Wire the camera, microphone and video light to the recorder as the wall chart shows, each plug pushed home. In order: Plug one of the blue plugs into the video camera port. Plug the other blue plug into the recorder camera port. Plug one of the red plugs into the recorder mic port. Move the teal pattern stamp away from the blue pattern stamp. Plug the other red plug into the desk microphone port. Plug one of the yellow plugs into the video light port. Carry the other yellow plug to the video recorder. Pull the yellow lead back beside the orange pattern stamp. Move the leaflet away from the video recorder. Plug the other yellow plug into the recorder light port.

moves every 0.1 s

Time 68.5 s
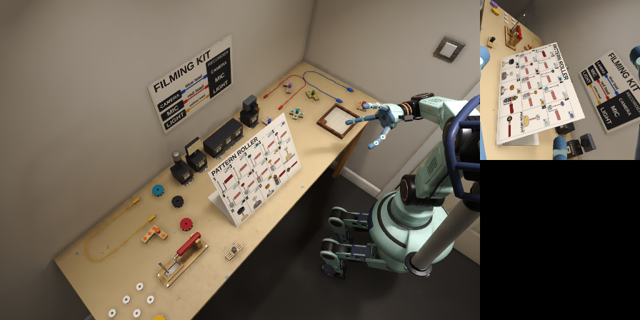C557 R612698417406507467467468589142t500418647i571541647m429541647e652647365

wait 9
R500501501t500501500i499500500m501500500
R501504504499500497500t500512500i490494500m510494500
R502508508497500493500
R503513513495500489500t500510499i491495499m509495499
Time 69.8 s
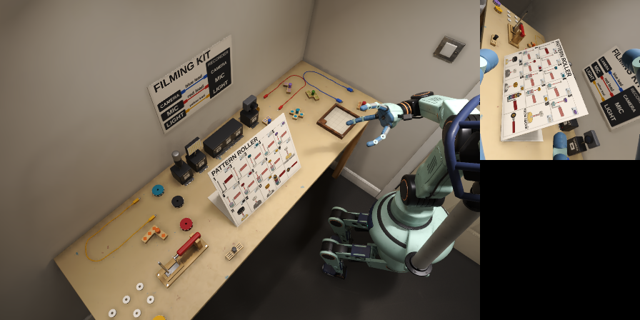C557 R612700419406511467465472589128t500428647i562536647m438536647e653646367

R503518517494500486500t500507499i491495499m509495499
R504521520493500484500t500506500i490495500m510495500
R504521520493501484500t500505500i490494500m510494500
R504522520493502483500t500506500i489494500m511494500
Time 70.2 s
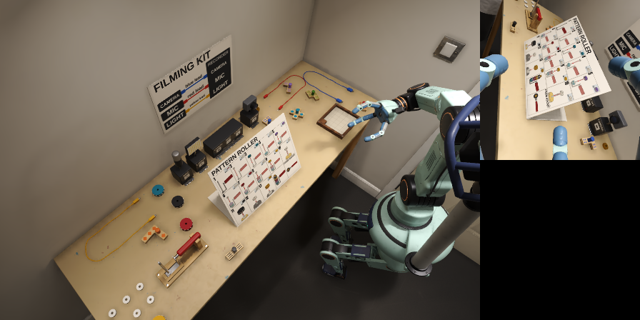C557 R614709427411528465461489591105t500436647i551530647m449530647e654646375

R504522520493502483500t500507500i490494500m510494500
R505522520494502483500t500508500i490494500m510494500
R505522521494503483500t500509500i490494500m510494500
R505522520494504483500t500509500i490494500m510494500
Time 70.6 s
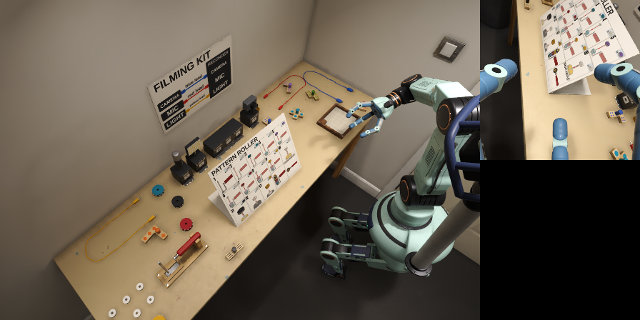C557 R616720436419546463463508592080t500446646i539523647m461523647e654646383

R504522519495504483500t500509500i490494500m510494500
R504522520495504483500t500511500i490494500m510494500
R505522520495504483500t500512500i489494500m511494500
R505524520496505483500t500512500i496497500m504497500
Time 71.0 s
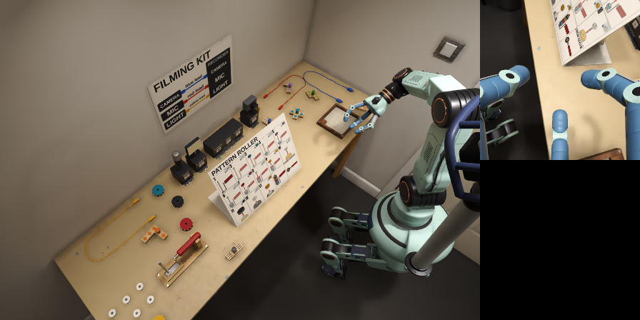C557 R619730444431563463472525593052t500459647i527515647m473516647e654648391

R505524520496505483500t500512500i495497500m505497500
R505523519497505483500t500512500
R505522519497505484500t500506498i489494496m511494496
R504517515498505488500t500504500i499499500m501499500
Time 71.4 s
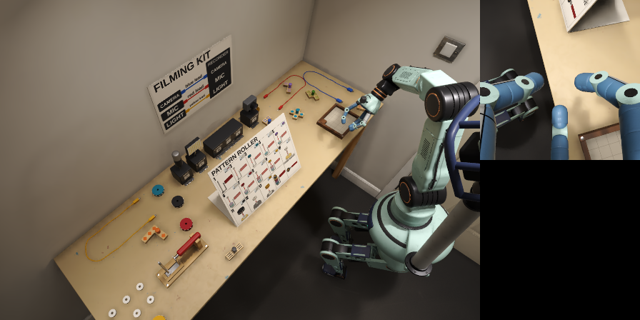C557 R621741453446576463486535593033t500473646i521512646m479512646e654650399

R502512510499504491500t500507498i491495497m509495497
R501506505t500515495i484491492m516491492
Rt500499501i504502501m496502501
R500500500
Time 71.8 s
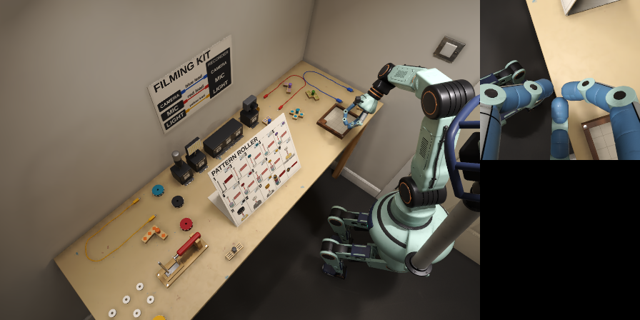C557 R622744456451580464492537593010t500483643i510506642m490506642e653651401

Ri512507505m488507505
hold
B502497500
B506492500
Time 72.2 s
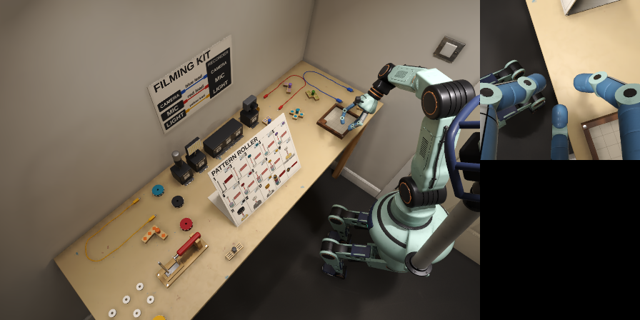C557 R622744456451580464492536593034t500475647i522512646m478512646e653650401

B510486500
B514480500
B517475500
B520471500
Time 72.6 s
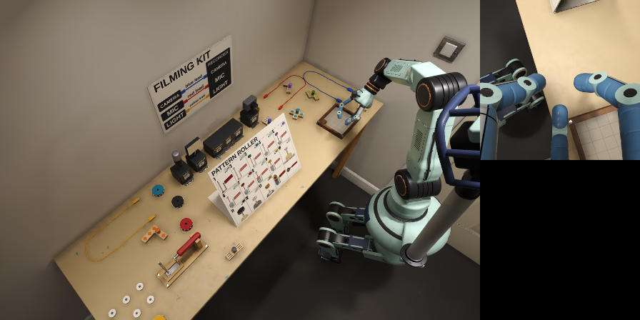C557 R620744466451580464492536593034t500475647i522512646m478512646e651650411

B523468500
B524466500
B525465500
B525465500
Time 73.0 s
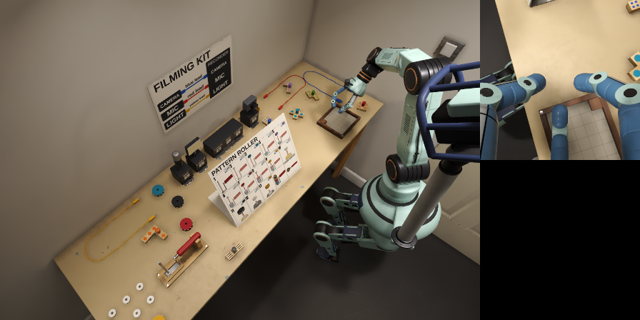C557 R616744483451580464492537593034t500475647i522512646m478512646e647650428

B525465500
B523467500
B521470500
B519473500
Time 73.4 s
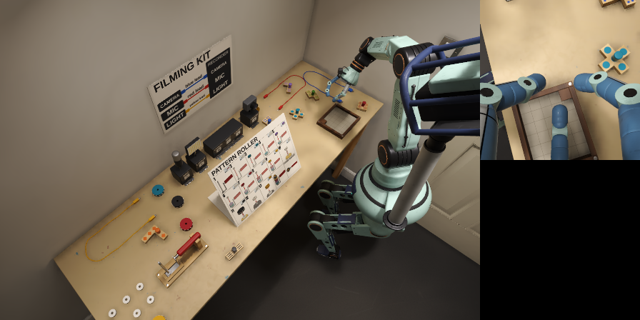C557 R612744501451580464492537593034t500475647i522512646m478512646e643650446

B516478500
B512483500
B508489500
B504494500
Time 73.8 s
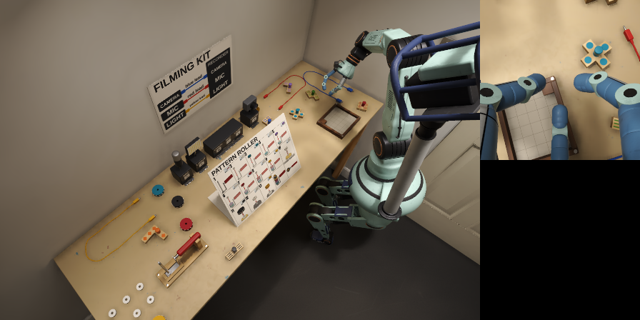C557 R610744510451580464492537593034t500475647i522512646m478512646e641650455

hold
hold
hold
hold
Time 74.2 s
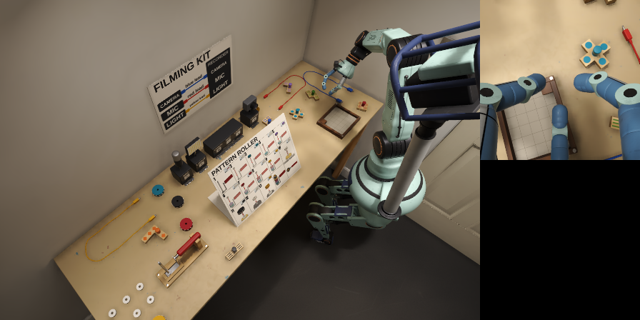C557 R610744510451580464492537593034t500475647i522512646m478512646e641650456

R503502505499501497500
R507503510499503494500
R511505517499504490500
R514508522498505486500
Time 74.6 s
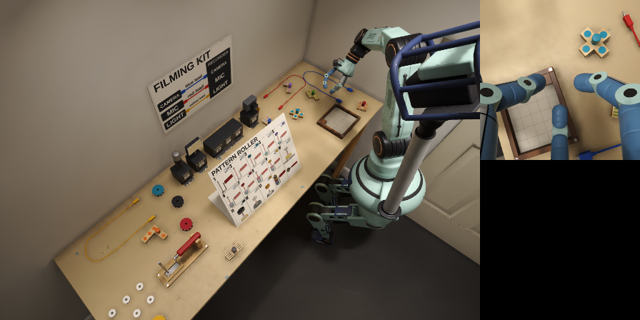C557 R613745514457583465498538592034t500475647i522512646m478512646e641651458

R515509525498506484500
R516510525498507484500
R516510524499507484500
R516510524500507484500
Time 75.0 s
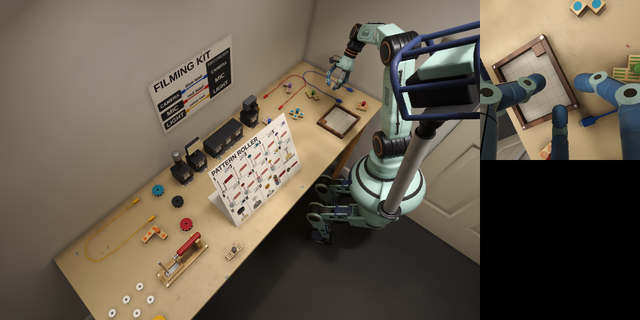C557 R621750525474590465516539590034t500475647i522512646m478512647e640655467

R516511524500507484500
R516513523500507484500
R515514521501507484500
R515515520501507484500
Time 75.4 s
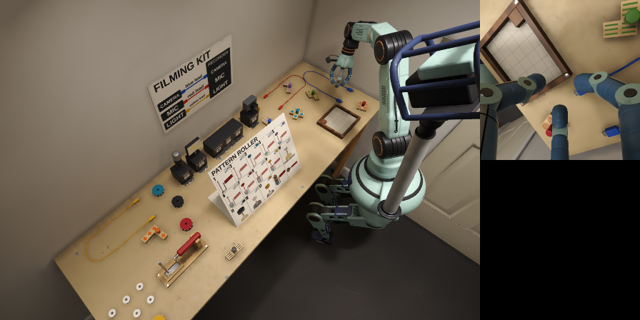C557 R628755535493594467535533588034t500475647i522512646m478512647e639660475

R515517519502507484500
R515519518502508484500
R513519516503507484500
R512520514503506485500
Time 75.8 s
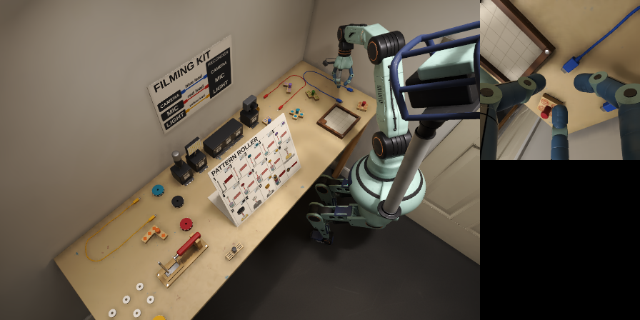C557 R635763543512595470550521584034t500475647i522512646m478512647e637666483

R510520508502504490500
R506518502
R503511499
R501504499500500500500
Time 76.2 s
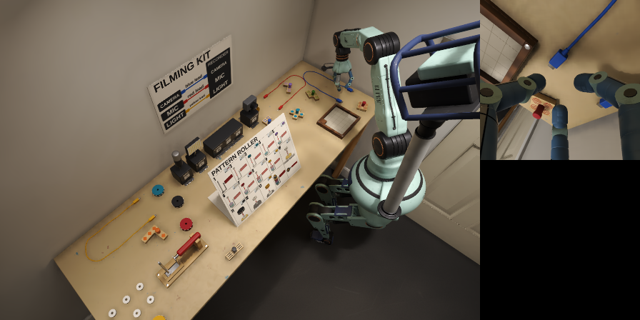C557 R638770545519594471555515582034t500475647i522512646m478512647e636669487

hold
hold
R501506497
R501513493500499500500
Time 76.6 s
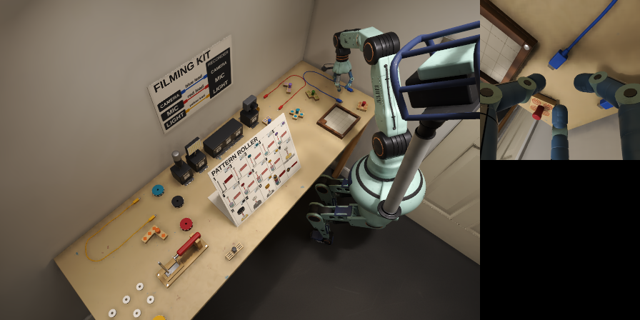C557 R638772545519594470555515582034t500475647i522512646m478512647e636669487

R502519490
R503523489501498500500
R503523491
R502519493500499500500
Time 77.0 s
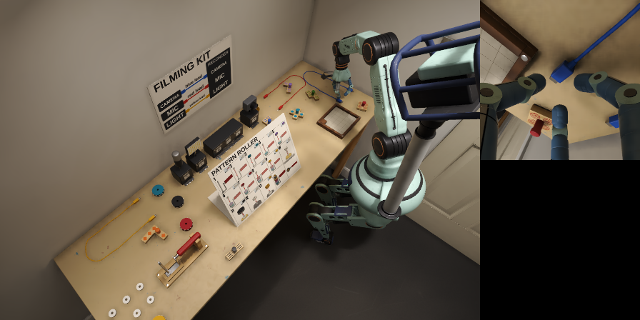C557 R640781540520594472553514584034t500475647i522512646m478512647e635670487

R500514497
R500511500
R500506500
hold
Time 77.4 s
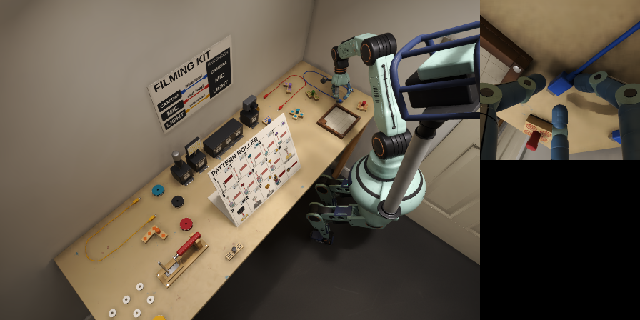C557 R640786539520594471553515584034t500475647i522512646m478512647e634671489

hold
R500502500t500505500i496498500m504498500
R500505500
R500506500t500505500i496498500m504498500
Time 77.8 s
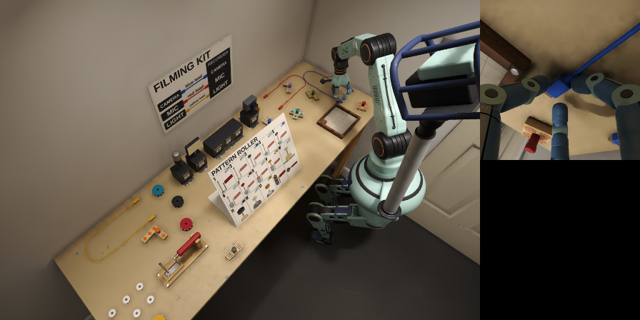C557 R640787539520594471552514584026t500479647i518510646m481511647e634672489

R500506500t500505500i496498500m504498500
R500507500t500505500i498499501m504498500
R500508499t500500499i503502502m504497500
R501507498t500499499m504497500
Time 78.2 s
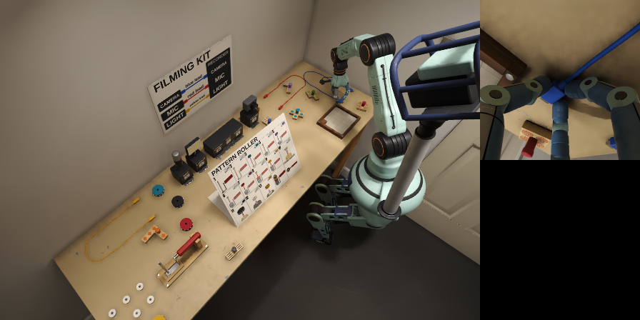C557 R639788540520594472552514584018t500480647i511508643m485509647e634672490

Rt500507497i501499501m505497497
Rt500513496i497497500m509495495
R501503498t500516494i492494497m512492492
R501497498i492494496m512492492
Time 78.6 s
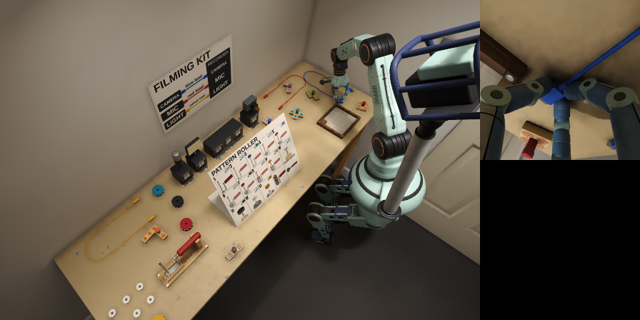C557 R639788540520594472552514584013t500483647i510508643m490509645e634672490

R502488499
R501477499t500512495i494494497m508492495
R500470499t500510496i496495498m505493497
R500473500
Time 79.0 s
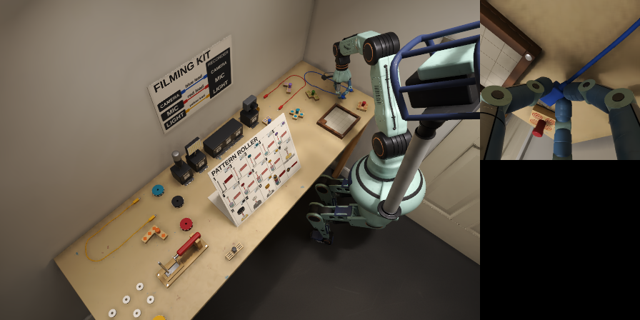C557 R640778539520594472552514584012t500483647i509508644m491510644e635669486

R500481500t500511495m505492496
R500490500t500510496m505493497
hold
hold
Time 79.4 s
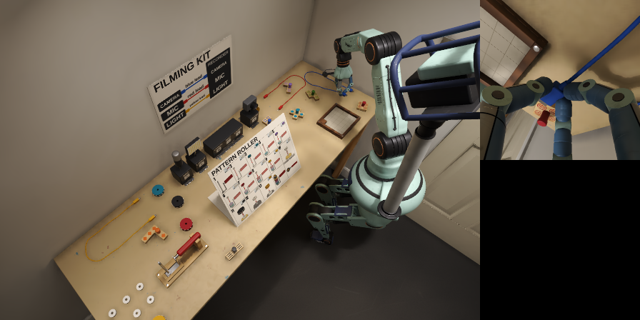C557 R640774539520594471553514584012t500483647i509508644m491510645e636667484

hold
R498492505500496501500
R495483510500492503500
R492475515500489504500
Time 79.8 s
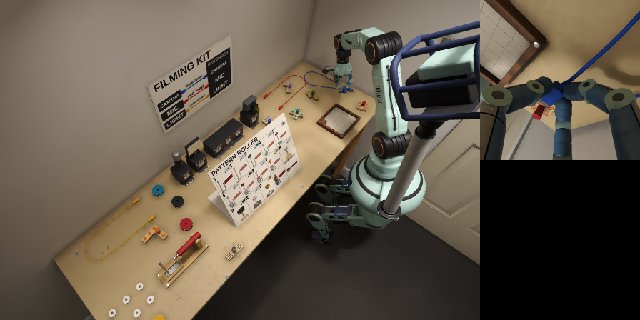C557 R638769542520594473545516588012t500483647i509508644m491510645e636666483

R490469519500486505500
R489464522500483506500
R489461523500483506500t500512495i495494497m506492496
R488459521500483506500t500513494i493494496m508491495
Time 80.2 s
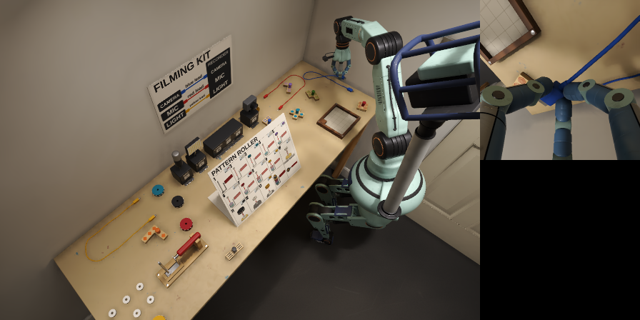C557 R633753552517596477522519596012t500483647i509508644m491510645e636666483

R488459518500482506500t500514493i492493495m509490493
R489458514501482505500
R489457510501482505500
R488455505501482505500t500514493i492493495m509490494
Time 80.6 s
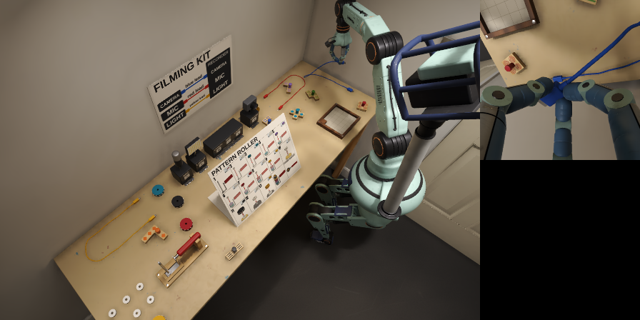C557 R628735558515597483493519598011t500483647i508508644m492510644e636666483

R488454501501482505500
R488455495501482505500
R487457491502482504500
R485460486502482504500t500512494i494494496m507491495
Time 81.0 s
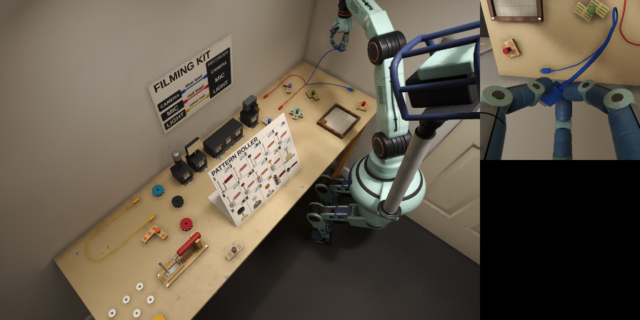C557 R622715556512599489466515593011t500483647i508508644m492510645e636663479

R482465482501482504500t500511495i496495497m506492496
R480474479501482504500i497495498m505492497
R477481476501482504500
R475487471501482504500
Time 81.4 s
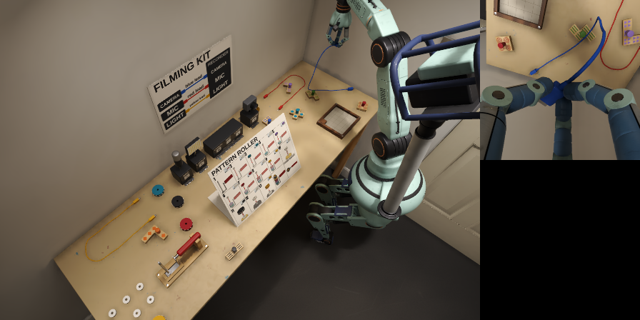C557 R613705546508599493442510580012t500483647i509508644m491510645e635658469

R473493468501482504500
R472497466501482504500i495494497m506492495
R473501466501482503500
R474505466501482503500t500513495i494494496m508491495
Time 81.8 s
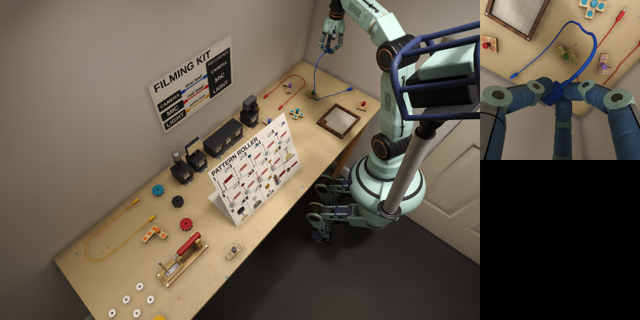C557 R601704532505600497421506561011t500483647i508508644m491510645e635652456

R474508465501482503500t500514494i492493495m509490494
R475510465501482503500t500515493i492492494m510490493
R475512465501482503500i491492494m510489493
R475515466501482503500
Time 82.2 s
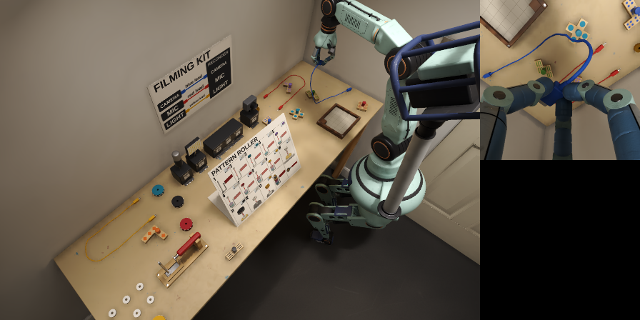C557 R589709517502600500407501538011t500483647i508508644m492510645e637649444

R475517469501482503500
R475519473502483504500
R474521475502482505500
R475522476503482505500
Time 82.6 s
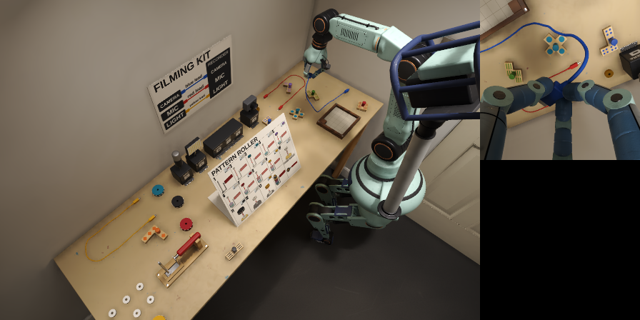C557 R578718505496600503401496511011t500483647i508508644m492510645e640647438

R474523478503483506500
R474524481504483506500
R474525484504483505500
R472526485504483504500
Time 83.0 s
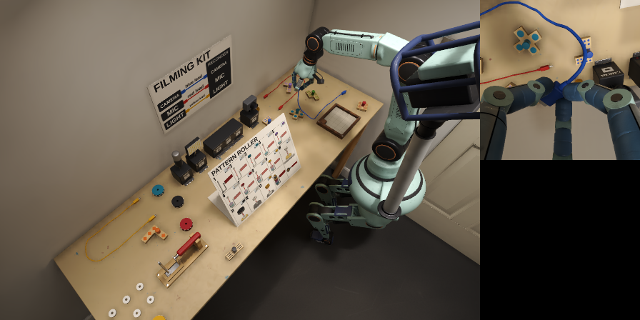C557 R566728496488599507402489485011t500483647i508507644m492510645e641647437

R471526486504483503500
R471526487505482502500
R471526488505482501500
R469527490505482500500
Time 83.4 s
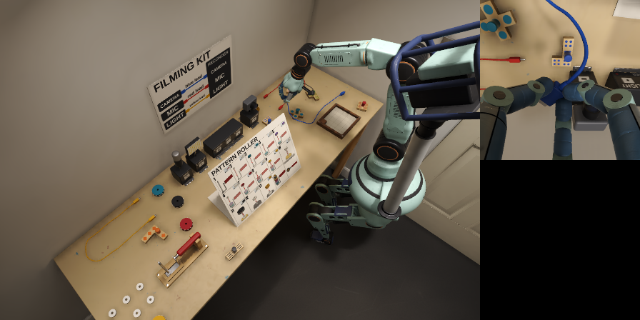C557 R553740491484598510410489458011t500483647i508507644m492510645e635648440

R468527491506483499500
R468527492506483499500
R468528492505483498500
R468528493505483497500
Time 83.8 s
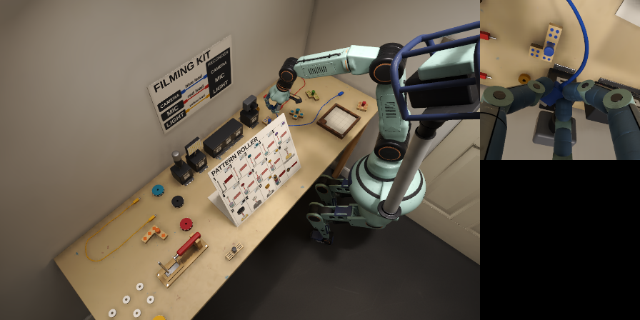C557 R539752487484598513423496436011t500483647i508507644m492510645e624653444

R469526493505483497500
R470525493505483498500
R471524493505483498500
R476520495504487498500
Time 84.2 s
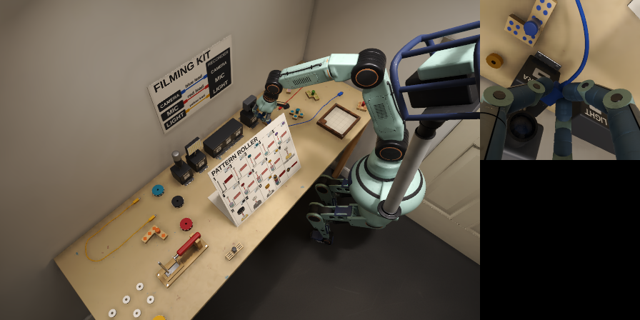C557 R527763484485598516442505419011t500483647i508507644m492510645e611660447

R483514496503491499500
R492507498t500513494i494494496m508491495
R498502499500499500500t500511495i496495497m506492496
hold
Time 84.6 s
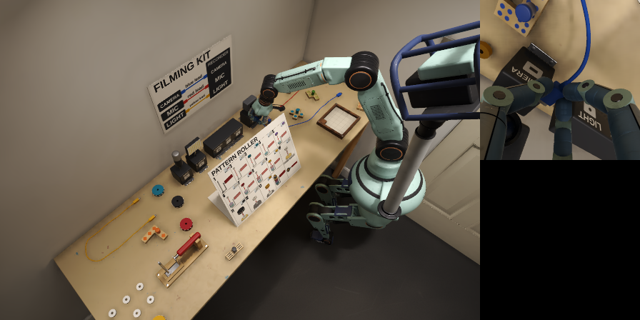C557 R523766483485597517447507416011t500483647i508508644m491510645e607663448

hold
hold
R504507503500499501500
R507516506
R509524509499498500500
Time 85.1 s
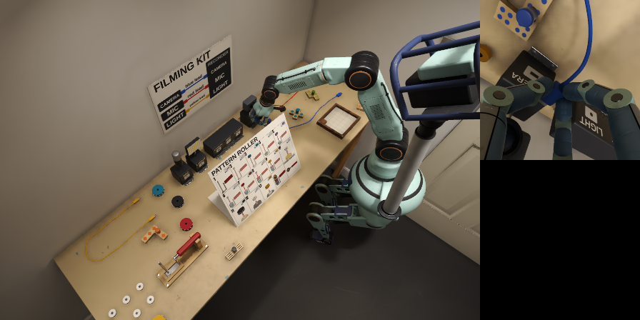C557 R525769484484597517448506415011t500483647i508508644m491510645e607663448

R510527510499497500500
R506522511
R500514510
R497507508
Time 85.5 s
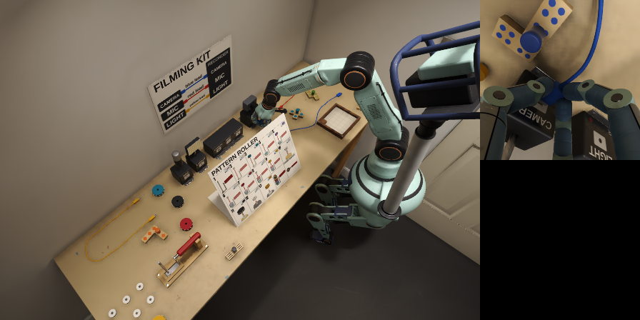C557 R527778489484597515450505414011t500483647i508508644m491510645e604666451

R495502505
R494499504
R495500504500499500500
R496500504t500512495i495494497
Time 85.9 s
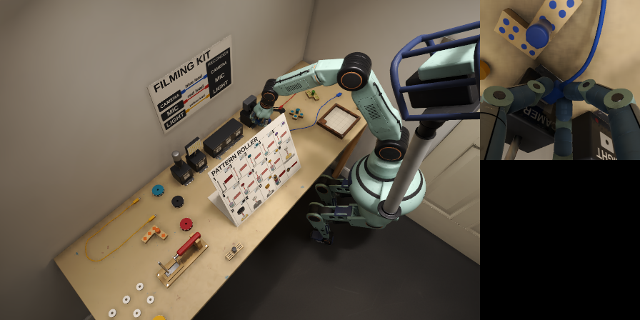C557 R526779490484598515450505413012t500483647i509508644m492510645e603668453

R497500503500500501500t500513494i493493496m508490495
Rt500514493i491492494m509489493
Rt500515493i490492494
Rt500517492i487490492m512487491
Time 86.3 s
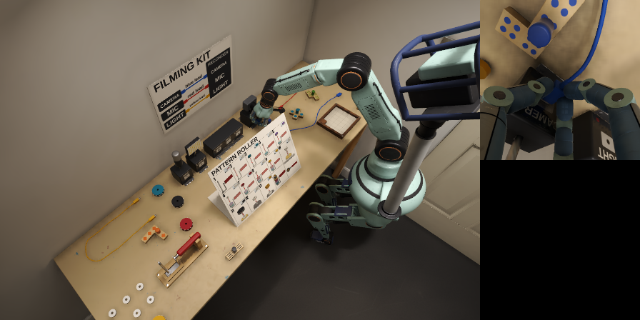C557 R525779491484598515450505413011t500484647i510508644m493510645e603668453

R499500501500501504500t500524486i479486484m519483483
R500500500500502507500t500525485i478485483m521482482
R499500501500501506500t500526485i478485483m519482483
R496500503m517482484
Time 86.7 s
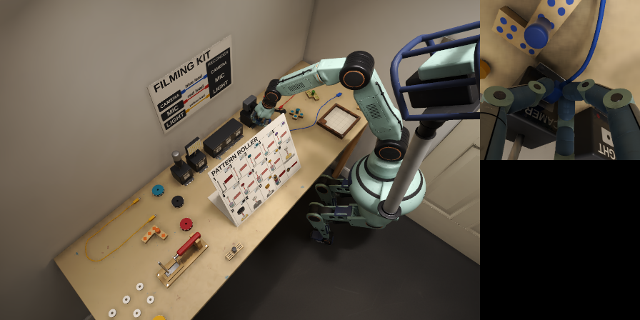C557 R525779491477596515449501414009t500484647i509507644m497510643e605666452

R494500505m515481486
R493500506
R492500507
R491500508m516482484
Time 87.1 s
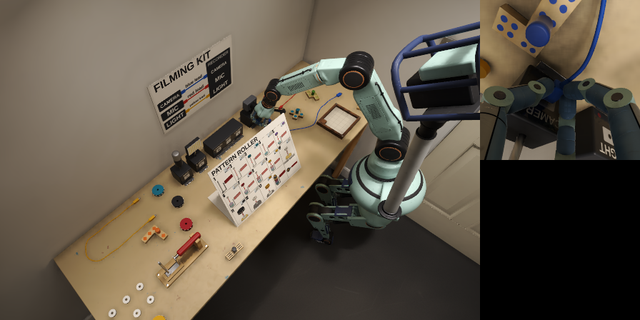C557 R525779491478596514449501414009t500484647i510507644m499510643e604667453

R490500508
R490500507
hold
hold
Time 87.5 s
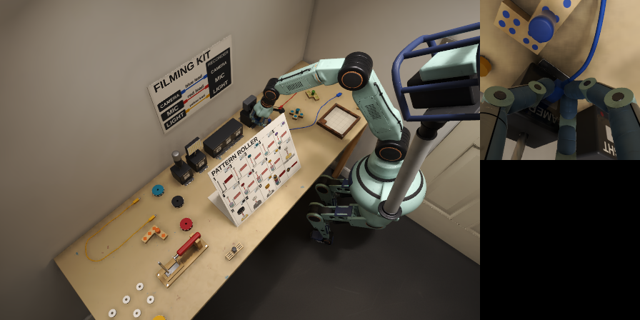C557 R524779492478597514448501414010t500485647i510508644m500511642e603668454

R493500505
R495500503
R497500502
R499500500
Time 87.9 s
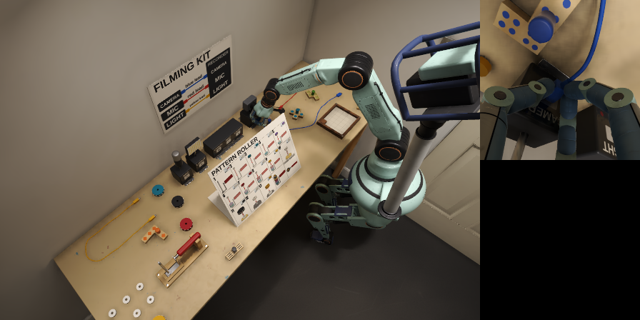C557 R524779492478596514448501414010t500485647i510508644m500511642e604667453

hold
hold
R500500501496500505500
R501499502493500508500
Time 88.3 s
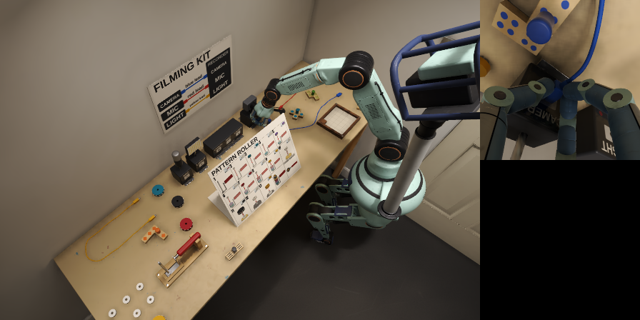C557 R525779492475596512448497415009t500485647i509507644m500511642e605666453

R499499503495499506500
R496499504
R494499505
R493499506m512480485
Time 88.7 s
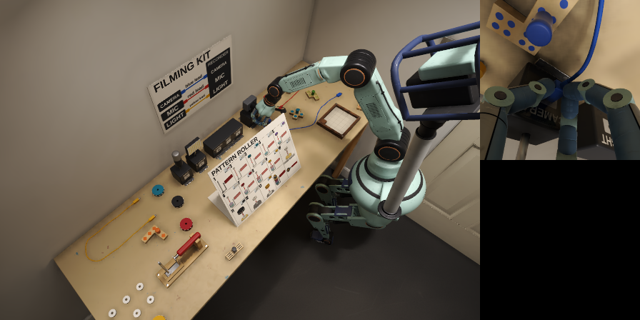C557 R525779492471595507449491414009t500485647i509507644m501511642e606666455

R491499507
R490499508
hold
hold
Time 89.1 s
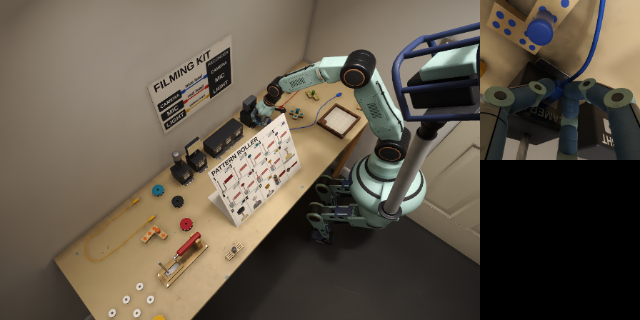C557 R524779492471595507449491414010t500485647i510508644m502512641e605667455

R492499506
R494499504
R496500503
R498500501
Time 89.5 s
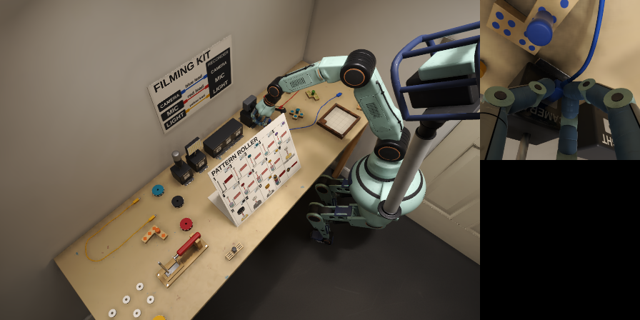C557 R525779492470595508449491414009t500485647i509508644m501512642e606666455

hold
R498500502500500501500t500524486m513481485
hold
hold
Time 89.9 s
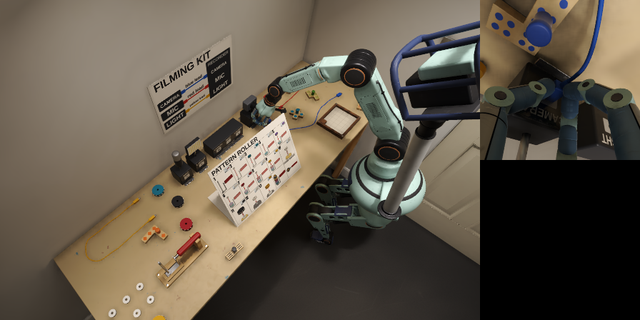C557 R525779492470595507449491415009t500485647i509508644m502512642e606666455

Rt500519490i483488488m512488489
Rt500507497i494496497m504495497
Rt500499500i501500500m499500500
Rt500497500i503501500m497501500
R498500501t500495500i504502500m494502501
Rt500490499i510505501m483506503
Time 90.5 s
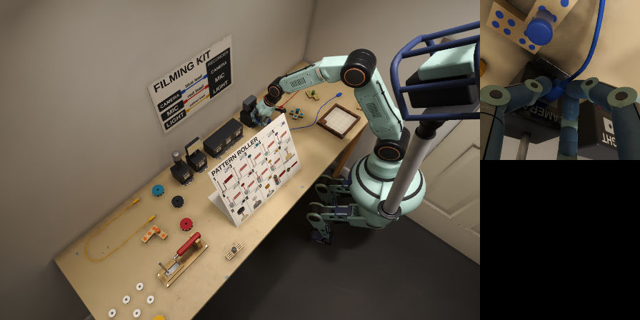C557 R524779492469595508449491414017t500481647i513510644m499514642e606666454

Rt500492500i513505502m479507505
Rt500496500i509503502m475502505
Ri502500501m476500504
Rm475499504
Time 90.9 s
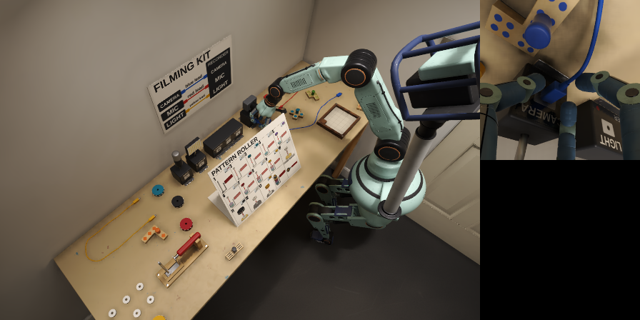C557 R525779491469595508450491414032t500474647i522513647m489517643e606666454

R497497502m475499504
R498491501m474499504
R502484500m474499504
R510478500500504501500m474498504
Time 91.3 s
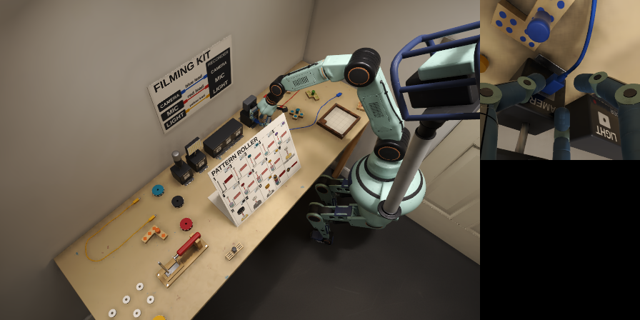C557 R526775491469595508450491414038t500474647i521513647m473517647e608664453

R519479501500508501500m481495502
R528479504500513503500m488493501
R537481509500517505500m497489500
R541482512500518506500m499491500
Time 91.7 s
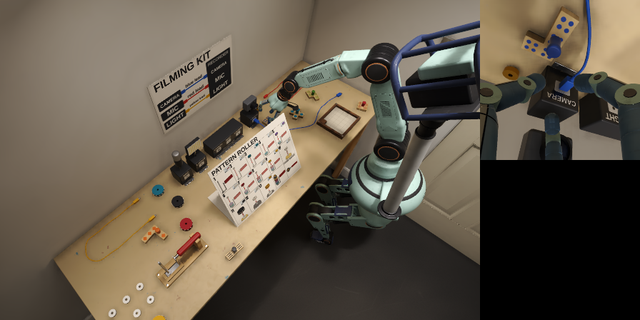C557 R539766493466593516435489425045t500474647i521512647m460510648e620656448

R540484510500517505500m513499499
R539485510500517504500m515501499
R539487512500517504500m513503498
R538489515500518504500m508502499
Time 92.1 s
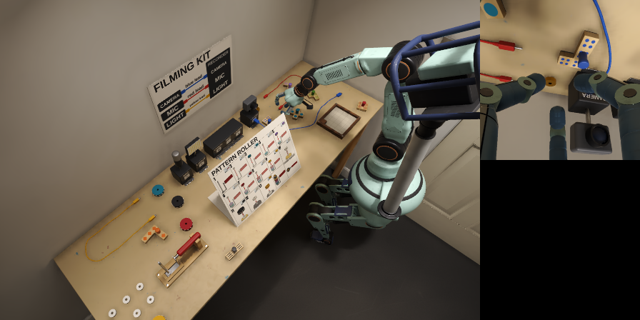C557 R556759498464590525419483444035t500475647i521512647m476512647e633649442

R538490516500518504500
R537493519500518503500
R535496522499518501500
R533500525499517500500
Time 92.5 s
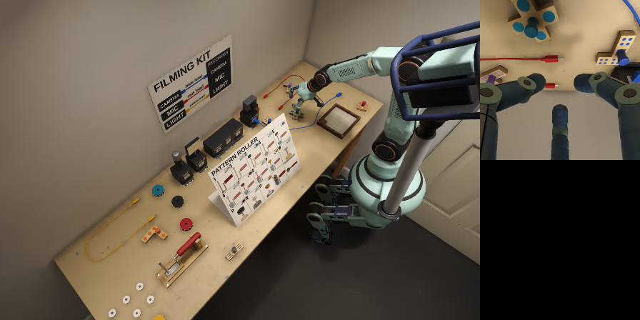C557 R572757507468589533408479468034t500475647i521512647m478513647e640647437

R533501528499518499500
R533502529499518499500
R534503529498518499500
R535503528497517498500
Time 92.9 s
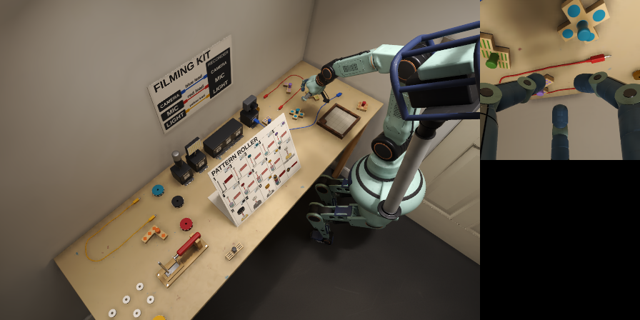C557 R587758520478590537402479494034t500475647i521512647m478513647e640647438

R536503527497518498500
R537503526497518498500
R538503525497517497500
R538504524496517497500
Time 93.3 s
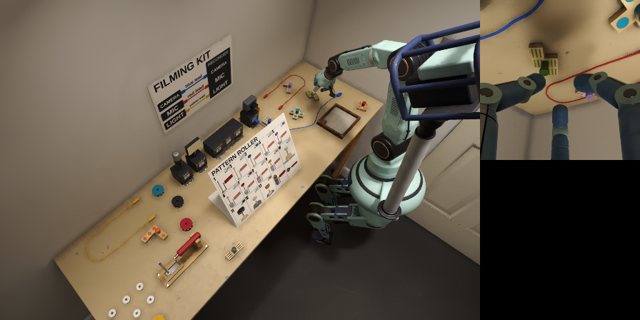C557 R603759531490592537404482520034t500475647i521512647m478513647e639648442

R538505523496517496500
R537507522496517495500
R536509521496517495500
R534511519495516494500
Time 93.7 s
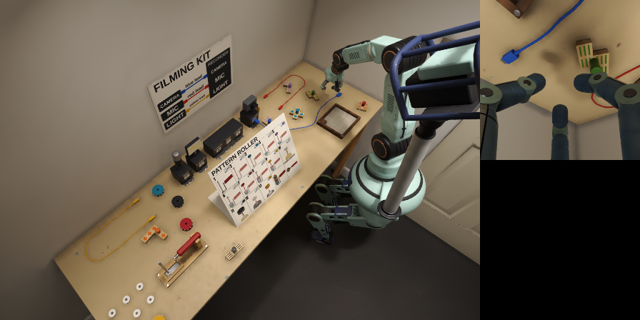C557 R620762540505595531411490545034t500475647i521512647m478513647e637650450

R533513518495516492500
R531515516495515491500
R529516514495515491500
R525515512495513492500
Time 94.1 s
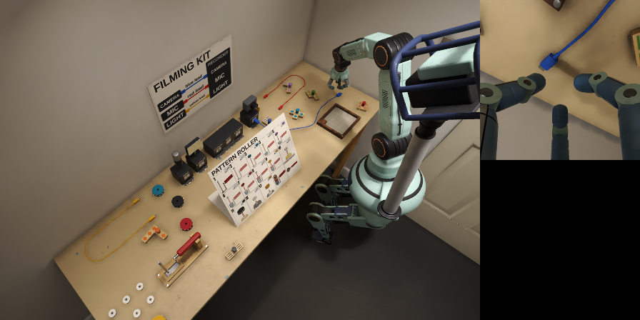C557 R634769546522595520423504564034t500475647i521512647m478513647e635655463

R520515510496511493500
R514516508498507495500
R508515505
R504510502
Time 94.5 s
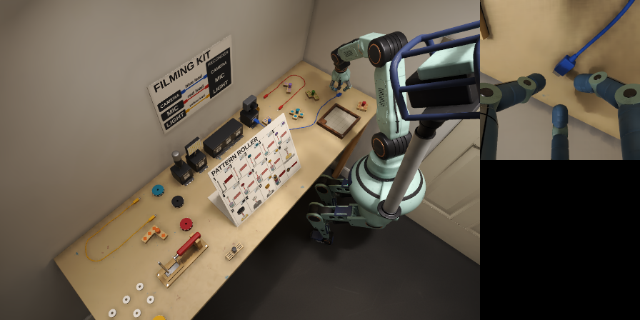C557 R639775549529595515429510570034t500475647i521512647m478513647e633659472

hold
hold
hold
R501507501500499500500
R502514502
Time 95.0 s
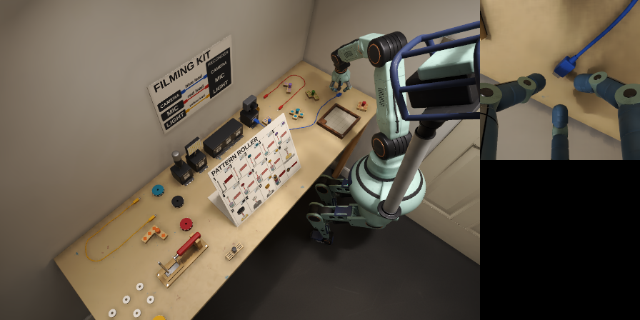C557 R640777549529594516429510569034t500475647i521512647m478513647e633660473

R502518502500499501500
R502518502500498501500
R501515501
R500511500
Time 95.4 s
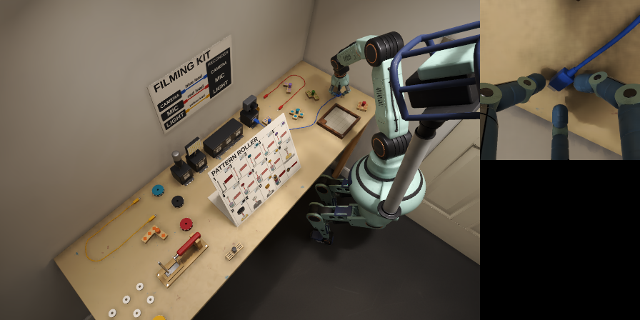C557 R640784550528595516427510568034t500475647i521512647m478513647e633663477

R500506500
hold
hold
R500500500
Rt500505500i496497500m505497500
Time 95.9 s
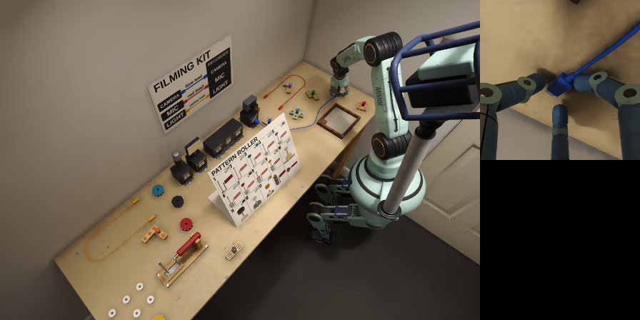C557 R640786550528595516427510568034t500475647i521512647m478513647e632663478

R500502500
R500505500t500506500i496497500m505497500
R500506500t500506500i496498500m505497500
R500506500t500505500i496498501m505497500
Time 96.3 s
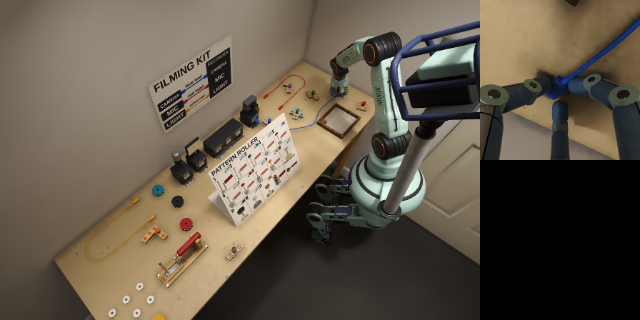C557 R640787550527595516427509568021t500481647i516509646m484509647e632664478

R501507500t500500499i501501501m505497500
R501509501t500504498i500499500m503498498
Rt500510496i496497498m508495495
Rt500515494i493495497m512491492
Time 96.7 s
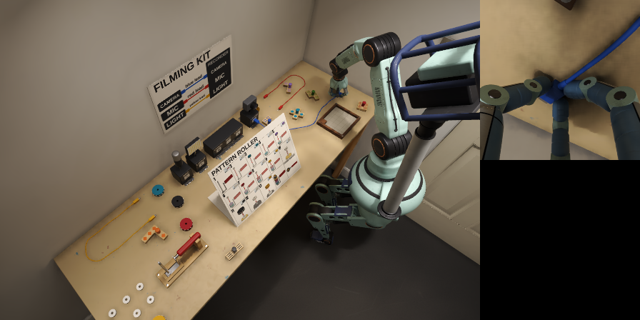C557 R640788550527595516427509568015t500481647i511507643m488508646e632665479

Ri490494496m514491492
R502504501t500514494m512491492
R501498501
R501489501
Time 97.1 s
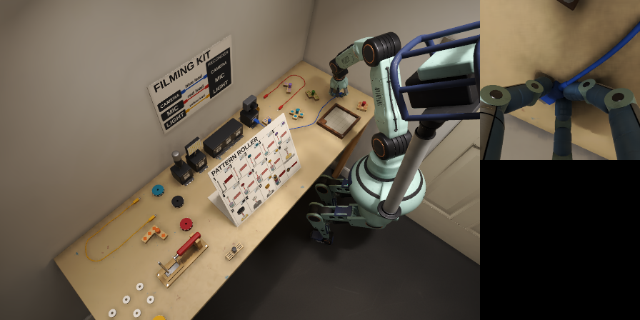C557 R640788550528595516427510568011t500482647i509508644m493509644e632664479

R501477500t500512495i494494496m507492495
R500470499t500511496i496495498m505493497
R500474499
R500481500i496495497
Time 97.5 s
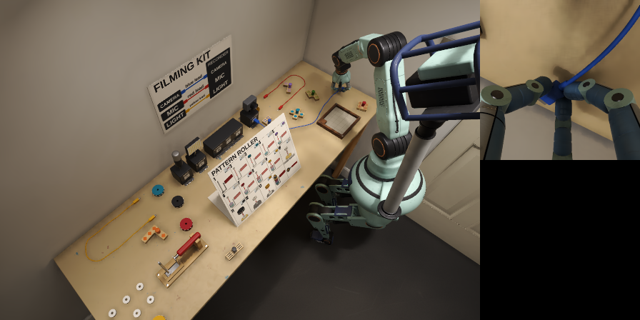C557 R640777550527595516427509568012t500482647i509508644m492509645e634660473

R500490500i495495497m506492496
hold
hold
hold
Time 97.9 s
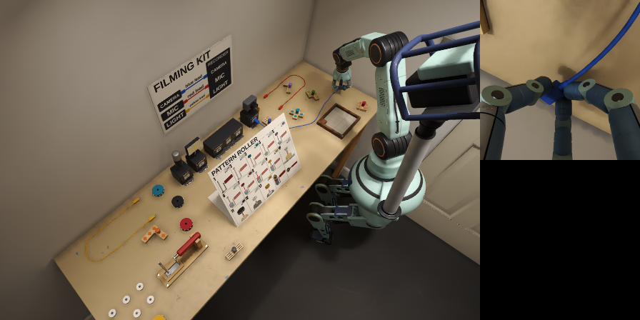C557 R640774550528595516427510568012t500482647i509508644m492509645e634659472

R494493495499498499500
R487485488498496499500
R480476480497493499500
R475470474496491499500
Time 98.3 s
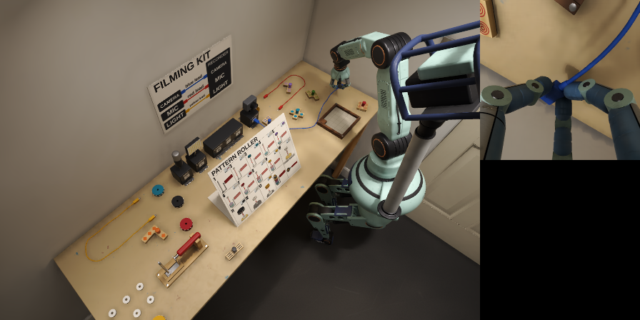C557 R634767544528595516422513562012t500482647i509508644m492509645e634656466

R471466471495490499500t500512494i494494496m507492495
R469464471495490499500t500514494i493493495m508491494
R470465472495490500500t500515493i491492494m509490493
R470464472495489500500m510490493
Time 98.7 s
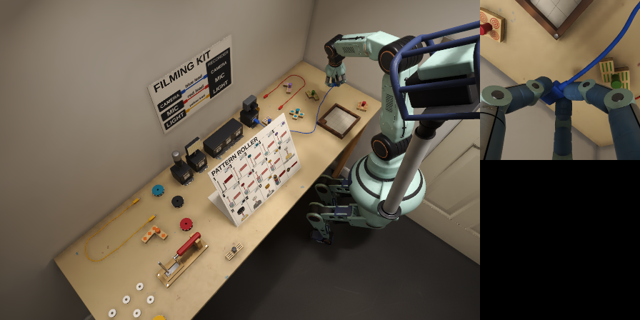C557 R621751531527595514414517548011t500482647i509508644m493509645e635651452

R470464472495489500500
R470465472495489500500
R469464472495488500500
R469464472496488500500
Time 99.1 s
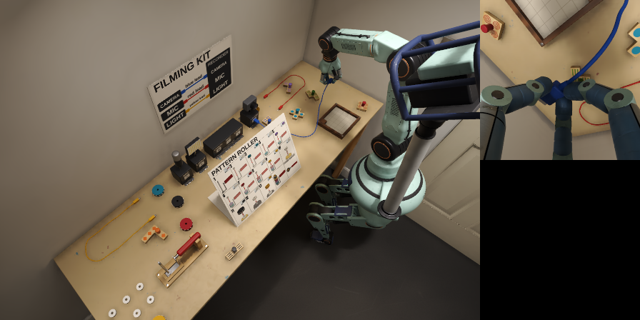C557 R608735519525596513407520531011t500482647i509508644m493509645e638648442

R468465473496488501500
R466467473496488501500
R464469473496488501500
R462471472497488501500
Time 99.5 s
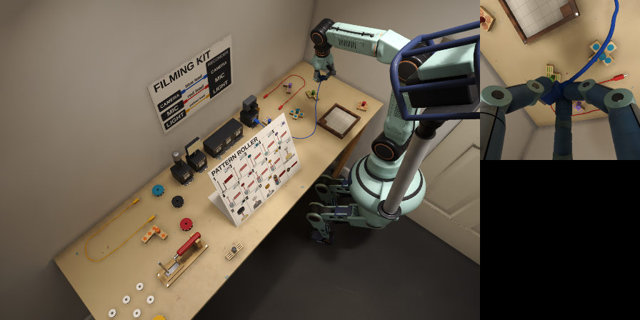C557 R593721507522597513403520514011t500482647i509508644m493509645e640647437

R461475473498488501500
R459478473498488502500
R456482473498488502500
R456488473498488502500
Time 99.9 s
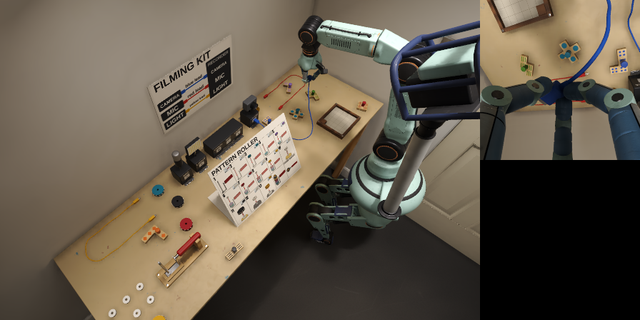C557 R574713496518597514402519496011t500482647i509508644m493509645e638647438

R454494473498488503500
R453497473498488503500
R453502474498488503500
R452506474498487503500
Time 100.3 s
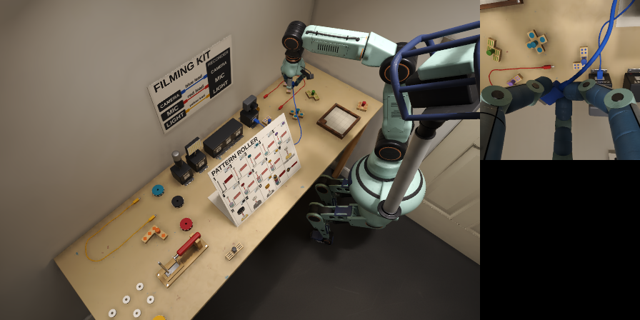C557 R554712484512598515404515478011t500482647i509508644m493509645e630650441

R452511474498487504500
R453515475498487504500
R455518476499487503500
R456521477499487503500
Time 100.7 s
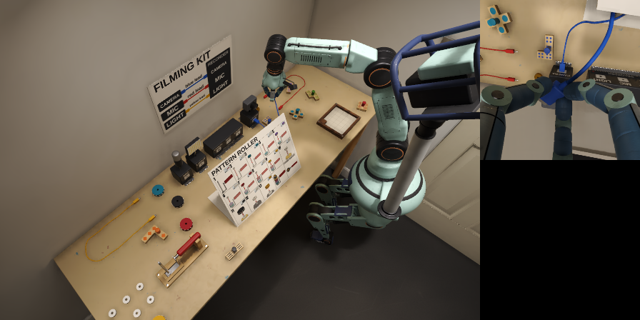C557 R534719472505599515409511459011t500482647i509508644m493509645e618655442

R457525478499487503500
R458528478499486503500
R459530479500486503500
R460531479500486503500
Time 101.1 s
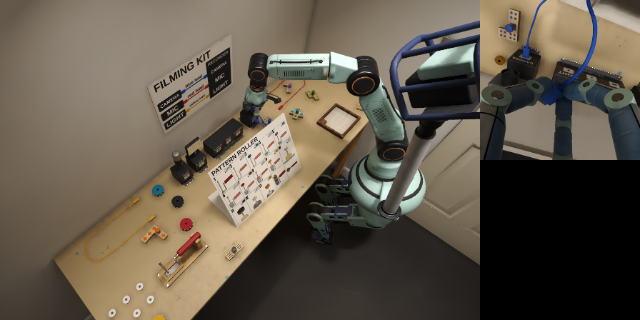C557 R516731463500599514419508441011t500482647i509508644m493509645e605663441

R461533478500487503500
R462534477501487504500
R463534476502488504500
R464533475502488504500
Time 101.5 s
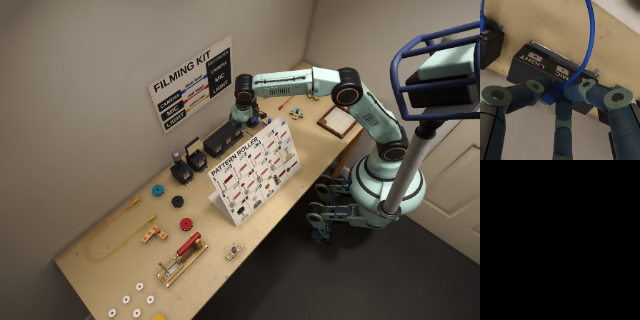C557 R500745452493599515432506427011t500482647i509508644m493509645e594672438

R464534474502489504500
R466533474503490504500
R467534473504490504500
R468532473504490505500
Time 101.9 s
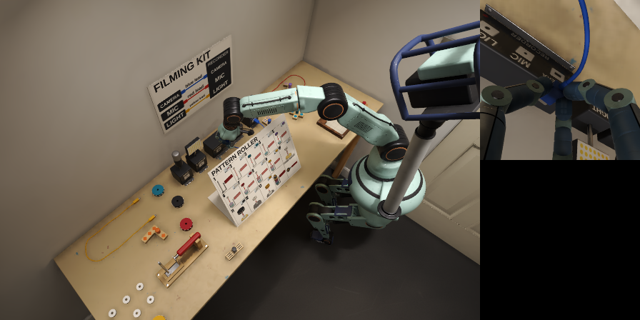C557 R486759440486597518443507418011t500482647i509508644m493509645e583684432

R474526478503492504500
R482518486502494503500
R490510493t500513494i493494496m507491495
Rt500511495i495495497m505492496
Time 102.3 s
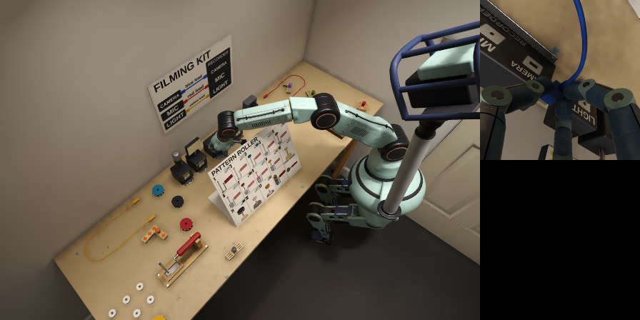C557 R479766435481596519449507414011t500482647i509508644m493509645e578692428

hold
hold
hold
R503508503
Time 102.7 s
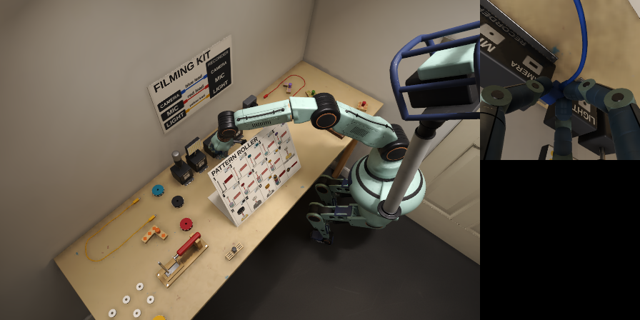C557 R479766435481596519449507414012t500482647i509508644m493509645e578692428

R507517506
R510525509501499499500
R511528511
R506523511501500499500
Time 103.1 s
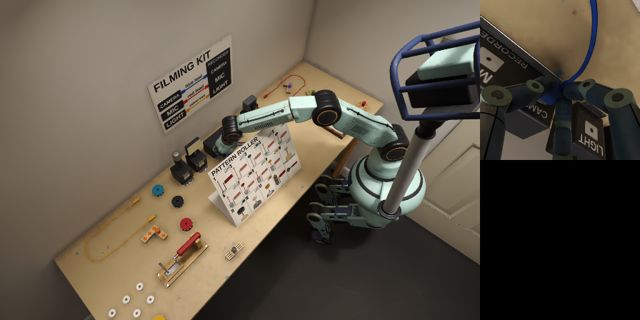C557 R483777439482596520450509414012t500482647i509508644m493509645e579690430

R501515510
R497508508
R495502506
R495500505
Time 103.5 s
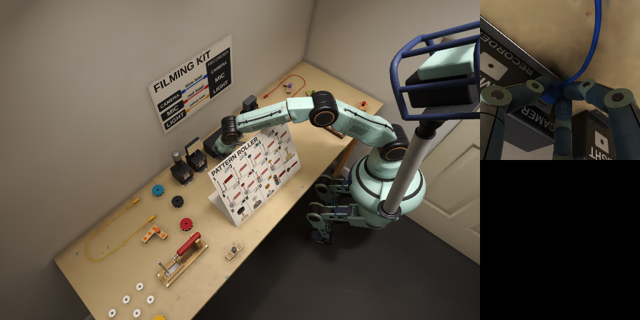C557 R482780442482596520450509414012t500482647i510508644m493509645e577693432

R495500504
R495499504t500513495i493493496m507491495
R497500503t500514494i491493495m508490494
Rt500515493i490492494m509489493
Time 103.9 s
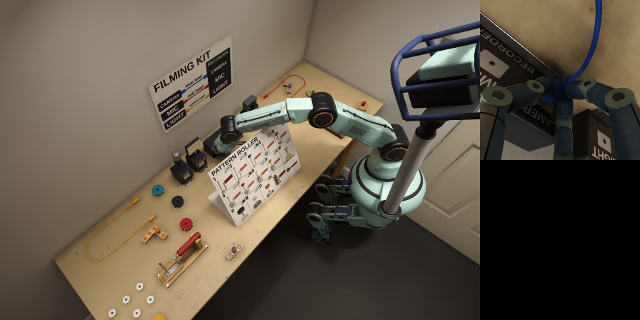C557 R481780443483596520450509414012t500483647i510508644m494510645e577694432

hold
Rt500517492i486490492m512487491
R499500501499499503500t500524486i478485484m520483483
R500500501498499506500t500526486i477485483m521482482
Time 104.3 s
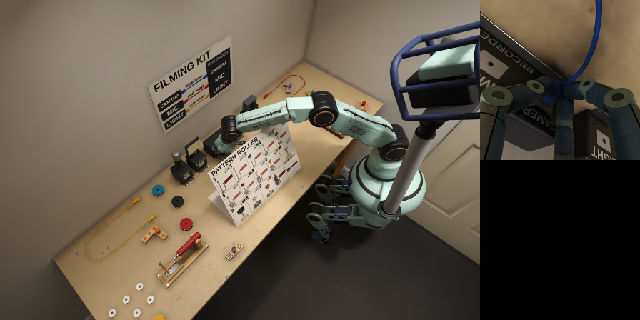C557 R482780443480596519450507414010t500483647i509507644m496509644e577693432

R499500502t500526485i477485483m520482482
R497500503
R495500504
R493499506
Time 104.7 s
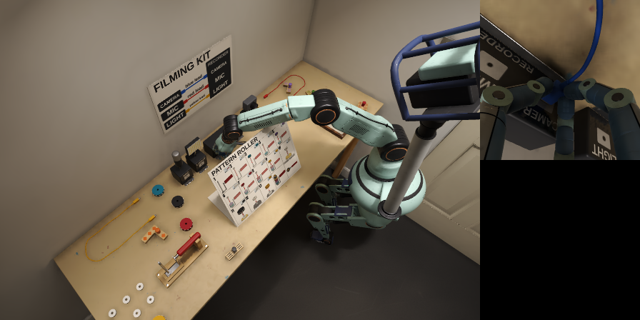C557 R481780443478596518450505413010t500483647i510508644m496510644e578691433

R492499507500500501500
R492500507
R493500507
R492500507
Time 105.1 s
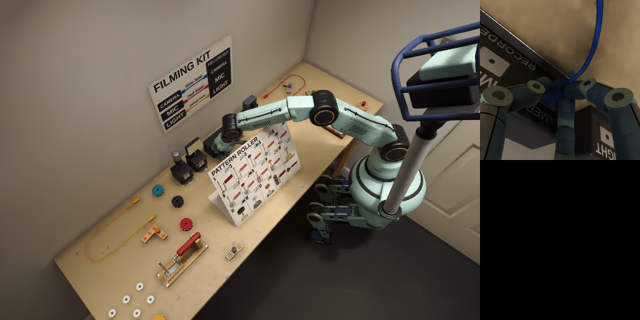C557 R480780444478596518450505414010t500483647i510508644m497510644e577693433

R492500507
hold
R494500505
R497500503
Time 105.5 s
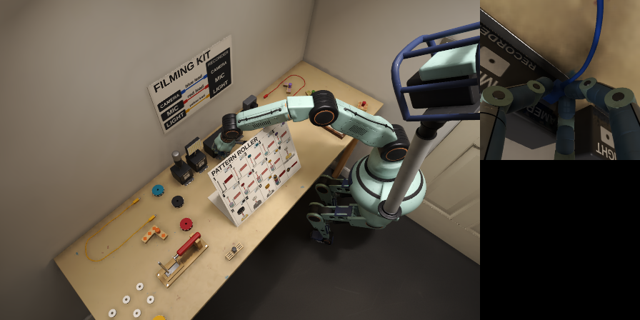C557 R480780444478596518450505414010t500483647i510508644m497510644e577693433

R499500502
R500500500
hold
R500500501
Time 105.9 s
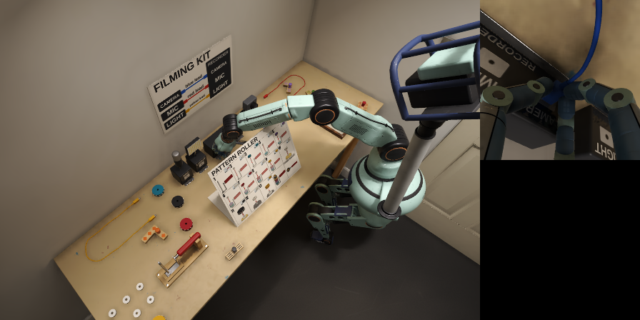C557 R481780444478596518450505414010t500484647i509508644m497510644e578692433

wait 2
Ri478485483m519482483
Rt500518490i485489489m511487489
Rt500503496i500498498m496496498
Rt500493499i511504502m484503502
Rt500492500i513505503m482503503
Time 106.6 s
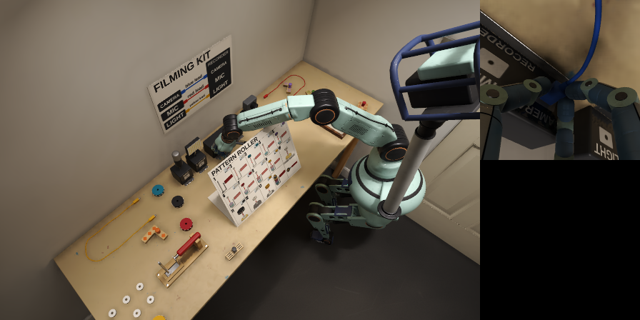C557 R481780444477596518450505413018t500480646i513510644m493511643e578691433

Rt500492501i514505504m480503505
Rt500496501i508503502m480502505
Rt500499500i502501500m480504504
R497498502t500501500i499499500m479504504
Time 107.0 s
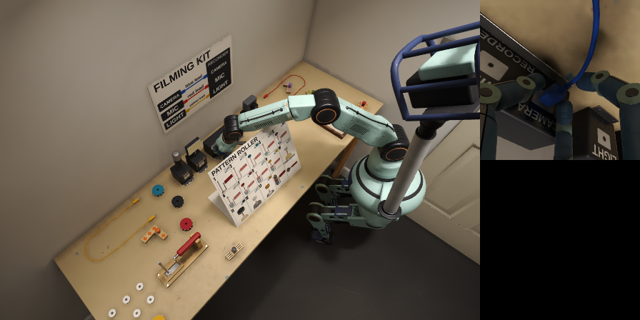C557 R482780443477596519451505413031t500474647i523513647m488513645e579691433

R499491500m478504504
R502483500m477504504
R508474506500500502500m478502503
R514468515500499505500m482499502
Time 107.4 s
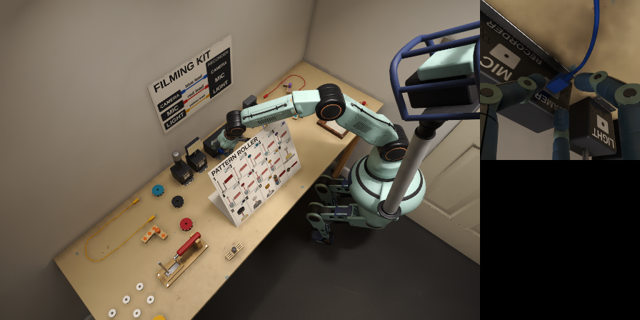C557 R484772445474595519452504413040t500475647i522512647m471517648e582685433

R520466526500498508500m488497501
R522468533501497510500m503497500
R522468536501497510500m512497499
R522468536501497509500m514498498
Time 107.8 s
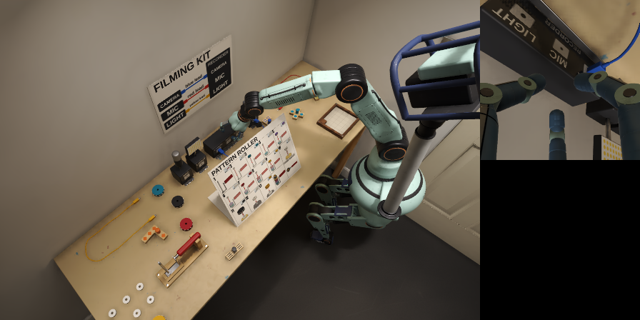C557 R492757459460590518455498411039t500475647i522512647m471513648e597669439

R522469538502497509500
R522471538502497508500
R523473539502498507500
R523475541503499506500m501500500
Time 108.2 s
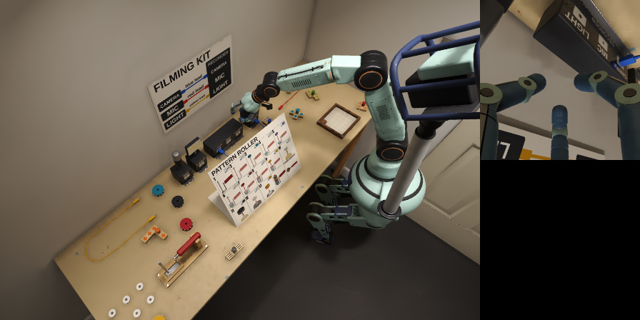C557 R502745476448584519459495409035t500475647i522512647m478513647e612659443

R522479543503499505500
R522483544502499503500
R523488547501501501500
R522494547500501498500
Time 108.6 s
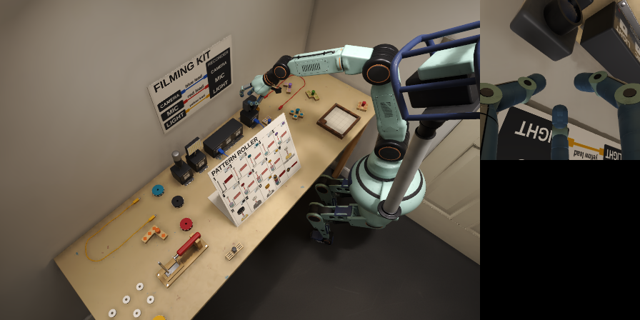C557 R512738496446581520460496409034t500475647i522512647m478513647e619655446

R522500547498501497500
R523506547496501496500
R523512547494500495500
R523516546492499494500
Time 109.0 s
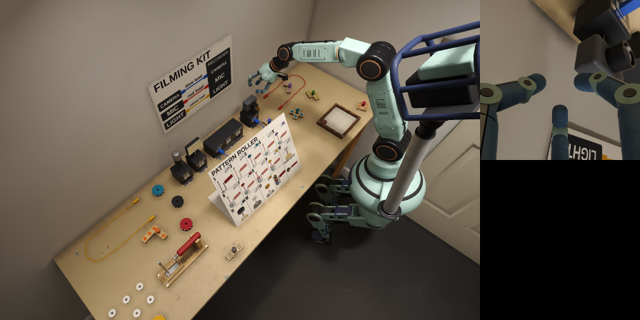C557 R522742516451586514459491409034t500475647i522512647m478513647e618658454

R522520544491499493500
R521524542491498493500
R521528539491497493500
R521532538490496493500
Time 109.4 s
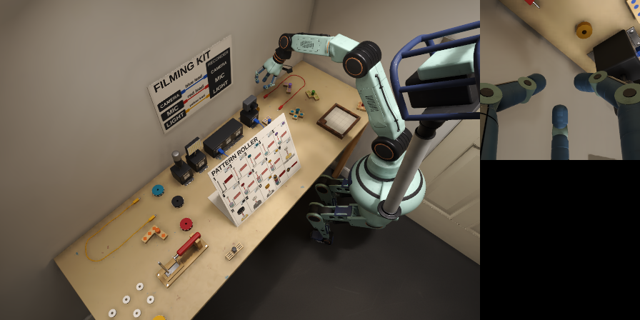C557 R532753534460592499461482410034t500475647i522512647m478513647e613668469

R520535535490495493500
R520537533490495493500
R518537529491495494500
R514534524492494495500
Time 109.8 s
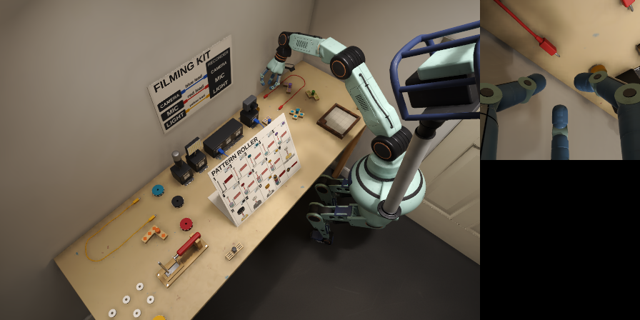C557 R541769547470594482466472410034t500475647i522512647m478513647e609685486

R507527514495496497500
R502521505
R500510500
hold
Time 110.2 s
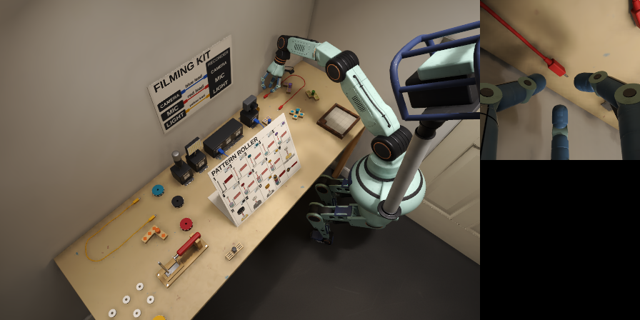C557 R542776549472594479468470410034t500475647i522512647m478513647e607694492

hold
R496508500t500501500i498500500m501499500
R493516500500499500500t500507498i491495497m508495497
R493520500t500503500i497498500m503498500
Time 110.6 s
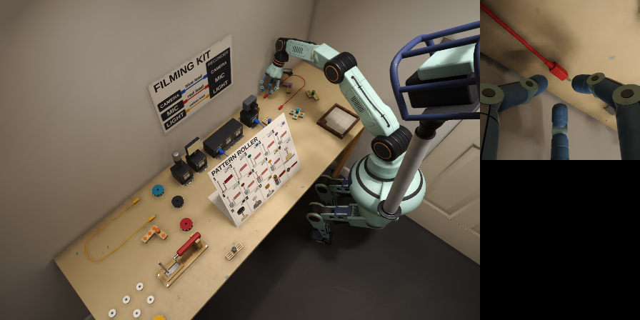C557 R540781549473594479468470410025t500479646i518510646m482510645e606696493

R493520500500499501500t500508497i490494495m510495496
R496517500t500499501i501501501m499501501
R499513500i503502501
R500507500
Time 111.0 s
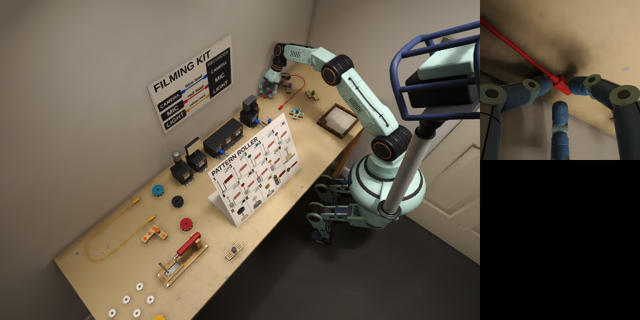C557 R539787548472594478469470410024t500479646i517510646m483510646e605700494

hold
hold
R499504500t500504500i496498500m503498500
R499507500i496498500
R500510500t500503500i496498500m504498500
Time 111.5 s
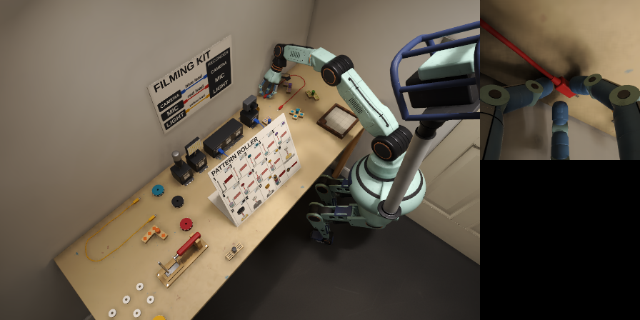C557 R539788549472594479469470410019t500485645i516509646m484509646e605701494

R500511499t500502501i496498500m504498500
Rt500498502i501500500m504498500
R499509498t500494503i501500500m504498500
Rm504497500
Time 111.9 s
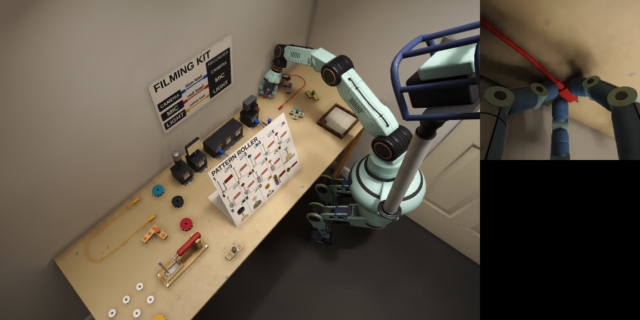C557 R539789549472594479469471409012t500489643i515510646m488507647e605701495

R499507497t500496502i498497499m502498499
R499501497t500501500i492493496m507496495
R499493498t500505498i486490492m512494492
R499480499t500507497i485491492m512495493
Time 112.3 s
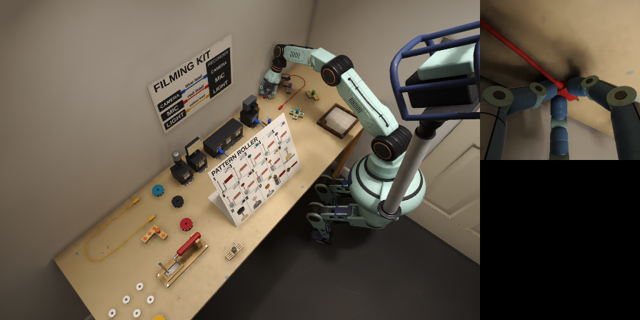C557 R538788549472594479469470410008t500488644i514508646m492503644e605701494

R500470499t500505498i491495496m504501499
R501473499i492494496m503503500
R501482500
R500489500i492492495
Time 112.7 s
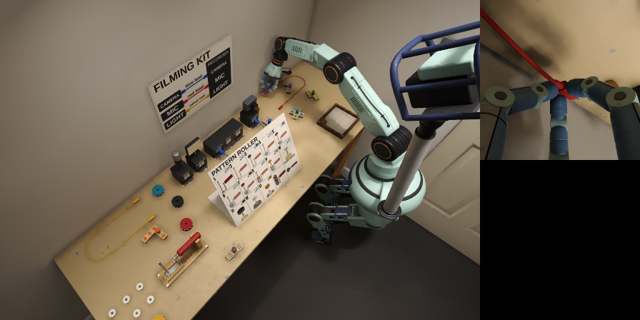C557 R539777549472594479469470410008t500489644i513509646m492503644e606696493

hold
Rt500503499i491493495m507498497
hold
hold
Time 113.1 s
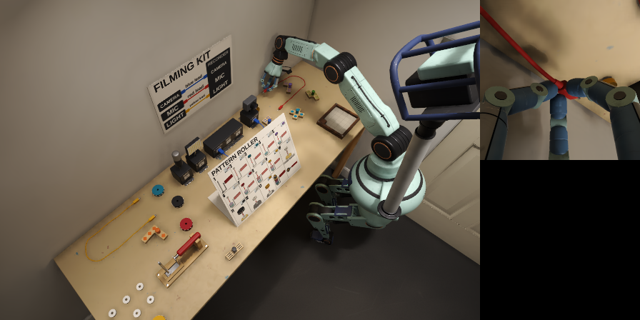C557 R539776548472594479469470410007t500488645i513508646m492502644e606696493

Ri492495496m505499497
R501499501t500501500i494496498m502501499
R506493504501502500500
R513484507502505500500
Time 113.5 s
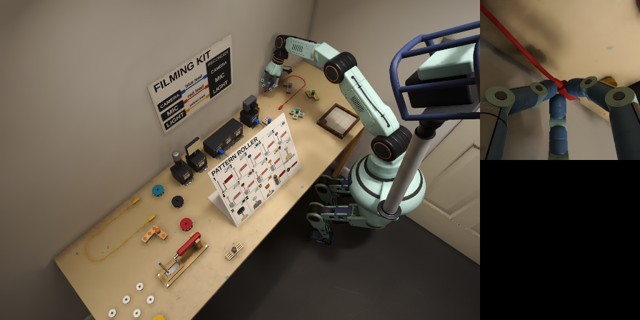C557 R539775549472594479468470410008t500488645i513508646m492502644e607695493

R521472511503508500500t500502499i495496497m503501499
R528464514504510499500t500503498i494495496m505500498
R531460516505511499500t500504498i493495496m506500497
R530460516505511500500t500505498i491495495m508498496
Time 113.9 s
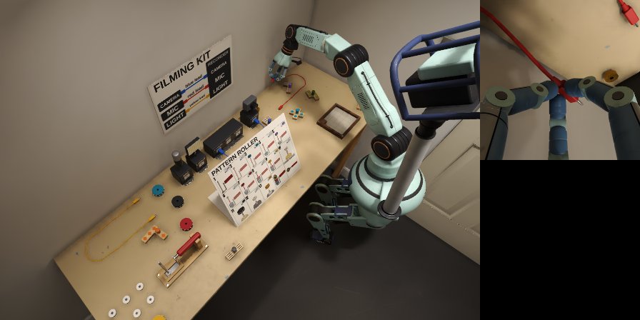C557 R550761555470595489456476414006t500489644i512507645m491502644e614683489

R530459515505512501500
R530459513505512501500
R530456512505512501500t500499500i495499498m505501498
R528456510506511501500i494499498m505500498
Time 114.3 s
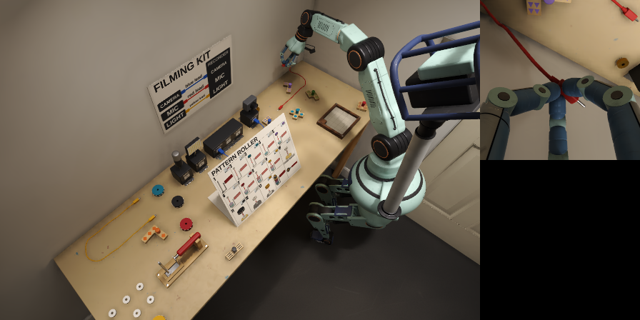C557 R563742562467594502441481421004t500491644i512505645m491502645e622671482

R527454507507511501500t500501500i493498497m507499497
R526454504508512502500t500503499i491497496m508498496
R523453500508512503500t500504498i490496495m510497495
R520452495508512503500t500504498i489496494m512496494
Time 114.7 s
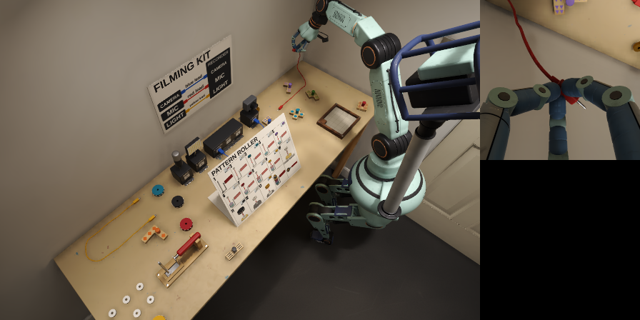C557 R574722565465592519429487431004t500492643i511504645m491502645e630661472

R514453485508513503500t500505497i487495493m513496492
R505458475507513503500t500502499i491498496m510498495
R492467464504513503500t500496502i498503500m502502499
R482480458501512502500
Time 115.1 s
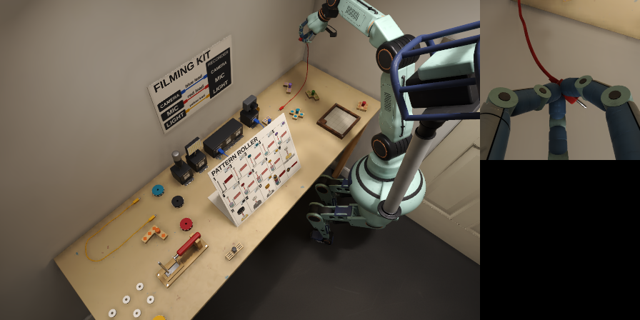C557 R576704555466588534417490445003t500492644i511503645m490502645e635651454

R476490455500510502500
R474496454498508503500t500502499i494498497m508498496
R474501452497507504500t500507496i489494493m513494493
R476504454496507505500t500507496i488494493m513494493
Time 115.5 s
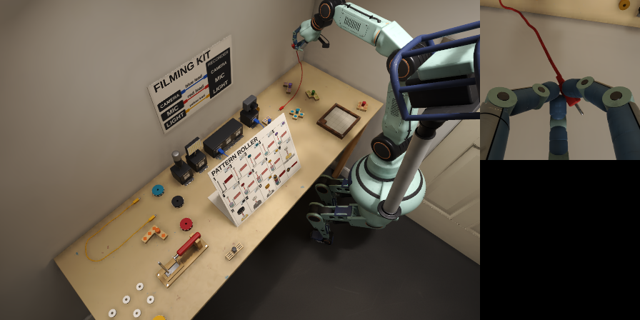C557 R565701535467586538411485457003t500492644i511505645m491502644e639648441

R477507453495507507500m512496493
R478510453494506507500t500499501i495499498m505501498
R479512452494506508500t500496502i499502500m502503500
R480514453493506509500
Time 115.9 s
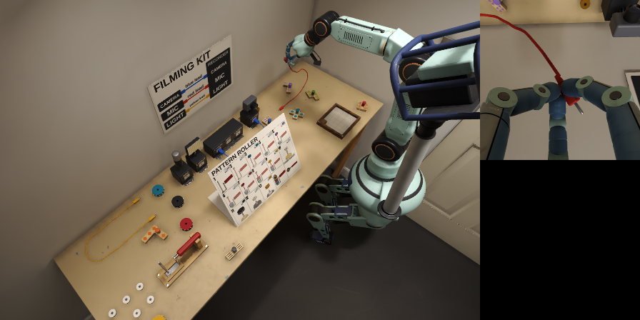C557 R555705515462585536409474468004t500491644i511504645m491502645e645646433

R479516454492505509500t500499500i496500498m504500498
R476518456492505508500t500505498i490496495m509496495
R472521460491506507500t500508496i487494493m512495493
R468523464490507506500m512496493
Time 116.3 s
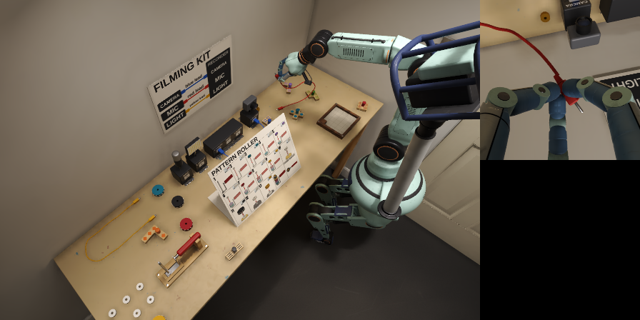C557 R545712495455584531411460479003t500492644i511505645m492501644e648645432

R464525470489507504500t500503499i491496495m509498496
R461525475489507503500t500496502i499501499m501503500
R459526480489507501500i499501500
R458529482489508499500
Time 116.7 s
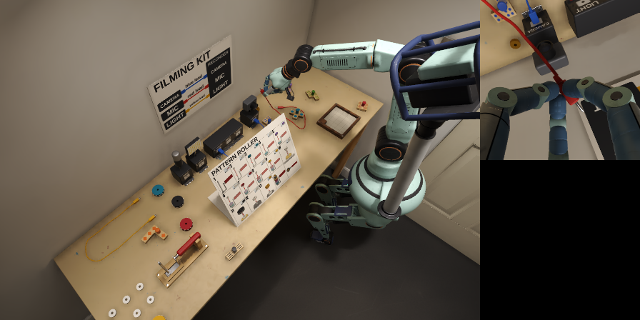C557 R529723483455586523411455496005t500490645i511506645m491503645e637648437

R459532482491508498500t500503499i494497497m507498497
R461533481493508497500t500508496i488493493m512495494
R467534478496508495500i487493492m512495493
R470536474498509494500t500503498i490496495m508498496
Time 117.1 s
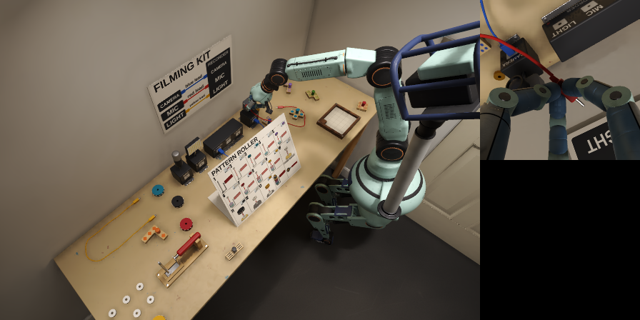C557 R513738474463591519409460512003t500492644i512504645m492501644e618655441

R474538471500509493500t500496501i498501499m501503500
R477539470502509492500
R480538470504508492500
R482537470505508492500t500503499i493498497m506498497
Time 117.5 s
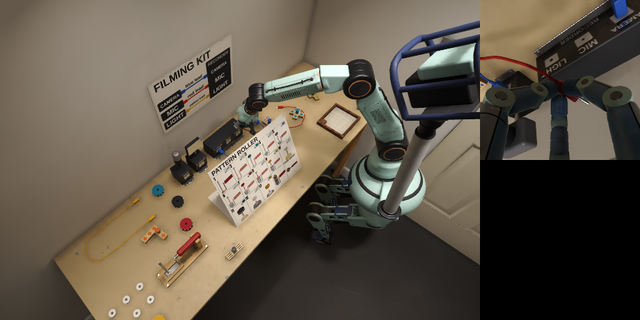C557 R503755461477594526407471523006t500489645i512505645m491504645e600666438

R486529476504507494500t500508496i488495493m512494493
R490521483503505495500i487495493
R495511492
Rt500498501i495501498m505499498
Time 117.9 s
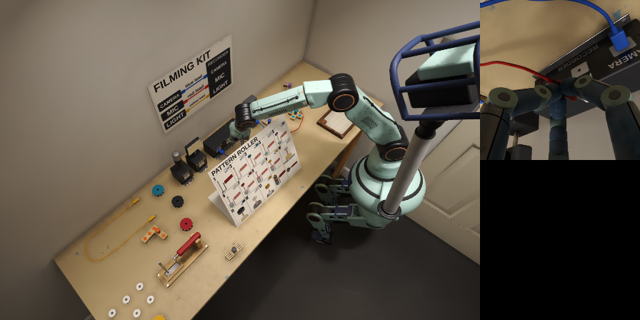C557 R498764454487594532407477529002t500493643i511502645m491503645e590675434

Rt500495503i498503500m502502500
hold
Rt500500501i496501499m505499498
Rt500506497i490497495m510495494
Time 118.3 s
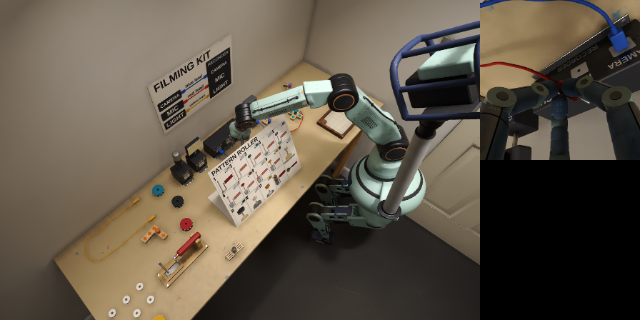C557 R498764454486594532407476529006t500489645i511504645m491504645e590675434

Rt500508496i487495493m513493492
hold
Rt500501499i491498496m509498495
Rt500495502i498503500m502502500
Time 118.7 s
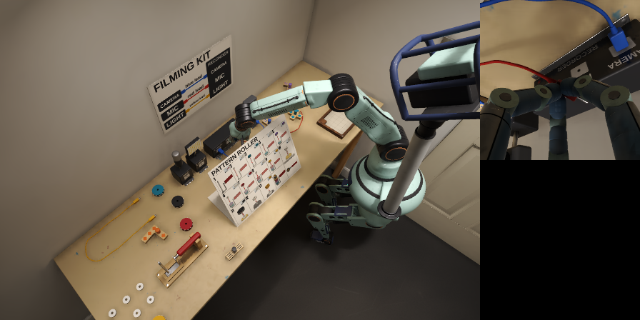C557 R498764454486594532407476529002t500493643i511502645m491502645e590675434

hold
Rt500498501i497502499m503500499
Rt500504498i492497496m508496495
Rt500508496i487494493m513494492
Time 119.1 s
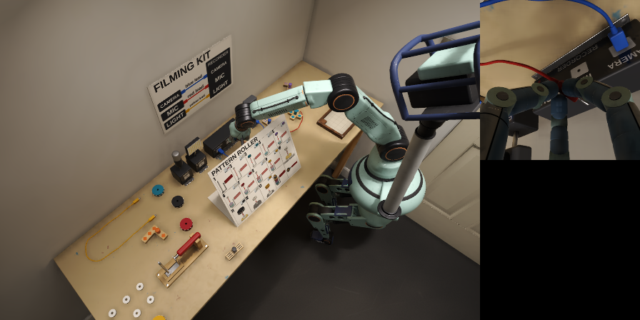C557 R498764454486594532407476529005t500490644i511504645m491503645e590675434

hold
Rt500503498i489497494m511496494
Rt500496502i497503499m503501499
Rt500495502i498504499m502502499
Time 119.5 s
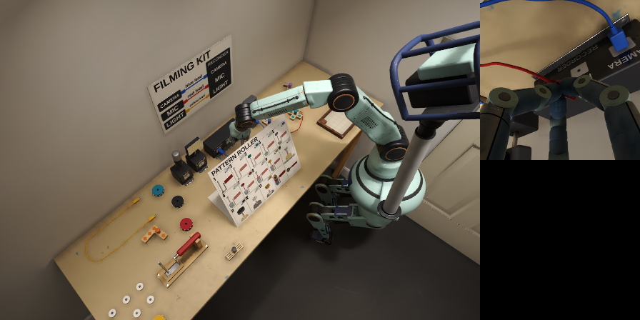C557 R498764454486594532407476529003t500492643i511502645m491503645e590675434

Ri498504500
Rt500501500i495500498m505498498
Rt500507497i490496494m510495494
Rt500508496i487494493m513494493
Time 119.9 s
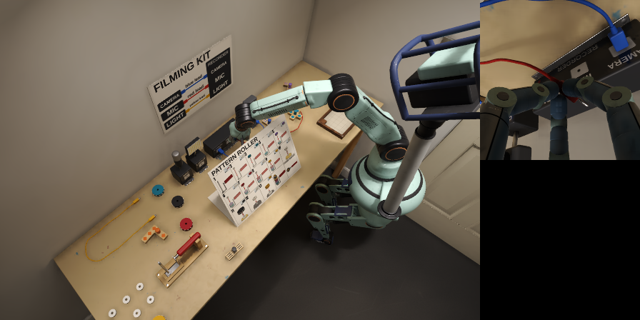C557 R498764454486594532407476529004t500491644i511505645m491503645e590675434

Rm512495493
Rt500500499i492498496m508498496
Rt500495502i498503500m502502500
hold
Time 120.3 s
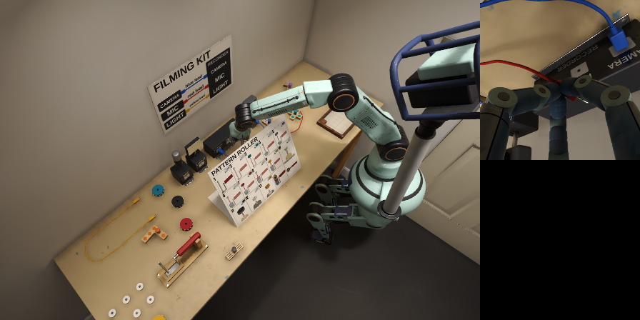C557 R498764454486594532407476529004t500491644i511503645m491503645e590675434

Rt500499501i497502499m503500498
Rt500505498i491497495m509496495
Rt500508496i487494492m513494492
Ri487495493m512495493
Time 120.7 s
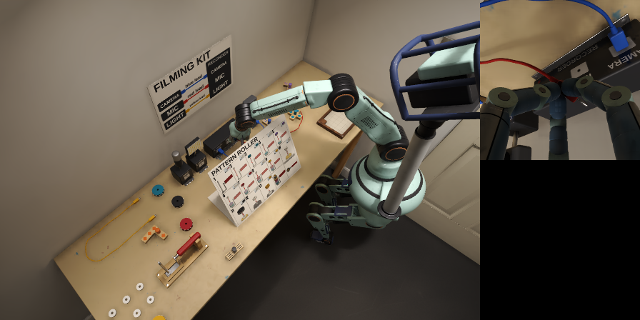C557 R498764454486594532407476529003t500493643i511504645m491502645e590675434

Rt500503499i490497495m510497495
R500502500498501500500t500496502i498503500m502502500
R500505500495502499500t500495502
R499509500491502499500
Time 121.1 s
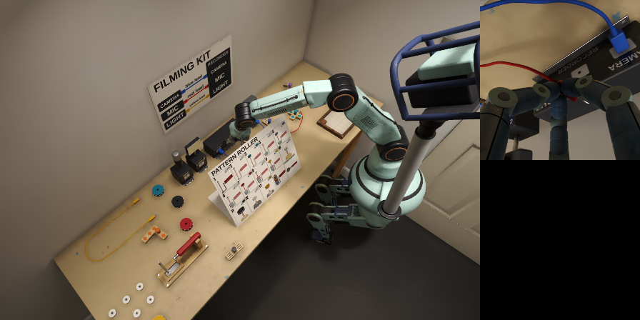C557 R499766454487595529408478531005t500490645i511504645m491504645e590676435

R499513500487503498500t500503499i493498497m507497496
R499516501484504498500t500508496i487494493m512494492
R499517501483505498500t500508496
R499517501483505497500i487496493
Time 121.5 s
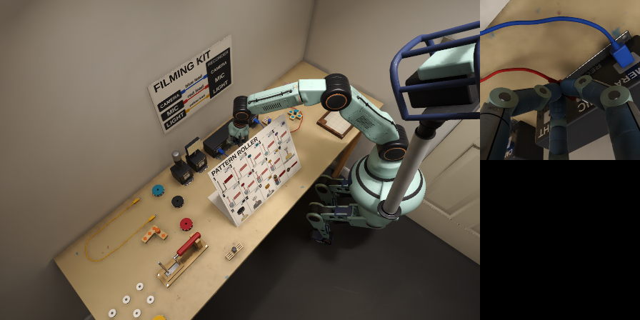C557 R498772453491599509409489541002t500493643i511502645m491503645e587680440

R498515502484504498500t500497501i495502498m504500498
R496511503488503499500t500495502i498504500m501501500
R494507505493502499500
R494504506t500500501i496501498m505498498
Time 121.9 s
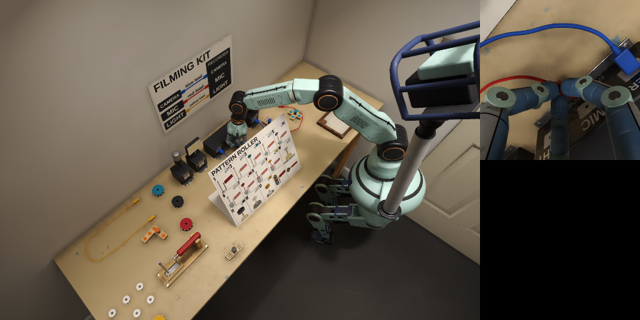C557 R497777454494599491411499546005t500489645i511504645m491504645e583687445

R494502505t500506497i490497495m511495494
R494500505t500509496i489494494m512494493
R494500505t500501502i501501503m500500503
R496500504i501502504
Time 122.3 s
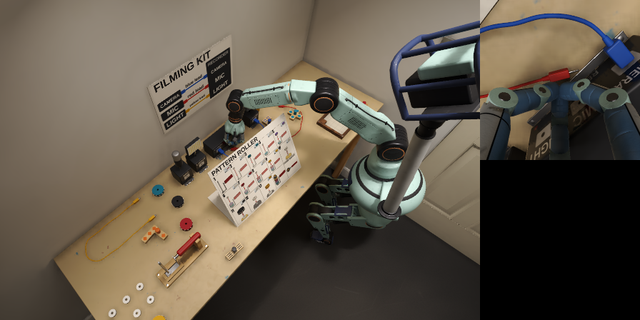C557 R494778456495599491411499546000t500491645i507503644m494503645e581690446

Rt500501502i500501503m501500502
Rt500505500i496499500m503500500
Rt500506500i495497500
Rt500505497i494497497m506497497
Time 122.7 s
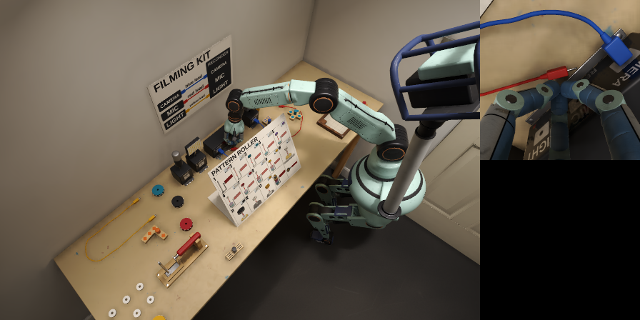C557 R494778457494599491412499547000t500492648i507504648m494503648e581690447

Rt500506497i494496497m507497497
Ri494496496
R501501501501501500500
R502502502502503501500m507497496
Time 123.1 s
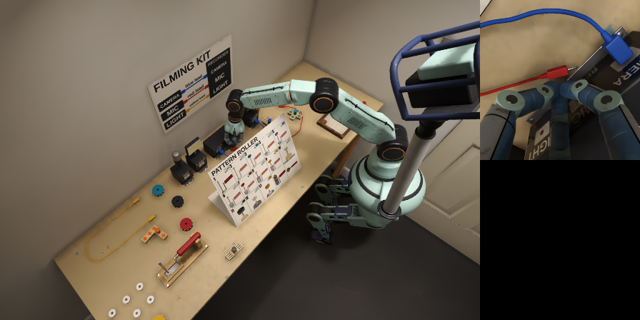C557 R494778457494600492412498548000t500492648i507504647m494503648e581690446

R503503503504506503500m506497496
R505505506508509504500
R506506507510511505500t500505497
R506508506511512505500m506497497
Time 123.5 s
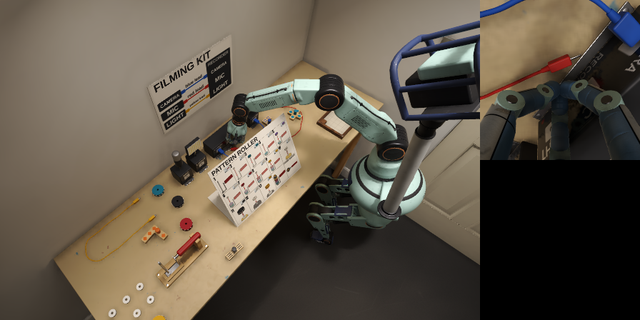C557 R496780460487599505420487559000t500492647i507504647m494503647e584685445

R506510505509511505500
R504514504505507503500
R502517503502503501500
R501516502
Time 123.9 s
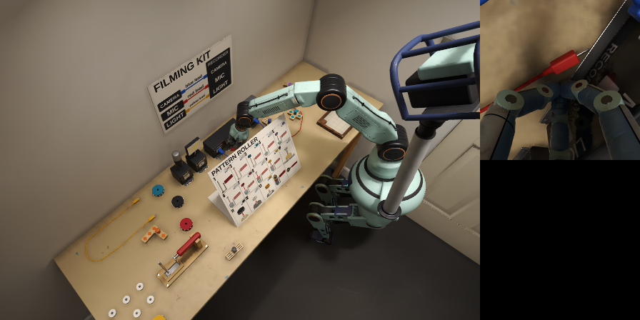C557 R498787462484598513426480564000t500492647i507504647m494503647e585683443

R501511499m506498497
R504504496i495497497
R507502492t500507496i491494494m510495494
R509502490t500508495i488492492m512493492
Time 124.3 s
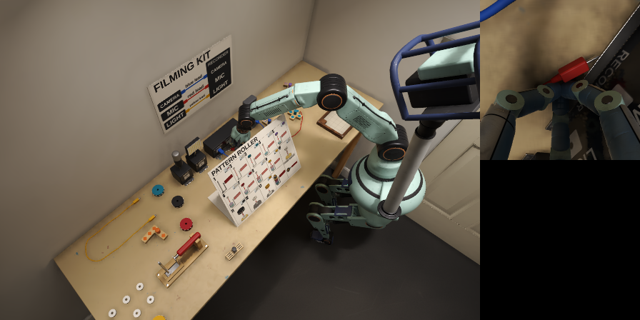C557 R500788460484598513426479564000t500494646i506504647m495504647e585683443

R510502490t500507496i490493493m512493493
R509501490t500508496i488492493m513492492
R507499493t500512494i484490489m518489489
R503492497
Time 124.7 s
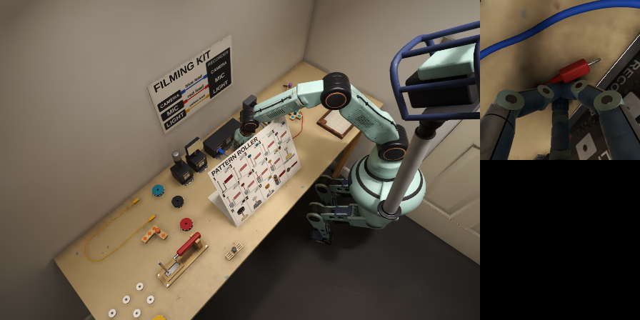C557 R503788456484598513426479564000t500493646i506503647m495503647e587679441

R499482501
R497472503t500513493i483491489m518489488
R498469503
R498473502
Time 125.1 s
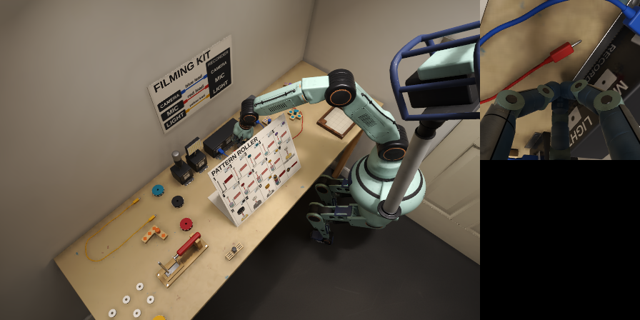C557 R502776457484598513426479564000t500493647i506503647m495503648e590676441

R499483501m517490488
R499493500t500508496i489494494m511494493
R499498500t500504498i495497497m505497496
Rt500504498i495497497m505498497
Rt500504498i495497497
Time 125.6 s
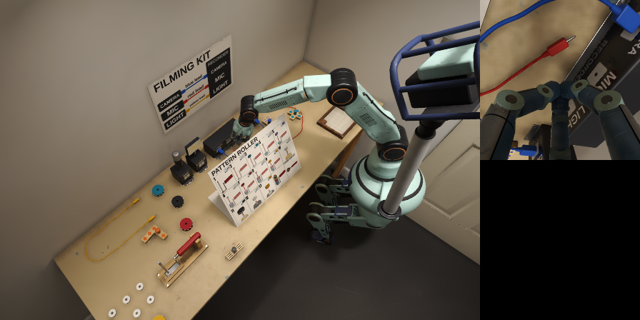C557 R501773458484598513426479564000t500493647i507504647m494504647e591675441

R501500500500498500500t500503498i496497497m505498497
R501500500501495500500t500495499i503501499m498502499
R500500500502492501500t500486500i512506500m488508500
R500500499503487502500t500482500i515509500m484510500
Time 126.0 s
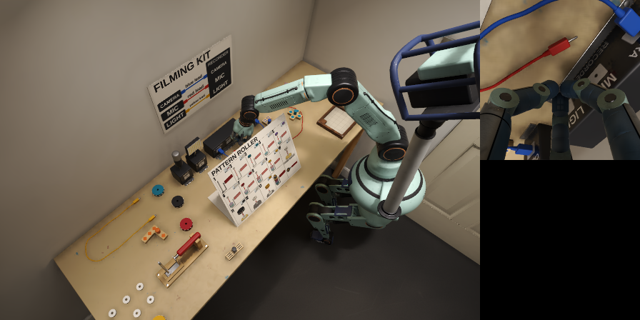C557 R502773458483598513422478558007t500487646i510505646m491506647e592674441

R500500499503484502500t500487500
R500500499503482502500
R501500499503482502500m497501500
R501500499503482503500
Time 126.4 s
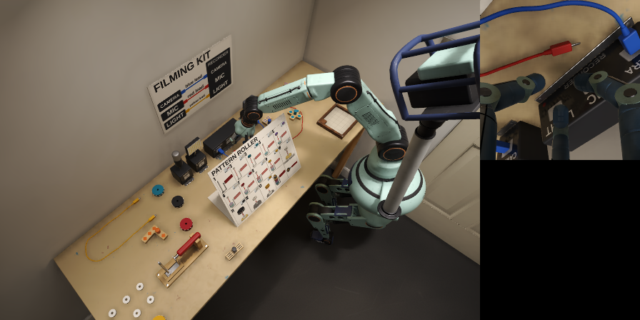C557 R502773457476596512410474535035t500474646i522512647m478514647e594672441

R501500499504482503500
R501500499505482502500t500501501i499500500m500499500
R500500499505483502500
R500501500504483502500t500501500
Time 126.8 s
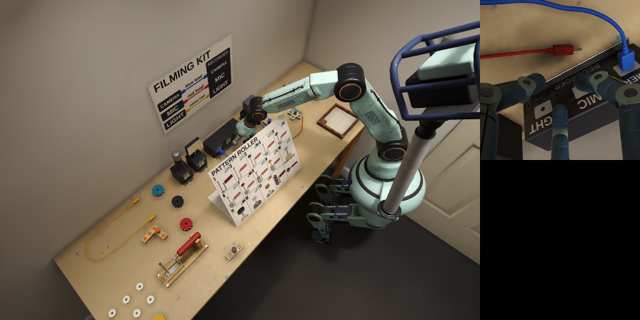C557 R502773456470595511405469509035t500475647i522513647m478513647e597669441

R500501500505482502500
R500500499505482502500
R501500498505483501500
R501500499505483501500
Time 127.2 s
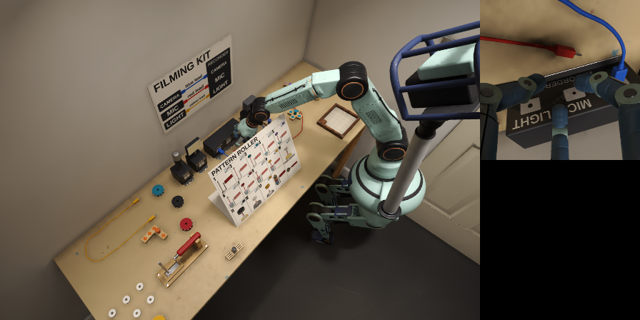C557 R502773456465593509408467481034t500475647i522513647m478512647e598668441

R500500500506483501500
R500500500506483501500
R500500499506483501500
R500500499506482501500
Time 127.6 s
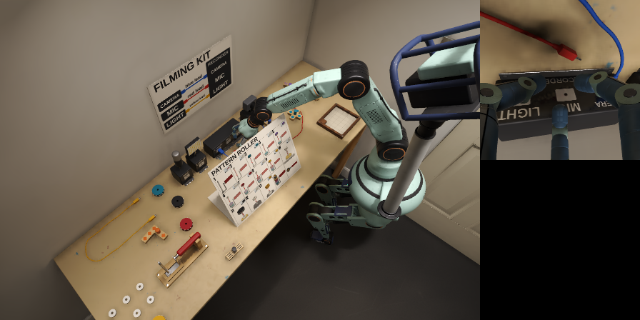C557 R502773456461592508416468455034t500475647i522513647m478512647e600667441

R500501500506482501500
R500501500506483500500
R500500500506483500500
R500500499506482500500
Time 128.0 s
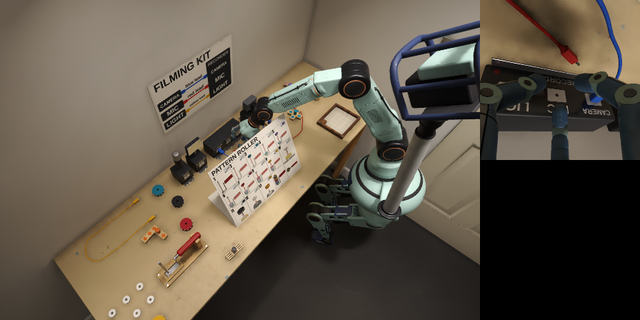C557 R501773456459591505432473432034t500475647i522513647m478512647e600667442

R500500499506482500500
R500500499506483500500
R500501499506483500500
R500501499505483499500
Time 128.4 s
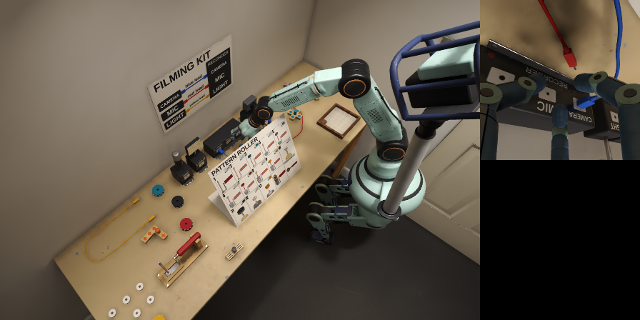C557 R502773455458591502452480414034t500475647i522513647m478512647e600667442

R500501499505482499500
R500501499506482499500
R500501499506483499500
R500501499506483499500
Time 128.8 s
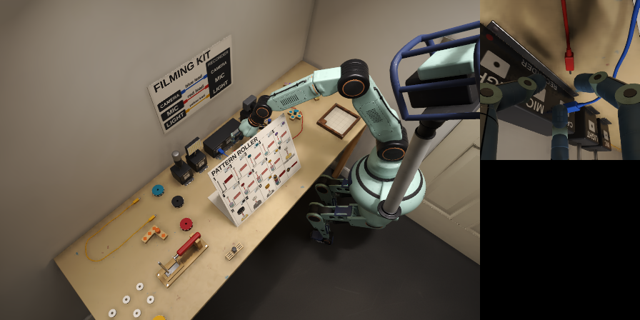C557 R502774455460592499477488403034t500475647i522513647m478512647e600667443

R500502498505483499500
R500502498505482499500
R500502498505482498500
R500502499505483498500
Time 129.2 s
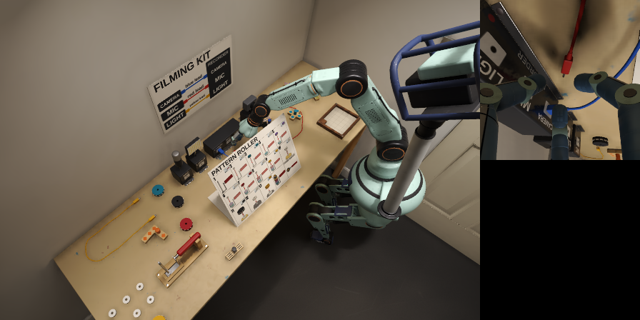C557 R502775454462593495503496400034t500475647i522513647m478512647e599669444

R500502498505482499500
R500501498504482499500
R500501498504483499500
R500502498504483499500
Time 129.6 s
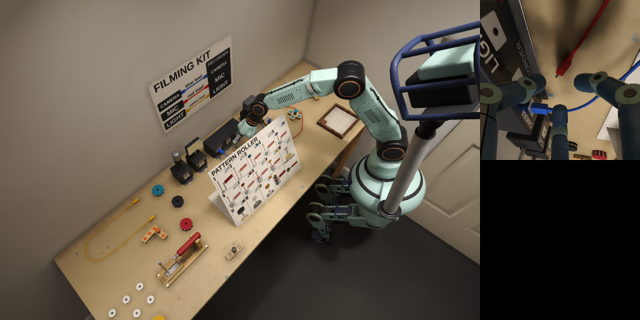C557 R502775453466594492529502404034t500475647i522513647m478512647e597670444

R500502498503484499500
R500501499503487499500
R500501499502492499500
hold
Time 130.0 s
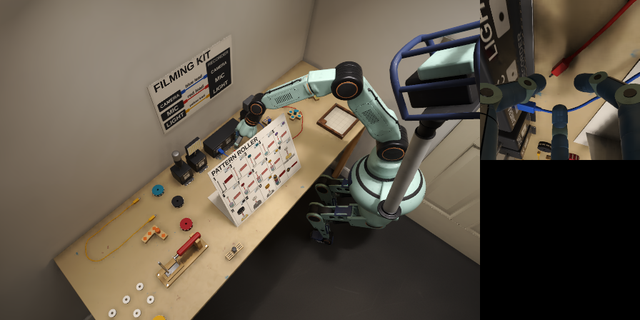C557 R502776452469595490547506412034t500475647i522513647m478512647e596671445

R500500500500499500500
hold
hold
R497507499
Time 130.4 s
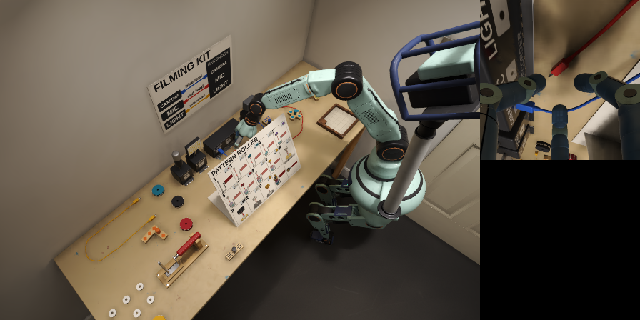C557 R502776452469595489548506412034t500475647i522513647m478512647e596671445

R495514499500501500500
R494518499
R495518500
R498516500
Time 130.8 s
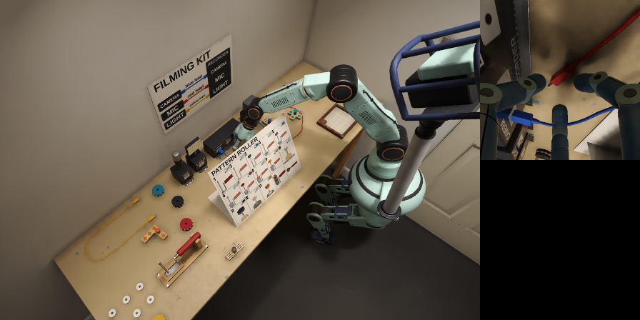C557 R500783452469595489547505412034t500475647i522513647m478512647e592675445

R499512500
R500506500
hold
hold
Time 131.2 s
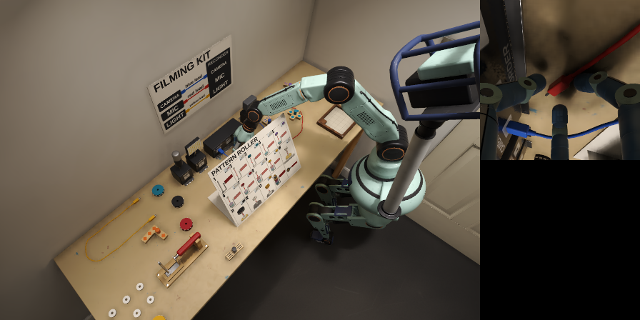C557 R500786452469595490547506412034t500475647i522513647m478512647e591677445

R500502500t500505500i496497500m505497500
R500505500
R500506500t500505500i495497500m505497500
R500507500t500505500i496498500m506497499
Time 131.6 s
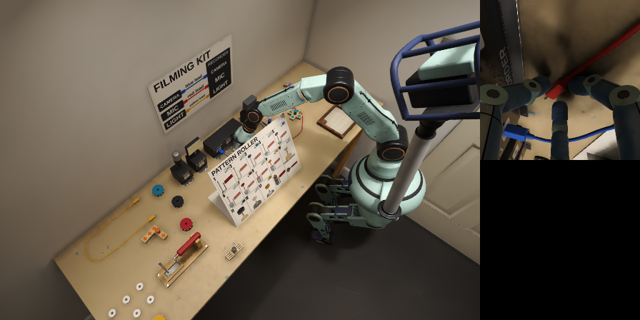C557 R500788452469595490547506412021t500481647i515509645m483510647e590677445

R499508500t500505500i497498501m505497500
R499508500t500505500i499499502m505497500
Rt500500499i505502503m505497500
Rt500503499i502500501m504498498
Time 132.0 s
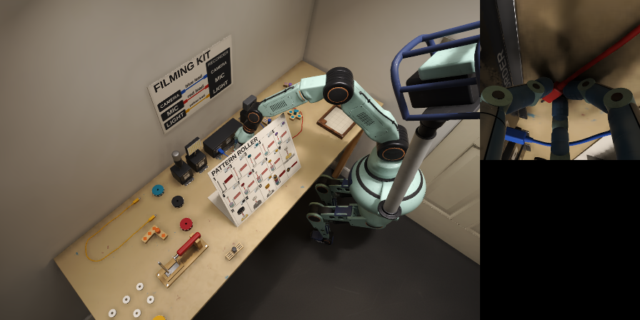C557 R500788452469594490547506412012t500483647i509507644m488507647e590678445

Rt500508496i497496498m508495494
Rt500513495i492493496m512493492
R499498499t500513494i491492495m510492493
R500490498m507492495
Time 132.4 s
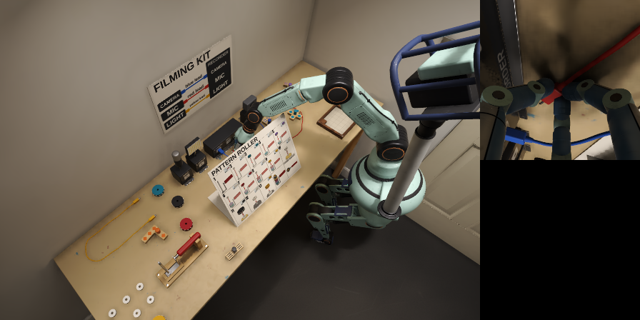C557 R500788452469595490547506412007t500484646i508507644m493507644e590677445

R499477499t500511495i494493496m503493497
R500470500t500509496i497494497m501495499
R501473500
R500480500i496496497m506494496
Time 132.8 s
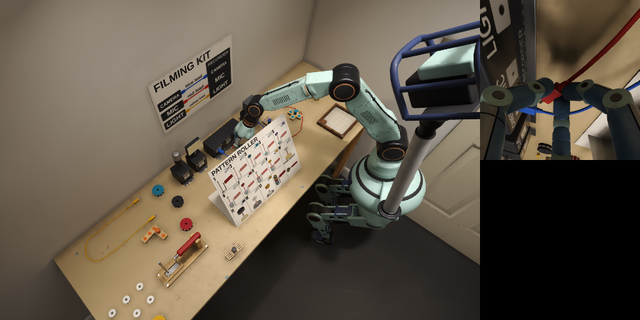C557 R500777452469595490547506412008t500484646i508507644m492507645e594673444

R500489500
hold
hold
hold
R499500500500503500500
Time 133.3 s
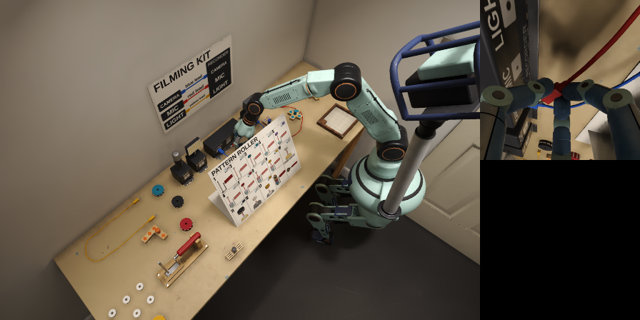C557 R500775452469595490547506412008t500484646i508507644m493507645e595672444

R499498499500507501500
R498497497500512502500
R498496496500516502500
R497495496499517502500
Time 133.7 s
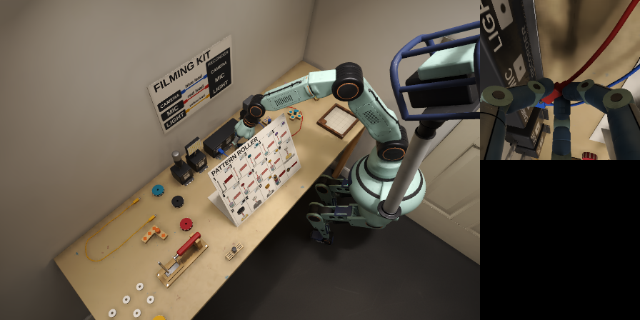C557 R499774451466594495531506405008t500484646i508507644m493507644e596670443

R497495496499517502500
R497495496499518502500
R497495495498518501500
R496495495498518500500
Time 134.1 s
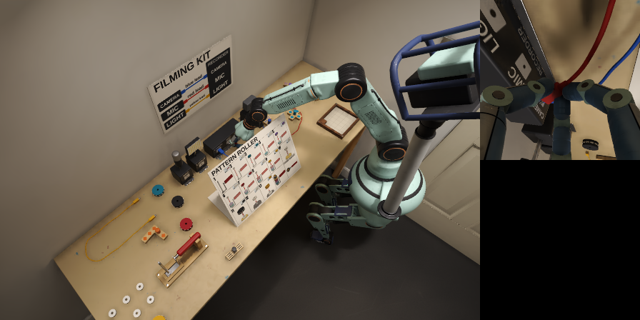C557 R497771449463593503506505400008t500484646i508507644m493507644e597669440

R495495496498518499500
R495494496498517499500
R495494496498517498500
R495494495499518496500
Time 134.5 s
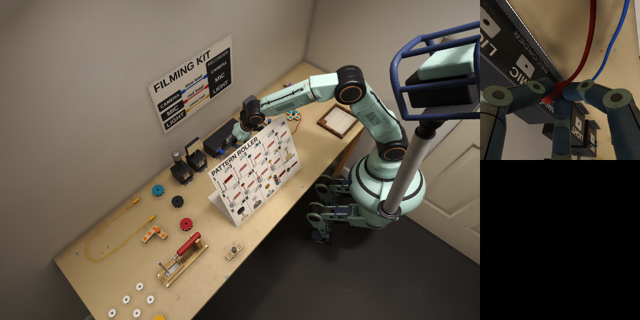C557 R495769448466594509480502402008t500484646i508507644m493507644e595670438

R494495496499518496500
R494495496500517496500
R495495496501515495500
R495496497501512496500
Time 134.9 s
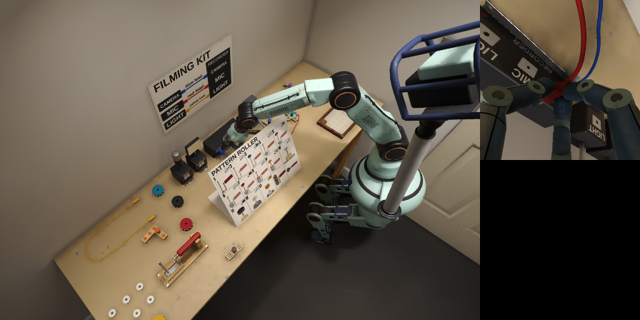C557 R493767446476595517456505411008t500484646i508507644m493507644e591675435

R496498498501509497500
hold
hold
R500499500500500500500
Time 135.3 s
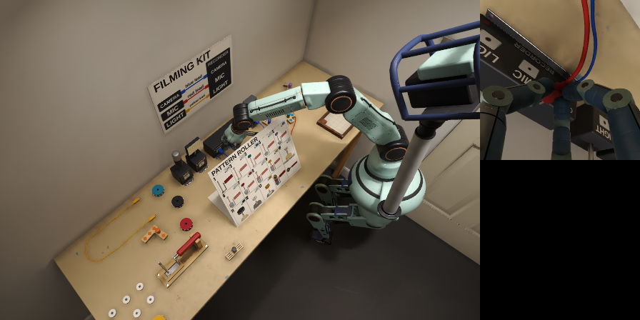C557 R492766446480596520449507414008t500484646i508507644m493507644e589677434

hold
hold
R503510504
R507519508500501499500
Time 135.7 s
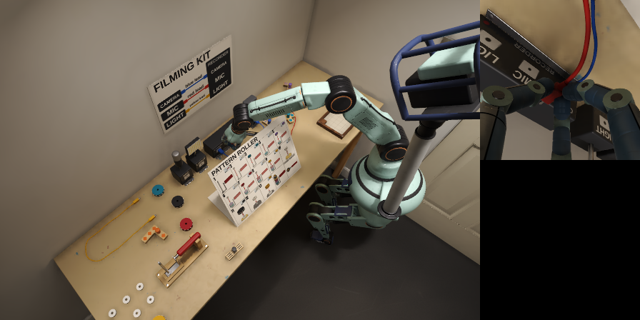C557 R493768446480596520449507414008t500484646i508507644m493507644e588677434

R509526511
R510528512501501499500
R505521512501501499500
R499513511501501499500
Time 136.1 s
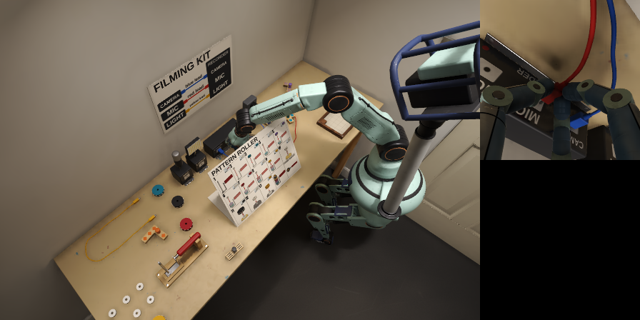C557 R496778451482596521447509415008t500484646i508507644m493507644e587679436

R495506509
R494502506
R493499505
R494499505
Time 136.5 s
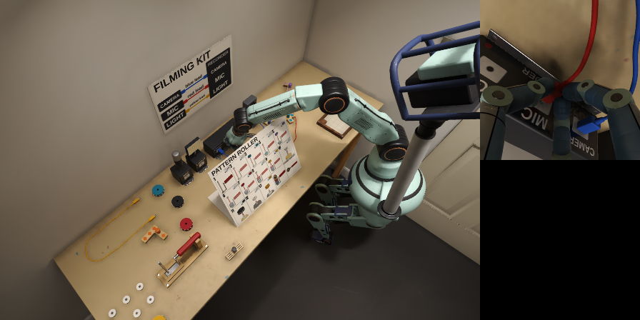C557 R494780454483596522447509416008t500484646i508507644m493507644e585682437

hold
Rt500510496i493494497m506493496
Rt500511495i491493495m507492495
Rt500513494i490492494m508491494
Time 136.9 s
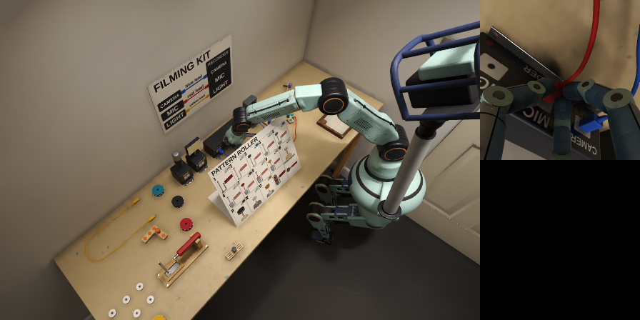C557 R494779455483596521447509416008t500484647i509507644m494507644e585682438

R499501502501500501500t500515492i487491491m511490491
R500502501504501504500t500522487i479486484m519485484
R501503499506501507500t500523487i478486483m520484483
R500502499504501506500t500520489i481487486m516485487
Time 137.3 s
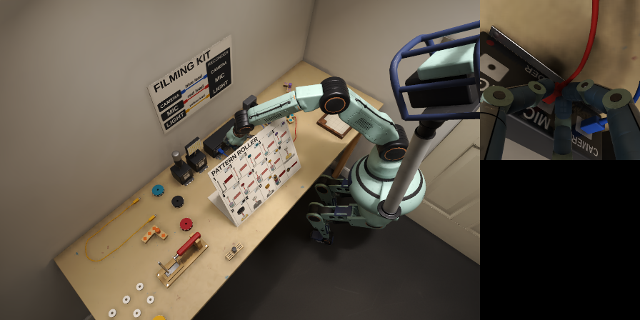C557 R493780455478594526446510417006t500485646i508507644m496507643e586680437

R498500501501502502500t500518491i485489489m512487490
R496500503t500520489i482488487m514486488
R495500504500501500500t500522487i479486484m516484485
R494499505t500523486i478486483m517484484
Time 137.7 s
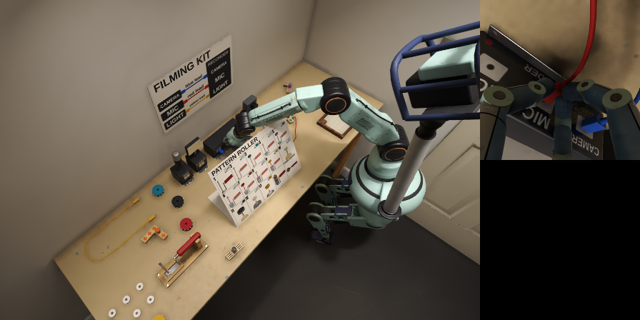C557 R493780455477593527444510418006t500485646i508507644m496507643e586681436

R493499506
R493500507
R492500507501500501500i478486483m518485483
R493500506
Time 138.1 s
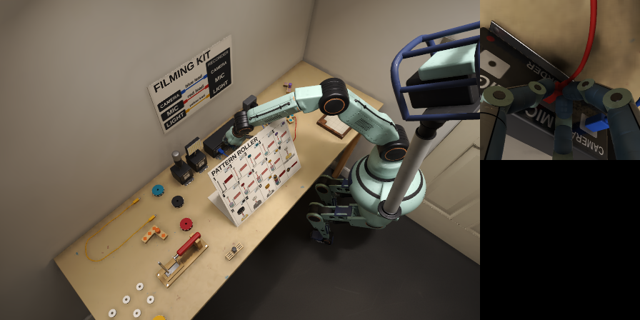C557 R492780456477593527444510418006t500485646i509507644m497507643e585682437

R492500507
hold
hold
R495501505
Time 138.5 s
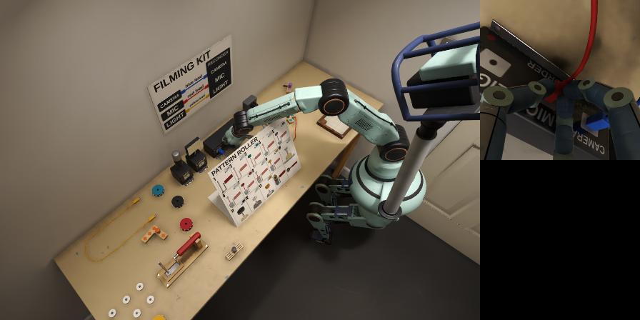C557 R492780456478593528443510418007t500486646i510507644m499507642e584683437

R497501503
R499501501
R500501500
R500501500
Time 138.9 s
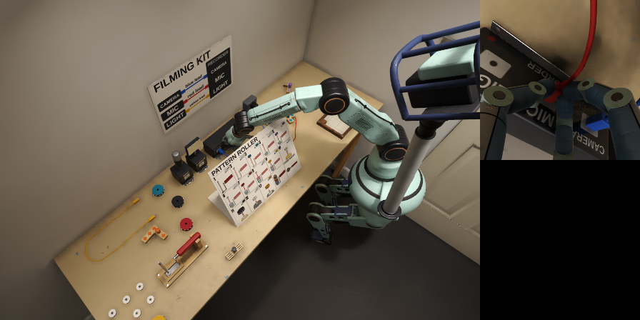C557 R492780456477593528443510418006t500486646i509507644m498507642e585681437

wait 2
Rt500512494i488492493m509491493
Rt500501500i499500500m501500500
Rt500498500i502501500m498501500
Rt500496500i504502500m497502500
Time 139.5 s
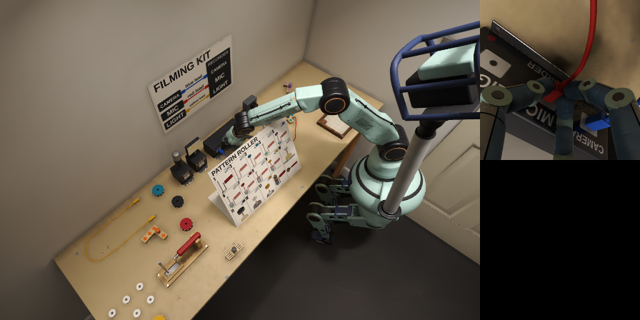C557 R492780456476593528444510418010t500483646i511508644m496509643e585681437

Rt500491499i509504500m488505501
Rt500490500i510504502m483505503
Rt500495500m480506504
Rm479506505
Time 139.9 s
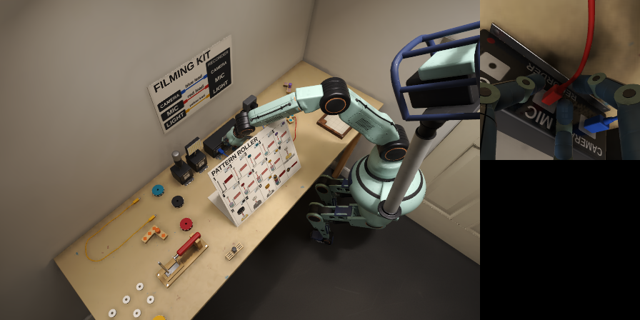C557 R493781456476593528444511418027t500474646i520512646m490512643e585681437

R499495500m478506505
R501487498m477506505
R507479501499500501500m478504504
R517471507497498502500m480502503
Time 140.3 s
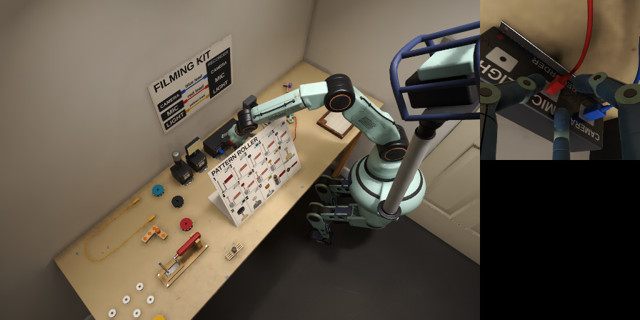C557 R495774455475593527445509417039t500475646i521512646m472517647e589677436

R527469515495495504500m487499501
R535469522494492507500m499497500
R539473528496491507500m511496499
R540477531499491507500m513497499
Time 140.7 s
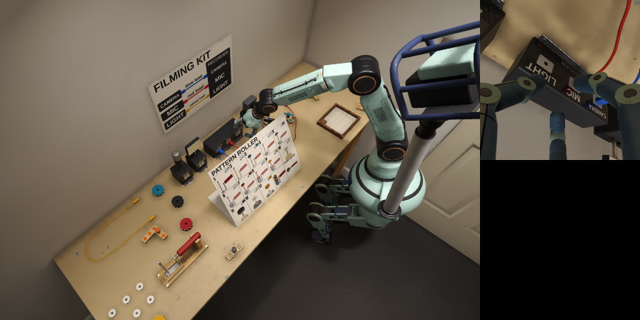C557 R509761466463591517455499411039t500475646i521512646m471514648e606662441

R539482532502492507500m510498499
R539486534504493506500
R539490536506494504500
R538493538507494502500
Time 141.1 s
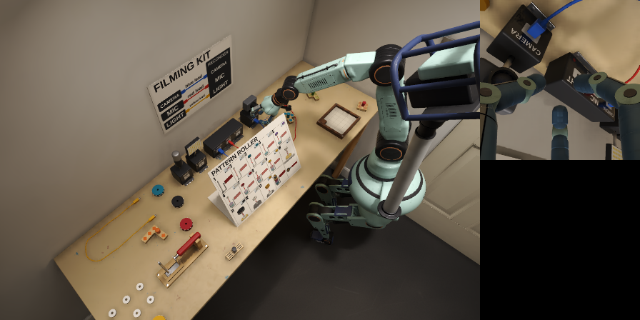C557 R526756481453586519464501407034t500475646i521512646m477513647e623653442

R537496539507494499500
R535498540506494496500
R535500541506494494500
R534502542504495493500
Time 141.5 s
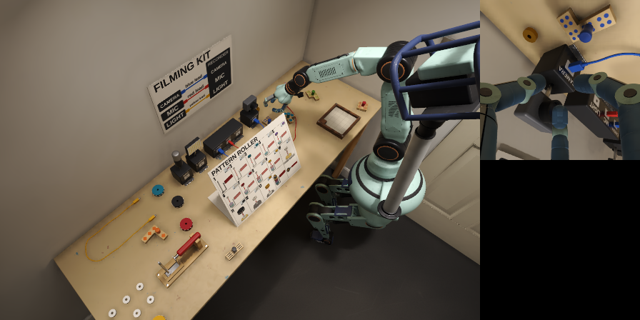C557 R542755498456587521473510404034t500475646i521512646m477513647e630651443

R533502543502495492500
R532502543500493491500
R531503541498492492500
R529503539496493493500
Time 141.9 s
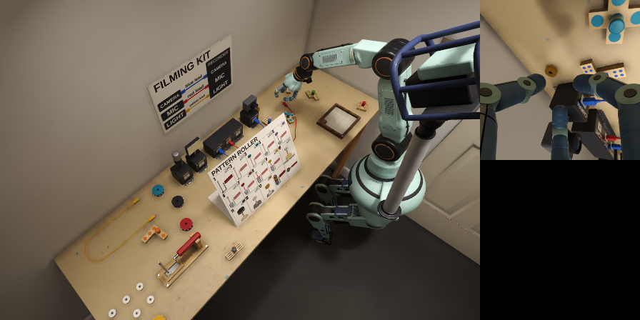C557 R556756517464592515484510402034t500475646i521512646m477513647e629652449

R524502532495494494500
R517502523496495495500
R510501514498497497500
R504501506499499499500
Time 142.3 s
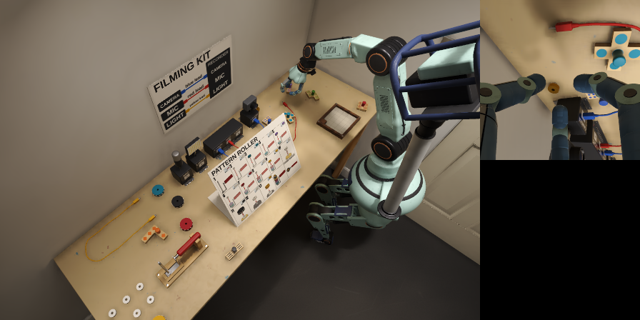C557 R563757525469595508491505401034t500475646i521512646m477513647e627655456

hold
R500500499
hold
hold
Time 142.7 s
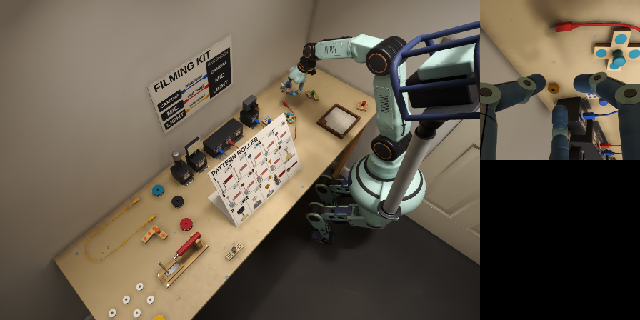C557 R563757525469595508491505401034t500475646i521512646m477513647e627655457

R500500499500503501500
R501501498499507502500
R502501496499512503500
R502502494499516504500
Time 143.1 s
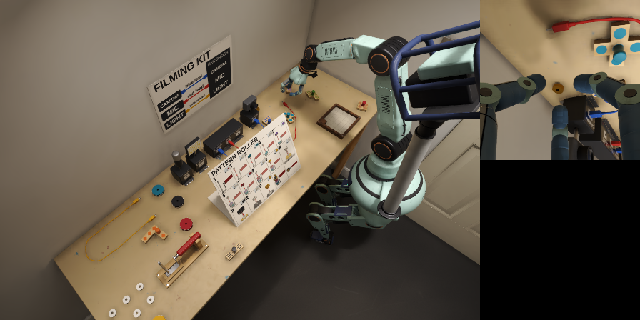C557 R563757524467594511478504403034t500475646i521512646m477513647e628654455

R501502493499517505500
R501502494498518506500
R502501494498518506500
R503502493498517506500
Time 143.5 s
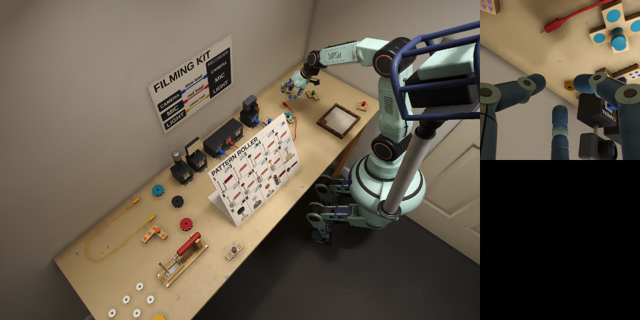C557 R564758521463591519452499412034t500475646i521512646m477513647e630652451

R502502493497517506500
R502502494496517507500
R502502494496517507500
R502502494496516506500
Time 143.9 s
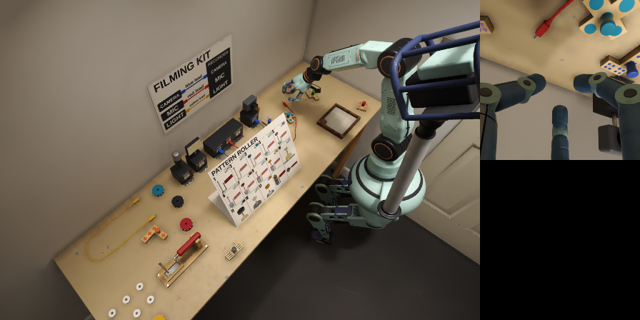C557 R564759519459588524432489427034t500475646i521512646m477513647e633650447

R501503494495516506500
R501503495494516507500
R502502495493516507500
R502502494492516506500
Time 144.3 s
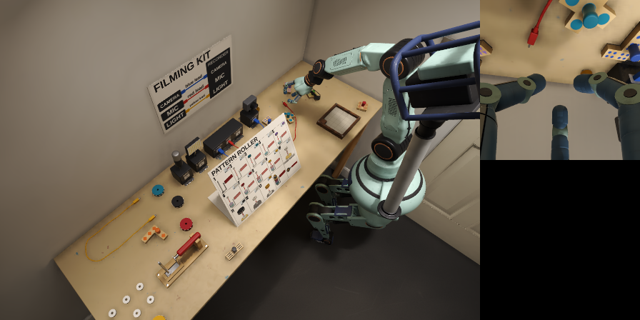C557 R565760516457586526418475448034t500475646i521512646m477513647e634650446

R501503494492516506500
R501503495492515505500
R502503495491515505500
R502503495491515506500
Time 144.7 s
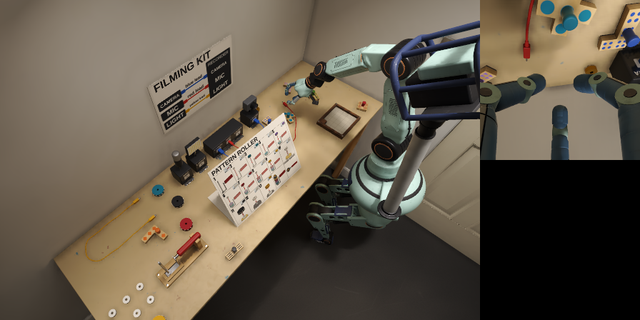C557 R566761514456586525411463472034t500475646i521512646m477513647e634649445

R501503496491515505500
R501503496490515505500
R501504496489514505500
R501504496489513505500
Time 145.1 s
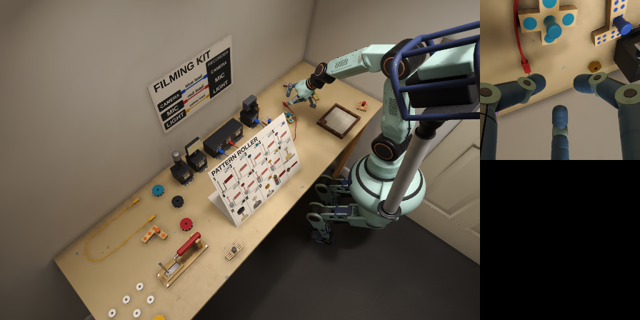C557 R566762512455587522411454498034t500475646i521512646m477513647e634649445

R501504496488513504500
R502504496488514504500
R501504497487513504500
R501504497487513504500
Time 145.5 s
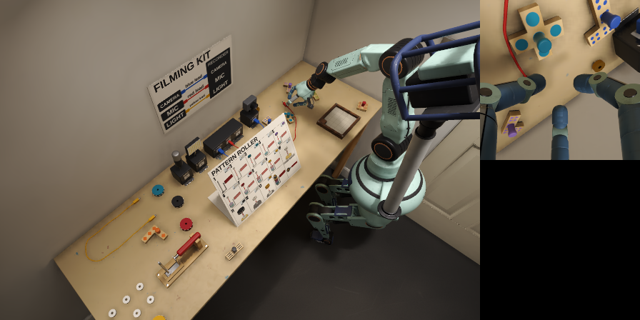C557 R567764510454587515416451525034t500475646i521512646m477513647e634650446

R501505497487512503500
R501505497487512503500
R501505498486512503500
R501505498485511502500
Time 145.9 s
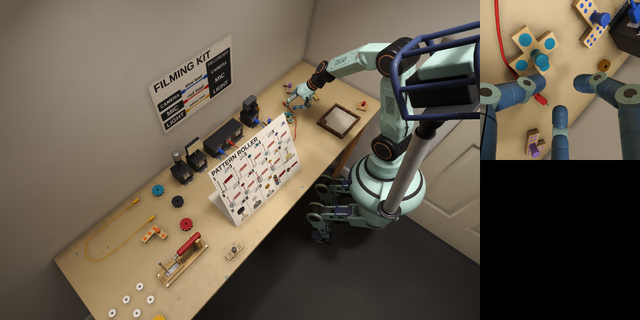C557 R567766509452588506425456549034t500475646i521512646m477513647e632651449

R501505498485511501500
R501506498486511501500
R500506498485511501500
R500508498486510501500
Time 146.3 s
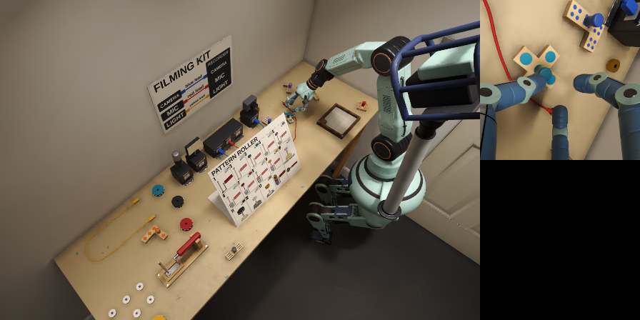C557 R567769507452587495436468570034t500475646i521512646m477513647e630653454

R500519499489508501500
R499529499492506500500
R498531499496503500500
R498526499
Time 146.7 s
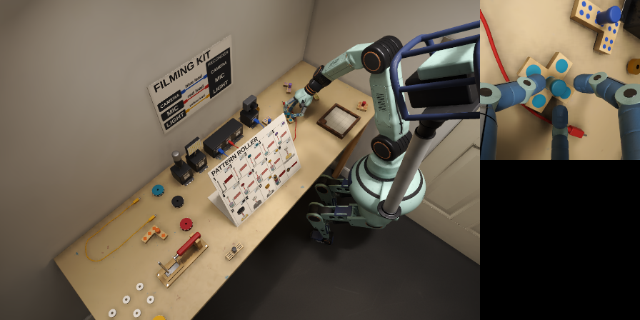C557 R567780507451586490441475577034t500475646i521512646m477513647e625658462

R499514500
R500504500
Rt500500501
hold
Rt500503501i497498501m505497500
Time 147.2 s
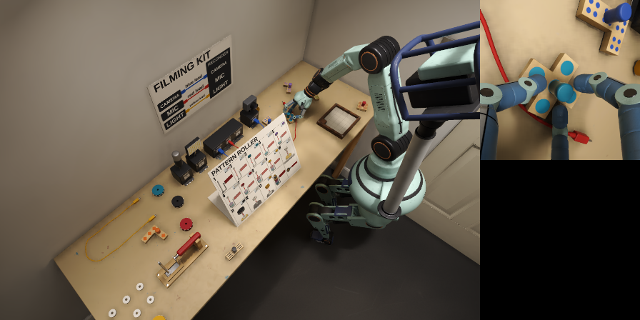C557 R567782506451586490441475577033t500476646i521512646m477513647e624659464

Rt500504501
Rt500505500i496497500m505497500
Rt500505500i495497500m505497500
Rt500505500i499499500m505497500
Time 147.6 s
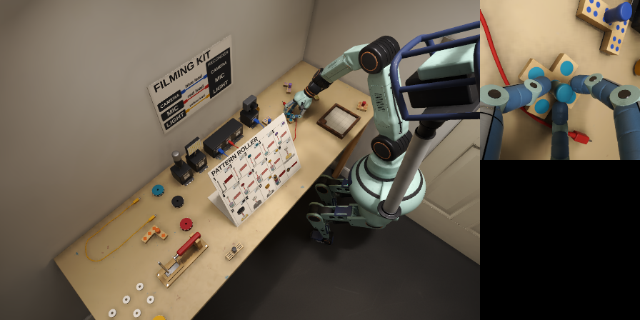C557 R567783507451586490441475577022t500482647i517510647m483510647e624659464

Rt500505500m505497500
Rt500500499m505497500
Ri500500499m505497499
Rt500503499i495497498m503498498
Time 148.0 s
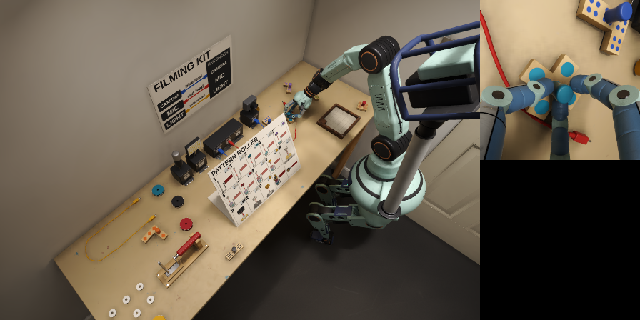C557 R567783507451586490441475577017t500483646i518510647m488507647e624659464

Rt500508498i490494496m508496495
Rt500512495i485492493m512493492
Rt500510496i488493494m511494494
Rt500508496i490494495m508495495
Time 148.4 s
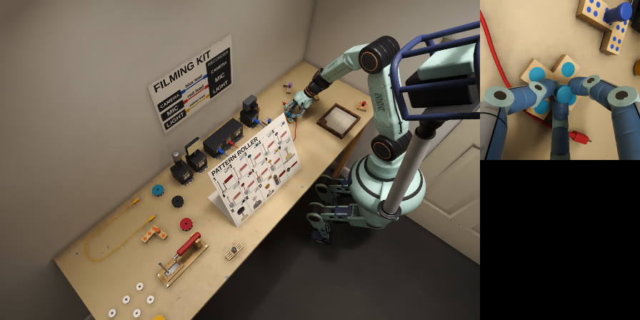C557 R567783507451586490441475577013t500486646i515510647m490506646e624659464

Ri491493495
hold
Rt500508497
hold
R500498500
R502490501
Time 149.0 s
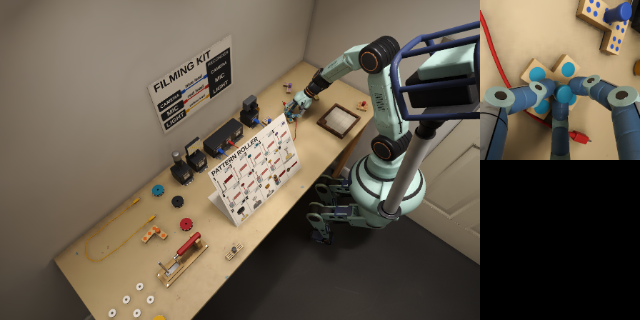C557 R567782507451586490441475577013t500486647i515510647m490506646e624659464

R504483502500499500500
R507486504500492500500t500508496m507495497
R511494506500485500500
R514499509500483500500
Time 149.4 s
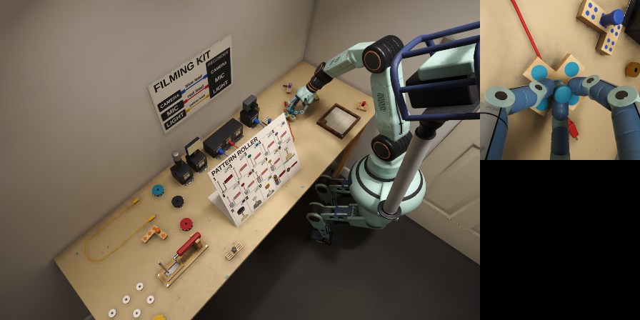C557 R570777508452586485433475570013t500486647i515509646m490506646e626658463

R516500510500482500500
R517500510500481500500t500510495i490493495m508495495
R517500510500481500500t500511494i488493494m510494494
R517500510501481499500t500512494i487492493m511493493
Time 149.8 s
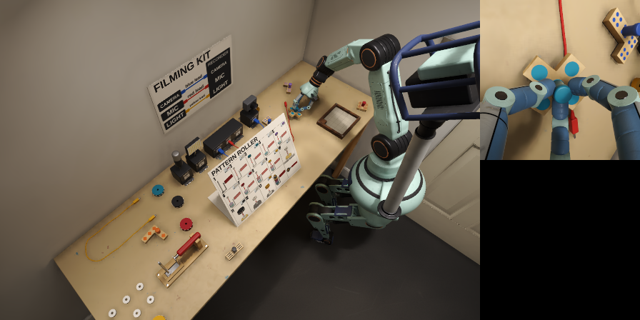C557 R578777512458586472416475549012t500486646i515509646m490506646e627661470

R516500509501481499500
R515501509500482500500
R513502508500483500500
R511506507500487500500
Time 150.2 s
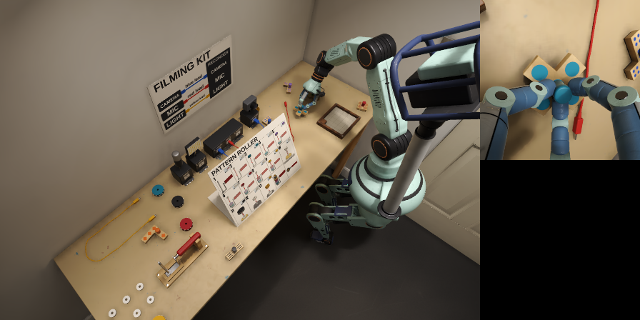C557 R585777516467586462406475524012t500487646i515509646m491506646e626665476

R508510505500493499500
R504513502
R501511501
R500506500m510494494
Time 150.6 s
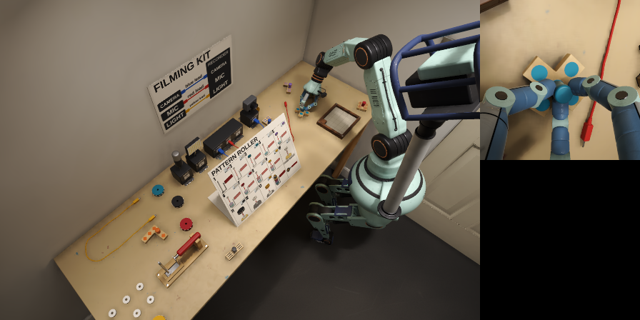C557 R587782517470586460405475518012t500487646i515510646m491506645e626668480

hold
R500501500
hold
Rt500508496i490492495m507495496
Rt500503499i497497499m502498499
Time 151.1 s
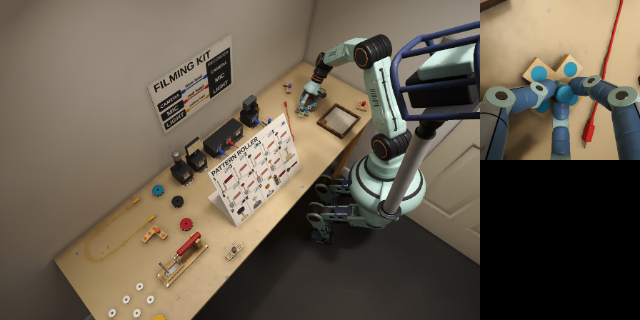C557 R587782517470587460405476518012t500487646i516510647m491507646e625668480

Rt500499500i501500500m499500500
Rt500497500i502501499m497501500
Rt500495500i504502499m496502500
Rt500489500i508504499m488506500
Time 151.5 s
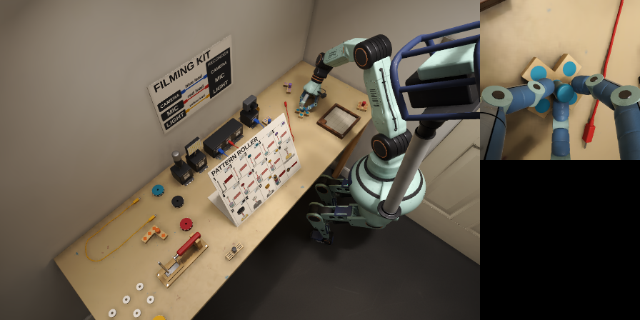C557 R587783517470587460405476518019t500484646i518512647m488508646e625668480

Ri506503500m490505501
Rt500495500i501500500
Rt500498501
hold
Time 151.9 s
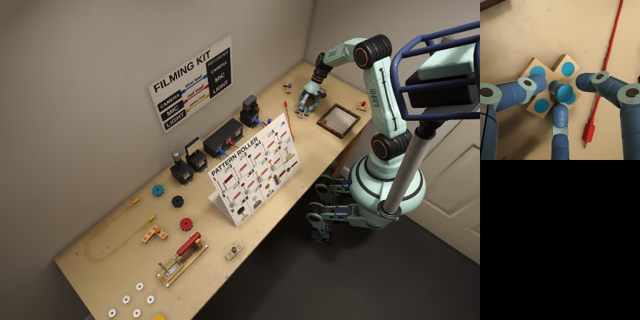C557 R587782517470587460405476518034t500476646i522513647m479513647e625668480

hold
R500495500
R500487500t500498500
R501477501t500499500
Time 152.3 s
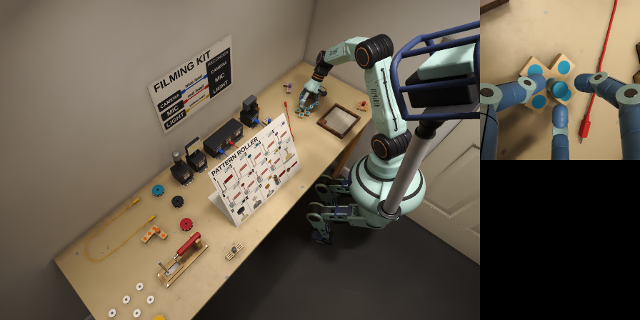C557 R587779517470587460405476518034t500474647i522513646m479513647e626667479

R502471502
R502468502t500501500
R502469502500499500500
R502475501
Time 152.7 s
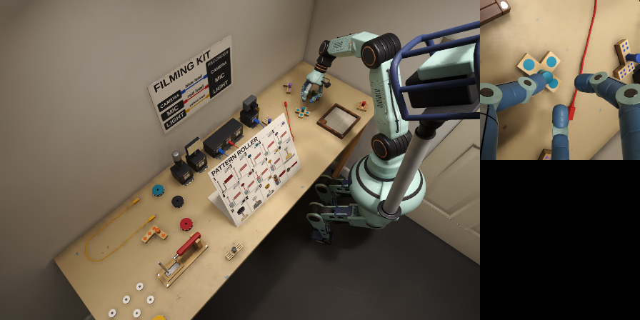C557 R588765518470587460405475517034t500475647i522513646m479513647e629662473

R501483501
R500491501
hold
hold
hold
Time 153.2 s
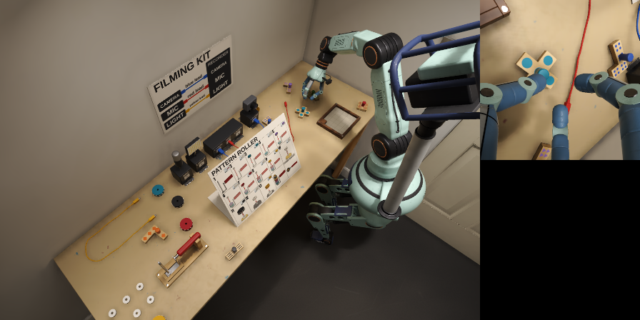C557 R588762518470587460405475518034t500475647i522513646m479513647e630661472

R496501500503499499500
R490502502506498498500
R484502503511497497500
R480502504514496495500
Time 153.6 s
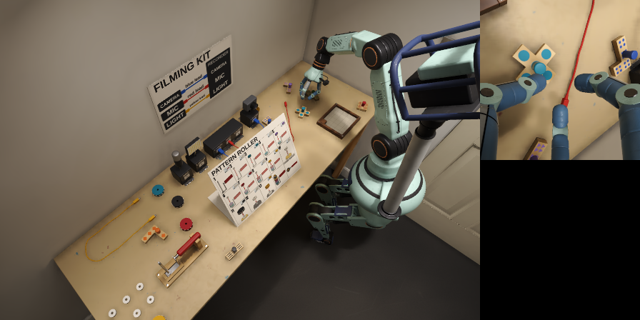C557 R584763520474591467404477513034t500475647i522513646m479513647e628660469

R478503504516496494500
R478504505517495494500
R480505505517495494500
R481506505517495495500
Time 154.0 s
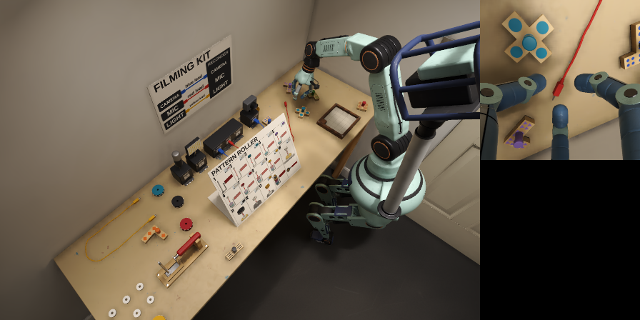C557 R575765522484598489401484500034t500475647i522513646m479513647e625659464

R483506504517495495500
R484507504517495495500
R486509504517494494500
R488510503516493494500
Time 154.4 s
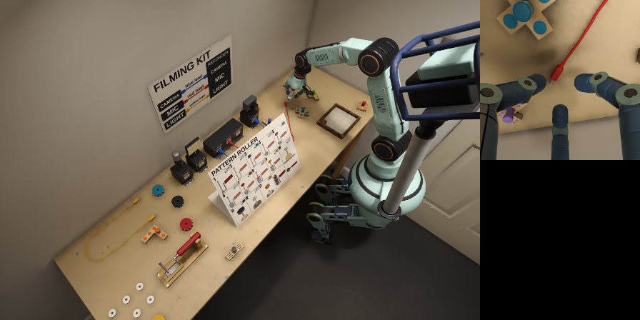C557 R568768525492599512401493488034t500475647i522513646m479513647e621659460

R490510503515493493500
R492511503514494493500
R494514504510495496500
R497516505
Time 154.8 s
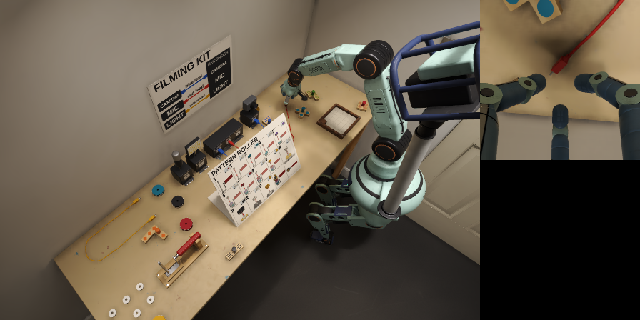C557 R564773527498595531402505478034t500475647i522513646m479513647e617660459

R500511503
R500504501501500500500
hold
hold
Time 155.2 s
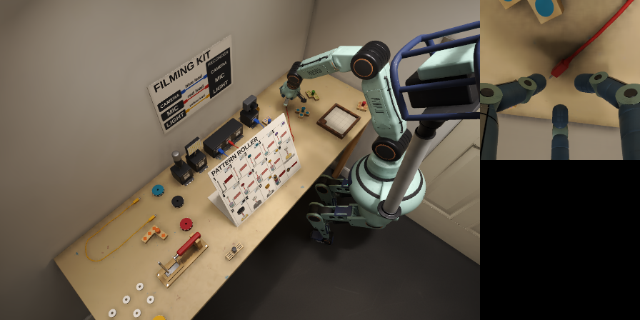C557 R564776527498595532403505478034t500475647i522513646m479513647e616661460

R500507503500499499500
R500514506500498499500
R499518507500498500500
R499518505501498500500
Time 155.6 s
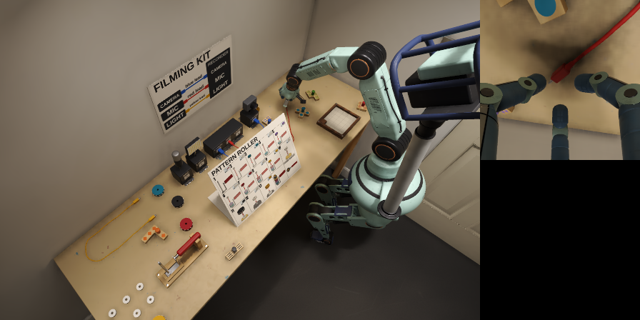C557 R564781529498595532403506476034t500475647i522513646m479513647e614664462

R500516503
R500512501
R500506500
hold
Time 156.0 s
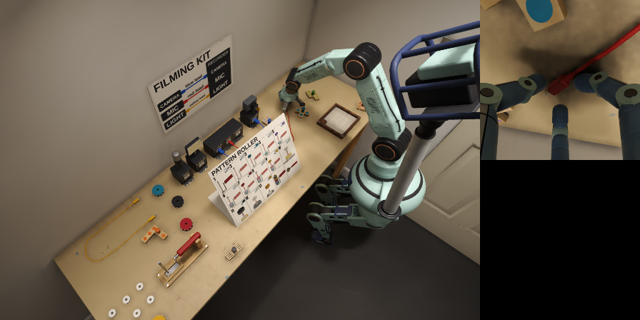C557 R564786530497595533403506475034t500475647i522513646m479513647e612666464

hold
R500502500t500505500i496497500m504497500
R500505500
R500506500t500505500i496497500m504497500
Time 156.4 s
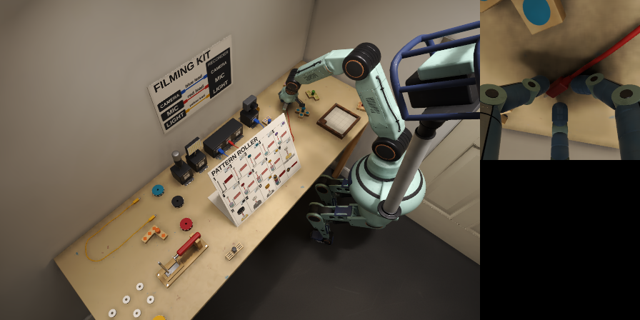C557 R564787530497595533403506475025t500480647i517510646m482510647e611666465

R500506500t500505500i497498501m505497500
R501507501t500505500i498498501m505498500
R501508501t500505500i499499502m505498500
Rt500501500i503501503m505497500
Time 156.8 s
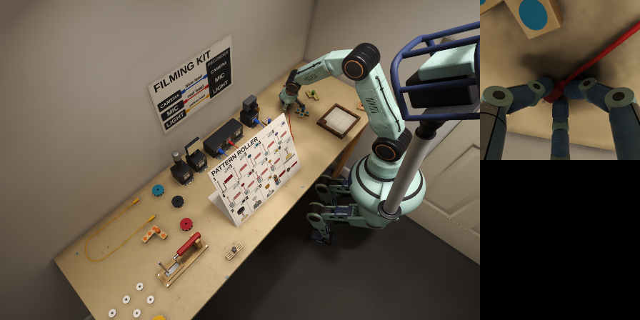C557 R564788530497594533403506475014t500484647i510507644m487508647e611667465

R500506501t500501499i504501502m501499499
Rt500506497i499498499m506496496
R500505502t500511495i494495496m510493493
R500498501t500513494i491493495m513492492
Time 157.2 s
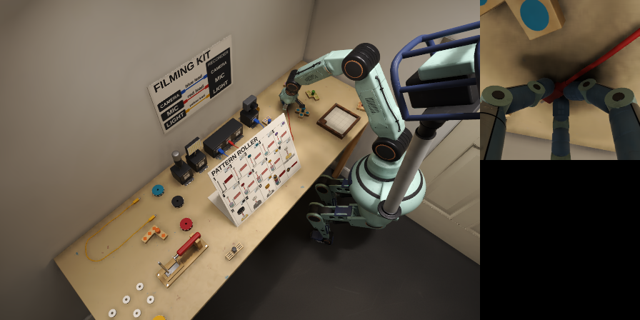C557 R564788530498595533403506475009t500485646i509507643m491507645e611667465

R499490501i491492495m510492494
R500478500t500511495i494493496m504494497
R501469500t500509496i497494497m499495499
R500472500
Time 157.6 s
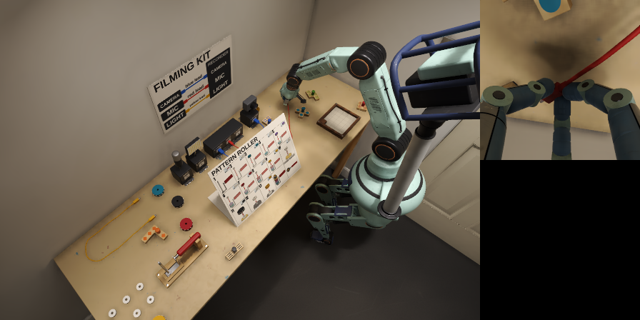C557 R564778530497594533403506475008t500485646i508507643m492507644e614663462

R500481500t500509496i496496498m505494497
R500490500
R500497500
hold
hold
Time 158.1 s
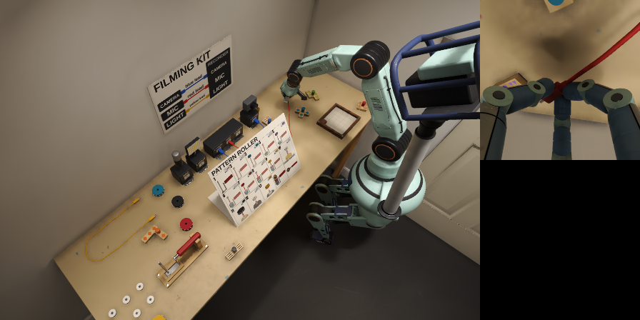C557 R564775530497594533403506475008t500485646i509507644m493507644e616662460

R501491499500499501500
R502480498501497503500
R504468496502496505500
R505459495502495505500
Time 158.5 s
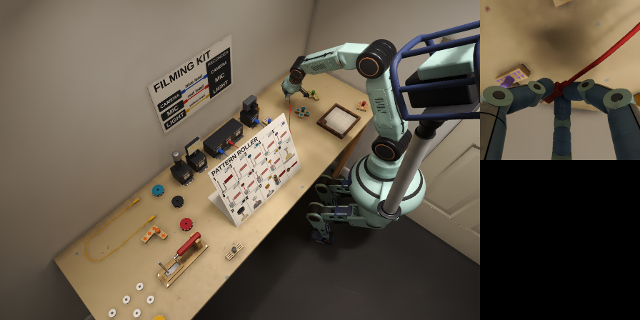C557 R565767529492594534404502471008t500485646i509507644m493507644e621657456

R504454494502494504500
R504452494501493502500
R504452495500493500500
R504452495500492499500t500510495i495494496m505494496
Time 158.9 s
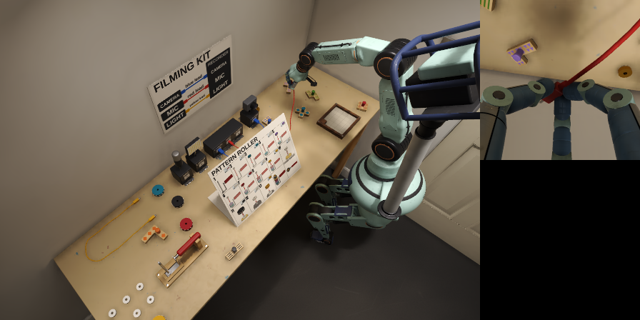C557 R566746527486593534407500462008t500485646i509507644m493507644e631651447

R504452495499492498500t500511495i493494495m507493495
R504456495498493497500t500512494i492493494m508492494
R503465496498494497500i492493495
R502476498498495498500
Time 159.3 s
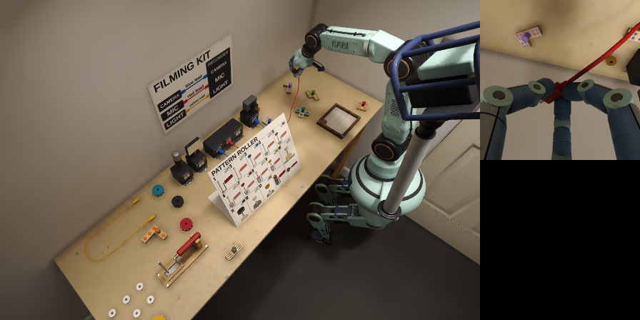C557 R568727525485594531412502452007t500485646i508507644m494507644e636649442

R501488499
R500496500t500509496i497496498m503495497
hold
R500500500
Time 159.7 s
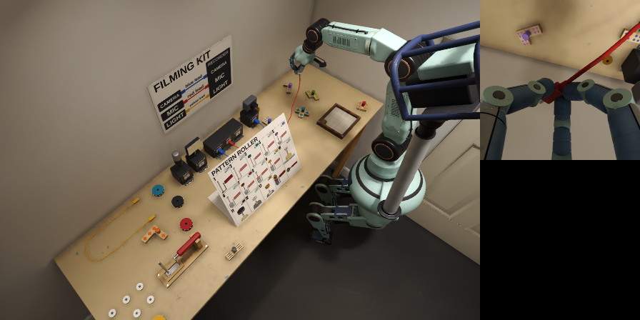C557 R568724525485594530413502451008t500485646i508507644m493507644e636648442

hold
hold
hold
hold
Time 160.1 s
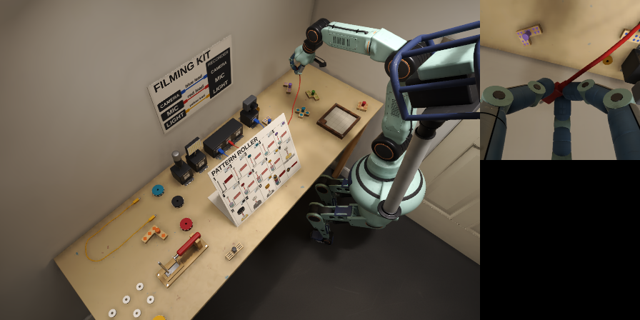C557 R568724525485594530413502451008t500485646i509507644m493507644e636648442

hold
B500501500
B501502500
B502504500
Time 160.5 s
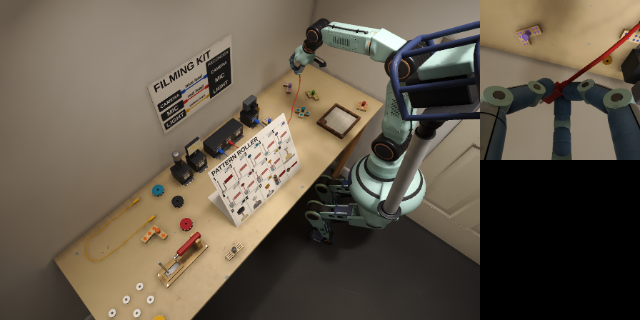C557 R568724525485594530413502451008t500485646i509507644m493507644e636648442

B502506500
B503509500
B504511500
B504513500
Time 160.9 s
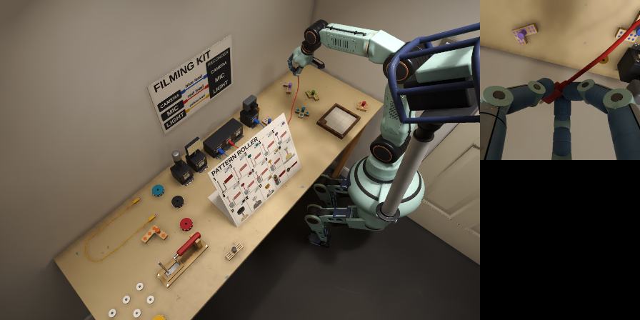C557 R566724522485594530413502451008t500485646i509507644m493507644e634648439

B505514500
B506515500
B506517500
B507520500
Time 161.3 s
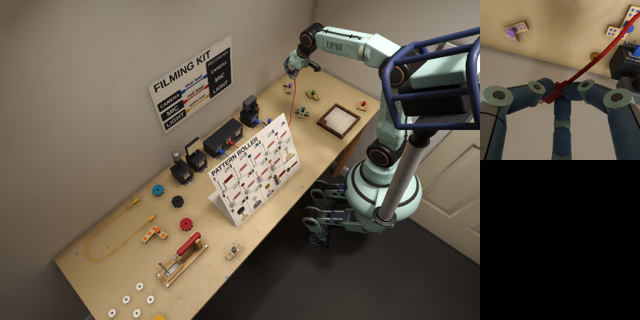C557 R561724517485594530413502451008t500485646i509507644m493507644e629648434

B508522500
B508523500
B508524501
B509526501
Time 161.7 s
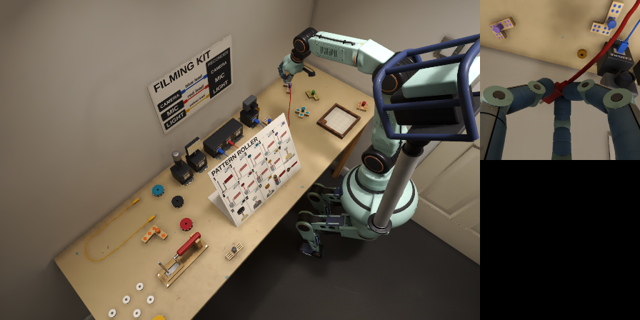C557 R553724509485594530413502451008t500485646i509507644m493507644e622648426

B510527500
B511529500
B511531500
B511532500
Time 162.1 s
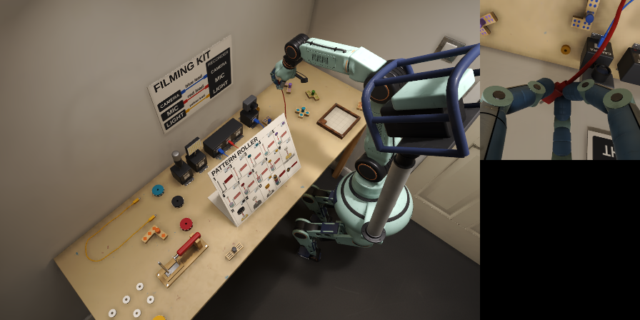C557 R544724499485594530413502450008t500485646i509507644m493507644e612648416

B512532500
B512534500
B513536500
B513537500
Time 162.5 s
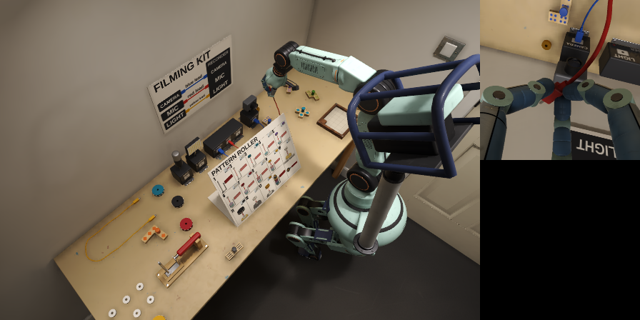C557 R534724488485594530413502450008t500485646i509507644m493507644e602648405

B513537501
B513538501
B514538500
B514539500
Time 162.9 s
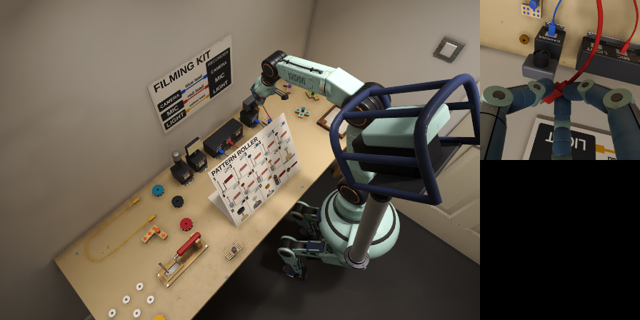C557 R522724475485594530413502450008t500485646i509507644m493507644e590648392

Ri496496497m503495498 B514540500
B514540500
B515540500
B515540500
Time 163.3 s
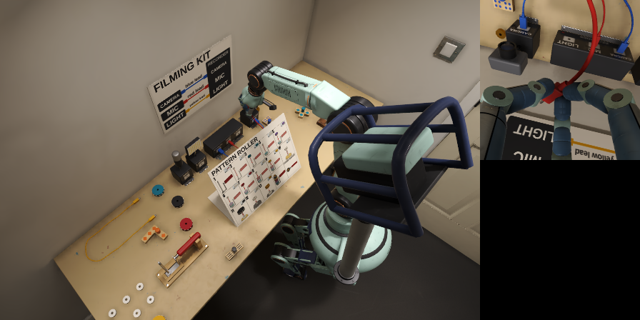C557 R509724461485594530413502450008t500485646i508507644m493507644e578648378

B514541500
B514542501
B515541501
B515541500
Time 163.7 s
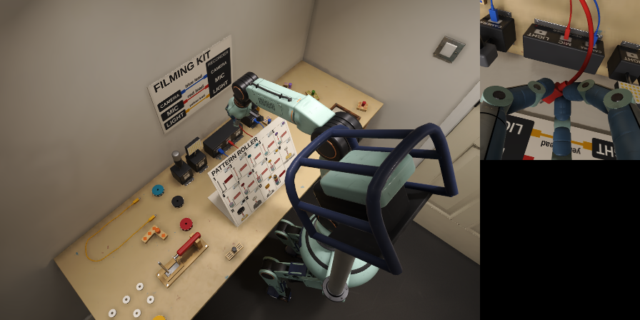C557 R496724447485594530413502450008t500485646i508507644m493507644e565648364

B514540500
B514540500
B514539500
B514539500
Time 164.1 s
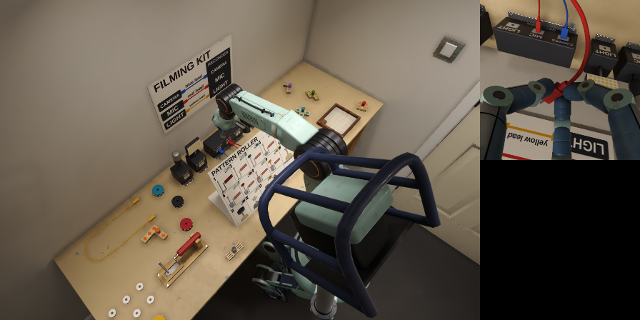C557 R484724433485594530413502450008t500485646i508507644m493507644e552648351

B514538501
B514538501
B513537500
B513536500
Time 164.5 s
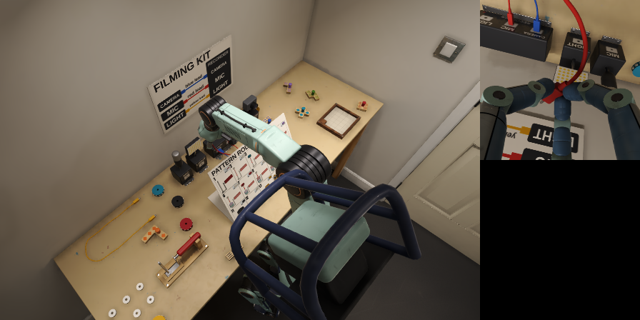C557 R471724420485594530413502450008t500485646i508507644m493507644e540648338

B512535500
B512534500
B512533500
B511532500
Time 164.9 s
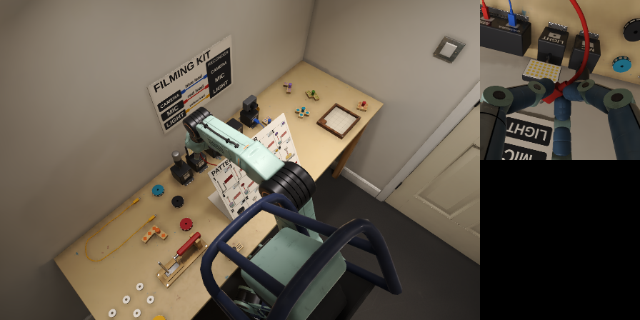C557 R461724408485594530413502450008t500485646i508507644m493507644e530648326

B511531500
B511529500
B510528500
B509526501
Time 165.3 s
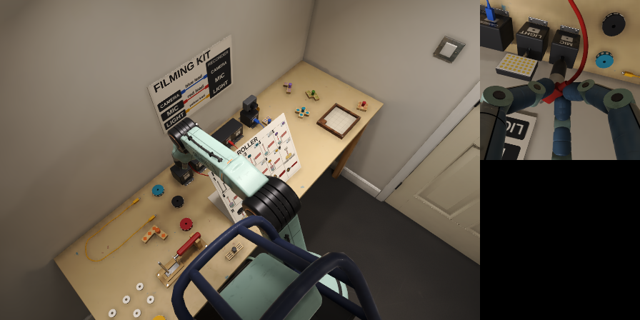C557 R451724398485594530413502450008t500485646i508507644m493507644e520648316

B508524501
B508523500
B508522500
B507519500
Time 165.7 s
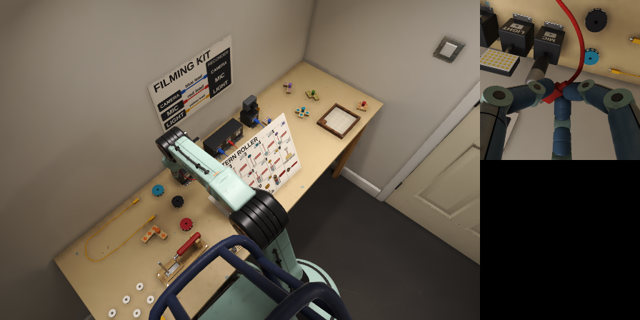C557 R444724390485594530413502450008t500485646i508507644m493507644e513648308

B506517500
B506516500
B505514500
B504512500
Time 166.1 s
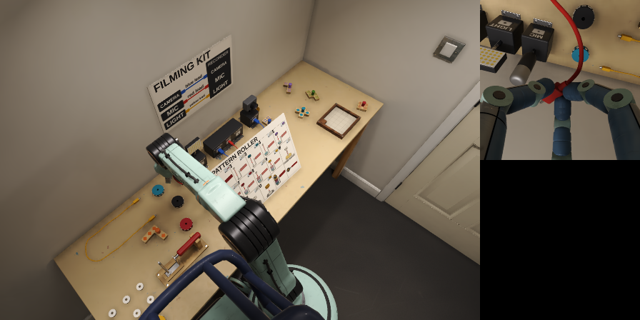C557 R439724385485594530413502450008t500485646i508507644m493507644e508648302

B504510500
B503509500
B502507500
B502504500
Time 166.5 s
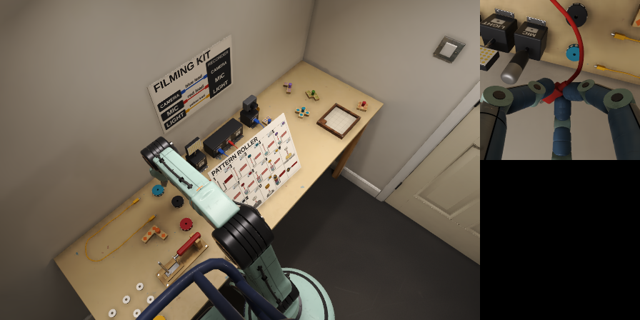C557 R436724382485594530413502450008t500485646i508507644m493507644e505648299

B501502500
hold
hold
hold
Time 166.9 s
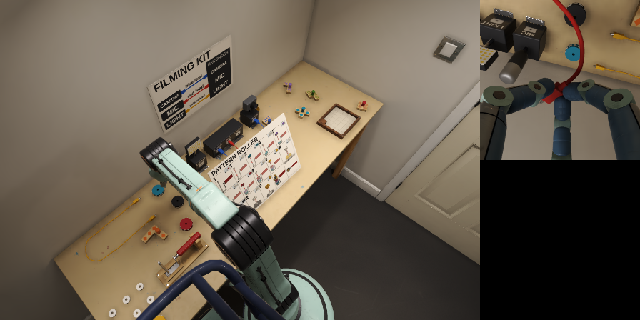C557 R436724381485594530413502450008t500485646i508507644m493507644e505648299

hold
R500508503501498501500
R501517506501495501500
R502527510502492502500
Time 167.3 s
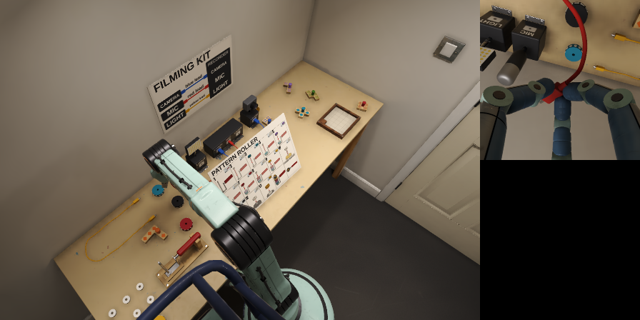C557 R436727383483594530415502447008t500485646i508508644m493507644e505649300

R502535513503489503500
R504540514503487502500t500510495m504494497
R506542515503487500500t500511495i494495497m506493496
R508542516502487498500t500512494i493494496m507492495
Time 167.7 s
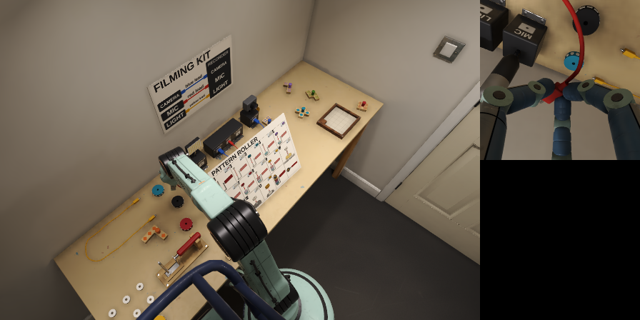C557 R438744388476592529426502433008t500485646i508508644m493507644e502650305

R510542516501486497500t500513494i492494495
R513539516499487495500
R516534514498488495500
R514526511497490496500
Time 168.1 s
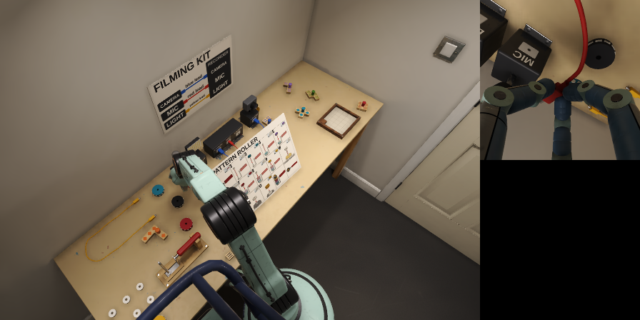C557 R443761395476594523441505419007t500485646i508508644m493507644e497655315

R510517507498493497500t500511495i495494497m505493497
R505508504499497498500t500509495i497495497m504494497
Rt500509496i497496498m503494498
R500500500m503494497
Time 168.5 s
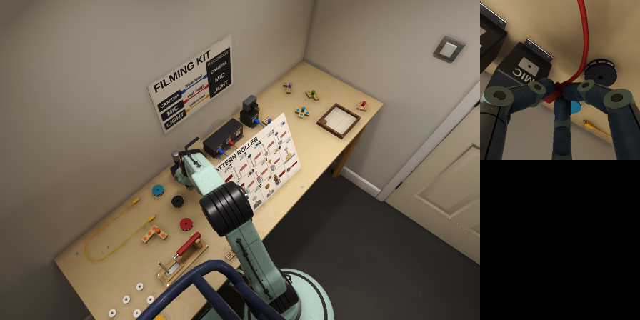C557 R446766397478596519446504416008t500485646i508508644m493507644e496657319

hold
R500501500
R502506504
R505513508499499500500
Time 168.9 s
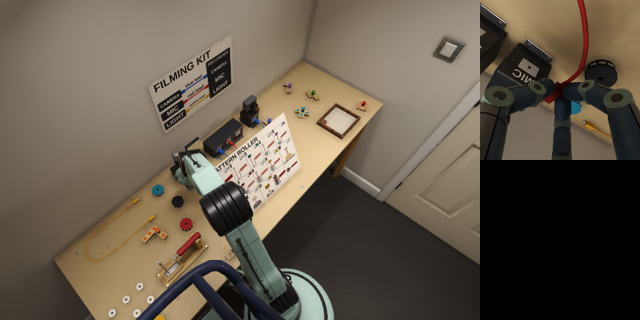C557 R447767397478596519446505416008t500485647i508508644m493507644e495658320

R507521512
R508527514499499501500
R508525513499498501500
R506518510
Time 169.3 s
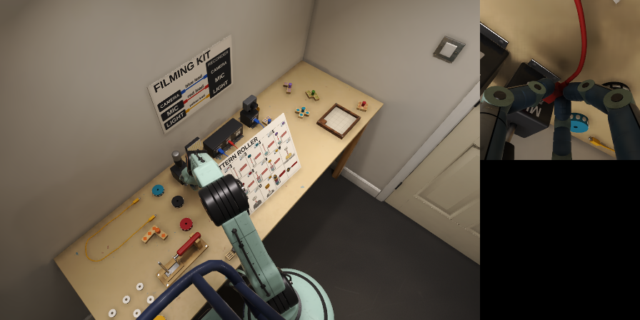C557 R450777402476596517448502414008t500485647i508508644m493507644e493662328

R501508506
R498502504
R496500504
R495500504
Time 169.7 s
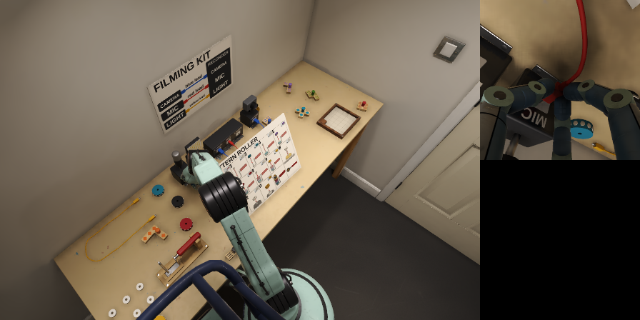C557 R449779405476596517449502414008t500485647i508508644m493507644e492664330

R495500504
R495500504
Rt499510495i496495497m504494497
Rt499511494i494494496m505493496
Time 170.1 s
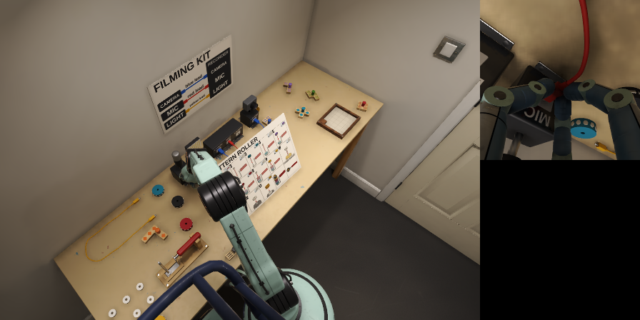C557 R448779406476596517448502414008t500485646i509508644m493508644e492665331

Rt499512494i493493495m507492495
Ri492493495m507491495
Rt500514493i489490493m511490492
R500500500502500502500t500521488i481486485m519485484
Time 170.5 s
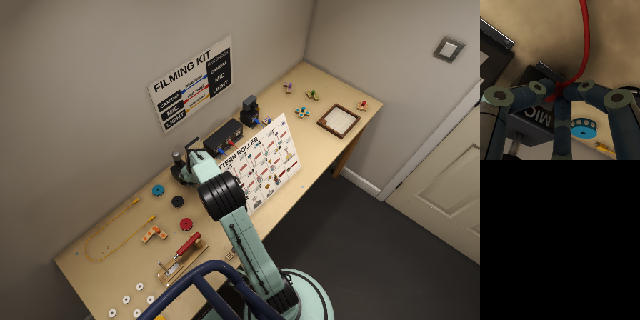C557 R448779406476596517448502414007t500486646i508508644m494507644e492665331

R500501500503500503500t500523487i479485484m520484483
R499501501503501503500
R497501502502501502500t500518491i486489490m513488490
R495500503501501502500t500518490i484488488m514487489
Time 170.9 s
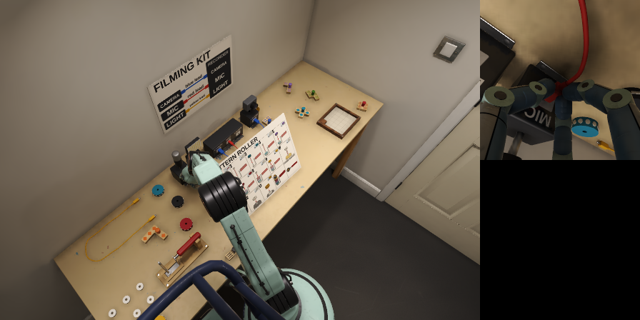C557 R448780406473594520448503415006t500486646i508507644m496507643e492665331

R494500505501501502500t500521488i481487485m516486486
R494500506501501501500t500523486i478485483m518485484
R492500507
R491500507
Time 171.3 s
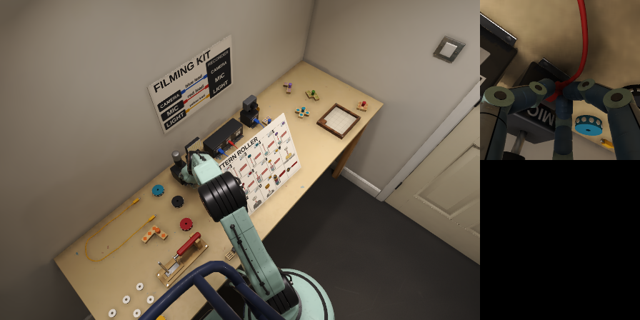C557 R446780407472594521446503416006t500486646i509507644m497507643e492665331

R493500506i478485483m518484484
R493500506
hold
R495500504
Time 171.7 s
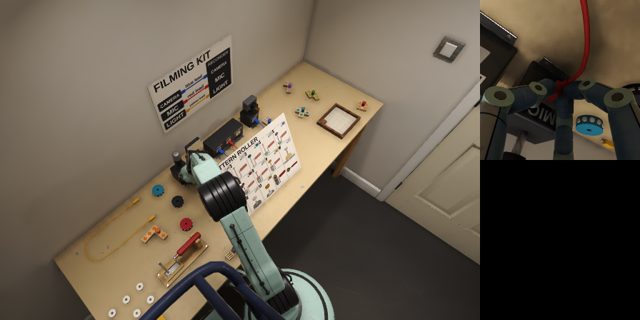C557 R446780407473594521446503416006t500486646i510507644m498507642e492666332

R497500502
R499500501
R500500499
R500500499
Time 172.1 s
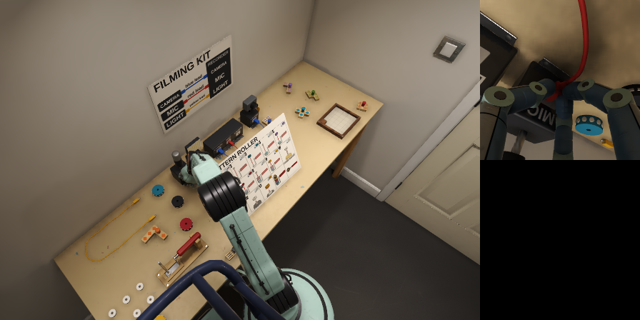C557 R446780407472594522446503416006t500486646i509507644m497507643e492665331

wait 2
Rt500520489i481487486m515487487
Rt500508495i493494495m503494496
Rt500494499i507502501m488503502
Rt500489501i513505503m483506504
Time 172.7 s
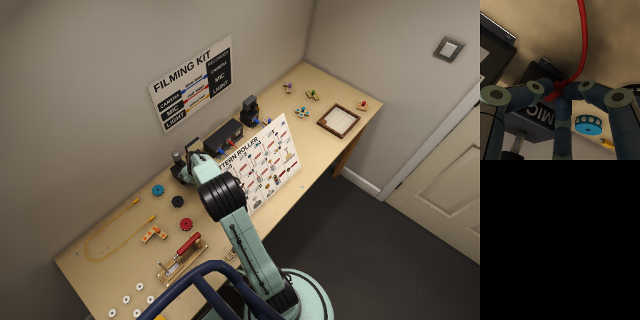C557 R446780407472594522446503416012t500483645i511508644m492508643e492665331

Rt500489501i515506503m481507504
Rt500493501m481506504
R499500501t500499500i503502500m481505503
Rm481504504
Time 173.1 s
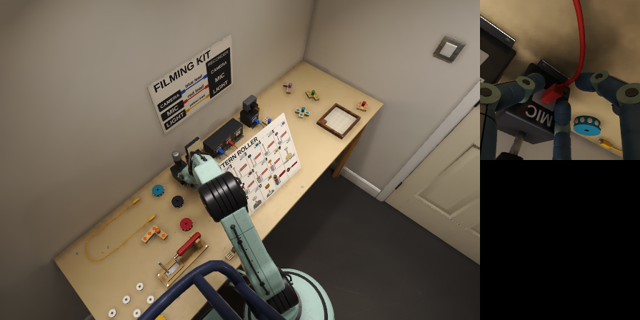C557 R447780406472593521447503415031t500474647i523513647m486512644e492665331

R499495501m480504504
R501488499m479504504
R501481495500502500500m479503503
R500477491500506502500
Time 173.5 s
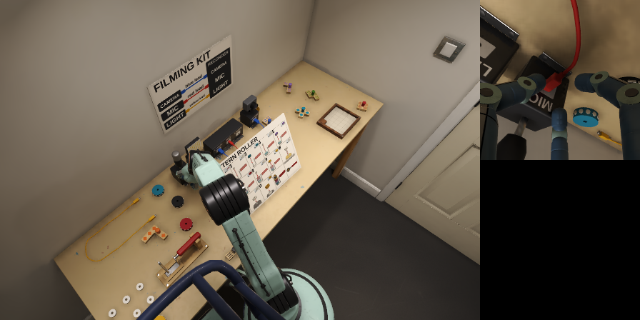C557 R448774405471593522445503416039t500475647i522513646m472515647e494662328

R497479487500511503500m489501501
R493482485501515505500m500499501
R489484484501517506500m511498499
R488485484500517507500m513497499
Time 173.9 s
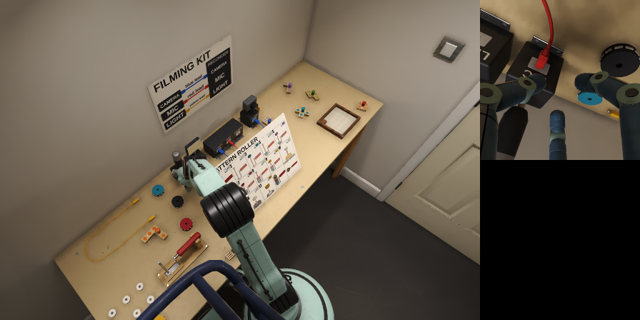C557 R444766399470590530428499431039t500475647i522513646m471514648e496657318

R487485483500517508500
R487486484499517508500m505499499
R487487484498517507500
R486489484497517507500
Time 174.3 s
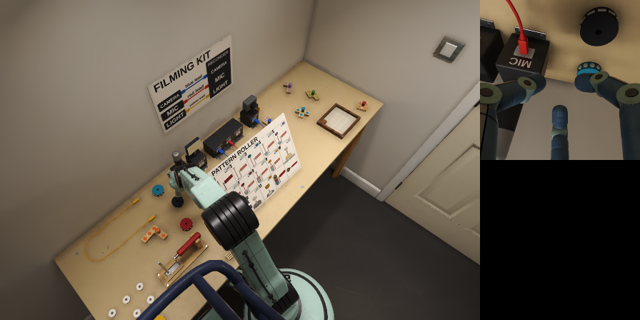C557 R438760392469587537413490451035t500475647i522513646m478513647e498653310

R485491484495517507500
R485493485494517506500
R484494485493517505500
R484496485491517504500
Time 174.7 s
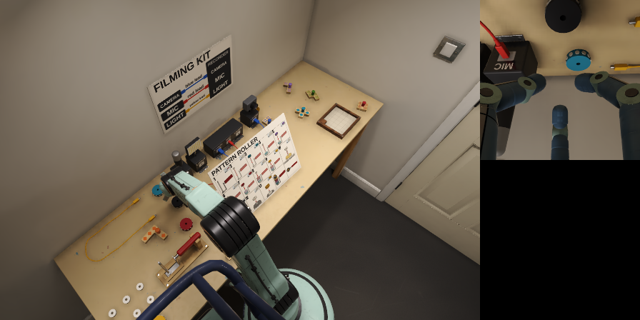C557 R432757385471588537405479476035t500475647i522513646m478513647e498652307

R483499485490517503500
R482501486491516502500
R482503485491516500500
R481506484492517498500
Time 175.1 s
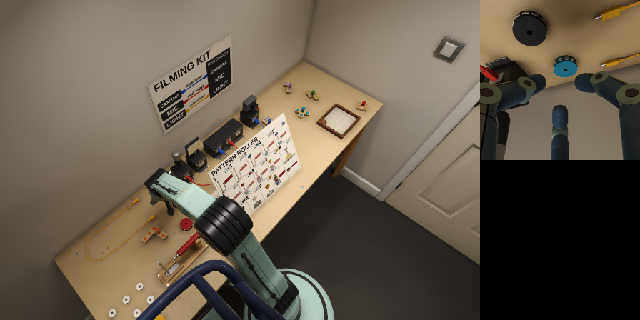C557 R424758378479592532403477503035t500475647i522513646m478513647e495654307

R480508484493517496500
R479510484494517494500
R479513484495516493500
R478515483496516492500
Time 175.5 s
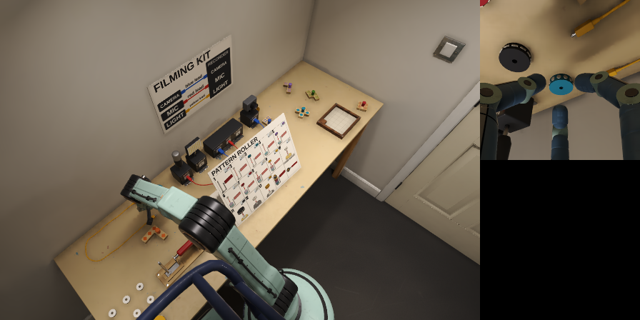C557 R416763371495596528405487529035t500475647i522513646m478513647e485659310

R478516484497516490500
R477517484498516489500
R480516486499514490500
R484514488500513491500
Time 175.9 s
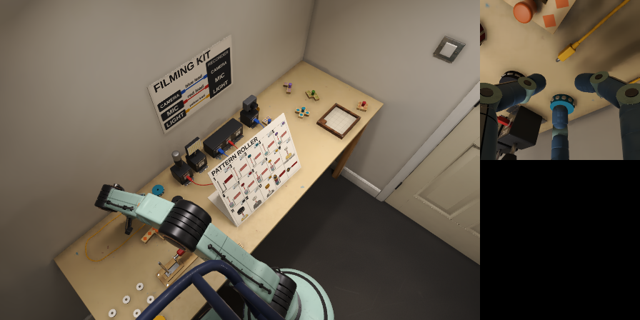C557 R407770364516595525413502550035t500475647i522513646m478513647e470670313

R488515492500510493500
R493518496
R498515500
hold
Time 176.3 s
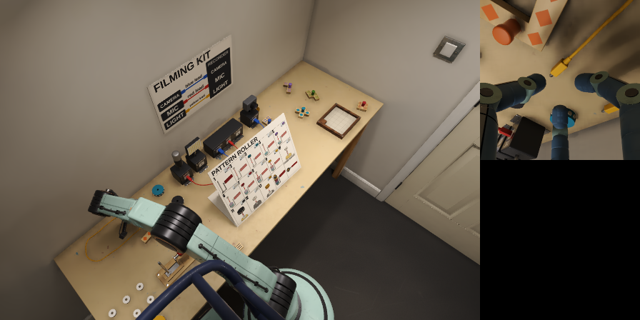C557 R405776363523595524417506556035t500475647i522513646m478513647e463677315

hold
hold
R502507502500499500500
R504514504
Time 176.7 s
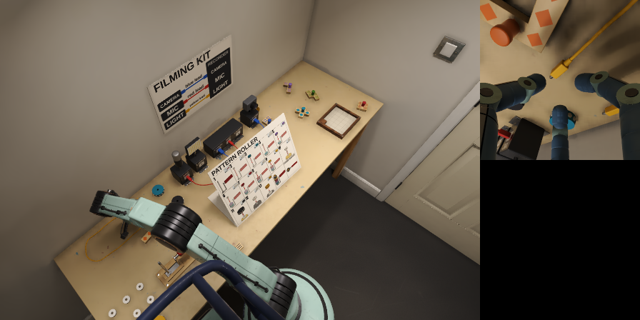C557 R406778363522595524417506555035t500475647i522513646m478513647e463678315

R505518505500499500500
R505519504500498500500
R503517502
R500512501
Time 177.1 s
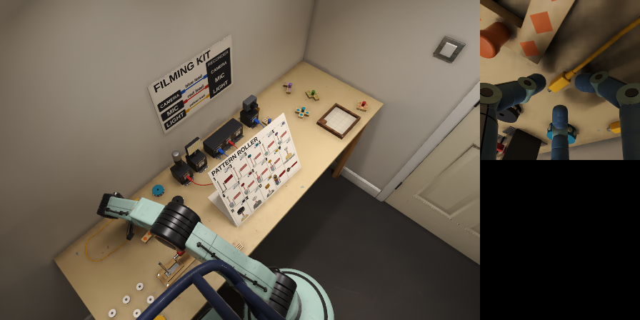C557 R407785365522595524416506553035t500475647i522513646m478513647e462680317

R500506500
R500502500
hold
hold
R500503500t500505500i496498500m504497500
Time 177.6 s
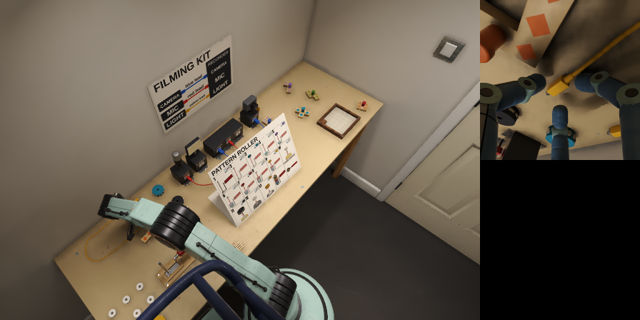C557 R407786365522595524416506553035t500475647i522513646m478513647e461680317

R500505500
R500506500t500505500m504497500
R500507500t500505500i498498501m505498500
R501508500t500505500i499499502m505498500
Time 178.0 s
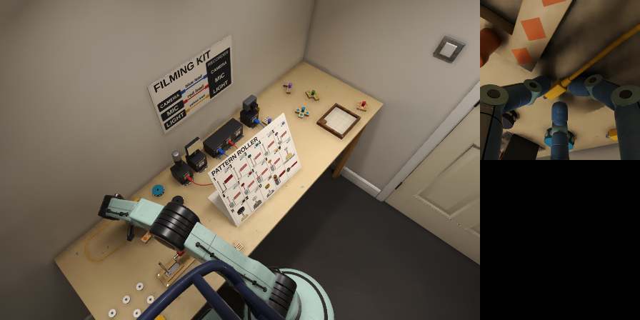C557 R407788365521595524416505553021t500481647i515509644m483510647e461681317

R502509501t500505500i500499502m505498500
R502508501t500503500i501500503m505497500
Rt500499500i506502503m505497500
Rt500503498i502499501m504497497
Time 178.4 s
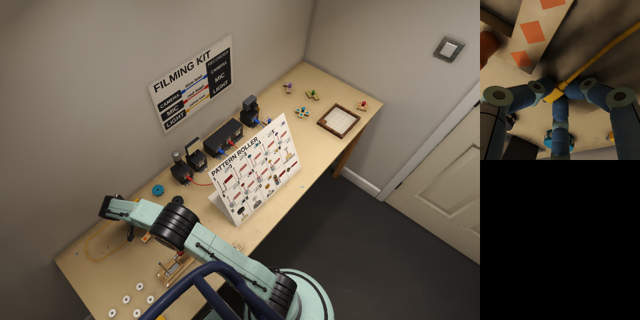C557 R407788364521595524416506553013t500484647i511508644m488508648e461682317

R501506501t500508496i497496498m509494494
R502500501t500512495i492494496m512492492
R501491501t500512495i492493496
R500478501t500510496i494494497m504494497
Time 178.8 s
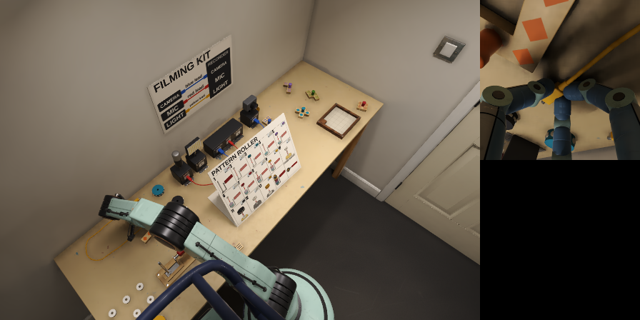C557 R407787365522595524416506553008t500485646i509507643m494507644e461681317

R500469500t500509496i497496498m500495499
R501473500i497495498m499495499
R500481500m500494499
R500490500
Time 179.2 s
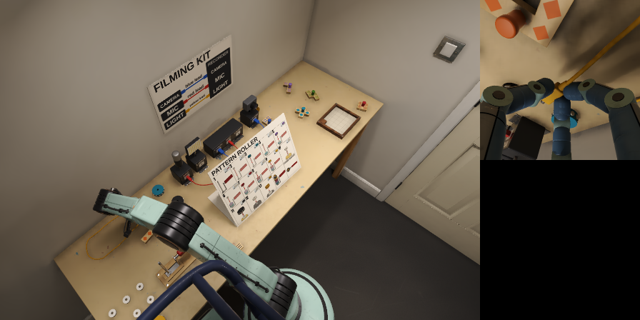C557 R407776365522595524416506553009t500485646i509508644m492507645e464676315

hold
hold
R500500500
R500499500
R502492500500497502500i497494497m499494498
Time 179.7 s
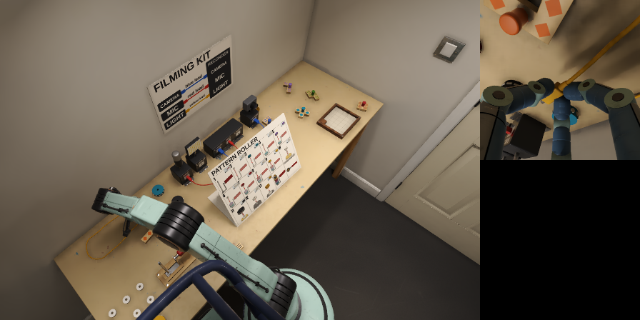C557 R407775365522595524416506553009t500485646i509507644m492507645e465676315

R505484501500494503500
R509475503499490505500t500509496i497496498m506494496
R511468504499486506500
R513462505499484507500t500510496i496495498
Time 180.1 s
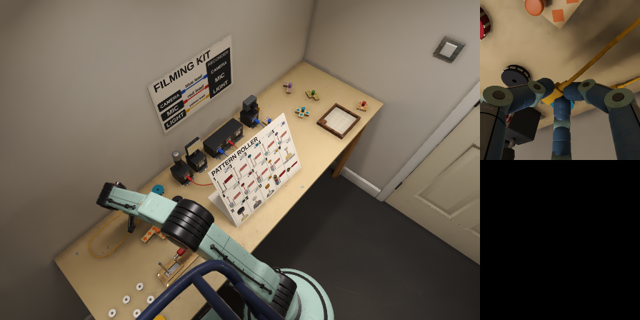C557 R410765366511596526408500540009t500485646i509508644m493507644e474667312

R514461505500484507500t500509496i497496498
R515462506501483507500
R516465508502483506500
R518469511503483505500
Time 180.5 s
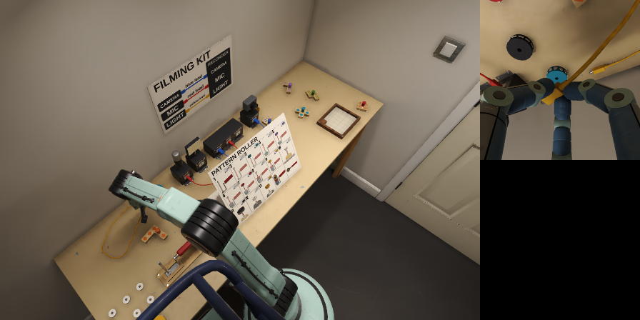C557 R416749369495596527402490516009t500485646i509508644m493507644e488656307

R519472514503483505500
R521476516504483504500
R523480518505483503500
R525484519506484502500
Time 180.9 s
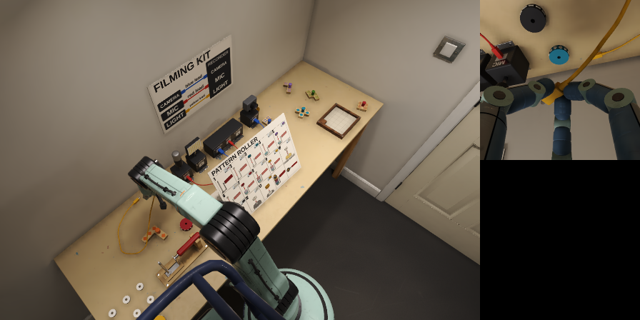C557 R425738376482594529402484490009t500485646i509508644m493507644e499651302

R526487522506483501500
R525491525505483499500
R523495527504483497500t500510496i495495497m506493496
R521500528504483495500t500511495i493494496m507492495
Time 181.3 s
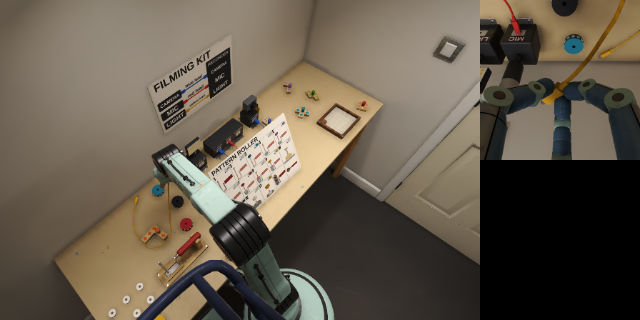C557 R435734387474592530407486465008t500485647i509508644m493507644e504649302

R520504530503483493500t500513494i492493495m509492494
R518508530501484491500
R517512530500485491500m508492494
R518518528500485491500t500512494
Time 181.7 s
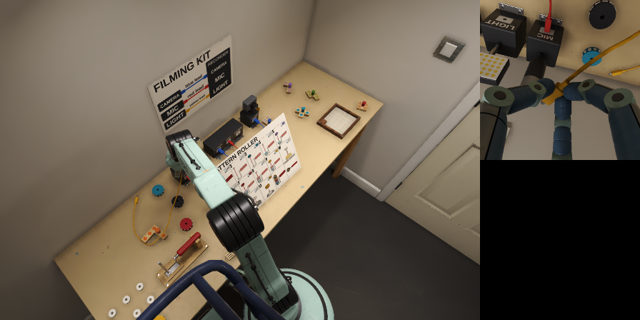C557 R444737399478594525418496443008t500485647i509508644m494507644e500652310

R520524526500484492500
R521531524501484494500
R523537520501484495500
R523542516502485496500t500511495i494494496m506492495
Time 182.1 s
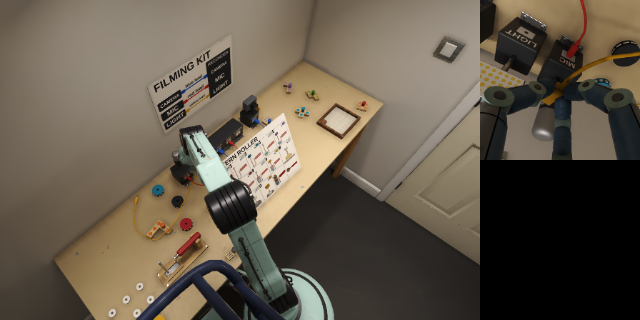C557 R453750409482596520434503425008t500485647i509508644m494507644e498657322

R522541513502487498500t500512494i493493495m508491494
R517532509502490499500
R513524506501492499500t500511495i495494497m506492496
R506512503t500509496i496495498m504493497
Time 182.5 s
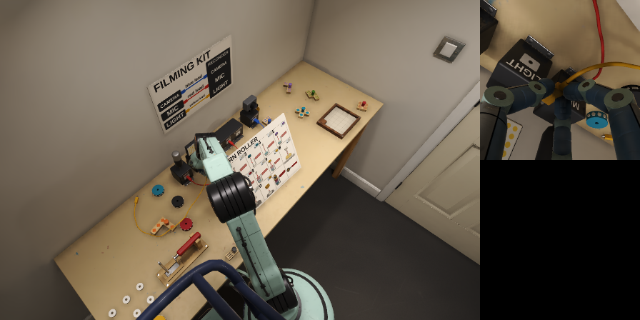C557 R461765413480596519448506415008t500485647i509508644m494507644e498661329

Ri497495498m503494497
R500500499
hold
hold
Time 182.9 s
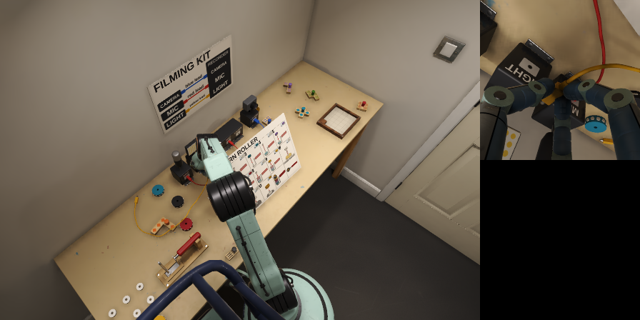C557 R461766414481596519448506415008t500485647i509508644m493507644e498661329

hold
hold
R503508504501500499500
R506517508501500498500
R508526512501501496500
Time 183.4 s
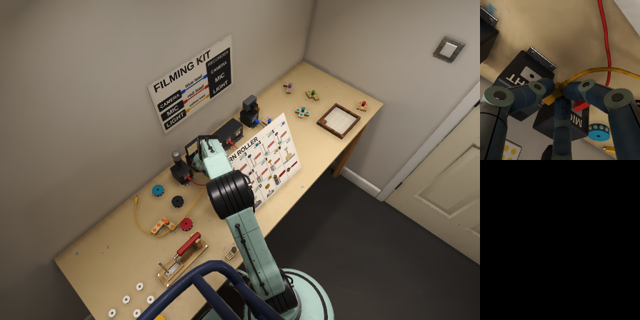C557 R463771416483597519448508415008t500485647i509508644m493507644e497663331

R508528513502501496500
R505524513502501496500
R501515511t500510495i495494496m505492496
R496507508t500509496i497495497m504493497
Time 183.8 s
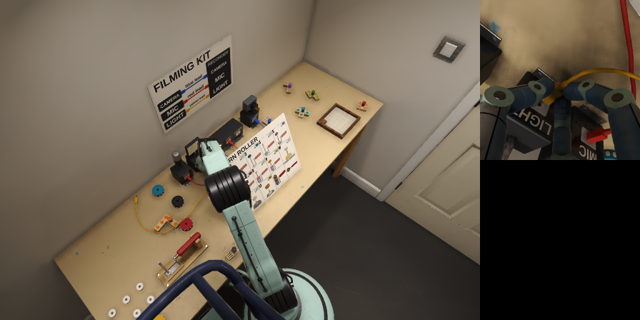C557 R465780421487597521448512416008t500485647i509508644m493507644e495668338

R495503506
R494500505
R495500505
Rt500510495i496495497m504493496
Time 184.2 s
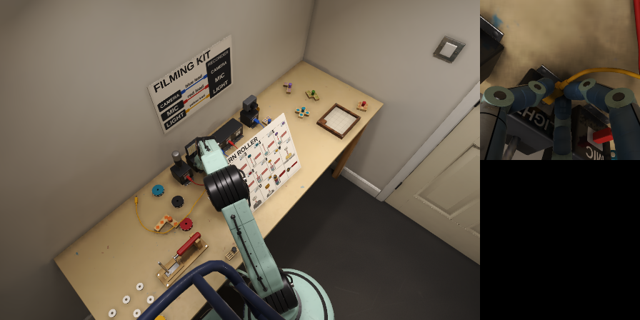C557 R463780423487597521448512416008t500485647i510508644m494507644e494670340

Rt500511494i494494496m505492495
R498499502t500512494i492493495m506491495
Ri491493495m506491495
Rt500515493i488491493m509489493
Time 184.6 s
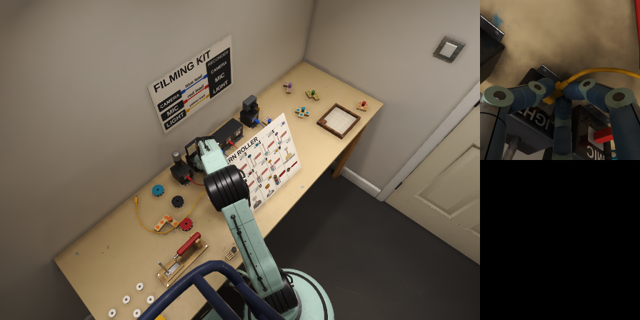C557 R463780423487597521448512416008t500485646i510508644m495507644e494670340

R499500501501501501500t500522487i480486485m517485485
R499501500502503502500t500523486i479486484m518484483
R498500501502504502500
R495500503501504501500m517483484
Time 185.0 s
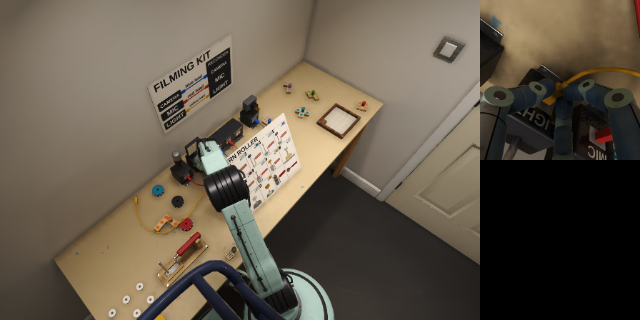C557 R462780422487596523444512418007t500486646i509508643m496508643e494669339

R494500505500504500500
R493499506500504500500
R493499507
R492499508m517484484
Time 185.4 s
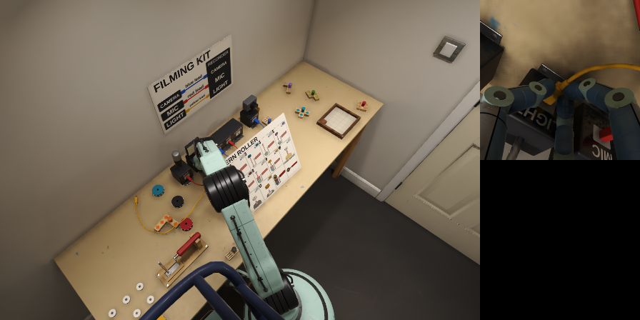C557 R462780423488597523441512420007t500486646i510508643m498508642e493670340

R491499509
R490500510
R490500509
R492501507
R494501505
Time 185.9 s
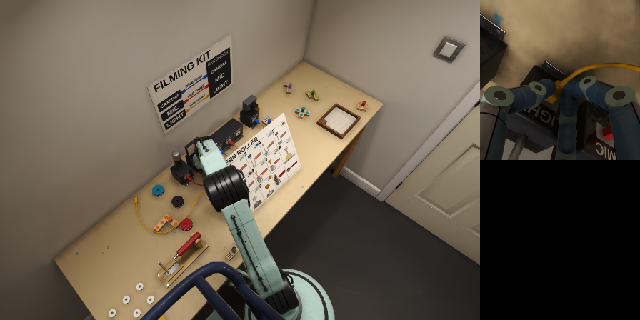C557 R461780424487596524441512420008t500486646i512506644m504508640e493671340

R496501503
R497501501
R499501500500500500500
R499501500
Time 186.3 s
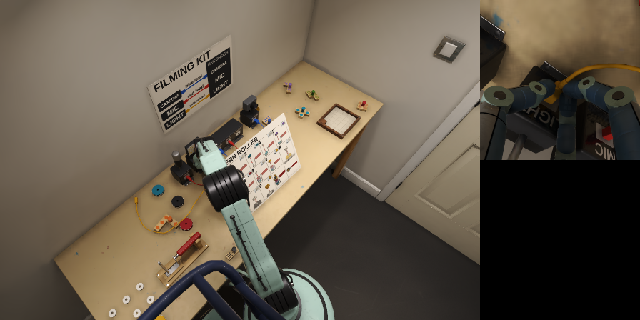C557 R461780424487596524441512420007t500486646i511506644m503508641e493670339

hold
hold
Rt500512494i488493493m507492493
Rt500499500i500499500m501500500
Rt500498500i502501500m498501500
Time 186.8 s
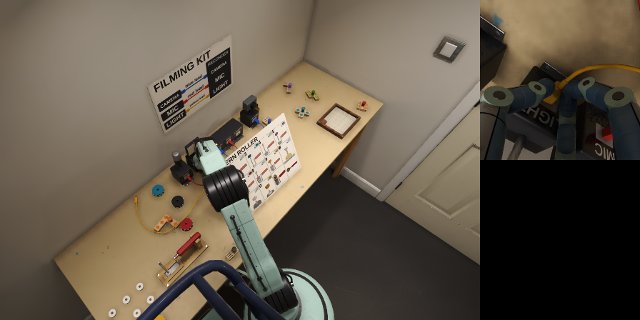C557 R461780424487596524441512420008t500485646i511506644m503508641e493670339

Rt500496500i503502500m496502500
Rt500492499i507504500m484506502
Rt500491500i506504501m477506505
Rt500495501i505504502m472508507
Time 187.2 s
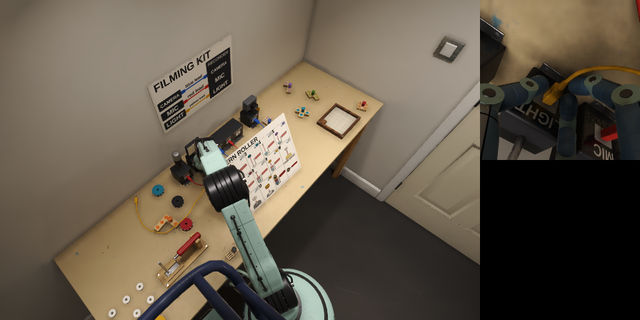C557 R462780423487596524441512420020t500477646i518510645m499510639e494670339

Rm469508508
R497496501i502501501m467508507
R498490500m466507507
R497481495500502500500m466506506
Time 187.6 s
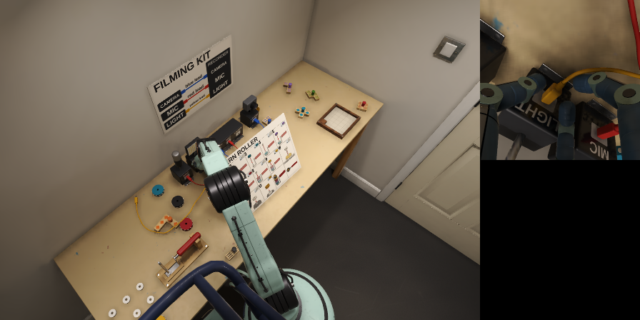C557 R463779422486596524442512420030t500475647i521512646m487516643e495668338

R493473487502504502500i501501500m467503505
R486471477505505504500m471500503
R479472469507507506500m480499502
R474475465507508507500m507497500
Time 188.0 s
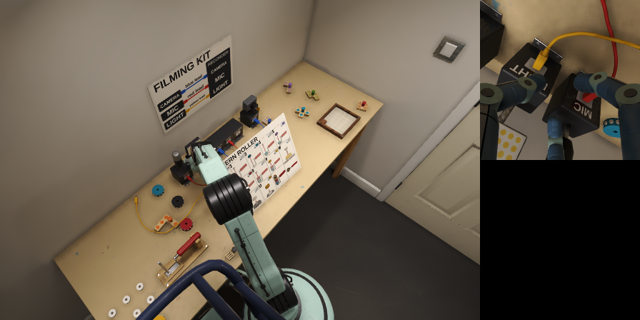C557 R457767414482593532436514425049t500475647i522513646m456517648e496660325

R469478465506508508500m520496499
R465483469504507508500m521496498
R460486472501506508500
R457490475499505508500m506499499
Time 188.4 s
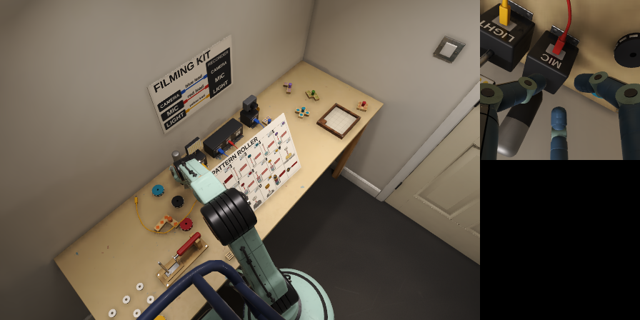C557 R442758400476588540427511433036t500475647i522513646m476513647e497654313

R455494477498504507500
R454499480496504506500
R453503481495505505500
R453507483495506503500
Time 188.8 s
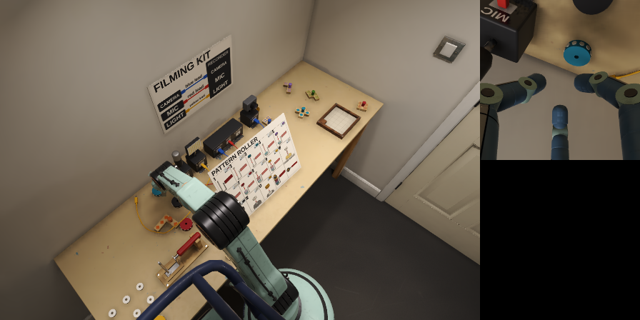C557 R421757391471588539421501438034t500475647i522513646m478513647e492656312

R453512484495507501500
R453518485495508498500
R455522486495509496500
R459523488496509495500
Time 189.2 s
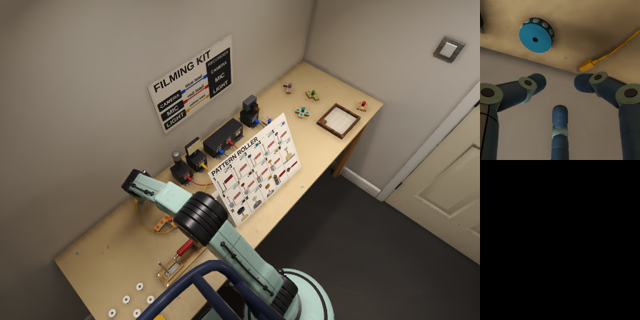C557 R402765384478591536414500449034t500475647i522513646m478513647e478665316

R462524490496508495500
R471522494497506496500
R485519499
R495513501
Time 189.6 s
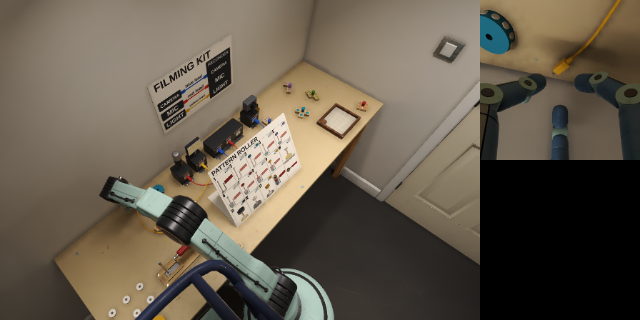C557 R390774381487593534410504457034t500475647i522513646m478513647e466677319

R499506501500500501500
hold
hold
hold
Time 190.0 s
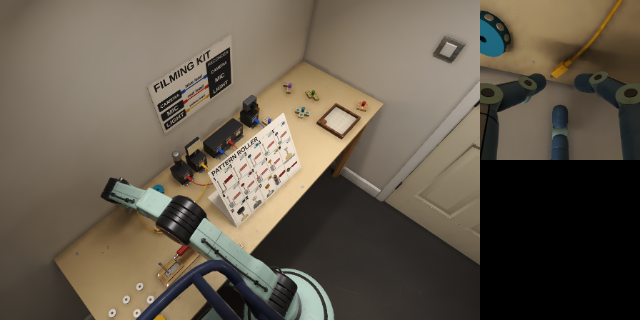C557 R389776381487593533410503457034t500475647i522513646m478513647e465678320

R499507503500501500500t500504499i497498499m503498499
R497514506t500511496i488493495m512493495
R496519507500501500500t500504499i496498499m504497499
R497519506500501500500t500510496i489493495m512493495
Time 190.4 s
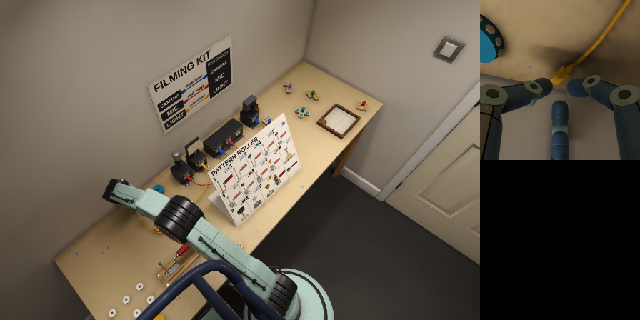C557 R388782383487593533409503458019t500482645i515509644m485509644e463681322

R499516503500501500500t500500501i500500501m500500501
R500512501t500495502i505503503m495503503
R500507500
hold
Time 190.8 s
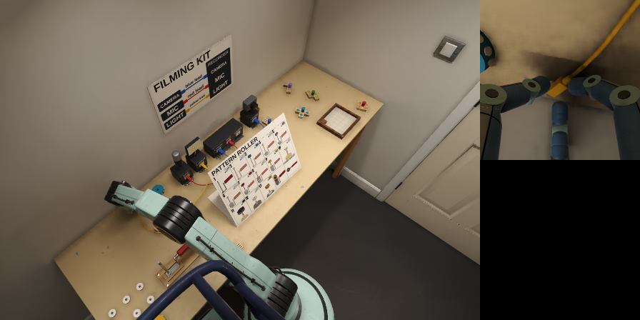C557 R388786384488593534409503459024t500479646i517510646m482510646e462684323

R500501500
hold
hold
R500503500t500505500i496497500m505497500
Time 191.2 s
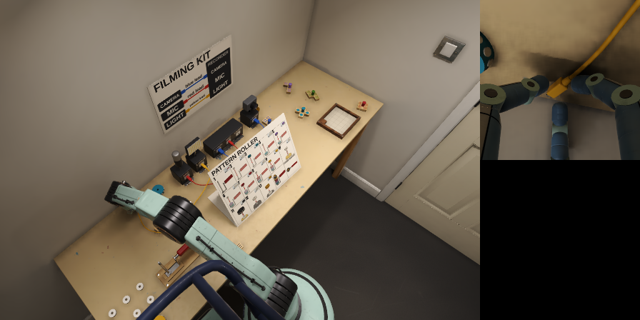C557 R388787384488593534409503459027t500479646i518511646m481511647e461684323

R499507501
R499508501t500505500i496497500m505497500
R499509502t500505500i498498501m505497500
Rt500500501i499499502m505497500
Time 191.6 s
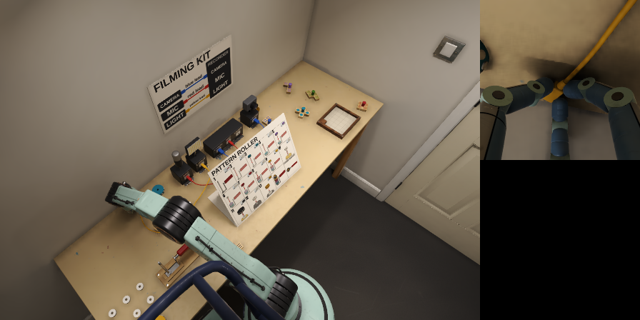C557 R388788384487593534409503459013t500484647i510507645m487508648e461685323

R500507501t500504498i500499500m506497497
Rt500508496i495496497m510493493
R500506501t500513493i491494494m513491490
R500499500t500511494i491493494m510492493
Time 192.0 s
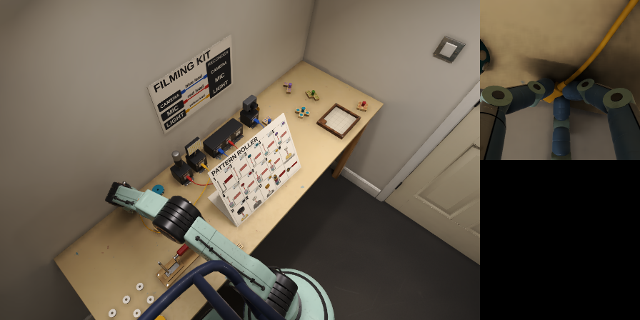C557 R388788384488593534409503459008t500485646i509507644m493507644e461685323

R501491500t500512495i491492495m507491495
R502478499t500511495i494493496m503493498
R503470497t500509496i497494497m500494499
R502473497
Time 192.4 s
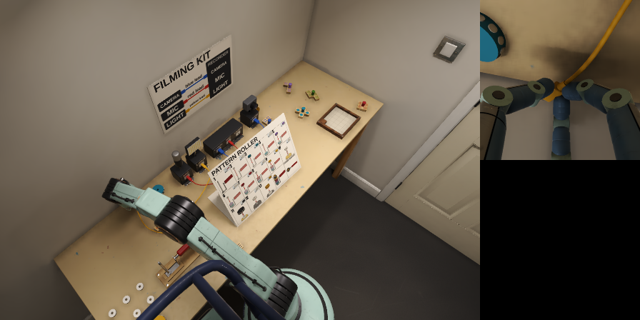C557 R389779383487593534409503459008t500485646i508506644m492506645e463681322

R502481499i497493497
R501490500t500509496i495496497m506494496
hold
hold
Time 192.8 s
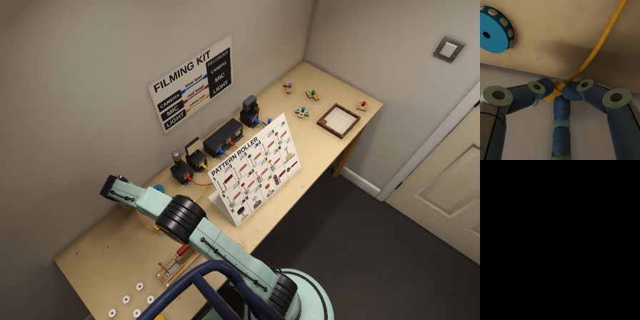C557 R389775383488593534409503459008t500485646i508507644m493507644e465679321

hold
R504493494500499501500
R509485487500498502500
R515475479500497503500
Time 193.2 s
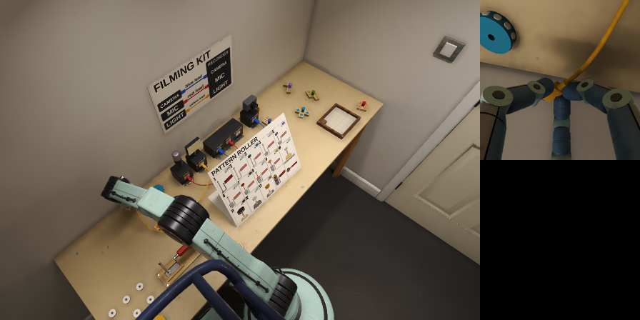C557 R391771379485593533410501457008t500485646i508507644m493507644e468675319

R519468473500495503500
R521464471500495503500
R522462470500495504500t500510495i494494496m507493495
R524461473499495503500t500511495i492494495m508493494
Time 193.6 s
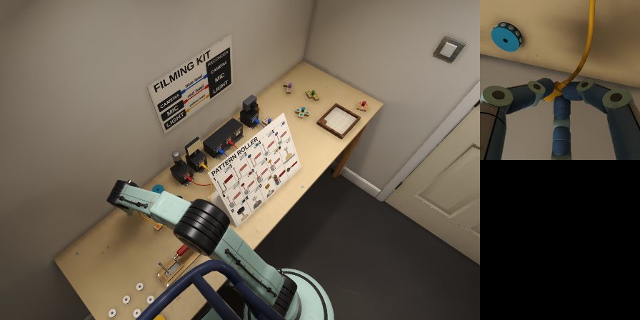C557 R400755367477592533413496450008t500485646i508507644m493507644e482660309

R526461476499494502500t500512494i491493494m509492493
R527460481498494502500m509492494
R528459486498495502500
R530458492498495500500m508492495
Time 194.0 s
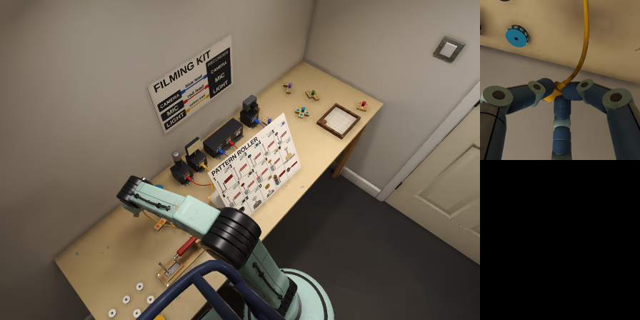C557 R412737360471591529418492443007t500485646i508506644m494506644e499650299

R532460499497495498500
R534463507498496497500
R535466515499496495500
R535471522499497493500
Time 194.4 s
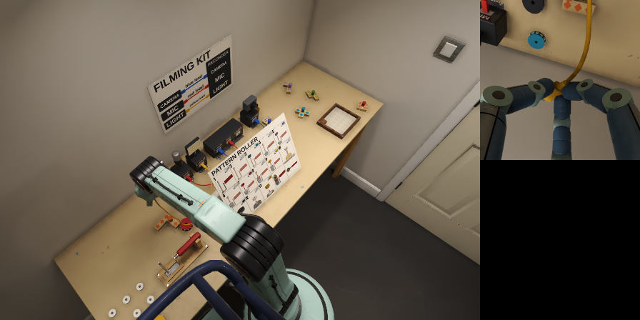C557 R427721364474593525421494439007t500485646i508506644m494506644e510647293

R534475527500498492500
R535477532501498491500
R535480534502498490500
R535483536502498490500
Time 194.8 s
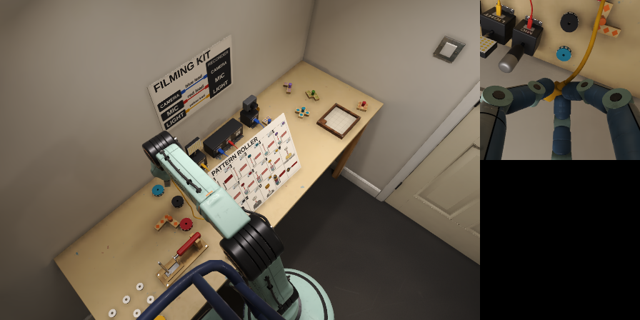C557 R442712377485596525423505436007t500485646i508506644m494506644e510647294

R534487537502499491500
R535490539503500493500
R534494539504500495500
R534498539505500498500
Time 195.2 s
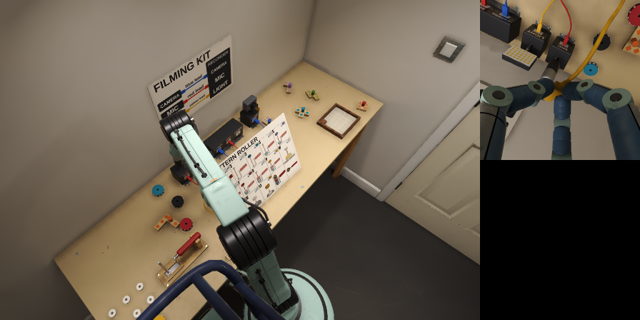C557 R458709394492595529425513436007t500485646i508506644m494506644e507648299

R534503539505501500500
R534509540506502503500
R532513541506502505500
R530516540505500505500
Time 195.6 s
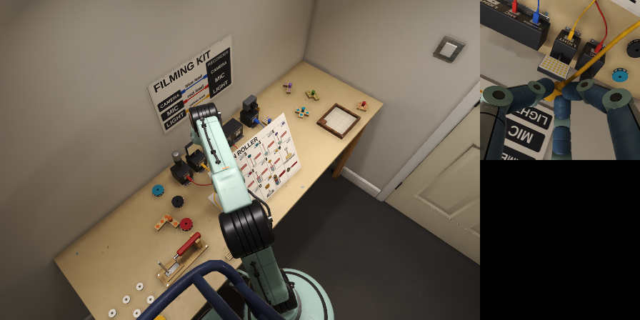C557 R472713411488593536423514438007t500485646i508506644m494506644e507649304

R529518540505499503500
R527520540504497501500m507491495
R526521540503495500500
R524523540502492497500
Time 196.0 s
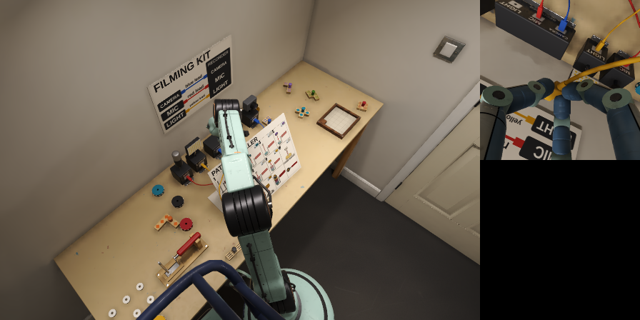C557 R484722429484591538427515434007t500485646i508506644m494506644e508652316

R523525541501490495500
R521527541500489494500t500511495i492494495m506492495
R521529539499489494500t500510495i494494496m504493496
R520532536498490497500t500511495i493493495m506492495
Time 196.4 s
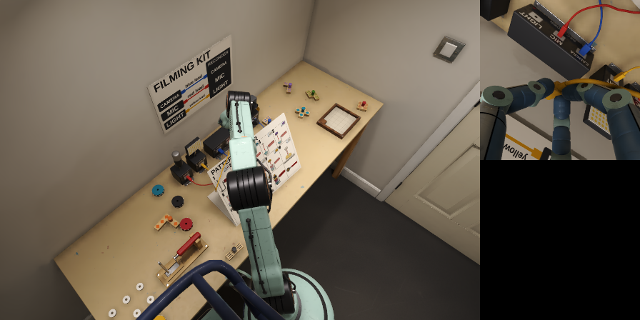C557 R493734445485593534440519422007t500485646i508507644m493506644e509661335

R520536534497492500500t500509496i496495497m505495496
R519539529495495503500
R518542525494497506500i495495497m506494496
R519544522494498508500t500510495i493493496m507493495
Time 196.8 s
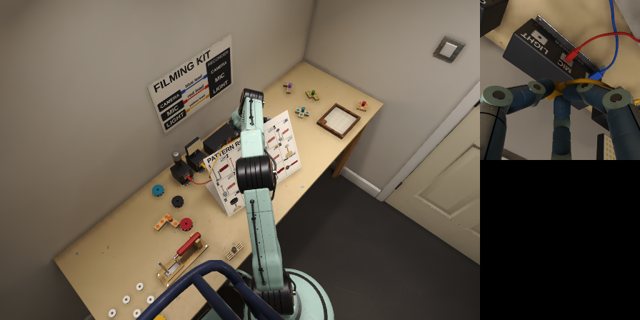C557 R501752457478594524445508417007t500485646i508507644m493506644e514675353

R518543520494499509500t500512495i492493495m509492494
R514534515495499508500t500512494i492492494
R510525510497500506500i492492494
R504513505499500504500
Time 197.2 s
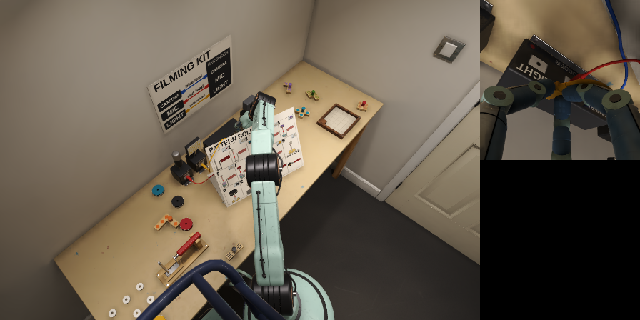C557 R506765462468593517445497417006t500485646i507508644m494506644e521688364

R501504502
hold
hold
hold
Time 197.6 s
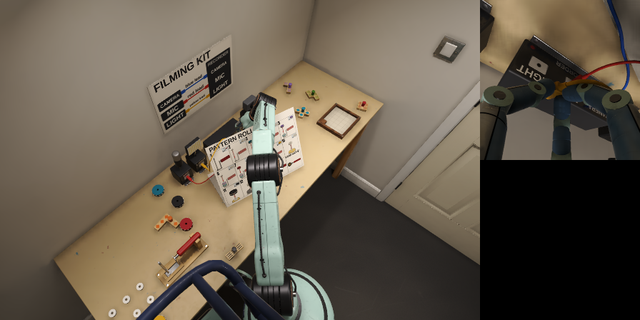C557 R506765462467593518445496416006t500486646i507507644m494506644e522689365

R499500500 B499499500
R497501500 B498499500
R496501500 B497498500
R495500499 B496497500
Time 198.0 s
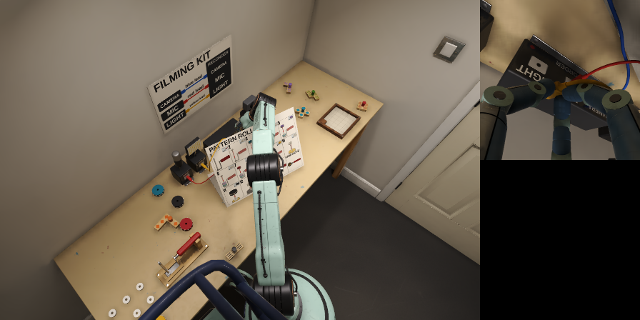C557 R506765462467593518445496416006t500486646i507507644m494506644e522689365

R494500499 B495496500
R494501499 B494496500
R492500499 B493495500
R490500498 B492495500
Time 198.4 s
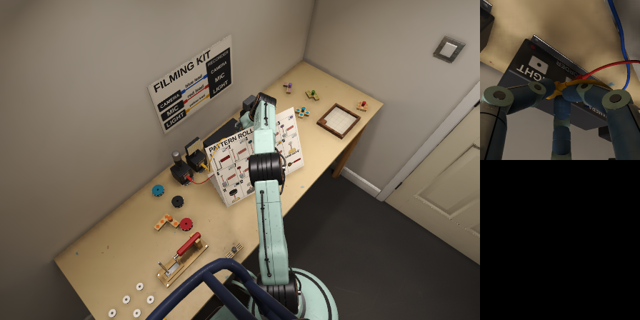C557 R506765462467593518445497416006t500486646i507507644m494506644e523689365

R490501498 B491494500
R490500498 B491494500
R488500498 B490493500
R487500498 B489492500
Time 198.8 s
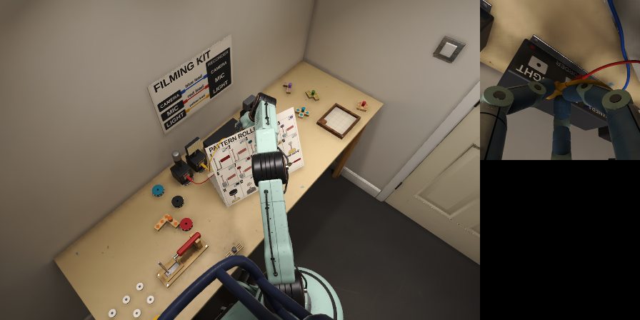C557 R506765462467593518445497416006t500486646i507507644m494506644e526688365

R487500497 B488492500
R487500497 B488492500
R484500497 B488491500
R484501497 B487491500
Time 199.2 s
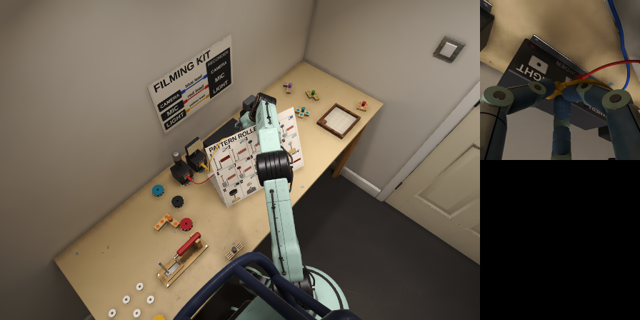C557 R506765462467593518445497416006t500486646i507507644m494506644e529687365

R485501497t500508497i496494497m505494497 B487491500
R484499496500500500500t500509496i494493496m507494496 B486491500
R483500497t500511495i493493495m508493494 B486490500
R484501498t500510495i494493496m507494495 B486490500
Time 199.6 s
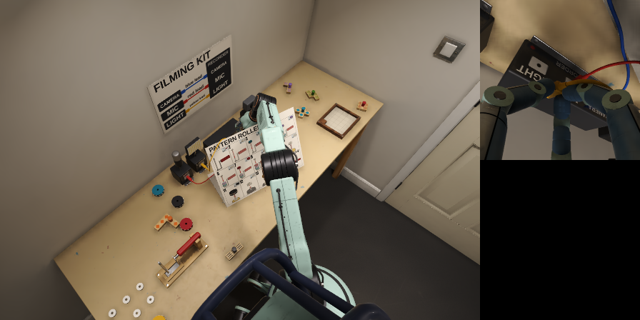C557 R506765462468593518445497417006t500485646i507507644m494506644e533686366

R483500497t500510496m506494496 B486490500
R484500496t500511495i493493495m507493495 B486491501
R484500496t500512494i492492494m509492494 B486491501
R484500497t500513494i491491494m510492493 B486490500
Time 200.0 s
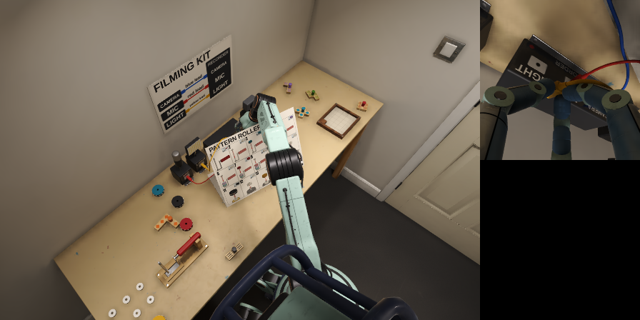C557 R505765462467593518445497416006t500486646i507507644m494506644e536686366

R484500497t500509496i495494497m505494496 B487490500
R485501497 B487491500
R484501497t500510496i494493496m506494496 B487491500
R486499497t500511495i493492495m508493495 B488492500
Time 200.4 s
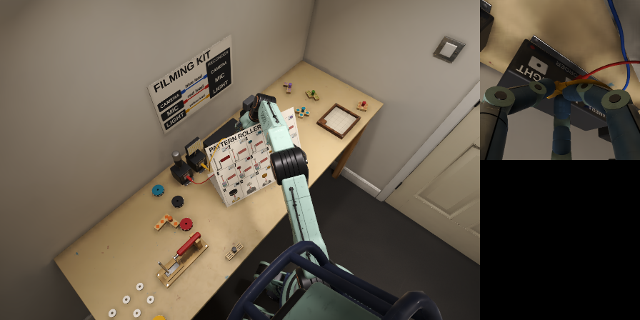C557 R506765462468593518445497416006t500486647i507508645m494506644e540686367

R486500498t500512494i491491494m509492494 B488492500
R486500497t500513493i490491493m510491493 B489492500
R487500497t500513494 B489492500
R489500498t500509496i495493496m506494496 B490493500
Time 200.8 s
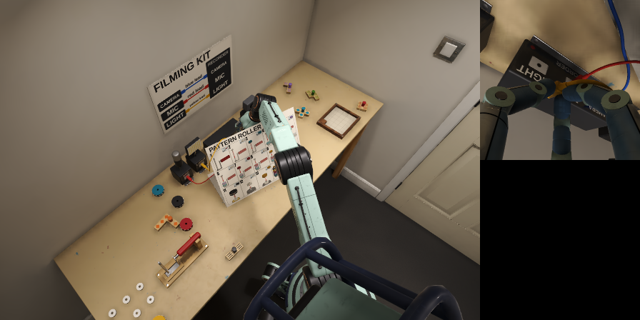C557 R506765462468593518445497416006t500486647i507508645m494506645e544686367

R489500498 B491494500
R491500498i494493496m507493496 B492495500
R491500499t500511495i492492495m508492495 B492495500
R492500499t500510496i494493496m506494496 B493495500
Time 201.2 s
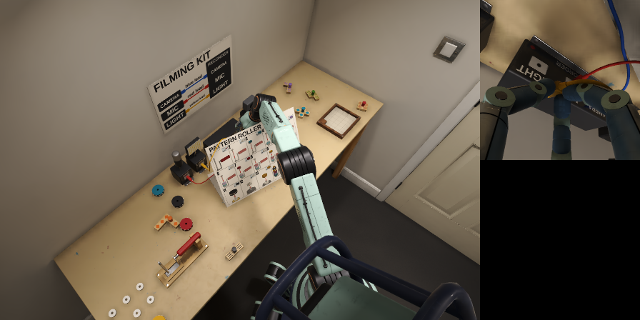C557 R506765462468593518445497416006t500486647i507508645m494506645e546686368

R494500499 B494496500
R495501499 B496497500
R495500499t500511495i492492495m508492495 B497498500
R496500500t500513494i491491494m510492493 B498498500
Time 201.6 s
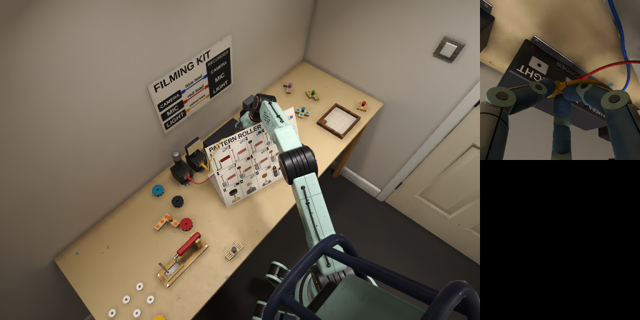C557 R506765462468593518445497416006t500486647i507508645m494506645e548687368

Rt500510495i494493495m507493495
R500501500 B499499500
hold
Rt500511495i492492495m508492494
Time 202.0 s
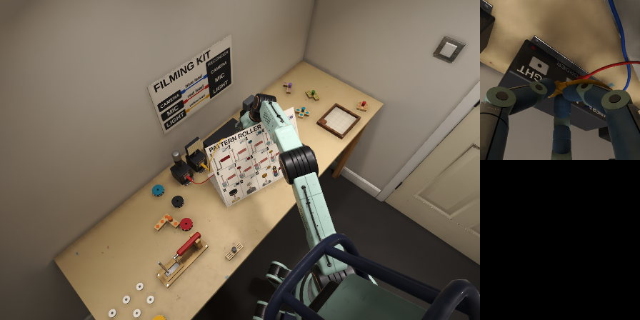C557 R506765462467593518445497416006t500486647i507508645m494506645e548687368

R500500500t500513494i491491494m510491493
Rt500514493i489490493m511491492
hold
Rt500512494i492491494m509492493
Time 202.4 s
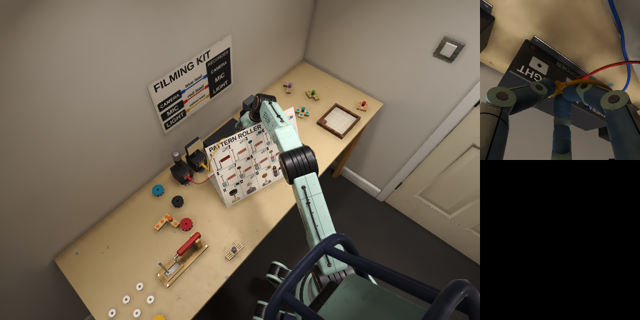C557 R506765462468593518445497416006t500486647i507508645m494506645e548687368

Rt500510495i494493495m507493495
Ri493492495
Rt500512494i491491494m509492494
R500502500t500513494i490490493m510491493
R501508502501497501500t500514493i489490492m511491492
R502515505502494502500
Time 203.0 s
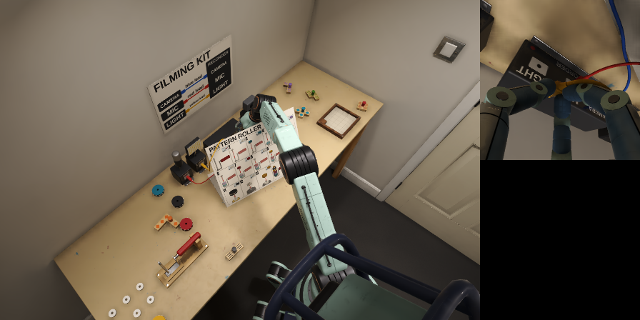C557 R506767462467593518447497415006t500486647i507508645m494506645e548687369

R504525508503490503500
R504531509503489503500
R504528508503490503500
R503520506503493502500
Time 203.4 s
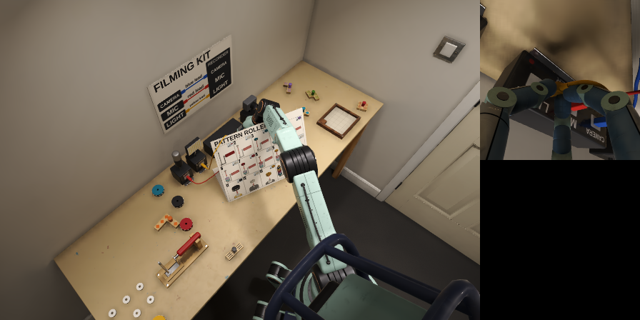C557 R507776465460590516459498409006t500487647i506509645m494507645e550693373

R502514504501496501500
R501513505
R500512506t500512494i491488493
R498511506
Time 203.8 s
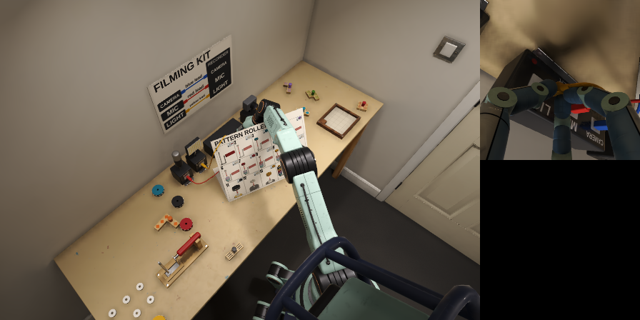C557 R506777466459590516462499407006t500488646i505510645m494507645e550696375

R498510506
R497510505
R498510505
hold
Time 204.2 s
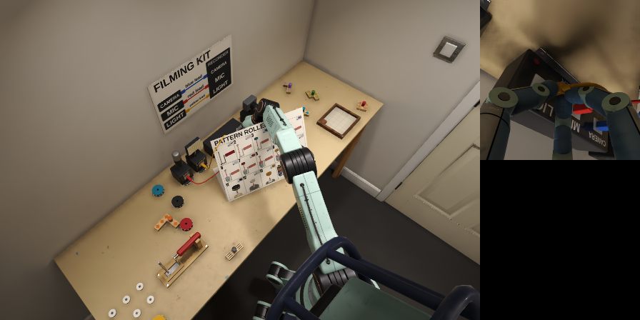C557 R506778467459590516462499407006t500489646i506511645m494508645e550698376

Rm511489492
hold
R498508504
R498501505
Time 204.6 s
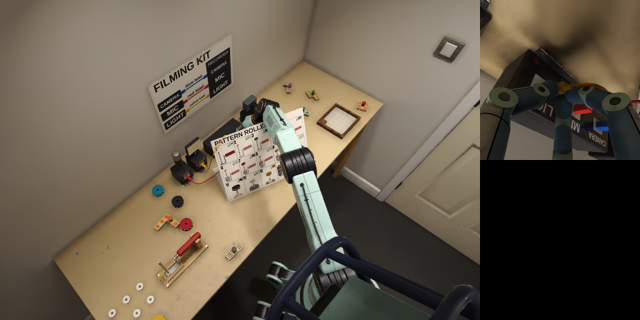C557 R506778467460590515462499407006t500490646i506512645m494508645e550698376

R497492505
R497479504
R497466502
R499462497501501501500t500506497i493488494m504497497
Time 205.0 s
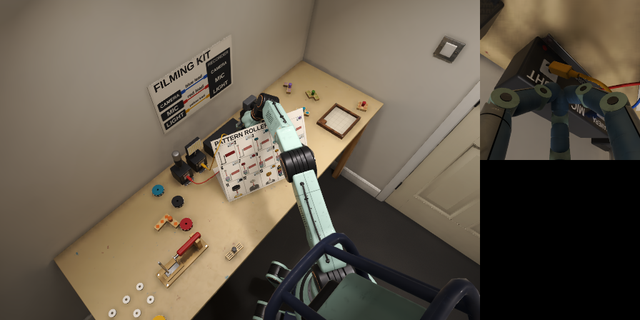C557 R505769468459590515462499407000t500492644i504508644m499500642e550696375

R500458494501503501500t500507497
R500458493500503500500t500501502i501495502m497502505
R499458492500503500500
R498459491500503500500t500505500i499494501m499501504
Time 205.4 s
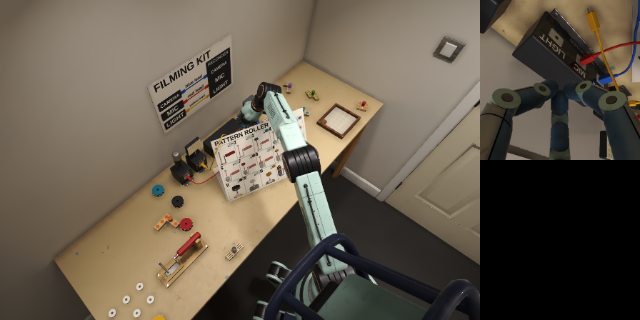C557 R505751466460590518458499409001t500489648i508507648m497502645e551687369

R497460489499503500500t500504498i497496498m500501500
R496464488499502500500t500509496i490493494m507496496
R497480492t500507497i492495496m504497498
hold
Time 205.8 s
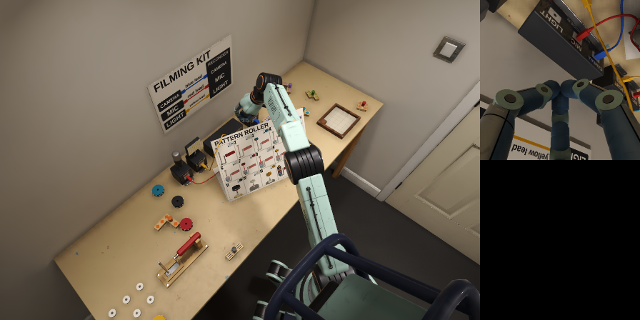C557 R503737462460590519455499411000t500491648i508505648m496502646e550681365

hold
R500500500t500505497i494496496
Rm504498497 B502496500
B507489500
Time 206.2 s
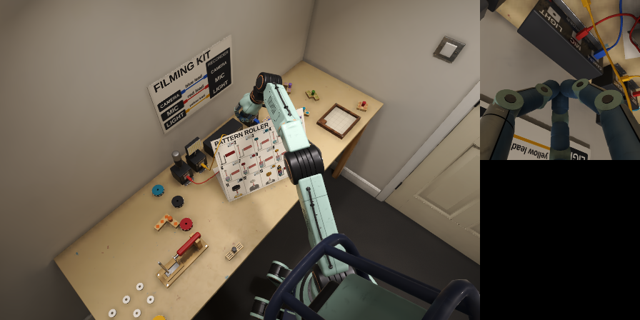C557 R503736462460590519455499411000t500491648i508504648m496502646e550681365

B513481500
Rm503498498 B517474500
B519471500
Ri495497497 B520469500
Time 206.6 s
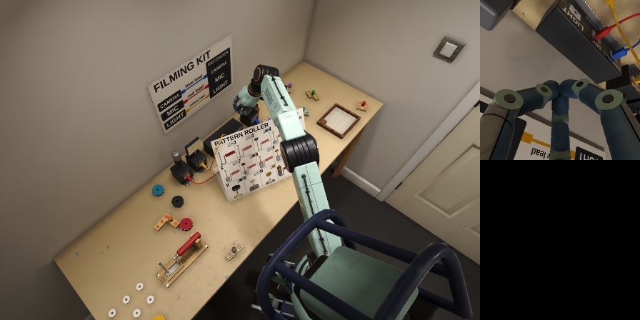C557 R501737474460590519455499411000t500491647i508504647m496503646e548681377

B519470500
Rt500504497 B517473500
B513480500
Rm503498498 B509487500
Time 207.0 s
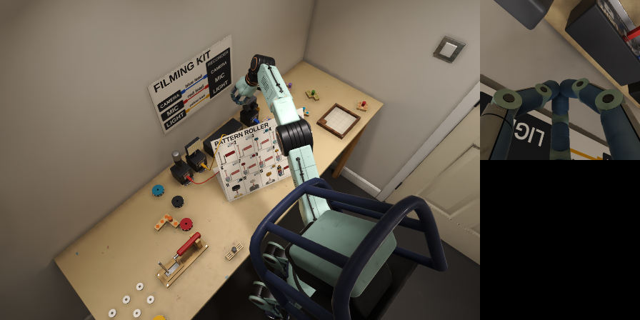C557 R499737488460590518455498411000t500491647i508503647m496503646e546681391

hold
Rm502498498
Ri495497497
Rt500504498
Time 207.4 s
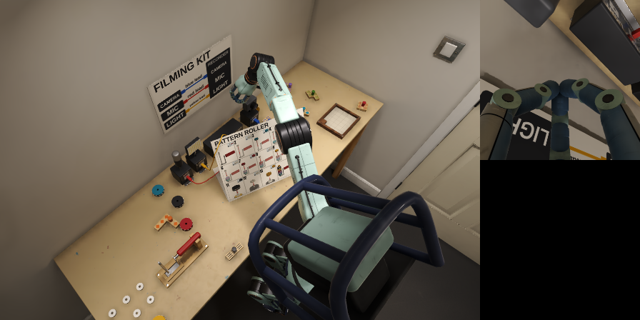C557 R498736489460590519455499411000t500491647i508503647m496503645e545681392

Ri496498497
hold
hold
R501501496497501500500t500503498i496498498m502498499
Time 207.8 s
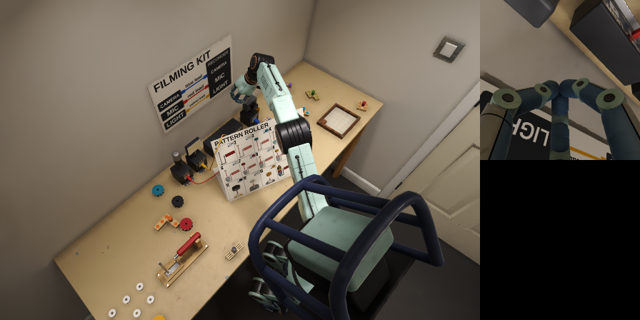C557 R498737489460590519455499411000t500491647i508503646m496503645e545681392

R501503492494503501500t500496500i503502500m495502501
R501505487490505502500t500485501i513508501m484509502
R502507482487506502500t500480500i519511500m478512501
R503508480485506502500m482510501
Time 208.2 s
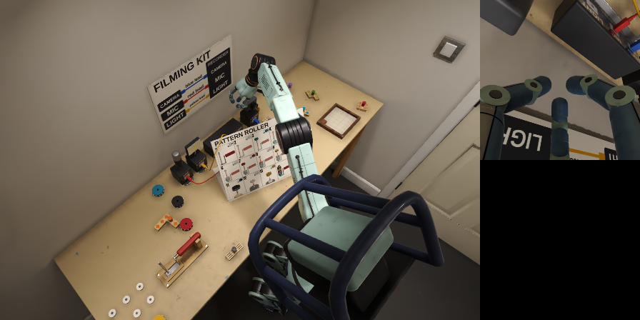C557 R499739483459591509449486415025t500477647i519509647m483509646e546681392

R502508479484506502500i509505500m490506500
R502509479484506501500i503502500
R503509479483506501500i500501500m499501500
R503508480484506501500
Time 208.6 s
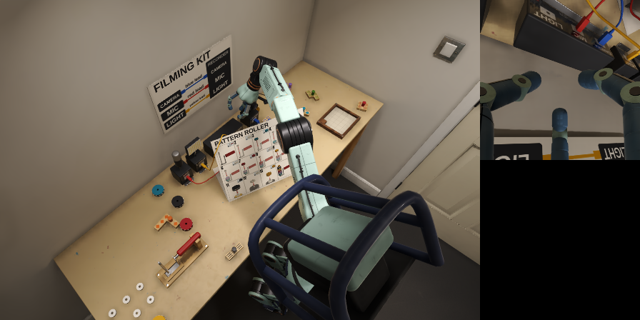C557 R500742473457590492442466426045t500470647i527514647m474515647e547681393

R503508480484507500500t500501500
R503508479483506500500i499500500m501500500
R502508479483506499500
R502508480484506499500i499500500
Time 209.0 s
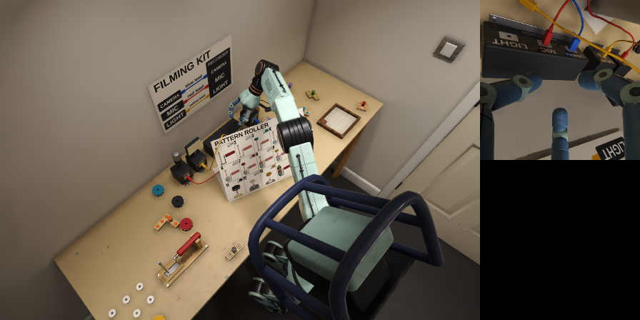C557 R501745464456586475435450443043t500470647i526514647m474515647e547682394

R503509479484506499500i499500500
R503509480484505498500
R502508482485505498500
R501506485488504498500
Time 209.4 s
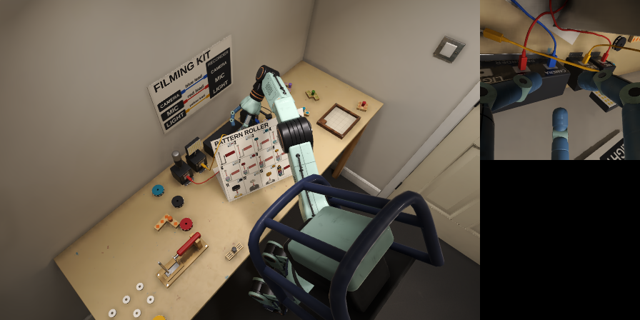C557 R502749455455580460429441462043t500471647i525514647m474515647e547684395

R501504489491502499500
R501502494
hold
hold
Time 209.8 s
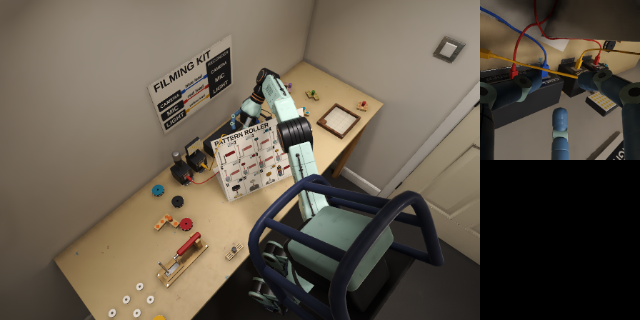C557 R502750451455577454428438468043t500471647i525514647m474515647e547684395

hold
R497506497499501499500
R494513494499502499500
R491517491499502499500
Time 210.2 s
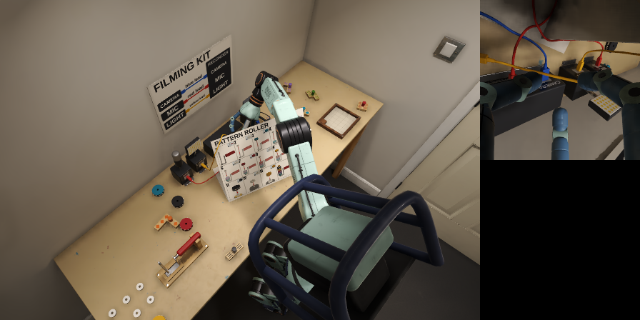C557 R501754450455577454427439470043t500471647i525514647m475515647e546684395

R489519490499502499500
R490518490
R491515492
R493511494
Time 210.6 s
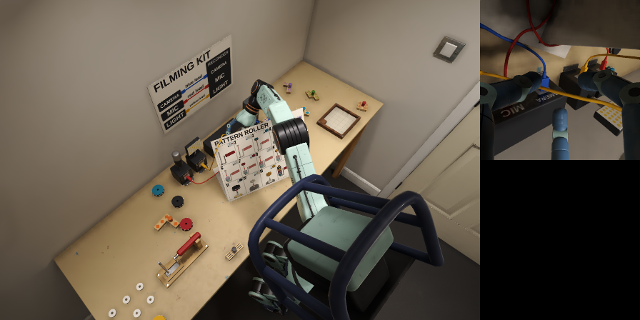C557 R496761446455576454426439471043t500471647i525514647m475515647e544683393

R495509495
R497505497
R499501499
hold
hold
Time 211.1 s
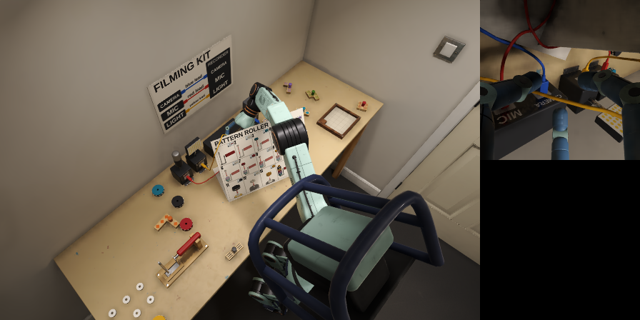C557 R495762445455577454426439471043t500471647i525514647m475515647e543683393

Rt500505500i496498500m504497500
R500500501
Rt500505500i496498500m504497500
R499500501t500505500i496497500m504498500
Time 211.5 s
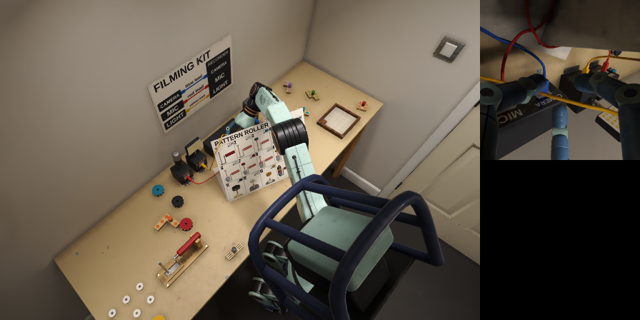C557 R495762445455577454426439471033t500476647i521512647m479512647e543683393

Rt500505500i496497500m504498500
R499500500t500505500i496497500m504498500
R499500501t500505500i495498500m504498500
Rt500505500i495498500m504498500
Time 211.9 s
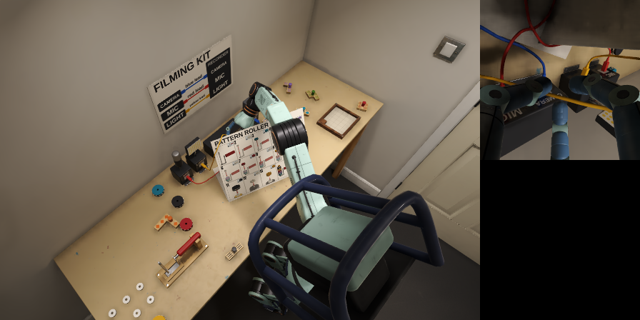C557 R495762445455577454426439471021t500483647i516509647m483510647e543684393

R499500501t500505500i495498500m504497500
Rt500505500i495497500m504497500
R499499500t500505500i495497500m505497500
R499499500t500505500i495497500m505498500
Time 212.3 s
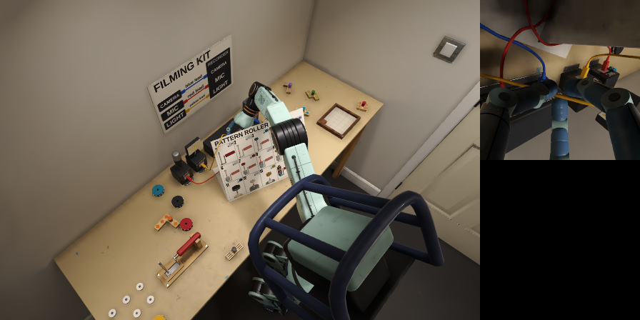C557 R494762445455577454426439471008t500489647i511506647m488507647e543684393

Rt500505500i495497500m505498500
Rt500505500i495497500m505497500
Rt500506500i494496499m506497499
Rt500506500i493496499m507496499
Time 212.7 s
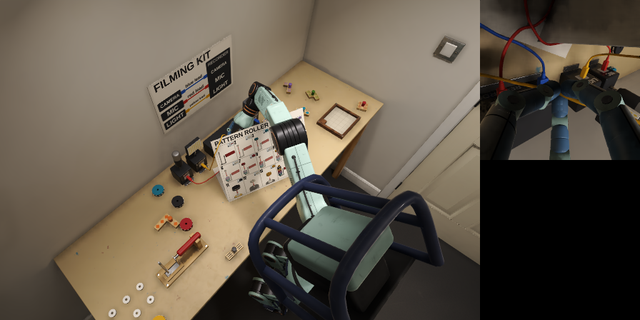C557 R494762445455577454426439471002t500493648i508505648m490506649e543684393

Rt500508498i492496498m506497498
Rt500508496i491495495m510495495
Rt500517490i480488486m521488486
Rt500524485i472483477m530483477
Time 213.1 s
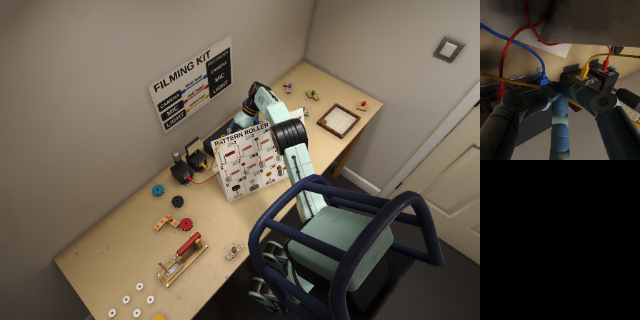C557 R494762445455577454426439471000t500495648i505503648m491505649e543684393

Rt500525483i471482475m532482475
hold
R499499501
R497494502500501499500t500524484m529483476
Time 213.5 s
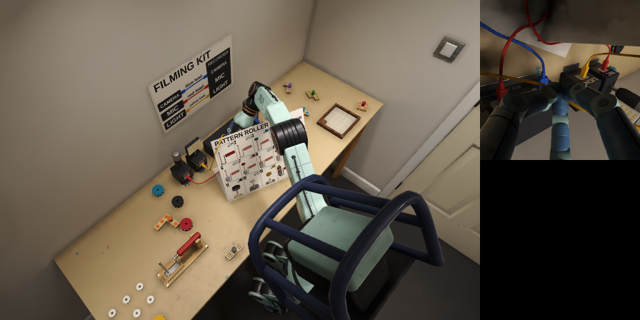C557 R494762446455577454426439471000t500496647i504505648m493505648e543684394

R494486502501501499500i472482476
R491475503502501499500
R489467504503501499500
R488461503503502499500
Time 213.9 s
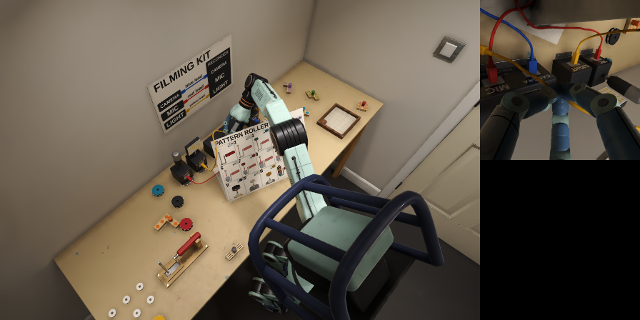C557 R490750447456579458424442471000t500496647i504505648m493505648e542682392

R490457500503503499500
R493455497504505499500
R496454493504507499500
R497455491504509499500
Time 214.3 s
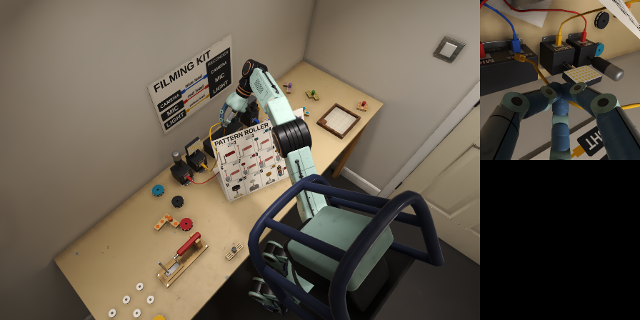C557 R487731446454582467421445474000t500496647i504505648m493505648e542674384

R497456491504508499500
R495456489504508499500
R493457485504509500500
R491461481503512501500
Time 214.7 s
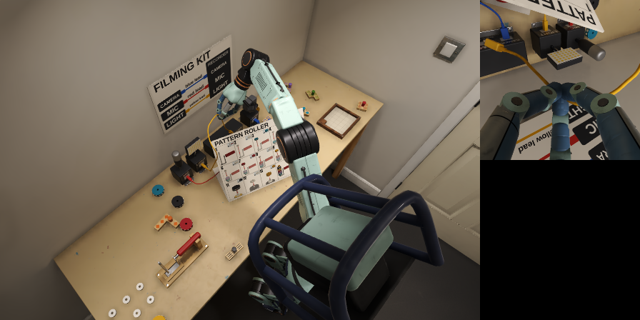C557 R485712441451584479417447482000t500496647i504505648m493505648e544664373

R489465478501515502500
R486468475500517502500
R484472473500518502500
R482477471501519503500
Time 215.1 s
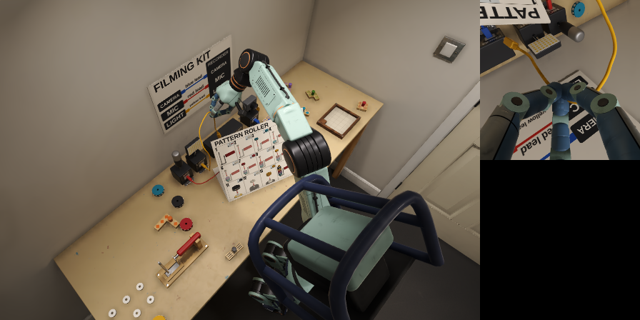C557 R478699431444583494417445503000t500496647i504505648m493505648e546655356

R480480468500519503500
R479486468499518503500
R478492469497517503500
R479496471494517502500
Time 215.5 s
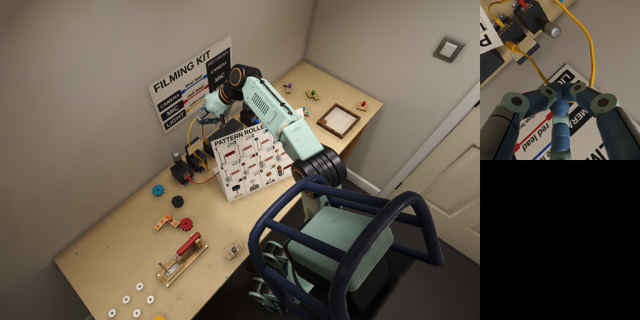C557 R468693417441581507423442527000t500496647i504505648m493505648e551648339

R480499474491516501500
R480503475490515502500
R479505474490516502500
R479507473489516502500
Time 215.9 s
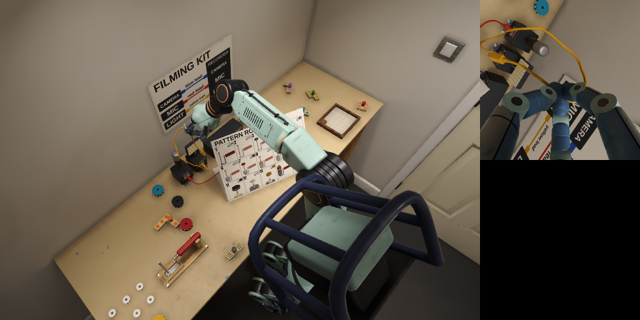C557 R459695406442581510434446552000t500496647i504505648m493505648e553647333

R479508473489515502500
R478509472489515502500
R478509472490516502500
R479509474490515502500
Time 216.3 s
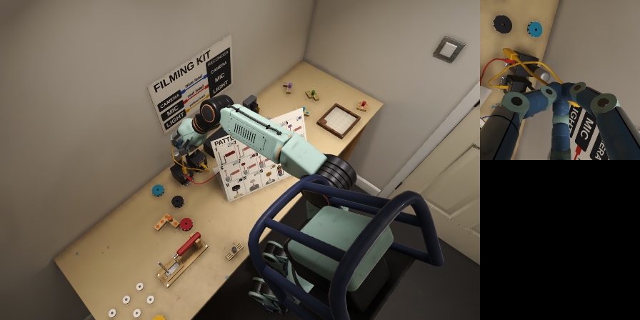C557 R449698394442581512450453573000t500496648i504504648m493505648e554647331

R481508477491513502500
R485507482493510501500
R490505487495507501500
R495502493
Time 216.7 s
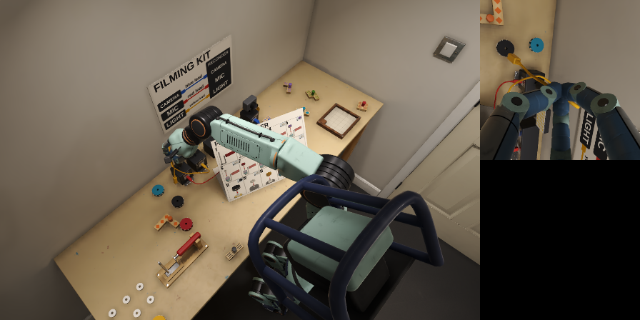C557 R443701387443581513462460583000t500496648i504504648m493505648e554647331

hold
hold
hold
hold
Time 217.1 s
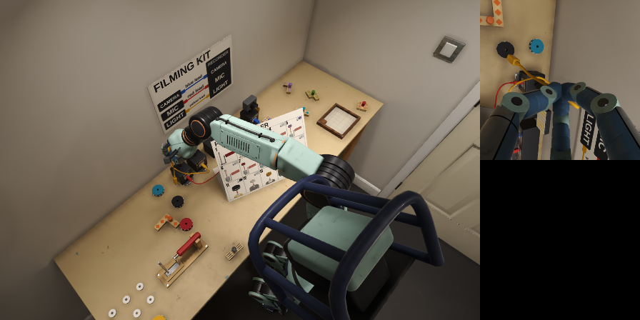C557 R443701387442581513462460583000t500496648i504504648m493505648e554647331

hold
hold
hold
hold
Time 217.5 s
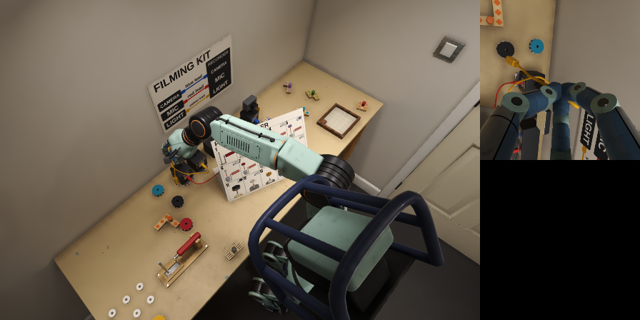C557 R443701387442581513462460583000t500496648i504504648m493505648e554647331

hold
hold
R497502499499503501500
R495505497497506501500
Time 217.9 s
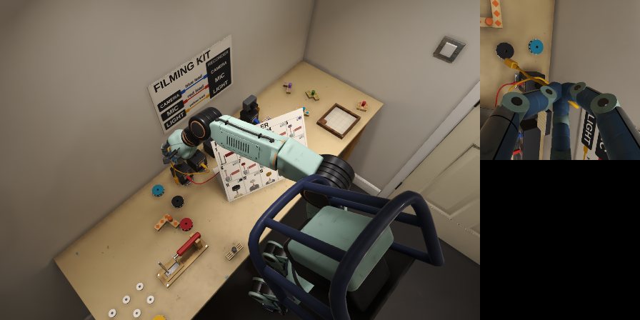C557 R443702386442581513465461585000t500496648i504504648m493505648e554647331

R492508494494510502500
R489509493493512503500
R488511492492514503500
R488511491491515503500
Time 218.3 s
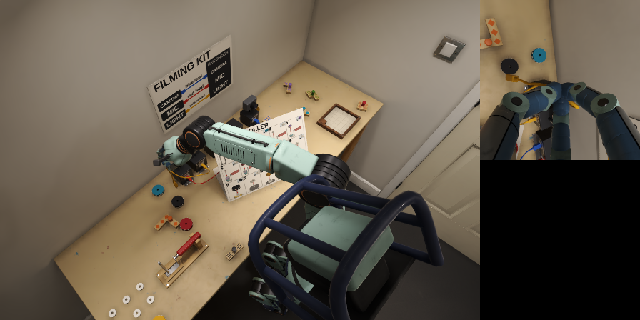C557 R438706383442580516483469594000t500496648i504504648m494505648e552647332

R487511491491515503500
R486513490491515504500
R485514490491516504500
R486512491491516504500
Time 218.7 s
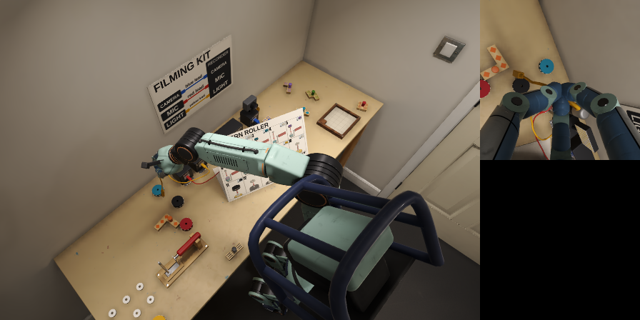C557 R432712379442579519507482598000t500496648i504504648m494505648e549648333

R487511491491515504500
R487513491490514504500
R487513492490514505500
R488512492490514505500
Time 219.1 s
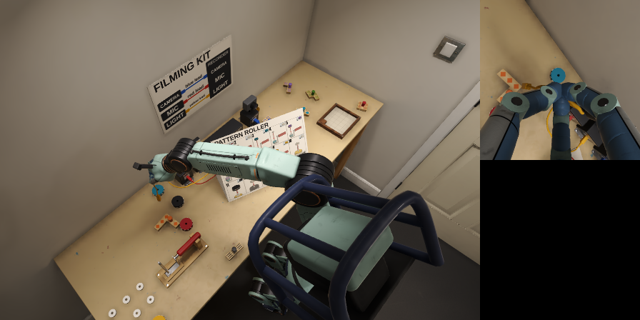C557 R426717375441578520529497596000t500496648i504504648m494505648e545649334

R488512492489515504500
R488512492489514504500
R488513492489513504500
R489513492488514504500
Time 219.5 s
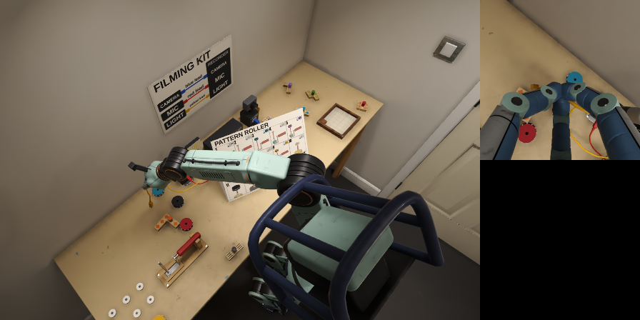C557 R421723372441578520548514586000t500496648i504504648m494505648e541651335

R489512493488513505500
R489513493488513504500
R489512493488513504500
R489513493488513504500
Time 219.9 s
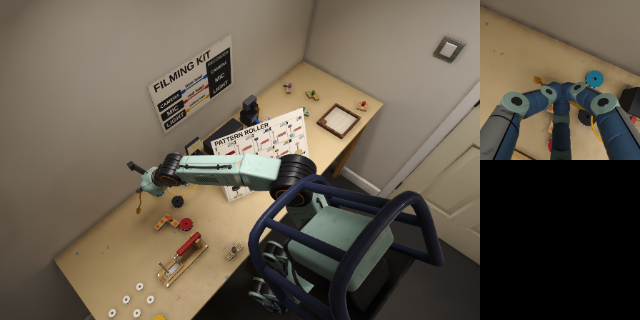C557 R416728368440578518563532571000t500496648i504504648m494505648e536653335

R490513493487512503500
R490513494487512503500
R490513494487512502500
R490513494487512502500
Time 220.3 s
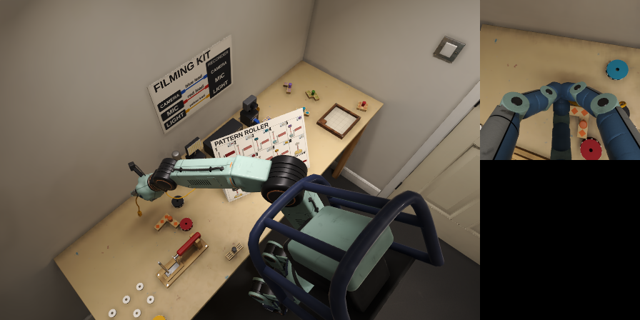C557 R412734365440579514573546550000t500496648i504504648m494505648e531655336

R491514494486512501500
R491514495486511500500
R491514495486511500500
R492515495486511499500
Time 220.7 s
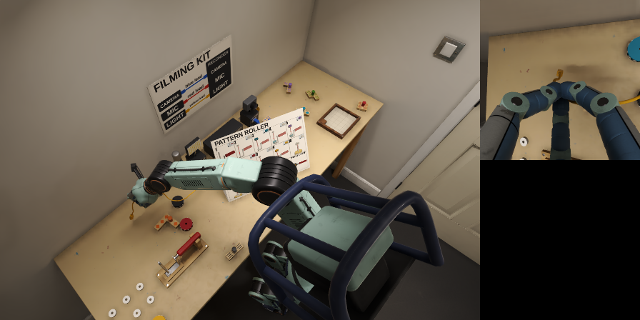C557 R408740363442581507580554526000t500496647i505504648m494505648e525658338

R492516495485510498500
R492515496485510497500
R492516496485510496500
R492517496486509496500
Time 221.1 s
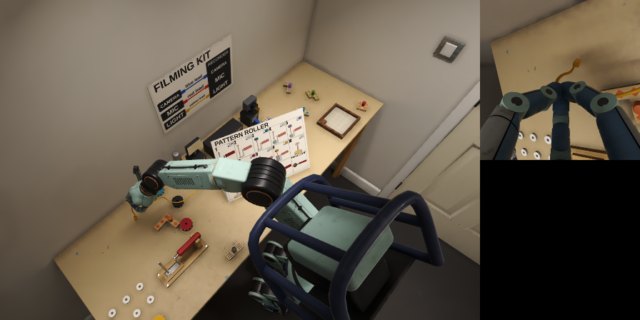C557 R405748361447585498585553501000t500496647i505504648m494505648e519663340

R493516496486509495500
R494516497486510495500
R495519498487509495500
R497523499488508496500
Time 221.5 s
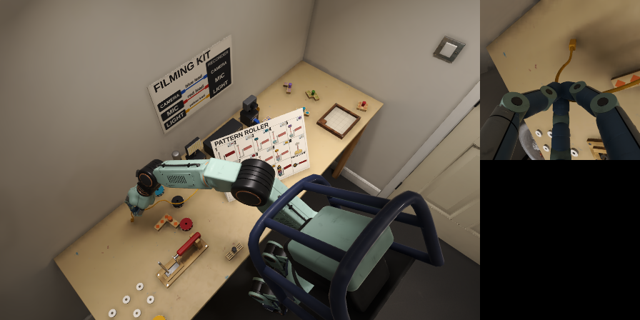C557 R403756359453587487587544479000t500496647i505504648m494505648e512669343

R501531500493505497500
R504534501
R506531502
R508526503
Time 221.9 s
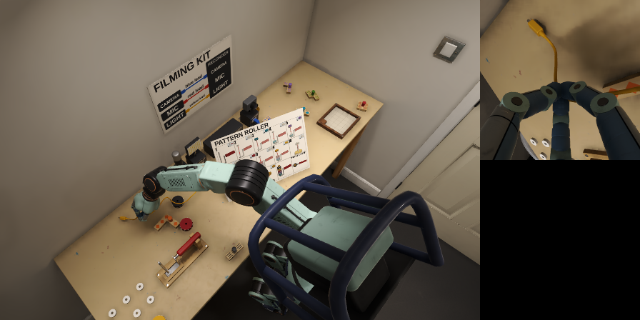C557 R405769360454588485587542475000t500496647i505504648m494505648e509673345

R509521503
R509518503
R509517503
R510517503
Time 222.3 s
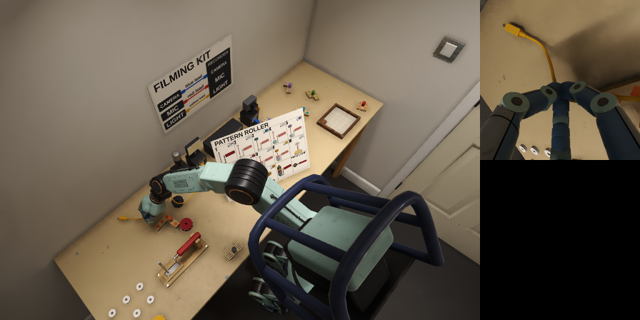C557 R409777361454587485587542475000t500496647i505504648m494505648e508674346

R510516503
R508513503
R505508502
hold
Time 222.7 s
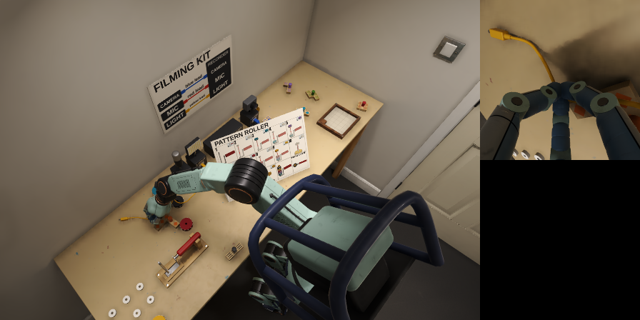C557 R412782362454587485587542475000t500496647i505504648m494505648e508674347

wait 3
Rt500520487i475485479m524485480
Rt500502495i492495491m508494491
Rt500479501i513507498m488506498
Rt500477500i521511499m481510499
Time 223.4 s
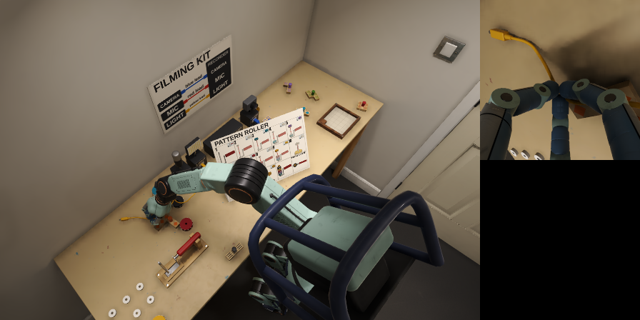C557 R412782362454588485587542475010t500485647i510505645m489507645e508674347

Rt500477500i522513500m479512501
Rt500490499i514508501m487507501
Ri505503501m495502501
Ri500500501
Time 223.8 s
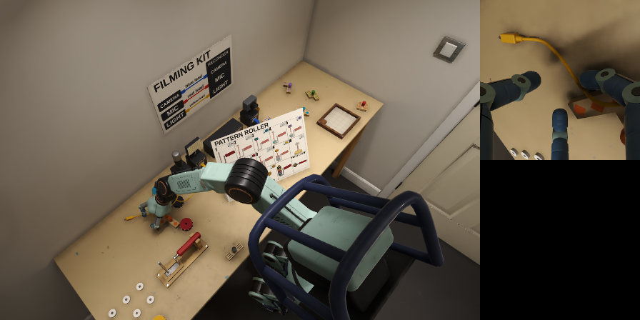C557 R412782362454588485587542475046t500469646i527516647m473515647e508674347

Rt500501500m501500500
Rm501500500
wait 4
R500496500
R501490500
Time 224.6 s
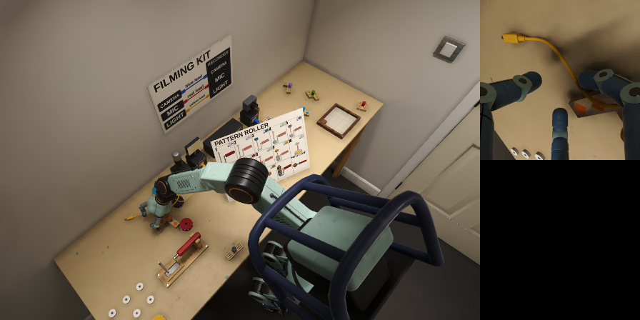C557 R412781362454588485587542475044t500470646i526515647m474515647e508674347

R503481500
R504472501
R504465501
R504463501
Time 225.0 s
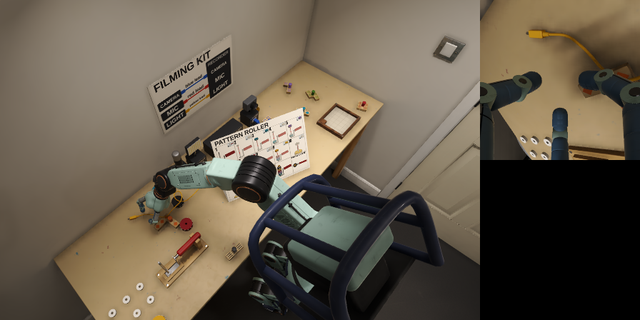C557 R413768362454587486587542475044t500470646i526515647m474515647e513669346

R504469500
R502478500
R501486500
hold
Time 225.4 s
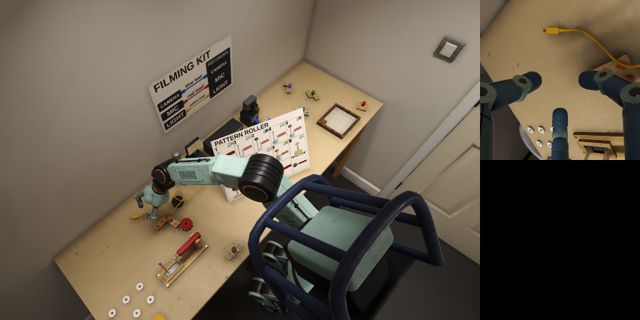C557 R414759363454588486587542475044t500470646i526515647m474515647e517665344

R500499500
hold
hold
hold
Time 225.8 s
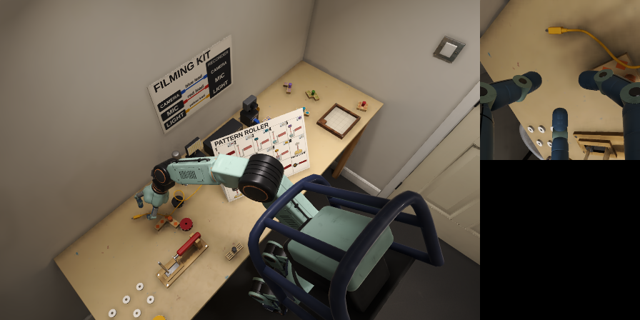C557 R414759363454588485587542475044t500470646i526515647m474515647e518665344

hold
hold
R503496503503499501500
R507492506506497502500
R511488510510494503500
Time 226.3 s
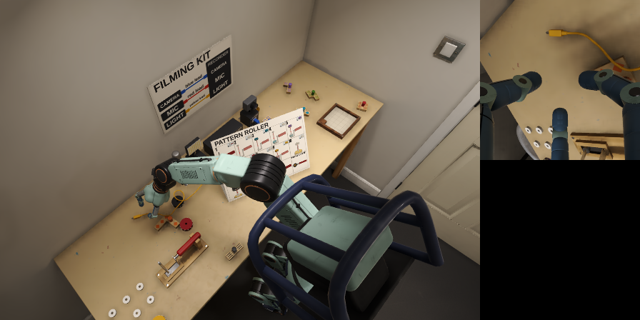C557 R415757364453587488587544478044t500470646i526515647m474515647e520663344

R514486513514493503500
R515483514516493504500
R516482515516492504500
R517481516517492503500
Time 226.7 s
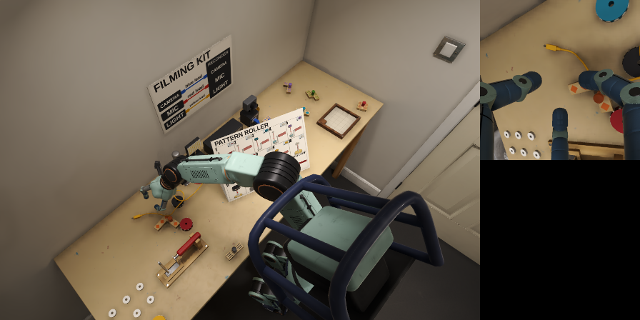C557 R422750370448585502585552500044t500470646i526515647m474515647e528657341

R517482516516492502500
R517482516516491501500
R517482516516491500500
R517482516516491499500
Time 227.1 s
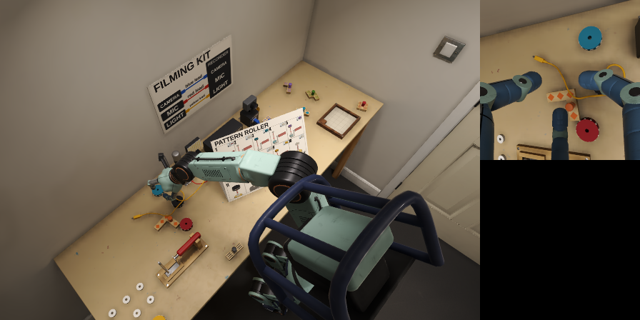C557 R429742378445582514583551524044t500470646i526515647m474515647e537653338

R518482516516490499500
R518482517515489498500
R518483517514489496500
R518483517514489495500
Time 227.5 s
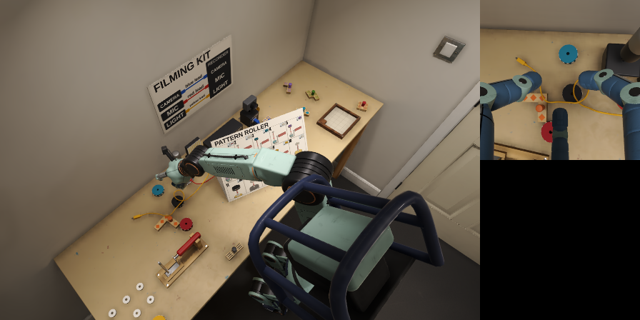C557 R436734385444579523578541547044t500470646i526515647m474515647e545649335

R519482517514489495500
R519483517513488494500
R520483518512488493500
R520483518511488492500
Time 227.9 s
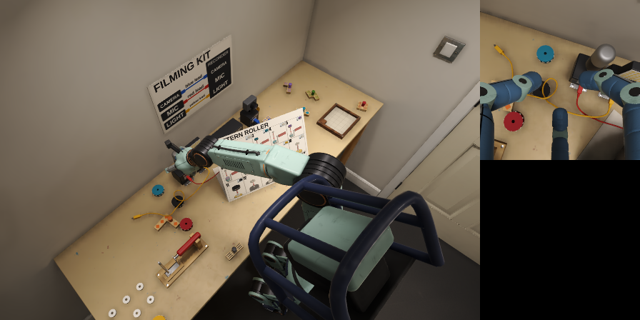C557 R445727393446579529570524567044t500470646i526515647m474515647e551647333

R520483518511488492500
R521484519511488492500
R522484520510488491500
R523484521509488490500
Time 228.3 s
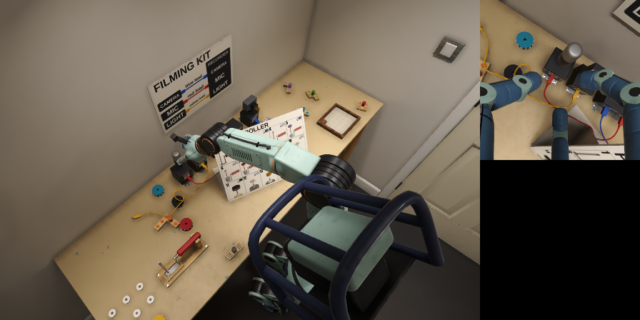C557 R454719401450581532558504581044t500470646i526515647m474515647e554647331

R524484522509487489500
R523486521508487489500
R524487522507488488500
R525487523505488487500
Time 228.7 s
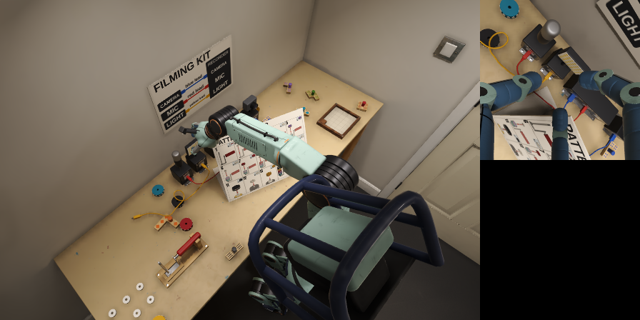C557 R465713411457585532540486591044t500470646i526515647m474515647e555646330

R526488523504487487500
R527489524503487487500
R528491524501487487500
R528493524499487487500
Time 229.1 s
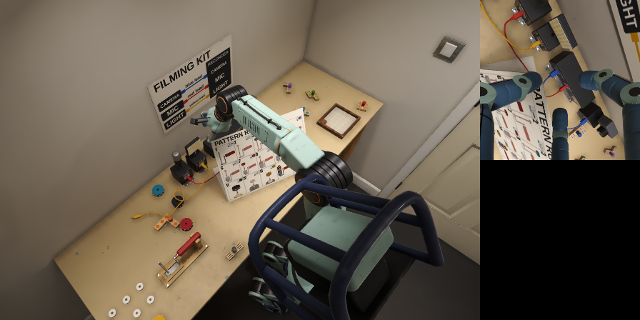C557 R477708422468591528517477596044t500470646i526515647m474515647e552647335

R529494524498487487500
R529496524497488488500
R530497524495488488500
R531500524493487488500
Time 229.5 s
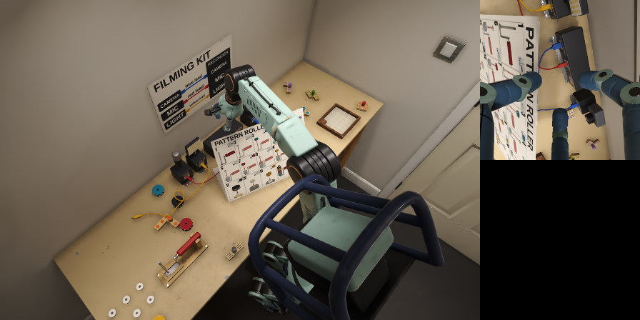C557 R491706432480596518495481598044t500470646i526515647m474515647e548650344

R531502523492487488500
R530504521492488489500
R529506519491488490500
R530510517489488491500
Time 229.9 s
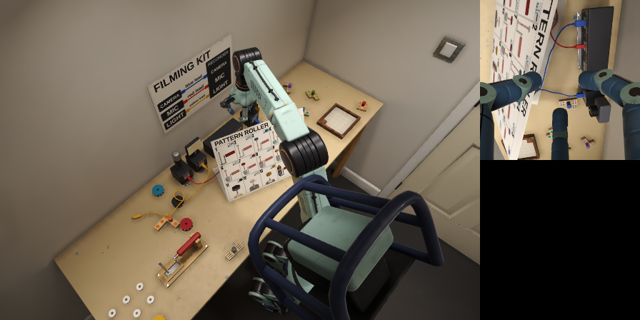C557 R505708440494600502474496597044t500470646i526515647m474515647e545656359

R530514516488489491500
R528516514488490491500
R523516510488491493500
R516518504492494496500
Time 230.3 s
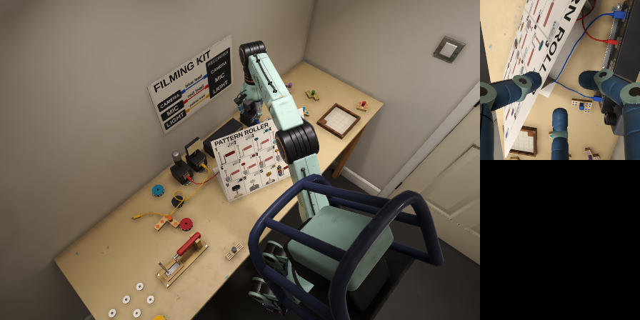C557 R517714446506599484460517590044t500470646i526515647m474515647e543665374

R510519500
R504512498500500499500
hold
hold
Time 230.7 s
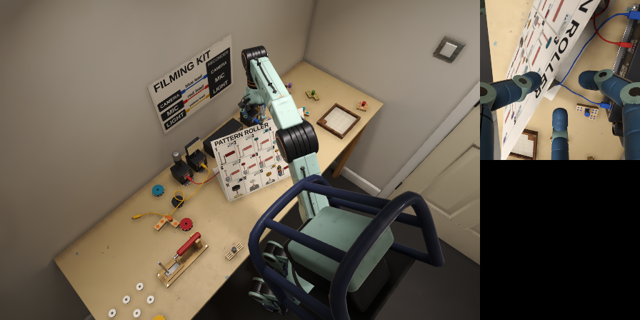C557 R520720445509598481459520589044t500470646i526515647m474515647e544665374

hold
R502507497497500499500
R503514494495500498500
R503517492494500497500
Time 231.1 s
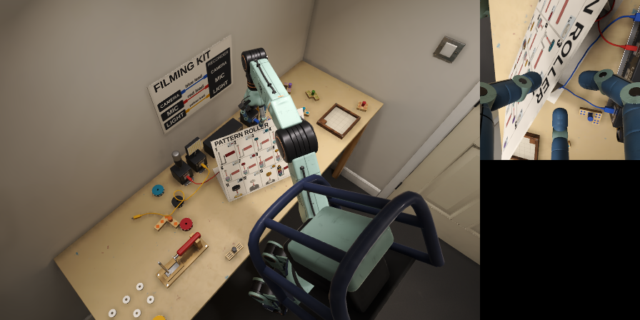C557 R521723444510597478459524588044t500470646i526515647m474515647e543666375

R503516492494500497500
R503514493495500498500
R502511495496500498500
R501506498
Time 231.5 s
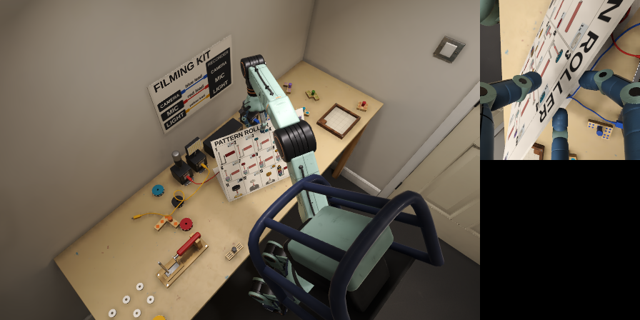C557 R522728441514595471460532586044t500470646i526515647m474515647e543667376

hold
hold
hold
Rt500505500i495497500m504497500
hold
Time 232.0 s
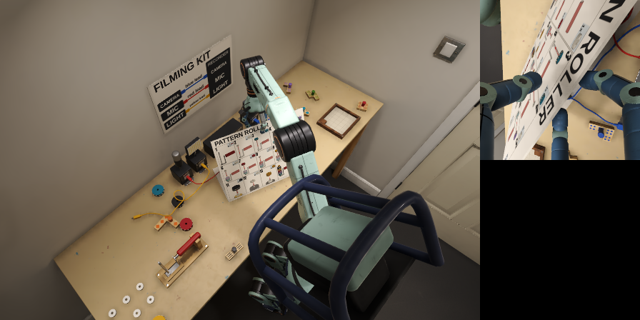C557 R522729441514594470460533586042t500472646i525514647m475515647e543667376

Rt500505500i495497500m505497500
Rt500505500i495497500m505498500
Rt500505500i495497500m505498500
Rt500505500i495497500m505497500
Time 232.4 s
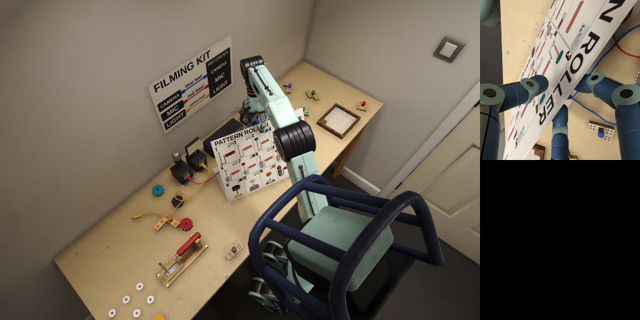C557 R522729441514594470460533586028t500479646i519511647m481511647e543667376

Rt500505500i495497500m505497500
Rt500505500i494497499m505497499
Rt500505500i494497499m505497499
Rt500505500i495497500m504497500
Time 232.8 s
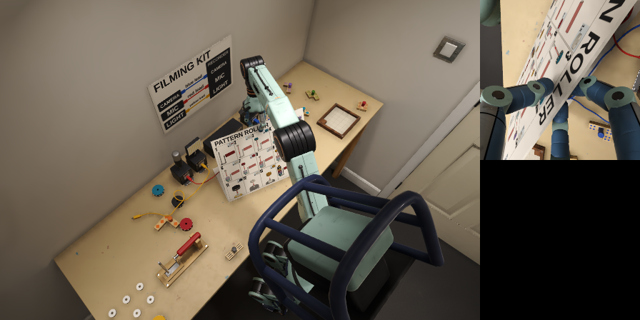C557 R522729441514594470460533586014t500485646i513507646m486508646e543667376

Rt500505500i496498500m504498500
Rt500505500i496498500m504498500
Rt500499500i495497500m504498500
Ri495497500m504497500
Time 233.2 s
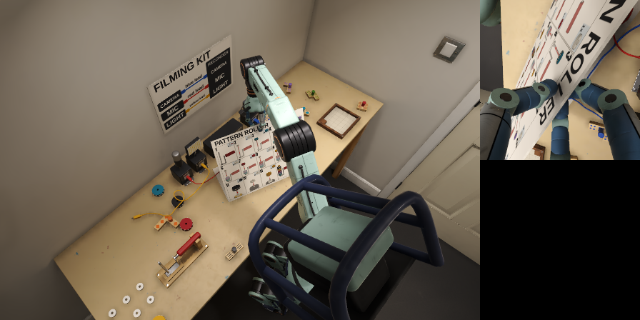C557 R522729440514594470460533586006t500488647i508505647m491506647e543667376

Rt500499499i500500499m504497500
Rm505497500
Rt500511495i486491491m513492492
Rt500521488i473484479m524486479
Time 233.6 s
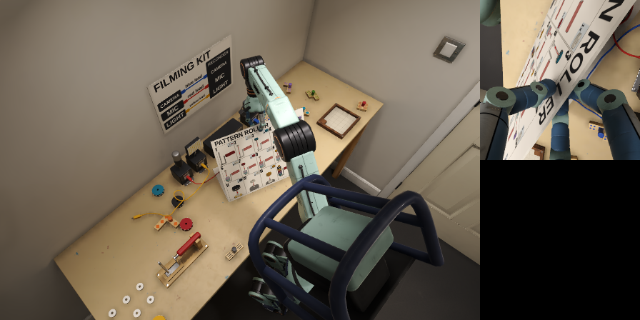C557 R522729441514594470460533586002t500488646i507504646m494504647e543667376

Rt500528481i465480468m532481467
Rm531482468
Rt500526482m531482469
hold
hold
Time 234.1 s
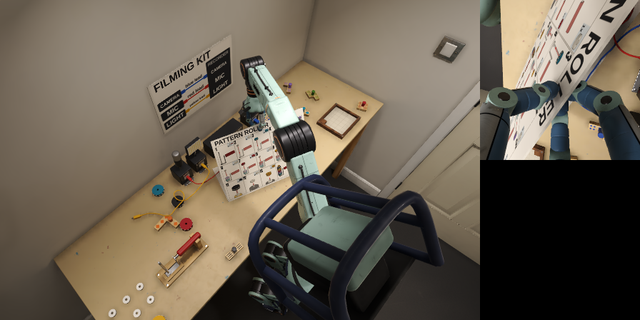C557 R522729441514594470460533586000t500490645i505503645m495503646e543667376

R502497496
R504494491
R507490485
R509487481
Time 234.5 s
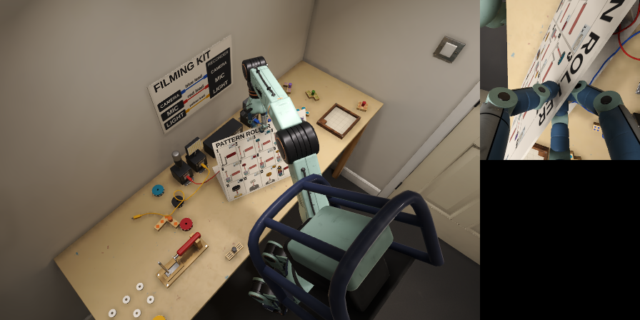C557 R524726436514594470460533586000t500490645i505503645m495503646e544664372

R510487479
R509488479
R508490483
R506493489
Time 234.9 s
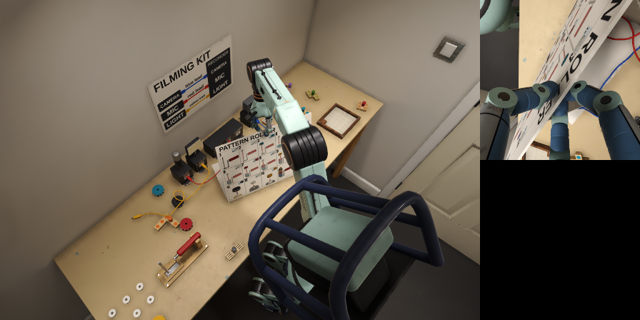C557 R528722428514595471460533586000t500490645i504502645m495503646e546658363

R503497494500499500500
R500498496
R498499496499498499500
R498499494499497499500
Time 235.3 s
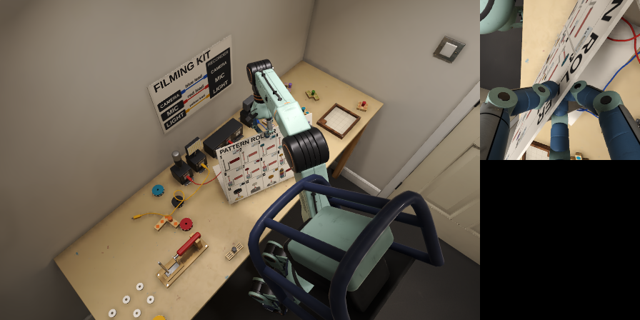C557 R528721426515594471458533585000t500490645i504503645m495503646e547656361

R497499492500496500500
R497499490500495500500
R497499489500494500500
R496500489500494500500
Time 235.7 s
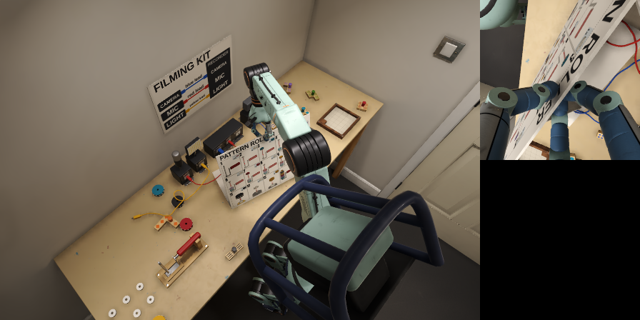C557 R527721422517595472451533581000t500490645i504503645m495502646e547655357

R496499487499494500500
R496499487499494500500
R497499487500494500500
R497499486500493500500
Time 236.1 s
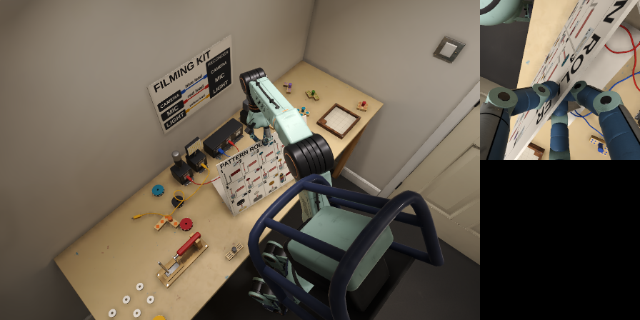C557 R525721416519594474444533576000t500490645i504503645m495502646e547653352

R496499486500493500500
R496499487500494500500
R497500489499495500500
R498500490499495500500
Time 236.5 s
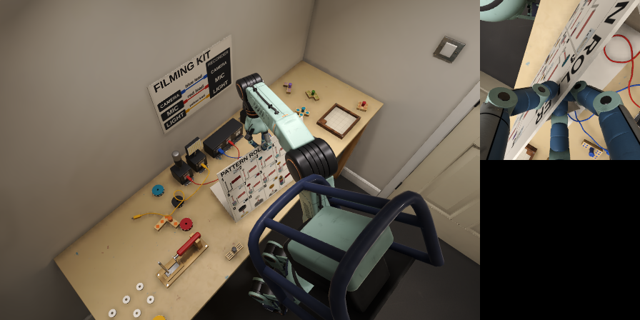C557 R524721411522594475437533571000t500490645i504503645m495502646e548651347

R498499491500496500500
R498499492500497500500
R498499494500497500500
hold
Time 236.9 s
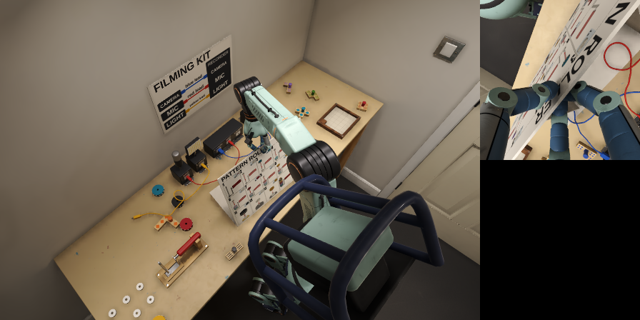C557 R523721408523595477434533568000t500490645i504503645m495502646e548650344

R497501502
R493503506
R489505511
R487507514
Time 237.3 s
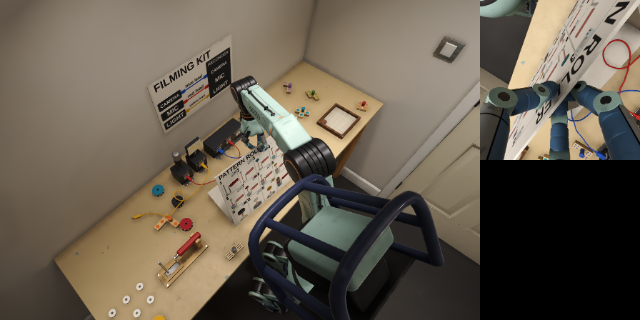C557 R520723411523594476434533568000t500490645i504503645m495502646e547651347

R486509514
R486510514t500526483
R488510512
R491509509
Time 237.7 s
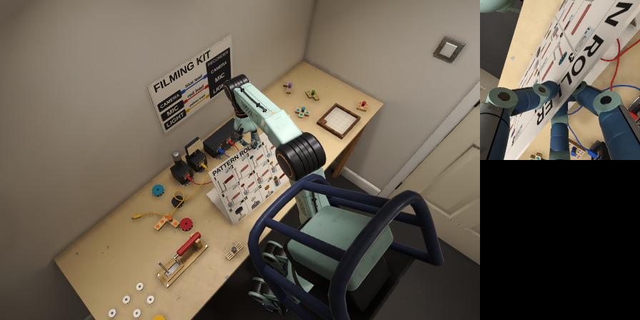C557 R514727417523594476434533567000t500490645i504503645m495503646e543655354

R494507506
R497505503
hold
hold
hold
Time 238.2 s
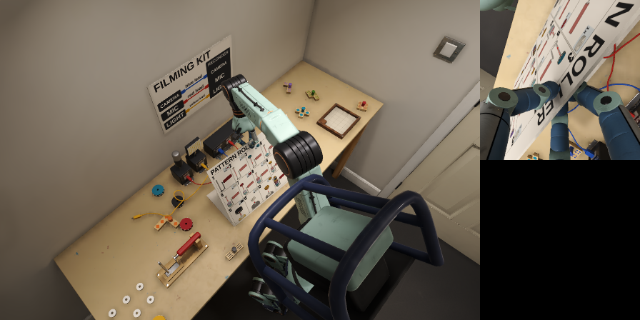C557 R512728418523594476434533568000t500490645i504503645m495503646e541656357

R501502499t500513493i482489487m518490487
Rt500500499i499500500m501500500
Rt500498500i502501500m498501500
Rt500496500i503501500m497501500
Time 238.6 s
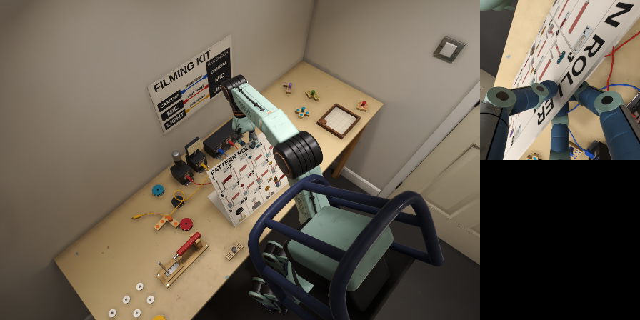C557 R513729418523594476434533568002t500488645i506505646m492504647e541656357

Rt500489500i511505499m490505499
Rt500483501i517508500m487507500
Rt500490501i516508500m487507500
Rt500497501i508504501m493504500
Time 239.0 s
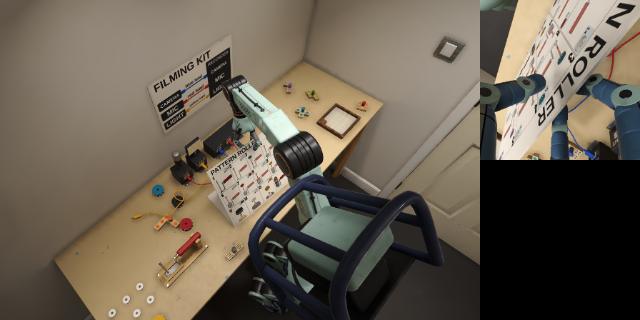C557 R513729418523595477434533568031t500474646i520512646m481511647e541656357

hold
hold
hold
hold
R497490503
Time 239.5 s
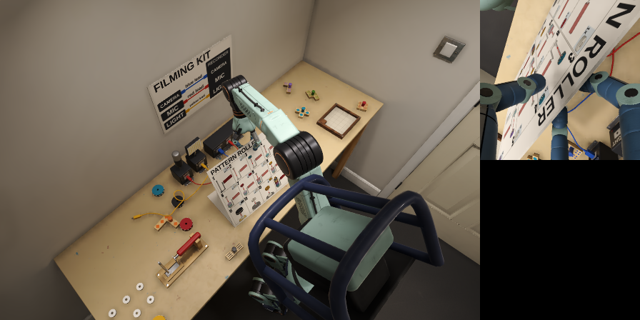C557 R513729418523595477434533568034t500475646i522513646m478512646e541656357

R494479506
R488469507501498501500
R483465506502496503500
R479473502504493507500
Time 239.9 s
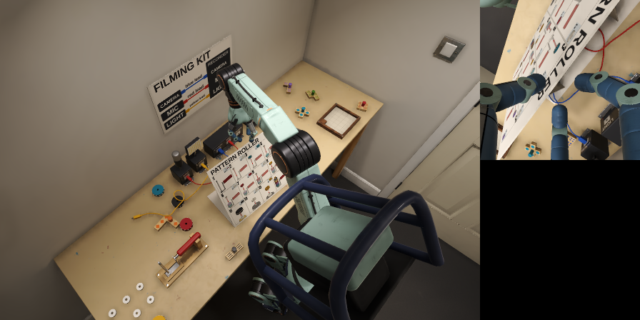C557 R508717421521595479431530566034t500475646i522513646m478512646e540658359

R476483497506490511500
R474488493507488512500
R473490492507488512500
R473491492508488512500
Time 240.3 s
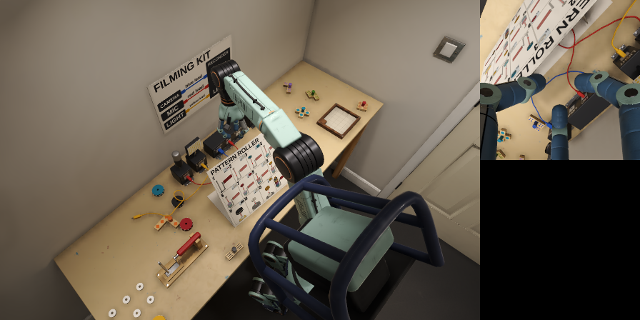C557 R496711419508599490418512556034t500475646i522513646m478512646e541655353

R472491492509488512500
R473492491509488512500
R473494491509488511500
R474496490510487510500
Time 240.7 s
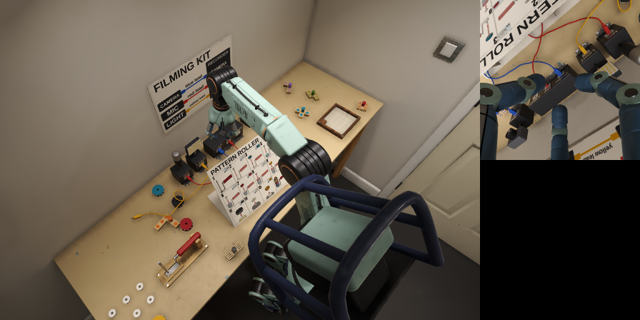C557 R484708416492600503409491540034t500475646i522513646m478512646e544652345

R474498490510487510500
R474500489510487509500
R474502489511487509500
R474504488511487508500
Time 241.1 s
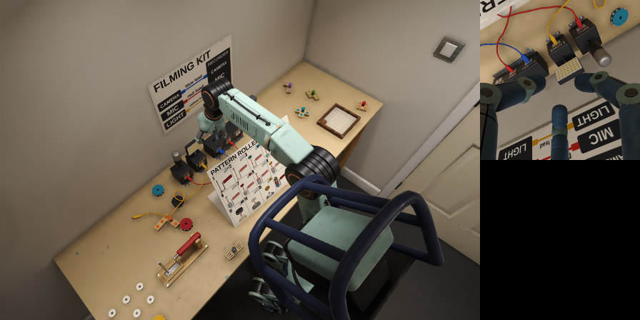C557 R472708412477596515405474518034t500475646i522513646m478512646e548649338

R475506487511487508500
R475508487511486507500
R476509487511486506500
R477510487511485504500
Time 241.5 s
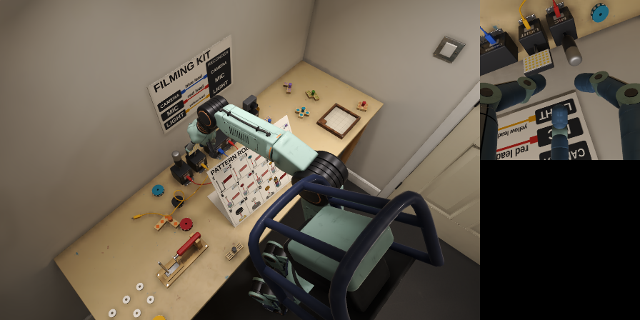C557 R460711406463590524407464493034t500475646i522513646m478512646e551648334

R478510487510485503500
R479511487510485502500
R479512487510484502500
R480511487510484501500
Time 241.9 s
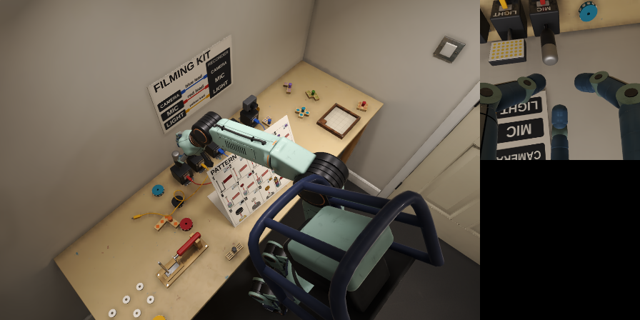C557 R450715400454584528413464466034t500475646i522513646m478512646e551648333

R481511487510484500500
R482512487509484500500
R482513488509484499500
R482513488510485499500
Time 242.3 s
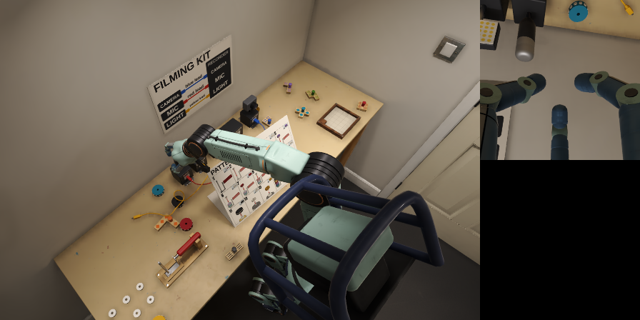C557 R442720395448581528424471442034t500475646i522513646m478512646e549648334

R481514487510484498500
R482515488509484498500
R482515488509484497500
R481516488510484497500
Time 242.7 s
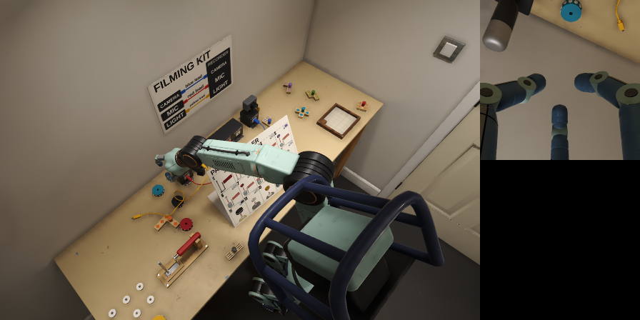C557 R434727389445579527440484422034t500475646i522513646m478512646e544650335

R481516488509485497500
R482518489509485496500
R481518489509484496500
R480519489508484496500
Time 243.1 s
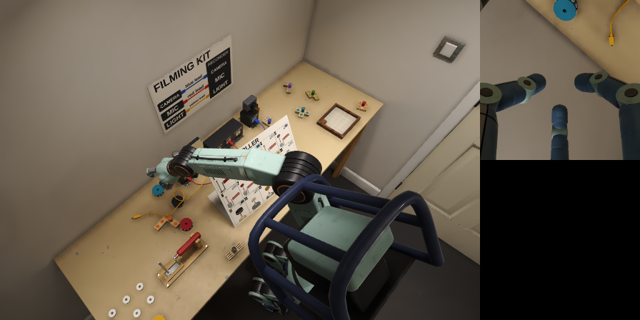C557 R426735384443579524460499408034t500475646i522513646m478512646e537652337

R480520489508484495500
R481520489508484495500
R481521489507484495500
R480521490506484494500
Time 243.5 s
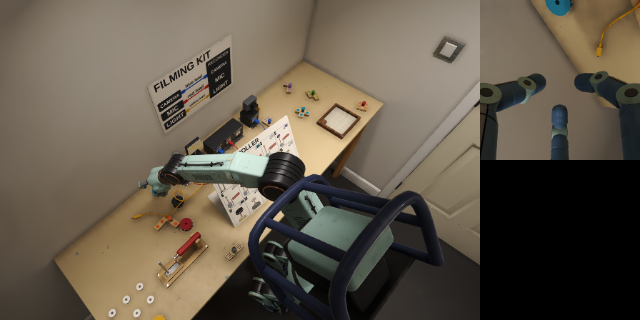C557 R417744379444581519484512402034t500475646i522513646m478512646e528657340

R480522490506484493500
R481522490505484493500
R480524489503483493500
R481524490501483492500
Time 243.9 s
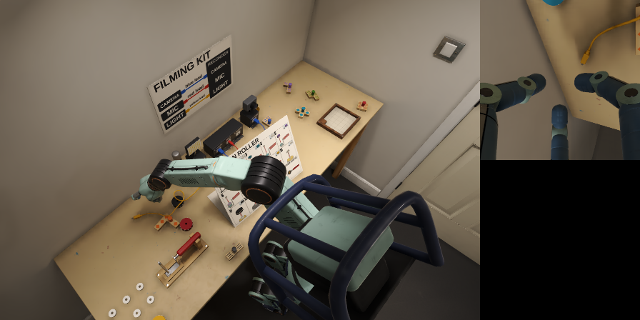C557 R409754374449585512510520402034t500475646i522513646m478512646e518664342

R481525492499484492500
R481525492497484491500
R482526492496484491500
R483524493496485491500
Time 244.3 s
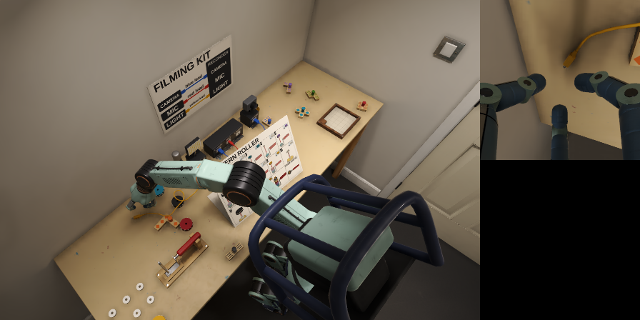C557 R401765370461592498536513408034t500475646i522513646m478512646e505677346

R485523495496486492500
R488522496497491495500
R491521497
R496512498499499500500
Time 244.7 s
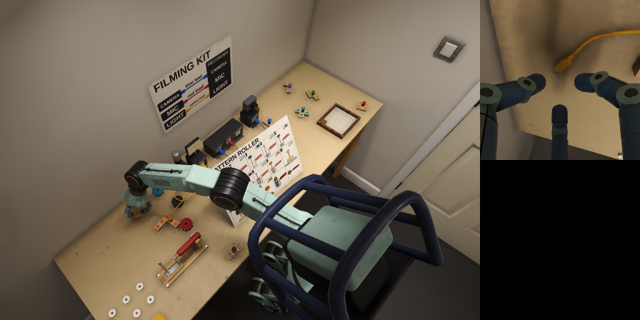C557 R396775368470595489549506413034t500475646i522513646m478512646e496690349

R499504499
hold
hold
R498507499
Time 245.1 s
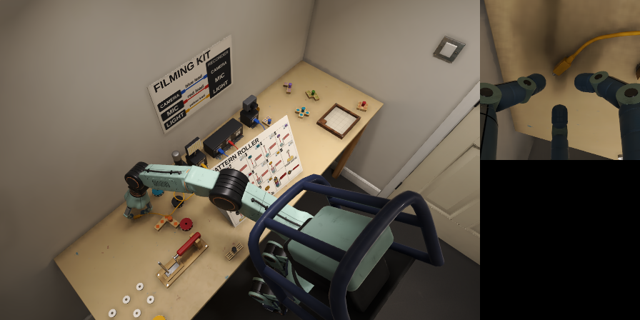C557 R396776367469595489549506413034t500475646i522513646m478512646e495691349

R497514499500499500500
R496519499
R497519499501499500500
R498517499
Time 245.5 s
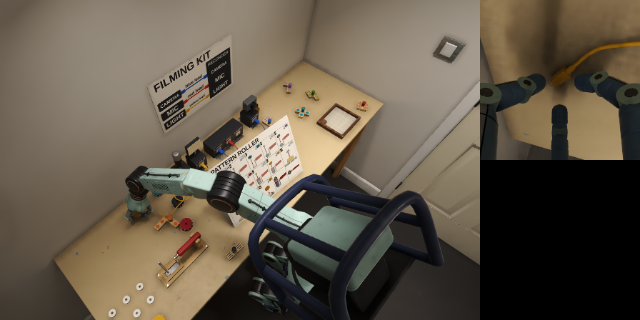C557 R395783367470595489550506414034t500475646i522513646m478512646e493695349

R499512500
R500506500
hold
hold
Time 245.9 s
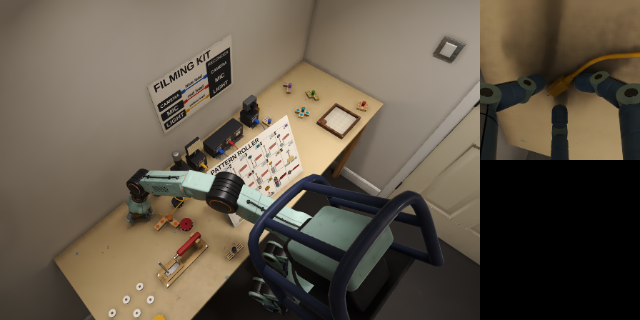C557 R394787367470595489551506414034t500475646i522513646m478512646e492696349

hold
R500503500t500505500i496498500m504498500
R500505500
R500506500t500505500i496498500m504498500
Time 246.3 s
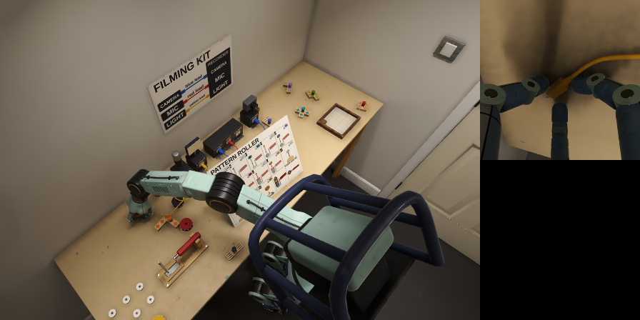C557 R395788367470595489551506414026t500479647i518511646m481511646e492697349

R499507500t500505500i497498501m504498500
R499508500t500505500i498498501m504498500
R499509500t500505500i499499502m504498500
Rt500503500i501499502m504498500
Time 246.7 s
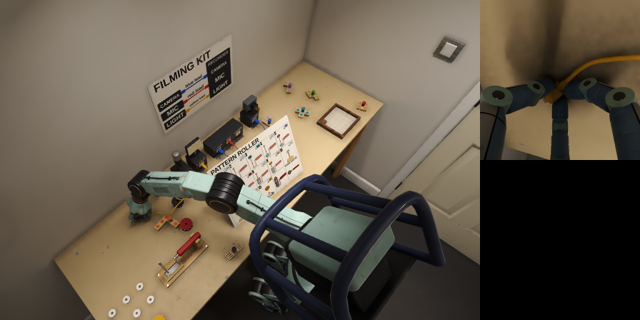C557 R395789367469595489551507414014t500484647i510508644m485509647e492697350

Rt500499500i506502503m504498500
Rt500504498i502499501m503498498
R499505499t500508496i496496498m508495495
R499499499t500513494i491493495m512492492
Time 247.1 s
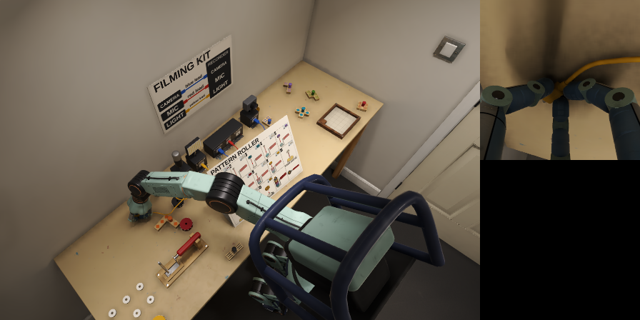C557 R395789367470595489551507414010t500484646i509507643m490507645e492697350

R499490499m510493494
R500477500t500511495i494494496m504494497
R501469500t500509496i497494498m499496500
R501473500m498496500
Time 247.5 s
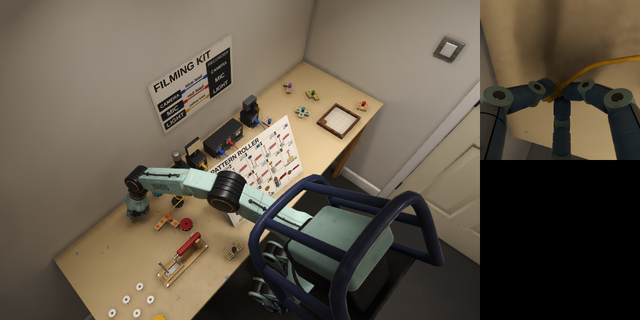C557 R395779367469595489551506414008t500485646i509507644m492507644e494694349

R500480500m499495500
R500490500i496495497m504495497
hold
hold
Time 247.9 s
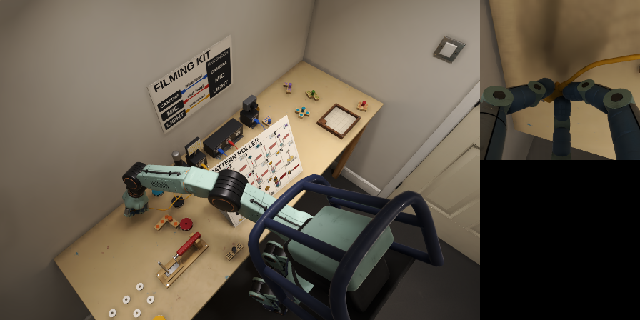C557 R395776367470595489550506414008t500485646i508507644m493507644e495692349

hold
R504493501499501500500
R510485502498503501500
R517475503498506501500
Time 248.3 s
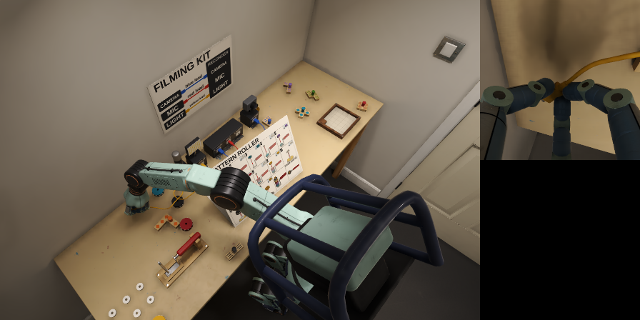C557 R397771367468594488548505412008t500485646i508507644m493507644e497689349

R523468504497508501500
R527464506496508501500t500510496i495495497m505495497
R530465508496508500500t500511495i494494496m506494496
R531468512498508500500t500512494i492493495m507493495
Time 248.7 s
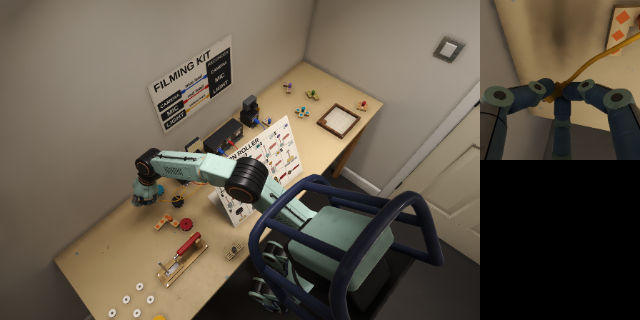C557 R409756370465593488536501407008t500485646i508507644m493507644e508674348

R532469516499508500500t500512494m508492495
R534472518499508499500
R534476520499507499500m507492495
R534479524500507499500
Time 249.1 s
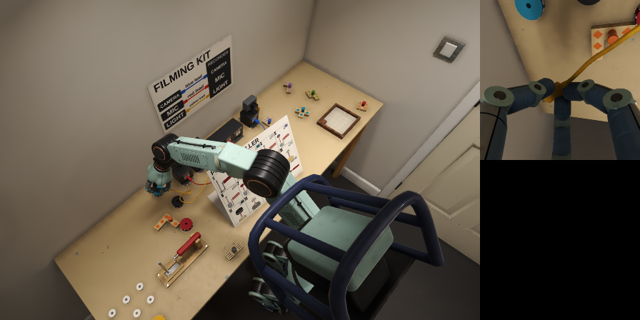C557 R423744379464593491525501403007t500485646i508507644m493507644e521663347

R534482525500507499500
R535486528500509499500
R535490530500510499500
R534493531500510500500t500511495i493494496m506493496
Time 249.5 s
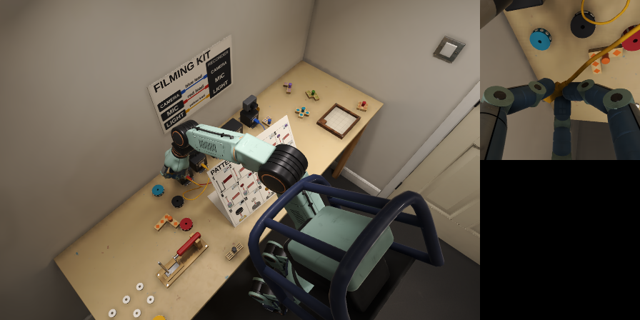C557 R438739392463593496512500401007t500485646i508507644m493507644e531657346

R533496532501510500500t500512494i492493494m507492495
R533499534501510499500t500511495i494494496m505494496
R532501534500510499500t500512494i492493495m506493495
R532502534500510499500t500511495i494494496m505493496
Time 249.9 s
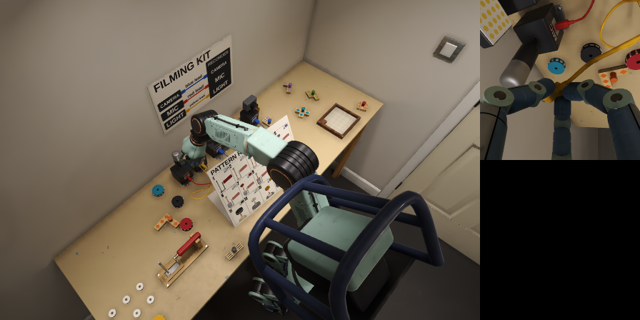C557 R453738406463593501497500400007t500485646i508507644m493507644e537655347

R532503533500510499500t500509496i496495497m503495498
R532503533500510500500i495495497
R532504533501510500500i496495497
R532506533501510499500m503494497
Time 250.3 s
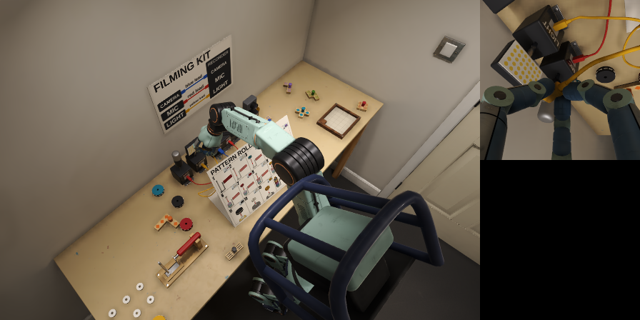C557 R467740421464593507482500402008t500485647i508507644m493507644e540654349

R531507533500510499500t500510495i494494496m505493496
R532508534500511499500t500509496i496495497m503494497
R532508533501511500500
R531511532501510500500
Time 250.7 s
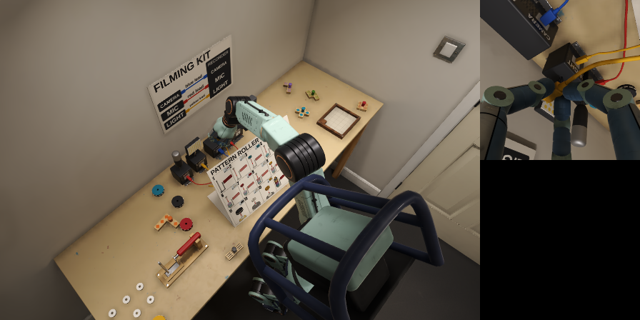C557 R481743436465593513467500406008t500485647i508507644m493507644e542655354

R531515532500510499500
R529518531500509499500
R528522530501507500500
R526525528501506500500
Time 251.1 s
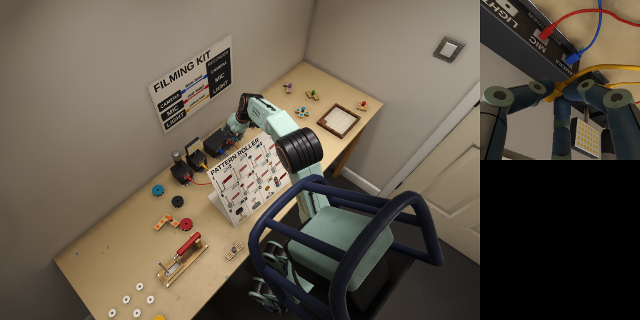C557 R494752449467593517456500410008t500485647i508507644m493507644e543658361

R526528528500506500500
R524528526500506500500
R522526524501506499500
R517520518501505499500t500510495m504494497
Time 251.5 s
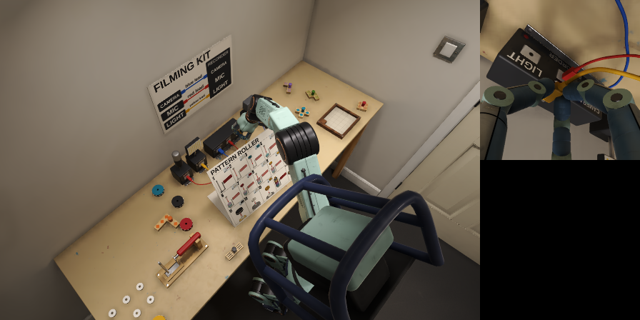C557 R504764460469593519448500414008t500485647i508507644m493507644e543663371

R512514513501503500500t500509496m503495498
R506507506
R502503502
hold
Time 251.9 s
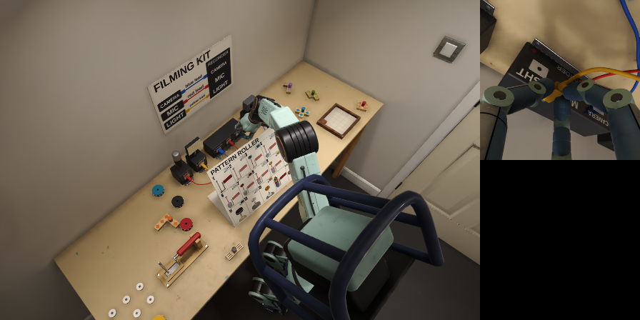C557 R506767462469593520447501415008t500485647i508507644m493507644e544665375

hold
hold
hold
hold
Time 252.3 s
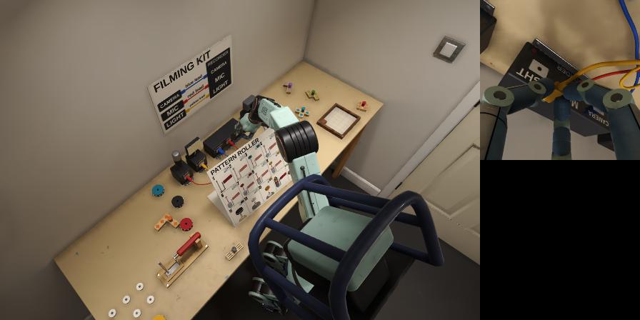C557 R506767462469593520447501415008t500485647i508507644m493507644e544665374

hold
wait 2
R501501500
R502508502499501500500
R504516504498501499500
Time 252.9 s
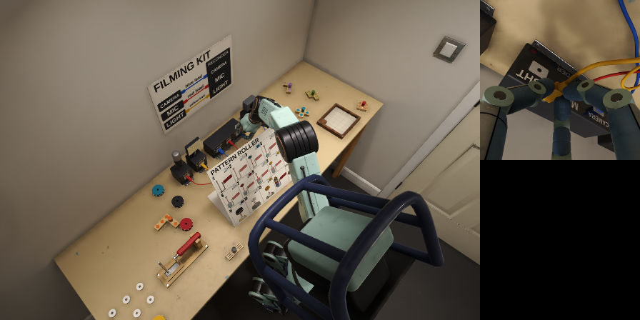C557 R506768462469593520446501416008t500485647i508507644m493507644e544666375

R505524506498500499500
R505527506498500500500
R502521507
R498513508499500500500
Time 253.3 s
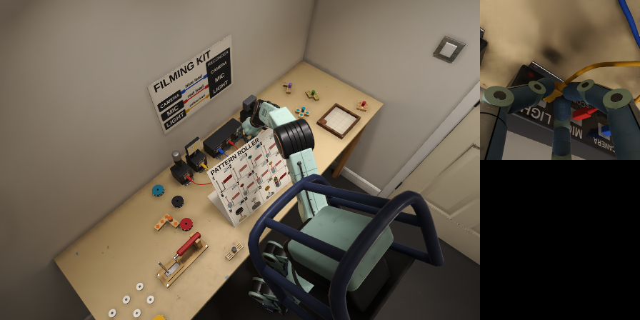C557 R508778465470594517446498416008t500485647i508507644m493507644e543671382

R495506507
R494502505
R495500505
R496499504
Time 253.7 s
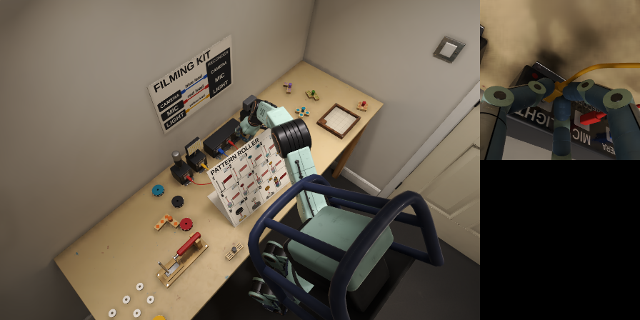C557 R506780468470594517446498416008t500485647i508507644m493507644e542674384

R497499503
Rt500510495i494494496m504493496
Rt500512494i493493495m506492495
Rt500513494i491492495m507492495
R499501501t500515492i488491492m509490493
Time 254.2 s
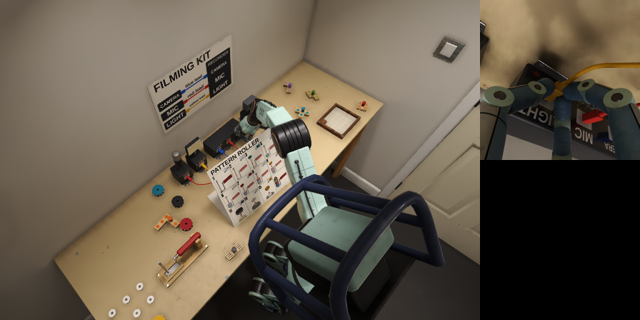C557 R505779468470594516446498416007t500485647i509507644m494507643e542674384

R500501500503503503500t500522487i480486485m517486486
R500502499505505506500t500523486i479485483m518485484
R499501500504505505500
R497500502502505502500t500520489i481487486m514486488
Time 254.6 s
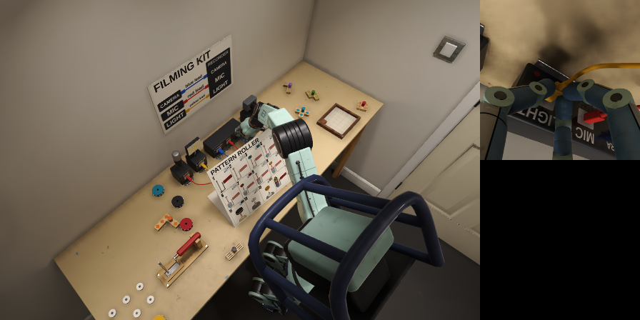C557 R505780468466591522442498418006t500486646i509507644m496507643e542672383

R495500504501505500500t500521488i480486484m515485487
R494499505500504500500t500522487i478485483m515484486
R493499506
R493500507
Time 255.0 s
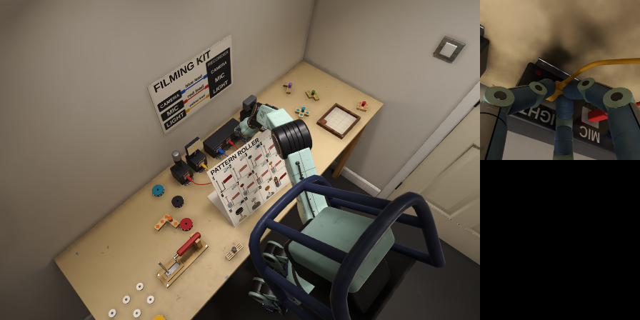C557 R504780468467591524438498422006t500486646i510506644m497507642e542673383

R492500508t501522487i476486482m513483487
R493500506
Ri477486483m515485486
hold
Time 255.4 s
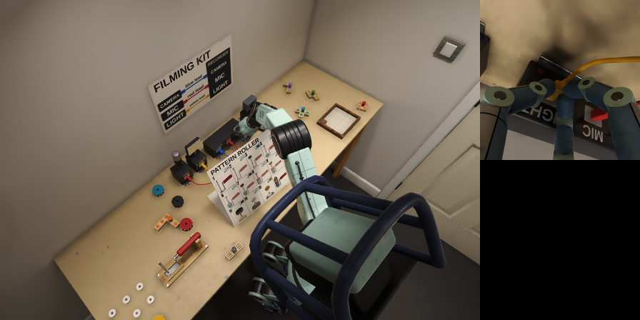C557 R504780469468592524438498422006t500486646i511506644m498507642e541673383

R496501504
R497501502
R499501500
R501501499
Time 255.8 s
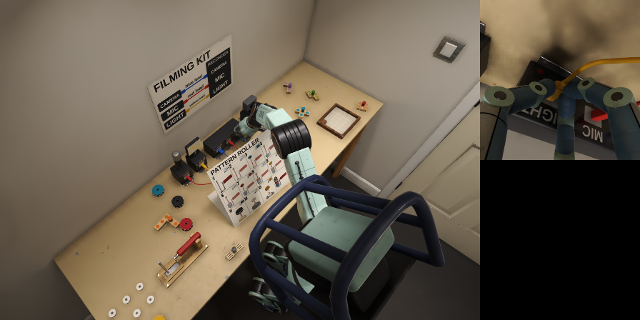C557 R504780469467591524438498422006t500486646i510506644m501508641e541673383

R500500499
R500500499500499500500
Rt500517491i485490490m507488493
Rt500516491i487491491m505489493
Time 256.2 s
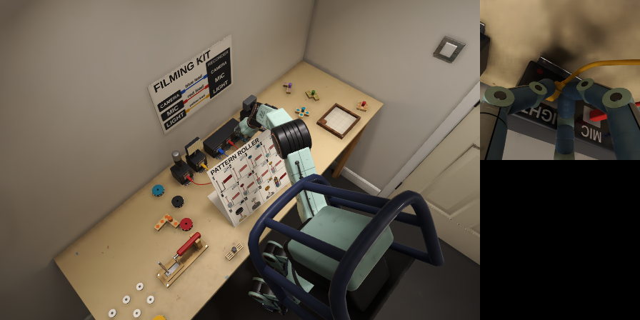C557 R504780469467591524438499421006t500486646i509506644m500508641e542673383

Rt500512494i490493494m505493495
Rt500504498i496497498m502497498
Rt500499500i501500500m499500500
Rt500497500i503501500m498502500
R500501500t500496500i504502500m496503501
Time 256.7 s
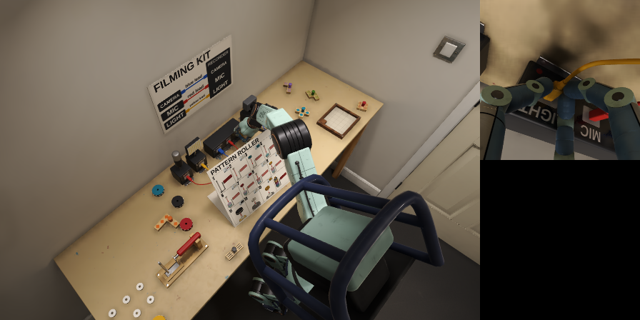C557 R504780469467591524438499421010t500483647i511507644m499509641e542672382

Rt500491499i511506501m484506503
Rt500492500i509505502m483504504
Rt500495500m486502503
R500498500i503501501m488503504
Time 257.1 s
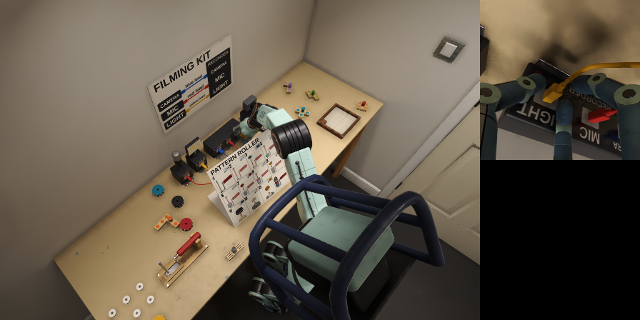C557 R504780468467591524438498421027t500475646i520512646m489512643e542673383

R501492499m487503504
R502485496m486503504
R499477490502498500500m486502503
R493472483504495499500m493499501
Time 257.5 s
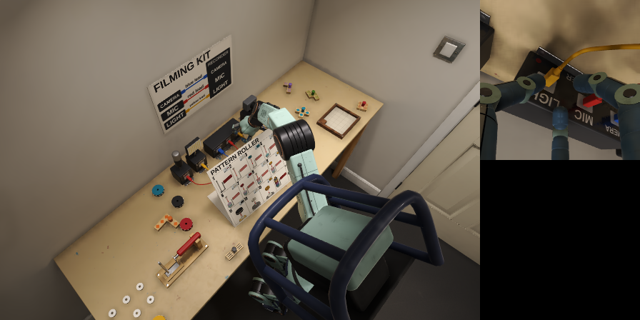C557 R504773465466591526440500420036t500475646i521512646m475514647e543669379

R483470476508492499500m501498500
R475472471510490499500m504498499
R471473469510489499500
R469472469510489498500
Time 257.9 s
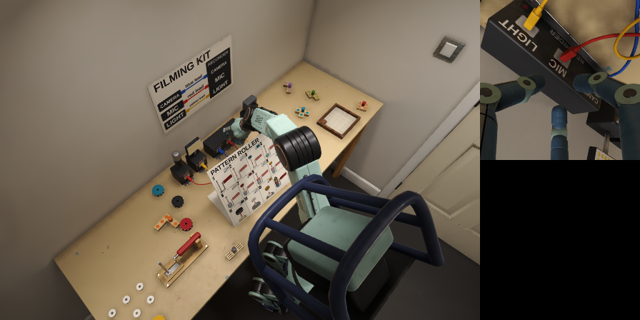C557 R493760453463587533453514413034t500475646i521512646m477512647e542659364

R469473469511488498500
R469474468511488497500m501500500
R470476469511487496500
R470478470510487496500
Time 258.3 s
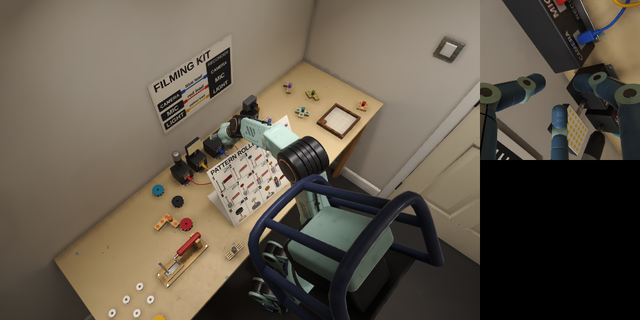C557 R479749440461582541471531409034t500475646i521512646m478512646e543653350

R470482470509486495500
R469485468507486494500
R467487466506485495500
R466489464505484496500
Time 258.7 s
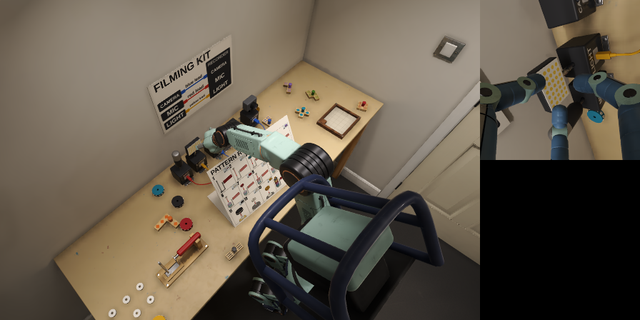C557 R465742426458581541494543410034t500475646i521512646m478512646e544651342

R466492462503484497500
R467495462502485497500
R468499461502485496500
R470503460502484494500
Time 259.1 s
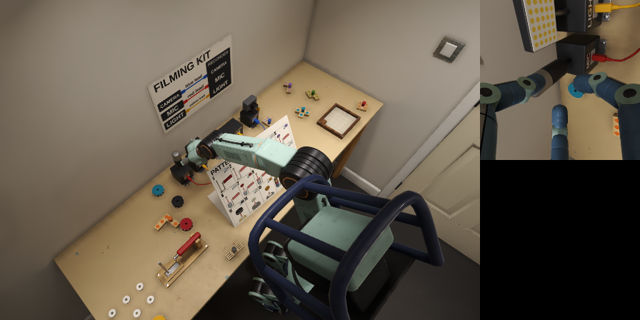C557 R451741409454582534517546413034t500475646i521512646m478512646e544650339

R474509461502484492500
R477514462502485491500
R479519461502486490500
R481522460501486490500
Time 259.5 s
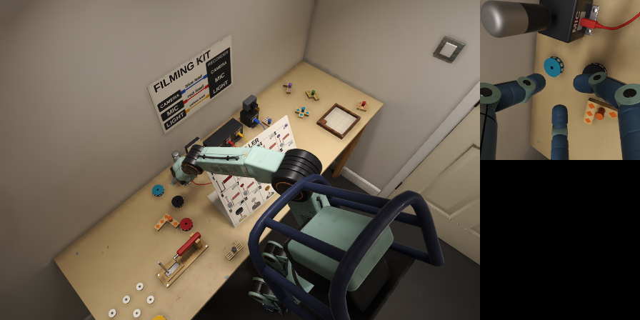C557 R441747391460587528543545421034t500475646i521512646m478512646e538652339

R483525460500487489500
R484527460500488489500
R486528461499490489500
R487530461498491489500
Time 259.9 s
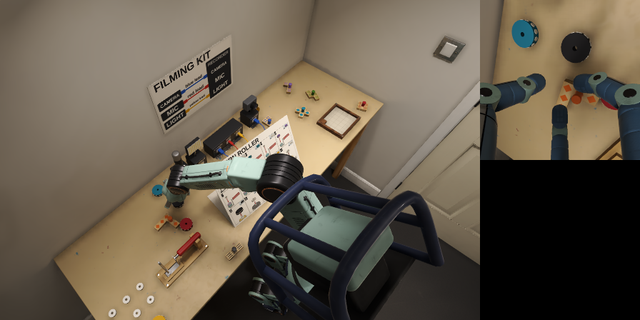C557 R435759374471593522562535430034t500475646i521512646m478512646e529657339

R488531462498491489500
R489534464498490490500
R492537477499494494500
R495538490499498498500
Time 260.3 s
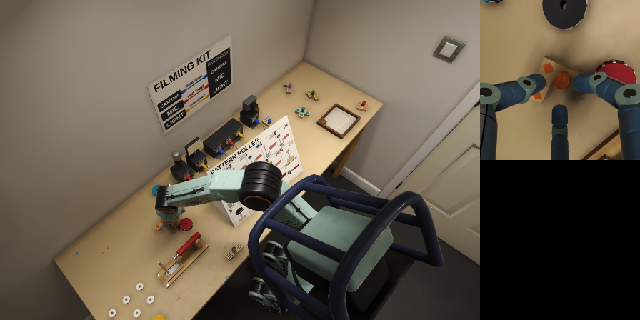C557 R431775361481596518573526437034t500475646i521512646m478512646e517664337

R498530498
R500521500
R500511500500500500500
hold
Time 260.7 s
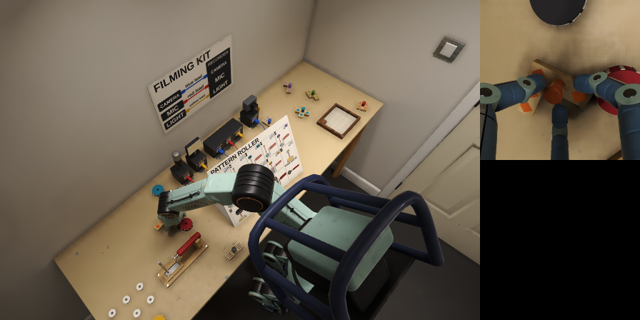C557 R431783361481597517573526437034t500475646i521512646m478512646e512668338

hold
hold
Rt500504500i496498500m504498500
hold
Rt500504500i496498500m504498500
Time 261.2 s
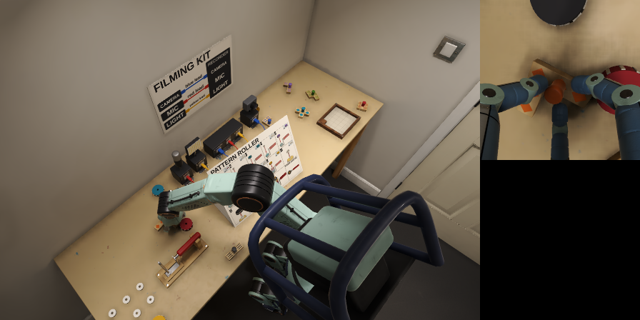C557 R431783361481597517573526437027t500478646i518511646m481511646e512668338

Rt500504500i496498500m504498500
Rt500504500i496498500m504498500
Rt500505500i496497500m504498500
Rt500505500i496497500m504498500
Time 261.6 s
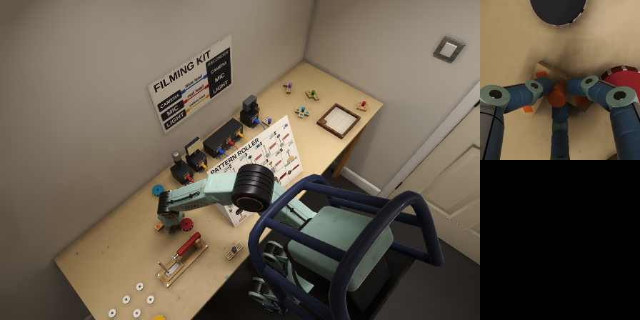C557 R431783361481597517573526437017t500483647i514508646m485509647e512668338

Rt500505500i496497500m504497500
Rt500499500i496498500m500499500
Rt500502499i498499499m503498499
Rt500507496i493496495m508495495
Rt500510496i491495495m511494494
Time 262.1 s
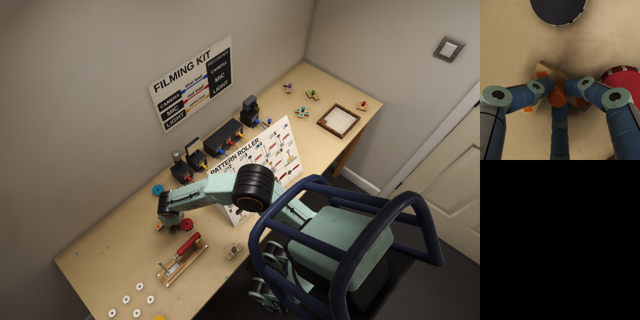C557 R431783361481597517573526437013t500484647i511506646m486508647e512668338

hold
Rt500508497
Rt500507497
Ri492495495
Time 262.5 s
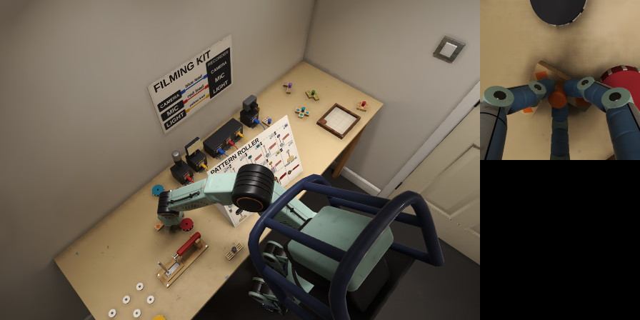C557 R431783361481597517573526437012t500485646i511506646m487507646e512668338

hold
R500496500
R499490499
R493488492
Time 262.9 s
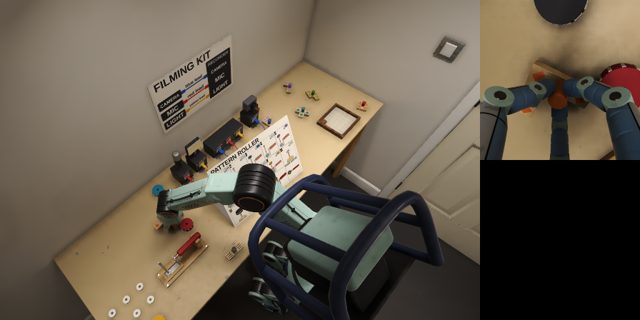C557 R431780360481597517573526437011t500486646i511505645m487507646e513667338

R484492482500499500500i492497496
R479497477500498500500
R479500477
R484502482
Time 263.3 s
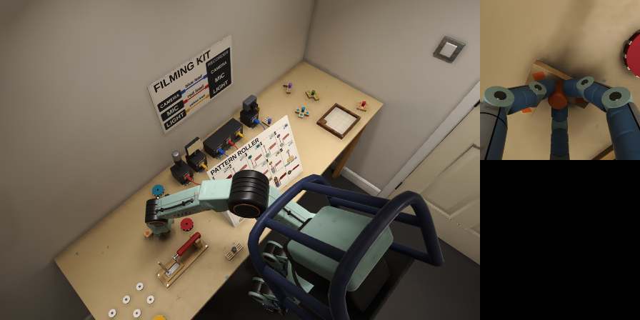C557 R422779351480597517574526438011t500486646i511505645m487507646e509670335

R490506488500499500500
R494508494
R497509498
R499507500
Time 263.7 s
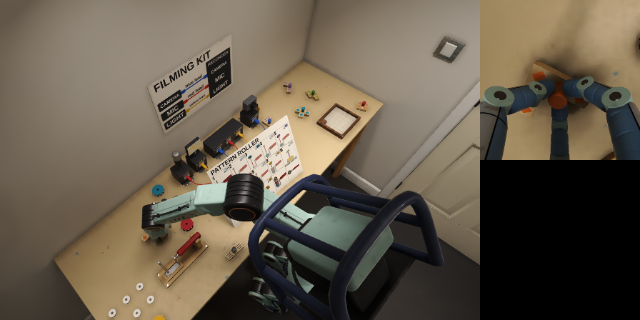C557 R420782349480597517575526439011t500486646i511505645m487507646e506672334

Ri491498496
hold
hold
Rt500504499i496499499m505498498
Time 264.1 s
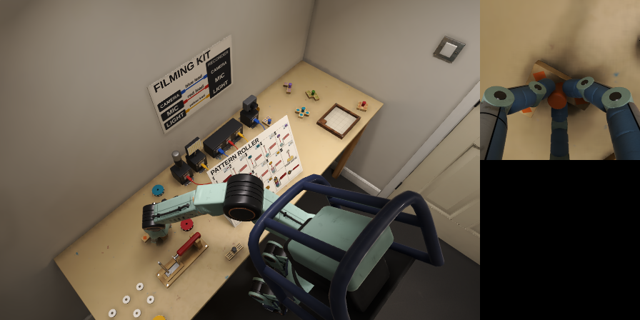C557 R420783349480597517575526439011t500486646i511506645m487507646e506673334

Rt500499500i500499500m501500500
Rt500498500i502501500m498501500
Rt500496500i503502500m497502500
Rt500491500i509506500m492505500
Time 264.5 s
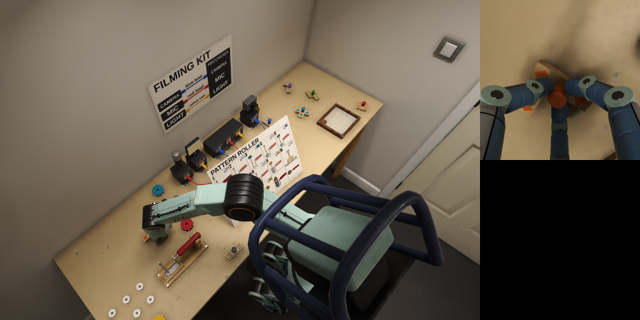C557 R420783349480597517575526439018t500482647i514507646m484508646e506673334

Ri509506500
hold
Ri503502501
Ri501501501
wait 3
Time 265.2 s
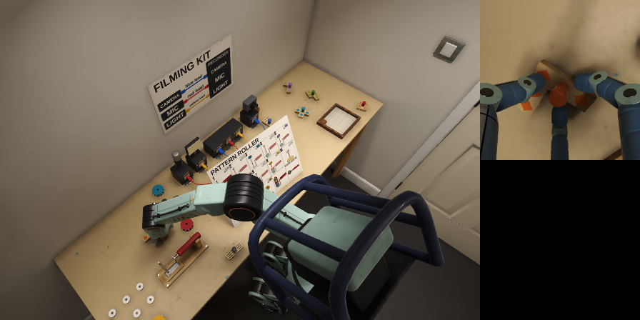C557 R420783349480597517575526439034t500475647i522512647m478512647e506673334

R500497500
R501491500
R501482499
R501474499
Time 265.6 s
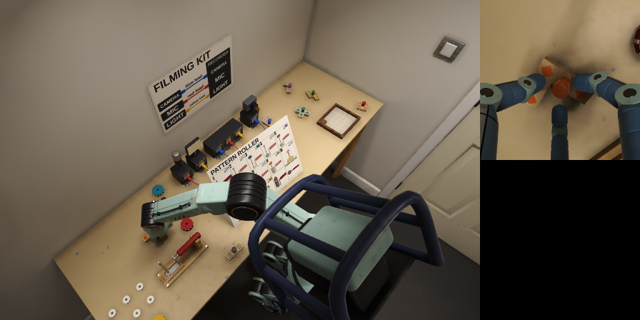C557 R420777348480597517575526439034t500475647i522512647m478512647e508671334

R501468499
R502467499
R502471498
R501479499
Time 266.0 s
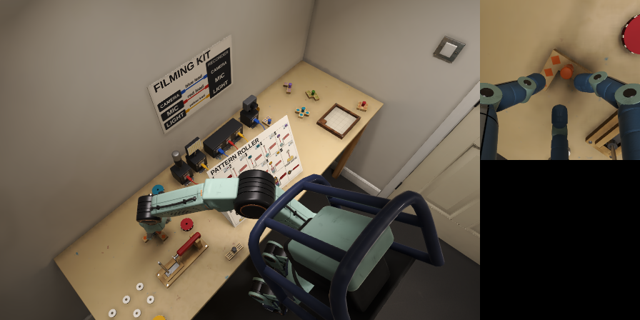C557 R421764348480597517574526439034t500475647i522512647m478512647e513666333

R500487500
R500495500
hold
hold
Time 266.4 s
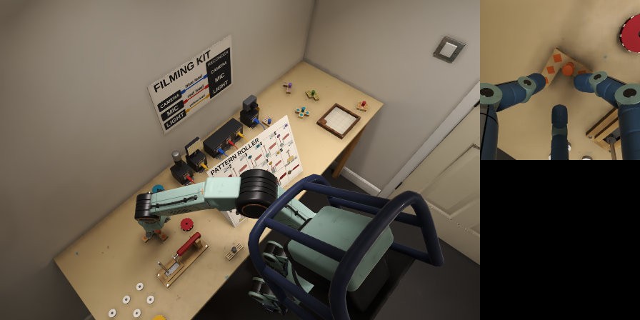C557 R421762348480597517575526439034t500475647i522512647m478512647e514665333

R506494499499499503500t500497500i503502500m498502500
R513486498499499506500
R522477497499499510500
R528472496499498513500
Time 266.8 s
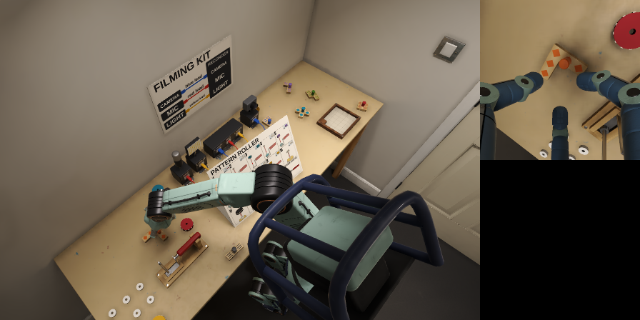C557 R427754347469594515572533439040t500472647i524514647m476514647e523659332

R534467495498497515500
R535467495498497514500
R535469494499498513500
R533471494500498512500
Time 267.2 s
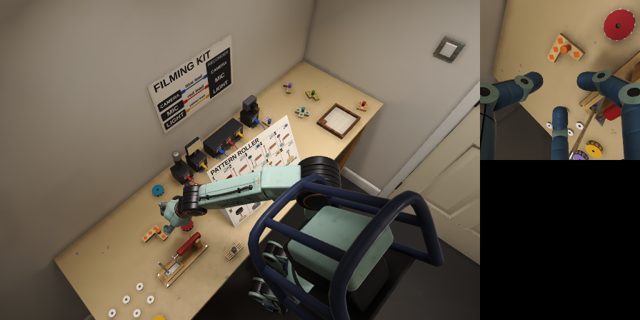C557 R442740344449585512566547441040t500472647i525514647m476514647e549648331

R527478495500498509500
R518485497500498506500
R509493498499499503500
hold
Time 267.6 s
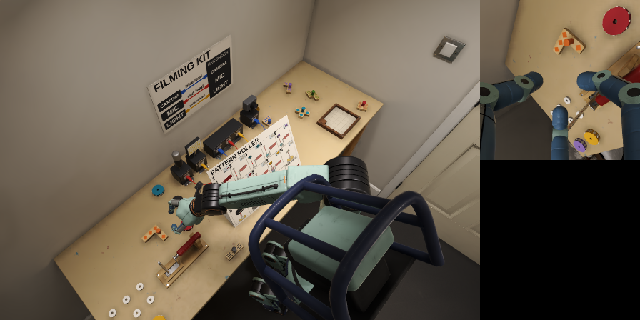C557 R448734343442581510563552443040t500472647i525514647m476514647e564645329

R499500500500500500500
hold
hold
hold
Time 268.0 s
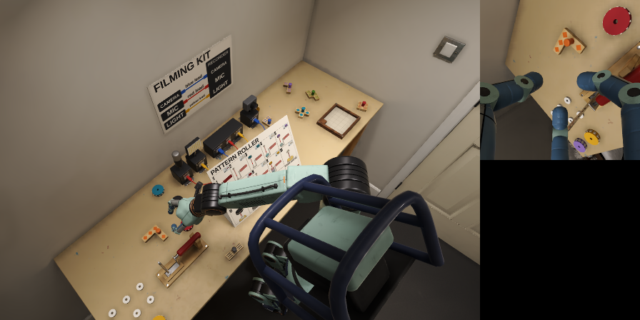C557 R448734343442581510563552443040t500472647i525514647m476514647e564645329

hold
hold
hold
hold
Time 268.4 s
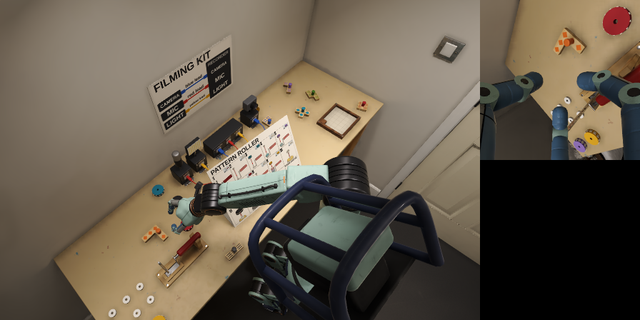C557 R448734343442581510563552443040t500472647i525514647m476514647e564645329

hold
hold
hold
hold
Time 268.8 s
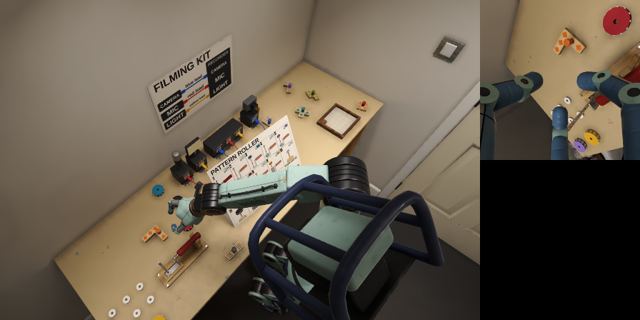C557 R448734343442581510563552443040t500472647i525514647m476514647e564645329

done
